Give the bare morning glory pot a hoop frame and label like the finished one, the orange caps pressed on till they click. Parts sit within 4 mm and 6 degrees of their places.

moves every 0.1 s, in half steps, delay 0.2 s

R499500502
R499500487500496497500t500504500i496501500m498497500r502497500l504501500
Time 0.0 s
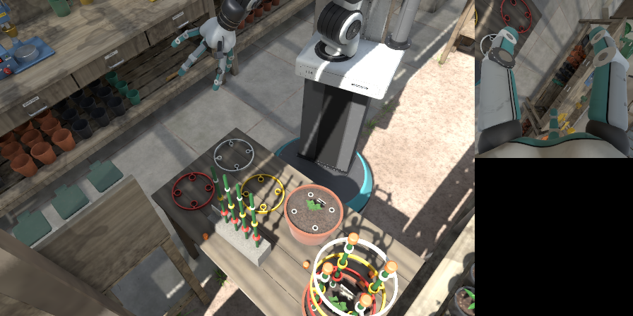C554 R458656456441580503454463581158t500410647i585472647m553573647r447573647l415472647e573579514

R502502467498492493500t500507500i493502500m496494500r504494500l507502500
R503506445497486490500t500510500i491503500m494492500r506492500l509503500
R502508430497482488500t500510500i491503500m494492500r506492500l509503500
R502510422497480488500t500508500i490503500m494492500r506492500l510503500
R502510422494480488500t500506500i490503500m494492500r506492500l510503500
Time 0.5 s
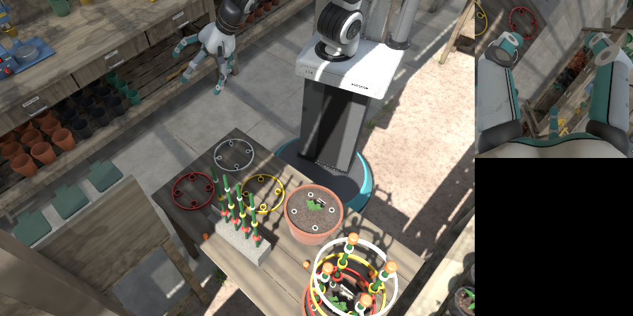C554 R459657445446584496444468576142t500421647i575475647m546564647r454564647l425475647e568579510

R504508424494480488500t500505500i490504500m494491500r506491500l510504500
R505508422495480486500t500506500i490504500m494491500r506491500l510504500
R505510422495478486500t500507500i490504500m494491500r506491500l510504500
R504512424494478488500t500508500i490503500m493491500r507491500l510503500
R506512425494478488500t500508500i489503500m493491500r507491500l511503500
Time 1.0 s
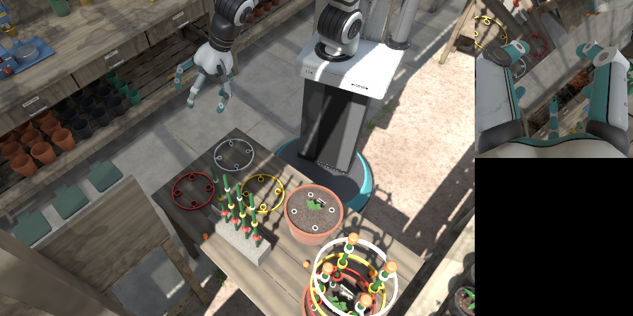C554 R460660422459590484427478565113t500432647i560481647m537551647r463551647l440481647e558581501

R507512423494478488500t500508500i489503500m493491500r507491500l511503500
R506516425494476488500t500508500i489504500m493491500r507491500l511504500
R507520426492476487500t500508500i489504500m493491500r507491500l511504500
R508524429492476487500t500509500i489504500m493491500r507491500l511504500
R508530432493476490500t500510500i489503500m493490500r507490500l511503500
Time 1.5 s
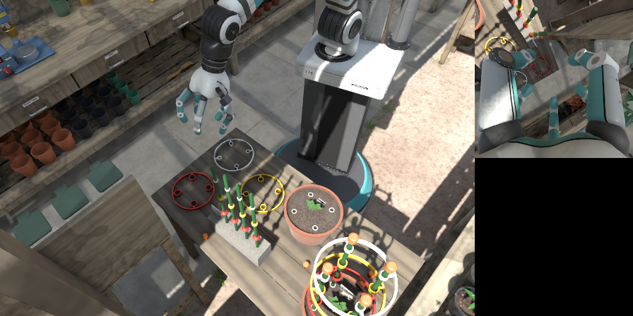C554 R462665401474593472413490549082t500444647i544486647m527537647r473537647l456486647e548584489

R507542440493478492500t500511500i489503500m493490500r507490500l511503500
R505554452493482492500t500511499i489504499m493490499r507490499l511504499
R504556471495488494500t500511499i488504499m493490499r507490499l512504499
R502550491t500511500i488504500m493491500r507491500l511504500
R500534503t500511500i495501500m497496500r503496500l505501500
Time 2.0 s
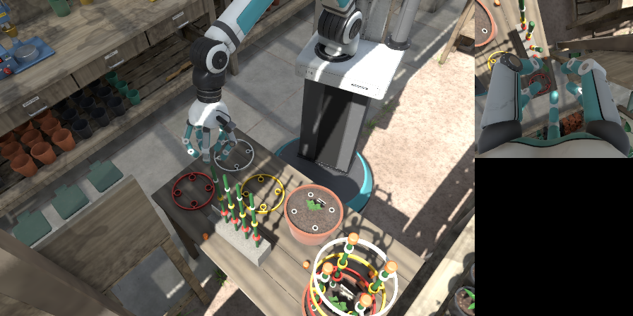C554 R464677385487592464406500533047t500461646i527491647m517523647r484523647l473491647e539590479

Rt500511500i495501500m497496500r503496500l505501500
R502500504t500511500l503501500
Rt500504498i493503497m496494497r504494497l507503497
Rt500514492i477508486m486480486r514480486l523508486
R499498502t500502500i501500500m501500500r499500500l499500500
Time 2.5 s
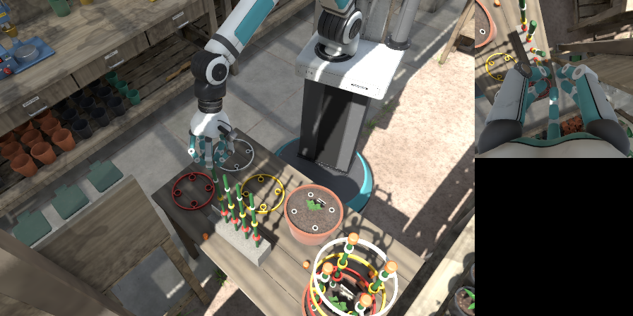C554 R464682385488592464405500533025t500477646i518494646m511516646r489516646l481494646e538591478

R499502502t500504499i496501498m497497498r502497498l504501498
R499520502t500512494i485506489m489486488r510486488l515506489
R500536500t500497502i507498503m504505503r496505503l493498503
R500542500t500496503i505500503m503503503r498503503l495500503
R500536500t500495504i511498506m506508505r495508505l489498506
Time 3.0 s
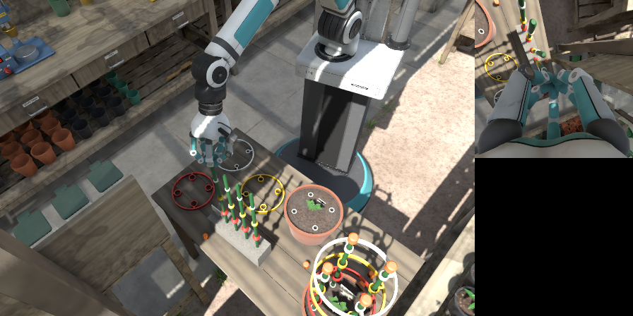C554 R464686385488592464405500533007t500485643i508496641m506508642r493508642l492496641e537592477

R500518503t500498502
R500504503
hold
hold
hold
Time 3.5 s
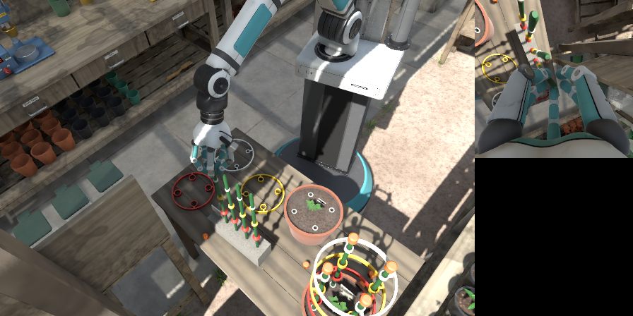C554 R464691385487592464405500533023t500480647i519494647m512516647r489516646l481494647e536593476

hold
hold
R501496506
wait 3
Rt500503500i497501500m499499500r501498500l503501500
Rt500506500i495502500m497496500r503496500l505502500
Ri494502500l506502500
Rt500506500i494502500m497496500r503496500l506502500
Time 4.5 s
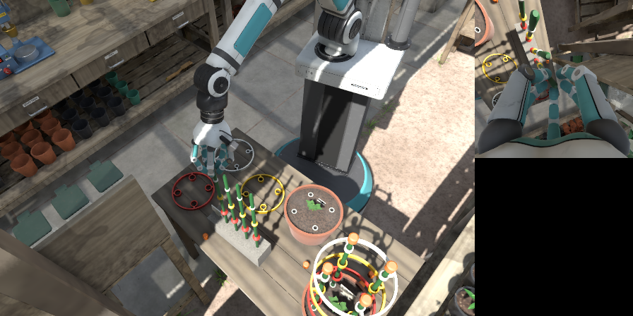C554 R464691385488592464405500533021t500482647i518494647m511515647r489515647l482494647e536593476

Rt500505500i494502500m497496500r503496500l506502500
Rt500506500i494502499m497496500r503496500l506502499
Rt500506500i498501499l502501499
Rt500502498i495501497m498497498r502497498l505501497
Rt500508494i486504492m492490492r507490492l513504492
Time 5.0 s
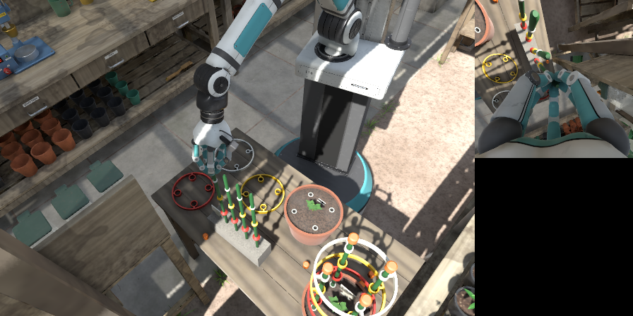C554 R464691385487592464405500533009t500489648i512496648m508511648r492511648l488496648e536593476

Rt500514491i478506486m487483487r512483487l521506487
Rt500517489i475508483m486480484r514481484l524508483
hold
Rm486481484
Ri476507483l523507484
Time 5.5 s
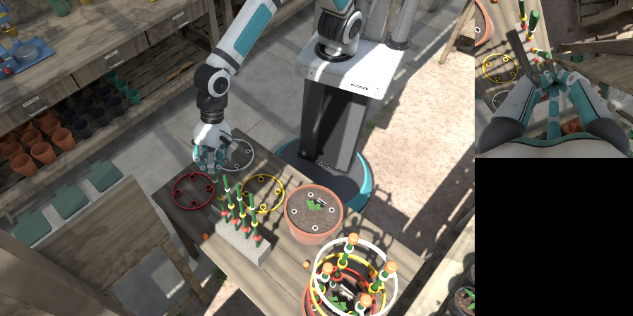C554 R464691385488592464405500533006t500490646i511497647m507510647r494509646l490497647e536593476

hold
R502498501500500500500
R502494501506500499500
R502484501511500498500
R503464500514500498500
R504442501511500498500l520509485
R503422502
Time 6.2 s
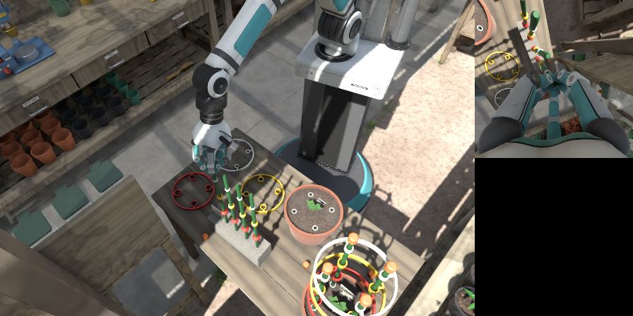C554 R464689385489595469405499532005t500491646i511497647m506510647r494509646l492496646e536594475

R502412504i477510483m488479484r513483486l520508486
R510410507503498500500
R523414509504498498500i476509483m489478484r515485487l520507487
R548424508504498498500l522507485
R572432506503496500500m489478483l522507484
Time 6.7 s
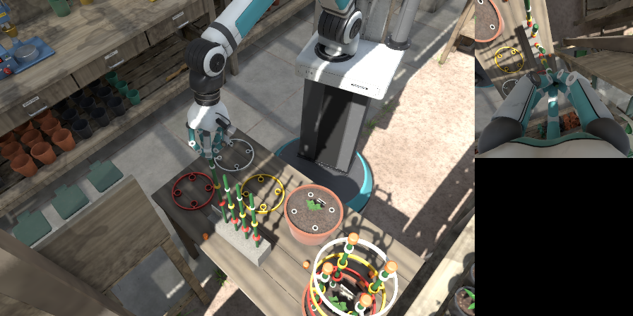C554 R466668386490596474405498532005t500491646i510496647m506511647r493508646l491497646e540591478

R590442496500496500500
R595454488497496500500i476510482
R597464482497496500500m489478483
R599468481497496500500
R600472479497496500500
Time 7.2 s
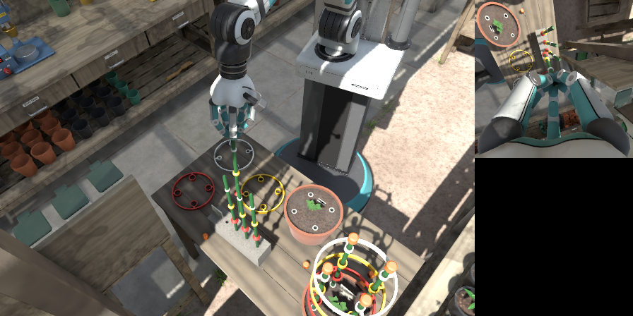C554 R487652384490596474404498529005t500491646i510496647m507511647r493508646l491497646e552585485

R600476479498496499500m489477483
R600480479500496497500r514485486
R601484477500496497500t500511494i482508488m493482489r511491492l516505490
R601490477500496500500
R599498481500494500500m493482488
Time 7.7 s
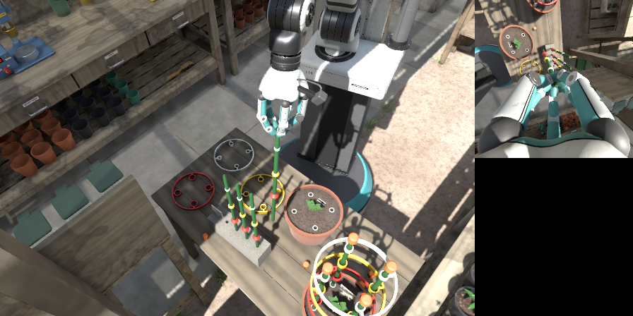C554 R515646378491596473403498525005t500491646i510496647m507511647r493508646l491497646e560582489

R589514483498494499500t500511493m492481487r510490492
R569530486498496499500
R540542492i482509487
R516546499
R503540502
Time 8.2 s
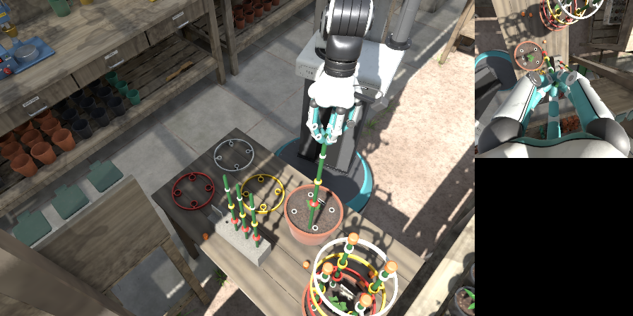C554 R538650372492596472402498522006t500491646i511496648m508510647r493508646l491497647e564582489

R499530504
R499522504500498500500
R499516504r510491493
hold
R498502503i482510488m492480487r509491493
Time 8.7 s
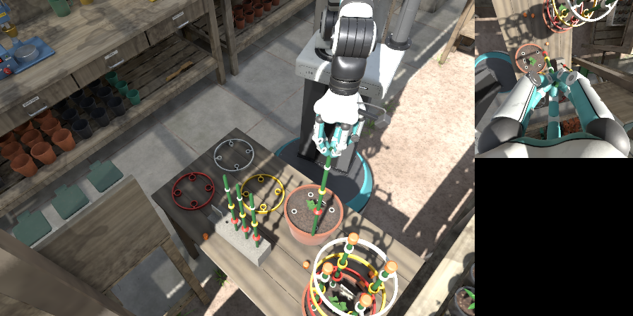C554 R539660372492596472402498521006t500491646i511496647m508510647r493508646l491497647e564582488

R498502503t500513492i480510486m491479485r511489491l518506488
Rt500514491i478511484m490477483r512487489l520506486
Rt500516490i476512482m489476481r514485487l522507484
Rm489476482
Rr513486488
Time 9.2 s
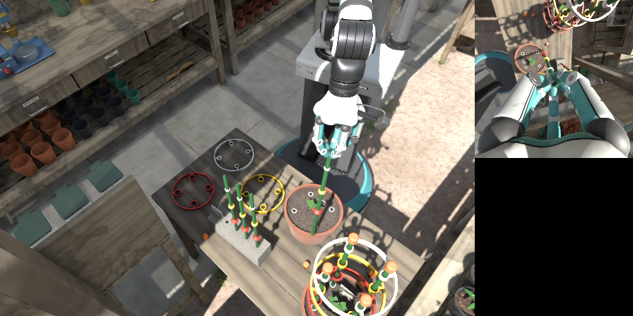C554 R539660372492596472402498521005t500491646i511496647m508510647r494508646l491497646e564582488

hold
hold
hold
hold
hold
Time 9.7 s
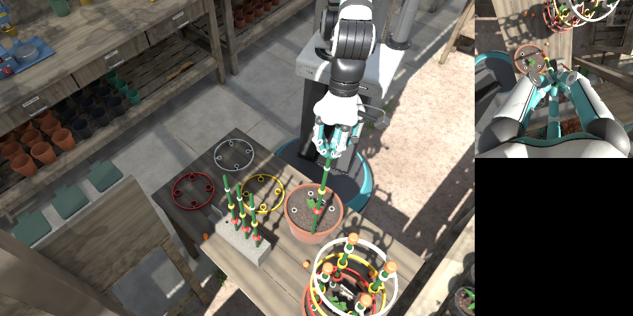C554 R539660372492596472402498521005t500491646i511496647m508510647r494508646l491498646e564582488

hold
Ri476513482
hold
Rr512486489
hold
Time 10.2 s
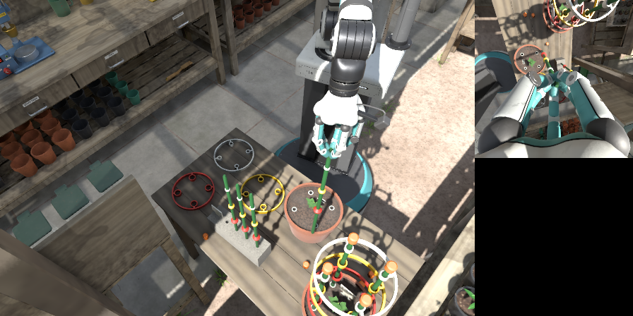C554 R539660372492596472402498521005t500491646i511496647m508510647r494508646l491498646e564582488

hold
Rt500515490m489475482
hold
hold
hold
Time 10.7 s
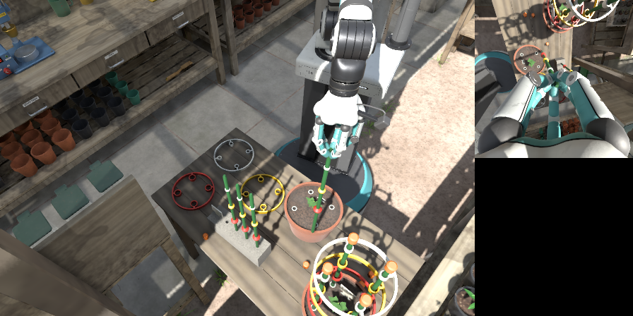C554 R539660372492596472402498521005t500491646i511496647m508510647r494508646l492498646e564582488

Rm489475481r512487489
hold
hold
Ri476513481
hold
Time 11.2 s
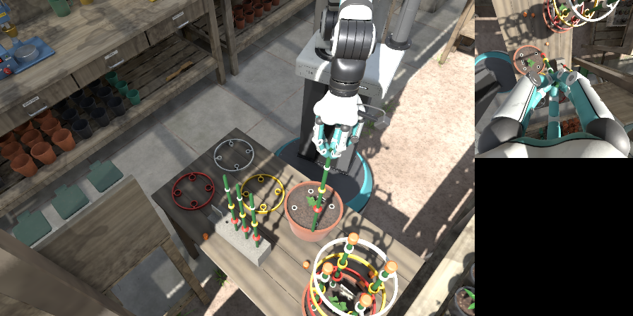C554 R539660372492596472402498521005t500491646i511496647m508510647r494509646l492498646e564582488

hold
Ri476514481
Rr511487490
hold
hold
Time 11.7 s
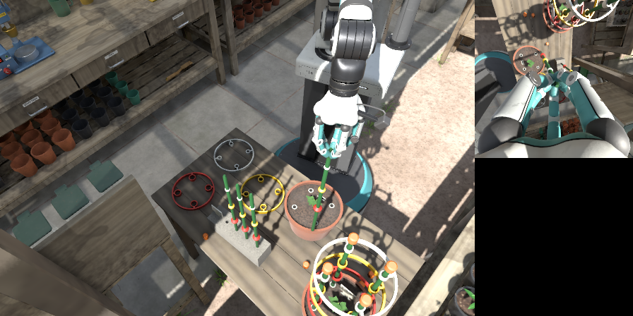C554 R539660372492596472402498521005t500491646i511496647m508510647r494509646l492498646e564582488

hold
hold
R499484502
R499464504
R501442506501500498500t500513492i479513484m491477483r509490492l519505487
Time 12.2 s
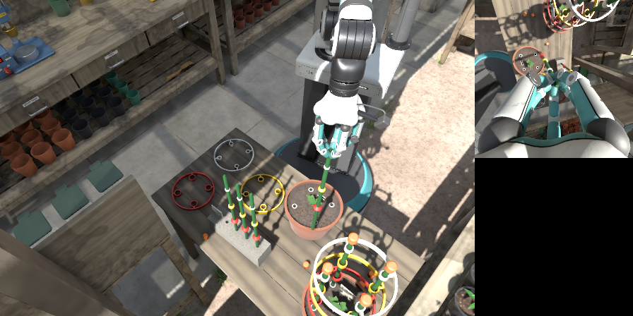C554 R539659372492596472402498521006t500491646i511496647m508510647r494509646l491498646e564582488

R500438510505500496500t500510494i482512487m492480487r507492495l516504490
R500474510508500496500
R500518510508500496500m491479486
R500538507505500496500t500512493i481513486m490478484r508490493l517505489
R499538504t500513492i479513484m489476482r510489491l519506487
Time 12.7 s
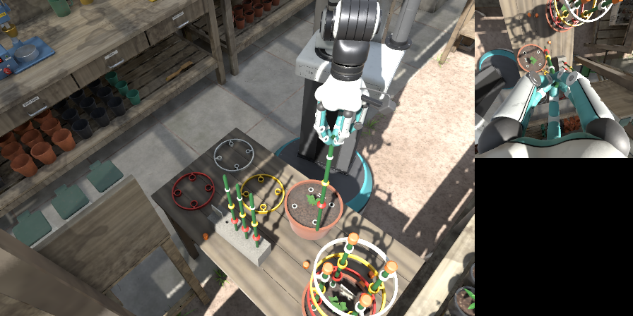C554 R540652373495597477402500521006t500491646i511496647m508510647r493509647l491498646e564583487

R500534503500500500500t500515491i477514482m488475480r511487490l521506485
R499530504t500515490i476514481r512486489l522506484
R499516504t500511494i482512487m492480487r507492494l516504490
R499504504
Rt500512493i480513485m491478485r508490493l518505488
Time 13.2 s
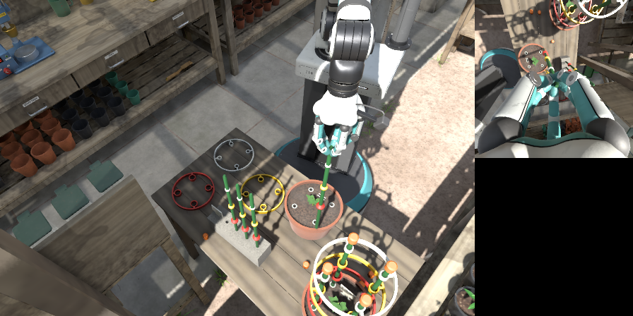C554 R540660373495597478402500521006t500491646i511496647m508510647r494509646l491498646e563583486

Rt500514491i478514483m488475481r510488491l520506486
Rt500515490i476514481m488474480r512486489l522506484
R500502510503500500500m488475481
R501502518504500501500
R502500521504500501500
R503500520
R501500513503500500500i477515481r511486489
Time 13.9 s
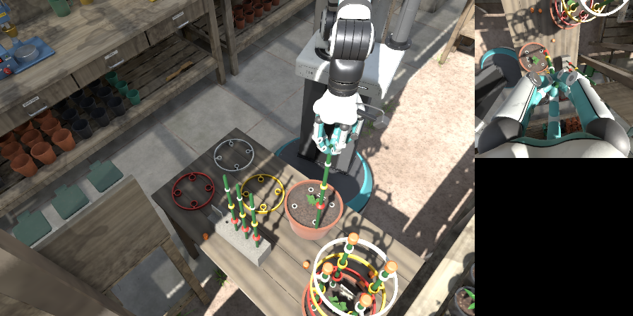C554 R540660375495598479402499521006t500491646i511496647m508510647r494509646l491498646e564583487

hold
Rt500513492i480514484m490477483r509489492l519505487
Rt500514491i478514482m489476481r510487490l521506485
Rt500515490i477514481m488475480r511486489l522506484
R500500503504500498500
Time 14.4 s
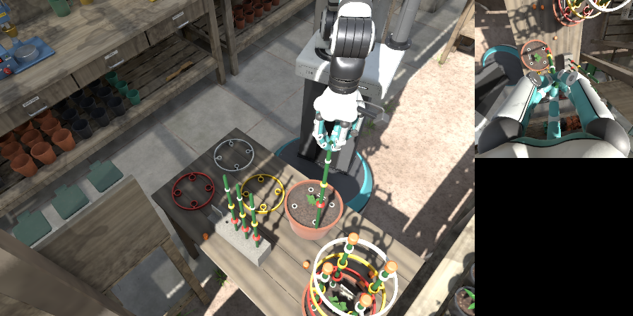C554 R540660377495598481402499521006t500491646i510497647m508510647r494509646l491498646e564582488

R500500503508500499500
R499500502510500500500
R499500502507500500500
R499500502504500501500
R499500504503500500500
Ri477515482
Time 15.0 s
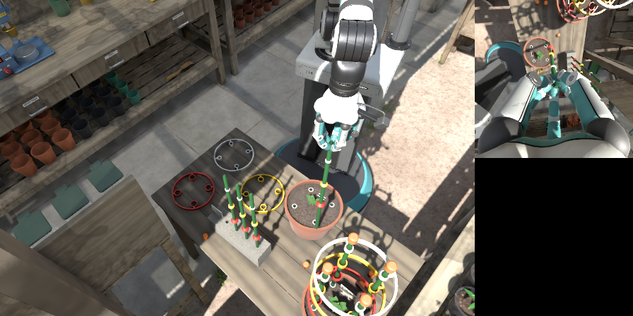C554 R540660377495599487402498521006t500492646i510497647m508510647r494509646l491498646e563584484

hold
hold
R499500502506500499500
R499500502508500499500
R499500502508500499500
R499500502508500499500
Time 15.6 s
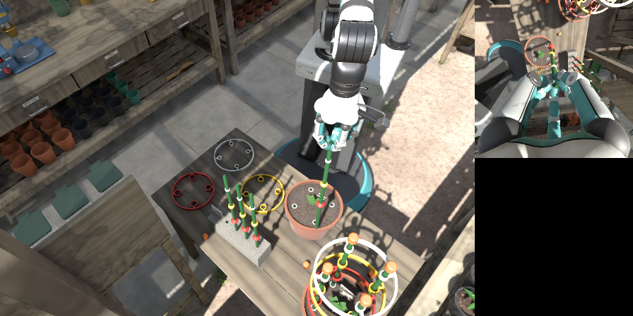C554 R541660377496599490402498521006t500492646i510497647m508510647r494509646l491498646e563584482

hold
hold
hold
R499500504506500499500
R499500502508500499500
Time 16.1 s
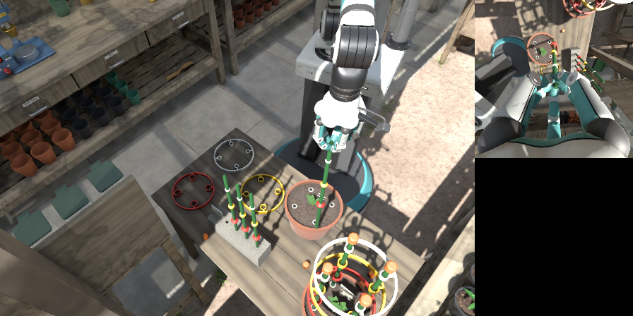C554 R541660377496600494402498520006t500492646i510497647m508510647r494509646l491498646e562585480

R500500500508500499500i478515482
R500500503508500499500
R499500504t500514491
hold
hold
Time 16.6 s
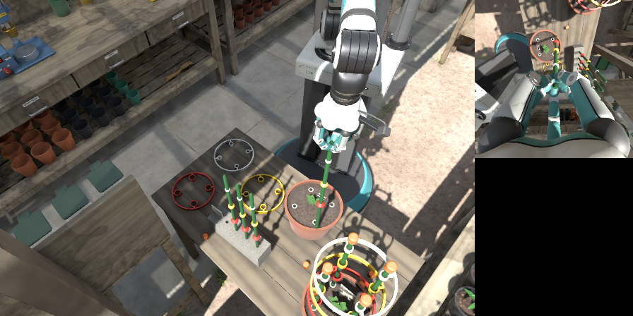C554 R541660377497600500402497520006t500492646i510497647m508510647r493509647l491498646e562586476

R498502503506502499500
R499502502508500499500
R499502502506500499500
Ri478515483
hold
Rm489475481
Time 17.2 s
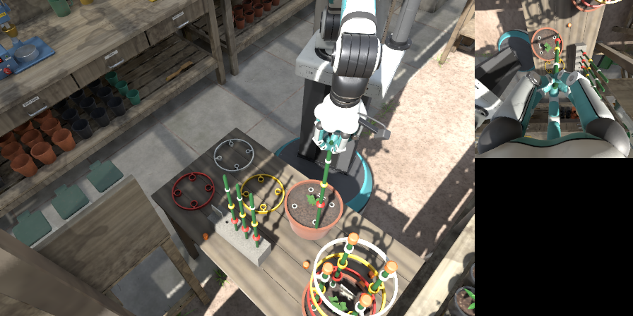C554 R540660377497600503402497520006t500492646i510497647m507510646r493509647l491498646e561587474

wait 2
R499498504
R499494504500500500500
R499494504
Rt500510494i484512489m492480487r507490494l516504490
hold
Ri484512488
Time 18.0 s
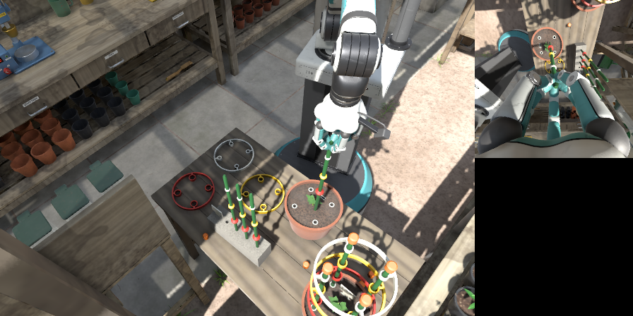C554 R540660377497600503402497520006t500492646i510497647m508510647r493509647l491498646e562587475

Ri483512487m491478484r508490493
Rm490477484
Ri484512488m491478485
hold
R499496504
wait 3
R499494504494500501500
R499488504488500499500
R498486506487500501500
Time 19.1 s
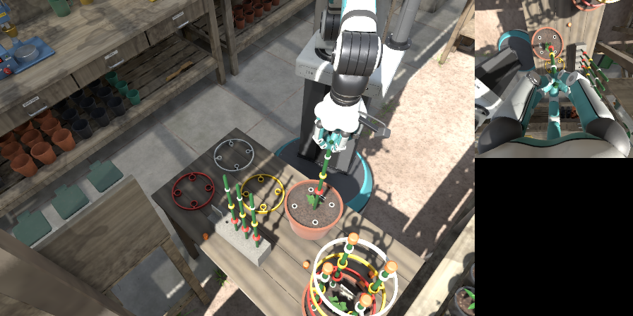C554 R540659377497600503402497520006t500491646i511497647m508510647r493510647l491498647e562587476

R498488506490500500500
R500492503493500500500
hold
hold
hold
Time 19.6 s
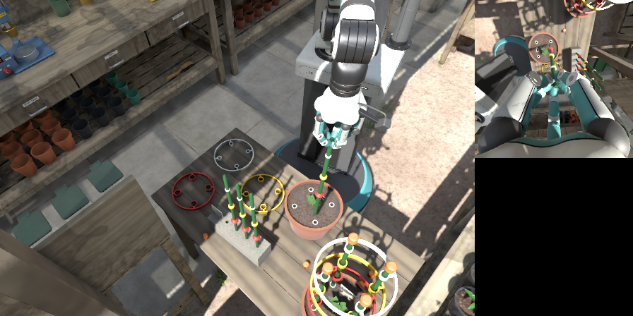C554 R541657377497600494402498521006t500491646i511497647m508510647r493510647l491498647e562585480

R498504503
R496508502
R494514501
R493518500
R493516500
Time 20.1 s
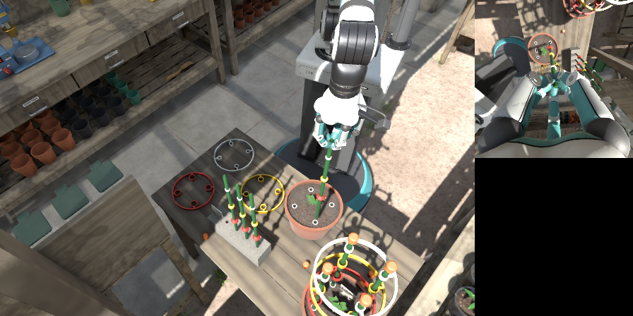C554 R540658377497600494402498521006t500491646i511497647m508510647r493510647l491498647e562585480

R494512501
R498510503
R499508504
R500508503r509490492
R500510503t500511493r509489491l517505488
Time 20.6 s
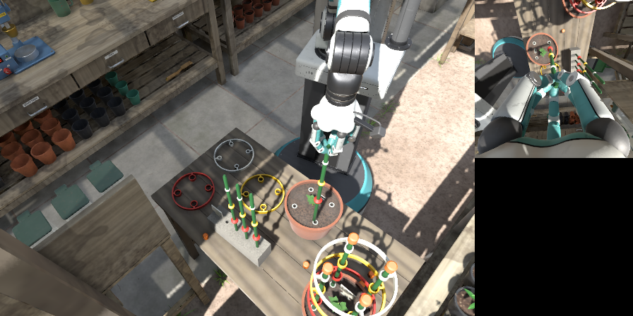C554 R539663376497600494402498521006t500491646i511497647m508510647r493509647l491498647e562585479

Rt500513492i481513486m490477483r511487490l519505487
R499510504t500514491i479513484m489476482r512486489l521506485
Rt500515490i478514483m488475481r512485488l522506484
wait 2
R498504503
R498498503
R499494504
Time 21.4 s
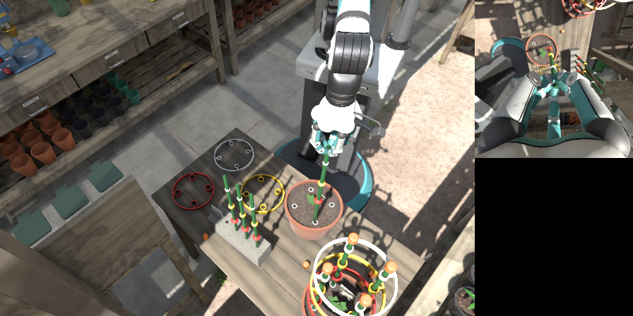C554 R539663376497600494402498521006t500492646i510497647m508510647r494509646l491498646e562586479

R500490503
R500488503t500510494i484512489m492480487r508490493l516504490
hold
hold
Ri483512488m490478485
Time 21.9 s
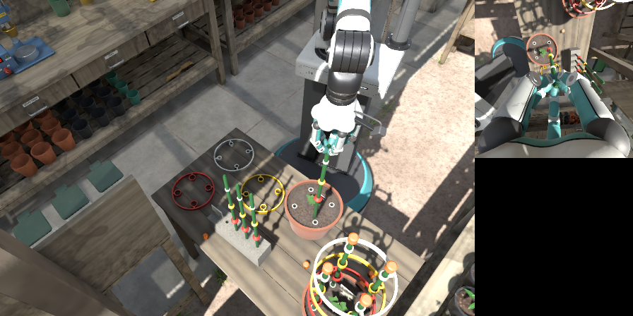C554 R539662376497600494402498521006t500491646i511497648m508511647r493510647l491498646e562586479

Ri483512487m490478484
R500498503
R500498500i484512488m491478485
R502498497
R505500494
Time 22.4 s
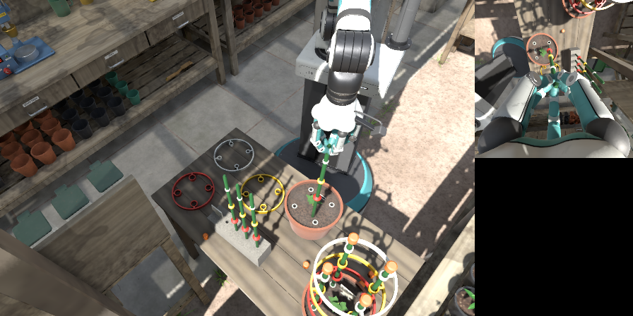C554 R539662376497600494402498521006t500491646i511497648m508510647r493510647l491498646e562586478

R506500492
R503498492
R502498494
hold
R502502501
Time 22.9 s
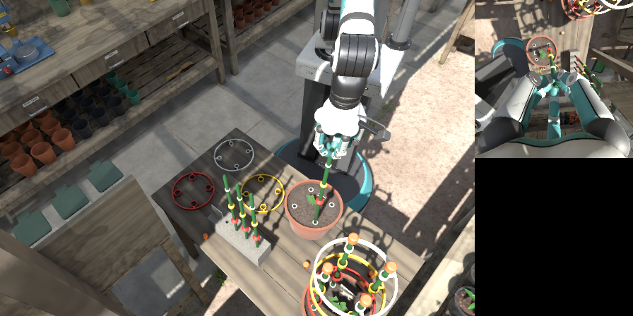C554 R541662373497600494402498521006t500491646i511497648m508510647r493510647l491498646e562587476

R500506503
R499508504
R498508503
hold
hold
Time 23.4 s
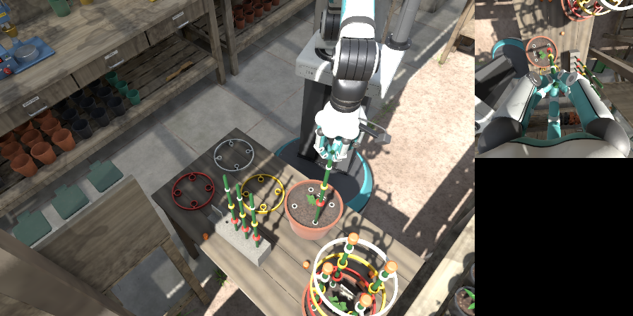C554 R541664373497600494402498521006t500491646i511497648m508510647r493510647l491498646e562587476

hold
R499510512497500500500
R497522520496500499500
R497528525494500498500
R497532525493500500500m490479485
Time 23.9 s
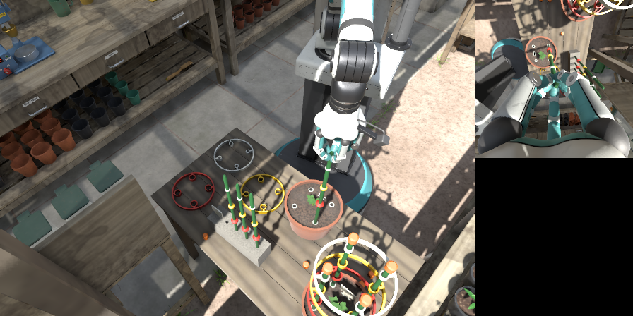C554 R541667374497600493402499521006t500491646i511497648m508510647r493510647l491498646e562586477

R498540516
R500544507
R500542503
R499532504
R499516504
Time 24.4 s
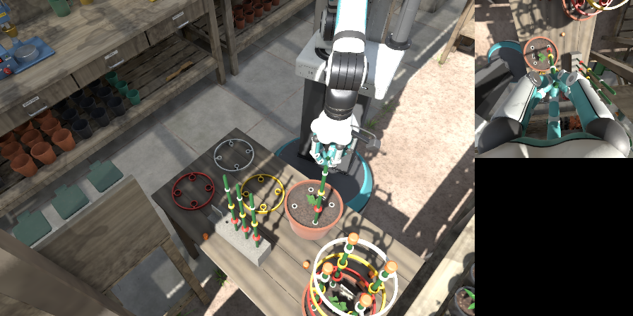C554 R540678377497599490402500521006t500491646i511497648m508510647r493510647l491498646e562585479

hold
hold
Rt500508495i487507491m492484489r506492495l512503492
Rt500503499i496503498m497494497r502497499l504501498
Rt500499500i501500500m501500500r500501500l499500500
Rm501500500
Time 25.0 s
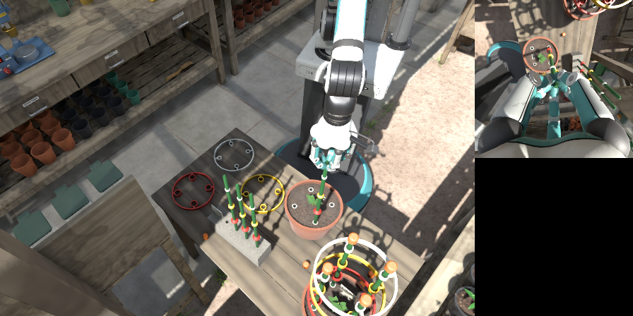C554 R540680377497599490402500521007t500491646i511496648m508511647r493510647l490498647e562586478

Rt500500499m500500499r500501499
Rt500500499i500500499m500500499r499500499l500500499
Rt500498499i502500499m502502499r498502499l498499499
Rt500494500i506498499m504505500r496504500l494497500
Rt500492500i507498499m504506500r496505500l493497500
Ri505498499m502503500r497503500
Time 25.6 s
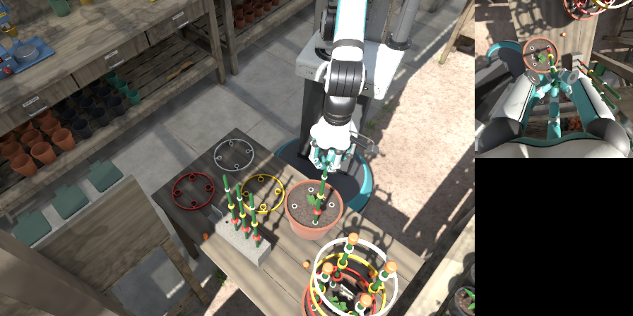C554 R540680377497599490402500521013t500488646i514496647m510513646r492513646l488497646e562586478

Ri502499500
Rm499499500l498499500
hold
hold
R498478503
R495454504
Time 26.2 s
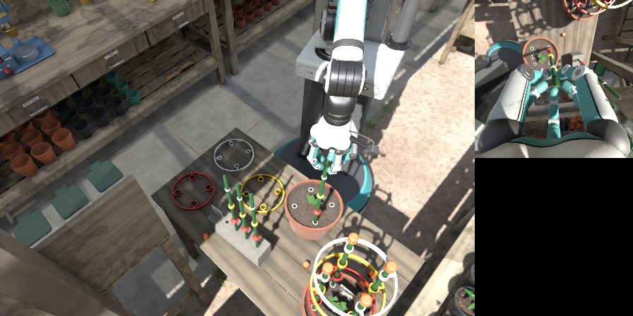C554 R540680377497599490402500521024t500481646i519494647m512516647r488516646l481494646e562586478

R479436505498502499500
R458434504496504499500
R429448502493506502500
R409470503492506504500
R399486503490508503500
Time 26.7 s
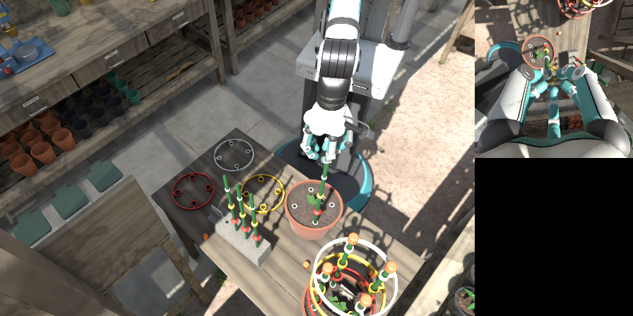C554 R531666377497599487403500523023t500481646i519494647m512516647r488516646l481494646e560585482

R395496505489508502500
R395500505488506503500
R396504506486506505500
R396510506486506505500
R396514506486508505500
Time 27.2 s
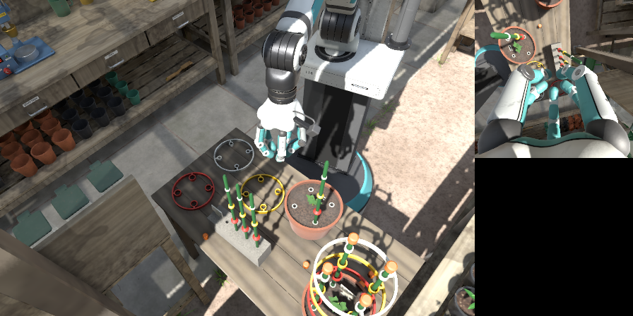C554 R503665377493597477404500529023t500481646i519494647m512516647r488516646l481494646e553586481

R399522505486508505500
R405532507485508507500
R418546507488506506500
R436558505491506506500
R465558504
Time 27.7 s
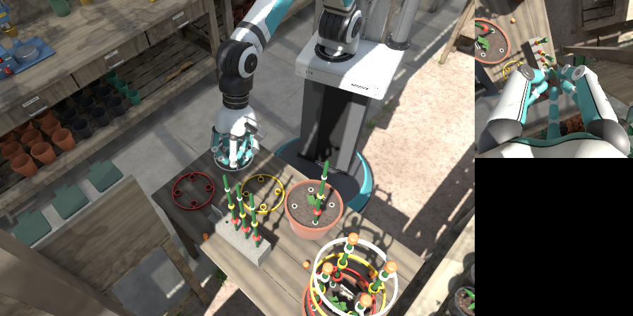C554 R477673377487593466407500535023t500481646i519494647m512516647r488516646l481494646e544589478

R490546503
R502524504
hold
hold
hold
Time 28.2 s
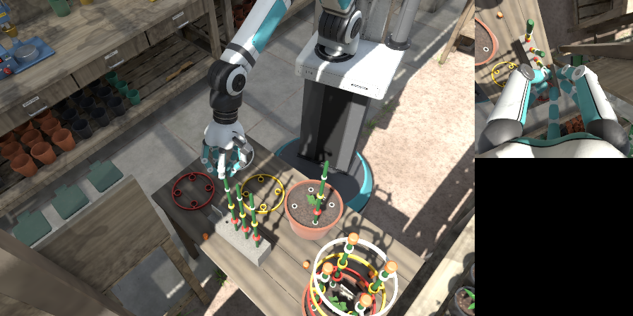C554 R473683378486592465407500537023t500481646i519494647m512516647r488516646l481494646e541591476

hold
hold
R502498501
R500498500498500499500
hold
R500498503
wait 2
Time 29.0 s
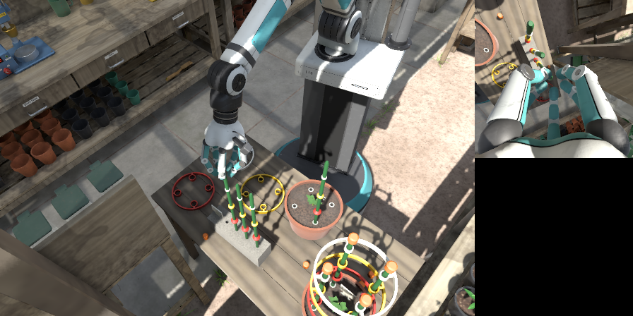C554 R473683377486592464407500537023t500481646i519494647m512516647r488516646l481494646e541591476

R500516503
R502534501
R502540501
R500536503
R502520504
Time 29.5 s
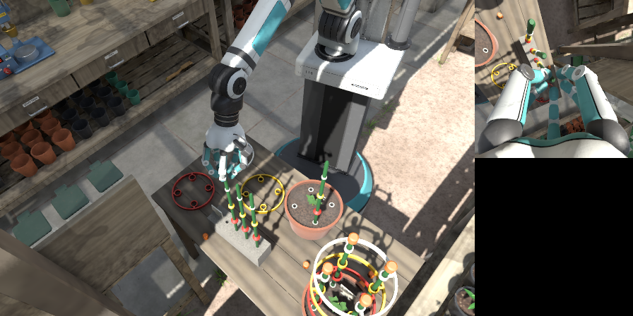C554 R473688377486592464407500537023t500481646i519494647m512516647r488516646l481494646e540592474

R500504503499500502500
hold
hold
Ri498500500m499499500r501499500l501500500
Rt500504501i495501500m497496500r503497500l504501500
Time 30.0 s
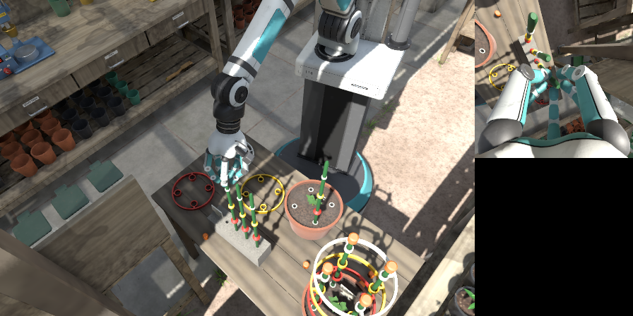C554 R473692377485592464407500537023t500481646i519494647m512516647r488516646l481494646e540593473

Ri495502500
Rt500504500i495502500m497496500r503496500l505501500
Rt500506500i495502500m497496500r503496500l505501500
Ri495502500m497496500r503496500l505501500
Rt500505500i494502500m497495500r503496500l505502500
Rt500506499i498501499m499499499r500499499l501500499
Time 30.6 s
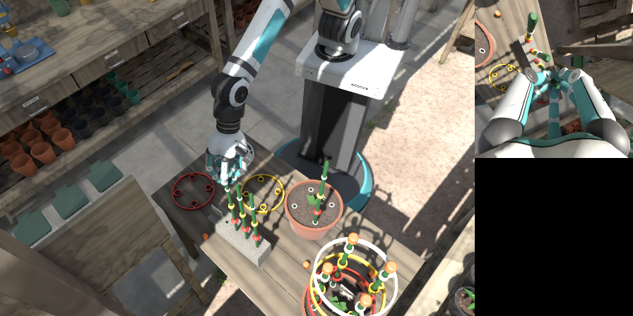C554 R473692377485592464407500537011t500487647i512496647m508511647r492512647l486495647e540593473

Rt500505497i493502495m496494496r503495496l506502496
Rt500510494i484504490m491487490r509488491l514505491
Rt500515489i477506484m486481484r513481485l522507485
Rt500516490i477506484m486480484r514481485l522507485
Rt500515490m486481484
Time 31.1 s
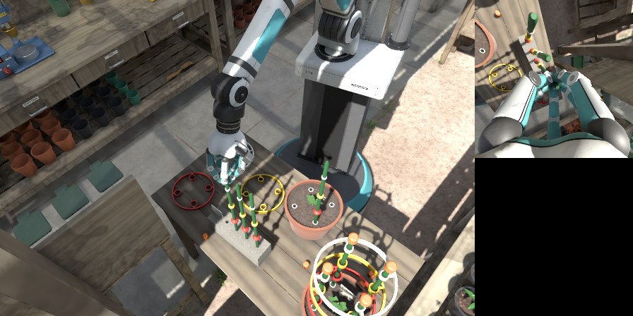C554 R473692377485592464407500537006t500490647i510497647m507509647r493510646l489496646e540593473

hold
Rr512482486
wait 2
R499496502506500499500
R500492500512500497500
R500486497518500493500
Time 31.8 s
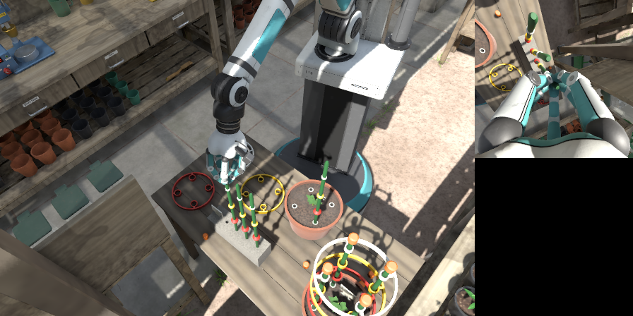C554 R473692377486592465407500537005t500490646i510497647m507509646r494509646l489496646e539593473

R500476497522500491500
R499450502516500495500
R500424503
R501410506
R504410505
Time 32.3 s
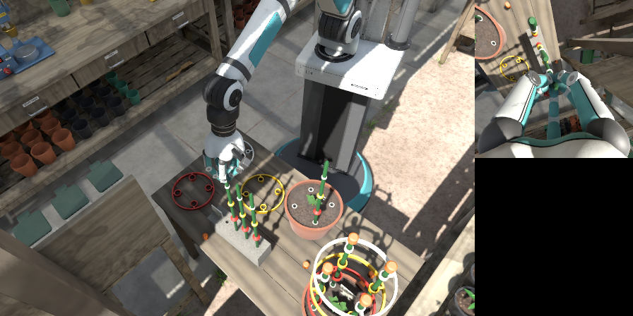C554 R473684377490597479407499537005t500490646i510498646m506509646r493509646l489496646e538595470

R515414511502500501500
R533418516503498502500
R555426523
R574436527500500497500i478505485m486482485r513483485l520509485
R585446530
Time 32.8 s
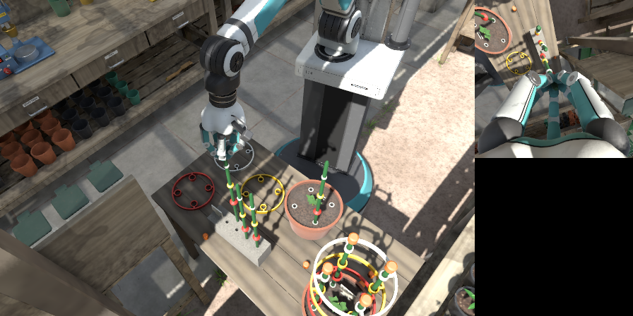C554 R478661379489597480407497536005t500490646i510498646m506509646r493509646l489496646e545590476

R588454529
R590460529
R593466529498498499500
R594474531
R594482531
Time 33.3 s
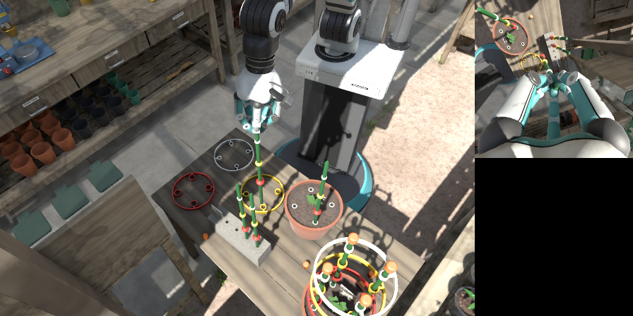C554 R502649386490597479407499536005t500490646i510498646m506509646r493509646l489496646e558582490

R583500529
R568518522501498498500
R541534515
R514542508
R499538504
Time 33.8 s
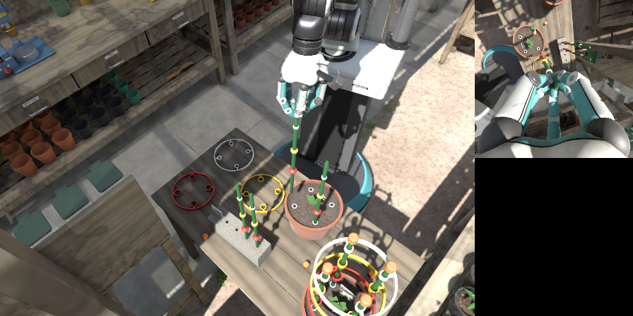C554 R524649393491597478406499535005t500490646i510498646m506509646r494509646l489496646e565580501

R498530503
R498522503
R499516504
R500508503
R499502502
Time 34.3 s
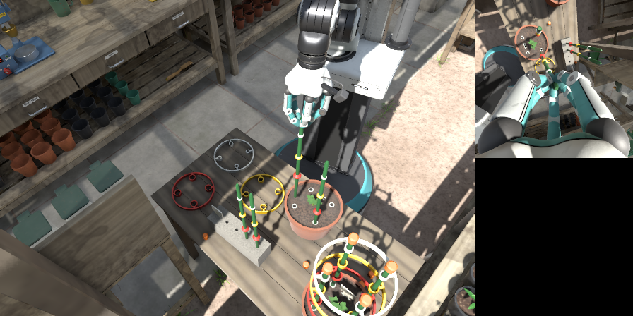C554 R525658393491597479406499535005t500490646i510498646m506509646r494509646l489496646e565580501

hold
Ri478504486r513483486
R499498504
hold
R499498504
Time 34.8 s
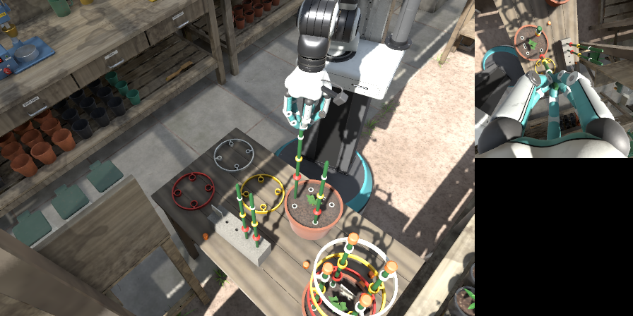C554 R525659393491597479406499535005t500490646i510497646m506509646r494509646l489496646e565580500

R498498506
hold
hold
hold
R499498502497500500500
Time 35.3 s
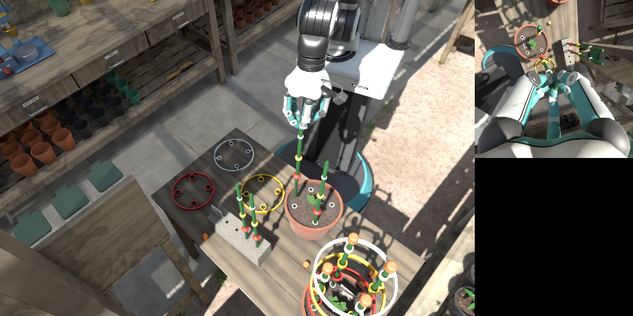C554 R525659393491597479406499535005t500490646i510497646m506509646r494509646l489496646e565580501

R497498500494500501500
R498498503493500500500
R498498503493500500500
hold
hold
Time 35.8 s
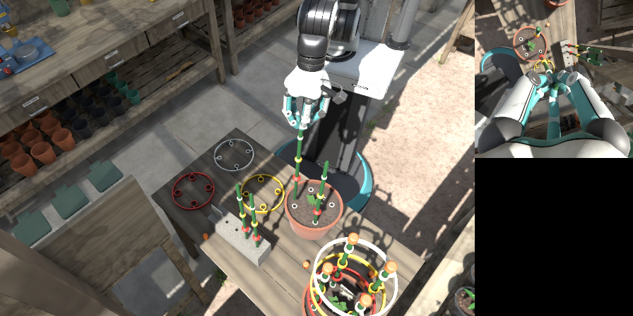C554 R524659393491596475406500535005t500490646i510497646m506509646r494509646l489496646e566580503

R499498502
hold
hold
hold
R500508503
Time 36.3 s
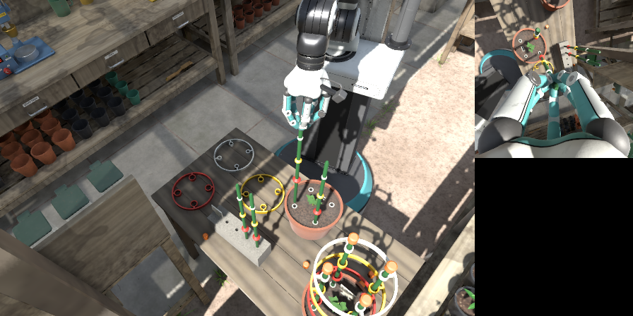C554 R524659393491596474406500535005t500490646i510497646m506509646r494510646l489496646e566580503

R500518503
R500522503m485483485l520510486
R499518502
R499514502
R499510504
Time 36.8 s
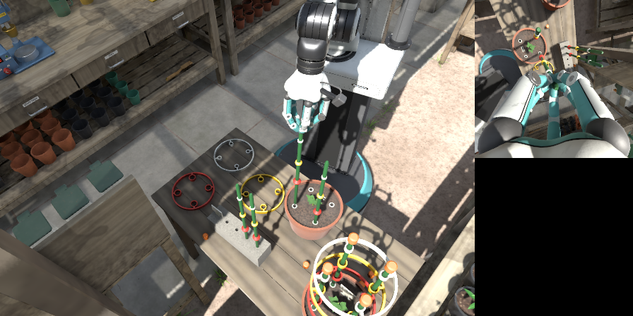C554 R525663393491596474406500535005t500490646i510497646m506509646r494510646l489496646e565580502

R499508504
R498506503
R498504503
hold
hold
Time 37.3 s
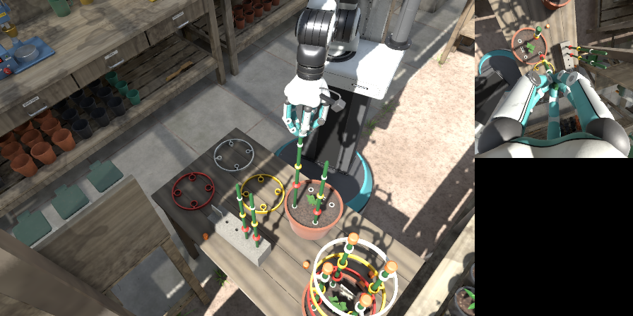C554 R524666392491596474406500535005t500490646i510497646m506509646r494510646l489497646e565580501

hold
R500510503
R499524502
R498534503
R498538503
R498542503
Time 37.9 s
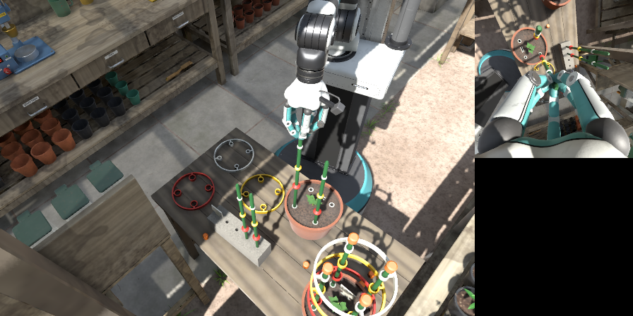C554 R525670392491596474406500535005t500490646i510497646m506509646r494510646l489497646e565580500

R498542503
R498536503
R500528503
R500514503
hold
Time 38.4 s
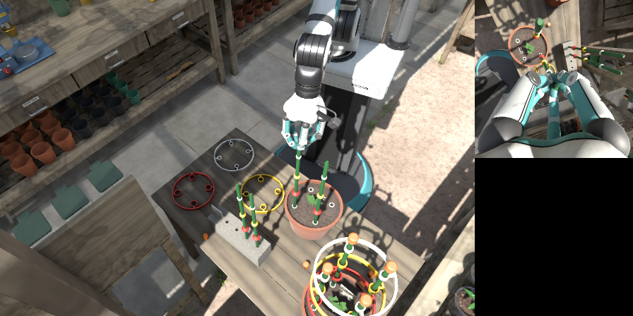C554 R524681392491596474406501535005t500490646i510497646m506509646r494510646l489497646e563581496

hold
hold
Rt500494499i504499500m502503500r498503500l496499500
hold
Rt500494499i504499500m502503500r498503500l496499500
Rt500493500i504499500m502503500r498503500l496499500
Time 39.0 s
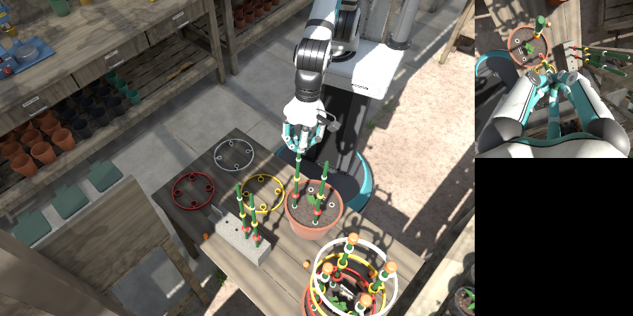C554 R524682392491596474406500535009t500488645i511497646m507510646r493511646l487496646e563581496

Rt500495501i504499500m503503500r497503500l496499500
Ri504498500m503503500r497504501l496499500
Ri504498500m503503501l496499500
Rt500500501i504498500l496498500
Ri504499500l496498500
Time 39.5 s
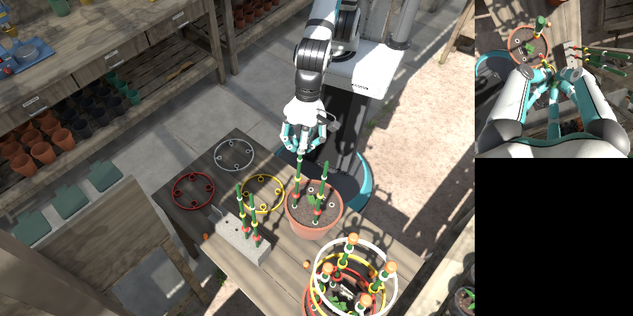C554 R524682392491596474406500535022t500480646i517495646m510514646r489515646l482494646e563581496

Ri504499500l496498500
Ri504499500l496499500
Ri504498500l496499500
R499496504i504498500l496499500
R499482504i504499500l495499500
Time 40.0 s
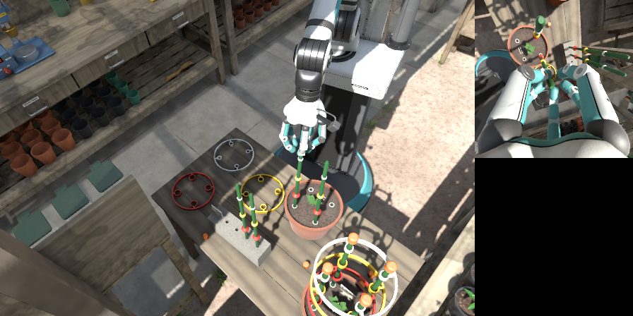C554 R524682392491596474406500535024t500480647i522493646m512516647r488516647l476492646e563581496

R498462503i504499500l495498500
R499442502i505499500l494498501
R500432503i505498500l494498501
R499440504i506498501
R498458503i506498501l497499500
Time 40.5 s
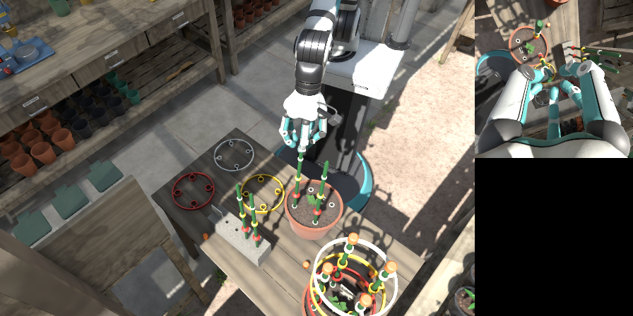C554 R524673392491596474406500535024t500480647i528491646m512516647r488516647l469490646e565580500

R499478502
hold
hold
hold
hold
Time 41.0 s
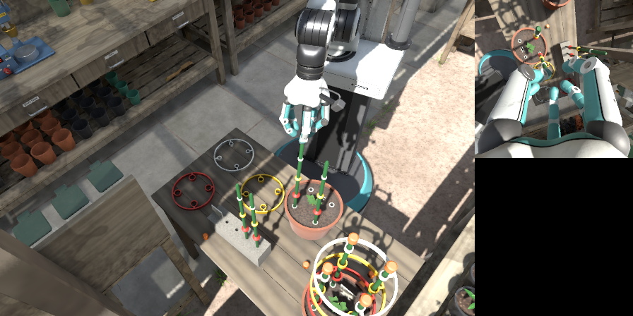C554 R524665392491596474406500535024t500480647i535489647m512516647r488516647l465489647e565580501

B499500500
B491500500
B479500500
B472500500
B477500500
hold
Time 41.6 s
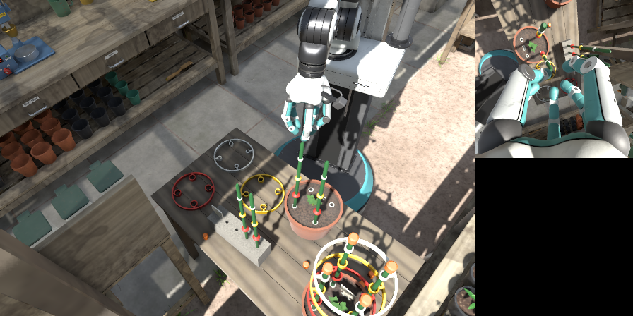C554 R528665399491596474406500535024t500480647i535489647m512516647r488516647l465489647e569580508

hold
hold
hold
hold
R501496508500500500500
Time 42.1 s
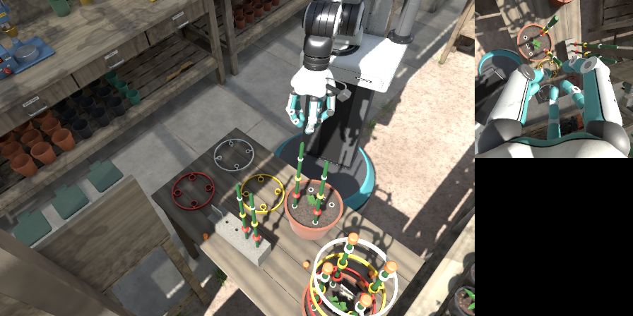C554 R529666400491596474406501535024t500480647i535489647m512516647r488516647l465489647e570580509

hold
hold
R477496511502492501500
R455494521502484504500
R431508524504476505500
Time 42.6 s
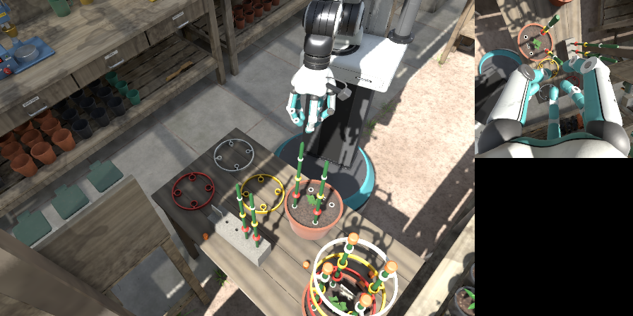C554 R528665402491596475406500533024t500480647i535489647m512516647r488516647l465489647e570580509

R416526520505470506500
R413550511508468506500
R417564501508468506500
R423574493508468506500
R428578490508468506500
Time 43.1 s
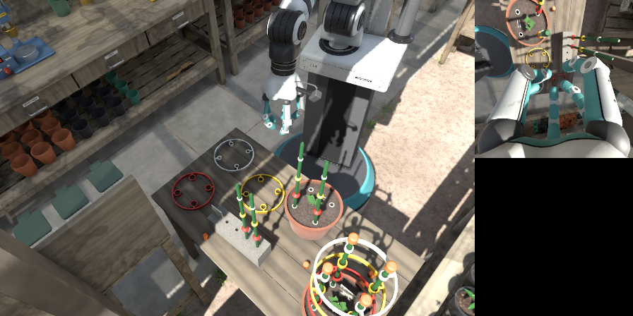C554 R507675405493597478400494506024t500480647i535489647m512516647r488516647l465489647e562582501

R431578486506470505500
R433580486504472505500
R433580486504472505500
R436582485505472506500
R437582484505472506500
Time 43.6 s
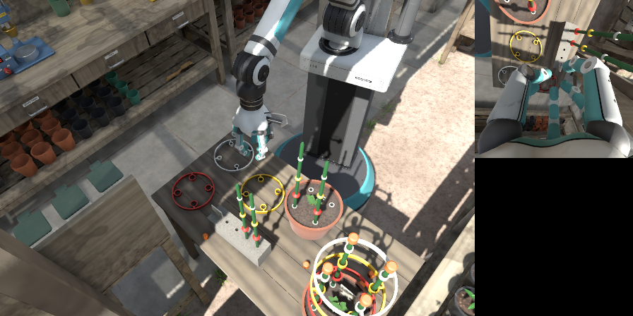C554 R488697401495598482403491478024t500480647i535489647m512516647r488516647l465489647e547590485

R439582485505472506500
R438584487504472505500
R441584486504472505500
R441586486505470506500
R443586486505468506500
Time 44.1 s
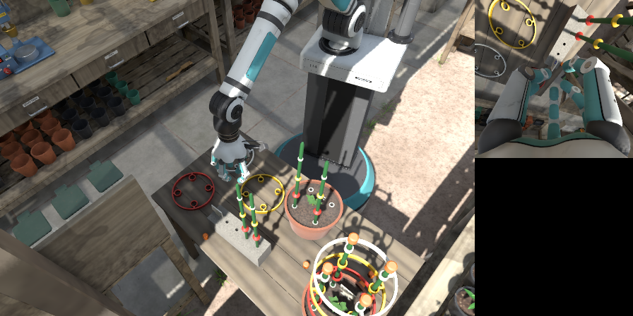C554 R471720396495599486413489452024t500480647i535489647m512516647r488516647l465489647e532606471

R448590487504470508500
R454592489505470511500
R464594491504474508500
R473590493504480505500
R487572498502490504500
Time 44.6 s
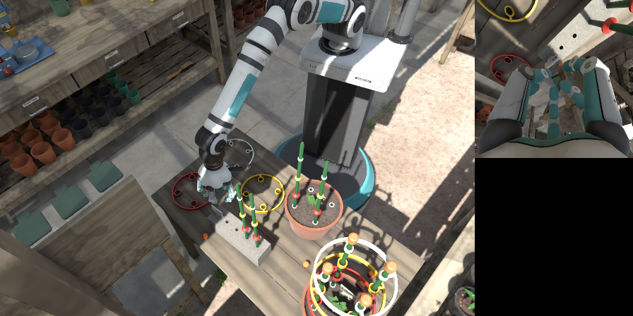C554 R458746392492599490431487429024t500480647i535489647m512516647r488516647l465489647e520626461

R497550500
R502524501
hold
R502498501
hold
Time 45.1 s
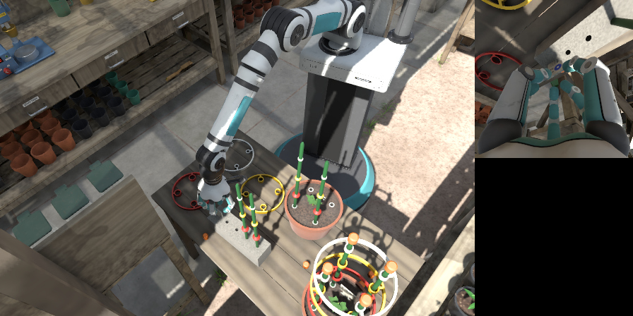C554 R456758392491599490434487426024t500480647i535489647m512516647r488516647l465489647e517635459

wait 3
R501498498
hold
R502498501
hold
hold
R500514503498498499500
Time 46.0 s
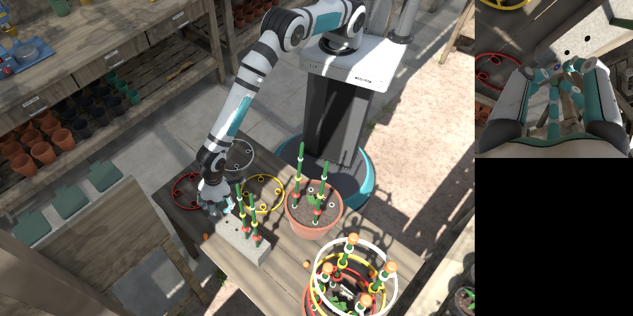C554 R456758391491599490434487426024t500480647i535489647m512516647r488516647l465489647e518635458

R501530506497498500500
R501538506
R500532503
R500518503
hold
hold
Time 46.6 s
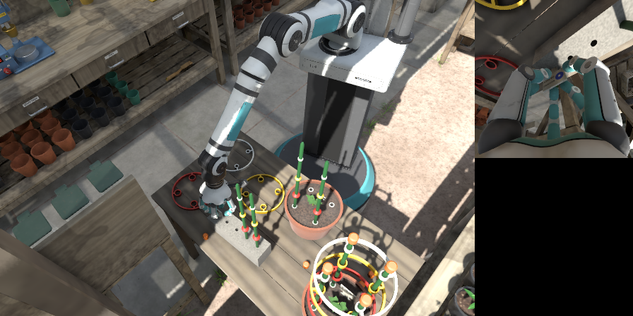C554 R456766392491599489435486426024t500480647i535489647m512516647r488516647l465489647e516640457

R502498501
Rt500509500m494493500r505492500
Rt500520494m492489495r508489496
Rt500521493m491488494r509488495
Rt500513494m491487492r509487492
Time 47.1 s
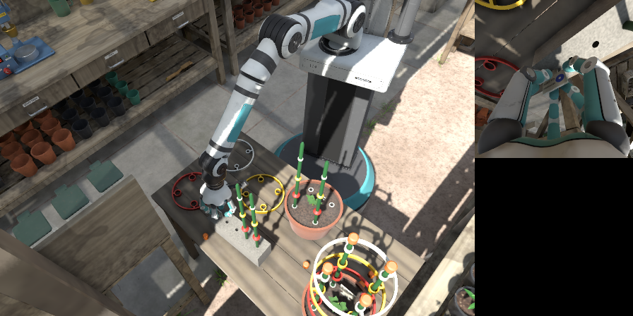C554 R456766392491599489435486426009t500489646i535489647m508511646r492511646l465489647e516640457

Rt500516490m490487491r510486490
Rt500521486m490486490r510486489
Rt500522485
hold
Rt500520486m491486489
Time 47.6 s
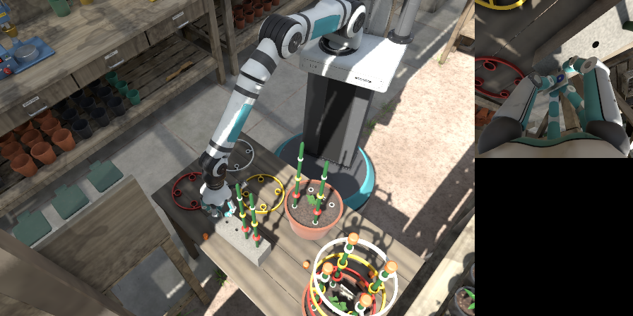C554 R456766392491599489435486426002t500495645i535489647m506509646r494509646l465489647e516640457

Rm491485489
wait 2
R499480502
R499462502
R500440503
R505426504
R527416510501500498500
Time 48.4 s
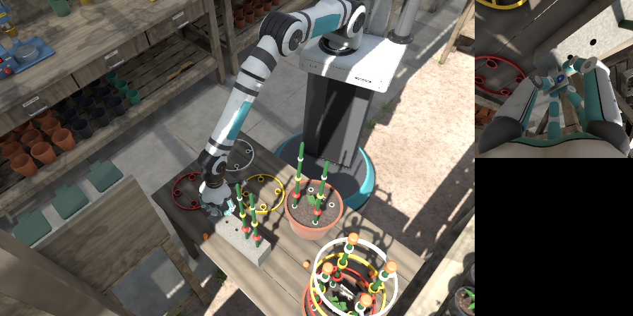C554 R456761392491599489435486426002t500496645i535489647m506510646r494510646l465489647e517635459

R555420520
R576434528500502500500
R588450535
R596462538501502498500
R599468538501502498500
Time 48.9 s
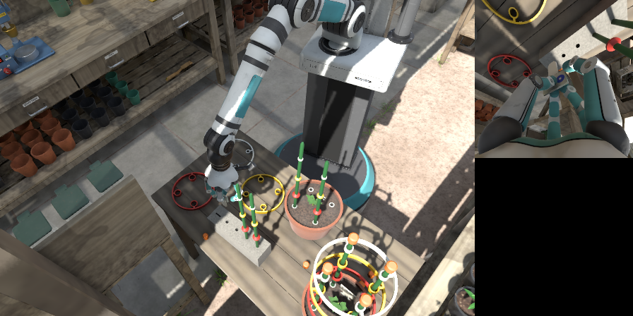C554 R469741397491599489434486426002t500496645i535489647m506510646r494510646l465489647e528614465

R600472539
R600474539500502500500
R599476538
R600478536500502497500
R602478533500502497500
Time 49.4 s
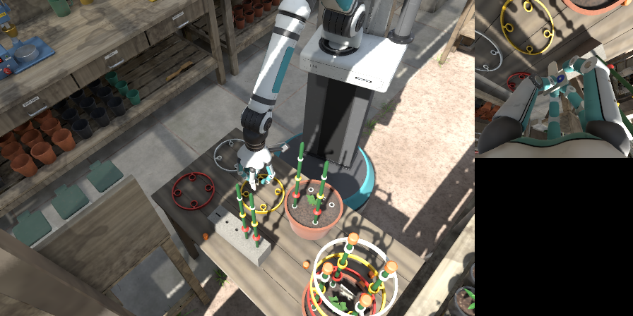C554 R496734406490599489433485427002t500496645i535489647m506510646r494510646l465489647e544598474

R604480527500502500500
R606484518500502500500
R605488505501502498500
R602496486
R598504468
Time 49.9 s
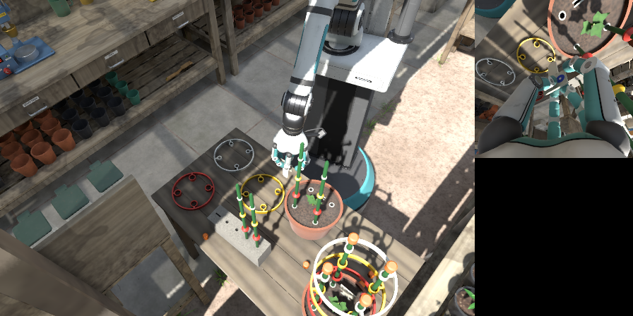C554 R524729413490599489431485429002t500496645i535489647m506510646r494510646l465489647e558589481

R588522458500502497500
R573536452
R547546463500502497500
R523548479
R505544494
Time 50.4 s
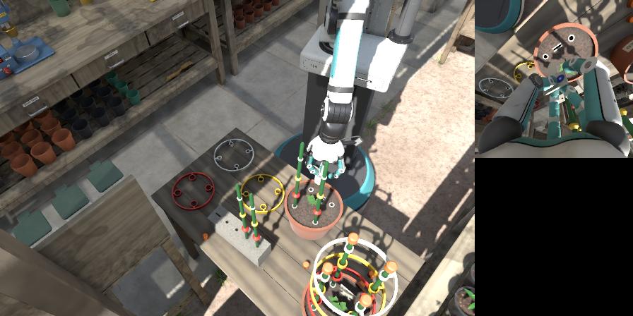C554 R547734403490599490430486430002t500496645i535489647m506510646r494510646l465489647e565594471

R499536502
R499520504499500502500
hold
hold
hold
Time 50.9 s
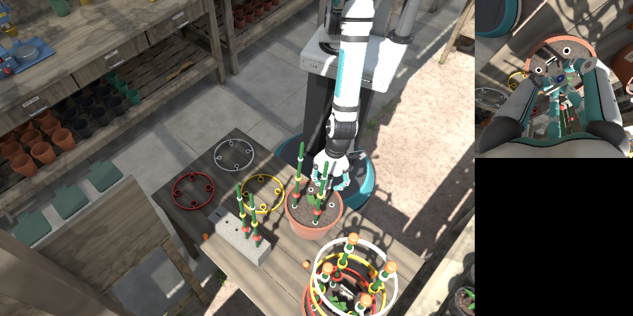C554 R549744401490599490430486430002t500496645i535489647m506510646r494510646l465489647e565598465

hold
hold
R498498503
hold
R498498503
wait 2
R499504502501502498500
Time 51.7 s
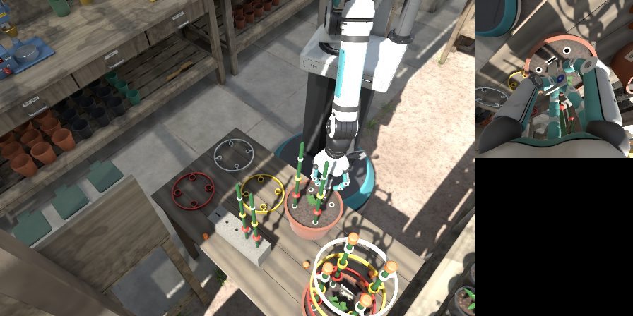C554 R549744401490599490430486430002t500496645i535489647m506510646r494510646l465489647e564598465

R498510503
R498512503500502500500
R500508503498502499500
hold
R499500502
hold
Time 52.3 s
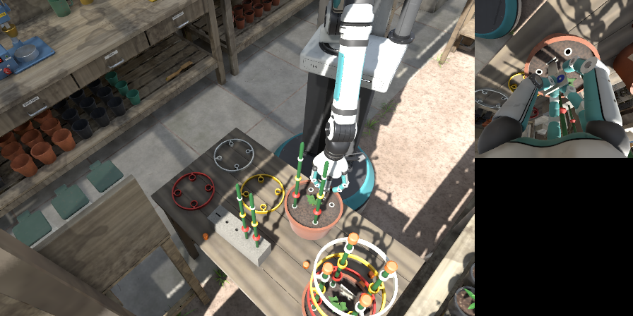C554 R549746401491599490429487431002t500496645i535489647m506510646r494510646l465489647e564599463

hold
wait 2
R499500504
hold
R499502502
R499502502
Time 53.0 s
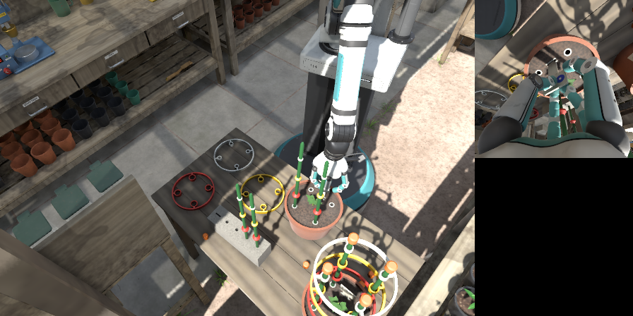C554 R549747401491599490429487431002t500496645i535489647m506510646r494510646l465489647e564600463

R500504503
R500504503
hold
hold
hold
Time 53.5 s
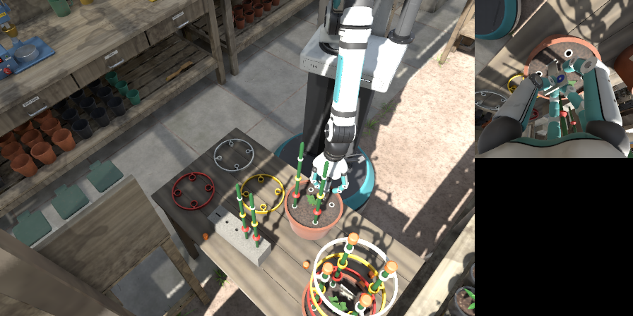C554 R549748401491599490429487431002t500496645i535489647m506510646r494510646l465489647e564600462

R498510503
R498522503
R499528502
R500528503
R500526503
R500522503
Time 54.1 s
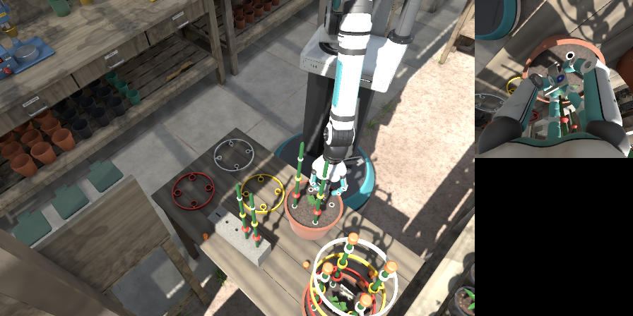C554 R549753401491599490428487431002t500496645i535489647m506510646r494510646l465489647e563604458

R499512502
hold
hold
Rt500504497m501501499r499502499
Rt500487499m505507500r495507500
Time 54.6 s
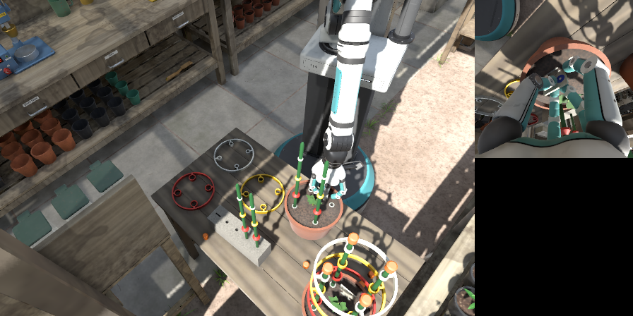C554 R549757401491599490429487431002t500496645i535489647m506510646r494510646l465489647e563606456

Rm506507500r494507500
Rt500487499m505506500r495506500
Rt500494503m501500501r499500501
Rt500499503m498498502r502497501
Rt500502503m494493500
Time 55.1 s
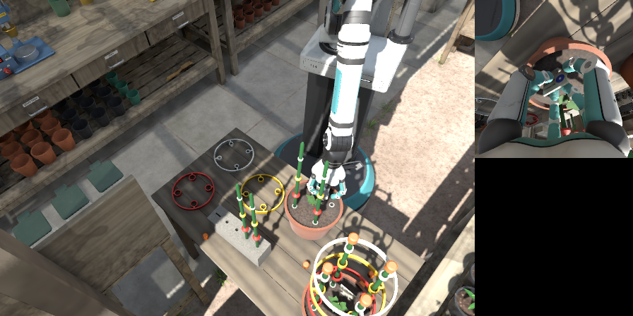C554 R549757401491599490429487431023t500482643i535489647m511516645r488517646l465489647e563606456

Rt500503501m497496500r502497500
Rm499499499
Rm501501500
Rm502502500
hold
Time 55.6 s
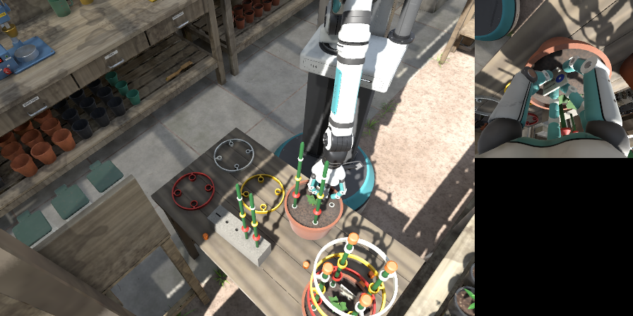C554 R549757401491599490429487431015t500484647i535489647m509512646r491513647l465489647e562606456

R500494503
R500478503
R500460503
R499452504
R499456502
R499474502
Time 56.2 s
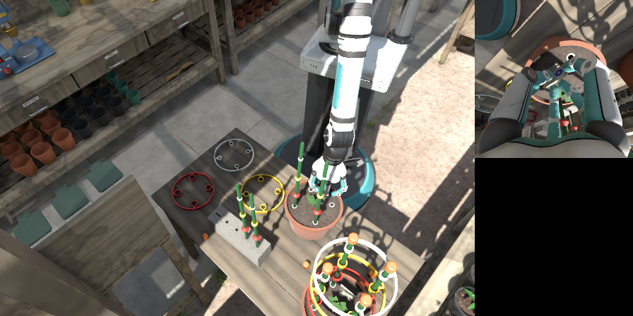C554 R549750401491599490429487431016t500484647i535489647m510513647r491513647l465489647e563602461

R499490502
hold
hold
R488482513498504499500t500496500i498501500m502503500r497503500l502501500
R474462525496510499500i494502500l505502500
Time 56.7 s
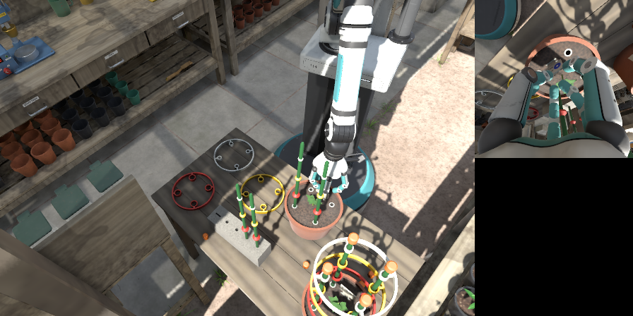C554 R549747401491599490429487431016t500484647i535489647m510513647r491513647l465489647e564600463

R457442538492516497500i491503500l508503500
R446428543491522496500i490503500l510503500
R438420541491526496500i489503500l511503500
R432420535491528496500i494502500l505501500
R427422521490528497500i495502499l505502500
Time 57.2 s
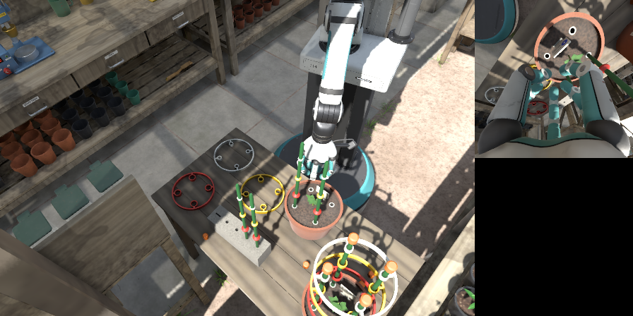C554 R537732410492598485418485445024t500480647i524492647m512516647r488516647l476492647e561590479

R426422510490528497500
R427420498491528496500
R427422488492530494500i499500500
R429422475490530493500
R433424463490530493500
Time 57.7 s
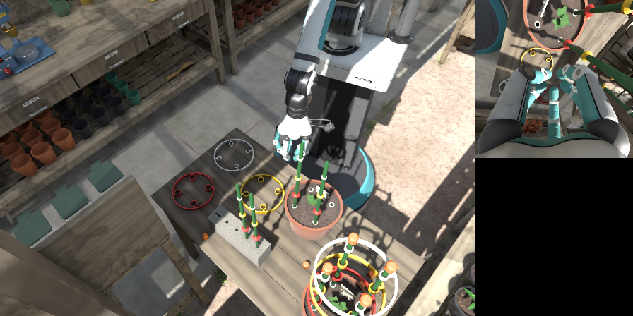C554 R517710411491597478406485470024t500480647i519494646m512516647r488516647l480494647e560584493

R438426452492530494500
R443430443492530494500
R445432437492530494500
R447434434491528496500
R448436432491528496500
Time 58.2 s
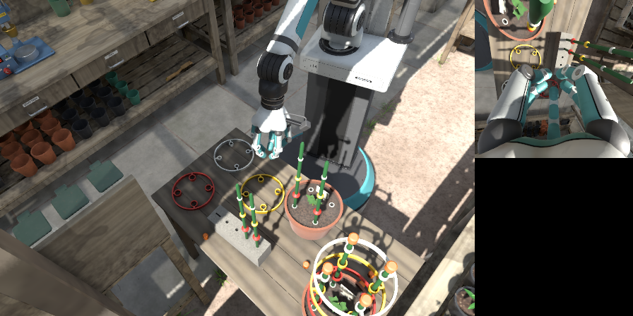C554 R501691396491596473400490499024t500480647i519494647m512516647r488516647l481494647e556586491

R449438431491530496500
R449444431490532497500
R451454432488534496500
R456482438486532495500
R463514448486528495500
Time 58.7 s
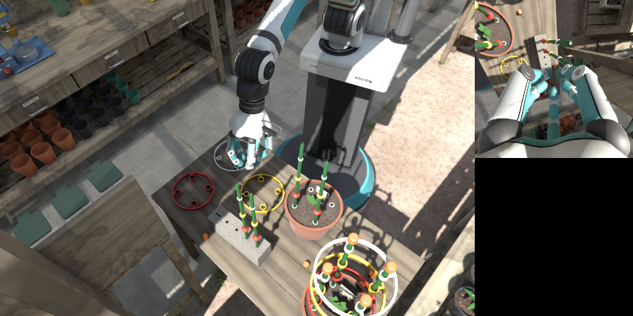C554 R487676377486594468404495529024t500480647i519494647m512516647r488516647l481494647e549592480

R478536472491516498500
R493540492
R502524504
R501506506
hold
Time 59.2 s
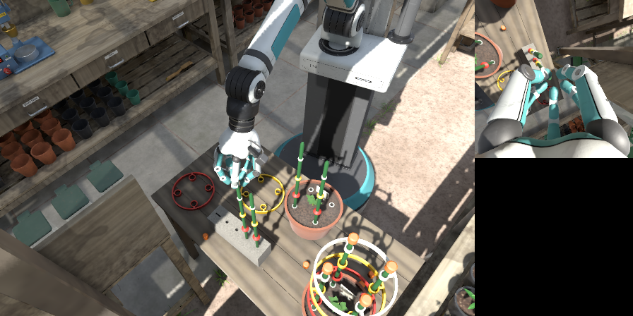C554 R482683369483592464409499541024t500480647i519494647m512516647r488516647l481494647e545597474

hold
R499518502
R499536502
R500542503
R500534503
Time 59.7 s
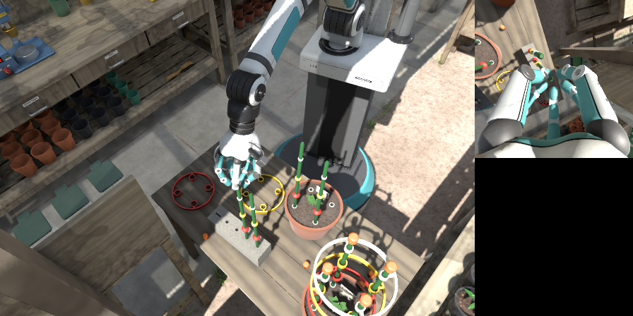C554 R482687369483592464409499541024t500480647i519494647m512516647r488516647l481494647e544598473

R502520504
R500506503
hold
hold
Rt500504500i497501500m498497500r502497500l504501500
Rt500505500i495502500m497496500r503496500l505501500
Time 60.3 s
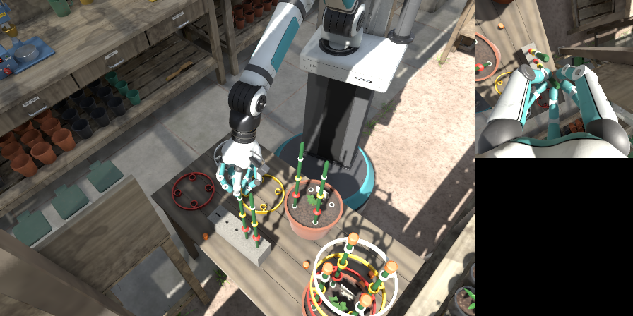C554 R482692369483592464409499541024t500480647i519494647m512516647r488516647l481494647e544599472

Rt500505500m497496500r503496500l506502500
Rt500505500i495502500m497496500r503496500l506502500
Rt500505500i495502500m497496500r503496500l506502500
Rt500506500i495502500m497495500r503496500l506502500
Rt500506500i498500500m499499500r504495500l502500499
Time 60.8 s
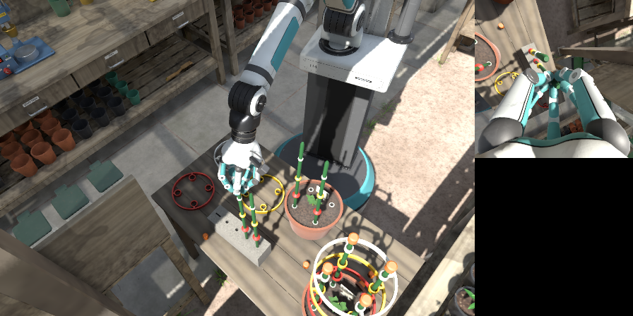C554 R482692369483592464409499541011t500488647i513496647m508511647r492511647l488496648e544599472

Rt500504498i494502497m497495497r503496497l507502496
Rt500509493i485504490m491487490r508488490l515505490
Rt500515489i477507484m486481484r513482484l522507485
Rt500516489i476507484m486480484r514481484l524507484
Ri477507484r513482485l523507484
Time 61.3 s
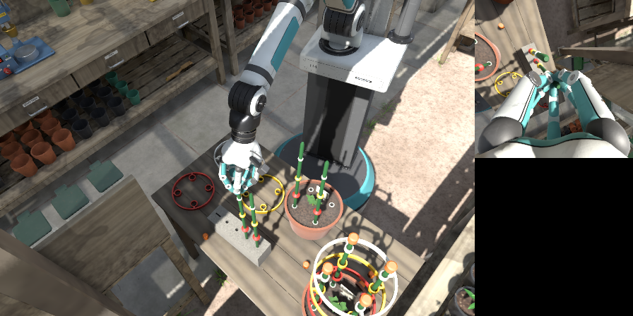C554 R482692369483592464409499541006t500490647i511497647m507510647r493509646l490497647e544599472

hold
hold
R500492503504502498500
R500486503511502495500
R500468500515500493500
R502448501515500493500
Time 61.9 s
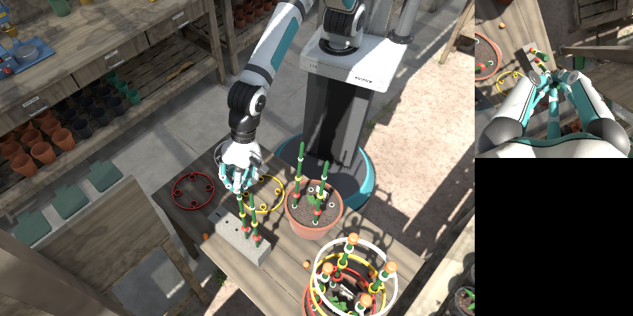C554 R482691369485594468409499542006t500490646i511497647m507510646r493509646l490497647e543600471

R500426503508500496500
R501412506
R506408509502498501500
R516410512502496501500
R541418518503492500500
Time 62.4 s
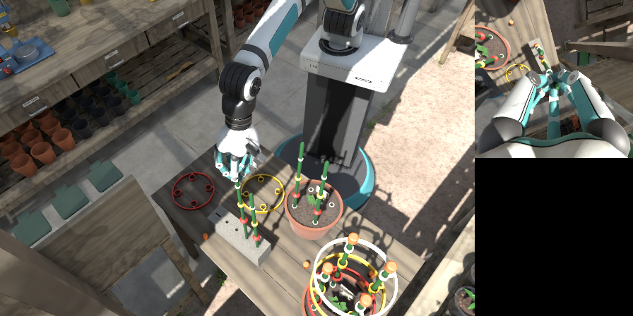C554 R482672370487596475409499541005t500490646i511497646m507509646r493509646l490497647e544599472

R565426526503490500500i478507485r514483485l522505485
R582440530501490498500
R592450530498490499500
R596460528498490499500
R599464528498490499500
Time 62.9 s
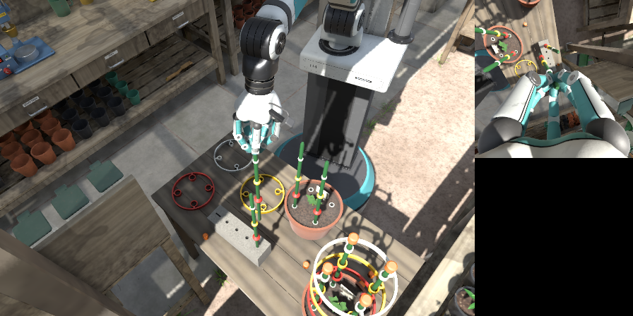C554 R500654376489596474406499533005t500490646i511497646m507509646r494509646l490497647e554589482

R600470529498490499500
R601472532500492497500
R598474535501492498500
R599478538501490498500
R600486539501490498500
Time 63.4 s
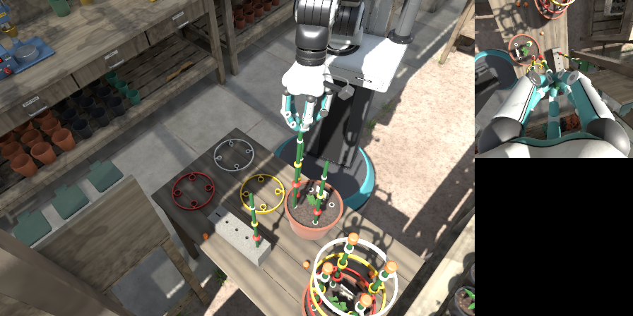C554 R528646383492596473403499525005t500490646i511497646m507509646r494509646l490497647e566582497

R599492538501490498500
R590508533501488498500
R576526528501488498500
R547540517500492500500
R520544510
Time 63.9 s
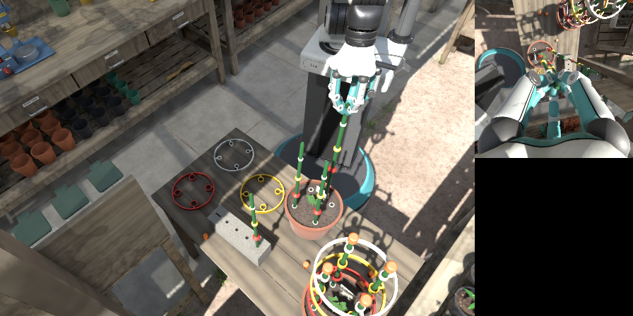C554 R553647392495596473401499515005t500490646i511497646m507509646r494509646l490497647e572580509

R504540505
R499532502
R499526502
R499520504
R499508504
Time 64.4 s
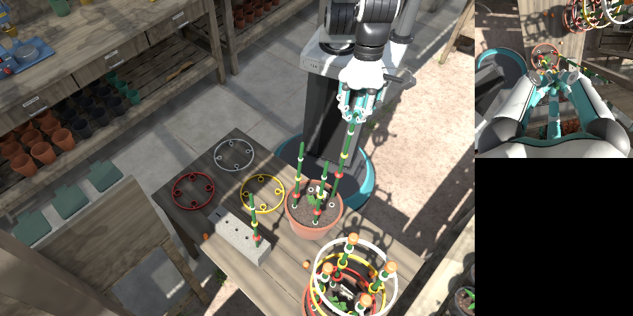C554 R556658393495596473401499514005t500490646i511497646m507509646r494509646l490497647e572580509

R498500503
hold
hold
R500502500
R500508497
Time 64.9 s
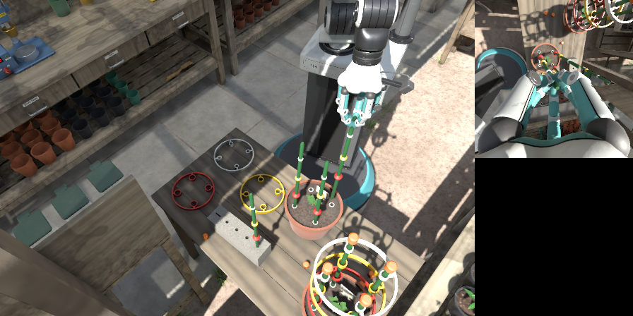C554 R556659393495596473401499514005t500490646i511497646m507509646r494509646l490497647e572580509

R500514497
R498518496
R499516494
R500510497
R500508500
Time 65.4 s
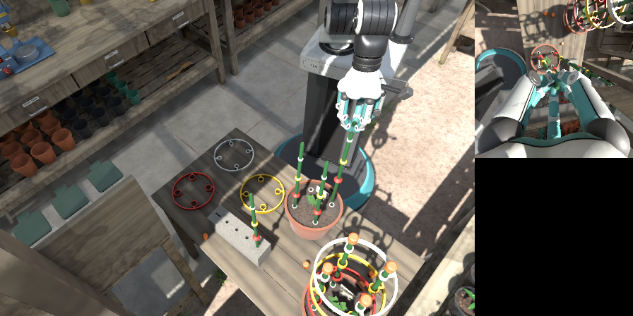C554 R556663391495596473401499514005t500490646i511497646m507509646r494509646l490497647e572580507

R499508504
R499508504
R499506502
R499504502
Ri478508485m486482485r514482485l522505486
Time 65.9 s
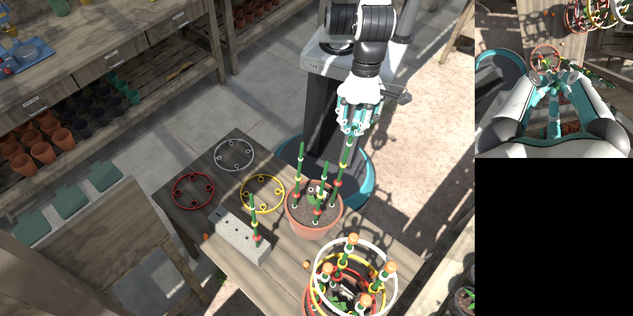C554 R556666391495596473401499514005t500490646i511497646m507509646r494509646l490497647e572580506

hold
hold
R498508509498500499500
R499522512497500498500
R498532513
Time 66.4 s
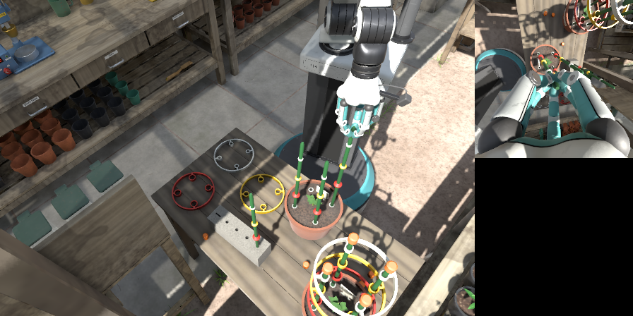C554 R556667391495596472401499514006t500490646i511497646m507510646r493509646l490497647e572580506

R498538513497500500500
R498542509
R499542504
R499536502
R498530503
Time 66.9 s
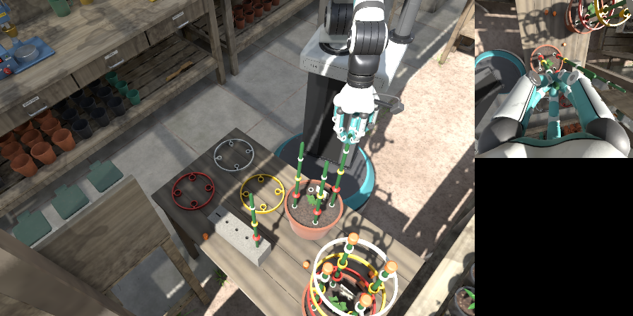C554 R556678393496595471401500514006t500490646i511497646m507510646r493509646l490497647e572580505

R499516504
R499504504498500499500
hold
hold
Rt500512493i483506489m489485489r511486489l517504490
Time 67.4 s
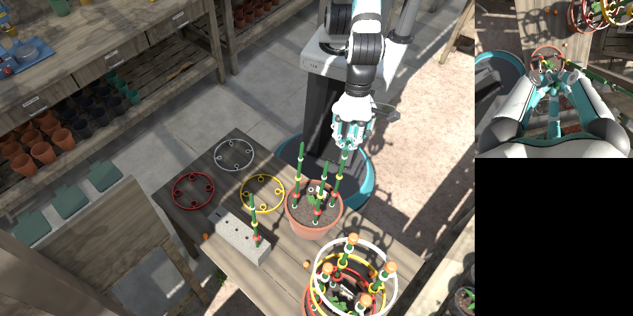C554 R556682393496595470401500514006t500490646i511497646m507510646r493509646l490497647e571581504

Rt500504498i494502497m496495497r504495497l506501497
Rt500499500i501500500m500501500r500501500l500500499
Rl499500500
Rt500500499m500500499r500500499
Rt500500499i500500499m500500499r500500499l500500499
Rt500498499i502499499m502502499r498502499l498499499
Rt500494500i506498499m504505499r496505499l493497499
Rt500493501i507497500m505506500r495506500l492497500
Ri505498501m503503501r497504501l495498501
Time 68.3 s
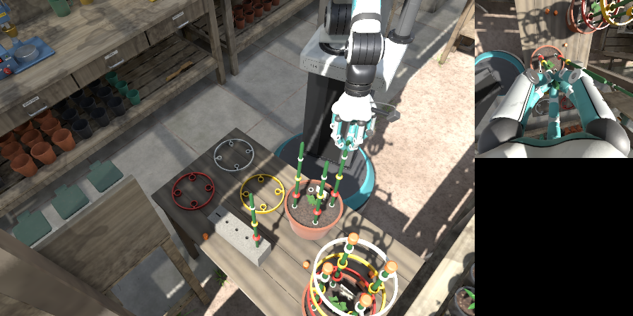C554 R556682393496595470401500514014t500486646i515496646m509513646r491512646l486496646e571581504

Rt500497500l498499500
hold
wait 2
R499478502
R497456500
R485438497500502500500
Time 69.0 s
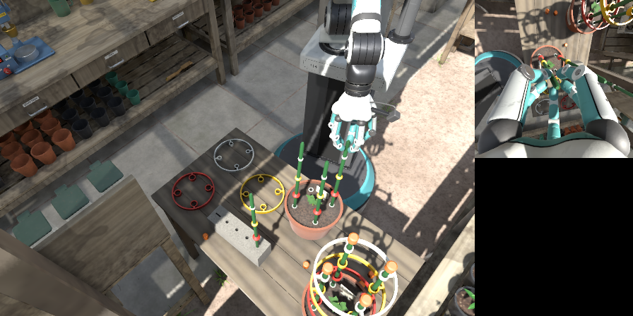C554 R556681393496595470401500514024t500480647i520494647m512516647r488516647l481494646e571581504

R470432490499506502500
R446444475499510502500
R424464464499512502500
R414482459499514502500
R411490459497514500500
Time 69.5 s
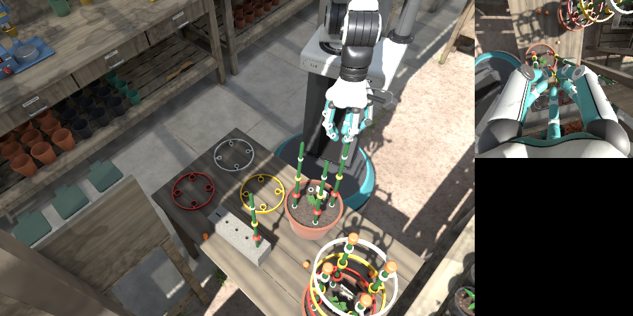C554 R545666387493595470402499520024t500480647i520494647m512516647r488516647l481494646e570581502

R411494459497514500500
R411498459496512502500
R412502461496512502500
R411504462496512502500
R411508462495512504500
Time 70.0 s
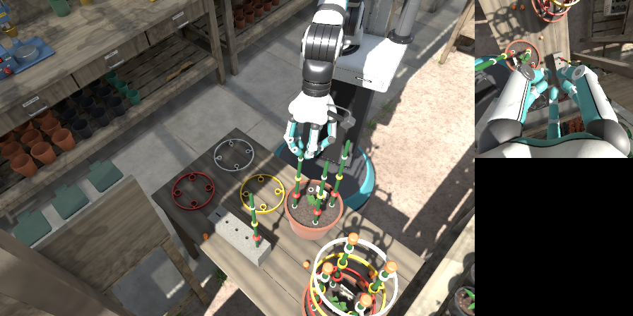C554 R521666375489595469405500532024t500480647i520494647m512516647r488516647l481494646e562585488

R413514463493512502500
R414520465493512502500
R418528467492512504500
R431544472493512502500
R450558481494510501500
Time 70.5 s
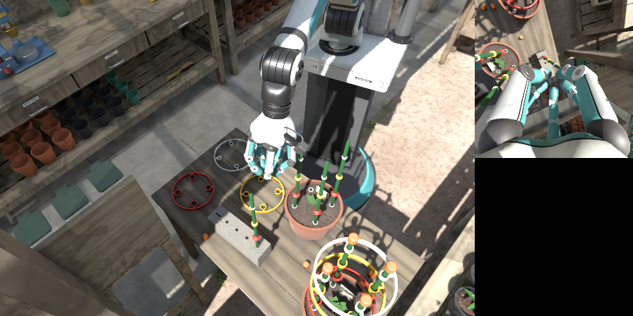C554 R498671364484593466409500542024t500480647i520494647m512516647r488516647l481494646e552594476

R473554490
R492540501
R501520506
hold
hold
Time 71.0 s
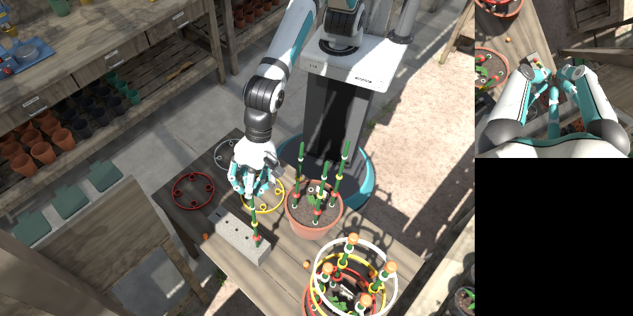C554 R491683361482592465411501546024t500480647i520494647m512516647r488516647l481494646e548598471

hold
R499518502
R499536502
R499542504
R499534504
R499518504
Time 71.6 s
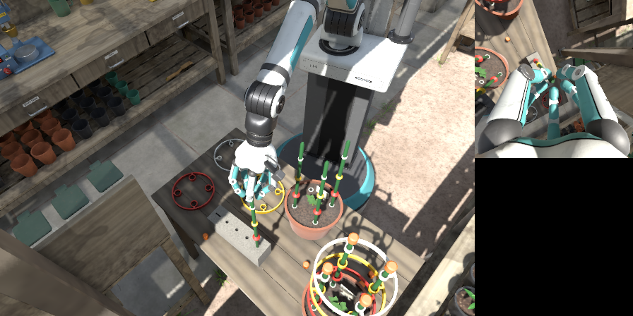C554 R491688361482592465411500546024t500480647i520494647m512516647r488516647l481494646e547599469

R500506503
hold
hold
Rt500502500i498501500m499498500r501499500l501501500
Rt500505500i495502500m497496500r503496500l504502500
Rt500505500i494502500m497496500
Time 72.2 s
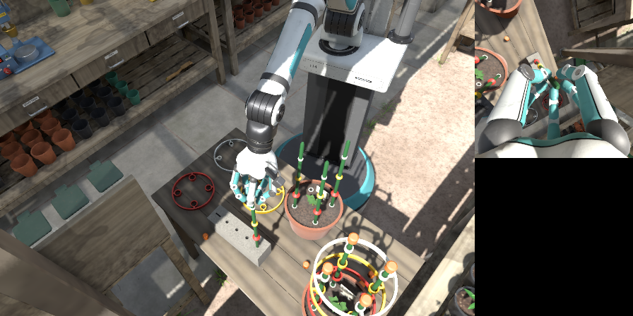C554 R491692361482592465411500546024t500480647i519494647m512516647r488516647l481494646e547600469

Rt500505500i494502500m496495500r504496500l505501500
Rt500505500i494502499m496495499r504495499l505501500
Rt500505500i494502499m496495499l505501500
Rt500505500i494502500m496495500r503495500l505502500
Rt500503499i495501498m497496498r502497498l504502498
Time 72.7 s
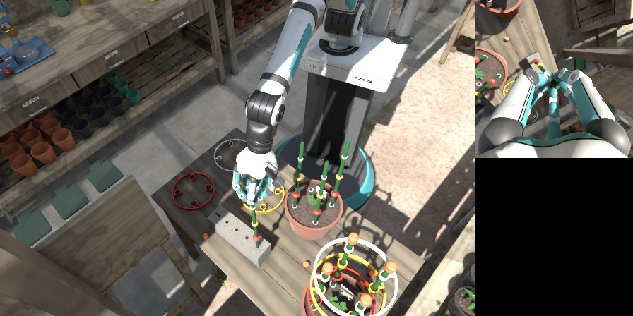C554 R491692361482592465411500546009t500488647i512496647m507510647r492511647l487496647e547600469

Rt500508494i487504491m492489491r508489492l512504492
Rt500514490i479507484m487483484r513483485l520506485
Rt500516489i478507483m486481483r514482484l522507484
Ri479507484m487482484
Rt500514491m487483485r512483486l521507486
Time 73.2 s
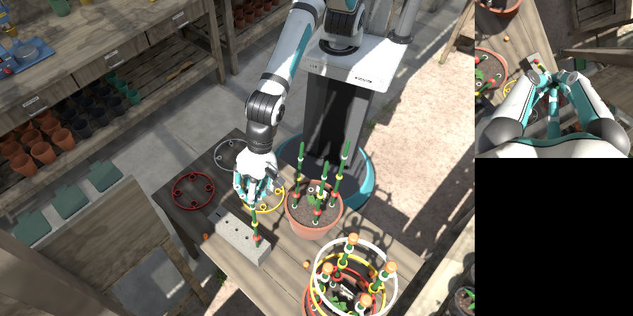C554 R491692361482592465411500546005t500490646i510497646m507508646r494509646l489496646e547600468

Rm486483485
hold
R498496503
R499494502504500498500
R499486502509500494500
R499470502512500494500
R497452500514500495500
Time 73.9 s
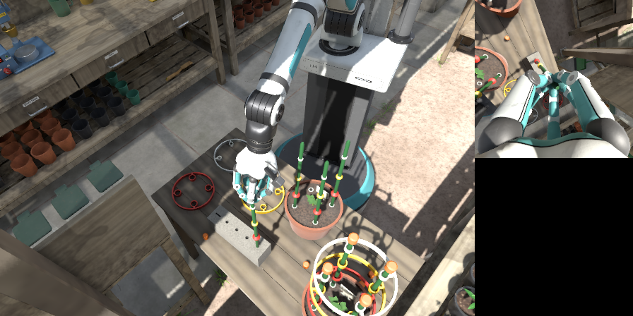C554 R491692361484593467411500546005t500490646i510497646m506508646r493509646l489496646e546601467

R499432502508500496500
R500418503
R501410508i480507486l521506485
R505412514500498500500
R519418531500496500500
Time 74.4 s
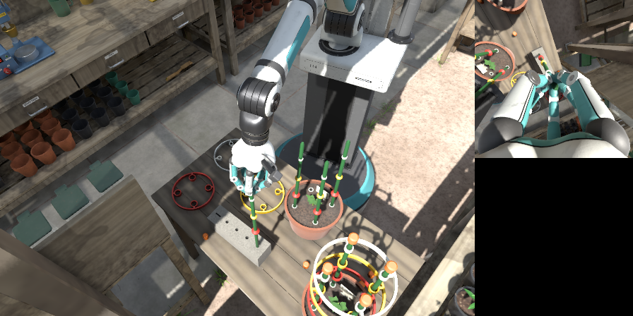C554 R491675361487596474411500546005t500490646i509497646m506508646r493509646l489496646e546601468

R534424552501494498500
R544434569501492498500
R548446577500492500500
R552456581502494501500
R557462581503494500500
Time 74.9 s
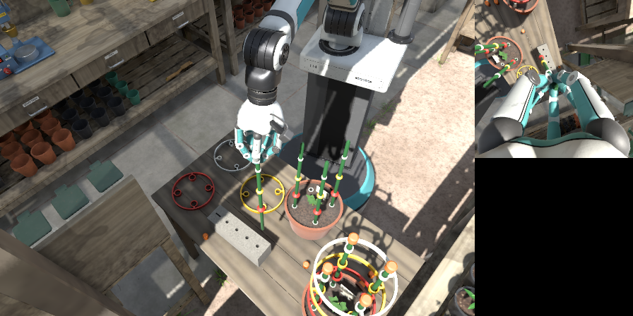C554 R499656373488596474409500542005t500490646i509497646m506508646r493509646l489496646e554589482

R560468581503494500500
R562472578503494502500
R570474574503494502500
R575478570503494500500
R581486562502492497500
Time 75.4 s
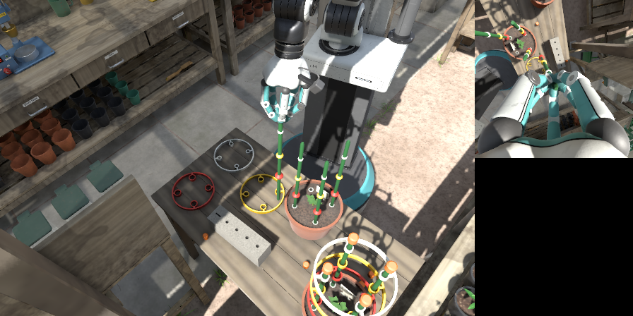C554 R515647394488596474407498536005t500490646i509497646m506508646r493509646l489496646e567581504

R584496551498492496500i481507486r513482485l521507485
R579512538498492496500
R566526528500492497500
R540540517
R514544508498498499500
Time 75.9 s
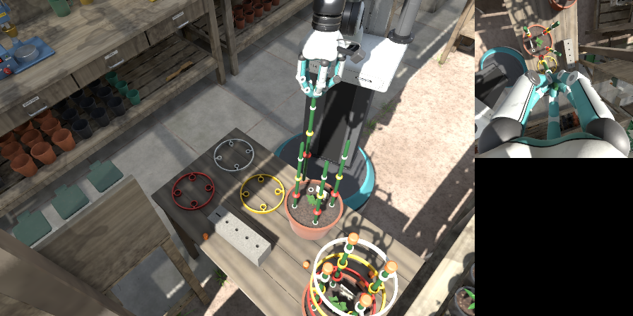C554 R537647407491596473405500530005t500490646i509497646m506508646r493509646l489496646e574579521

R500540503
R498530503
R498522503
R499518502
R499510502
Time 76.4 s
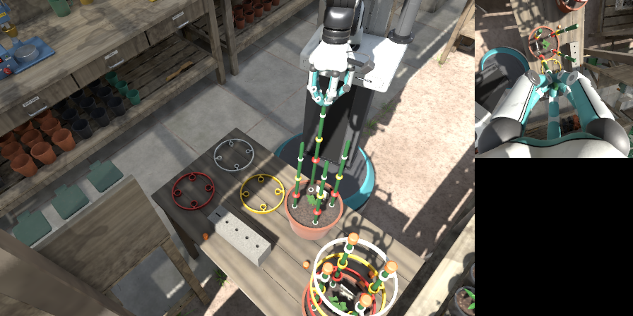C554 R541657409492596473404500528005t500490646i509497646m506508646r493509646l489496646e574579522

hold
hold
R498506503
R498516503
R499520502
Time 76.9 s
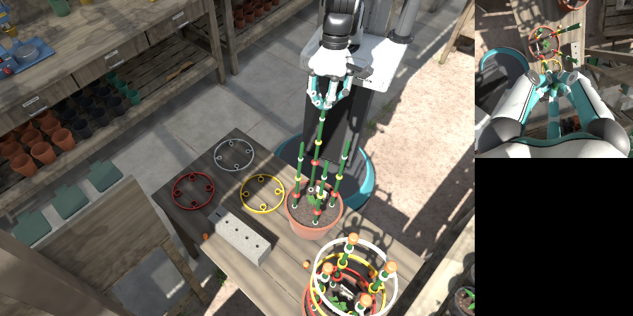C554 R541659408492596472404500528005t500490646i509497646m506508646r493509646l489496646e574579521

R500520503
R499516504
R498510503
R498508503
R500508503
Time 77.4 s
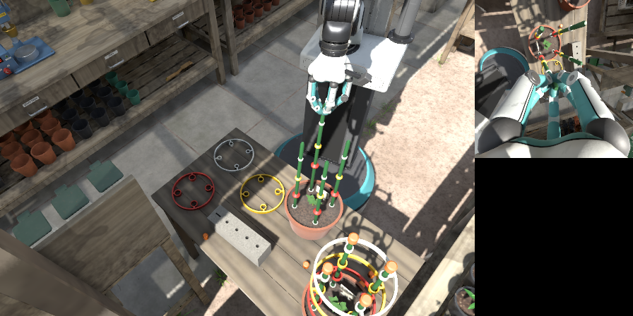C554 R541664409492596472404500528005t500490646i509497646m506508646r493509646l489496646e574579520

hold
R498500503t499514491i482507487r512481485
hold
hold
R499510502
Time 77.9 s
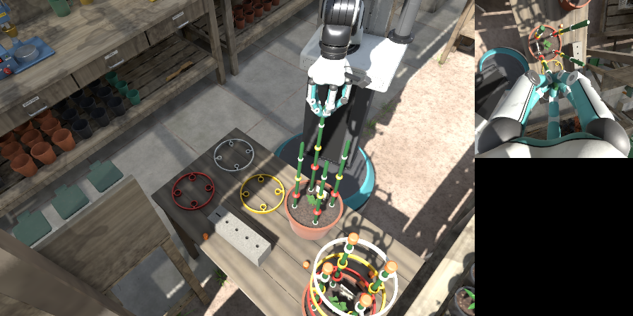C554 R541666409492596473404500528005t500490646i509497646m506508646r493509646l489496646e574579520

R497524500
R494534501501500498500
R494538501
R498542503
R499542504
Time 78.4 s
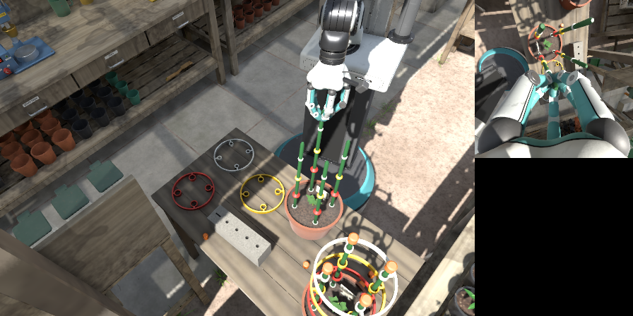C554 R540672408493596473404501528005t500490646i509497646m506508646r493509646l489496646e573579517

R499538504
R498530503
R499514502
hold
hold
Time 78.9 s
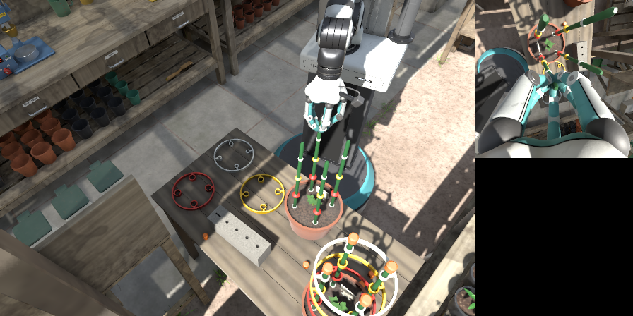C554 R540682408493596473404501528005t500490646i509497646m506508646r493509646l489496646e572579514

R498498503
Rt499511494i486505491m490487490r510486489l517505489
Rt500504498i495502497m496495497r504495497l506502497
Rt500499500i501500500m500501500r499500500l499500500
hold
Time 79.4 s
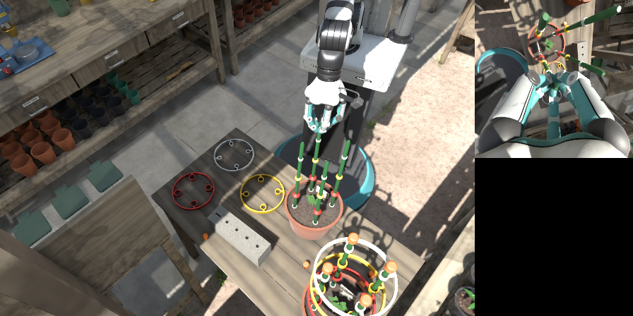C554 R540682408493596473404501528005t500489646i510497646m506508646r493509646l489496646e572579514

Rt500500499m500500499r500500499l500500499
Rt500499499i500500499m500500499r500500499l500500499
Rt500497499i502499499m502502499r499502499l498499499
Rt500493500i508497500m505506500r496506500l493498500
Ri507498500
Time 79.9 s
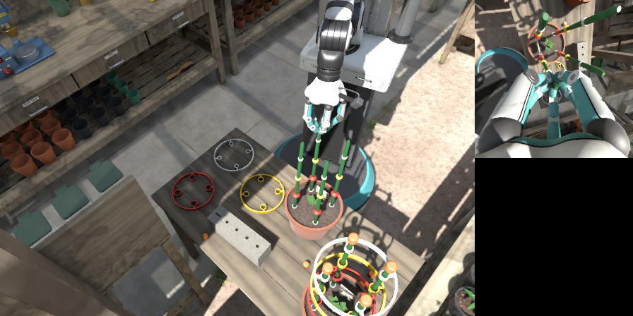C554 R540682408493596473404501528010t500487646i512496646m507510646r492511646l486495646e572579514

Rt500496501m503504501r498504501l496499501
Ri502499501
hold
hold
hold
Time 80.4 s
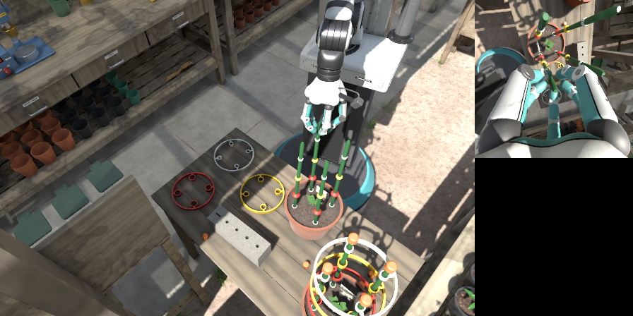C554 R540682408493596473404501528023t500480646i519494646m511516646r488517647l480493647e572579514

hold
hold
hold
hold
hold
R499480502
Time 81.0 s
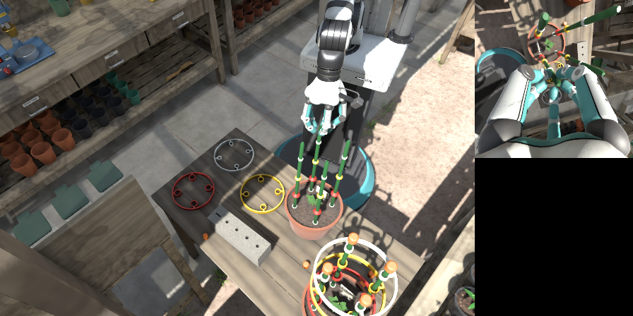C554 R540682408493596473404501528024t500480647i519494647m512516646r488517647l480493647e572579514

R499462502
R499456504
R499460504
R498476503
hold
R499498502
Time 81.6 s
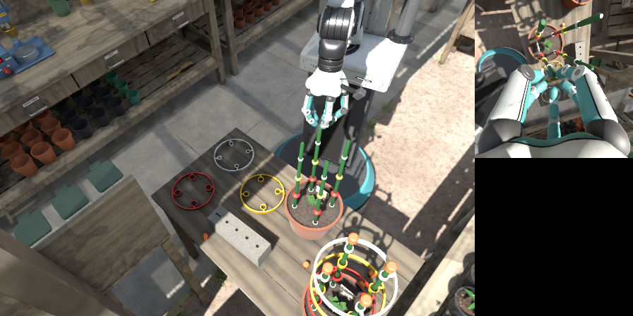C554 R540673409493596473404501528024t500480647i519494647m512516646r488517647l480493647e573579517

hold
Rt500499500i501500500m501501500
Rt500490504i513496505m506509504r494508504l487496505
Rt500467507i541487507m519527507r481526507l457486506
Rt500447504i573477495m532544503r468544503l425476493
Rt500446496i571477484m534546496r466546496l425476480
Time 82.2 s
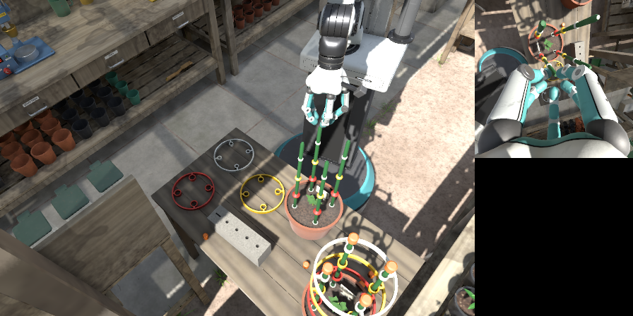C554 R540673409493596473404501528036t500474649i526491650m515521649r485521649l473491650e573579517

Rt500462493i548484480m524533493r476533493l449484478
Ri523492485m512517494
Ri510497492r495506497l490497491
Ri509497492l496499496
R495498504t500506500m499499500r500499500l496498496
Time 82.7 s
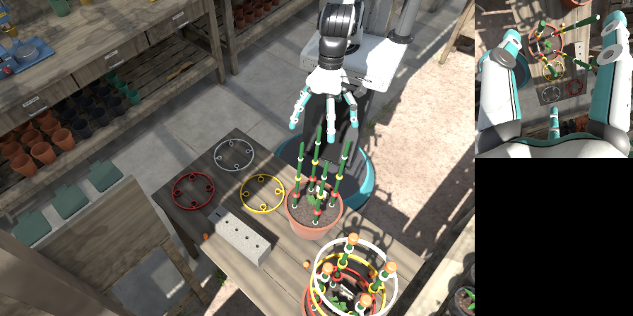C554 R540673409493596473404501528158t500411647i605466636m552572647r448572647l392465633e573579517

R482490514500498500500t500511500m497496500r503496500
R467482528499494502500t500512500m495493500r505494500
R452480542498492503500t500509499m494492499r506492499l497499497
R441484546499488504500t500506499m494492499r506492499
R436496547501486508500t500505500m494492500r506492500
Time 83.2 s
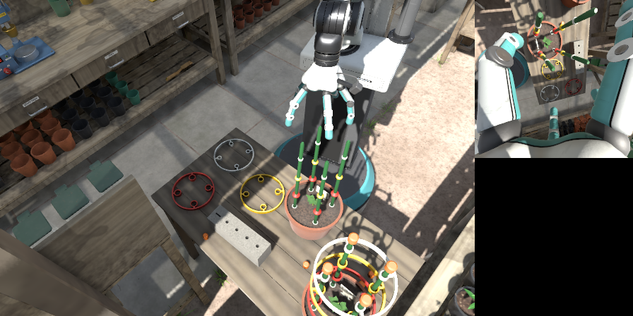C554 R535671412493596472403500525146t500422647i612463629m548567647r451567647l389464631e574579521

R434510543501484508500t500504500m494492500r506492500
R434522539502484507500t500505500m494491500r506491500
R434534536504482508500t500506500m494491500r507491500
R438544531504482508500t500507500m494491500r507491500
R441548526504482508500t500507500m493491500r507491500
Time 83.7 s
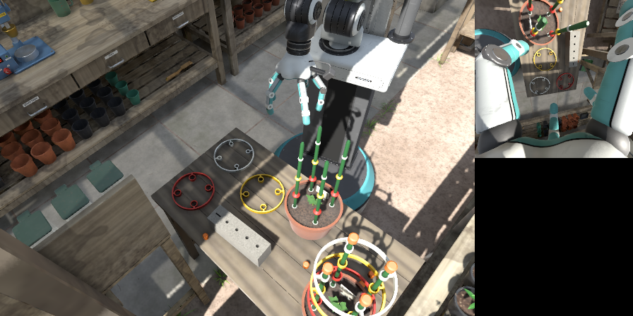C554 R518673423491596472401494511118t500431647i612463629m539554646r461554647l389464631e575579521

R443552523503484510500t500507500m493490500r507491500
R445556521503484510500t500508500m493490500r507490500
R446558520502484507500t500508500m493490500r507490500
R447558518502484507500t500508500m493491500r507490500
R449558519502484507500t500509500m493491500r507491500
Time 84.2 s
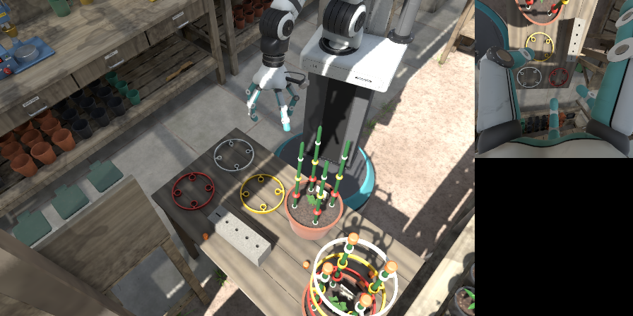C554 R502687430489596473401487494088t500442647i612463629m529539646r471540647l389464631e568580513

R449558519501484508500t500510500m493491500r506491500
R450558518501484508500t500511500m493491500r507491500
R451560516501484508500t500511500m493490500r507490500
R451560516501484508500t500511500m493490500r507490500
R450560518501484508500t500511500m494491500r506491500
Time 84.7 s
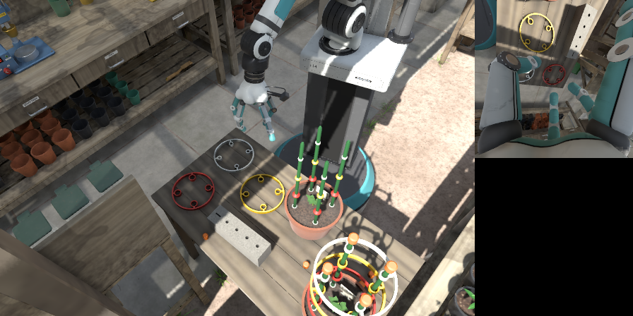C554 R488704434487595473404481479055t500458647i612463629m519526647r481526647l389464631e556582504

R451560516501486508500t500511500m497496500r503495500
R451562516501486508500t500511500m498497500r503496500
R451562516501484508500t500511500
R453560517502484507500t500502498i500500501m497496498r503497498l498500498
R454560516502486507500t500506496i498501502m495493496r505494496l500501500
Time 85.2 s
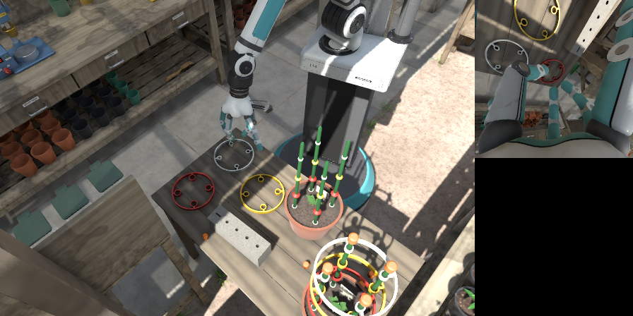C554 R475721438485595472410475464028t500475647i612463629m512517647r488516647l389464631e540589496

R454562516501486508500t500501500i501500500m500499500r500500499l498499498
R452562515501484508500t500506499i498501502m498498499r501497499l498499498
R452560515501484508500t500510496i494502505m496495496r504494496l501500500
R454562516503484510500t500513493i494502505m493491494r507491494l504501504
R454562516503484510500t500496503i503499498m503504503r497505503l496499496
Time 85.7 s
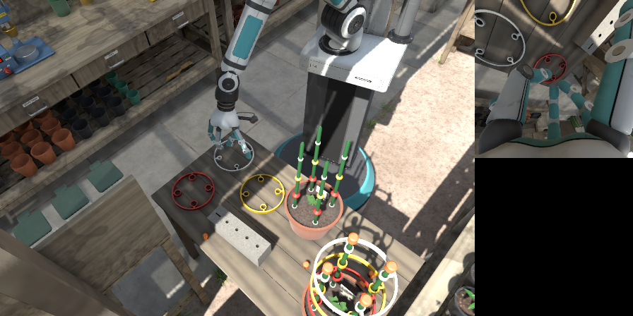C554 R461738441483594472418470451016t500483645i612464630m509512645r491512645l390464632e525600491

R455562514503482510500l496499497
R458562514503482510500m504507504l494498495
R458564514503482510500r498503501
R459566512503482510500
R462568512503482510500
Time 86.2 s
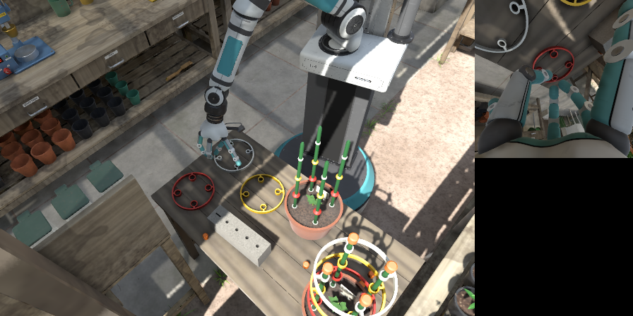C554 R449756445480594471430466438020t500481646i612464630m511514646r490515647l388464630e511614488

R467568511502484507500
R474570508502486507500
R481572506502488507500
R490562503
R499546502
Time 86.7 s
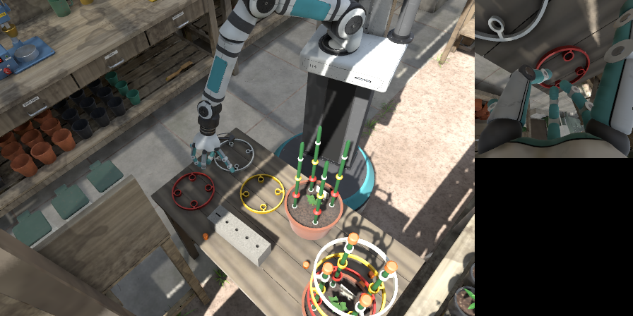C554 R440775447478593471442463427022t500481647i613463629m511515647r489515646l389464631e500631487

R503524500499500502500
hold
R502498501
hold
R502500501
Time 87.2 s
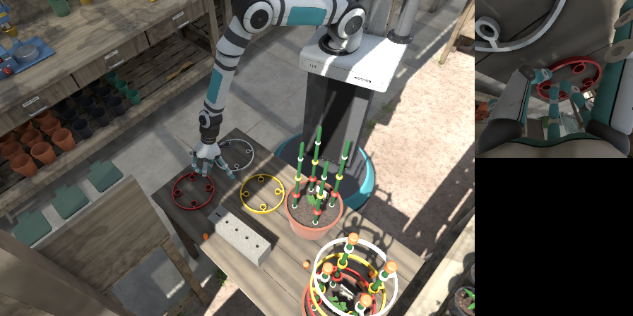C554 R439784447477593470444463426022t500481647i613463629m511515647r489515646l389464631e498636486

R504514498
R507530498
R506536499
R502530501
R502516501
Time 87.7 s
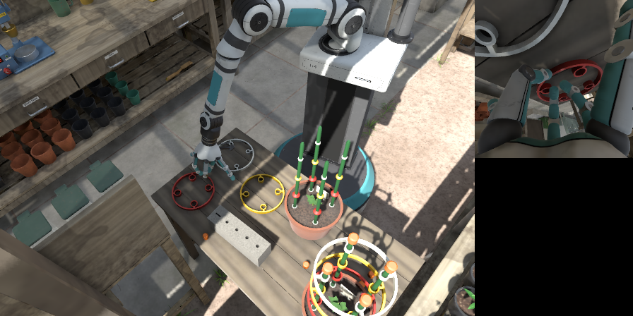C554 R439789447478593470444463426022t500481647i613463629m511515647r489515646l389464631e496641485

hold
Rt500495503
Rt500493504
Rt500495503m499499500r501499500
R501506498t500500503m497496500r503496500
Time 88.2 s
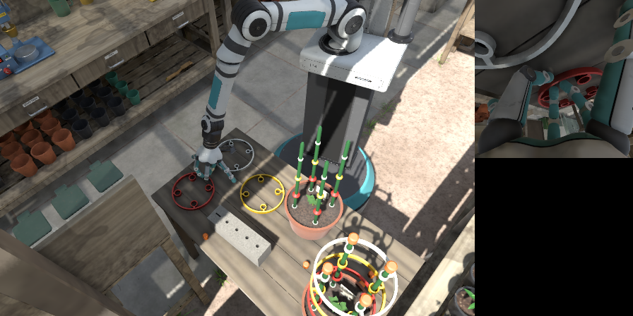C554 R439791447477593471444463426018t500486644i613463629m511515647r489515646l389464631e496642485

hold
R500508500t500500503m497496500r503496500
Rt500500503m497495500r503496500
Rt500498503m498497500r503496500
Rt500497501m497496497r502497498
Rt500503497i496501504m494491493r505492494l501500501
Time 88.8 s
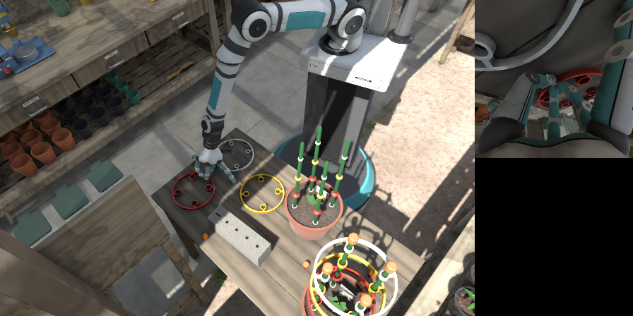C554 R439792448477593470444463426007t500493644i613463629m508511648r492511647l389464631e496643485

Rt500509493i494502505m491487490r508488490l504501504
Rt500510493i494502505l507502506
R501502498t500510494i494502505l507503506
R501498498i494502505l507502505
R500482500l507502505
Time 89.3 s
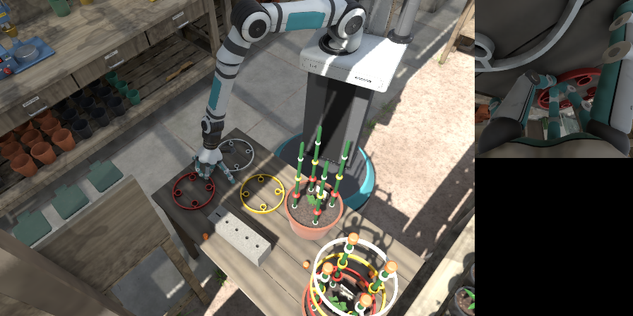C554 R439792447477593470444463426003t500494642i609465633m506509646r494509646l392465634e496643485

R501462498i494502505
R504440498i494502504l506502504
R511426498i494502504l506502504
R522414494500502500500l507502504
R533406489i495501503m493488492
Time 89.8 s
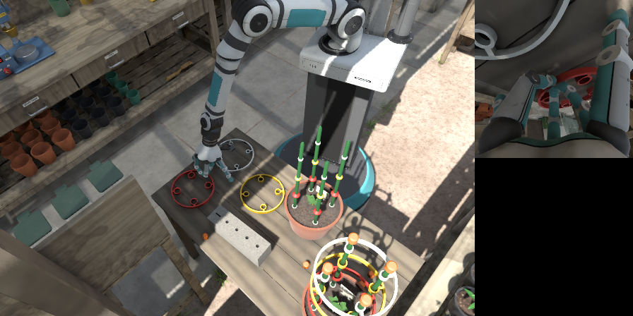C554 R440783447477593470444463426003t500494643i601468639m506509646r494509646l400468640e499633486

R542404486500502500500r507489493l504501502
R549406487501502498500l504502502
R553408485501502498500
R556410484500502500500i498501501r506488492l503501502
R561414485500502500500
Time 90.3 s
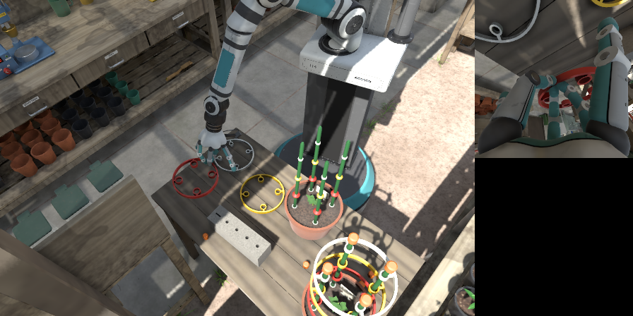C554 R450758444477593471442463427003t500494643i595469643m507509646r494509646l408470644e513611487

R562414486500502500500
R562414486498502499500i498501501
R562416486498502499500l499500499
R564418487498502499500
R565418488
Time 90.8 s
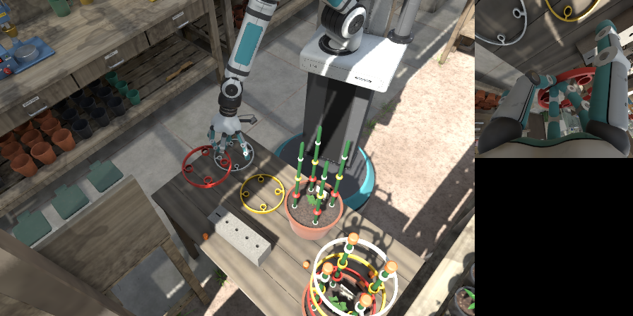C554 R466735439476593471441463428003t500493643i593470644m507509646r494509646l410471645e534594492

R567416487498502499500i499500500l501500500
R565416486
R565418486500502500500t500511493i498500500
R568420485
R568420485500504500500
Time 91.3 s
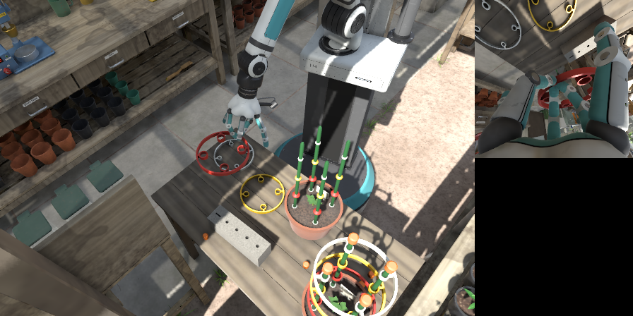C554 R484713435476593471440462429003t500493643i591471644m507509646r494509646l410471645e556583503

R568420485
R569420484
R570422482500502497500
R569424481
R570426479498502499500
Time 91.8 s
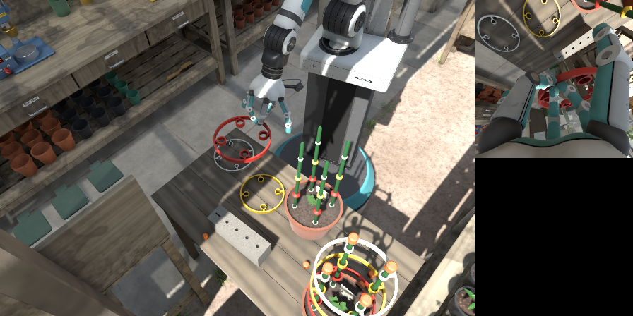C554 R502691431474593472439462431003t500494643i589471645m507509646r494509646l411471645e573579518

R572428476
R576430471498502499500
R578438468500504500500
R582448463
R585458458501502498500i500500501m494488493r506488492
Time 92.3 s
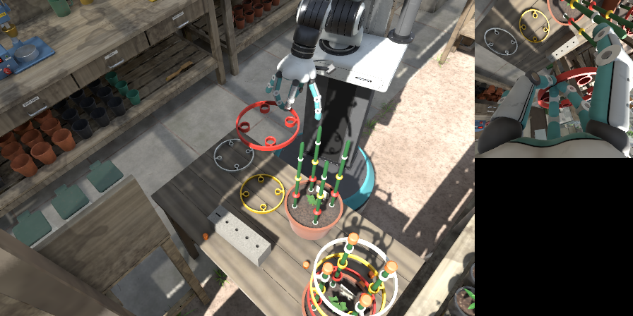C554 R523672424474592472437462433003t500494643i589471645m507509646r494509646l411471645e578580530

R588464455
R589476453500502497500
R588490455
R573514462498502499500
R554534470498502499500
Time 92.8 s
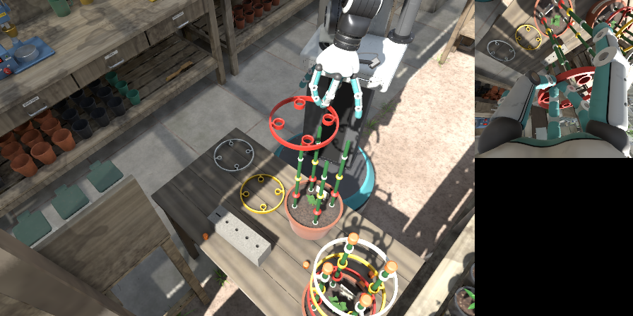C554 R546663412473593474435462434003t500493643i590471645m507509646r494509646l411471645e574580526

R529538484
R508532496
R498518503
hold
hold
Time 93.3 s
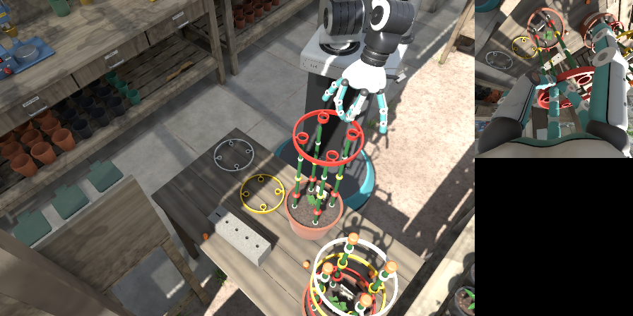C554 R556671407473593474434462435003t500493643i589471645m507509646r494509646l411471645e573579519

hold
R497502500493504500500
R495506496486506499500
R492508497478508499500
R492508497476508499500
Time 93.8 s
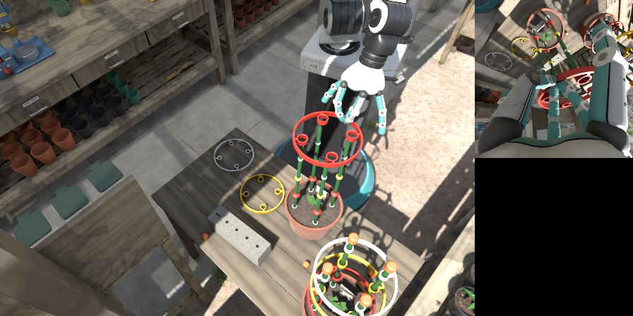C554 R556672406473592471433461437003t500493643i589471645m507509646r494509646l411471645e574579521

R496512499483506500500
R497514500493502500500i500500499m494488492r505488492
R497516500497500500500
R498516503
R501510506
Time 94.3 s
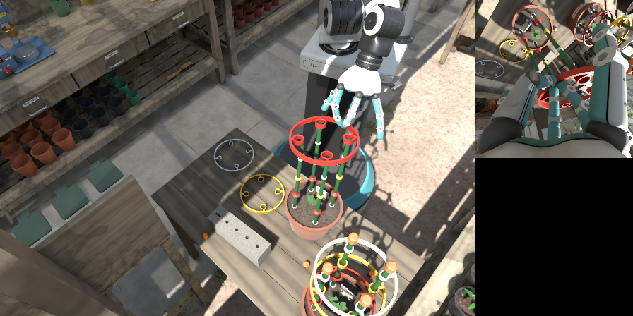C554 R555675405472587460430453447003t500493643i589471645m507509646r493509646l411471645e574579523

R504504508
R506500509
R506498512
R505500511503500500500
R502502507507500500500
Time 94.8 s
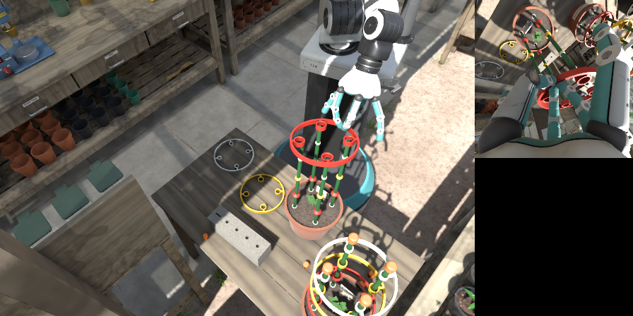C554 R556677406472587460430452447003t500493643i589471645m507509646r493509646l411471645e573579524

R502504501516500499500
R500510497521500498500
R494520498518500499500
R492530501510498500500
R494538505504498501500
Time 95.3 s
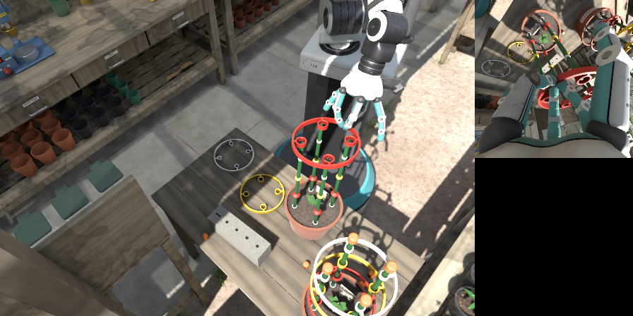C554 R557679407472591471430460441003t500493643i589471645m507509646r493509646l411471645e573579517

R494546505
R496554502500498500500
R499558502
R499562502
R498564503
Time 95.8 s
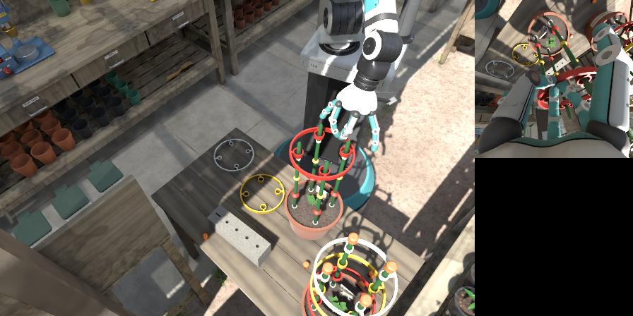C554 R556692407472592474431462439003t500493643i589471645m507509646r493509646l411471645e573580509

R498564503t500512492i500500501m495488492r504488493
R499564504
R500564503
R500564503
R498564503
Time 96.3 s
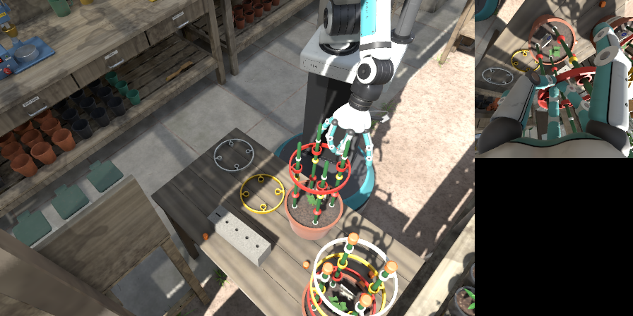C554 R556710407472592474431462439003t500493643i590470645m507509646r493509646l411471645e573582496

R498564503
R499564502
R500562503
R500558503
R499552502
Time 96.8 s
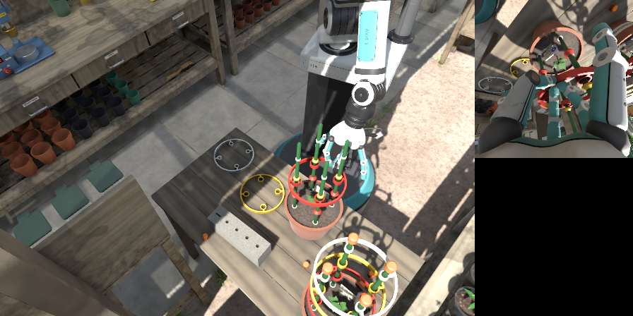C554 R556728407473592474431462439003t500493643i589471645m507509646r493509646l411471645e573588481

R499542502
R499534504
R499524504
R500518503
hold
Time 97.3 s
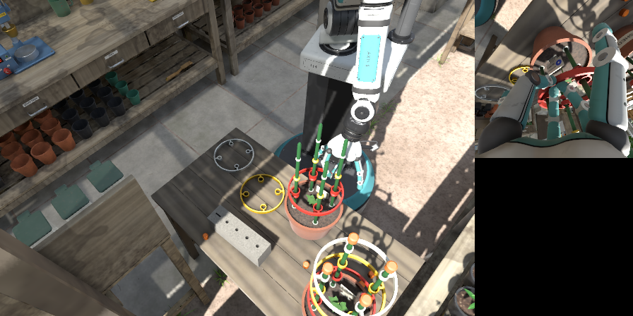C554 R556741407473592474431462439003t500493643i589471645m507509646r493509646l411471645e573593471

hold
hold
R498498503
hold
hold
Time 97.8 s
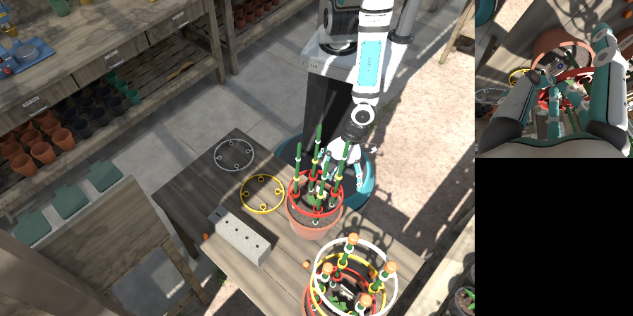C554 R556743407473592474431462439003t500493643i589471645m507509646r493509646l411471645e573594470

hold
Rt500509494m497491495r503491495
Rt500503498m499497498r501497498
Rt500499500m500501500r500501500
hold
Rt500499500m500500499r499500500
Rt500499500m501500500
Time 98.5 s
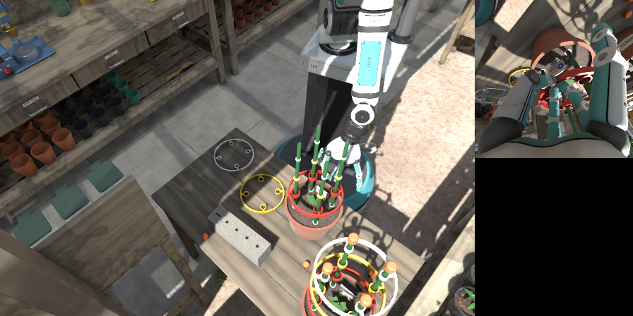C554 R556743407473592473431462439006t500492643i589471645m507510647r493511646l411471645e573594470

Rt500497500m502502500r498502500
Rt500495500m503503499r497503499
Rr497503499
Rt500497501i509497495m502503500r498502500l491497495
Rt500497502i516495490l487496492
Rt500496503i516495489r499501501l487496492
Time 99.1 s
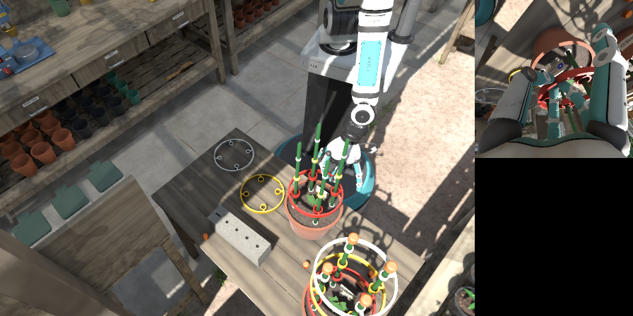C554 R556743407473592473431462439015t500487643i590471645m510513646r490513645l410471645e573594470

Ri514496490l488496492
Rt500498501i509497493l491497494
Ri506498495l492498494
R500496503t500498500r500501500l495498496
R505478506
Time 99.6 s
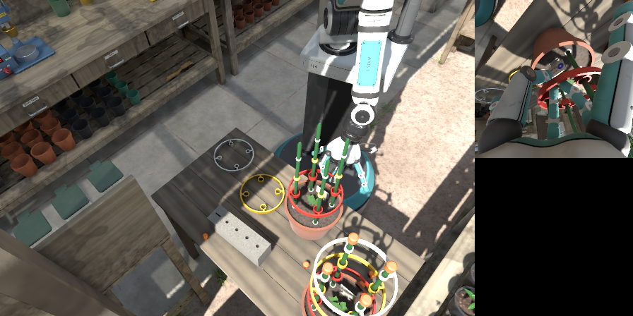C554 R556743407473592473431462439020t500483646i611464631m511515646r489514646l391465633e573594470

R514460515i501500499
R533456536l499500499
R546466556502500497500
R518490563509498492500
R477512558513494485500i502499498
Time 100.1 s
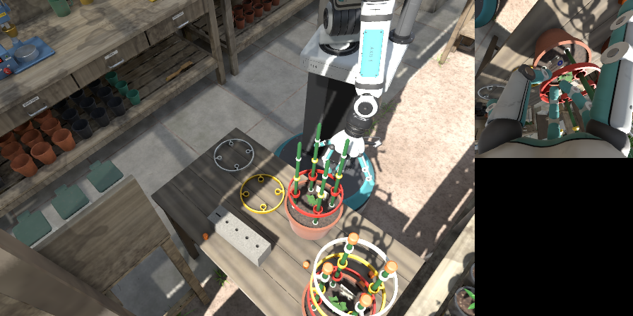C554 R561736412473592473431462439021t500481646i612464630m511515646r489515646l388463630e576588481

R446528547511494481500
R431536536507494483500
R435536527504496488500
R450528521500496493500
R460522518498498496500
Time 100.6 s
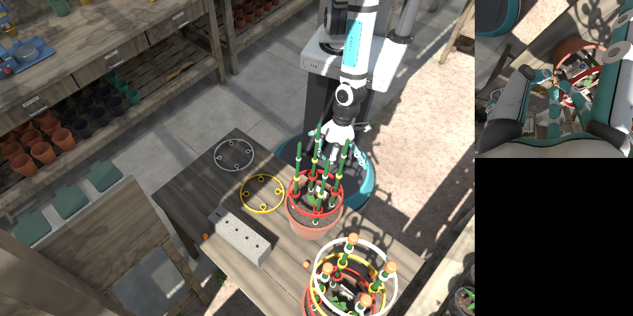C554 R552741425487597480430477433021t500481646i613463629m511515646r489515646l387463629e566589480

R464520516497498498500
R464520516495498496500
R449530519494498498500
R431542524493498500500
R424550526491498506500
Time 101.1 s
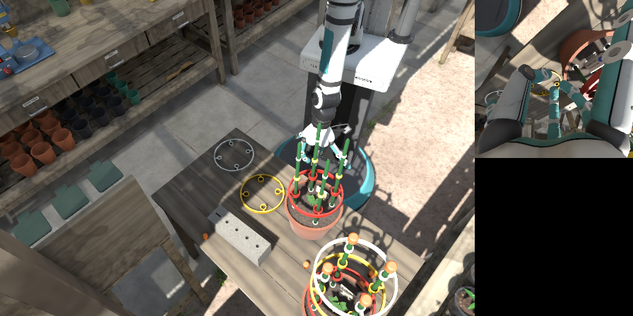C554 R541748429491597478430478432021t500481646i613463629m511515646r489515646l387463629e557593475

R425552527492498511500
R423558528494498515500
R425564527497500518500
R435572524499500519500
R447580521501500518500
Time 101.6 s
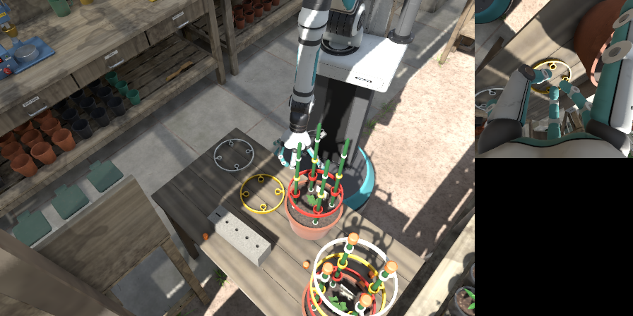C554 R521763435485595471433469432021t500481646i613463629m511515646r489515646l387463629e538605467

R464578516502500514500
R484564508
R498542503500500503500
R502518501
R502504501
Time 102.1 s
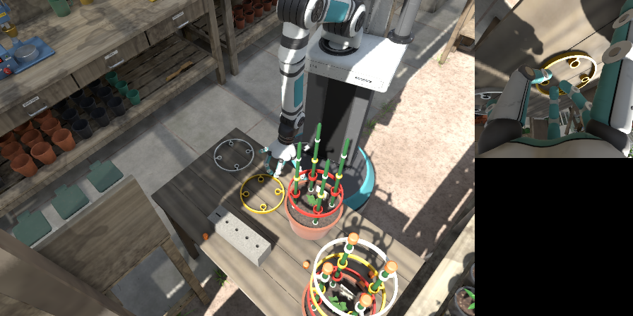C554 R511783439475593472437463432021t500481646i613463629m511515646r489515646l387463629e527623458

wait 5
R500498500
hold
hold
R502516501
R502532501
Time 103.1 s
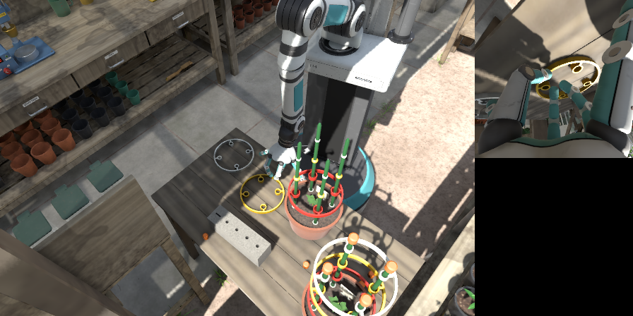C554 R511784439475593473437463432021t500481646i613463629m511515646r489515646l387463629e527624457

R500538503
R499532502
R499518502
hold
Rt500494504
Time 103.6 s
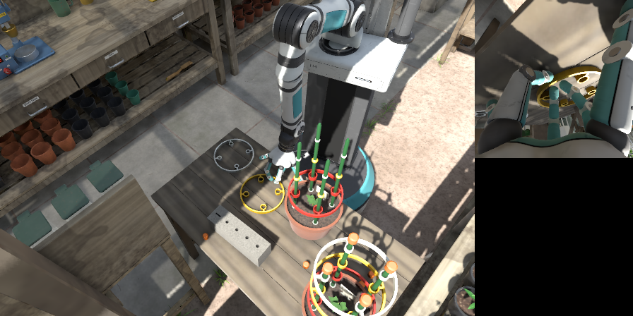C554 R511791439475593473437463432018t500486643i613463629m511515646r489515646l387463629e525632454

Rt500492505
Rt500494504r501499500
R498506499t500498503m498497500r503496500
R498508499t500499503
Rt500499503m497497500r503496500
R497506500t500499503m497497500r503496500
Rt500499503m497496500r503496500
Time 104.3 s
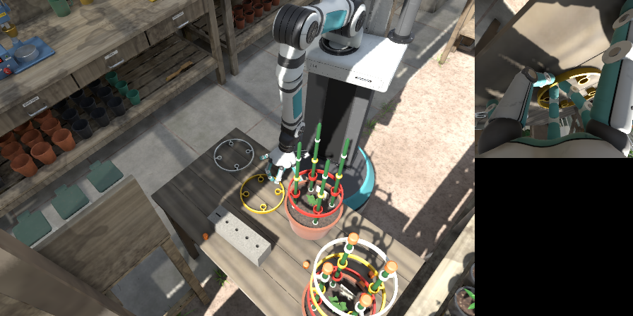C554 R511792439475593473437463432011t500491643i613463629m509513646r491512647l387463629e525632454

Rt500493504m499498500r500499500
Rt500498501i499501501m497495497r503494496l501500501
Rt500504497i496502504m494490493r507489492l505502505
Rt500510494i493502506m492488491r509487490l506502505
Rt500509494l506502505
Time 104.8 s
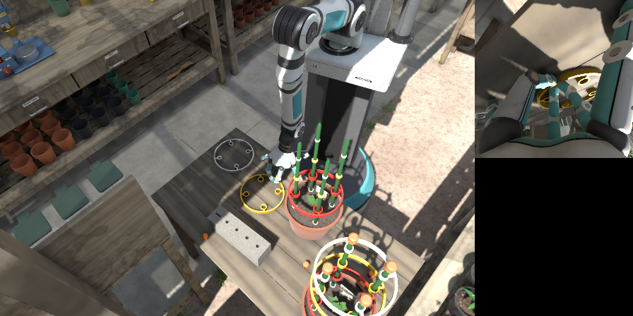C554 R511792439475593473437463432004t500493643i612464630m507510646r493509646l389464631e525632454

R500500500i494502505l506502505
R500482500i494502505l506502505
R499460502i494502505
R499440502i494502505l506502505
R496426499i494502504l506502504
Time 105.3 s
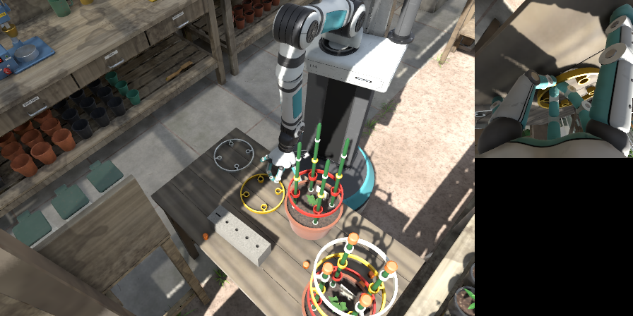C554 R511789439475593473437463432003t500494642i604466637m507510646r494509646l396467637e526629455

R491412496i497501502
R484400491498502499500
R481396489r508488492l504501502
R481396486497500498500
R480396483t500509494i503499498l504501502
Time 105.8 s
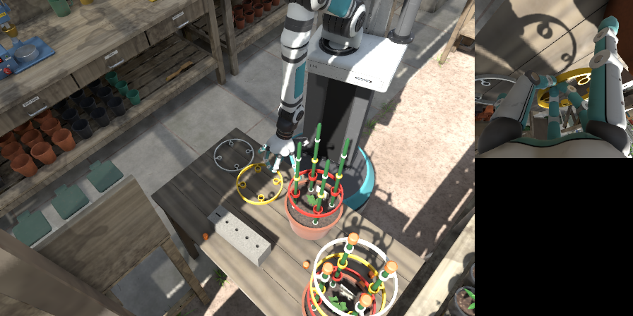C554 R508765437475593472436462433003t500494642i597469642m507510646r494509646l403469641e535606468

R480396480500500497500l504501502
R484396478
R486396475l504501502
R491396471
R492398470
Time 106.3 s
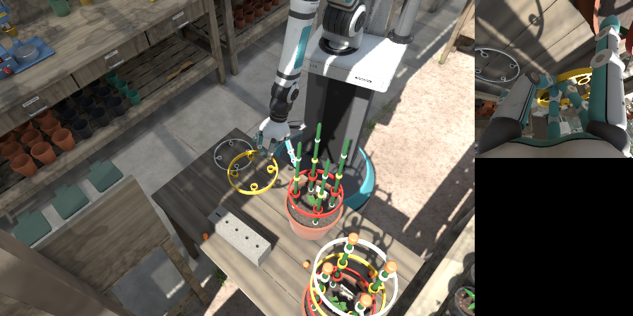C554 R504737431477593471436463433003t500494642i598468641m507510646r494509646l408470644e548589487

R495398469500502503500
R499398467500502503500
R505398466502502501500
R509400464502502501500
R510400465500502503500
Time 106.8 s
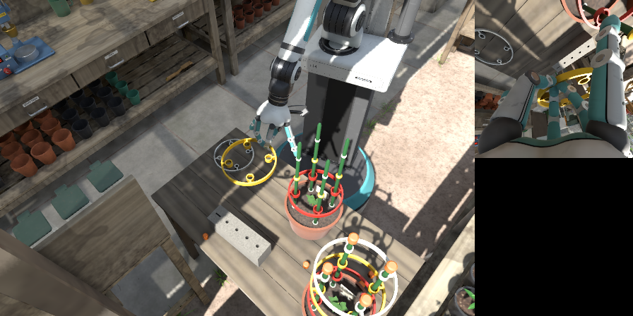C554 R503709422475593472435463433003t500494642i598468641m507510646r494509646l410471645e561582501

R515400466500502503500
R525400469500502500500
R535404473498502499500
R547408477497502500500
R559416481
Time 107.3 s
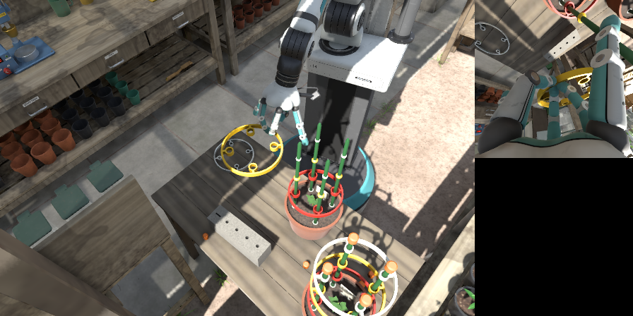C554 R509682413474593473434463434003t500494642i598468641m507509646r494509646l410471645e569580510

R574430487
R588444492501500498500
R596456494
R600468496
R603482498
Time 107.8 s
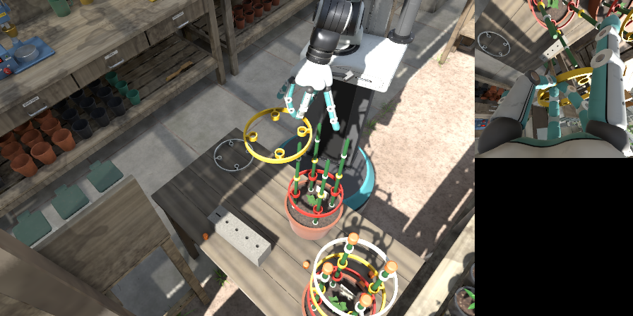C554 R530665409473593474434462435003t500494642i598468641m507510646r494509646l410471645e574579520

R600494499
R584518500
R562536501500502500500
R533542502r507488491l501500500
R512536501
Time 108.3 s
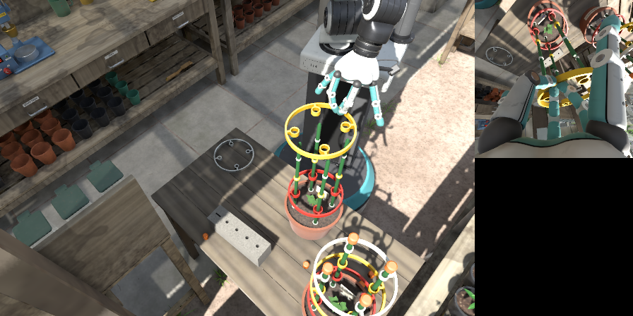C554 R554666408472592474434462435003t500494642i598468641m507510646r494509646l410471645e574579522

R500520503
hold
R498498503
hold
hold
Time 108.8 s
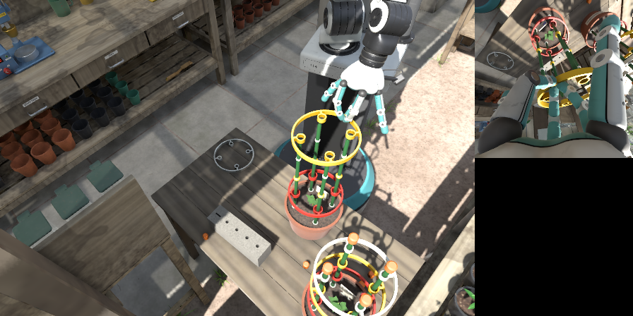C554 R556671408473593474433462436003t500494642i598468641m507510646r494509646l411471645e574579520

hold
hold
R496498502
hold
hold
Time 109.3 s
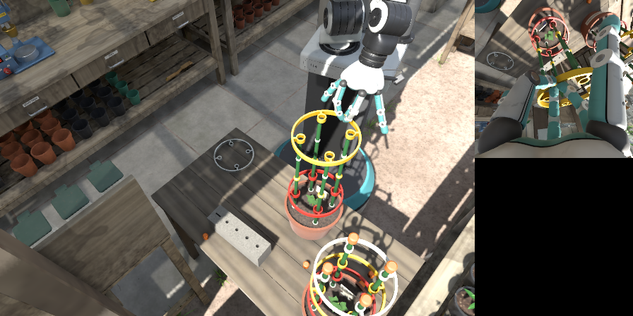C554 R556671408473593474433462436003t500494642i598468641m507510646r494509646l411471645e574579520

hold
R498506503496498502500
R496516505494498505500
R495520506495498506500
R496520505496498505500
R498522503
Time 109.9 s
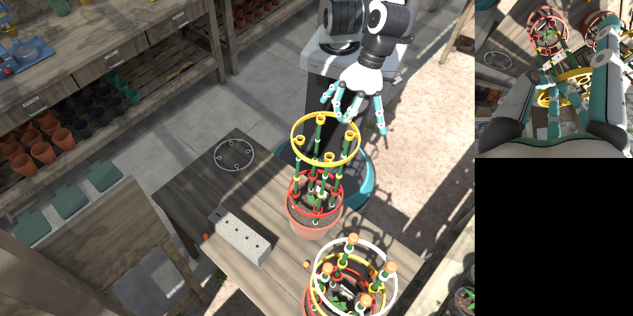C554 R555674408471591471435459436003t500494642i598468641m507510646r494509646l411471645e573579521

R499522502
R499524502
R500528500500502500500
R501536498500504500500m494489492r506487491
R504544495500504500500
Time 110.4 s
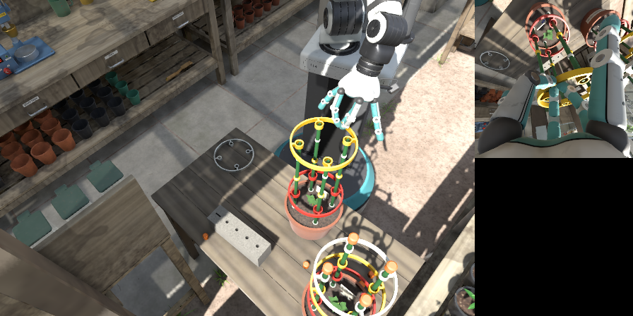C554 R555680408469590470436457436003t500494642i598468641m507510646r494509646l411471645e574579518

R501550498500504500500
R499554502
R498558503
R499560502
R499562502
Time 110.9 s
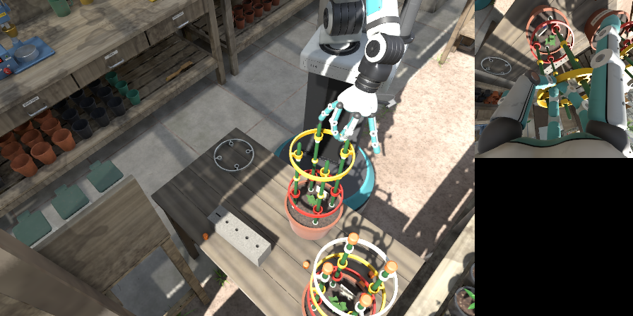C554 R556694407468591472434458438003t500494642i598468641m507509645r494508646l411471645e574580508

R499560502
R499558504
R499554504
R499542502
R499530502
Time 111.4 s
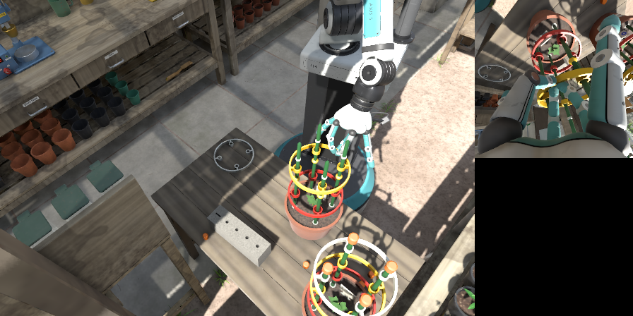C554 R556711407468591472434458438003t500494642i598468641m507509645r494508646l411471645e574582496

R499520504
R499516504
R499508502
hold
hold
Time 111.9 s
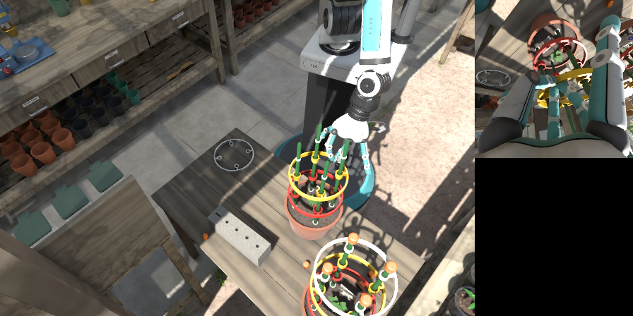C554 R556718407469591472434458438003t500494642i598468641m507509645r494508646l411471645e574584491

hold
Rt500505497i501500499m497495497r503494496
Rt500499500i501500500m500499500r500499500
Rm500501500r499500500
Rr500500499
Rt500499500m501500499r500500499
Ri499500501m501500499r499501499
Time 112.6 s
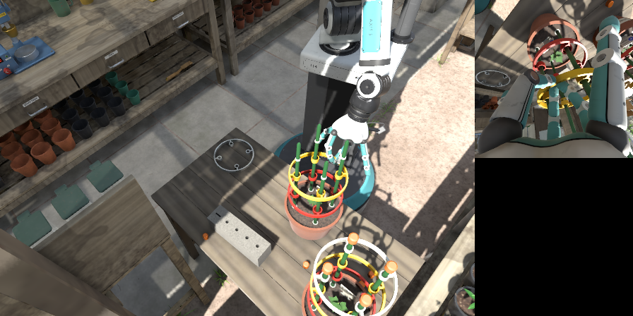C554 R556718407469591472434458438006t500492643i598469641m507511646r493510647l411471645e574584491

Rt500496500i500500501m503502499r498502499
Rt500496500m502503500r497503500
Rr498502500
Rt500497502i506498496r498502501l490497495
Rt500496503i506498496m501501501r499502501l484495491
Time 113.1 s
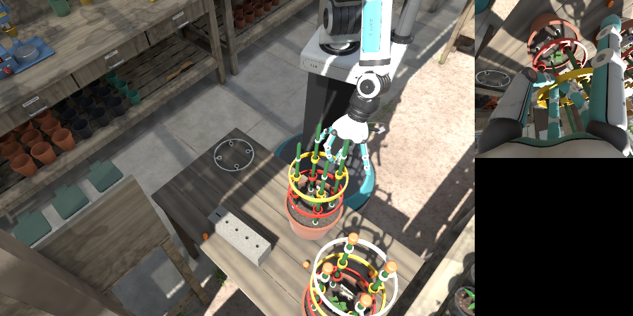C554 R556718407469591472434458438013t500488643i598469642m509513645r491512646l411471645e574584491

Rt500496503i510496492l484495490
Rt500497502i506497495l488496491
Rt500498501i506498495l491497493
Ri506498494
R502488507t500498500i506498495m501501500r499501500l497499497
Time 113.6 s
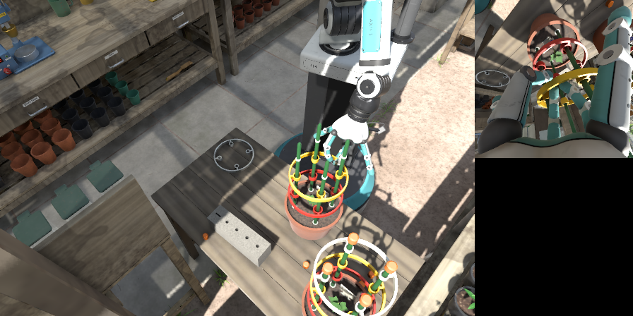C554 R556718407469591472434458438019t500483646i606465635m510514646r490514646l392465634e574584491

R507468510l498499498
R523456527l497499497
R544458552
R530478567506498499500
R482506569514498498500
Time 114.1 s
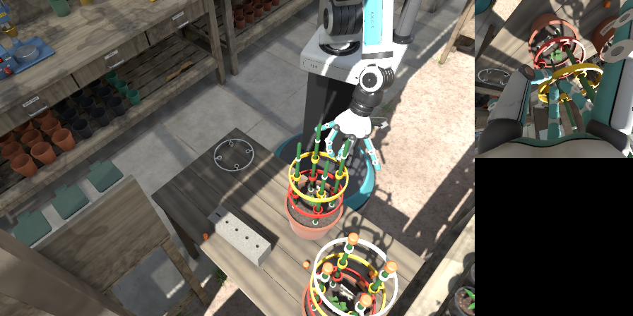C554 R559712411469591471434457438022t500481646i613463629m511515646r489515646l388464630e575581502

R436530557517498497500
R415542542517500497500
R408546534514500498500
R406548530511498498500
R408548531508496496500
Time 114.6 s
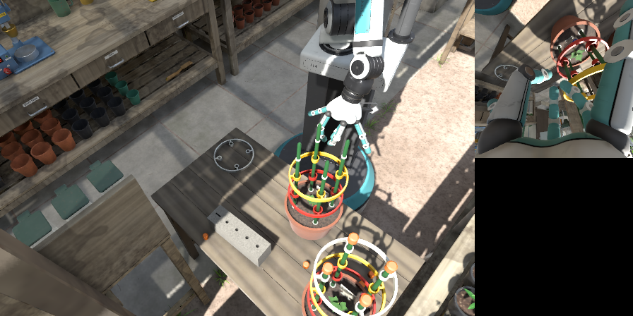C554 R549717426471594482434467432022t500481646i613463629m511515646r489515646l388464630e572581502

R408550531504496495500
R410550535501496496500
R413552538498494496500
R415552545496492495500
R419552552495492496500
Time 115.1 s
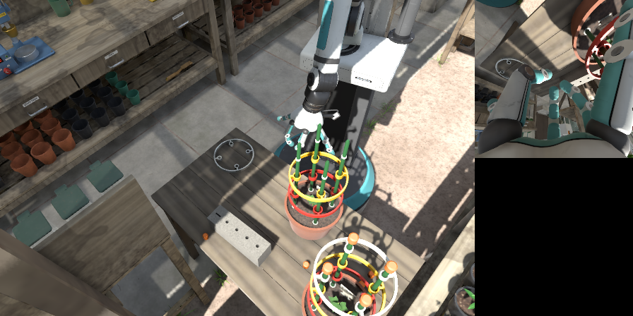C554 R524731435476596486436473429022t500481646i613463629m511515646r489515646l388464630e560585492

R422550559494492498500
R427548563492492497500
R432544569491492498500
R437542575491494498500
R441542581492494501500
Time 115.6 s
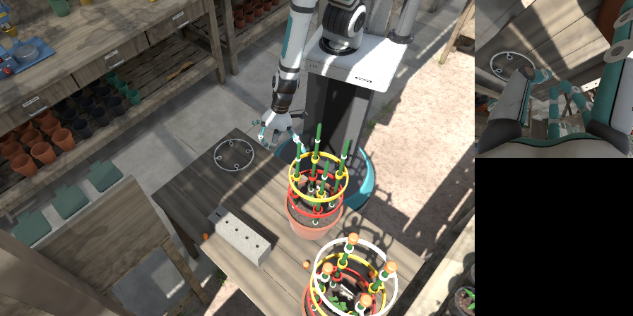C554 R504746449481596479440471425022t500481646i613463629m511515646r489515646l388464630e540592489

R446544584492494504500
R449546587494496505500
R453546587495496504500
R457550585496496505500
R461556580499496504500
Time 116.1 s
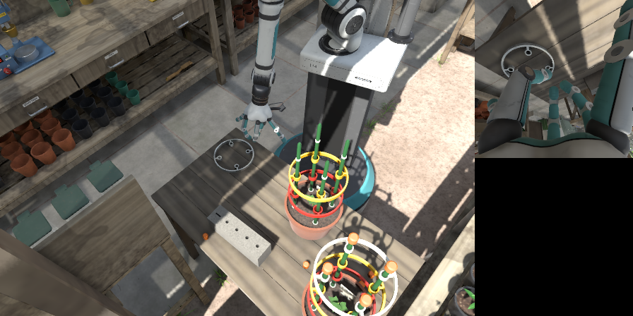C554 R489759471481594470445465424022t500481646i613463629m511515646r489515647l388464630e518602499

R465566571501498506500
R475576558502498504500
R483574540502498501500
R493560517
R500538503
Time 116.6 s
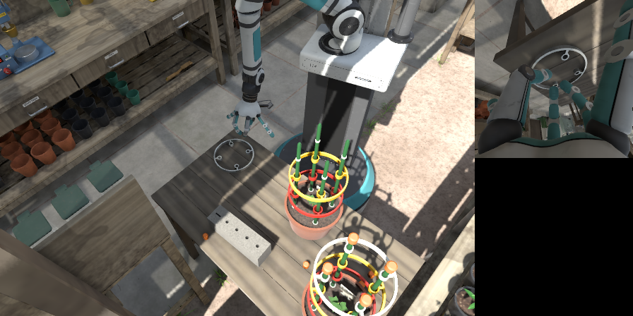C554 R480777490480593469449463423022t500481646i613463629m511515646r489515647l388464630e500619511

R503514500
hold
hold
R503498500
R503508500
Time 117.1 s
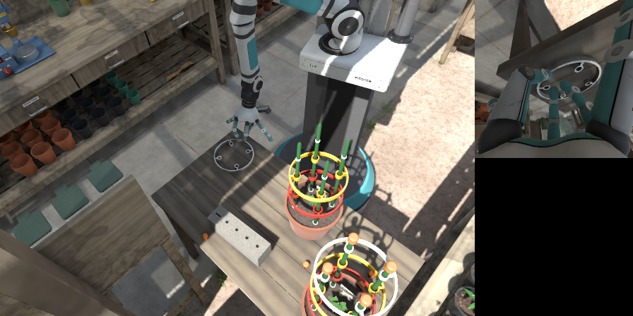C554 R479784491480593469449463423022t500481646i613463629m511515646r489515646l388464630e497624511

R504524498
R504534498499500502500
R504536498
R502526501
hold
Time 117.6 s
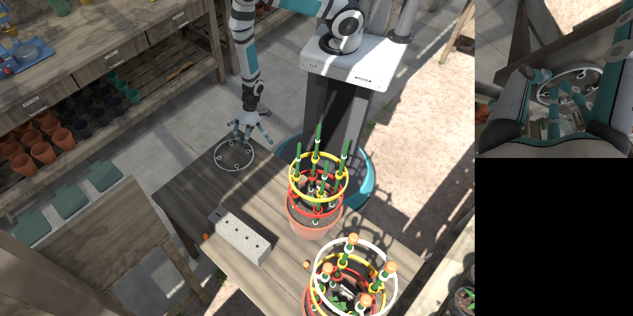C554 R480791491479593468449462423021t500483645i613463629m511515646r489515647l388464630e493631511

Rt500494504
R500504497t500493505
Rt500491505
Rt500496504m498498500r502497500l499500499
R500506497t500499503m497497500r503496500
R500508497t500499503m497496500r503496500
R498508499t500500503m497496500r503496500
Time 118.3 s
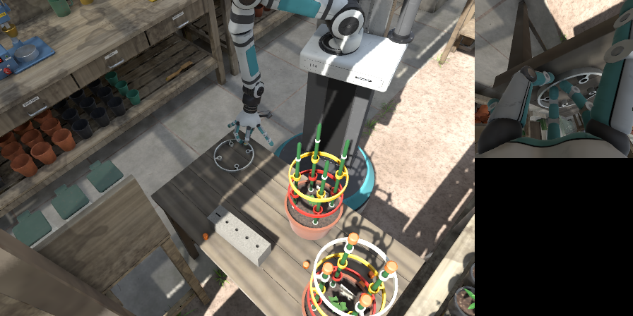C554 R480792491479593469449462423014t500489644i613463629m510514646r490513647l389464631e493632511

R498506499t500499503m497496500r503496500
Rt500494504m500499500r501499500
Rt500499500i498501502m497494496r504494496l499500499
Rt500504496i495502505m494490492r507489492l502500501
Rt500509494i494502505m491487491r509487490l505501504
Ri494502505m492489492r508489491l505502504
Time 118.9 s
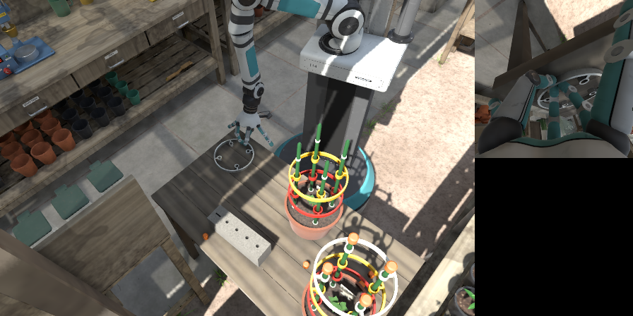C554 R480792491479593469449462423005t500493643i612464630m507511646r493510647l390465632e493633511

Ri494502505m493490493r507489492l504502503
R501492498i494502505l502501502
R501472498i494502505l501500501
R502452497
R505436494
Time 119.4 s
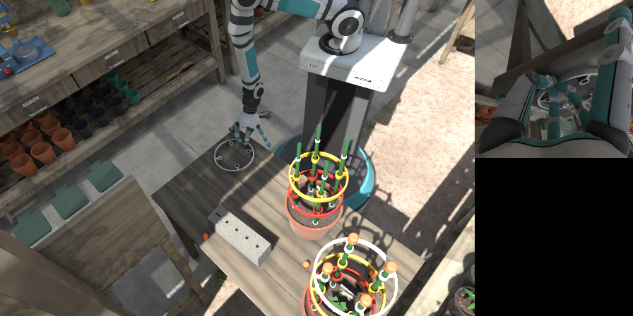C554 R480791491479593469449462423003t500494642i603467638m507510645r494509646l400468640e494630510

R511428478
R517422460500502500500
R523422442
R528426431500504500500
R532432426
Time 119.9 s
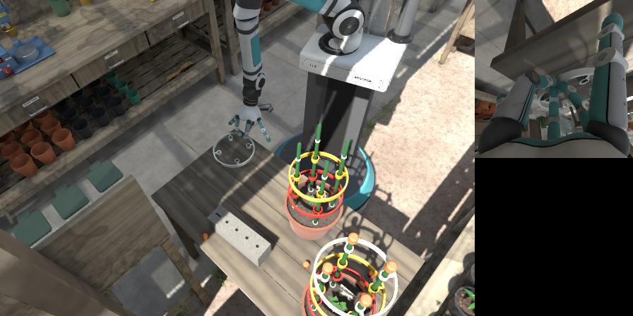C554 R482773484479593469448462423003t500494642i600468640m507510645r494509646l401468640e506612504

R532436422500504500500
R532438422499504502500
R534438423499502502500t500509494m494489493r506489492
R530434425500502503500
R529432427500504503500
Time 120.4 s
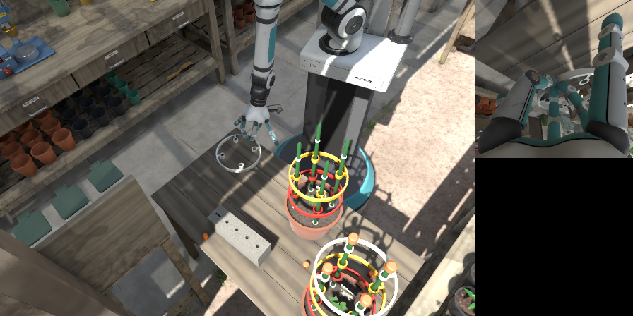C554 R490755463477593471445463425003t500494642i600468640m507510645r494509646l401468640e527597492

R528432431500504503500
R524434441500504503500
R520434445
R517428446499502502500
R516420445498502499500
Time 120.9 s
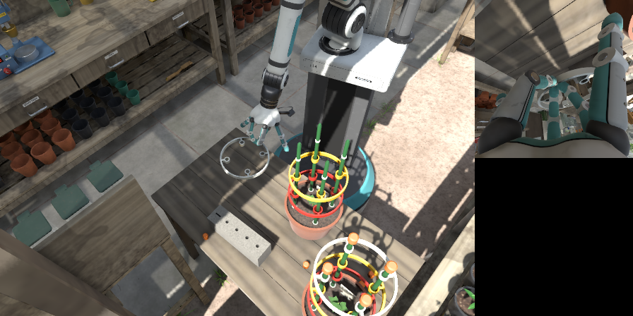C554 R497737445473592473444462426003t500494642i600468640m507510645r493509646l401468640e548587493

R516414445498502496500
R515412446498502496500
R508410449497502498500
R507408450497502498500
R508408452
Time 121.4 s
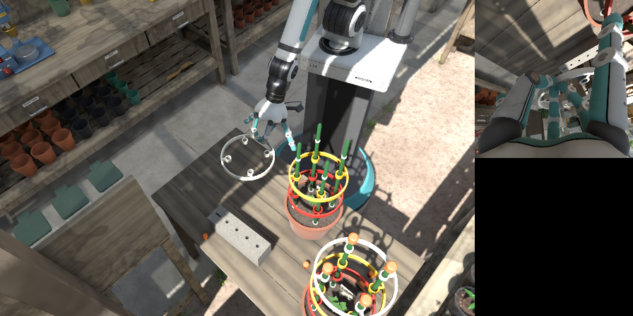C554 R501715430474593473442462428003t500494642i600468640m507510645r493509646l401468640e561582502

R510408453500502497500m495489493r505488493
R513408455498502496500
R521408458497504498500
R530410462
R542412466499504502500
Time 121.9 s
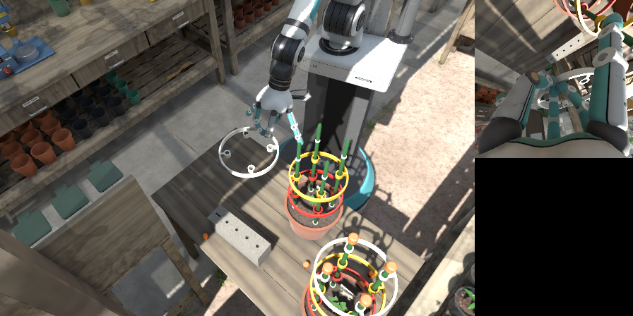C554 R504690416476593472439463430003t500494642i600468640m507509645r493509646l401468640e567580509

R555418473
R567426480
R581440488500502500500
R589454493
R597466497501502498500
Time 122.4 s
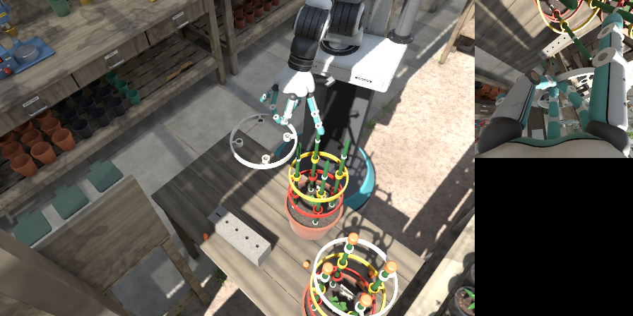C554 R519668408474592472438462432003t500494642i600468640m507509645r493509646l401468640e573579516

R598474498501504498500
R599488501498504499500
R595504503498504499500
R579526504
R555540503501502498500
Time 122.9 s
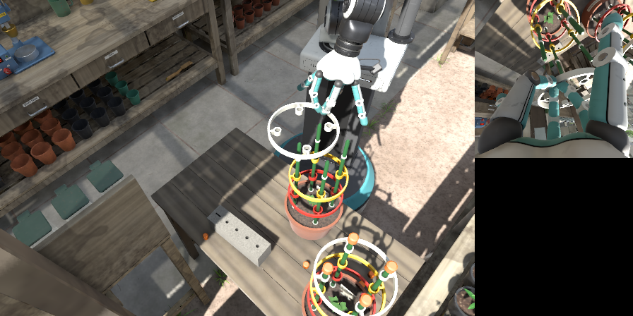C554 R546662407473592473435462434003t500494642i600468640m507509645r493509646l401468640e574579522

R526542502
R506532502498502499500
R499516502
R499504504
hold
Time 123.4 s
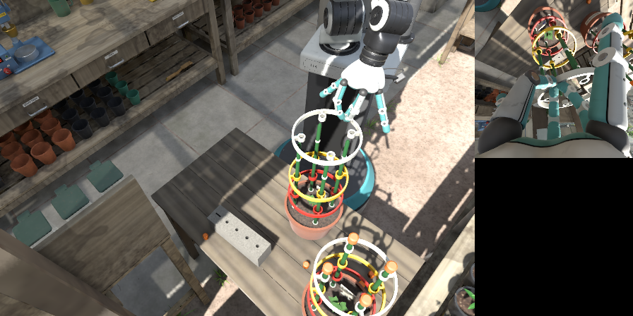C554 R556671407473593474434462435003t500494642i600468640m507509645r493509646l401468640e573579520

Rt500510493r505488492
R497500500
R496508502
R495516504499500502500
R495520504
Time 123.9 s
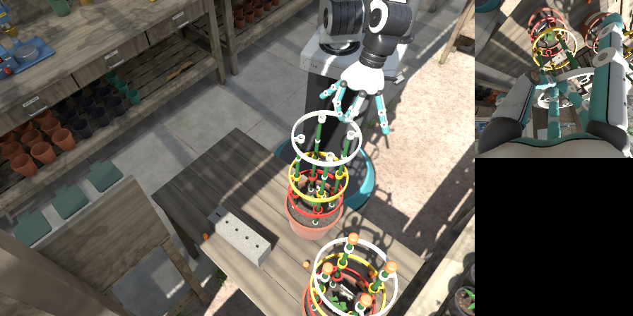C554 R556672407473593474434462435003t500494642i600468640m507509645r493509646l401468640e574579520

R496520505
R498522503
R498524503
R499528502
R502534501497502500500
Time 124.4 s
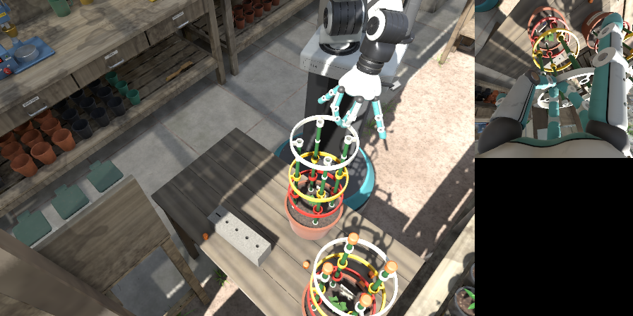C554 R555678408472592474434462435003t500494642i600468640m507509645r493509646l401468640e573579517

R503540500
R502542501500502500500m496489494r504488493
R500536503
R499528502
R499520502
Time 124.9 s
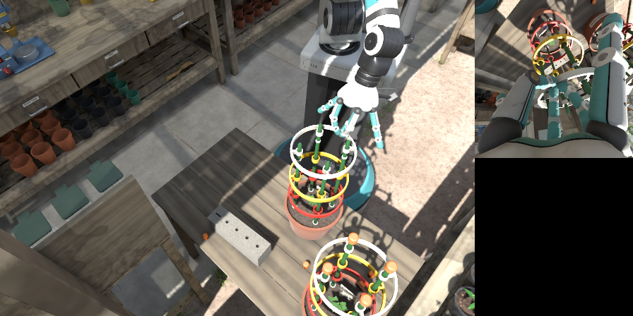C554 R556688407471592474433461437003t500494642i600468640m507509646r493509646l401468640e573580512

R499516502
R499508504
R499502504
hold
R499498502
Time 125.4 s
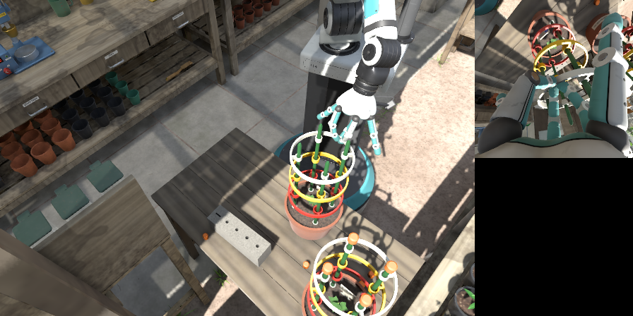C554 R556693407472592474433461437003t500494642i600468640m507509646r493509646l401468640e573580510

Rt500507496m497492496r503491495
Rt500502499m499498499r501497499
Rt500499500m500501500r500501500
hold
Rt500499499m501500499r499500499
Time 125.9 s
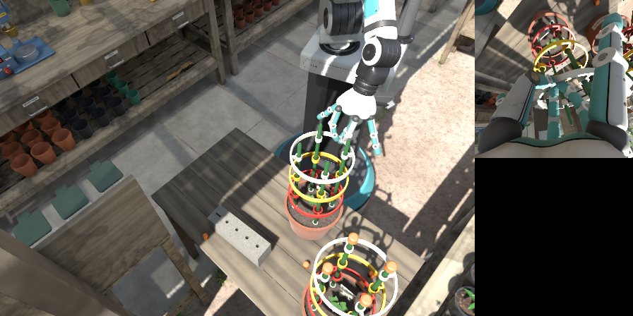C554 R556693407472592474433461437006t500493643i600468640m507511646r493510647l401468640e573580510

Rm501500499r499500499
Rt500497500m503502499r498502499
Rt500497501r497502500
Rt500497500m502502500r498502500
Rt500497502i505498496m501502501r498502501l495498496
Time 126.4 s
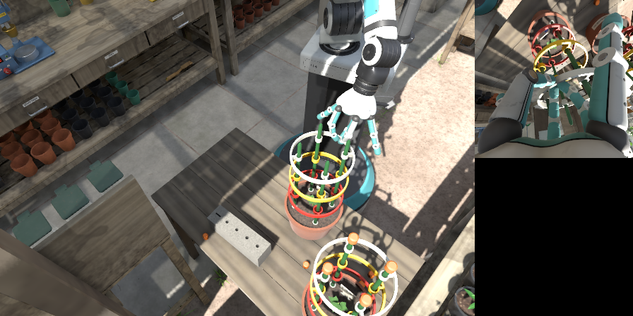C554 R556693407472592474433461437011t500490642i600468640m509512645r491512646l401468640e573580510

Rt500495503i509497493l491497493
Rt500495503i509497492l493498494
Rt500496502i507498494r500501500l495499496
Rt500497501l494498495
Ri507498494r500501500l493498494
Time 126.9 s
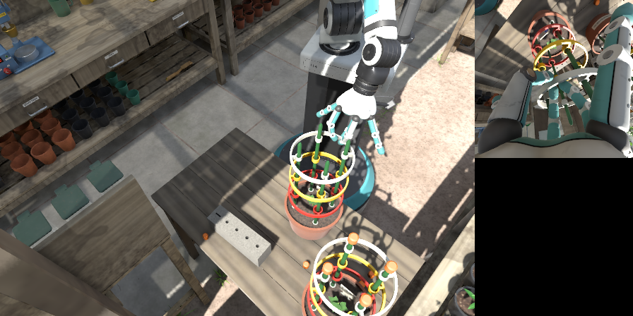C554 R556693407472592474433461437018t500484646i607465634m510514646r489514646l394466635e573580510

R499494502
R502478504i504499496
R502456507i502499498
R502434507i502499498
R501424506
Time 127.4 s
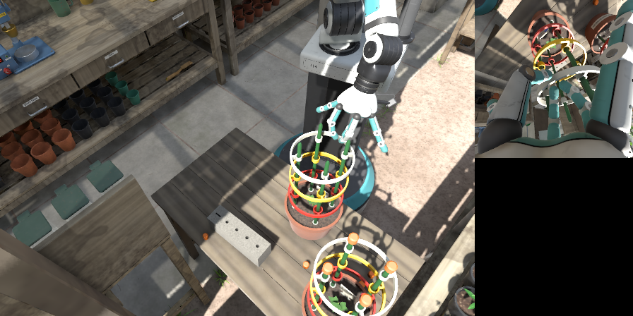C554 R556688408472592473433461437020t500482646i611464631m510514646r489515646l388464630e574580513

R500434503i501500499
R499454502
R499476502
hold
hold
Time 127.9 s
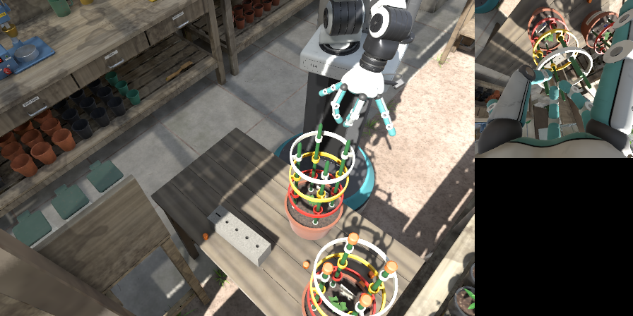C554 R557674408472592473433461437020t500482646i612464630m510514646r489515646l388464630e573579520

hold
Rt500495502i499500501m503505502r497504502l501500501
Rt500477507i492502507m514520507r486519507l508502507
Rt500454507i482506513m529540507r472539506l518506513
Rt500441499i477508514m536549499r464549498l523508514
Rt500454493i481506510m529540493r471540493l519506510
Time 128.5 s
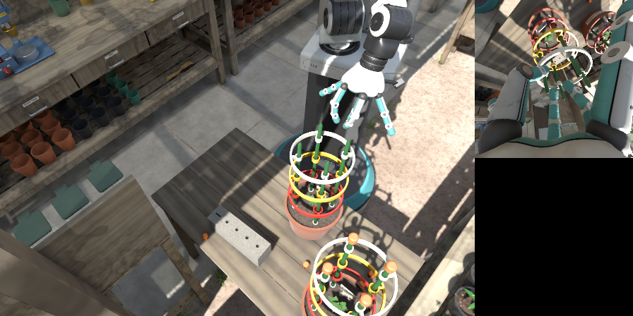C554 R557674408472592474433461437067t500457653i605466636m524533653r476533653l395466636e573579520

Rt500474493
Rr493510496
Ri498501501
hold
Ri498501501m500499500r500499500l501501501
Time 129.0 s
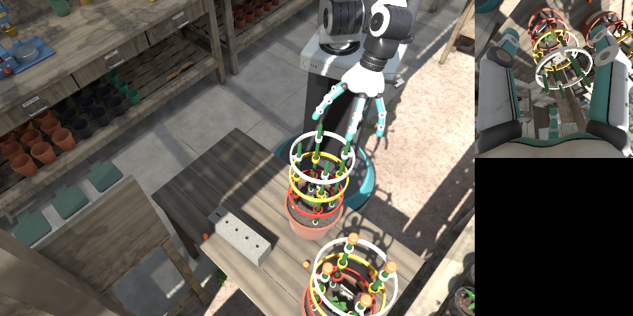C554 R557674408472592474433461437158t500411647i586472646m552573647r448572647l414472646e573579520

R510502503500498500500t500509500i495501500m498496500r502497500l505502500
R530508502501492498500t500512500i492502500m496494500r504494500l508503500
R550518499501486498500t500511500i491503500m494493500r506493500l509503500
R562526493501484498500t500507500i491503500m494492500r506492500l509503500
R562536483500482500500t500505500i490503500m494492500r506492500l510503500
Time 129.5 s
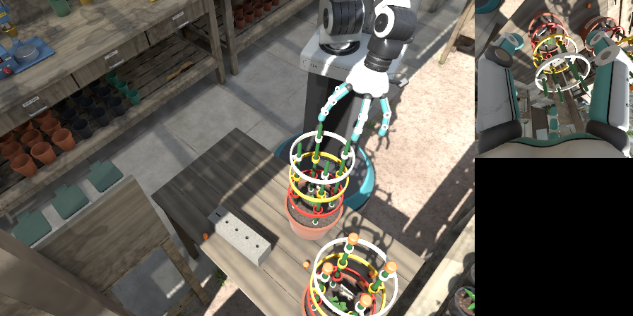C554 R563676408473592473437462433145t500422647i577475647m548566647r452566647l422475647e573579519

R555542473500482500500t500504500i490503500m494491500r506491500l510503500
R544548463501484498500t500505500i490504500m494491500r506491500l510503500
R536550457501484498500t500506500i490504500m493491500r506491500l510503500
R529554454500484497500t500506500i489504500m493491500r507491500l511503500
R520556455500484497500t500507500i489503500m493491500r507491500l511504500
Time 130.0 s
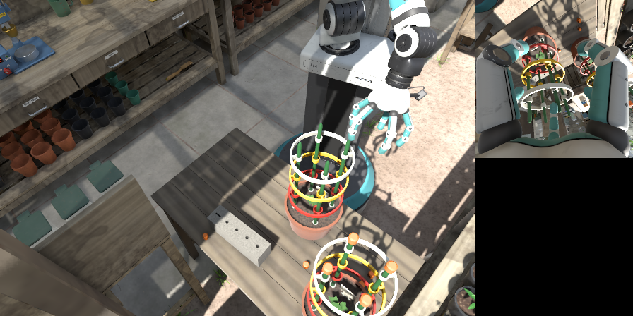C554 R578688399478593470448463423118t500430647i562480647m539553647r461553647l437480647e576580506

R514556453501486498500t500508500i489503500m493491500r507491500l511504500
R511558454501486498500t500508500i489503500m493491500r507491500l511504500
R507560453501486498500t500509500i489504500m493490500r507491500l511503500
R504560454501486498500t500508500i489504500m493490500r507491500l511503500
R504560454500486497500t500509500i489504500m493490500r507490500l511504500
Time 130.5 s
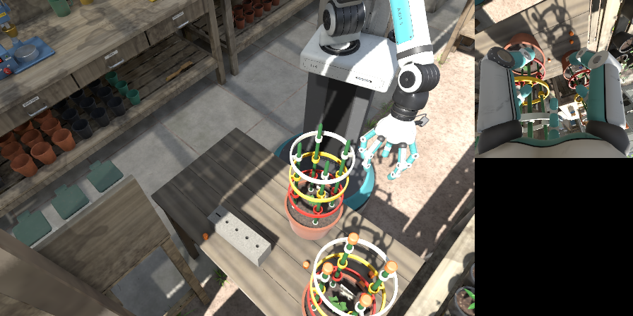C554 R582705386483594469458465416087t500443647i546485647m528539647r472540647l454485647e579586487

R501560454500486497500t500510500i489504500m493490500r507490500l511504500
R500560456500486497500t500511500i489504500m493491500r507490500l511504500
R500560453501486498500t500511500i488504500m493491500r507490500l511504500
R501558454500486500500t500511500i494501500m497495500r504495500l506502500
R500560456498486499500t500511499i494501499m497495499r503495499l506502499
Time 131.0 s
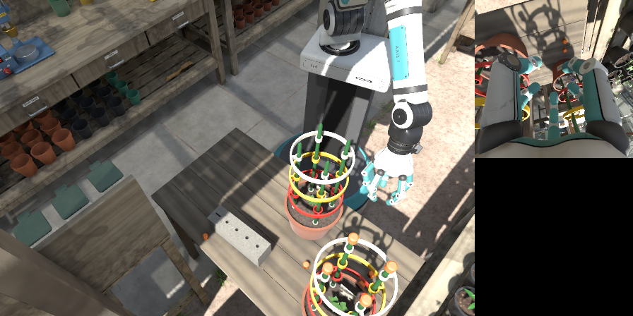C554 R583722372489594469469467411053t500458647i530491647m518525647r482525647l470490647e580595468

R499560457498486499500t500511499
R498562456501486498500t500506500i497501500m498498500l503501500
R498562456498486499500t500505500m499499500r501499500
R499562457498484499500t500501499i499501499m499499499r501498499l502500499
R501562458500484500500t500506497i492503496m495493496r506493496l509503496
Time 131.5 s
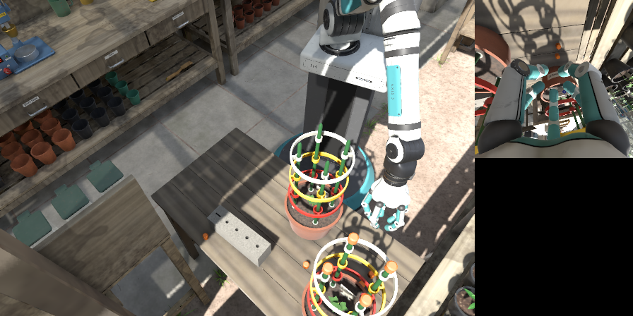C554 R583739359494594468481467408036t500472647i524492647m515521647r485521646l476492647e580609453

R501562458500484500500t500501500i501500500m500500501r500500501l501500500
R500564460497484500500t500502500i497501499m498497499r502498499l503501499
R498564462497486500500t500507497i489503495m494491495r506491495l510503495
R498566466497486500500t500514493i481506489m488483489r512484489l519506489
R499568467497484500500t500498502i506498503m504505503r496505503l494498503
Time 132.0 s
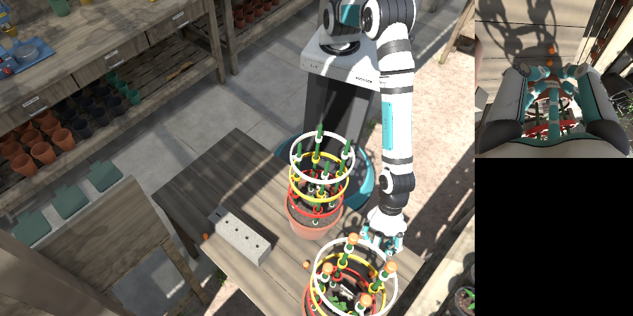C554 R583757347498594467495467406024t500477645i518494644m511515644r489515644l482494644e579626441

R499570474497486500500
R499572482498490499500
R500566490498494499500m503505502
R500554497
R499532502
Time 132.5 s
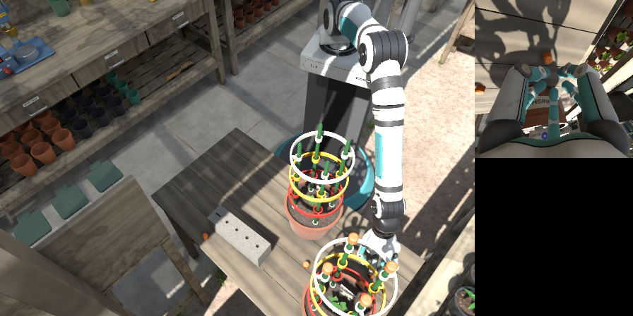C554 R583777340502594467505467406032t500476647i523492647m514519647r486520647l477493647e578645433

hold
R500498503
hold
hold
hold
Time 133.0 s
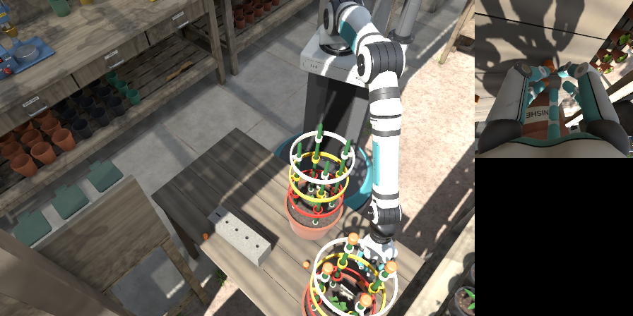C554 R584781340502594466505466406033t500475647i524492647m514520647r485520647l477492647e578648432

R499510502
R498524503
R499532504
R499530502
R500528503
R499522502
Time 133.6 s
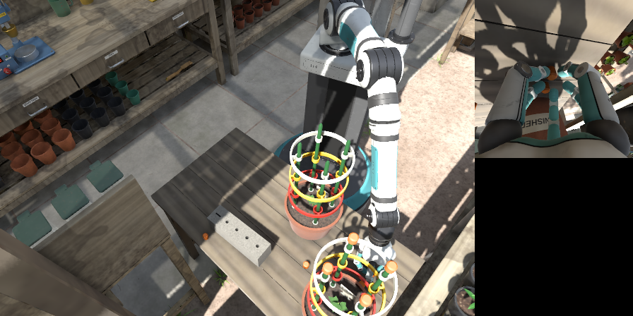C554 R583788341502594466505466406033t500475647i524492647m514520647r485520647l477492647e578654431

R499512502
Rt500497501
Rt500495502
hold
Rt500496503i498501500m499498500r501498500l502501500
Rt500500502i495502500m497495500r503496500l505502500
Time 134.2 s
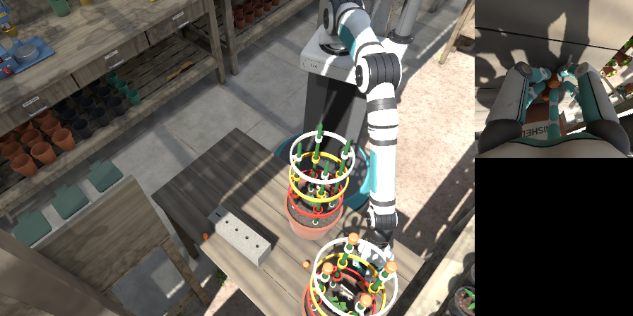C554 R583791341502594466505466406031t500478644i524492647m514520647r485520647l477492647e578657431

Rt500501502r504495500l505502500
Rt500501502i495502500m497495500r504495500l506502500
R500502503t500501502i495502500m496495500r504495500l506502500
Rt500501502i495502500m496495500r504495500l506502500
Rt500496501i494502499m499499499r501499499l504501499
Ri496501499l501500499
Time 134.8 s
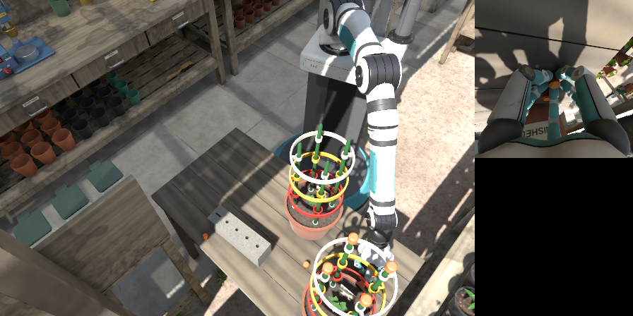C554 R583791341502594466505466406019t500484645i517495647m511515648r489515648l484495648e578657431

Rt500502499i495502497m495493496r505493496l507502496
Rt500505499i491503495m492489494r508488494l512504494
Rt500508498i487504492m490487492r510486492l515505492
Rt500507497
hold
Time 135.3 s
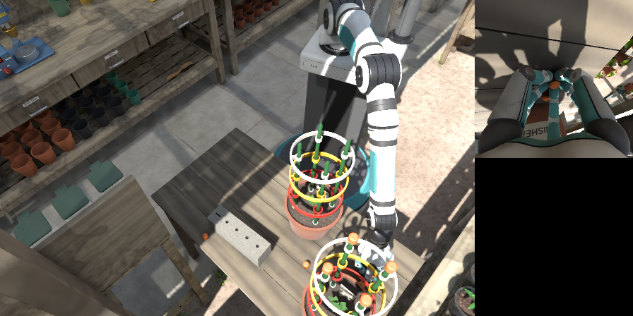C554 R583791340502594466505466406017t500484645i515495647m510513647r490514648l485495647e578657431

hold
R499478502
R498452503
R496422505
R494406508
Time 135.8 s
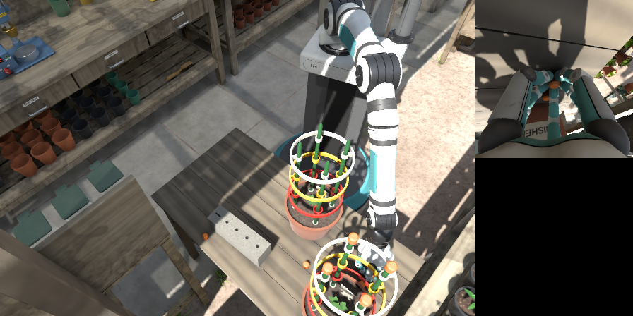C554 R583788340502594466505466406016t500484645i514495647m510512647r490513648l485495647e578653432

R487394511502504501500
R481392513503506500500
R477392515503506500500
R474394518503506500500t500508496i489504494m490490493r510488492l515503492
R475394521503508500500
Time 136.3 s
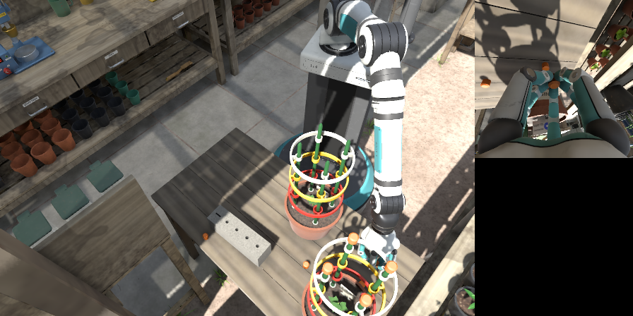C554 R580762343501594467502467406016t500484646i514495647m510512647r490513648l485495647e576630439

R472394522503508500500
R470394520502506501500
R472396522502506501500
R471396523503506500500
R469396525503506500500
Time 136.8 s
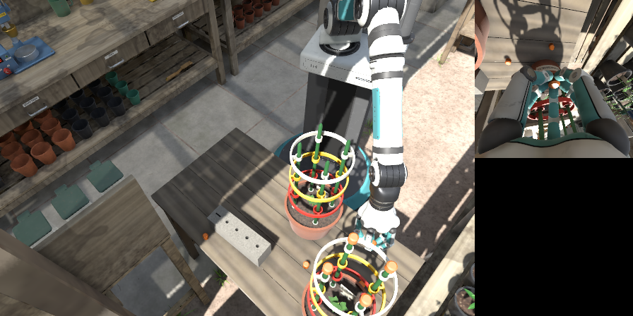C554 R573734348499595468496468405016t500484646i515495647m510513647r490513647l485494647e573611451

R468396526502506501500
R469396525502506501500
R467398528
R466400530502504501500
R464400533502506501500
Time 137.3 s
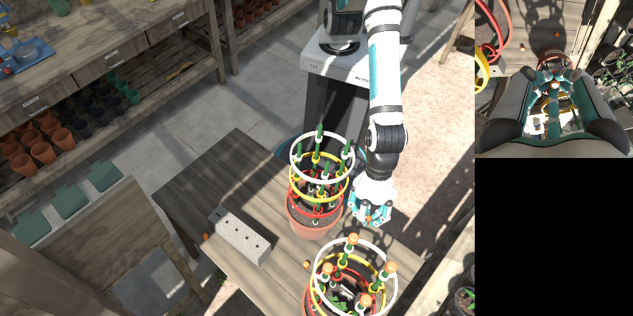C554 R565706354497595470491469405016t500484646i515495647m510513647r490513647l485494647e570598465

R461402536503506502500
R458408541503506500500t500509495i489503494r510489492l514505492
R454412546501506498500
R448416551501508498500
R447424555500510500500
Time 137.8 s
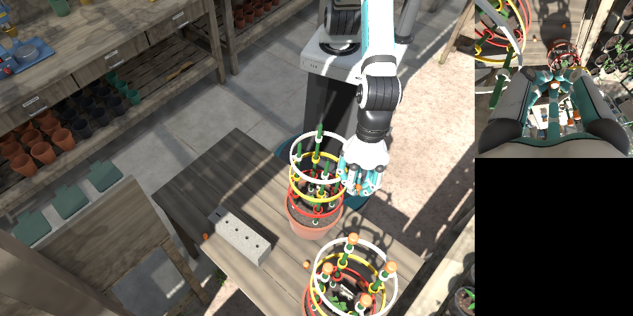C554 R554681363495596471487471405016t500484646i515495647m510513647r490513647l485495647e568589480

R447450555500510500500
R452480549500510500500
R470510530
R489528512
R498522503
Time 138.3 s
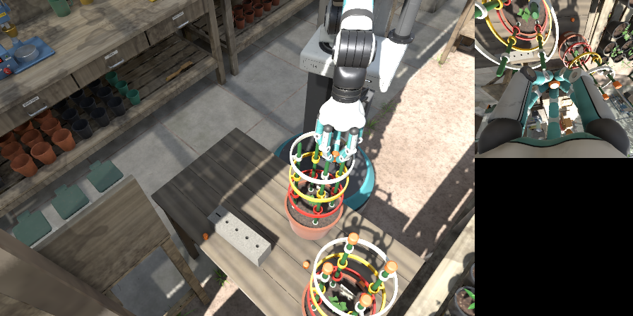C554 R541668376493596471478470407016t500484645i515495647m510513647r490513647l485495647e567584491

hold
R499498504
hold
hold
Rt500509495m491489493l514503493
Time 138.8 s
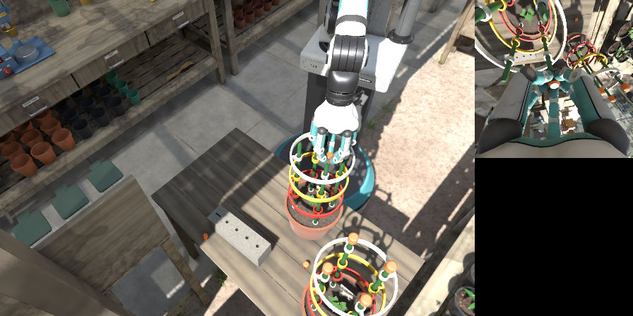C554 R540672377493596471478471407016t500484645i515495647m510513647r490513647l485495647e567584490

R500502503501500498500
R499508504504500501500
R499512504504498501500
R499514504
R499514504
R499514504
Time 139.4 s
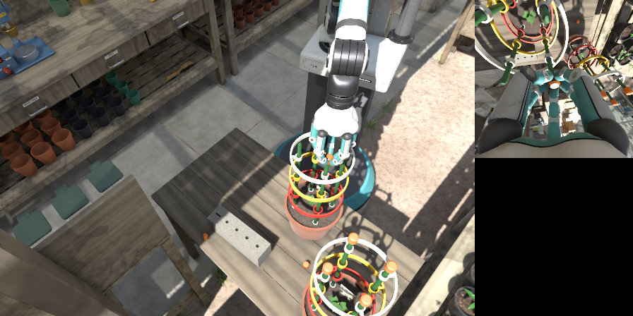C554 R540675377494596474479473406016t500484645i515495647m510512647r490513647l485495648e566585489

R498510503
hold
Ri490503495m490490493l514503492
hold
hold
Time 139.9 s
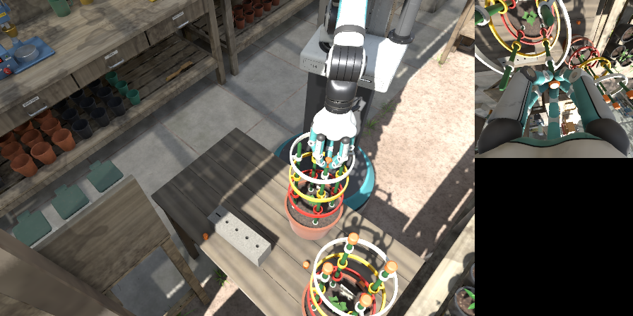C554 R540677377494596474479473406016t500484645i515495647m510512647r490513647l485495648e566585488

hold
hold
R500496503
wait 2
R499498504
hold
Rt500507496i492502496m492492495r507491495l510502495
Rt500502499i497501499m497497499r502497499l504501499
Rt500499500i501500500m500501500r500501500l499500500
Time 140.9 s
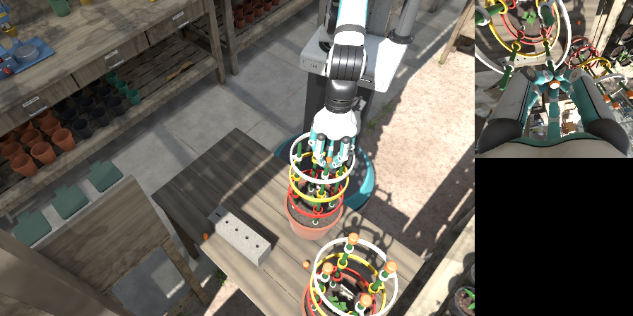C554 R540677377494596474479473406016t500484645i515495647m511513647r491513647l485495647e566585488

hold
Rm500501499r500500499l500500499
Rt500499499i501500499m500501499r500500499l500500499
Rt500497499i503499499m502502499r498502499l497499499
Rt500492500i508497499m505507499r495507499l492497499
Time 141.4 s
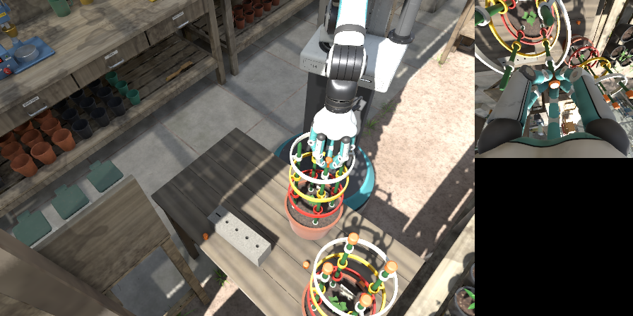C554 R540677377494596474479473406020t500482646i517494647m512514647r489515648l483494648e566585488

Ri507498500m504506499
Rt500496501m502504500r497504500l495499500
hold
Rt500500501
hold
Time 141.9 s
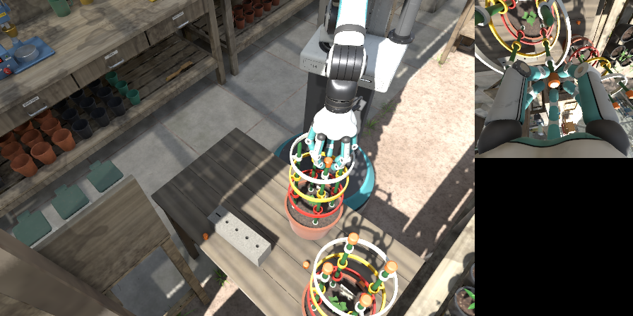C554 R540677377494596474479473406035t500475647i524492647m515520647r485521647l476492647e566585488

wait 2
R499476504
R503456500502500501500
R517452483502494504500
R534466463502488507500
R545506449503486510500
R549546447505484511500
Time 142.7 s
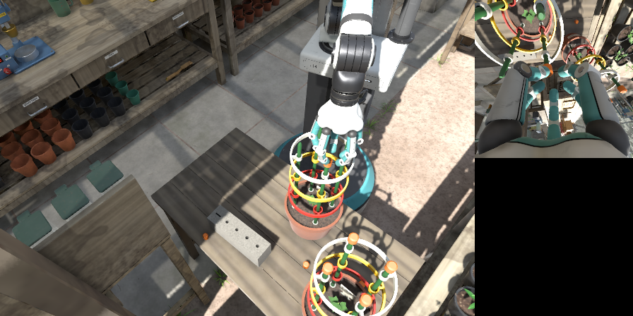C554 R544668373492596475484474405035t500475647i524492647m515520647r485521647l476492647e567586486

R545572451505486511500
R539580457504488508500
R534584463502490507500
R532586466501490506500
R530590470501490506500
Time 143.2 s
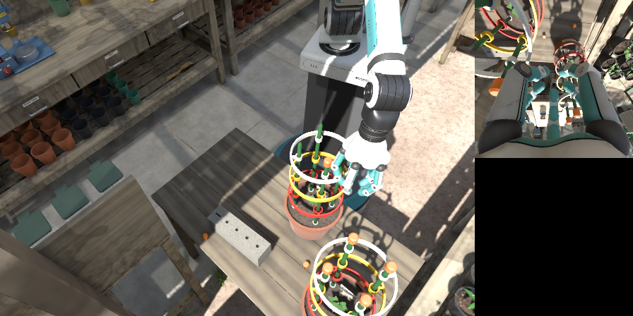C554 R556687359486597478498477403035t500475647i524492647m515520647r485521647l476492647e570594470

R530590470502490507500
R530590470502490507500
R528590471501490506500
R526592475501490506500
R526592475501490506500
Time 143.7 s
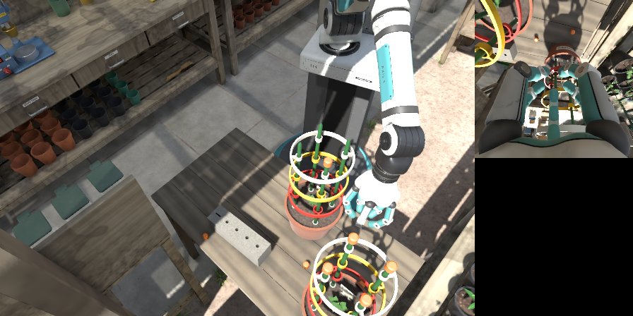C554 R564712350483596479508480402035t500475647i524492647m515520647r485521647l476492647e574606455

R528592476501490506500
R526592475501490506500
R526592475501490506500
R525592476502490507500
R524594478502488507500
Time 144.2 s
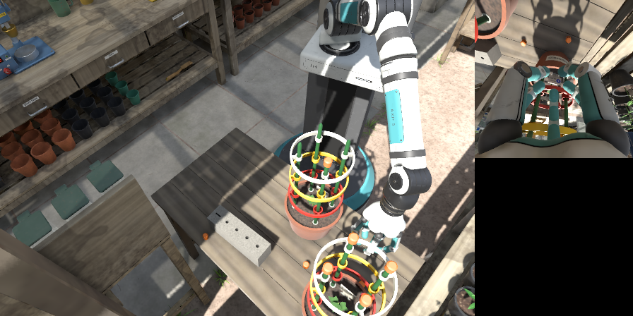C554 R571738342479596480518483403035t500475647i524492647m515520647r485521647l476492647e578624442

R521594478501488506500
R515594479500488507500
R514594481500488507500
R507594483499490504500
R499588484498492503500
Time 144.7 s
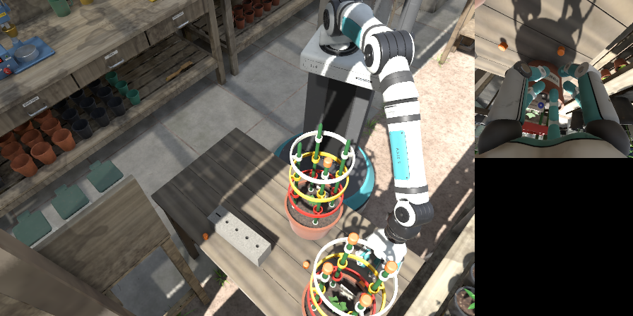C554 R576765336475595479530487405035t500475647i524492647m515520647r485521647l476492647e583648433

R491570488499496502500
R491546496
R493520500
hold
hold
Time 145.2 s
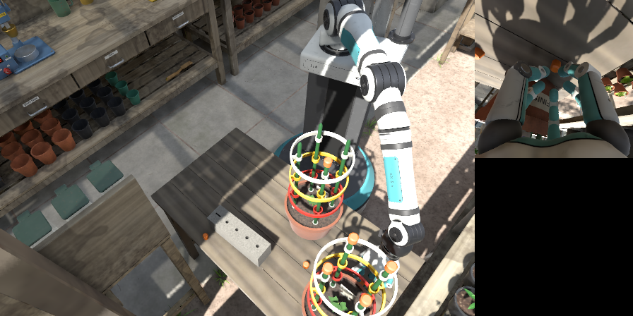C554 R575781333474594479533488406035t500475647i524492647m515520647r485521647l476492647e582665431

hold
R499510502
R496524502
R495532504
R496530502
R498528503
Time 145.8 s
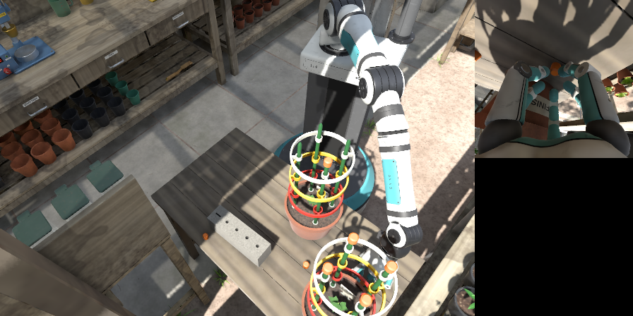C554 R575785333474594479533488406035t500475647i524492647m515520647r485521647l476492647e582669431

R499522502
R500512503
Ri501500501
Ri503499502
Ri504499502
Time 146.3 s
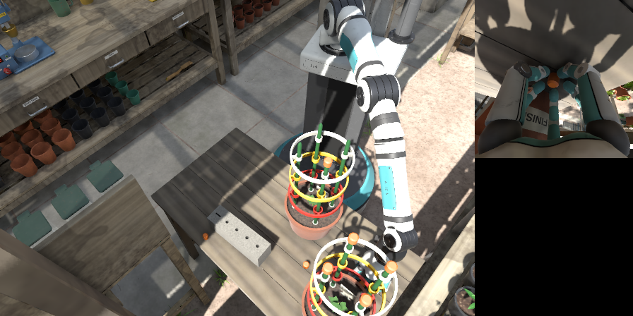C554 R575791333475594478533487406035t500475647i521493645m515520647r485521647l476492647e582675431

Rt500502500i503499502m499499500r501498500l502500500
Rt500505500i499501502m497496500r503496500l505501500
Rt500505500r503496500
Rt500505500i499501502m497496500r503496500l505502500
Rt500505500i498501502m497496500r503496500l505502500
Rt500505500i498501501m497496500r503496500l505502500
Rt500505500i502499501m496496500r504495500l501500500
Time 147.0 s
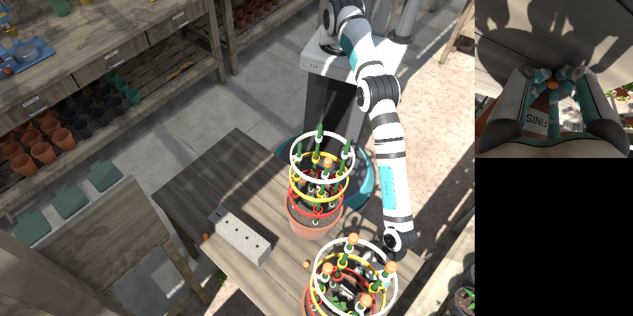C554 R575791333475594479533488406023t500481647i517495645m512516647r488516647l481494647e582675431

Rt500500499m496496500r501499499
Rt500502498i498500499m498497498r503496497l505502497
Rt500506497i493502497m496494495r506492495l510504495
Rt500510496i489504495m494491493r508489493l514505493
Rt500509496i489504495m493490493r508489493
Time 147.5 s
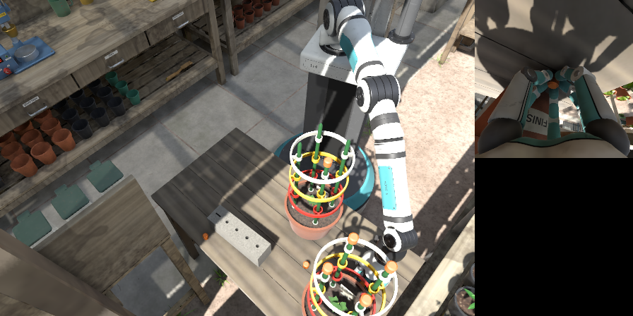C554 R575791333474594478533487406018t500484646i516495645m510513647r489515647l483494647e582675431

hold
Ri489503494r508489493
hold
hold
R500478503
R502454504
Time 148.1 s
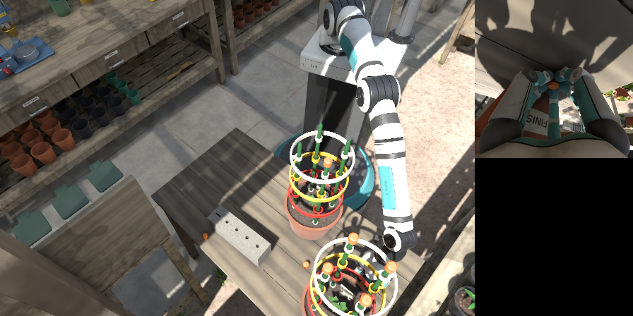C554 R574791333474594478533487406016t500485646i514495645m510513646r490514647l484495647e582675431

R508430506
R510416510t500506497i493502497m495493496r505492496l509502496
R508406513i492503496r505491495l510502495
R503402520t500507496i491503495m494491495r506490495l511503495
R493400522503500500500
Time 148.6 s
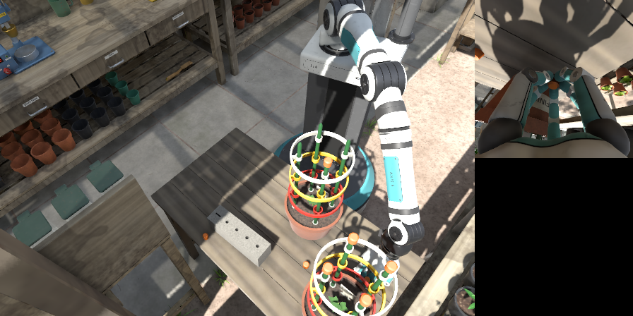C554 R576776334474594478533487407016t500485647i515495646m510513647r490514647l484495647e583656432

R485398524503498500500t500508495i490503494m494491494r507490494l511503494
R479398525t500509495i488504493m493490493l512504493
R478398526
R475400527503498500500
R473402527
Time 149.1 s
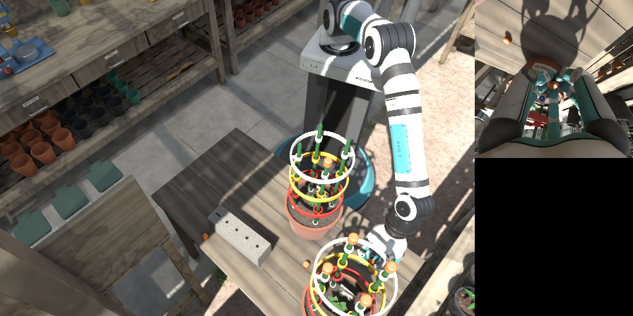C554 R573749339475594478534488407016t500485646i515495646m510513646r490514647l484495647e581631439

R473402527
R473402527
R472402529503498500500
R470402530
R470402530501498498500
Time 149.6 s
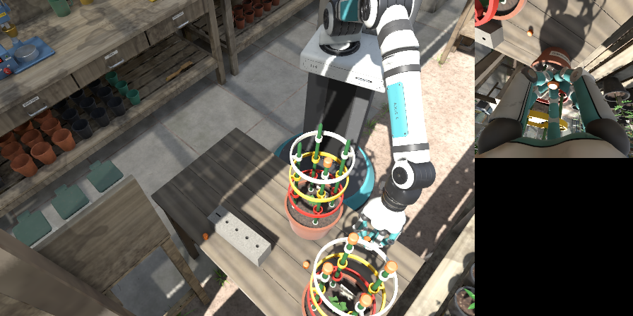C554 R566723346475595479535489407016t500485646i515495646m510513646r490514647l484495647e577612450

R470404530
R468404534500498500500
R468404534m494490493l512503494
R466406537500498500500
R464408538500498497500
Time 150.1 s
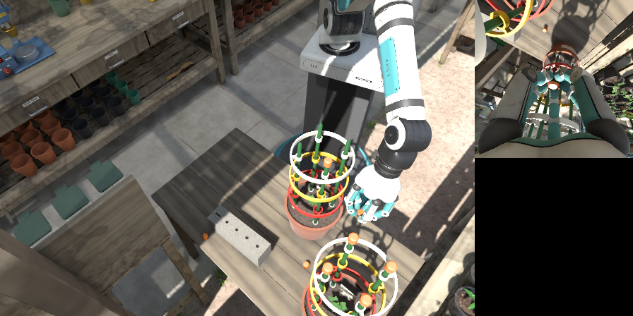C554 R558697354477595479537489408016t500485646i515495646m510513646r490514647l484495647e573598464

R461412543500496497500t500506497i492502496m496493496r505493496l508502496
R457416548
R453424555500498500500i491503495
R448432561500498500500r504493496
R444446570503498500500
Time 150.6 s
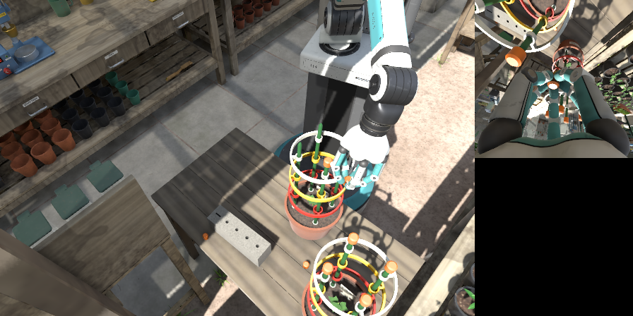C554 R548674365479595478539487409016t500484646i515495646m510512646r490514647l484495647e570589480

R440460575
R436476577503500500500
R438490578503500500500
R446512570
R458532554
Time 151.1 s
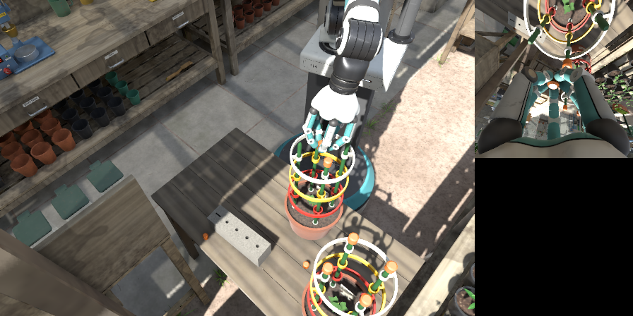C554 R532663384480596479541488409016t500484646i515495646m510512646r490514647l484495647e568582496

R478542531
R492536511
R499520502
R500506503500498500500
hold
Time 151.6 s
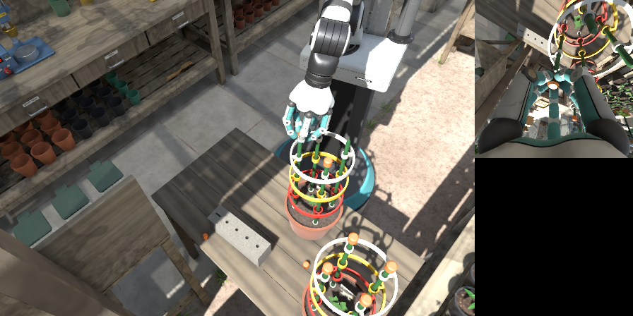C554 R525671393480596479541489409016t500484646i515495646m510512646r490514647l484495647e567582499

R499496504500500500500
hold
R499500502
R498506503500500497500
R496510505499498494500
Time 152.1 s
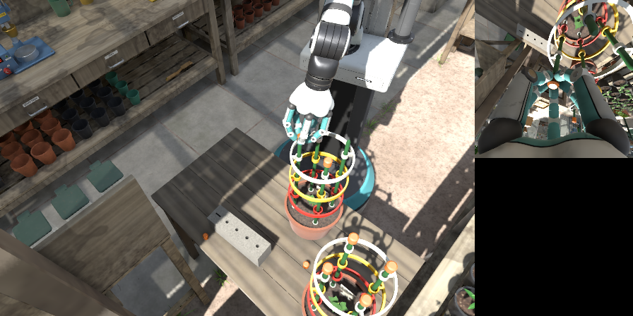C554 R525672393480596479541489410016t500484646i515495646m510512646r490514647l484495647e567582499

R496514505i490503494l508501496
R496516505
R498516503
R499514502
hold
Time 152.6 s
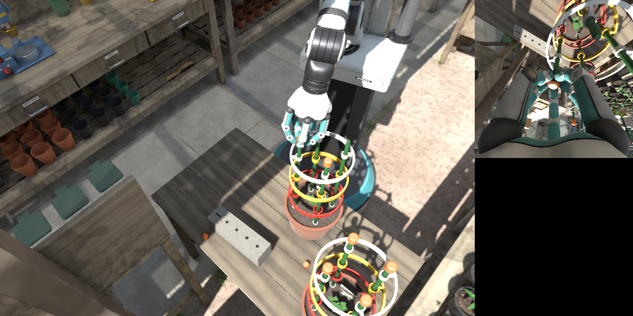C554 R525675393482596479542488410016t500484646i515495645m510513646r489514647l484494647e566582498

R499500504
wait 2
Rt501505497i492502496m497495497r504495497l506501497
Rt500502499i497501499m499498499r501498499l502500499
Rt500499500i501500500m501500500r500501500l499500500
Rm501501500
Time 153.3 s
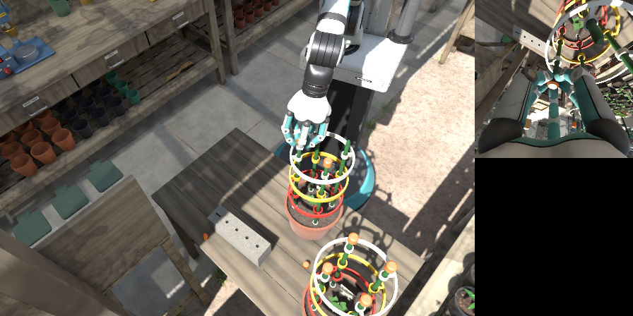C554 R525677393482596479542488410017t500484647i515495646m510513646r489514647l483494647e566582497

Rt500499500r500501500
Ri501500500m500501500r499501500l499499500
Rt500497500i503499500m502502500r498502500l497499500
Rt500493500i507498500m504505500r496505500l494498500
Rm503505500
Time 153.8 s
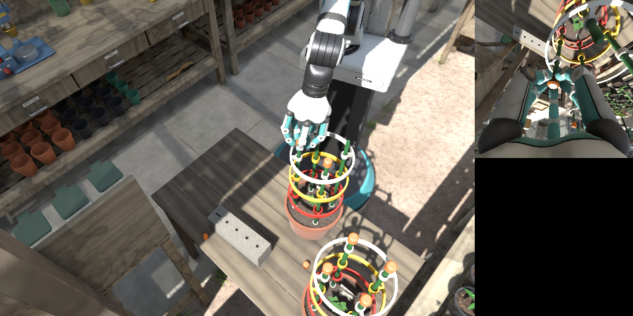C554 R525677393482596479542488410022t500482647i517494646m511515647r488516647l481493647e566582497

Rm502504500r498503500
Rr500501499
Rl499500499
Ri501500501
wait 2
R499482504
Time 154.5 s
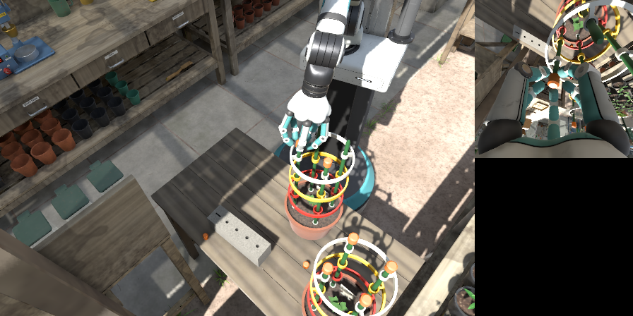C554 R525677393482596479542488410033t500475647i524493647m515520647r486520646l476492646e566582497

R499464504
R499446504
R499438502
R499446502
R498462503
R498480503
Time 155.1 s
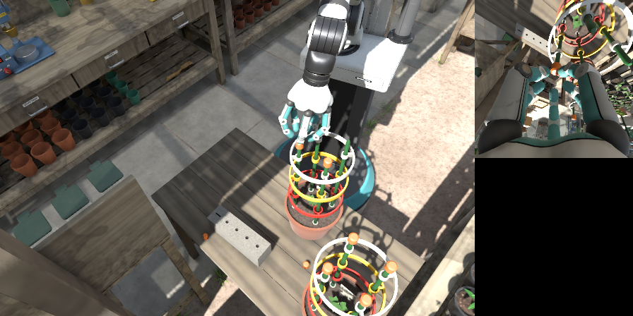C554 R525665393482596479542488410033t500475647i524493647m515520647r486520646l476492646e567581500

R499492504
hold
hold
B501500500
B507497500
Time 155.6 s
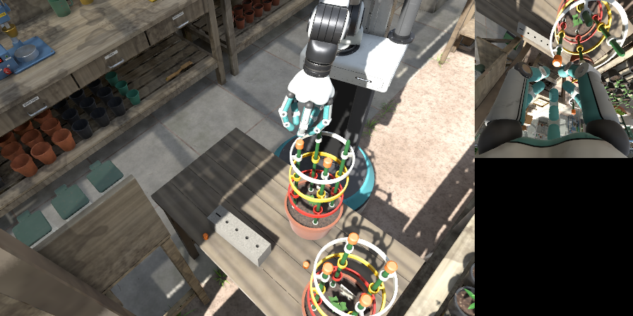C554 R525662393482596479542488410033t500475647i524493647m515520647r486520646l476492646e567581501

B519493500
B530488500
B536486500
B536486500
B530489500
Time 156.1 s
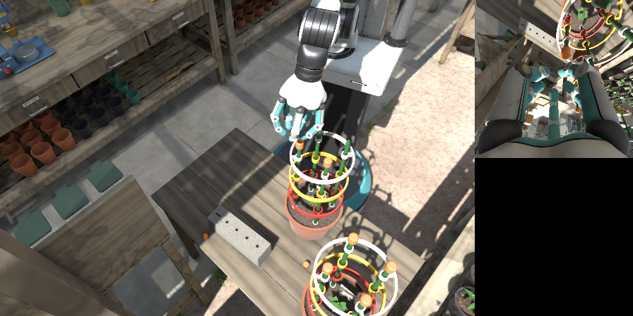C554 R515662386482596479542488410033t500475647i524493647m515520647r486520646l476492646e558581494

B519493500
hold
hold
hold
hold
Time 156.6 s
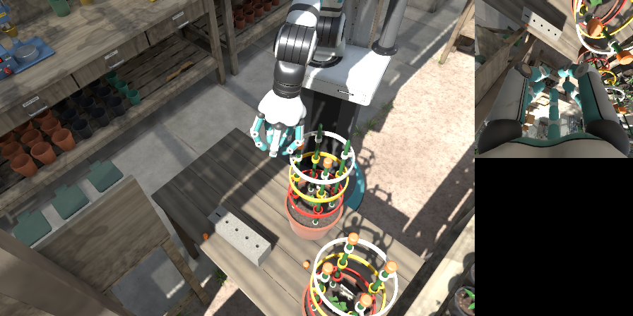C554 R508662380482596479542488410033t500475647i524493647m515520647r486520646l476492646e551581488

hold
hold
hold
hold
Rt500503501i502499500m501502500r499502500l498500500
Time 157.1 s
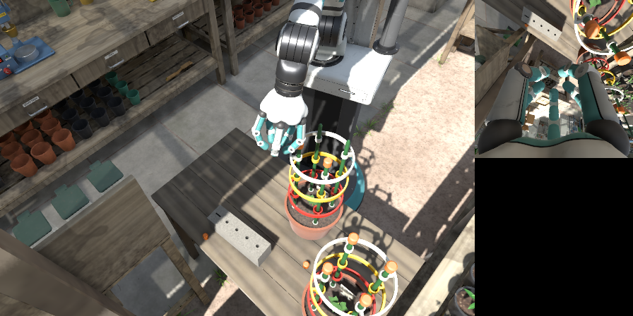C554 R508662379482596479542488410033t500475647i524493647m515520647r486520646l476492646e551581488

Rt500504500
Rt500508498i502499500r499502500l498499500
Rt500510495i502499500m501502500r498502500l498499500
Rt500510495i502499500m501502500l498499500
Rt500510494i502499499r498502499l498499499
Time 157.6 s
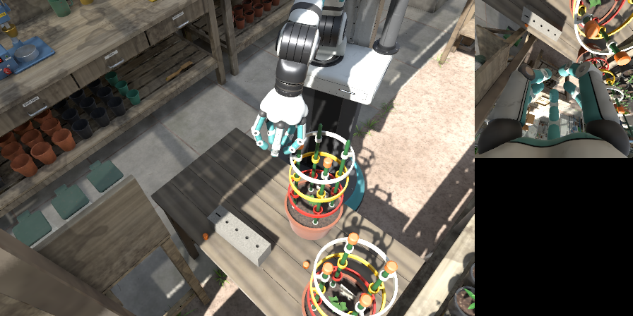C554 R508662380482596479542488410031t500484645i526492647m516522647r484522646l474491646e551581488

Rt500509494i502499500m502502500l498499500
Rt500509494i502499500r499502500l498499500
Rt500509493i502499499m502502499r498503500l497499500
Rt500508494i502499500
Rt500507494i502500499m501502499r498503500l497499500
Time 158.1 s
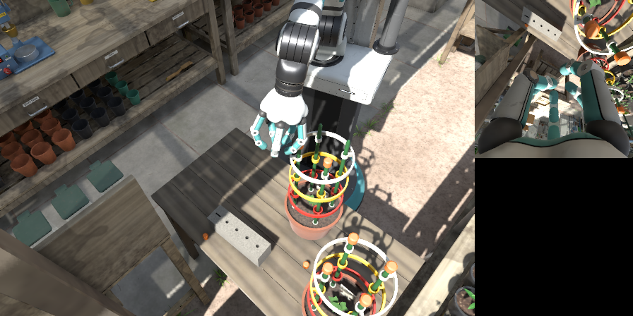C554 R508662380482596479542488410025t500499635i529490646m518524646r482525646l471490646e551581488

Rt500506495i503499500m502503500r498503500l496499500
R498500503t500507492i503499500m502503501r498503501
R486510502501508498500t500506495i504499501m502504501r497504501l496499501
R473526503501516496500t500506494i504499500m502503500l496499500
R457544501503524492500t500506494i504499500m502503500r498503500l496499500
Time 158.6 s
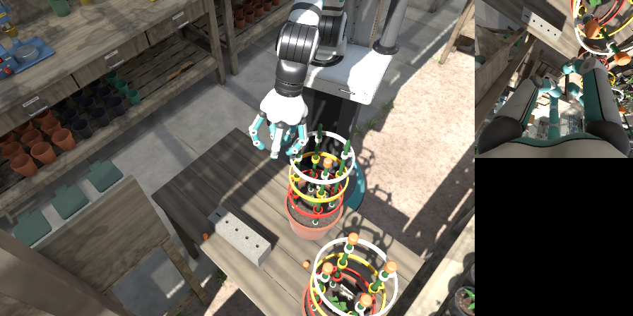C554 R507663380482596480540488409037t500510625i533489646m520528646r479529646l466489646e550582487

R446556500503530490500t500506494i504499500m502503500r498503500l496499500
R440566501503534490500t500506494i504499501m503503501r498503500l496499501
R442570502503534492500t500505493i504499500m503503500r498503500
R444572501503534492500t500505493i503499500m503503500
R446574503503536492500t500505493
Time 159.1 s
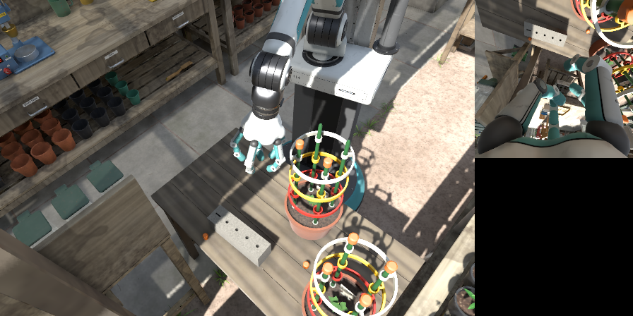C554 R493679379486598487512489401051t500519616i539488647m524532647r476533647l461487647e543586475

R446576503503536492500t500505493
R448576504500536493500t500505493m500501500
R448576504500536493500t500503494
R448574504503534492500t500502496
R450576503503534492500t500501497
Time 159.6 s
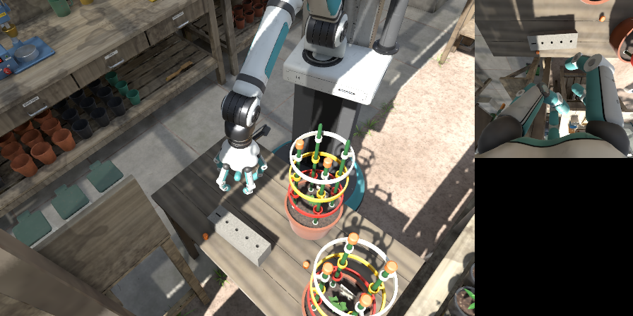C554 R479700379490599494478492403059t500527605i540487646m525535646r475534647l460487647e532594463

R450578503502536491500t500501497
R450576503502534491500
R449576505503534492500t500500498
R450576503503536492500
R450576503503536492500t500500501
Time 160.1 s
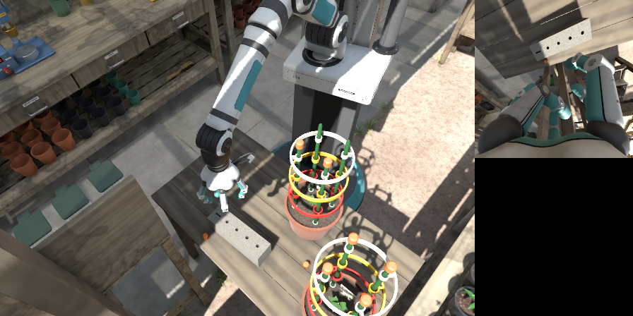C554 R466722380498600500447498415060t500528600i540487646m525535646r475534646l460487647e519608452

R452576505503534492500
R455576504503534492500
R455574504502534494500t500500499
R458572504502536494500
R459572505502536491500
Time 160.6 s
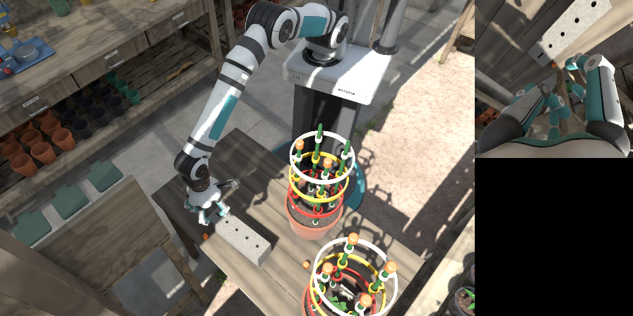C554 R453743380506600503423506437060t500528601i540487646m525535646r475534646l460487647e506628445

R462574504502534491500
R464580501500534493500t500500501
R468586499500530493500
R477590498501522496500
R485586497498512499500t500500499
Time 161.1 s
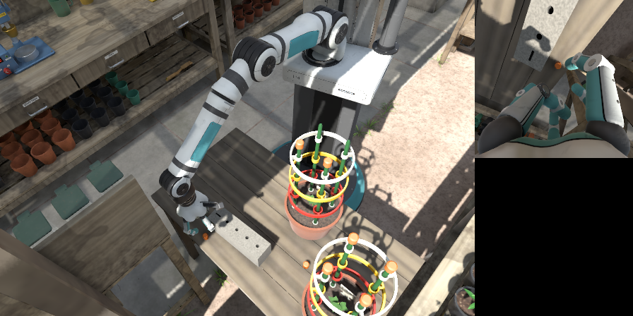C554 R443765380515599502407514465059t500528601i540487646m525535646r475534647l460487647e496652443

R494568495
R498548496
R501524498500500500500
Rt500500501
hold
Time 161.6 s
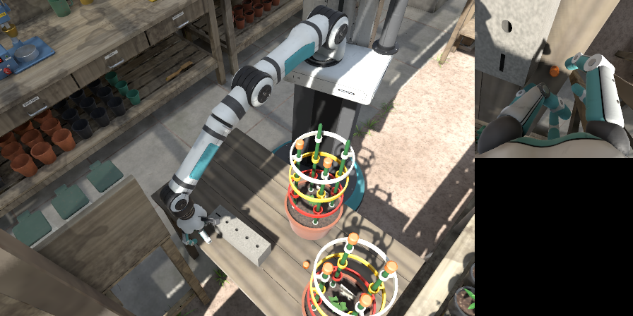C554 R441781379516599501406515470060t500528600i540487646m525535646r475534646l460487647e494672443

R500496503499500502500t500500501
Rt500500499
hold
hold
hold
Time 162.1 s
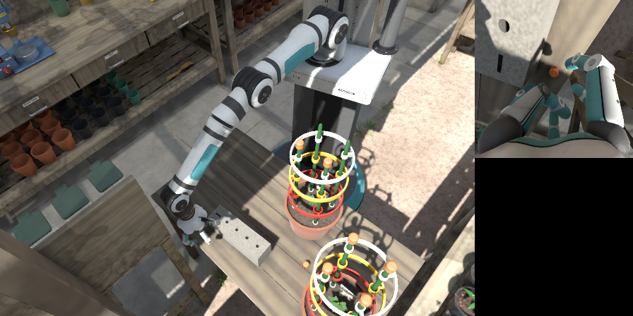C554 R441781379515599501406515470060t500528600i540487646m525535646r475534647l460487647e494671443

R503498502t500500501
R504498501t500500502
hold
Rt500500499
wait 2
Ri498501501m499498501r501498501l502501501
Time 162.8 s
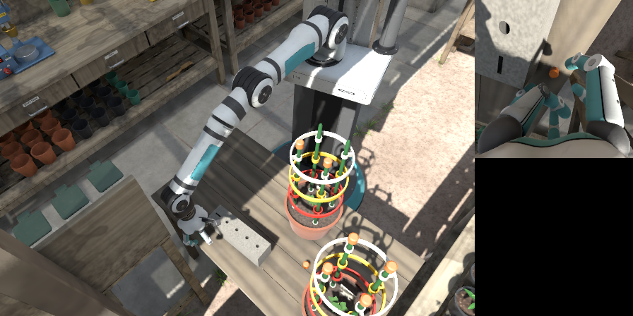C554 R441781379515599501406515470060t500528601i540487646m525535646r475534646l460487647e495671442

Rt500500501
Rt500500502
Rt500500501i498500501m499498501r501498501l502501501
Rt500500499i498500501m499498501r502498501l502500501
Ri498500501m499498501l503500501
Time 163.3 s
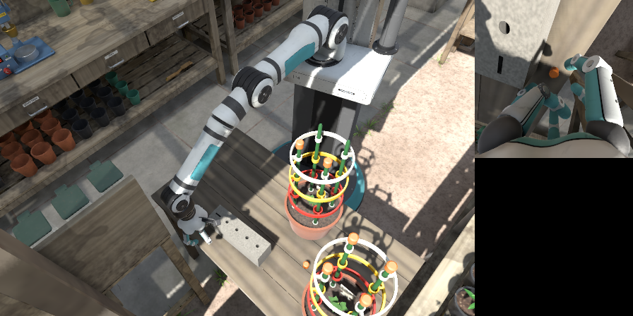C554 R441781379515599501406515470056t500528602i538488648m524533648r476532648l462488648e495671442

Ri498501501m498498501r502498501l503501500
Ri497501500m498498500r502497500l504501499
Rt500500501i496501500m498497500r502497500l504502499
Rt500500502i496501500m498497500r502496500l504501500
Rt500500501i496501500m498497500r502497500l503501500
Rt500500498i496502499m497497499r503496499l504501499
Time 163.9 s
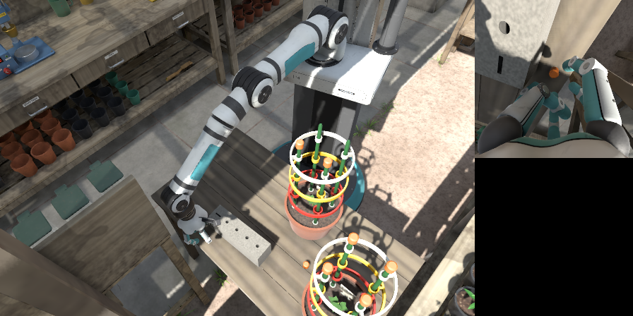C554 R441781379515599501406515470050t500528601i534489649m521529649r479528649l468489648e495671442

Rt500500498i496502499m497496499r503496499l504501499
Ri496502499r503496499l504501499
Ri496501499m498497499r503497499
Rt500500501i496501499m498497499r503497499l503501499
Rt500500502i496501499m498497499r502497499l503501499
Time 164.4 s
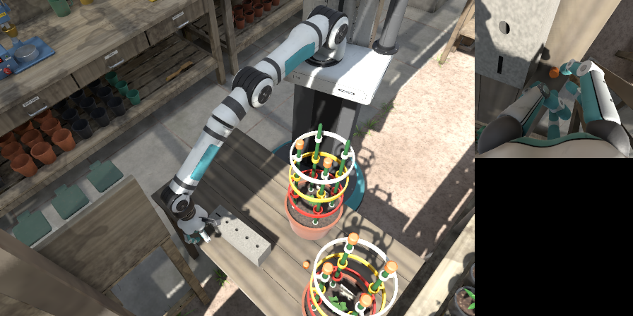C554 R441781379515599501406515470042t500528600i528491648m518524648r483523648l473491647e495671442

Ri496501499l503501499
Rt500500499m498497500l503501500
Rl502501500
Rm499498500
hold
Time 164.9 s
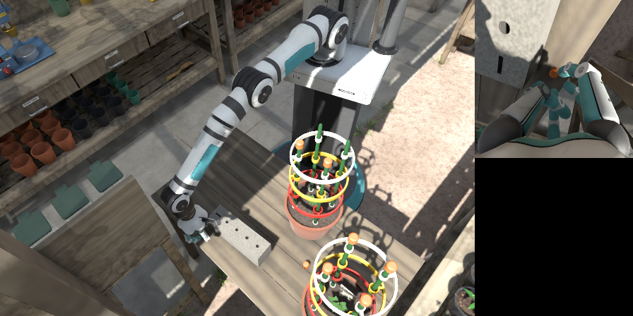C554 R441781379515599501406515470037t500528600i523492646m515521647r485520647l476492647e495671442

Rt500500501
Rt500500502
hold
R502500501t500500499
R503512502
R505524504
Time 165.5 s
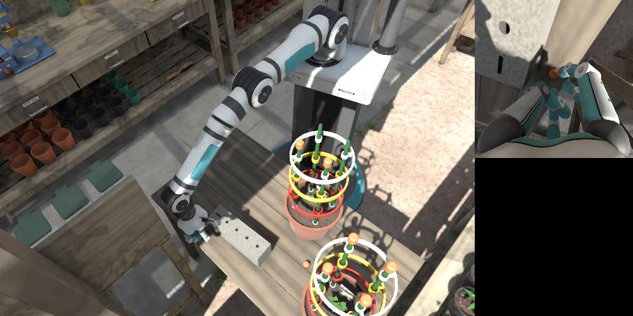C554 R441781379515599501406515470036t500528602i523492646m515520647r485520647l477492647e495671442

R505530504
R503532502
R503530502t500500501
R502524501
R500512503t500499500
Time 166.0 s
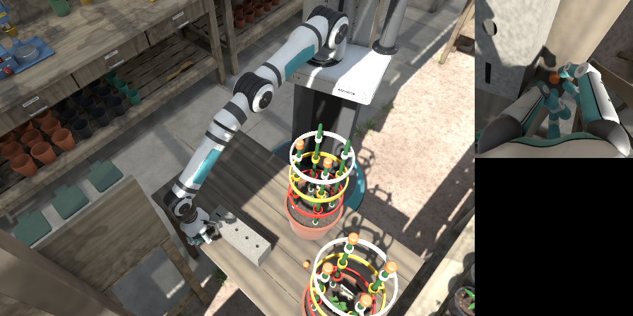C554 R442789379516599501406515470036t500528600i523492646m515520647r485520647l477492647e495679443

Rt500500499
hold
Rm499501500
Ri496501500m500503500l504501500
Rt500500501m497497500r503497500
Ri496501500l504501500
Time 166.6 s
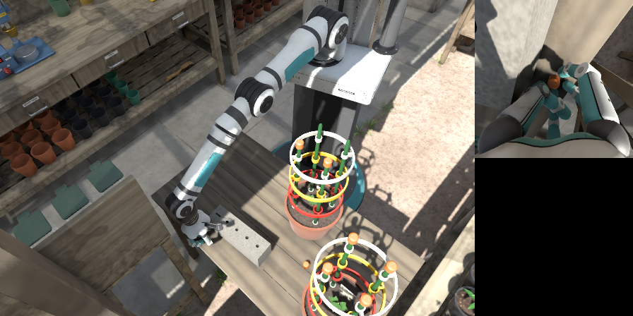C554 R442791379515599500406515470035t500528600i523492646m514519647r486519646l477492647e495681443

Ri496502500r503497500l505502500
Rt500500499i495502499m498496500r503497500l505502499
Ri495502499m498496500r503496500l506502498
Ri494502499m498496500r502496500l507502498
Ri494502499m498497500
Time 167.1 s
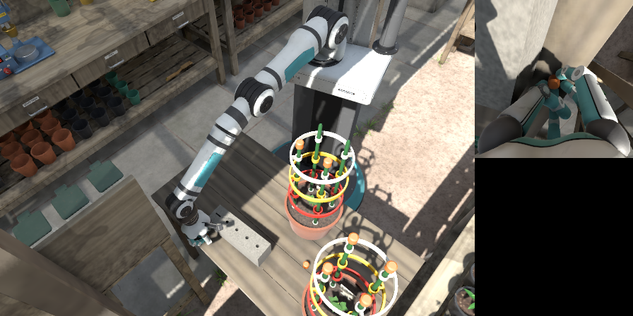C554 R442791379515599501406515470028t500528600i517495646m511515647r490515646l484495646e495681443

Rt500499499i493502498m498497499r500498500
Ri492502496m498498498r499499500
Ri493502496m498499498r499500500l506502497
hold
hold
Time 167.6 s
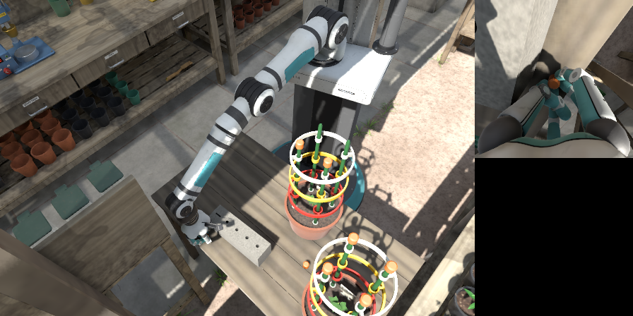C554 R442791379515599500406515470025t500528599i515495647m510514647r490514647l484495647e495681443

R500478500
R499452502
R497424500t500501501m501500500r500501499
R502412504t500500499m502500500r501501499
R508404506501502498500m503500501r501502499
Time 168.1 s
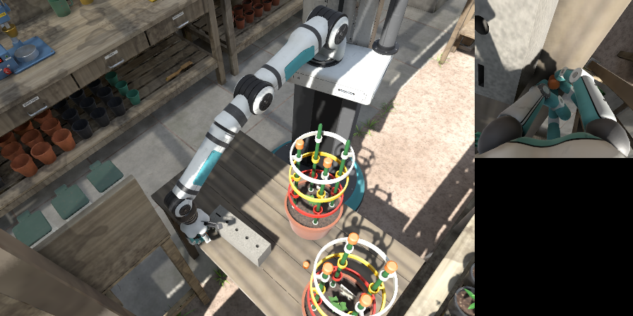C554 R441785379515599501406515470026t500527599i515495647m510515646r489514647l484495647e495671442

R517404507501504498500m502499500r501501499
R531404505501508498500m500499500r501499499
R546402501501512498500t500500501r500499500
R556404499501516498500
R561408498501516498500
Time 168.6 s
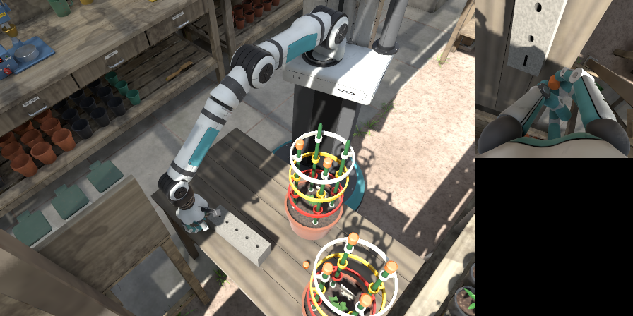C554 R446760380516599500405515474028t500527598i515496646m512515647r489516646l484496647e498643444

R565412496501516498500
R565414496502516501500
R568414495502516501500
R570414496500514500500
R570416496500514500500
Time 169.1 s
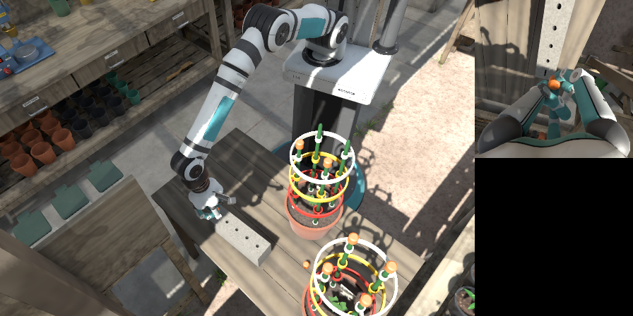C554 R463736378515599498402515489028t500527599i515496646m512515647r489516646l484496647e511619448

R570416496503514500500
R571416495503514500500
R572418496500514500500
R571418498500514500500
R572418500501514498500
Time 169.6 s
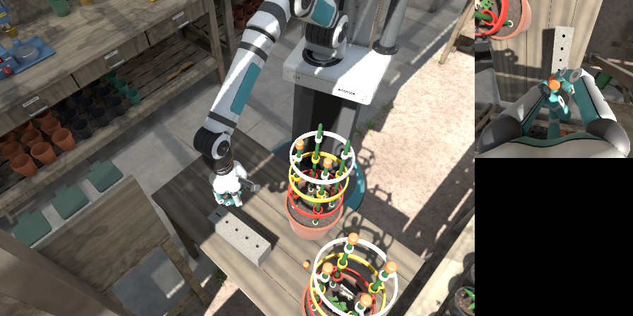C554 R482713376514599497401514503028t500527599i515496646m512515647r489516646l484496647e525602455

R572418500501514498500
R573420502500514500500
R575422503500514500500
R575424506502514501500
R579426511502514501500
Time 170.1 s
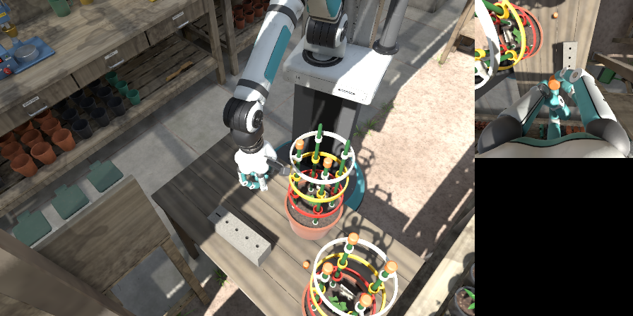C554 R502692376513599495402513516028t500527599i515496646m512515647r489516646l484496647e538591465

R582430513500516500500
R585436520500516500500
R587442527502516501500
R588450535502516501500
R590456539500516500500
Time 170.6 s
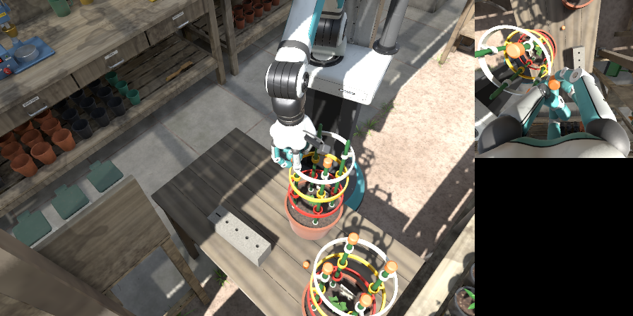C554 R525673379510599494405511530028t500527599i515496646m512515647r489516646l484496647e549584478

R591462542500518500500
R592472543500518500500
R582498540498516499500
R565524533500514497500
R536536519500510497500
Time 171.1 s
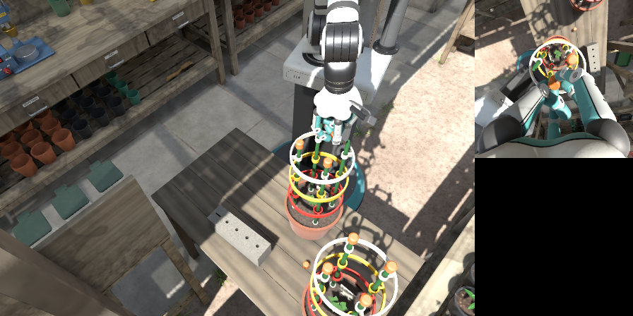C554 R550664389508599492411510545028t500527599i515496646m512515647r489516646l484496647e556580494

R511536505
R499522502
R498508503
hold
hold
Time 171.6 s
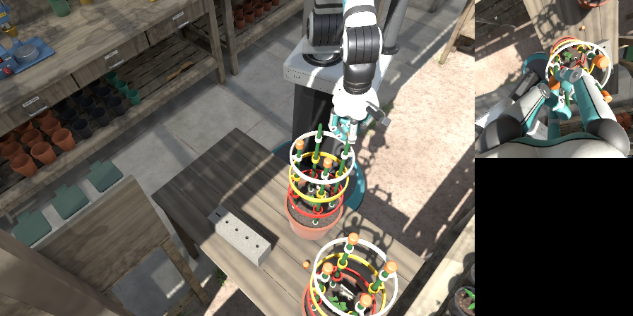C554 R556672392508599492414511550028t500527599i515496646m512515647r489516646l484496647e556580495

hold
hold
R496498502
hold
hold
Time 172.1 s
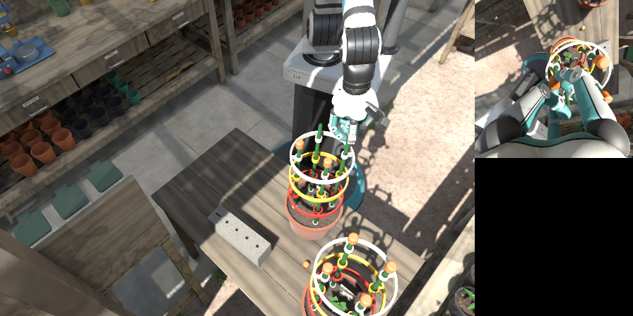C554 R556672392508599492414511550028t500527599i515496646m512515647r489516646l484496647e556580495

hold
R497502500502500497500
R497506500506500492500
R496510499506500492500
R497510500505500494500
R498512503
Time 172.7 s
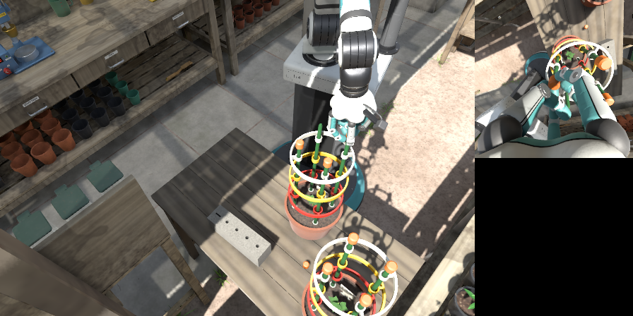C554 R556673392512599495415513551028t500527599i515496646m512515647r489516646l484496647e556580492

R499514504
R499514504
R500510503
hold
hold
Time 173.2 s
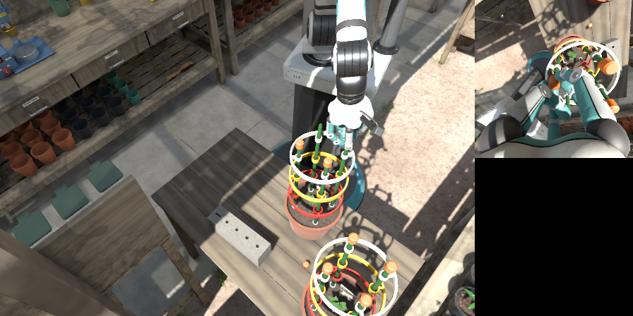C554 R556677392514599496415514551028t500527599i515496646m512515647r489516646l484496647e556581490

R498498503
hold
Rt500500501i504499500m502504500r497504500l496499500
hold
Ri504498500m502504500l496499500
Ri504498500l496498500
Ri504498500l496498500
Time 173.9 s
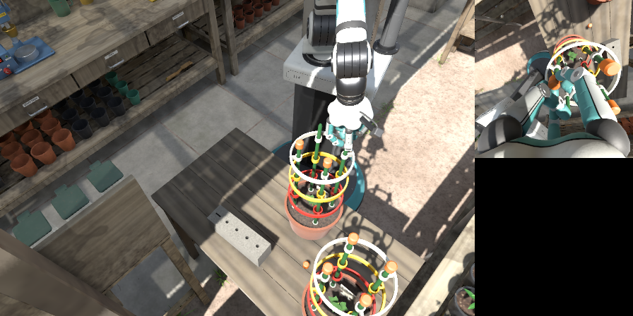C554 R556677392514599496415514551032t500528600i518495646m514518647r487519646l481495647e556581490

Rt500500499i504498500
Rt500500498
hold
hold
Rt500500501
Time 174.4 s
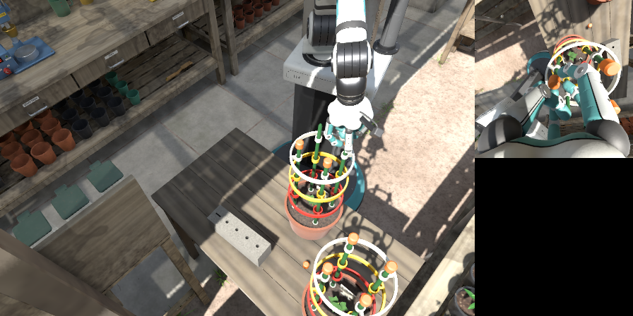C554 R556677392514599496415514551034t500527598i523492646m514519647r486520646l477493647e556581490

hold
Rt500501502
hold
R500496503t500500501
R500476503
R494454501498500499500
R471444489492500494500
R443448476487498488500
R420472464482496484500
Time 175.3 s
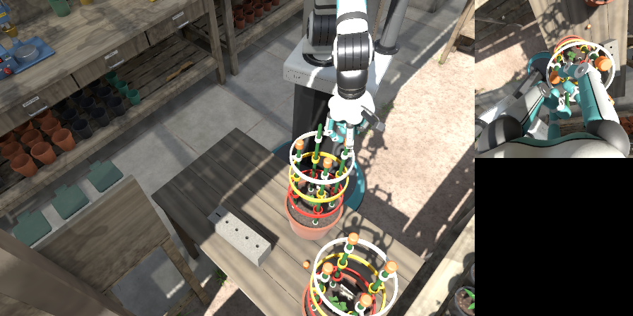C554 R554670391515599493415517550035t500528600i523492646m514519647r486520646l477493647e555580492

R409498455480496483500
R405522453477496483500
R409536455476494482500
R415548460476494482500
R420558464476496482500
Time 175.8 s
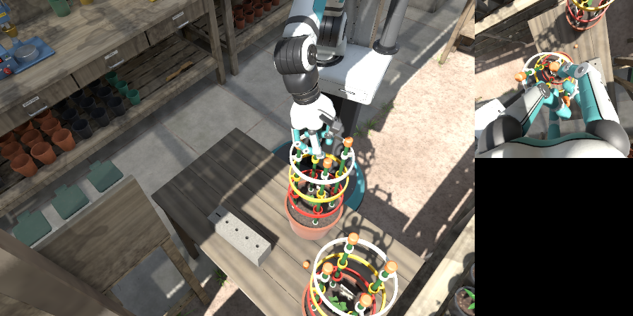C554 R531670378532592477418539541035t500528600i523492646m514519647r486520646l477493647e548583483

R425570470475496484500
R432580478475496484500
R444588489477496483500
R452596497476496485500
R462600504476498485500
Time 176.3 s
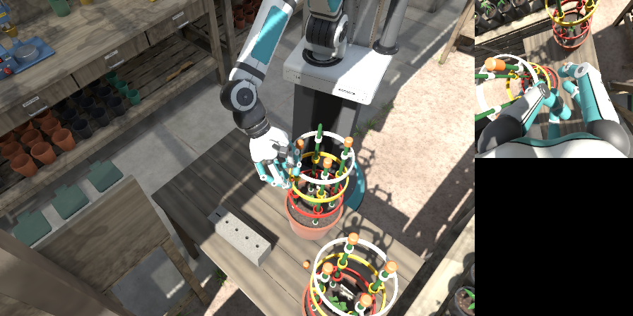C554 R512690369547578460424560527035t500528600i523492646m514519647r486520646l477493647e532591469

R471602509478498486500
R478604513479498487500
R483606517479498487500
R487606518479498487500
R489606519480500490500
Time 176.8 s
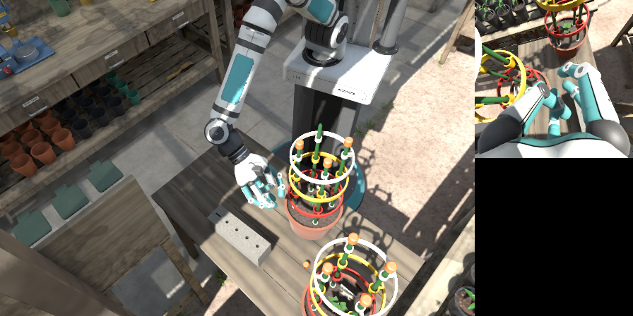C554 R505718371558562447433573512035t500528600i523492646m514519647r486520646l477493647e515606458

R492606521480500490500
R493604522478500489500
R493604522477502491500
R496598522478504493500
R499576519484504495500
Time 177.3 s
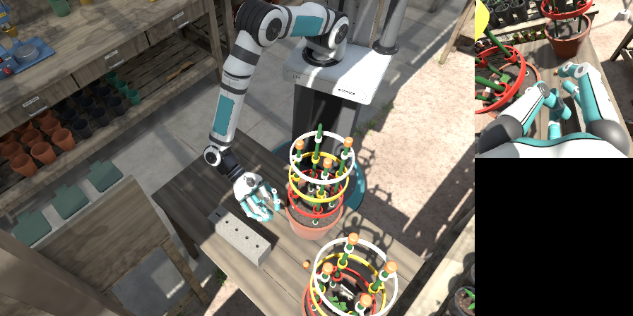C554 R503747376564544437441581497035t500528600i523492646m514519647r486520646l477493647e499630450

R501552513490504497500
R500526507
R500508503497500500500
hold
hold
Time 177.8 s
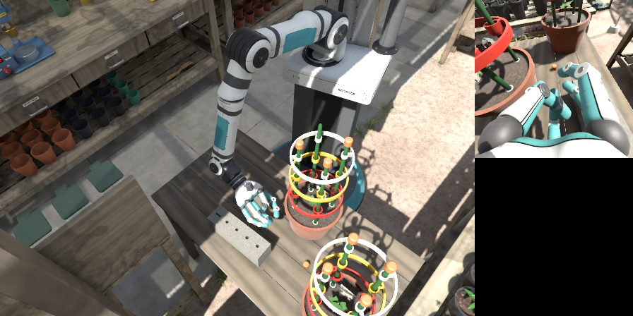C554 R502759378563536431443582490035t500528600i523492646m514519647r486520646l477493647e493643449

hold
hold
R503498502
hold
R502496501
hold
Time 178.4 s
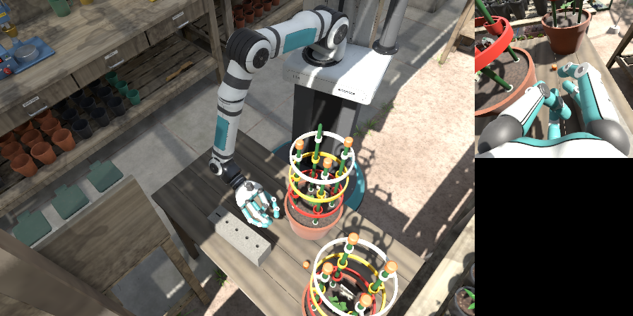C554 R503759378563536431443581490035t500528600i523492646m514519647r486520646l477493647e493643449

hold
hold
Rt500488526i502499501m501502500r493508500l498499500
Rt500476535i502499500r488515504
Rt500476530r487517505
Rt500476519i501500500r487518503
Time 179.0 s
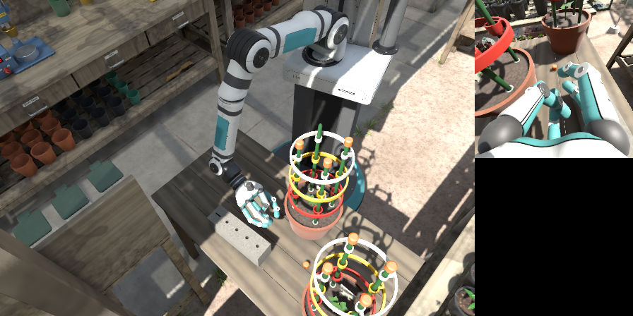C554 R503759378563536431443581490035t500522616i524492647m515520647r483524647l476492647e494643449

Rt500478512r487518501
Rt500483509r487518500
Rr487518498
Rt500497502r488517497
Rt500499500r490514497
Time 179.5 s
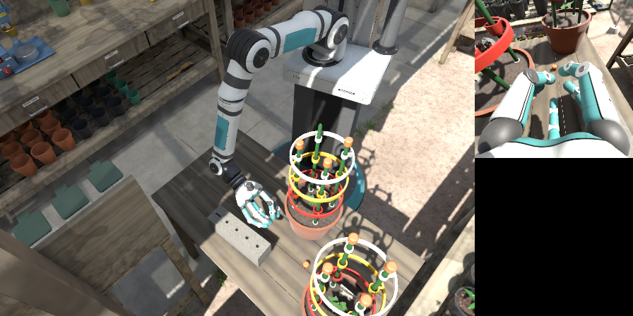C554 R503759378563536431443581490053t500486645i525492647m515521647r462551651l475492647e494643449

Rt500499500r493510498
Rr495508498
Rr496506498
Ri491503501m494492500l509503500
Ri491503500
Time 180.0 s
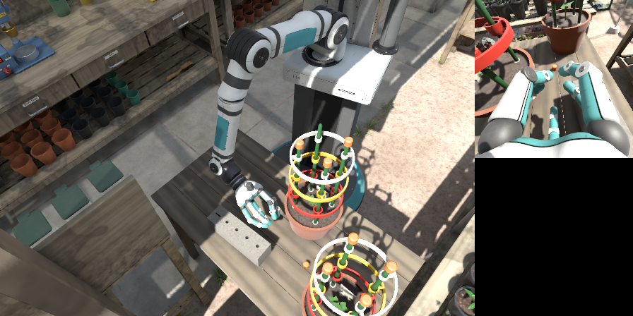C554 R503759378563536431443581490069t500484646i525492647m515521647r449570648l475492647e494643449

Ri492503499
Rl504501499
hold
Ri499500500
hold
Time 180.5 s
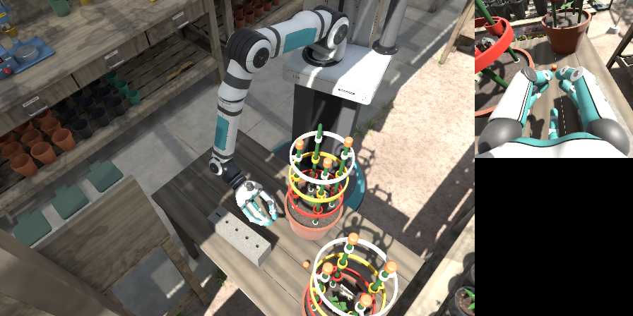C554 R503759378563536431443581490065t500484646i516495647m510513647r448573646l484495647e494643449

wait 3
R506502485502502501500
R513504465
R519506450503504500500
R524506443504504501500
R527506440503504500500
R530504442501504498500
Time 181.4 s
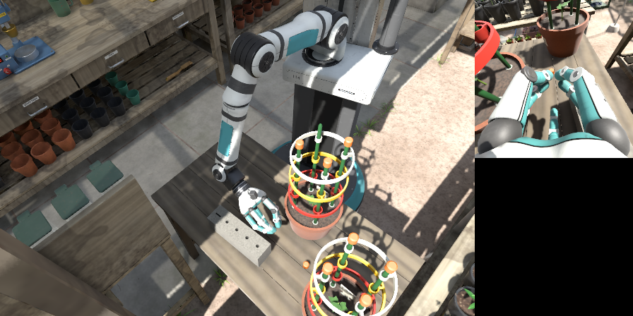C554 R506761368562538431442582494065t500484646i516495647m510513647r448573646l484495647e498645443

R533506445502504497500
R537504446502502494500
R543504452503496492500
R548504458507488490500
R551502461505484489500
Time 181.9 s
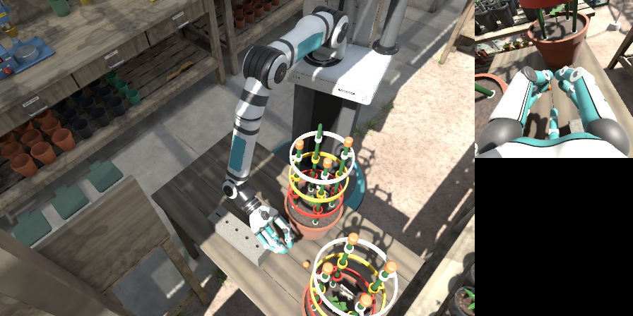C554 R516763352563537432446584496065t500484646i516495647m510513647r448573646l484495647e506650435

R553500465504486488500
R545500473500490490500
R533498482496494492500
R517498490
R506498499
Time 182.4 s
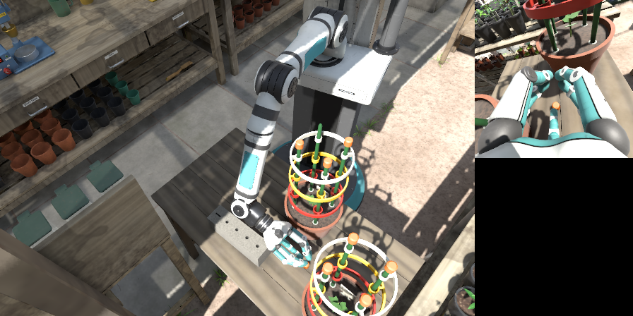C554 R529763344573532440455589493065t500484646i516495647m510513647r448573646l484495647e512658430

hold
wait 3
R498496503
hold
hold
R499498502
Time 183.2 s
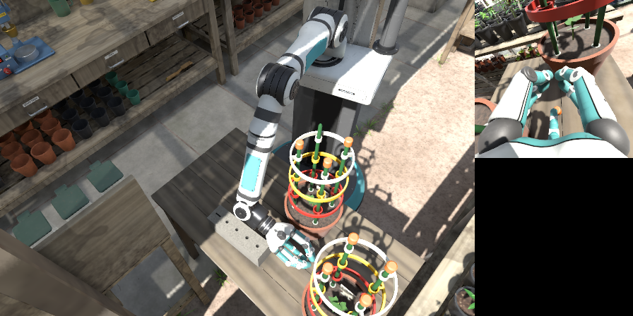C554 R529763343573532440455589492065t500484646i516495647m510513647r448573646l484495647e512658430

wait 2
R507506498494504498500
R515514493492508497500
R514518495494506498500
R506518499
R499512502500500500500
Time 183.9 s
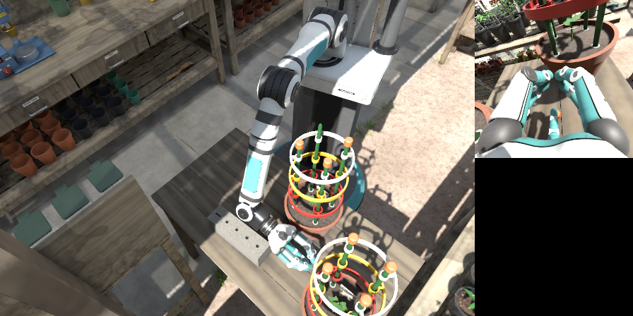C554 R531766342572528436456589490065t500484646i516495647m510513647r448573646l484495647e513661429

R495508506503498500500r499501500
R489504512506494502500r497504499
R481502516509490504500r496508497
R477502521511488505500r494512495
R477502525512488507500r492516492
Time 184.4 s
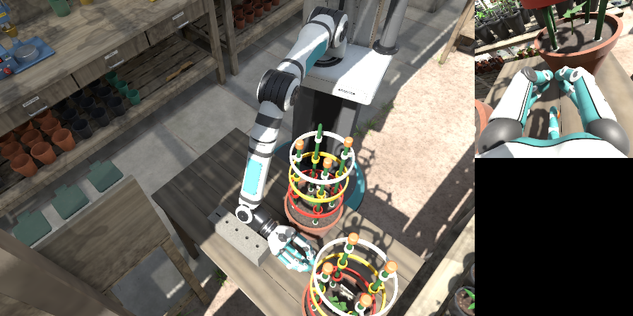C554 R529768343574532440455589492062t500484646i516495647m510513647r449568649l484495647e512663429

R475502527510488507500r491519490
R477504528507488508500r492519490
R479506529505490506500
R479506529505490506500r493518490
R478504531502492507500
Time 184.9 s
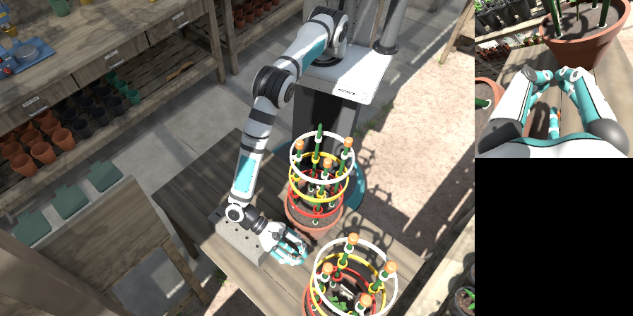C554 R524768350577540451451587494063t500484646i516495647m510513647r449570648l484495647e508662431

R479504532502492507500r491519490
R481504533500492507500r490519490
R481504533498492506500r489517490
R482504534498494506500r488517489
R485506534498494506500r487516489
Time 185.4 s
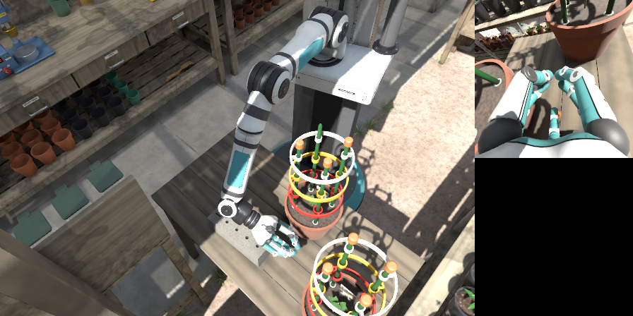C554 R519769357578544457447585491063t500484646i516495647m510513647r450571648l484495647e505659434

R485504534495494506500r487515490
R484504535494496505500r489514492
R484504535494496505500r492513493
R485504534494496505500r495512494
R485502534492496504500r496513495
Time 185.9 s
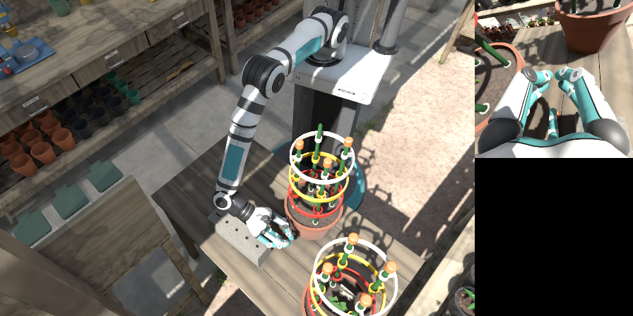C554 R514769365578547458443581486064t500484646i516495647m510513647r447570647l484495647e502656437

R487502535492496504500r498512496
R487502535491498506500r499511496
R487502535489498505500r496512495
R487502535489498505500r492511495
R488498533489498505500r488509494
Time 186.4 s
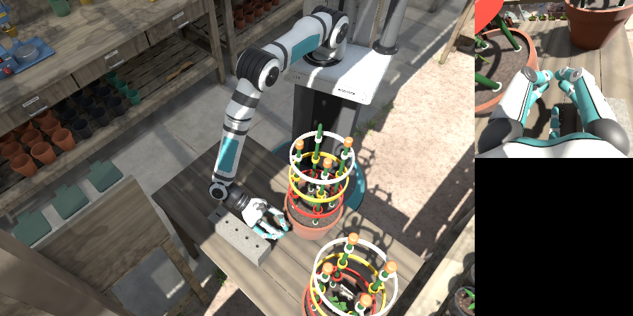C554 R511769373577547456440577478062t500484646i516495647m510513647r453571648l484495647e498653441

R491488526493498502500r483509492
R495478516494498501500r480510490
R498470509r483508491
R499466504500500500500r494502498
R500476503r508495505
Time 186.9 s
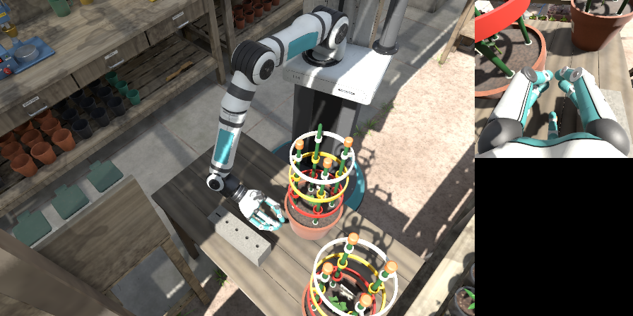C554 R509765378576546454439574472074t500484646i516495647m510513647r434580640l484495647e497648444

Rr514493507
Rr512494506
hold
hold
hold
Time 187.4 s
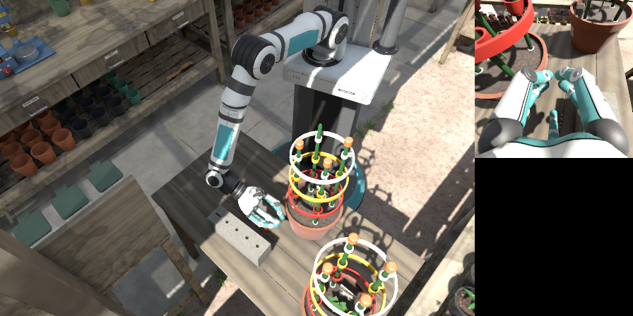C554 R509762378576546454439574473067t500484646i516495647m510513647r446574646l484495647e497645444

Rr501499500
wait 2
R494484505
R485468511
R482462514
R486468512
R491480506
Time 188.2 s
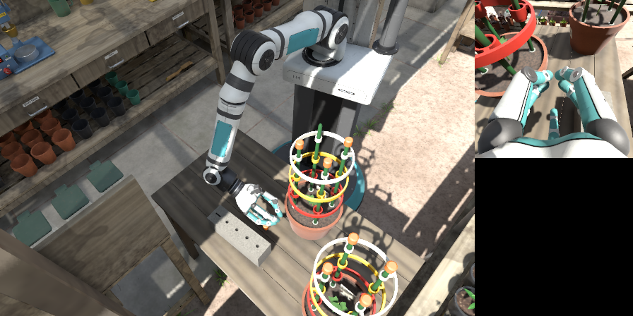C554 R506757380576546454439574473065t500484646i516495647m510513647r447572646l484495647e497641446

R498492503
hold
hold
R492496501496496505500t500491500i508497500m505507499r519474506l492498500
R480496500493492512500r538448500
R473496500493486520500i507498500m504506500l493498500
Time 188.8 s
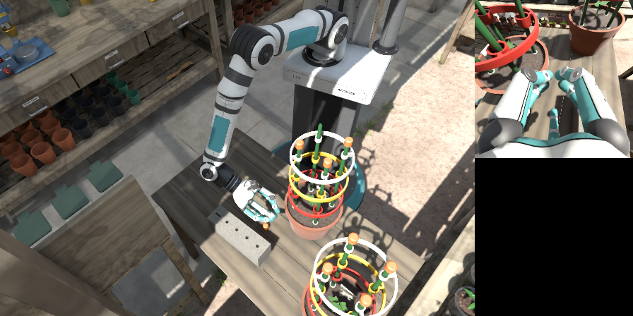C554 R505754381576546455439574472065t500484646i516495647m510513647r448571647l484495647e496639447

R474498501491480523500
R480500503488476526500
R486502505490476527500
R492502507491476526500
R495504506491476526500
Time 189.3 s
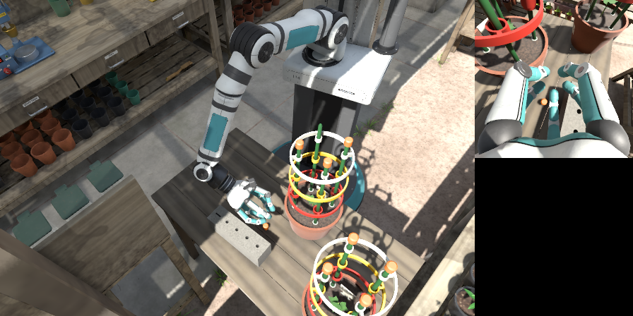C554 R498755381573557463432558455034t500475646i524492647m514520647r484521647l476493647e497637447

R497504508489476525500
R498506509489476525500
R500506507491476526500
R500506507491476526500
R501506508490476527500
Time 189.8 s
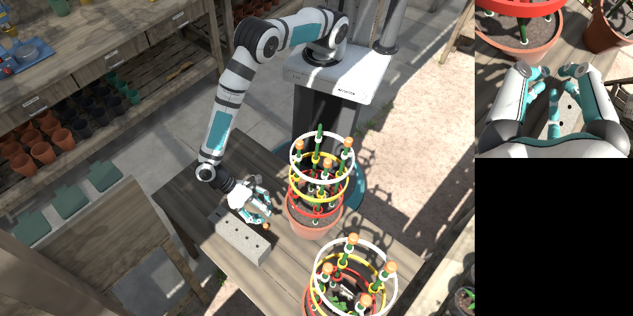C554 R497757383565571472433537436034t500475646i524492647m514520647r485521647l476493647e501633446

R501506508490476527500
R501506508488476526500
R500506510489478525500
R502506511488478526500
R501506508488478526500
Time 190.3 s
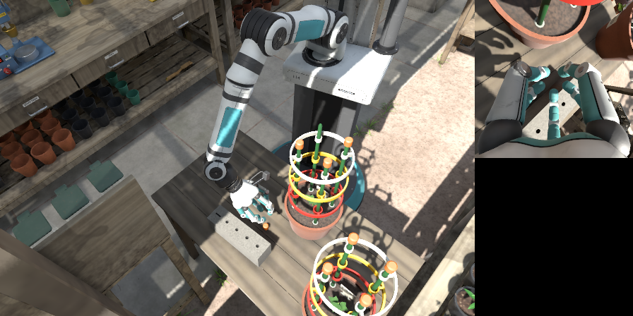C554 R497759385552583478443514419034t500475646i524492647m514520647r485521647l476493647e506626446

R501506508487478525500
R501506508485478527500
R501508508485478527500
R501506508484480525500
R500508507484480525500
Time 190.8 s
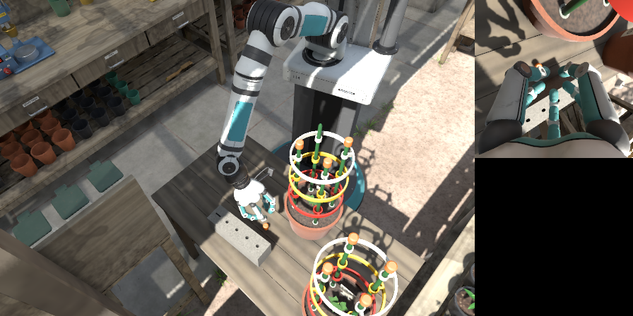C554 R496762386535591476461491408034t500475646i524492647m514520647r485521647l476493647e511620447

R500508507484480525500
R499508504485480527500
R499508504487480528500
R500510503490478527500
R500514503492478528500
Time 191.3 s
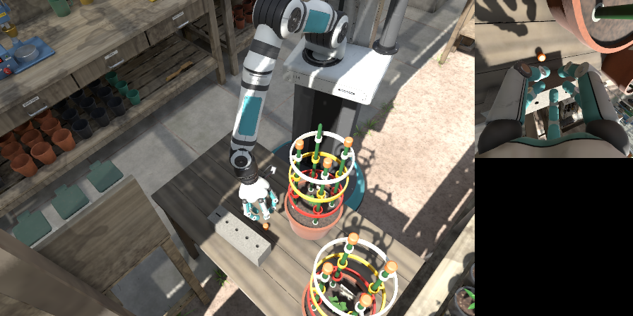C554 R496765387518593468484471406034t500475646i524492647m514520647r485521647l476493647e514617447

R502520501494478528500
R504528501497478525500
R510540500500480520500
R512552501502486514500
R512552501502492507500
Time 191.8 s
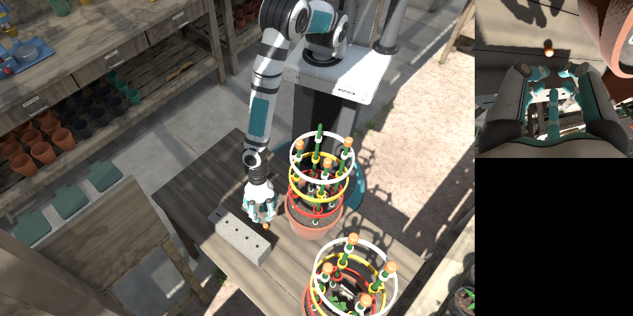C554 R496771387502594465511465407034t500475646i524492647m514520647r485521647l476493647e517620443

R512542501
R506522502
hold
R499498502497500500500
hold
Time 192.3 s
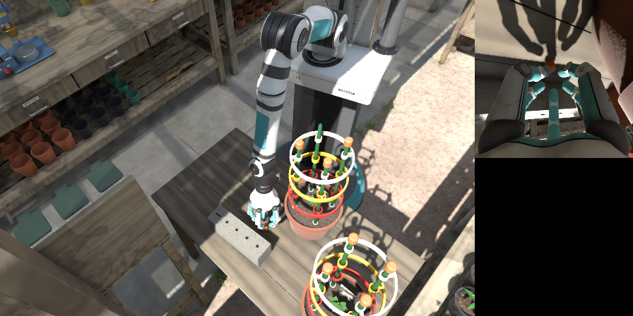C554 R498782387500594467517467407034t500475646i524492647m514520647r485521647l476493647e516627438

hold
hold
R499510502
R499522502
R499532502
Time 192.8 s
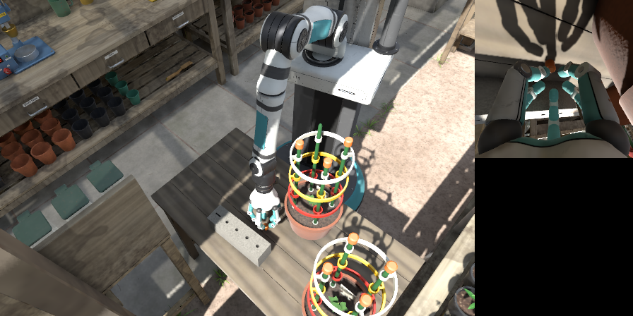C554 R498782387499594466517466407034t500475646i524492647m514520647r485521647l476493647e516627438

R499532502
R500530503
R499522502
R500512503
hold
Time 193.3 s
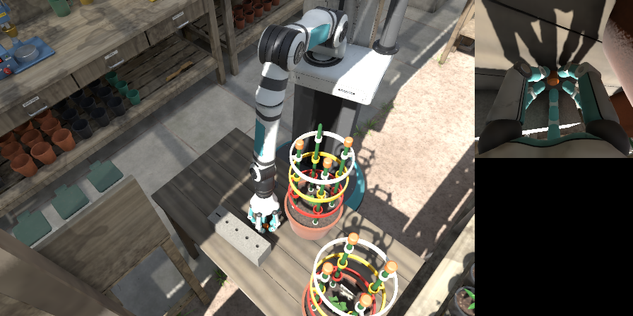C554 R498790387500594466517466407032t500478645i524492647m514520647r485521647l476493647e514634435

Rt500496502
R500504500500500500500t500495503
Rt500494503
Rt500493504
Rt500495503i498500500m499499500r501499500l502500500
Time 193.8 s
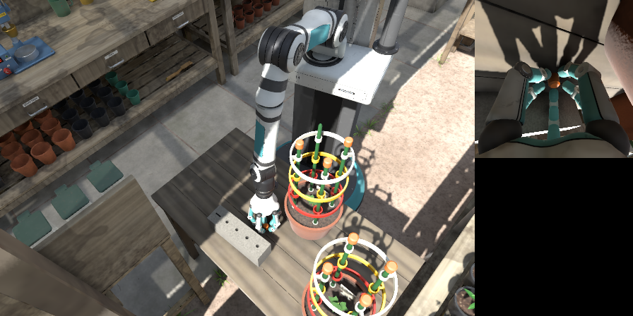C554 R498791387499594466517467407031t500479644i524492647m514520647r485521647l476493647e514635435

Rt500500502i495501500m497496500r503496500l505501500
Rt500501502
Rt500501502i495502500m497496500r503496500l505502500
Rt500501502i495502500m497496500r503496500l505502500
Rt500501502i495502500m497496500r503496500l505502500
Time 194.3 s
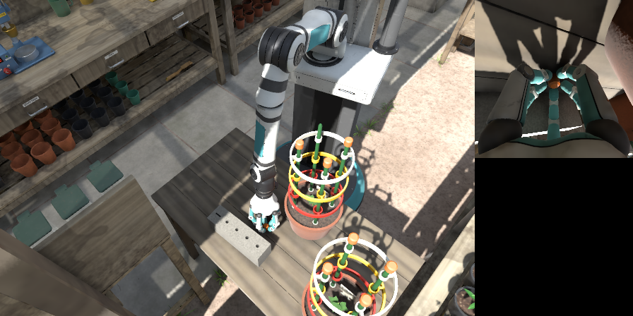C554 R498791387499594466517467407022t500483645i519494647m512516647r488517647l481494647e514635435

Rt500497502i495502500m500499500r501499500l505502500
Rt500496501i495502500l501500500
Rt500501500i497501498m497495497r503495497l504501498
Rt500504499i492502495m493491495r506491495l509503495
Rt500507497i488504492m491488492r509488492l513504492
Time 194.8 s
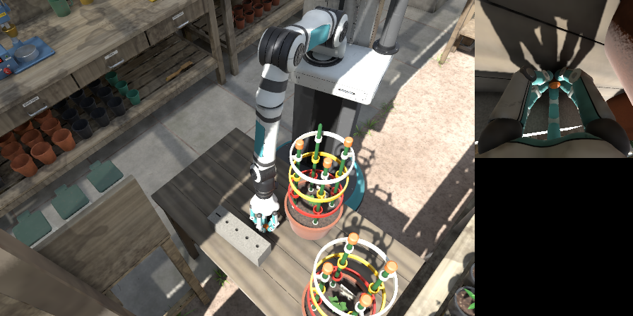C554 R498791387499594466517467407020t500484645i515495648m511515647r488516647l484495647e514635435

Rm491488493
Rt500506497
hold
hold
R500478503
R500454503
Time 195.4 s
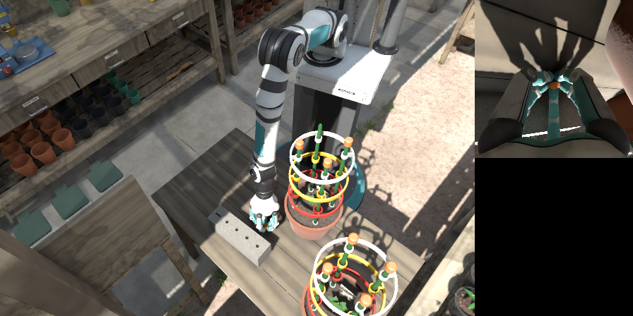C554 R498791387499594466517467407017t500486645i514495646m510514647r489514647l485495646e514635435

R496430502
R490416503500502500500
R488406509500508500500
R491402518501512498500
R495400526500518497500
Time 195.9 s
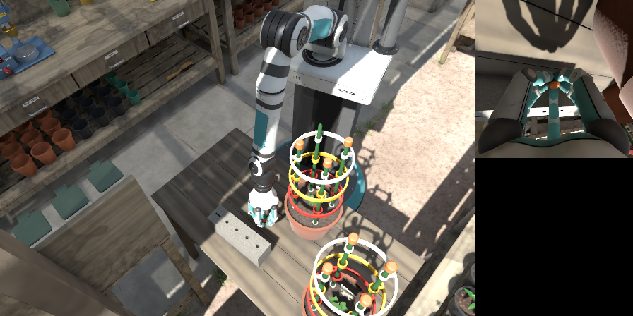C554 R497775387499594466516467407017t500485645i514495646m510513647r489514646l485494646e518619442

R498398533498522496500t500507496i490504494m492489492r508490494l511506493
R501400536498522496500
R503400537499522494500
R507402538499524494500
R509402539498522493500
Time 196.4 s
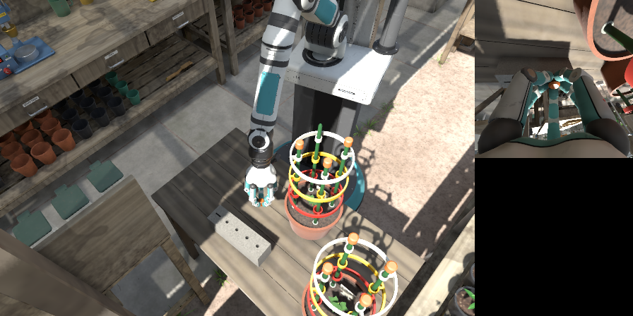C554 R496748394495594465499465406017t500485645i514495646m510513647r489514646l485495646e527598460

R510402537499520494500
R511400535502520494500
R516400532502522494500
R522400531504522495500
R527400527507522498500
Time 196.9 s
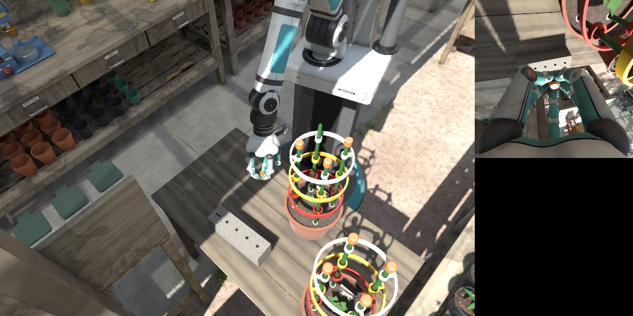C554 R499721404493594466478465409017t500485645i514495646m510513647r489514646l485495646e542584483

R533400522508522499500t500508496i490505494l511504494
R543404516507524500500
R549408511509526502500
R558410505509528502500
R566414498508530503500
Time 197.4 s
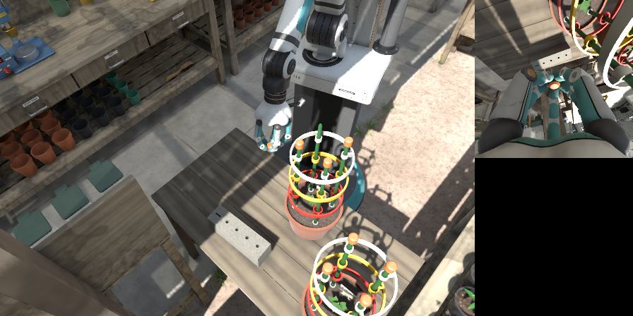C554 R508695410486595473459470414016t500485645i514495646m510513646r489514646l485495646e556579504

R571420495506530502500
R575424493504530501500
R579430494502532501500
R580438492500534500500
R572466493500534500500
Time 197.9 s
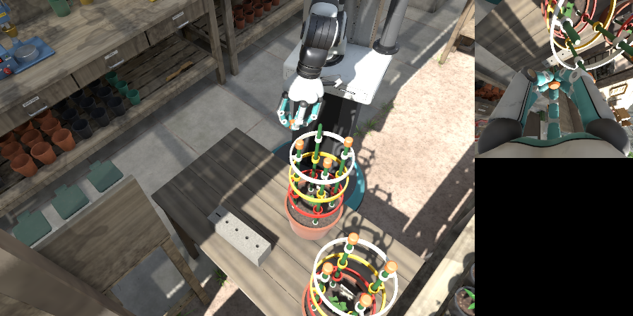C554 R526673410477596483437472427016t500485645i514495646m510513646r489514646l485495646e559580515

R559498494498528499500t500508495i491504495m493488493l511505494
R535522496498516499500
R510532500
R499524502
hold
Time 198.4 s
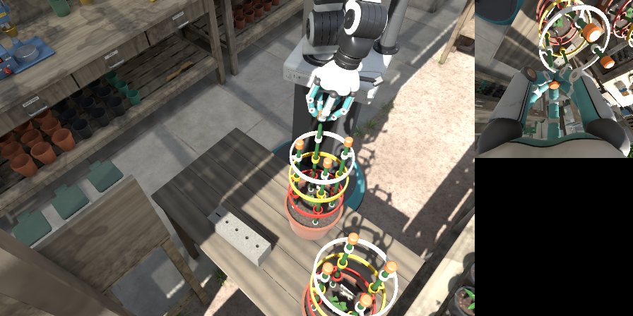C554 R541669408473596488422471444016t500485645i514495646m510513647r489514646l485495646e557580513

hold
hold
R499506502497500500500
R499512502
R499516502
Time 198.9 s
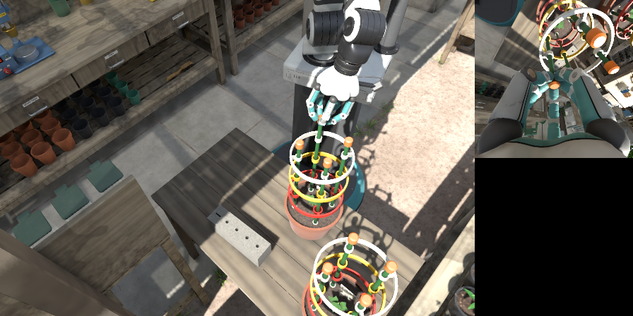C554 R541672408473595487422471444016t500486645i514495646m510513647r490514646l485495646e557580513

R499516502
R499516502
R498514503t500509495m491489492
hold
hold
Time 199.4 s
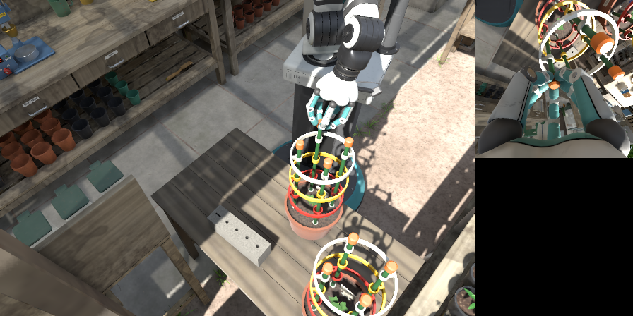C554 R541677408473595487422471444016t500486645i514495646m510513647r490514646l485495646e557580511

hold
hold
R499500502
hold
hold
R496498502
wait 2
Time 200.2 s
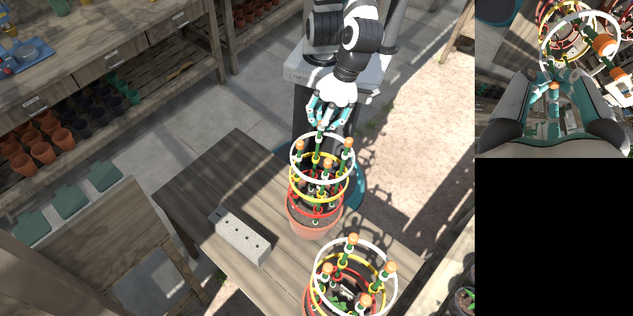C554 R541677408473595487423471444016t500486645i514495646m510513647r489514647l485495647e557579511

hold
Rt500506497i494503497m494491495r506493496l508503496
Rt500502499i498501499m498497499r502497499l503501499
Rt500499500i501500500m500501500r500501500l499500500
hold
Rm500500499r500500499
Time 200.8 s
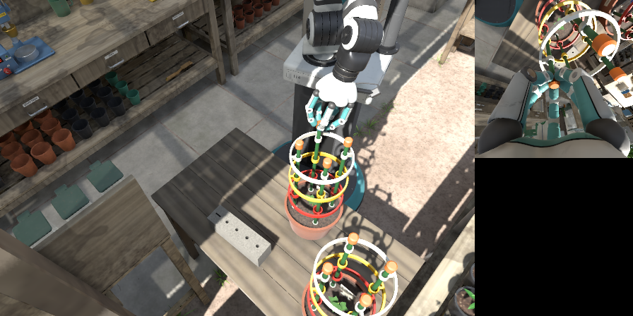C554 R540677408473595487422470444019t500484645i515495647m511514647r489515647l484494647e557579511

Rt500499499i501500499m500500499r500500499l499500499
Rt500497499i503499499m502502499r498502499l497499499
Rt500492501i509497500m504506500r496506500l492498500
Rt500490501i510497500m506508500r495508500l491497500
Rt500492501m504506500r496505500
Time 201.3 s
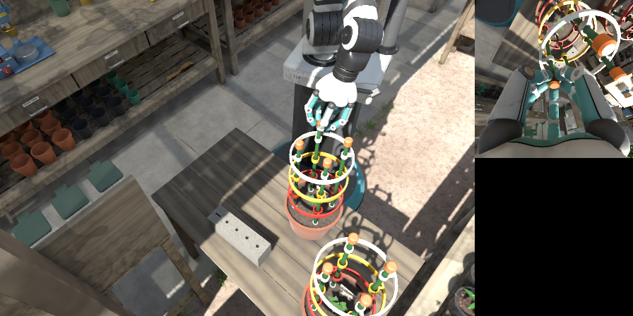C554 R540677408473595487422470444026t500480645i519494646m513517646r487518646l480493646e557579511

Rt500496501m502503500r498502500
hold
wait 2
R499482502t500503500i498501500m498498500r502498500l503501500
R500466500t500507500i494502500m496495500r504495500l506502500
R505460496501500498500t500510500i491503500m494492500r506493500l509503500
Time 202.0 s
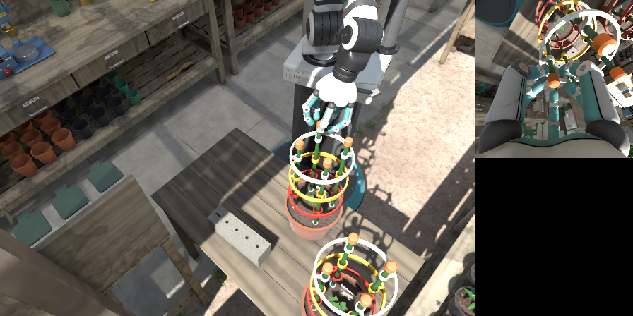C554 R540677408473595487422471444039t500473647i526491646m516522646r483522646l474491646e557580512

R512462487503500492500t500511500i490503500m494491500r506491500l510504500
R529476467507500483500t500505500i490503500m494491500r506491500l510503500
R543494448513500475500t500505500i495502500m497496500r503496500l505502500
R549504439514498471500i495502500m497497500r503496500l504501500
R547506443513498472500t500504498i496501497m497496497r503496497l505501497
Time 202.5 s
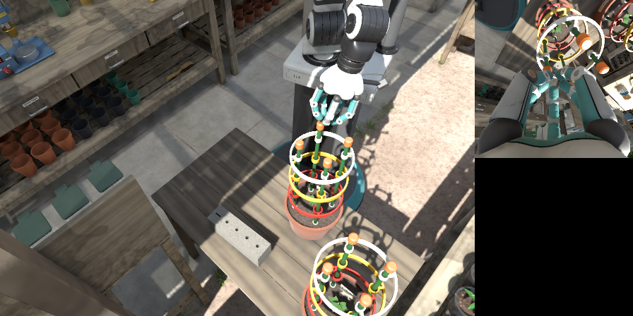C554 R546668403481598491420479443014t500485647i515495647m509512647r491512647l486495647e557579504

R533510462510500480500t500501500i499500500m499498500r501499500l502501500
R517516480505500486500i499500500
R506512495r500500501
Rt500501500
hold
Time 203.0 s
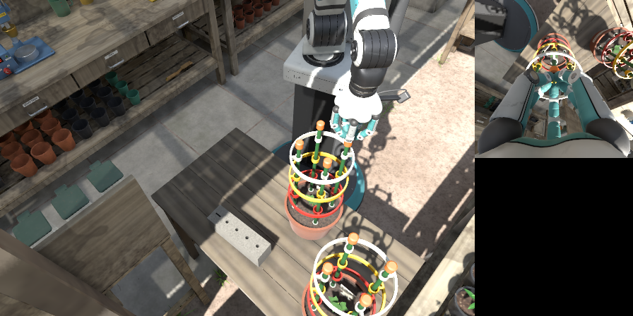C554 R556672392500600500419500441010t500487647i512496647m507510647r492511647l488496647e557581490

hold
hold
hold
R499506502
R500516503
R499518504
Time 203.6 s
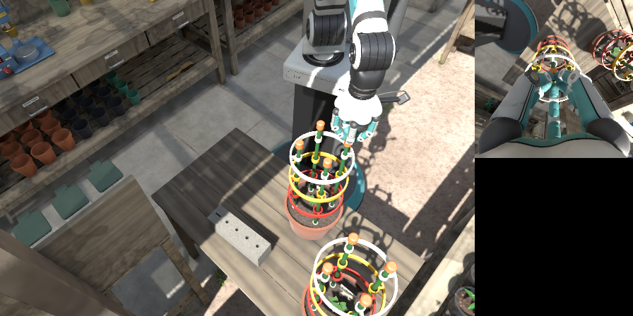C554 R556673392500600500419500441009t500488647i512496647m507510647r492510647l488496647e557581490

R499514504
R499520504
R499526504m499500499
R499532504r500499499
R498536503l500499500
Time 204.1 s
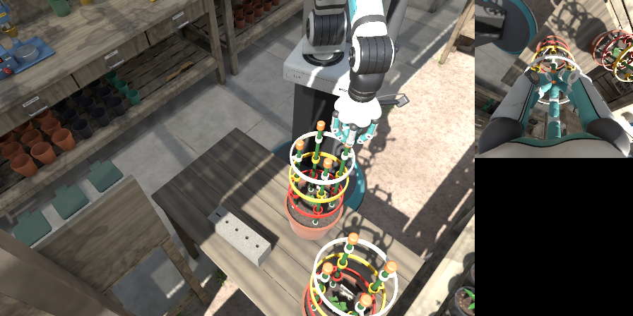C554 R556675392500600499419499441009t500488647i512496647m508510647r493510647l489497647e557581489

R498536503i499500500
Rr500498500
hold
Rt500499500i498500500m499498500
R498532503r500497500
R498518503m498498500
R498502503m499498499
R496484502t500504499i494502497m496495497r503495497l505501498
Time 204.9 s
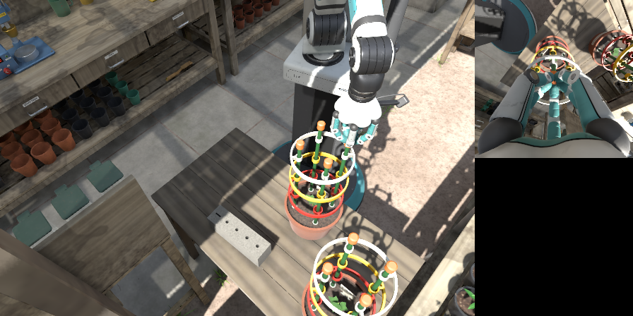C554 R556675392500600499419499441009t500488646i512496647m508510647r493510646l488496646e557581489

R494468498t500506497i492503495m495494495r505494495l508503495
R477466483t500506497i492503495m495494496r505494495
R459478465t500499501i501500501m501501501r500501501l499500501
R445492447t500499501
R439502441
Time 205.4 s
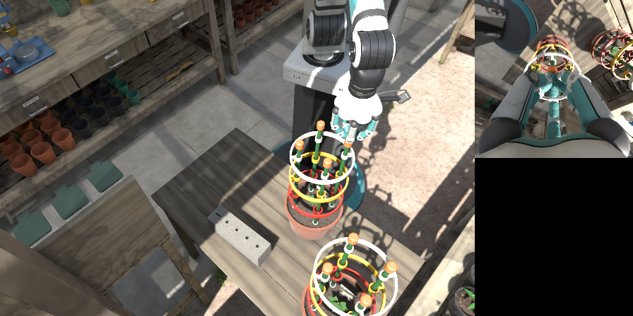C554 R553669389500600500419500441005t500489646i510497646m506508645r494508645l490496645e556581487

R448512449
R462518467
R479520485
R494520498
R499516504
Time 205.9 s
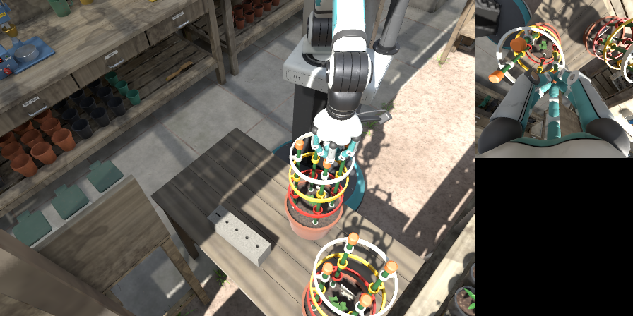C554 R540672376500600501419501441009t500487647i512496647m507510647r493510647l488496647e553585474

R500514507
R498520506
R498526506
R499532504i499500499
R499538504
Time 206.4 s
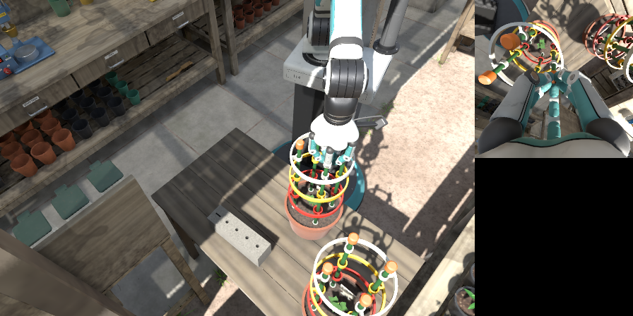C554 R540674376500600499419499441008t500488647i512496647m508510647r493510647l488496647e553585474

Rm499500500l500501500
hold
Rr499499500
hold
R499534504i498501500
R499520504t500501500m498500500
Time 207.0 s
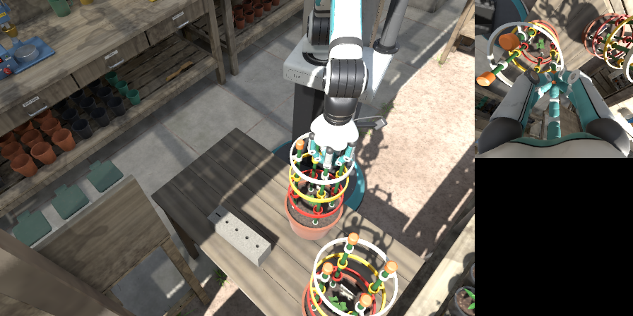C554 R540675376500600498419499441009t500488647i512496646m508510647r493510646l488496646e553585474

R499504504
R499486502m498499500
R495470506r500498500
R479466525i499500499m499499499
R461474543m500499500r501499500l501500500
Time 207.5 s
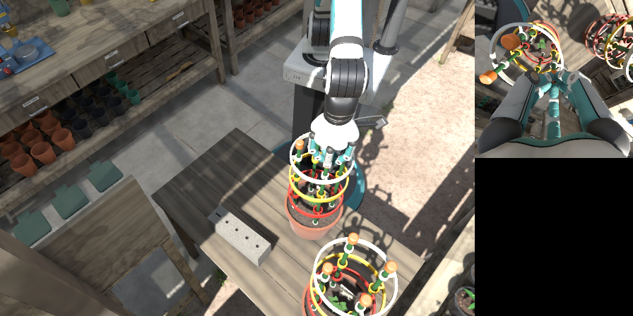C554 R540672376500600500419500441009t500488647i512497647m507510647r492510647l488496647e553585475

R447490558
R441500563t500500499
R448510554
R460516540
R479522522
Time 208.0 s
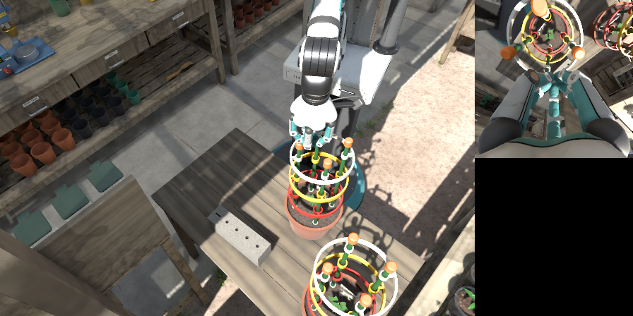C554 R527670390500600500419500441009t500487646i512496647m507510647r492510647l488496647e552582485

R493522510t500501500
R499520504
R499514504m500500499
R498520503
R498526503r501500499
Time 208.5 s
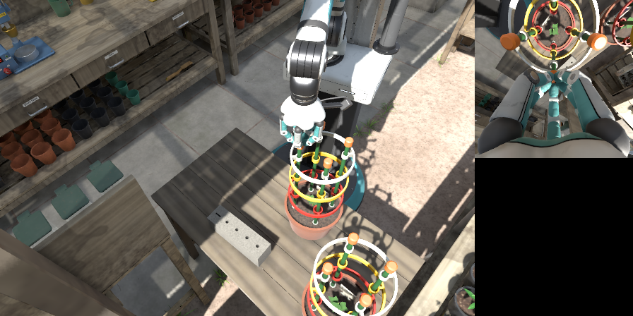C554 R524674392500600500419500441008t500488647i512496647m507510647r492510647l488496647e551582486

R498530503l501501499
R499536504
R500536503r501500500
hold
Rt500502499i497501499m498498499r502498499l503501499
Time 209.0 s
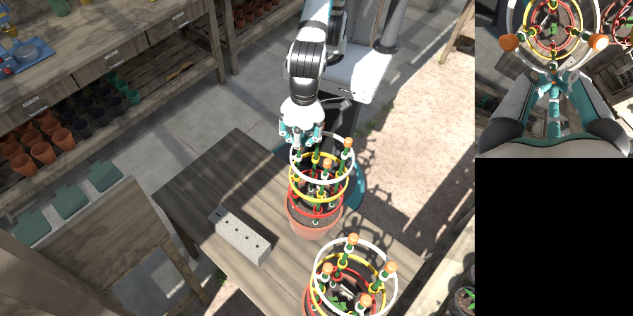C554 R524675392499600498419499441009t500488646i512496646m507510646r492510646l488496646e551582486

Rt500505497i493502496m496494496r504494496l507502496
R499532504
R499518504
R500502503
R499484502
R502468504
R519464521i493502496r505494496l507503496
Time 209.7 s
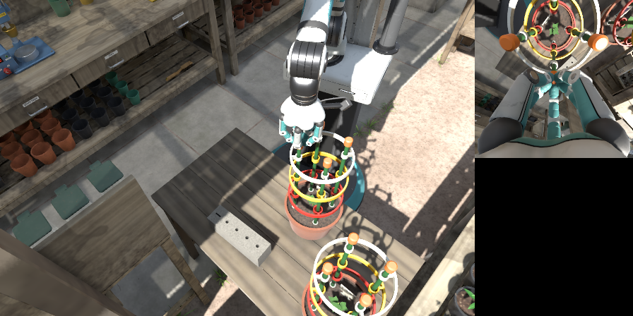C554 R524674392500600500419500441008t500489645i511496646m507510646r492510646l488496646e551582486

R538474543t500505498i491503496m495493496r506493496l509503496
R555486557t500506497i490503495m494492495r506492495l510503495
R560500564t500503499i494501497m496494497r503495497l506501497
R551512552t500498501i502499501m501501501r499501501l498499501
R536520539
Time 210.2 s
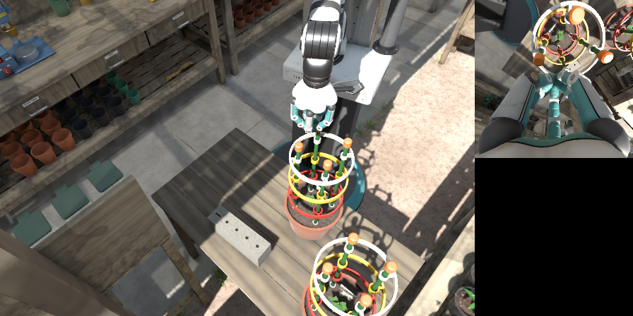C554 R535669403500600500419500441005t500490645i509497645m506509645r494509645l490497645e556580499

R518522523
R506522509
R499518502
R498516503
R498518506
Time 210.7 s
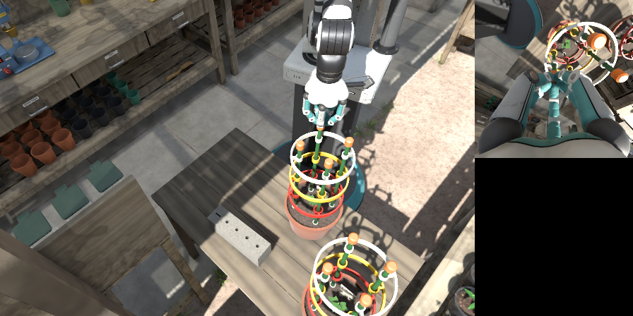C554 R540674408500600500419500441009t500488646i512496646m507510646r493510646l488496646e557579503

R499524504i499500500
R498532503t500504498i495502497m497496497r503496497l505502497
R498536503t500505497i493502496m496494496r504494496l507502496
R498536503
R498534503l507502497
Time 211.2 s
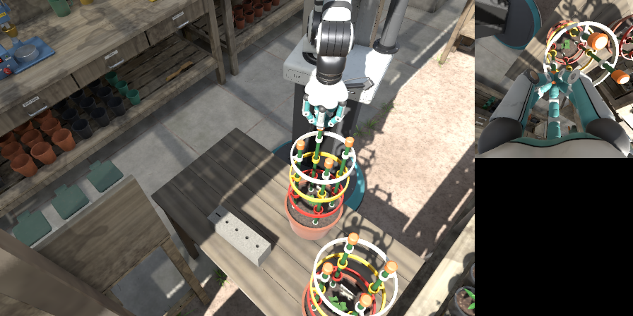C554 R540675408500600498419499441009t500488646i512496646m508510645r493510645l488496645e557579503

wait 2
R498518503t500502499i496501498m498497498r502497498l503501498
R498502503t500500501i499500500m500499500r500499500l501500500
R498484503t500499500i501500500m500501500r500501500l499500500
R494466501m501501500r499501500
R483450500494500501500t500497500i503499500m502503500r498503500l497499500
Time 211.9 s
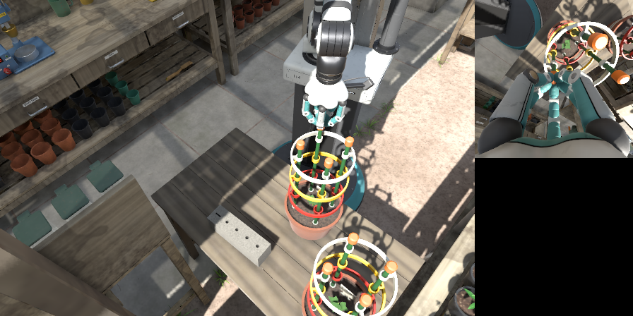C554 R540674408500600500419500441010t500487646i512496646m508510646r492510646l488496646e557580504

R465444497486500502500t500493501i507498501m504506501r496506501l493498501
R440452493478500503500t500489501i510497501m506508501r494509501l490497501
R421462489472500504500t500488500i512496501m507510501r493510501l488496501
R414468489468500506500t500488500i512496500m508510500r492510500l488496500
R419472488470500508500t500491500i510497500m506508500r494508500l490497500
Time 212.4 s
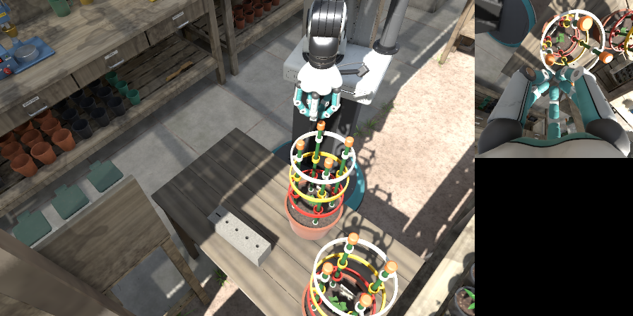C554 R531662406498599488419492442027t500478647i520494646m512517646r488517646l480494646e559580511

R437478491476500505500
R456486495485500504500
R477492498492502501500
hold
R499498502499500502500
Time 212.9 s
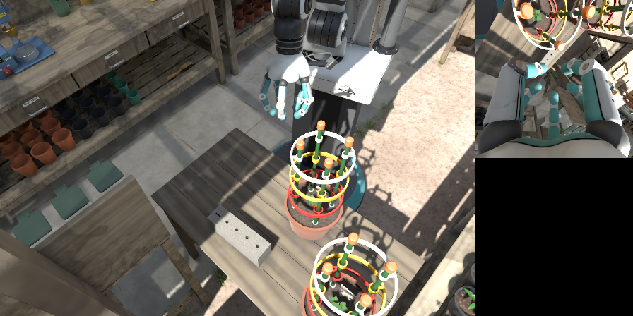C554 R514656403495594467420476445049t500467647i531490646m519526646r481527646l469490646e561580514

hold
Rt500502500i499500500m499499500r500499500l501500500
R496502505500492500500t500505500i495501500m497496500r502497500l505501500
R495506506497484500500t500508500i492502500m495494500r505494500l508502500
R496510509496476502500t500505500i490503500m494492500r506492500l510503500
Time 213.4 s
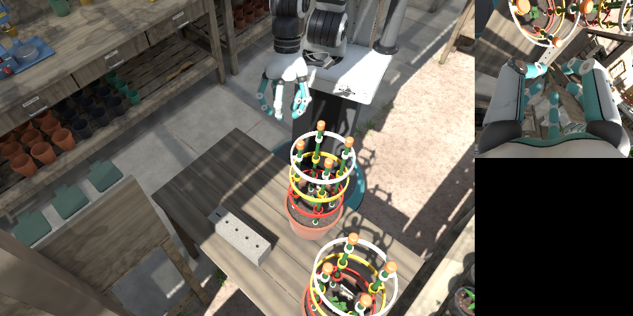C554 R514656403494594466420475445048t500468647i531490646m519526646r481526646l469490646e561580514

R495512514494470505500t500505500i495502500m497496500r503497500l505502500
R495514514494466505500t500505500i495502500m497496500r503496500l505502500
R495516514495464506500t500502499i497501499m499498499r501498499l503501499
R495518514495464506500t500505498i492503497m495493497r505493497l508503497
R497516515492464507500t500501500i499500500m499499500r501498500l501500500
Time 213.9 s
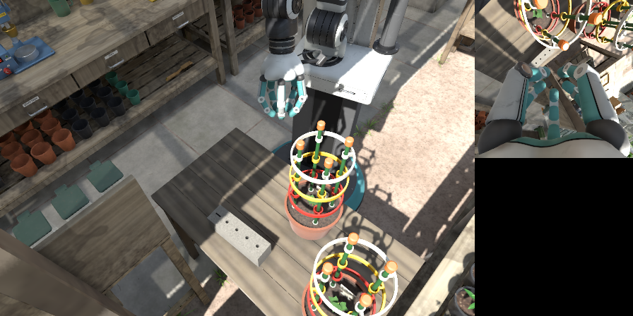C554 R513659405500592462438470428030t500478647i521493647m513518647r486519646l479493647e563580515

R497514515492466507500t500501500i498500500m499499500r501499500l502500500
R497516515494466505500t500504499i495502498m497496498r503496498l505502498
R497516515494464505500t500499501i502499501m501501501r499501501l498499501
R498516516495464506500
R498516516494464508500
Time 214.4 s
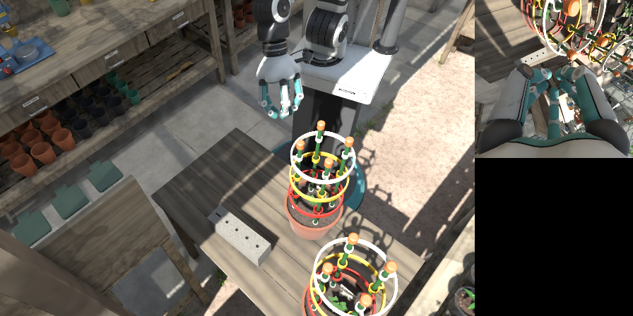C554 R513664408509590458466463414019t500482645i515495645m510514645r490514645l485495645e564580515

R498516516492466507500
R498516516494466505500i501500500l499500500
R498516516494464505500
R498516516494464505500
R499516514494464505500
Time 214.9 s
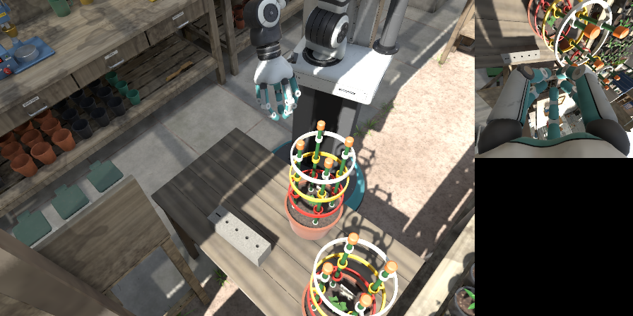C554 R513669412517588456499456410026t500479647i520493647m512516646r488517646l480493646e563580513

R501516513494464505500
R501518513494466505500
R502518511494466505500
R504518508494464505500
R506520505494464508500
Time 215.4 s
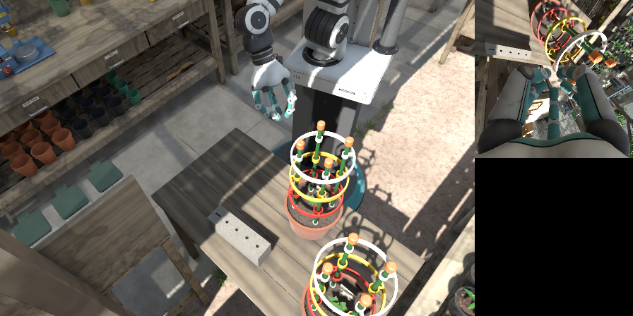C554 R513673416527587459530451418026t500479647i520493646m512516646r488517646l480493646e560579509

R510524500494466508500
R520532490495468506500
R527536480495470506500
R531538475496480505500
R529534474
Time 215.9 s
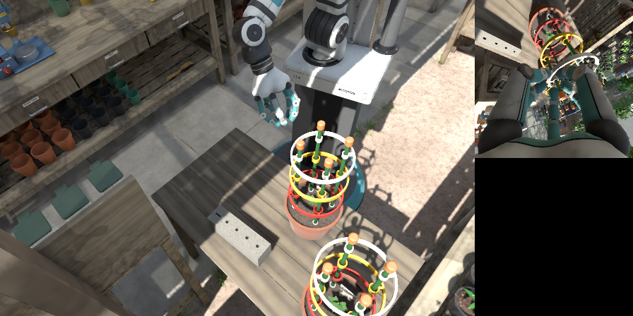C554 R517681415534587464557450435026t500479647i520493646m512516646r488517646l480493646e555579504

R524532478498498499500
R520532483
R513532489
R506526495
R503516500
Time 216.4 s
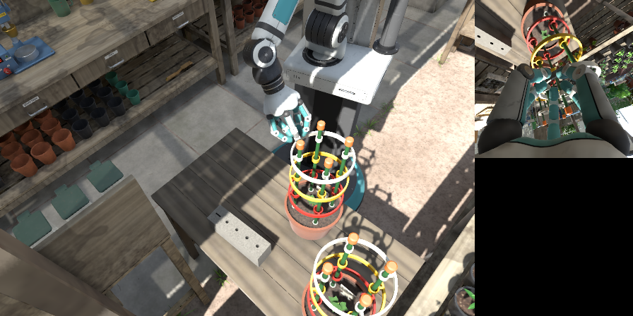C554 R524690408536587465562450439026t500479647i520493646m512516646r488517646l480493646e551580498

R500504503
hold
hold
Rt500502500i499501500m499499500r501499500l501500500
Rt500505500i496502500m497496500r503496500l504501500
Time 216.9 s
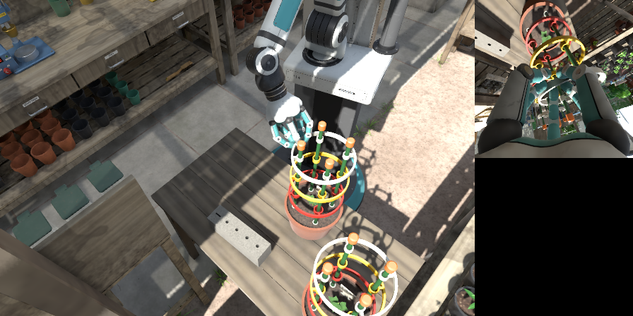C554 R525693408536587465562450439026t500479647i520493646m512516646r488517646l480493646e551580497

Rt500505500
Rt500505500i495501500m497496500r503496500l504502500
Rt500505500i495501500m500500499r503496500l505502500
Rt500505500i494502500r500499500l505502500
Rt500506499i494503499m501500499r500500499l506503499
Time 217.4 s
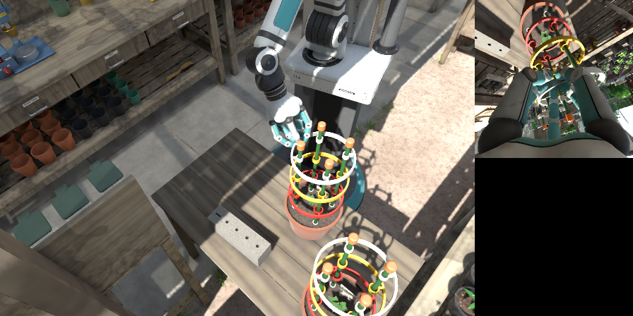C554 R525693408536587465562450439016t500486647i516494647m510514647r490514647l484494647e551580497

Rt500506500i493503499l507503499
Rt500505500i493503499m500499500l507503499
Rt500506500i492503500l507503499
Rt500505499i490503500l510503500
Rt500504497i491503496m498495498r502494498l509503497
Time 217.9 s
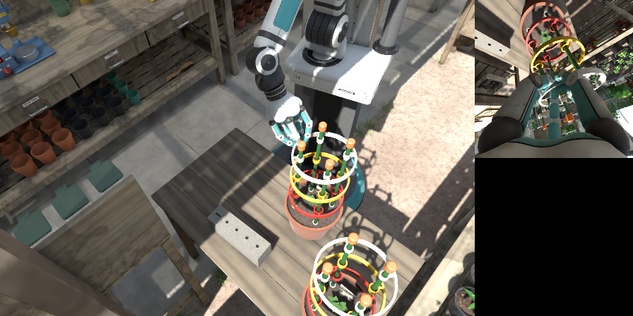C554 R525693408536587465562450439015t500492648i512497650m510517647r490516647l488496649e551580497

Rt500505496i491502492m497494497r503493497l509502493
hold
hold
hold
Rt500503498i492502496l507503496
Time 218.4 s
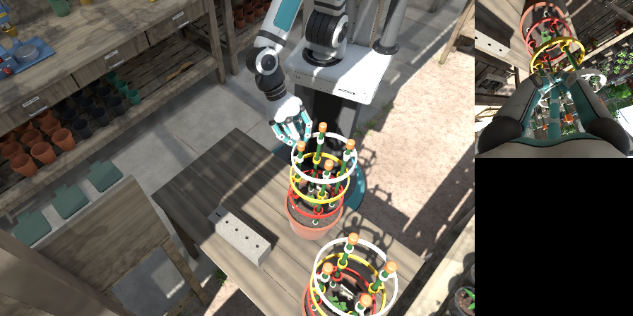C554 R525693408536587465562450439012t500493647i511497648m510516647r491515647l489496648e551580497

hold
R496498505
R495498506i493503496
R494498508500498500500
R494498508l506503496
Rt500503498
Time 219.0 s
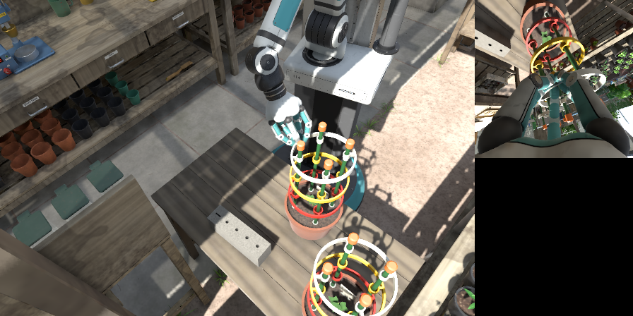C554 R524693408536587465562450439012t500493646i511497648m510516647r491515647l489496648e551580497

hold
hold
Ri494503496
hold
R499498502500498500500
hold
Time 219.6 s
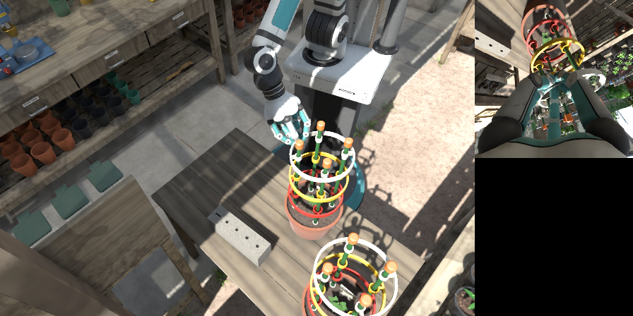C554 R524693409536587466562450440012t500493646i511497648m510516647r491515647l488496648e551580497

R499498502500500500500l506503496
hold
Rt500502498i495503496r502495497l505503496
Rt500498499i499502498m499496498r501497498l501502498
Rt500490500i506500499m501499499r498500499l494500499
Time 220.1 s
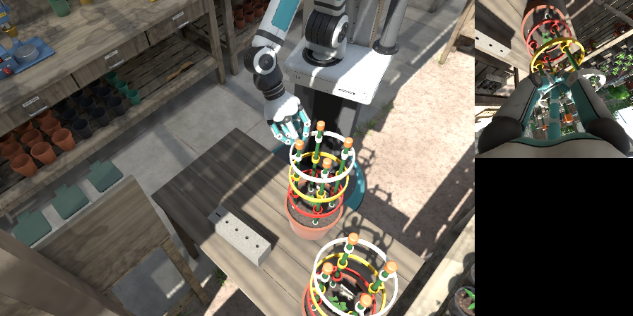C554 R524693409536587466563451440012t500493646i511497648m509516647r491515647l488496648e550580497

Rt500486501i511498500m503501500r496502500l489499500
Rt500488501i511498500m503501500l490499500
Ri509498500m503501500r497502500l492498500
Ri503499500r499501500l497499500
Ri500499500l500499500
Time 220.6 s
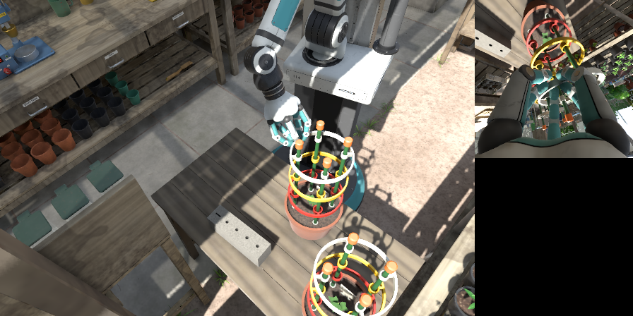C554 R524693409536587466563450440025t500479646i521495647m512517646r488517646l479495647e551580497

Ri498500500
Rl502500500
hold
R498496503t500501500
R495482506i499499500
R492464511l501499500
R481446523
R471434533
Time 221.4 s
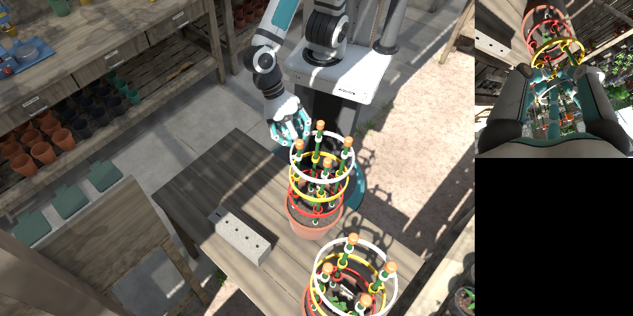C554 R523691409536587466563450440026t500479646i521494647m513517646r487517646l479494646e552580499

R475418527i499500500
R489410512
R498422503
R499446502
R500472500
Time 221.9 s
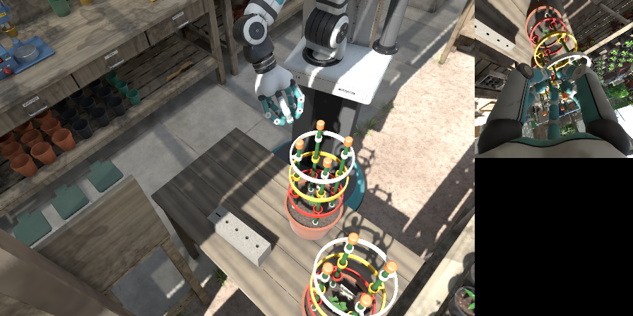C554 R518671414536587466563450440026t500479646i520493647m513517646r487517646l480493646e559579507

hold
hold
hold
hold
hold
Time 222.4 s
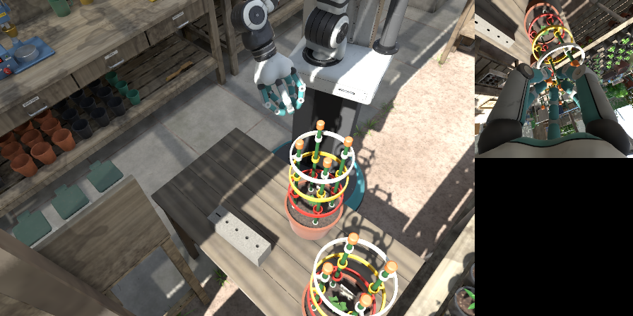C554 R518666414536587466563450440026t500479646i520493647m513517646r487517646l480493646e559579508

hold
hold
hold
hold
hold
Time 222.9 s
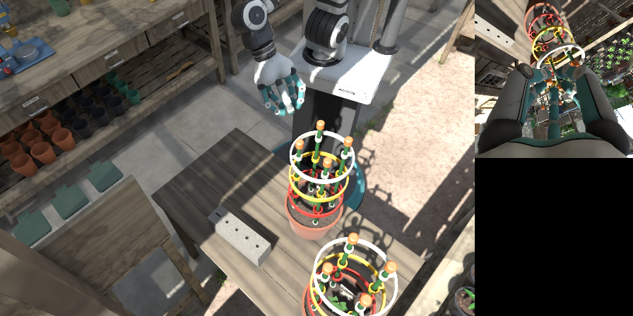C554 R518666414536587466563450440026t500479646i520493647m513517646r487517646l480493646e559579508

done
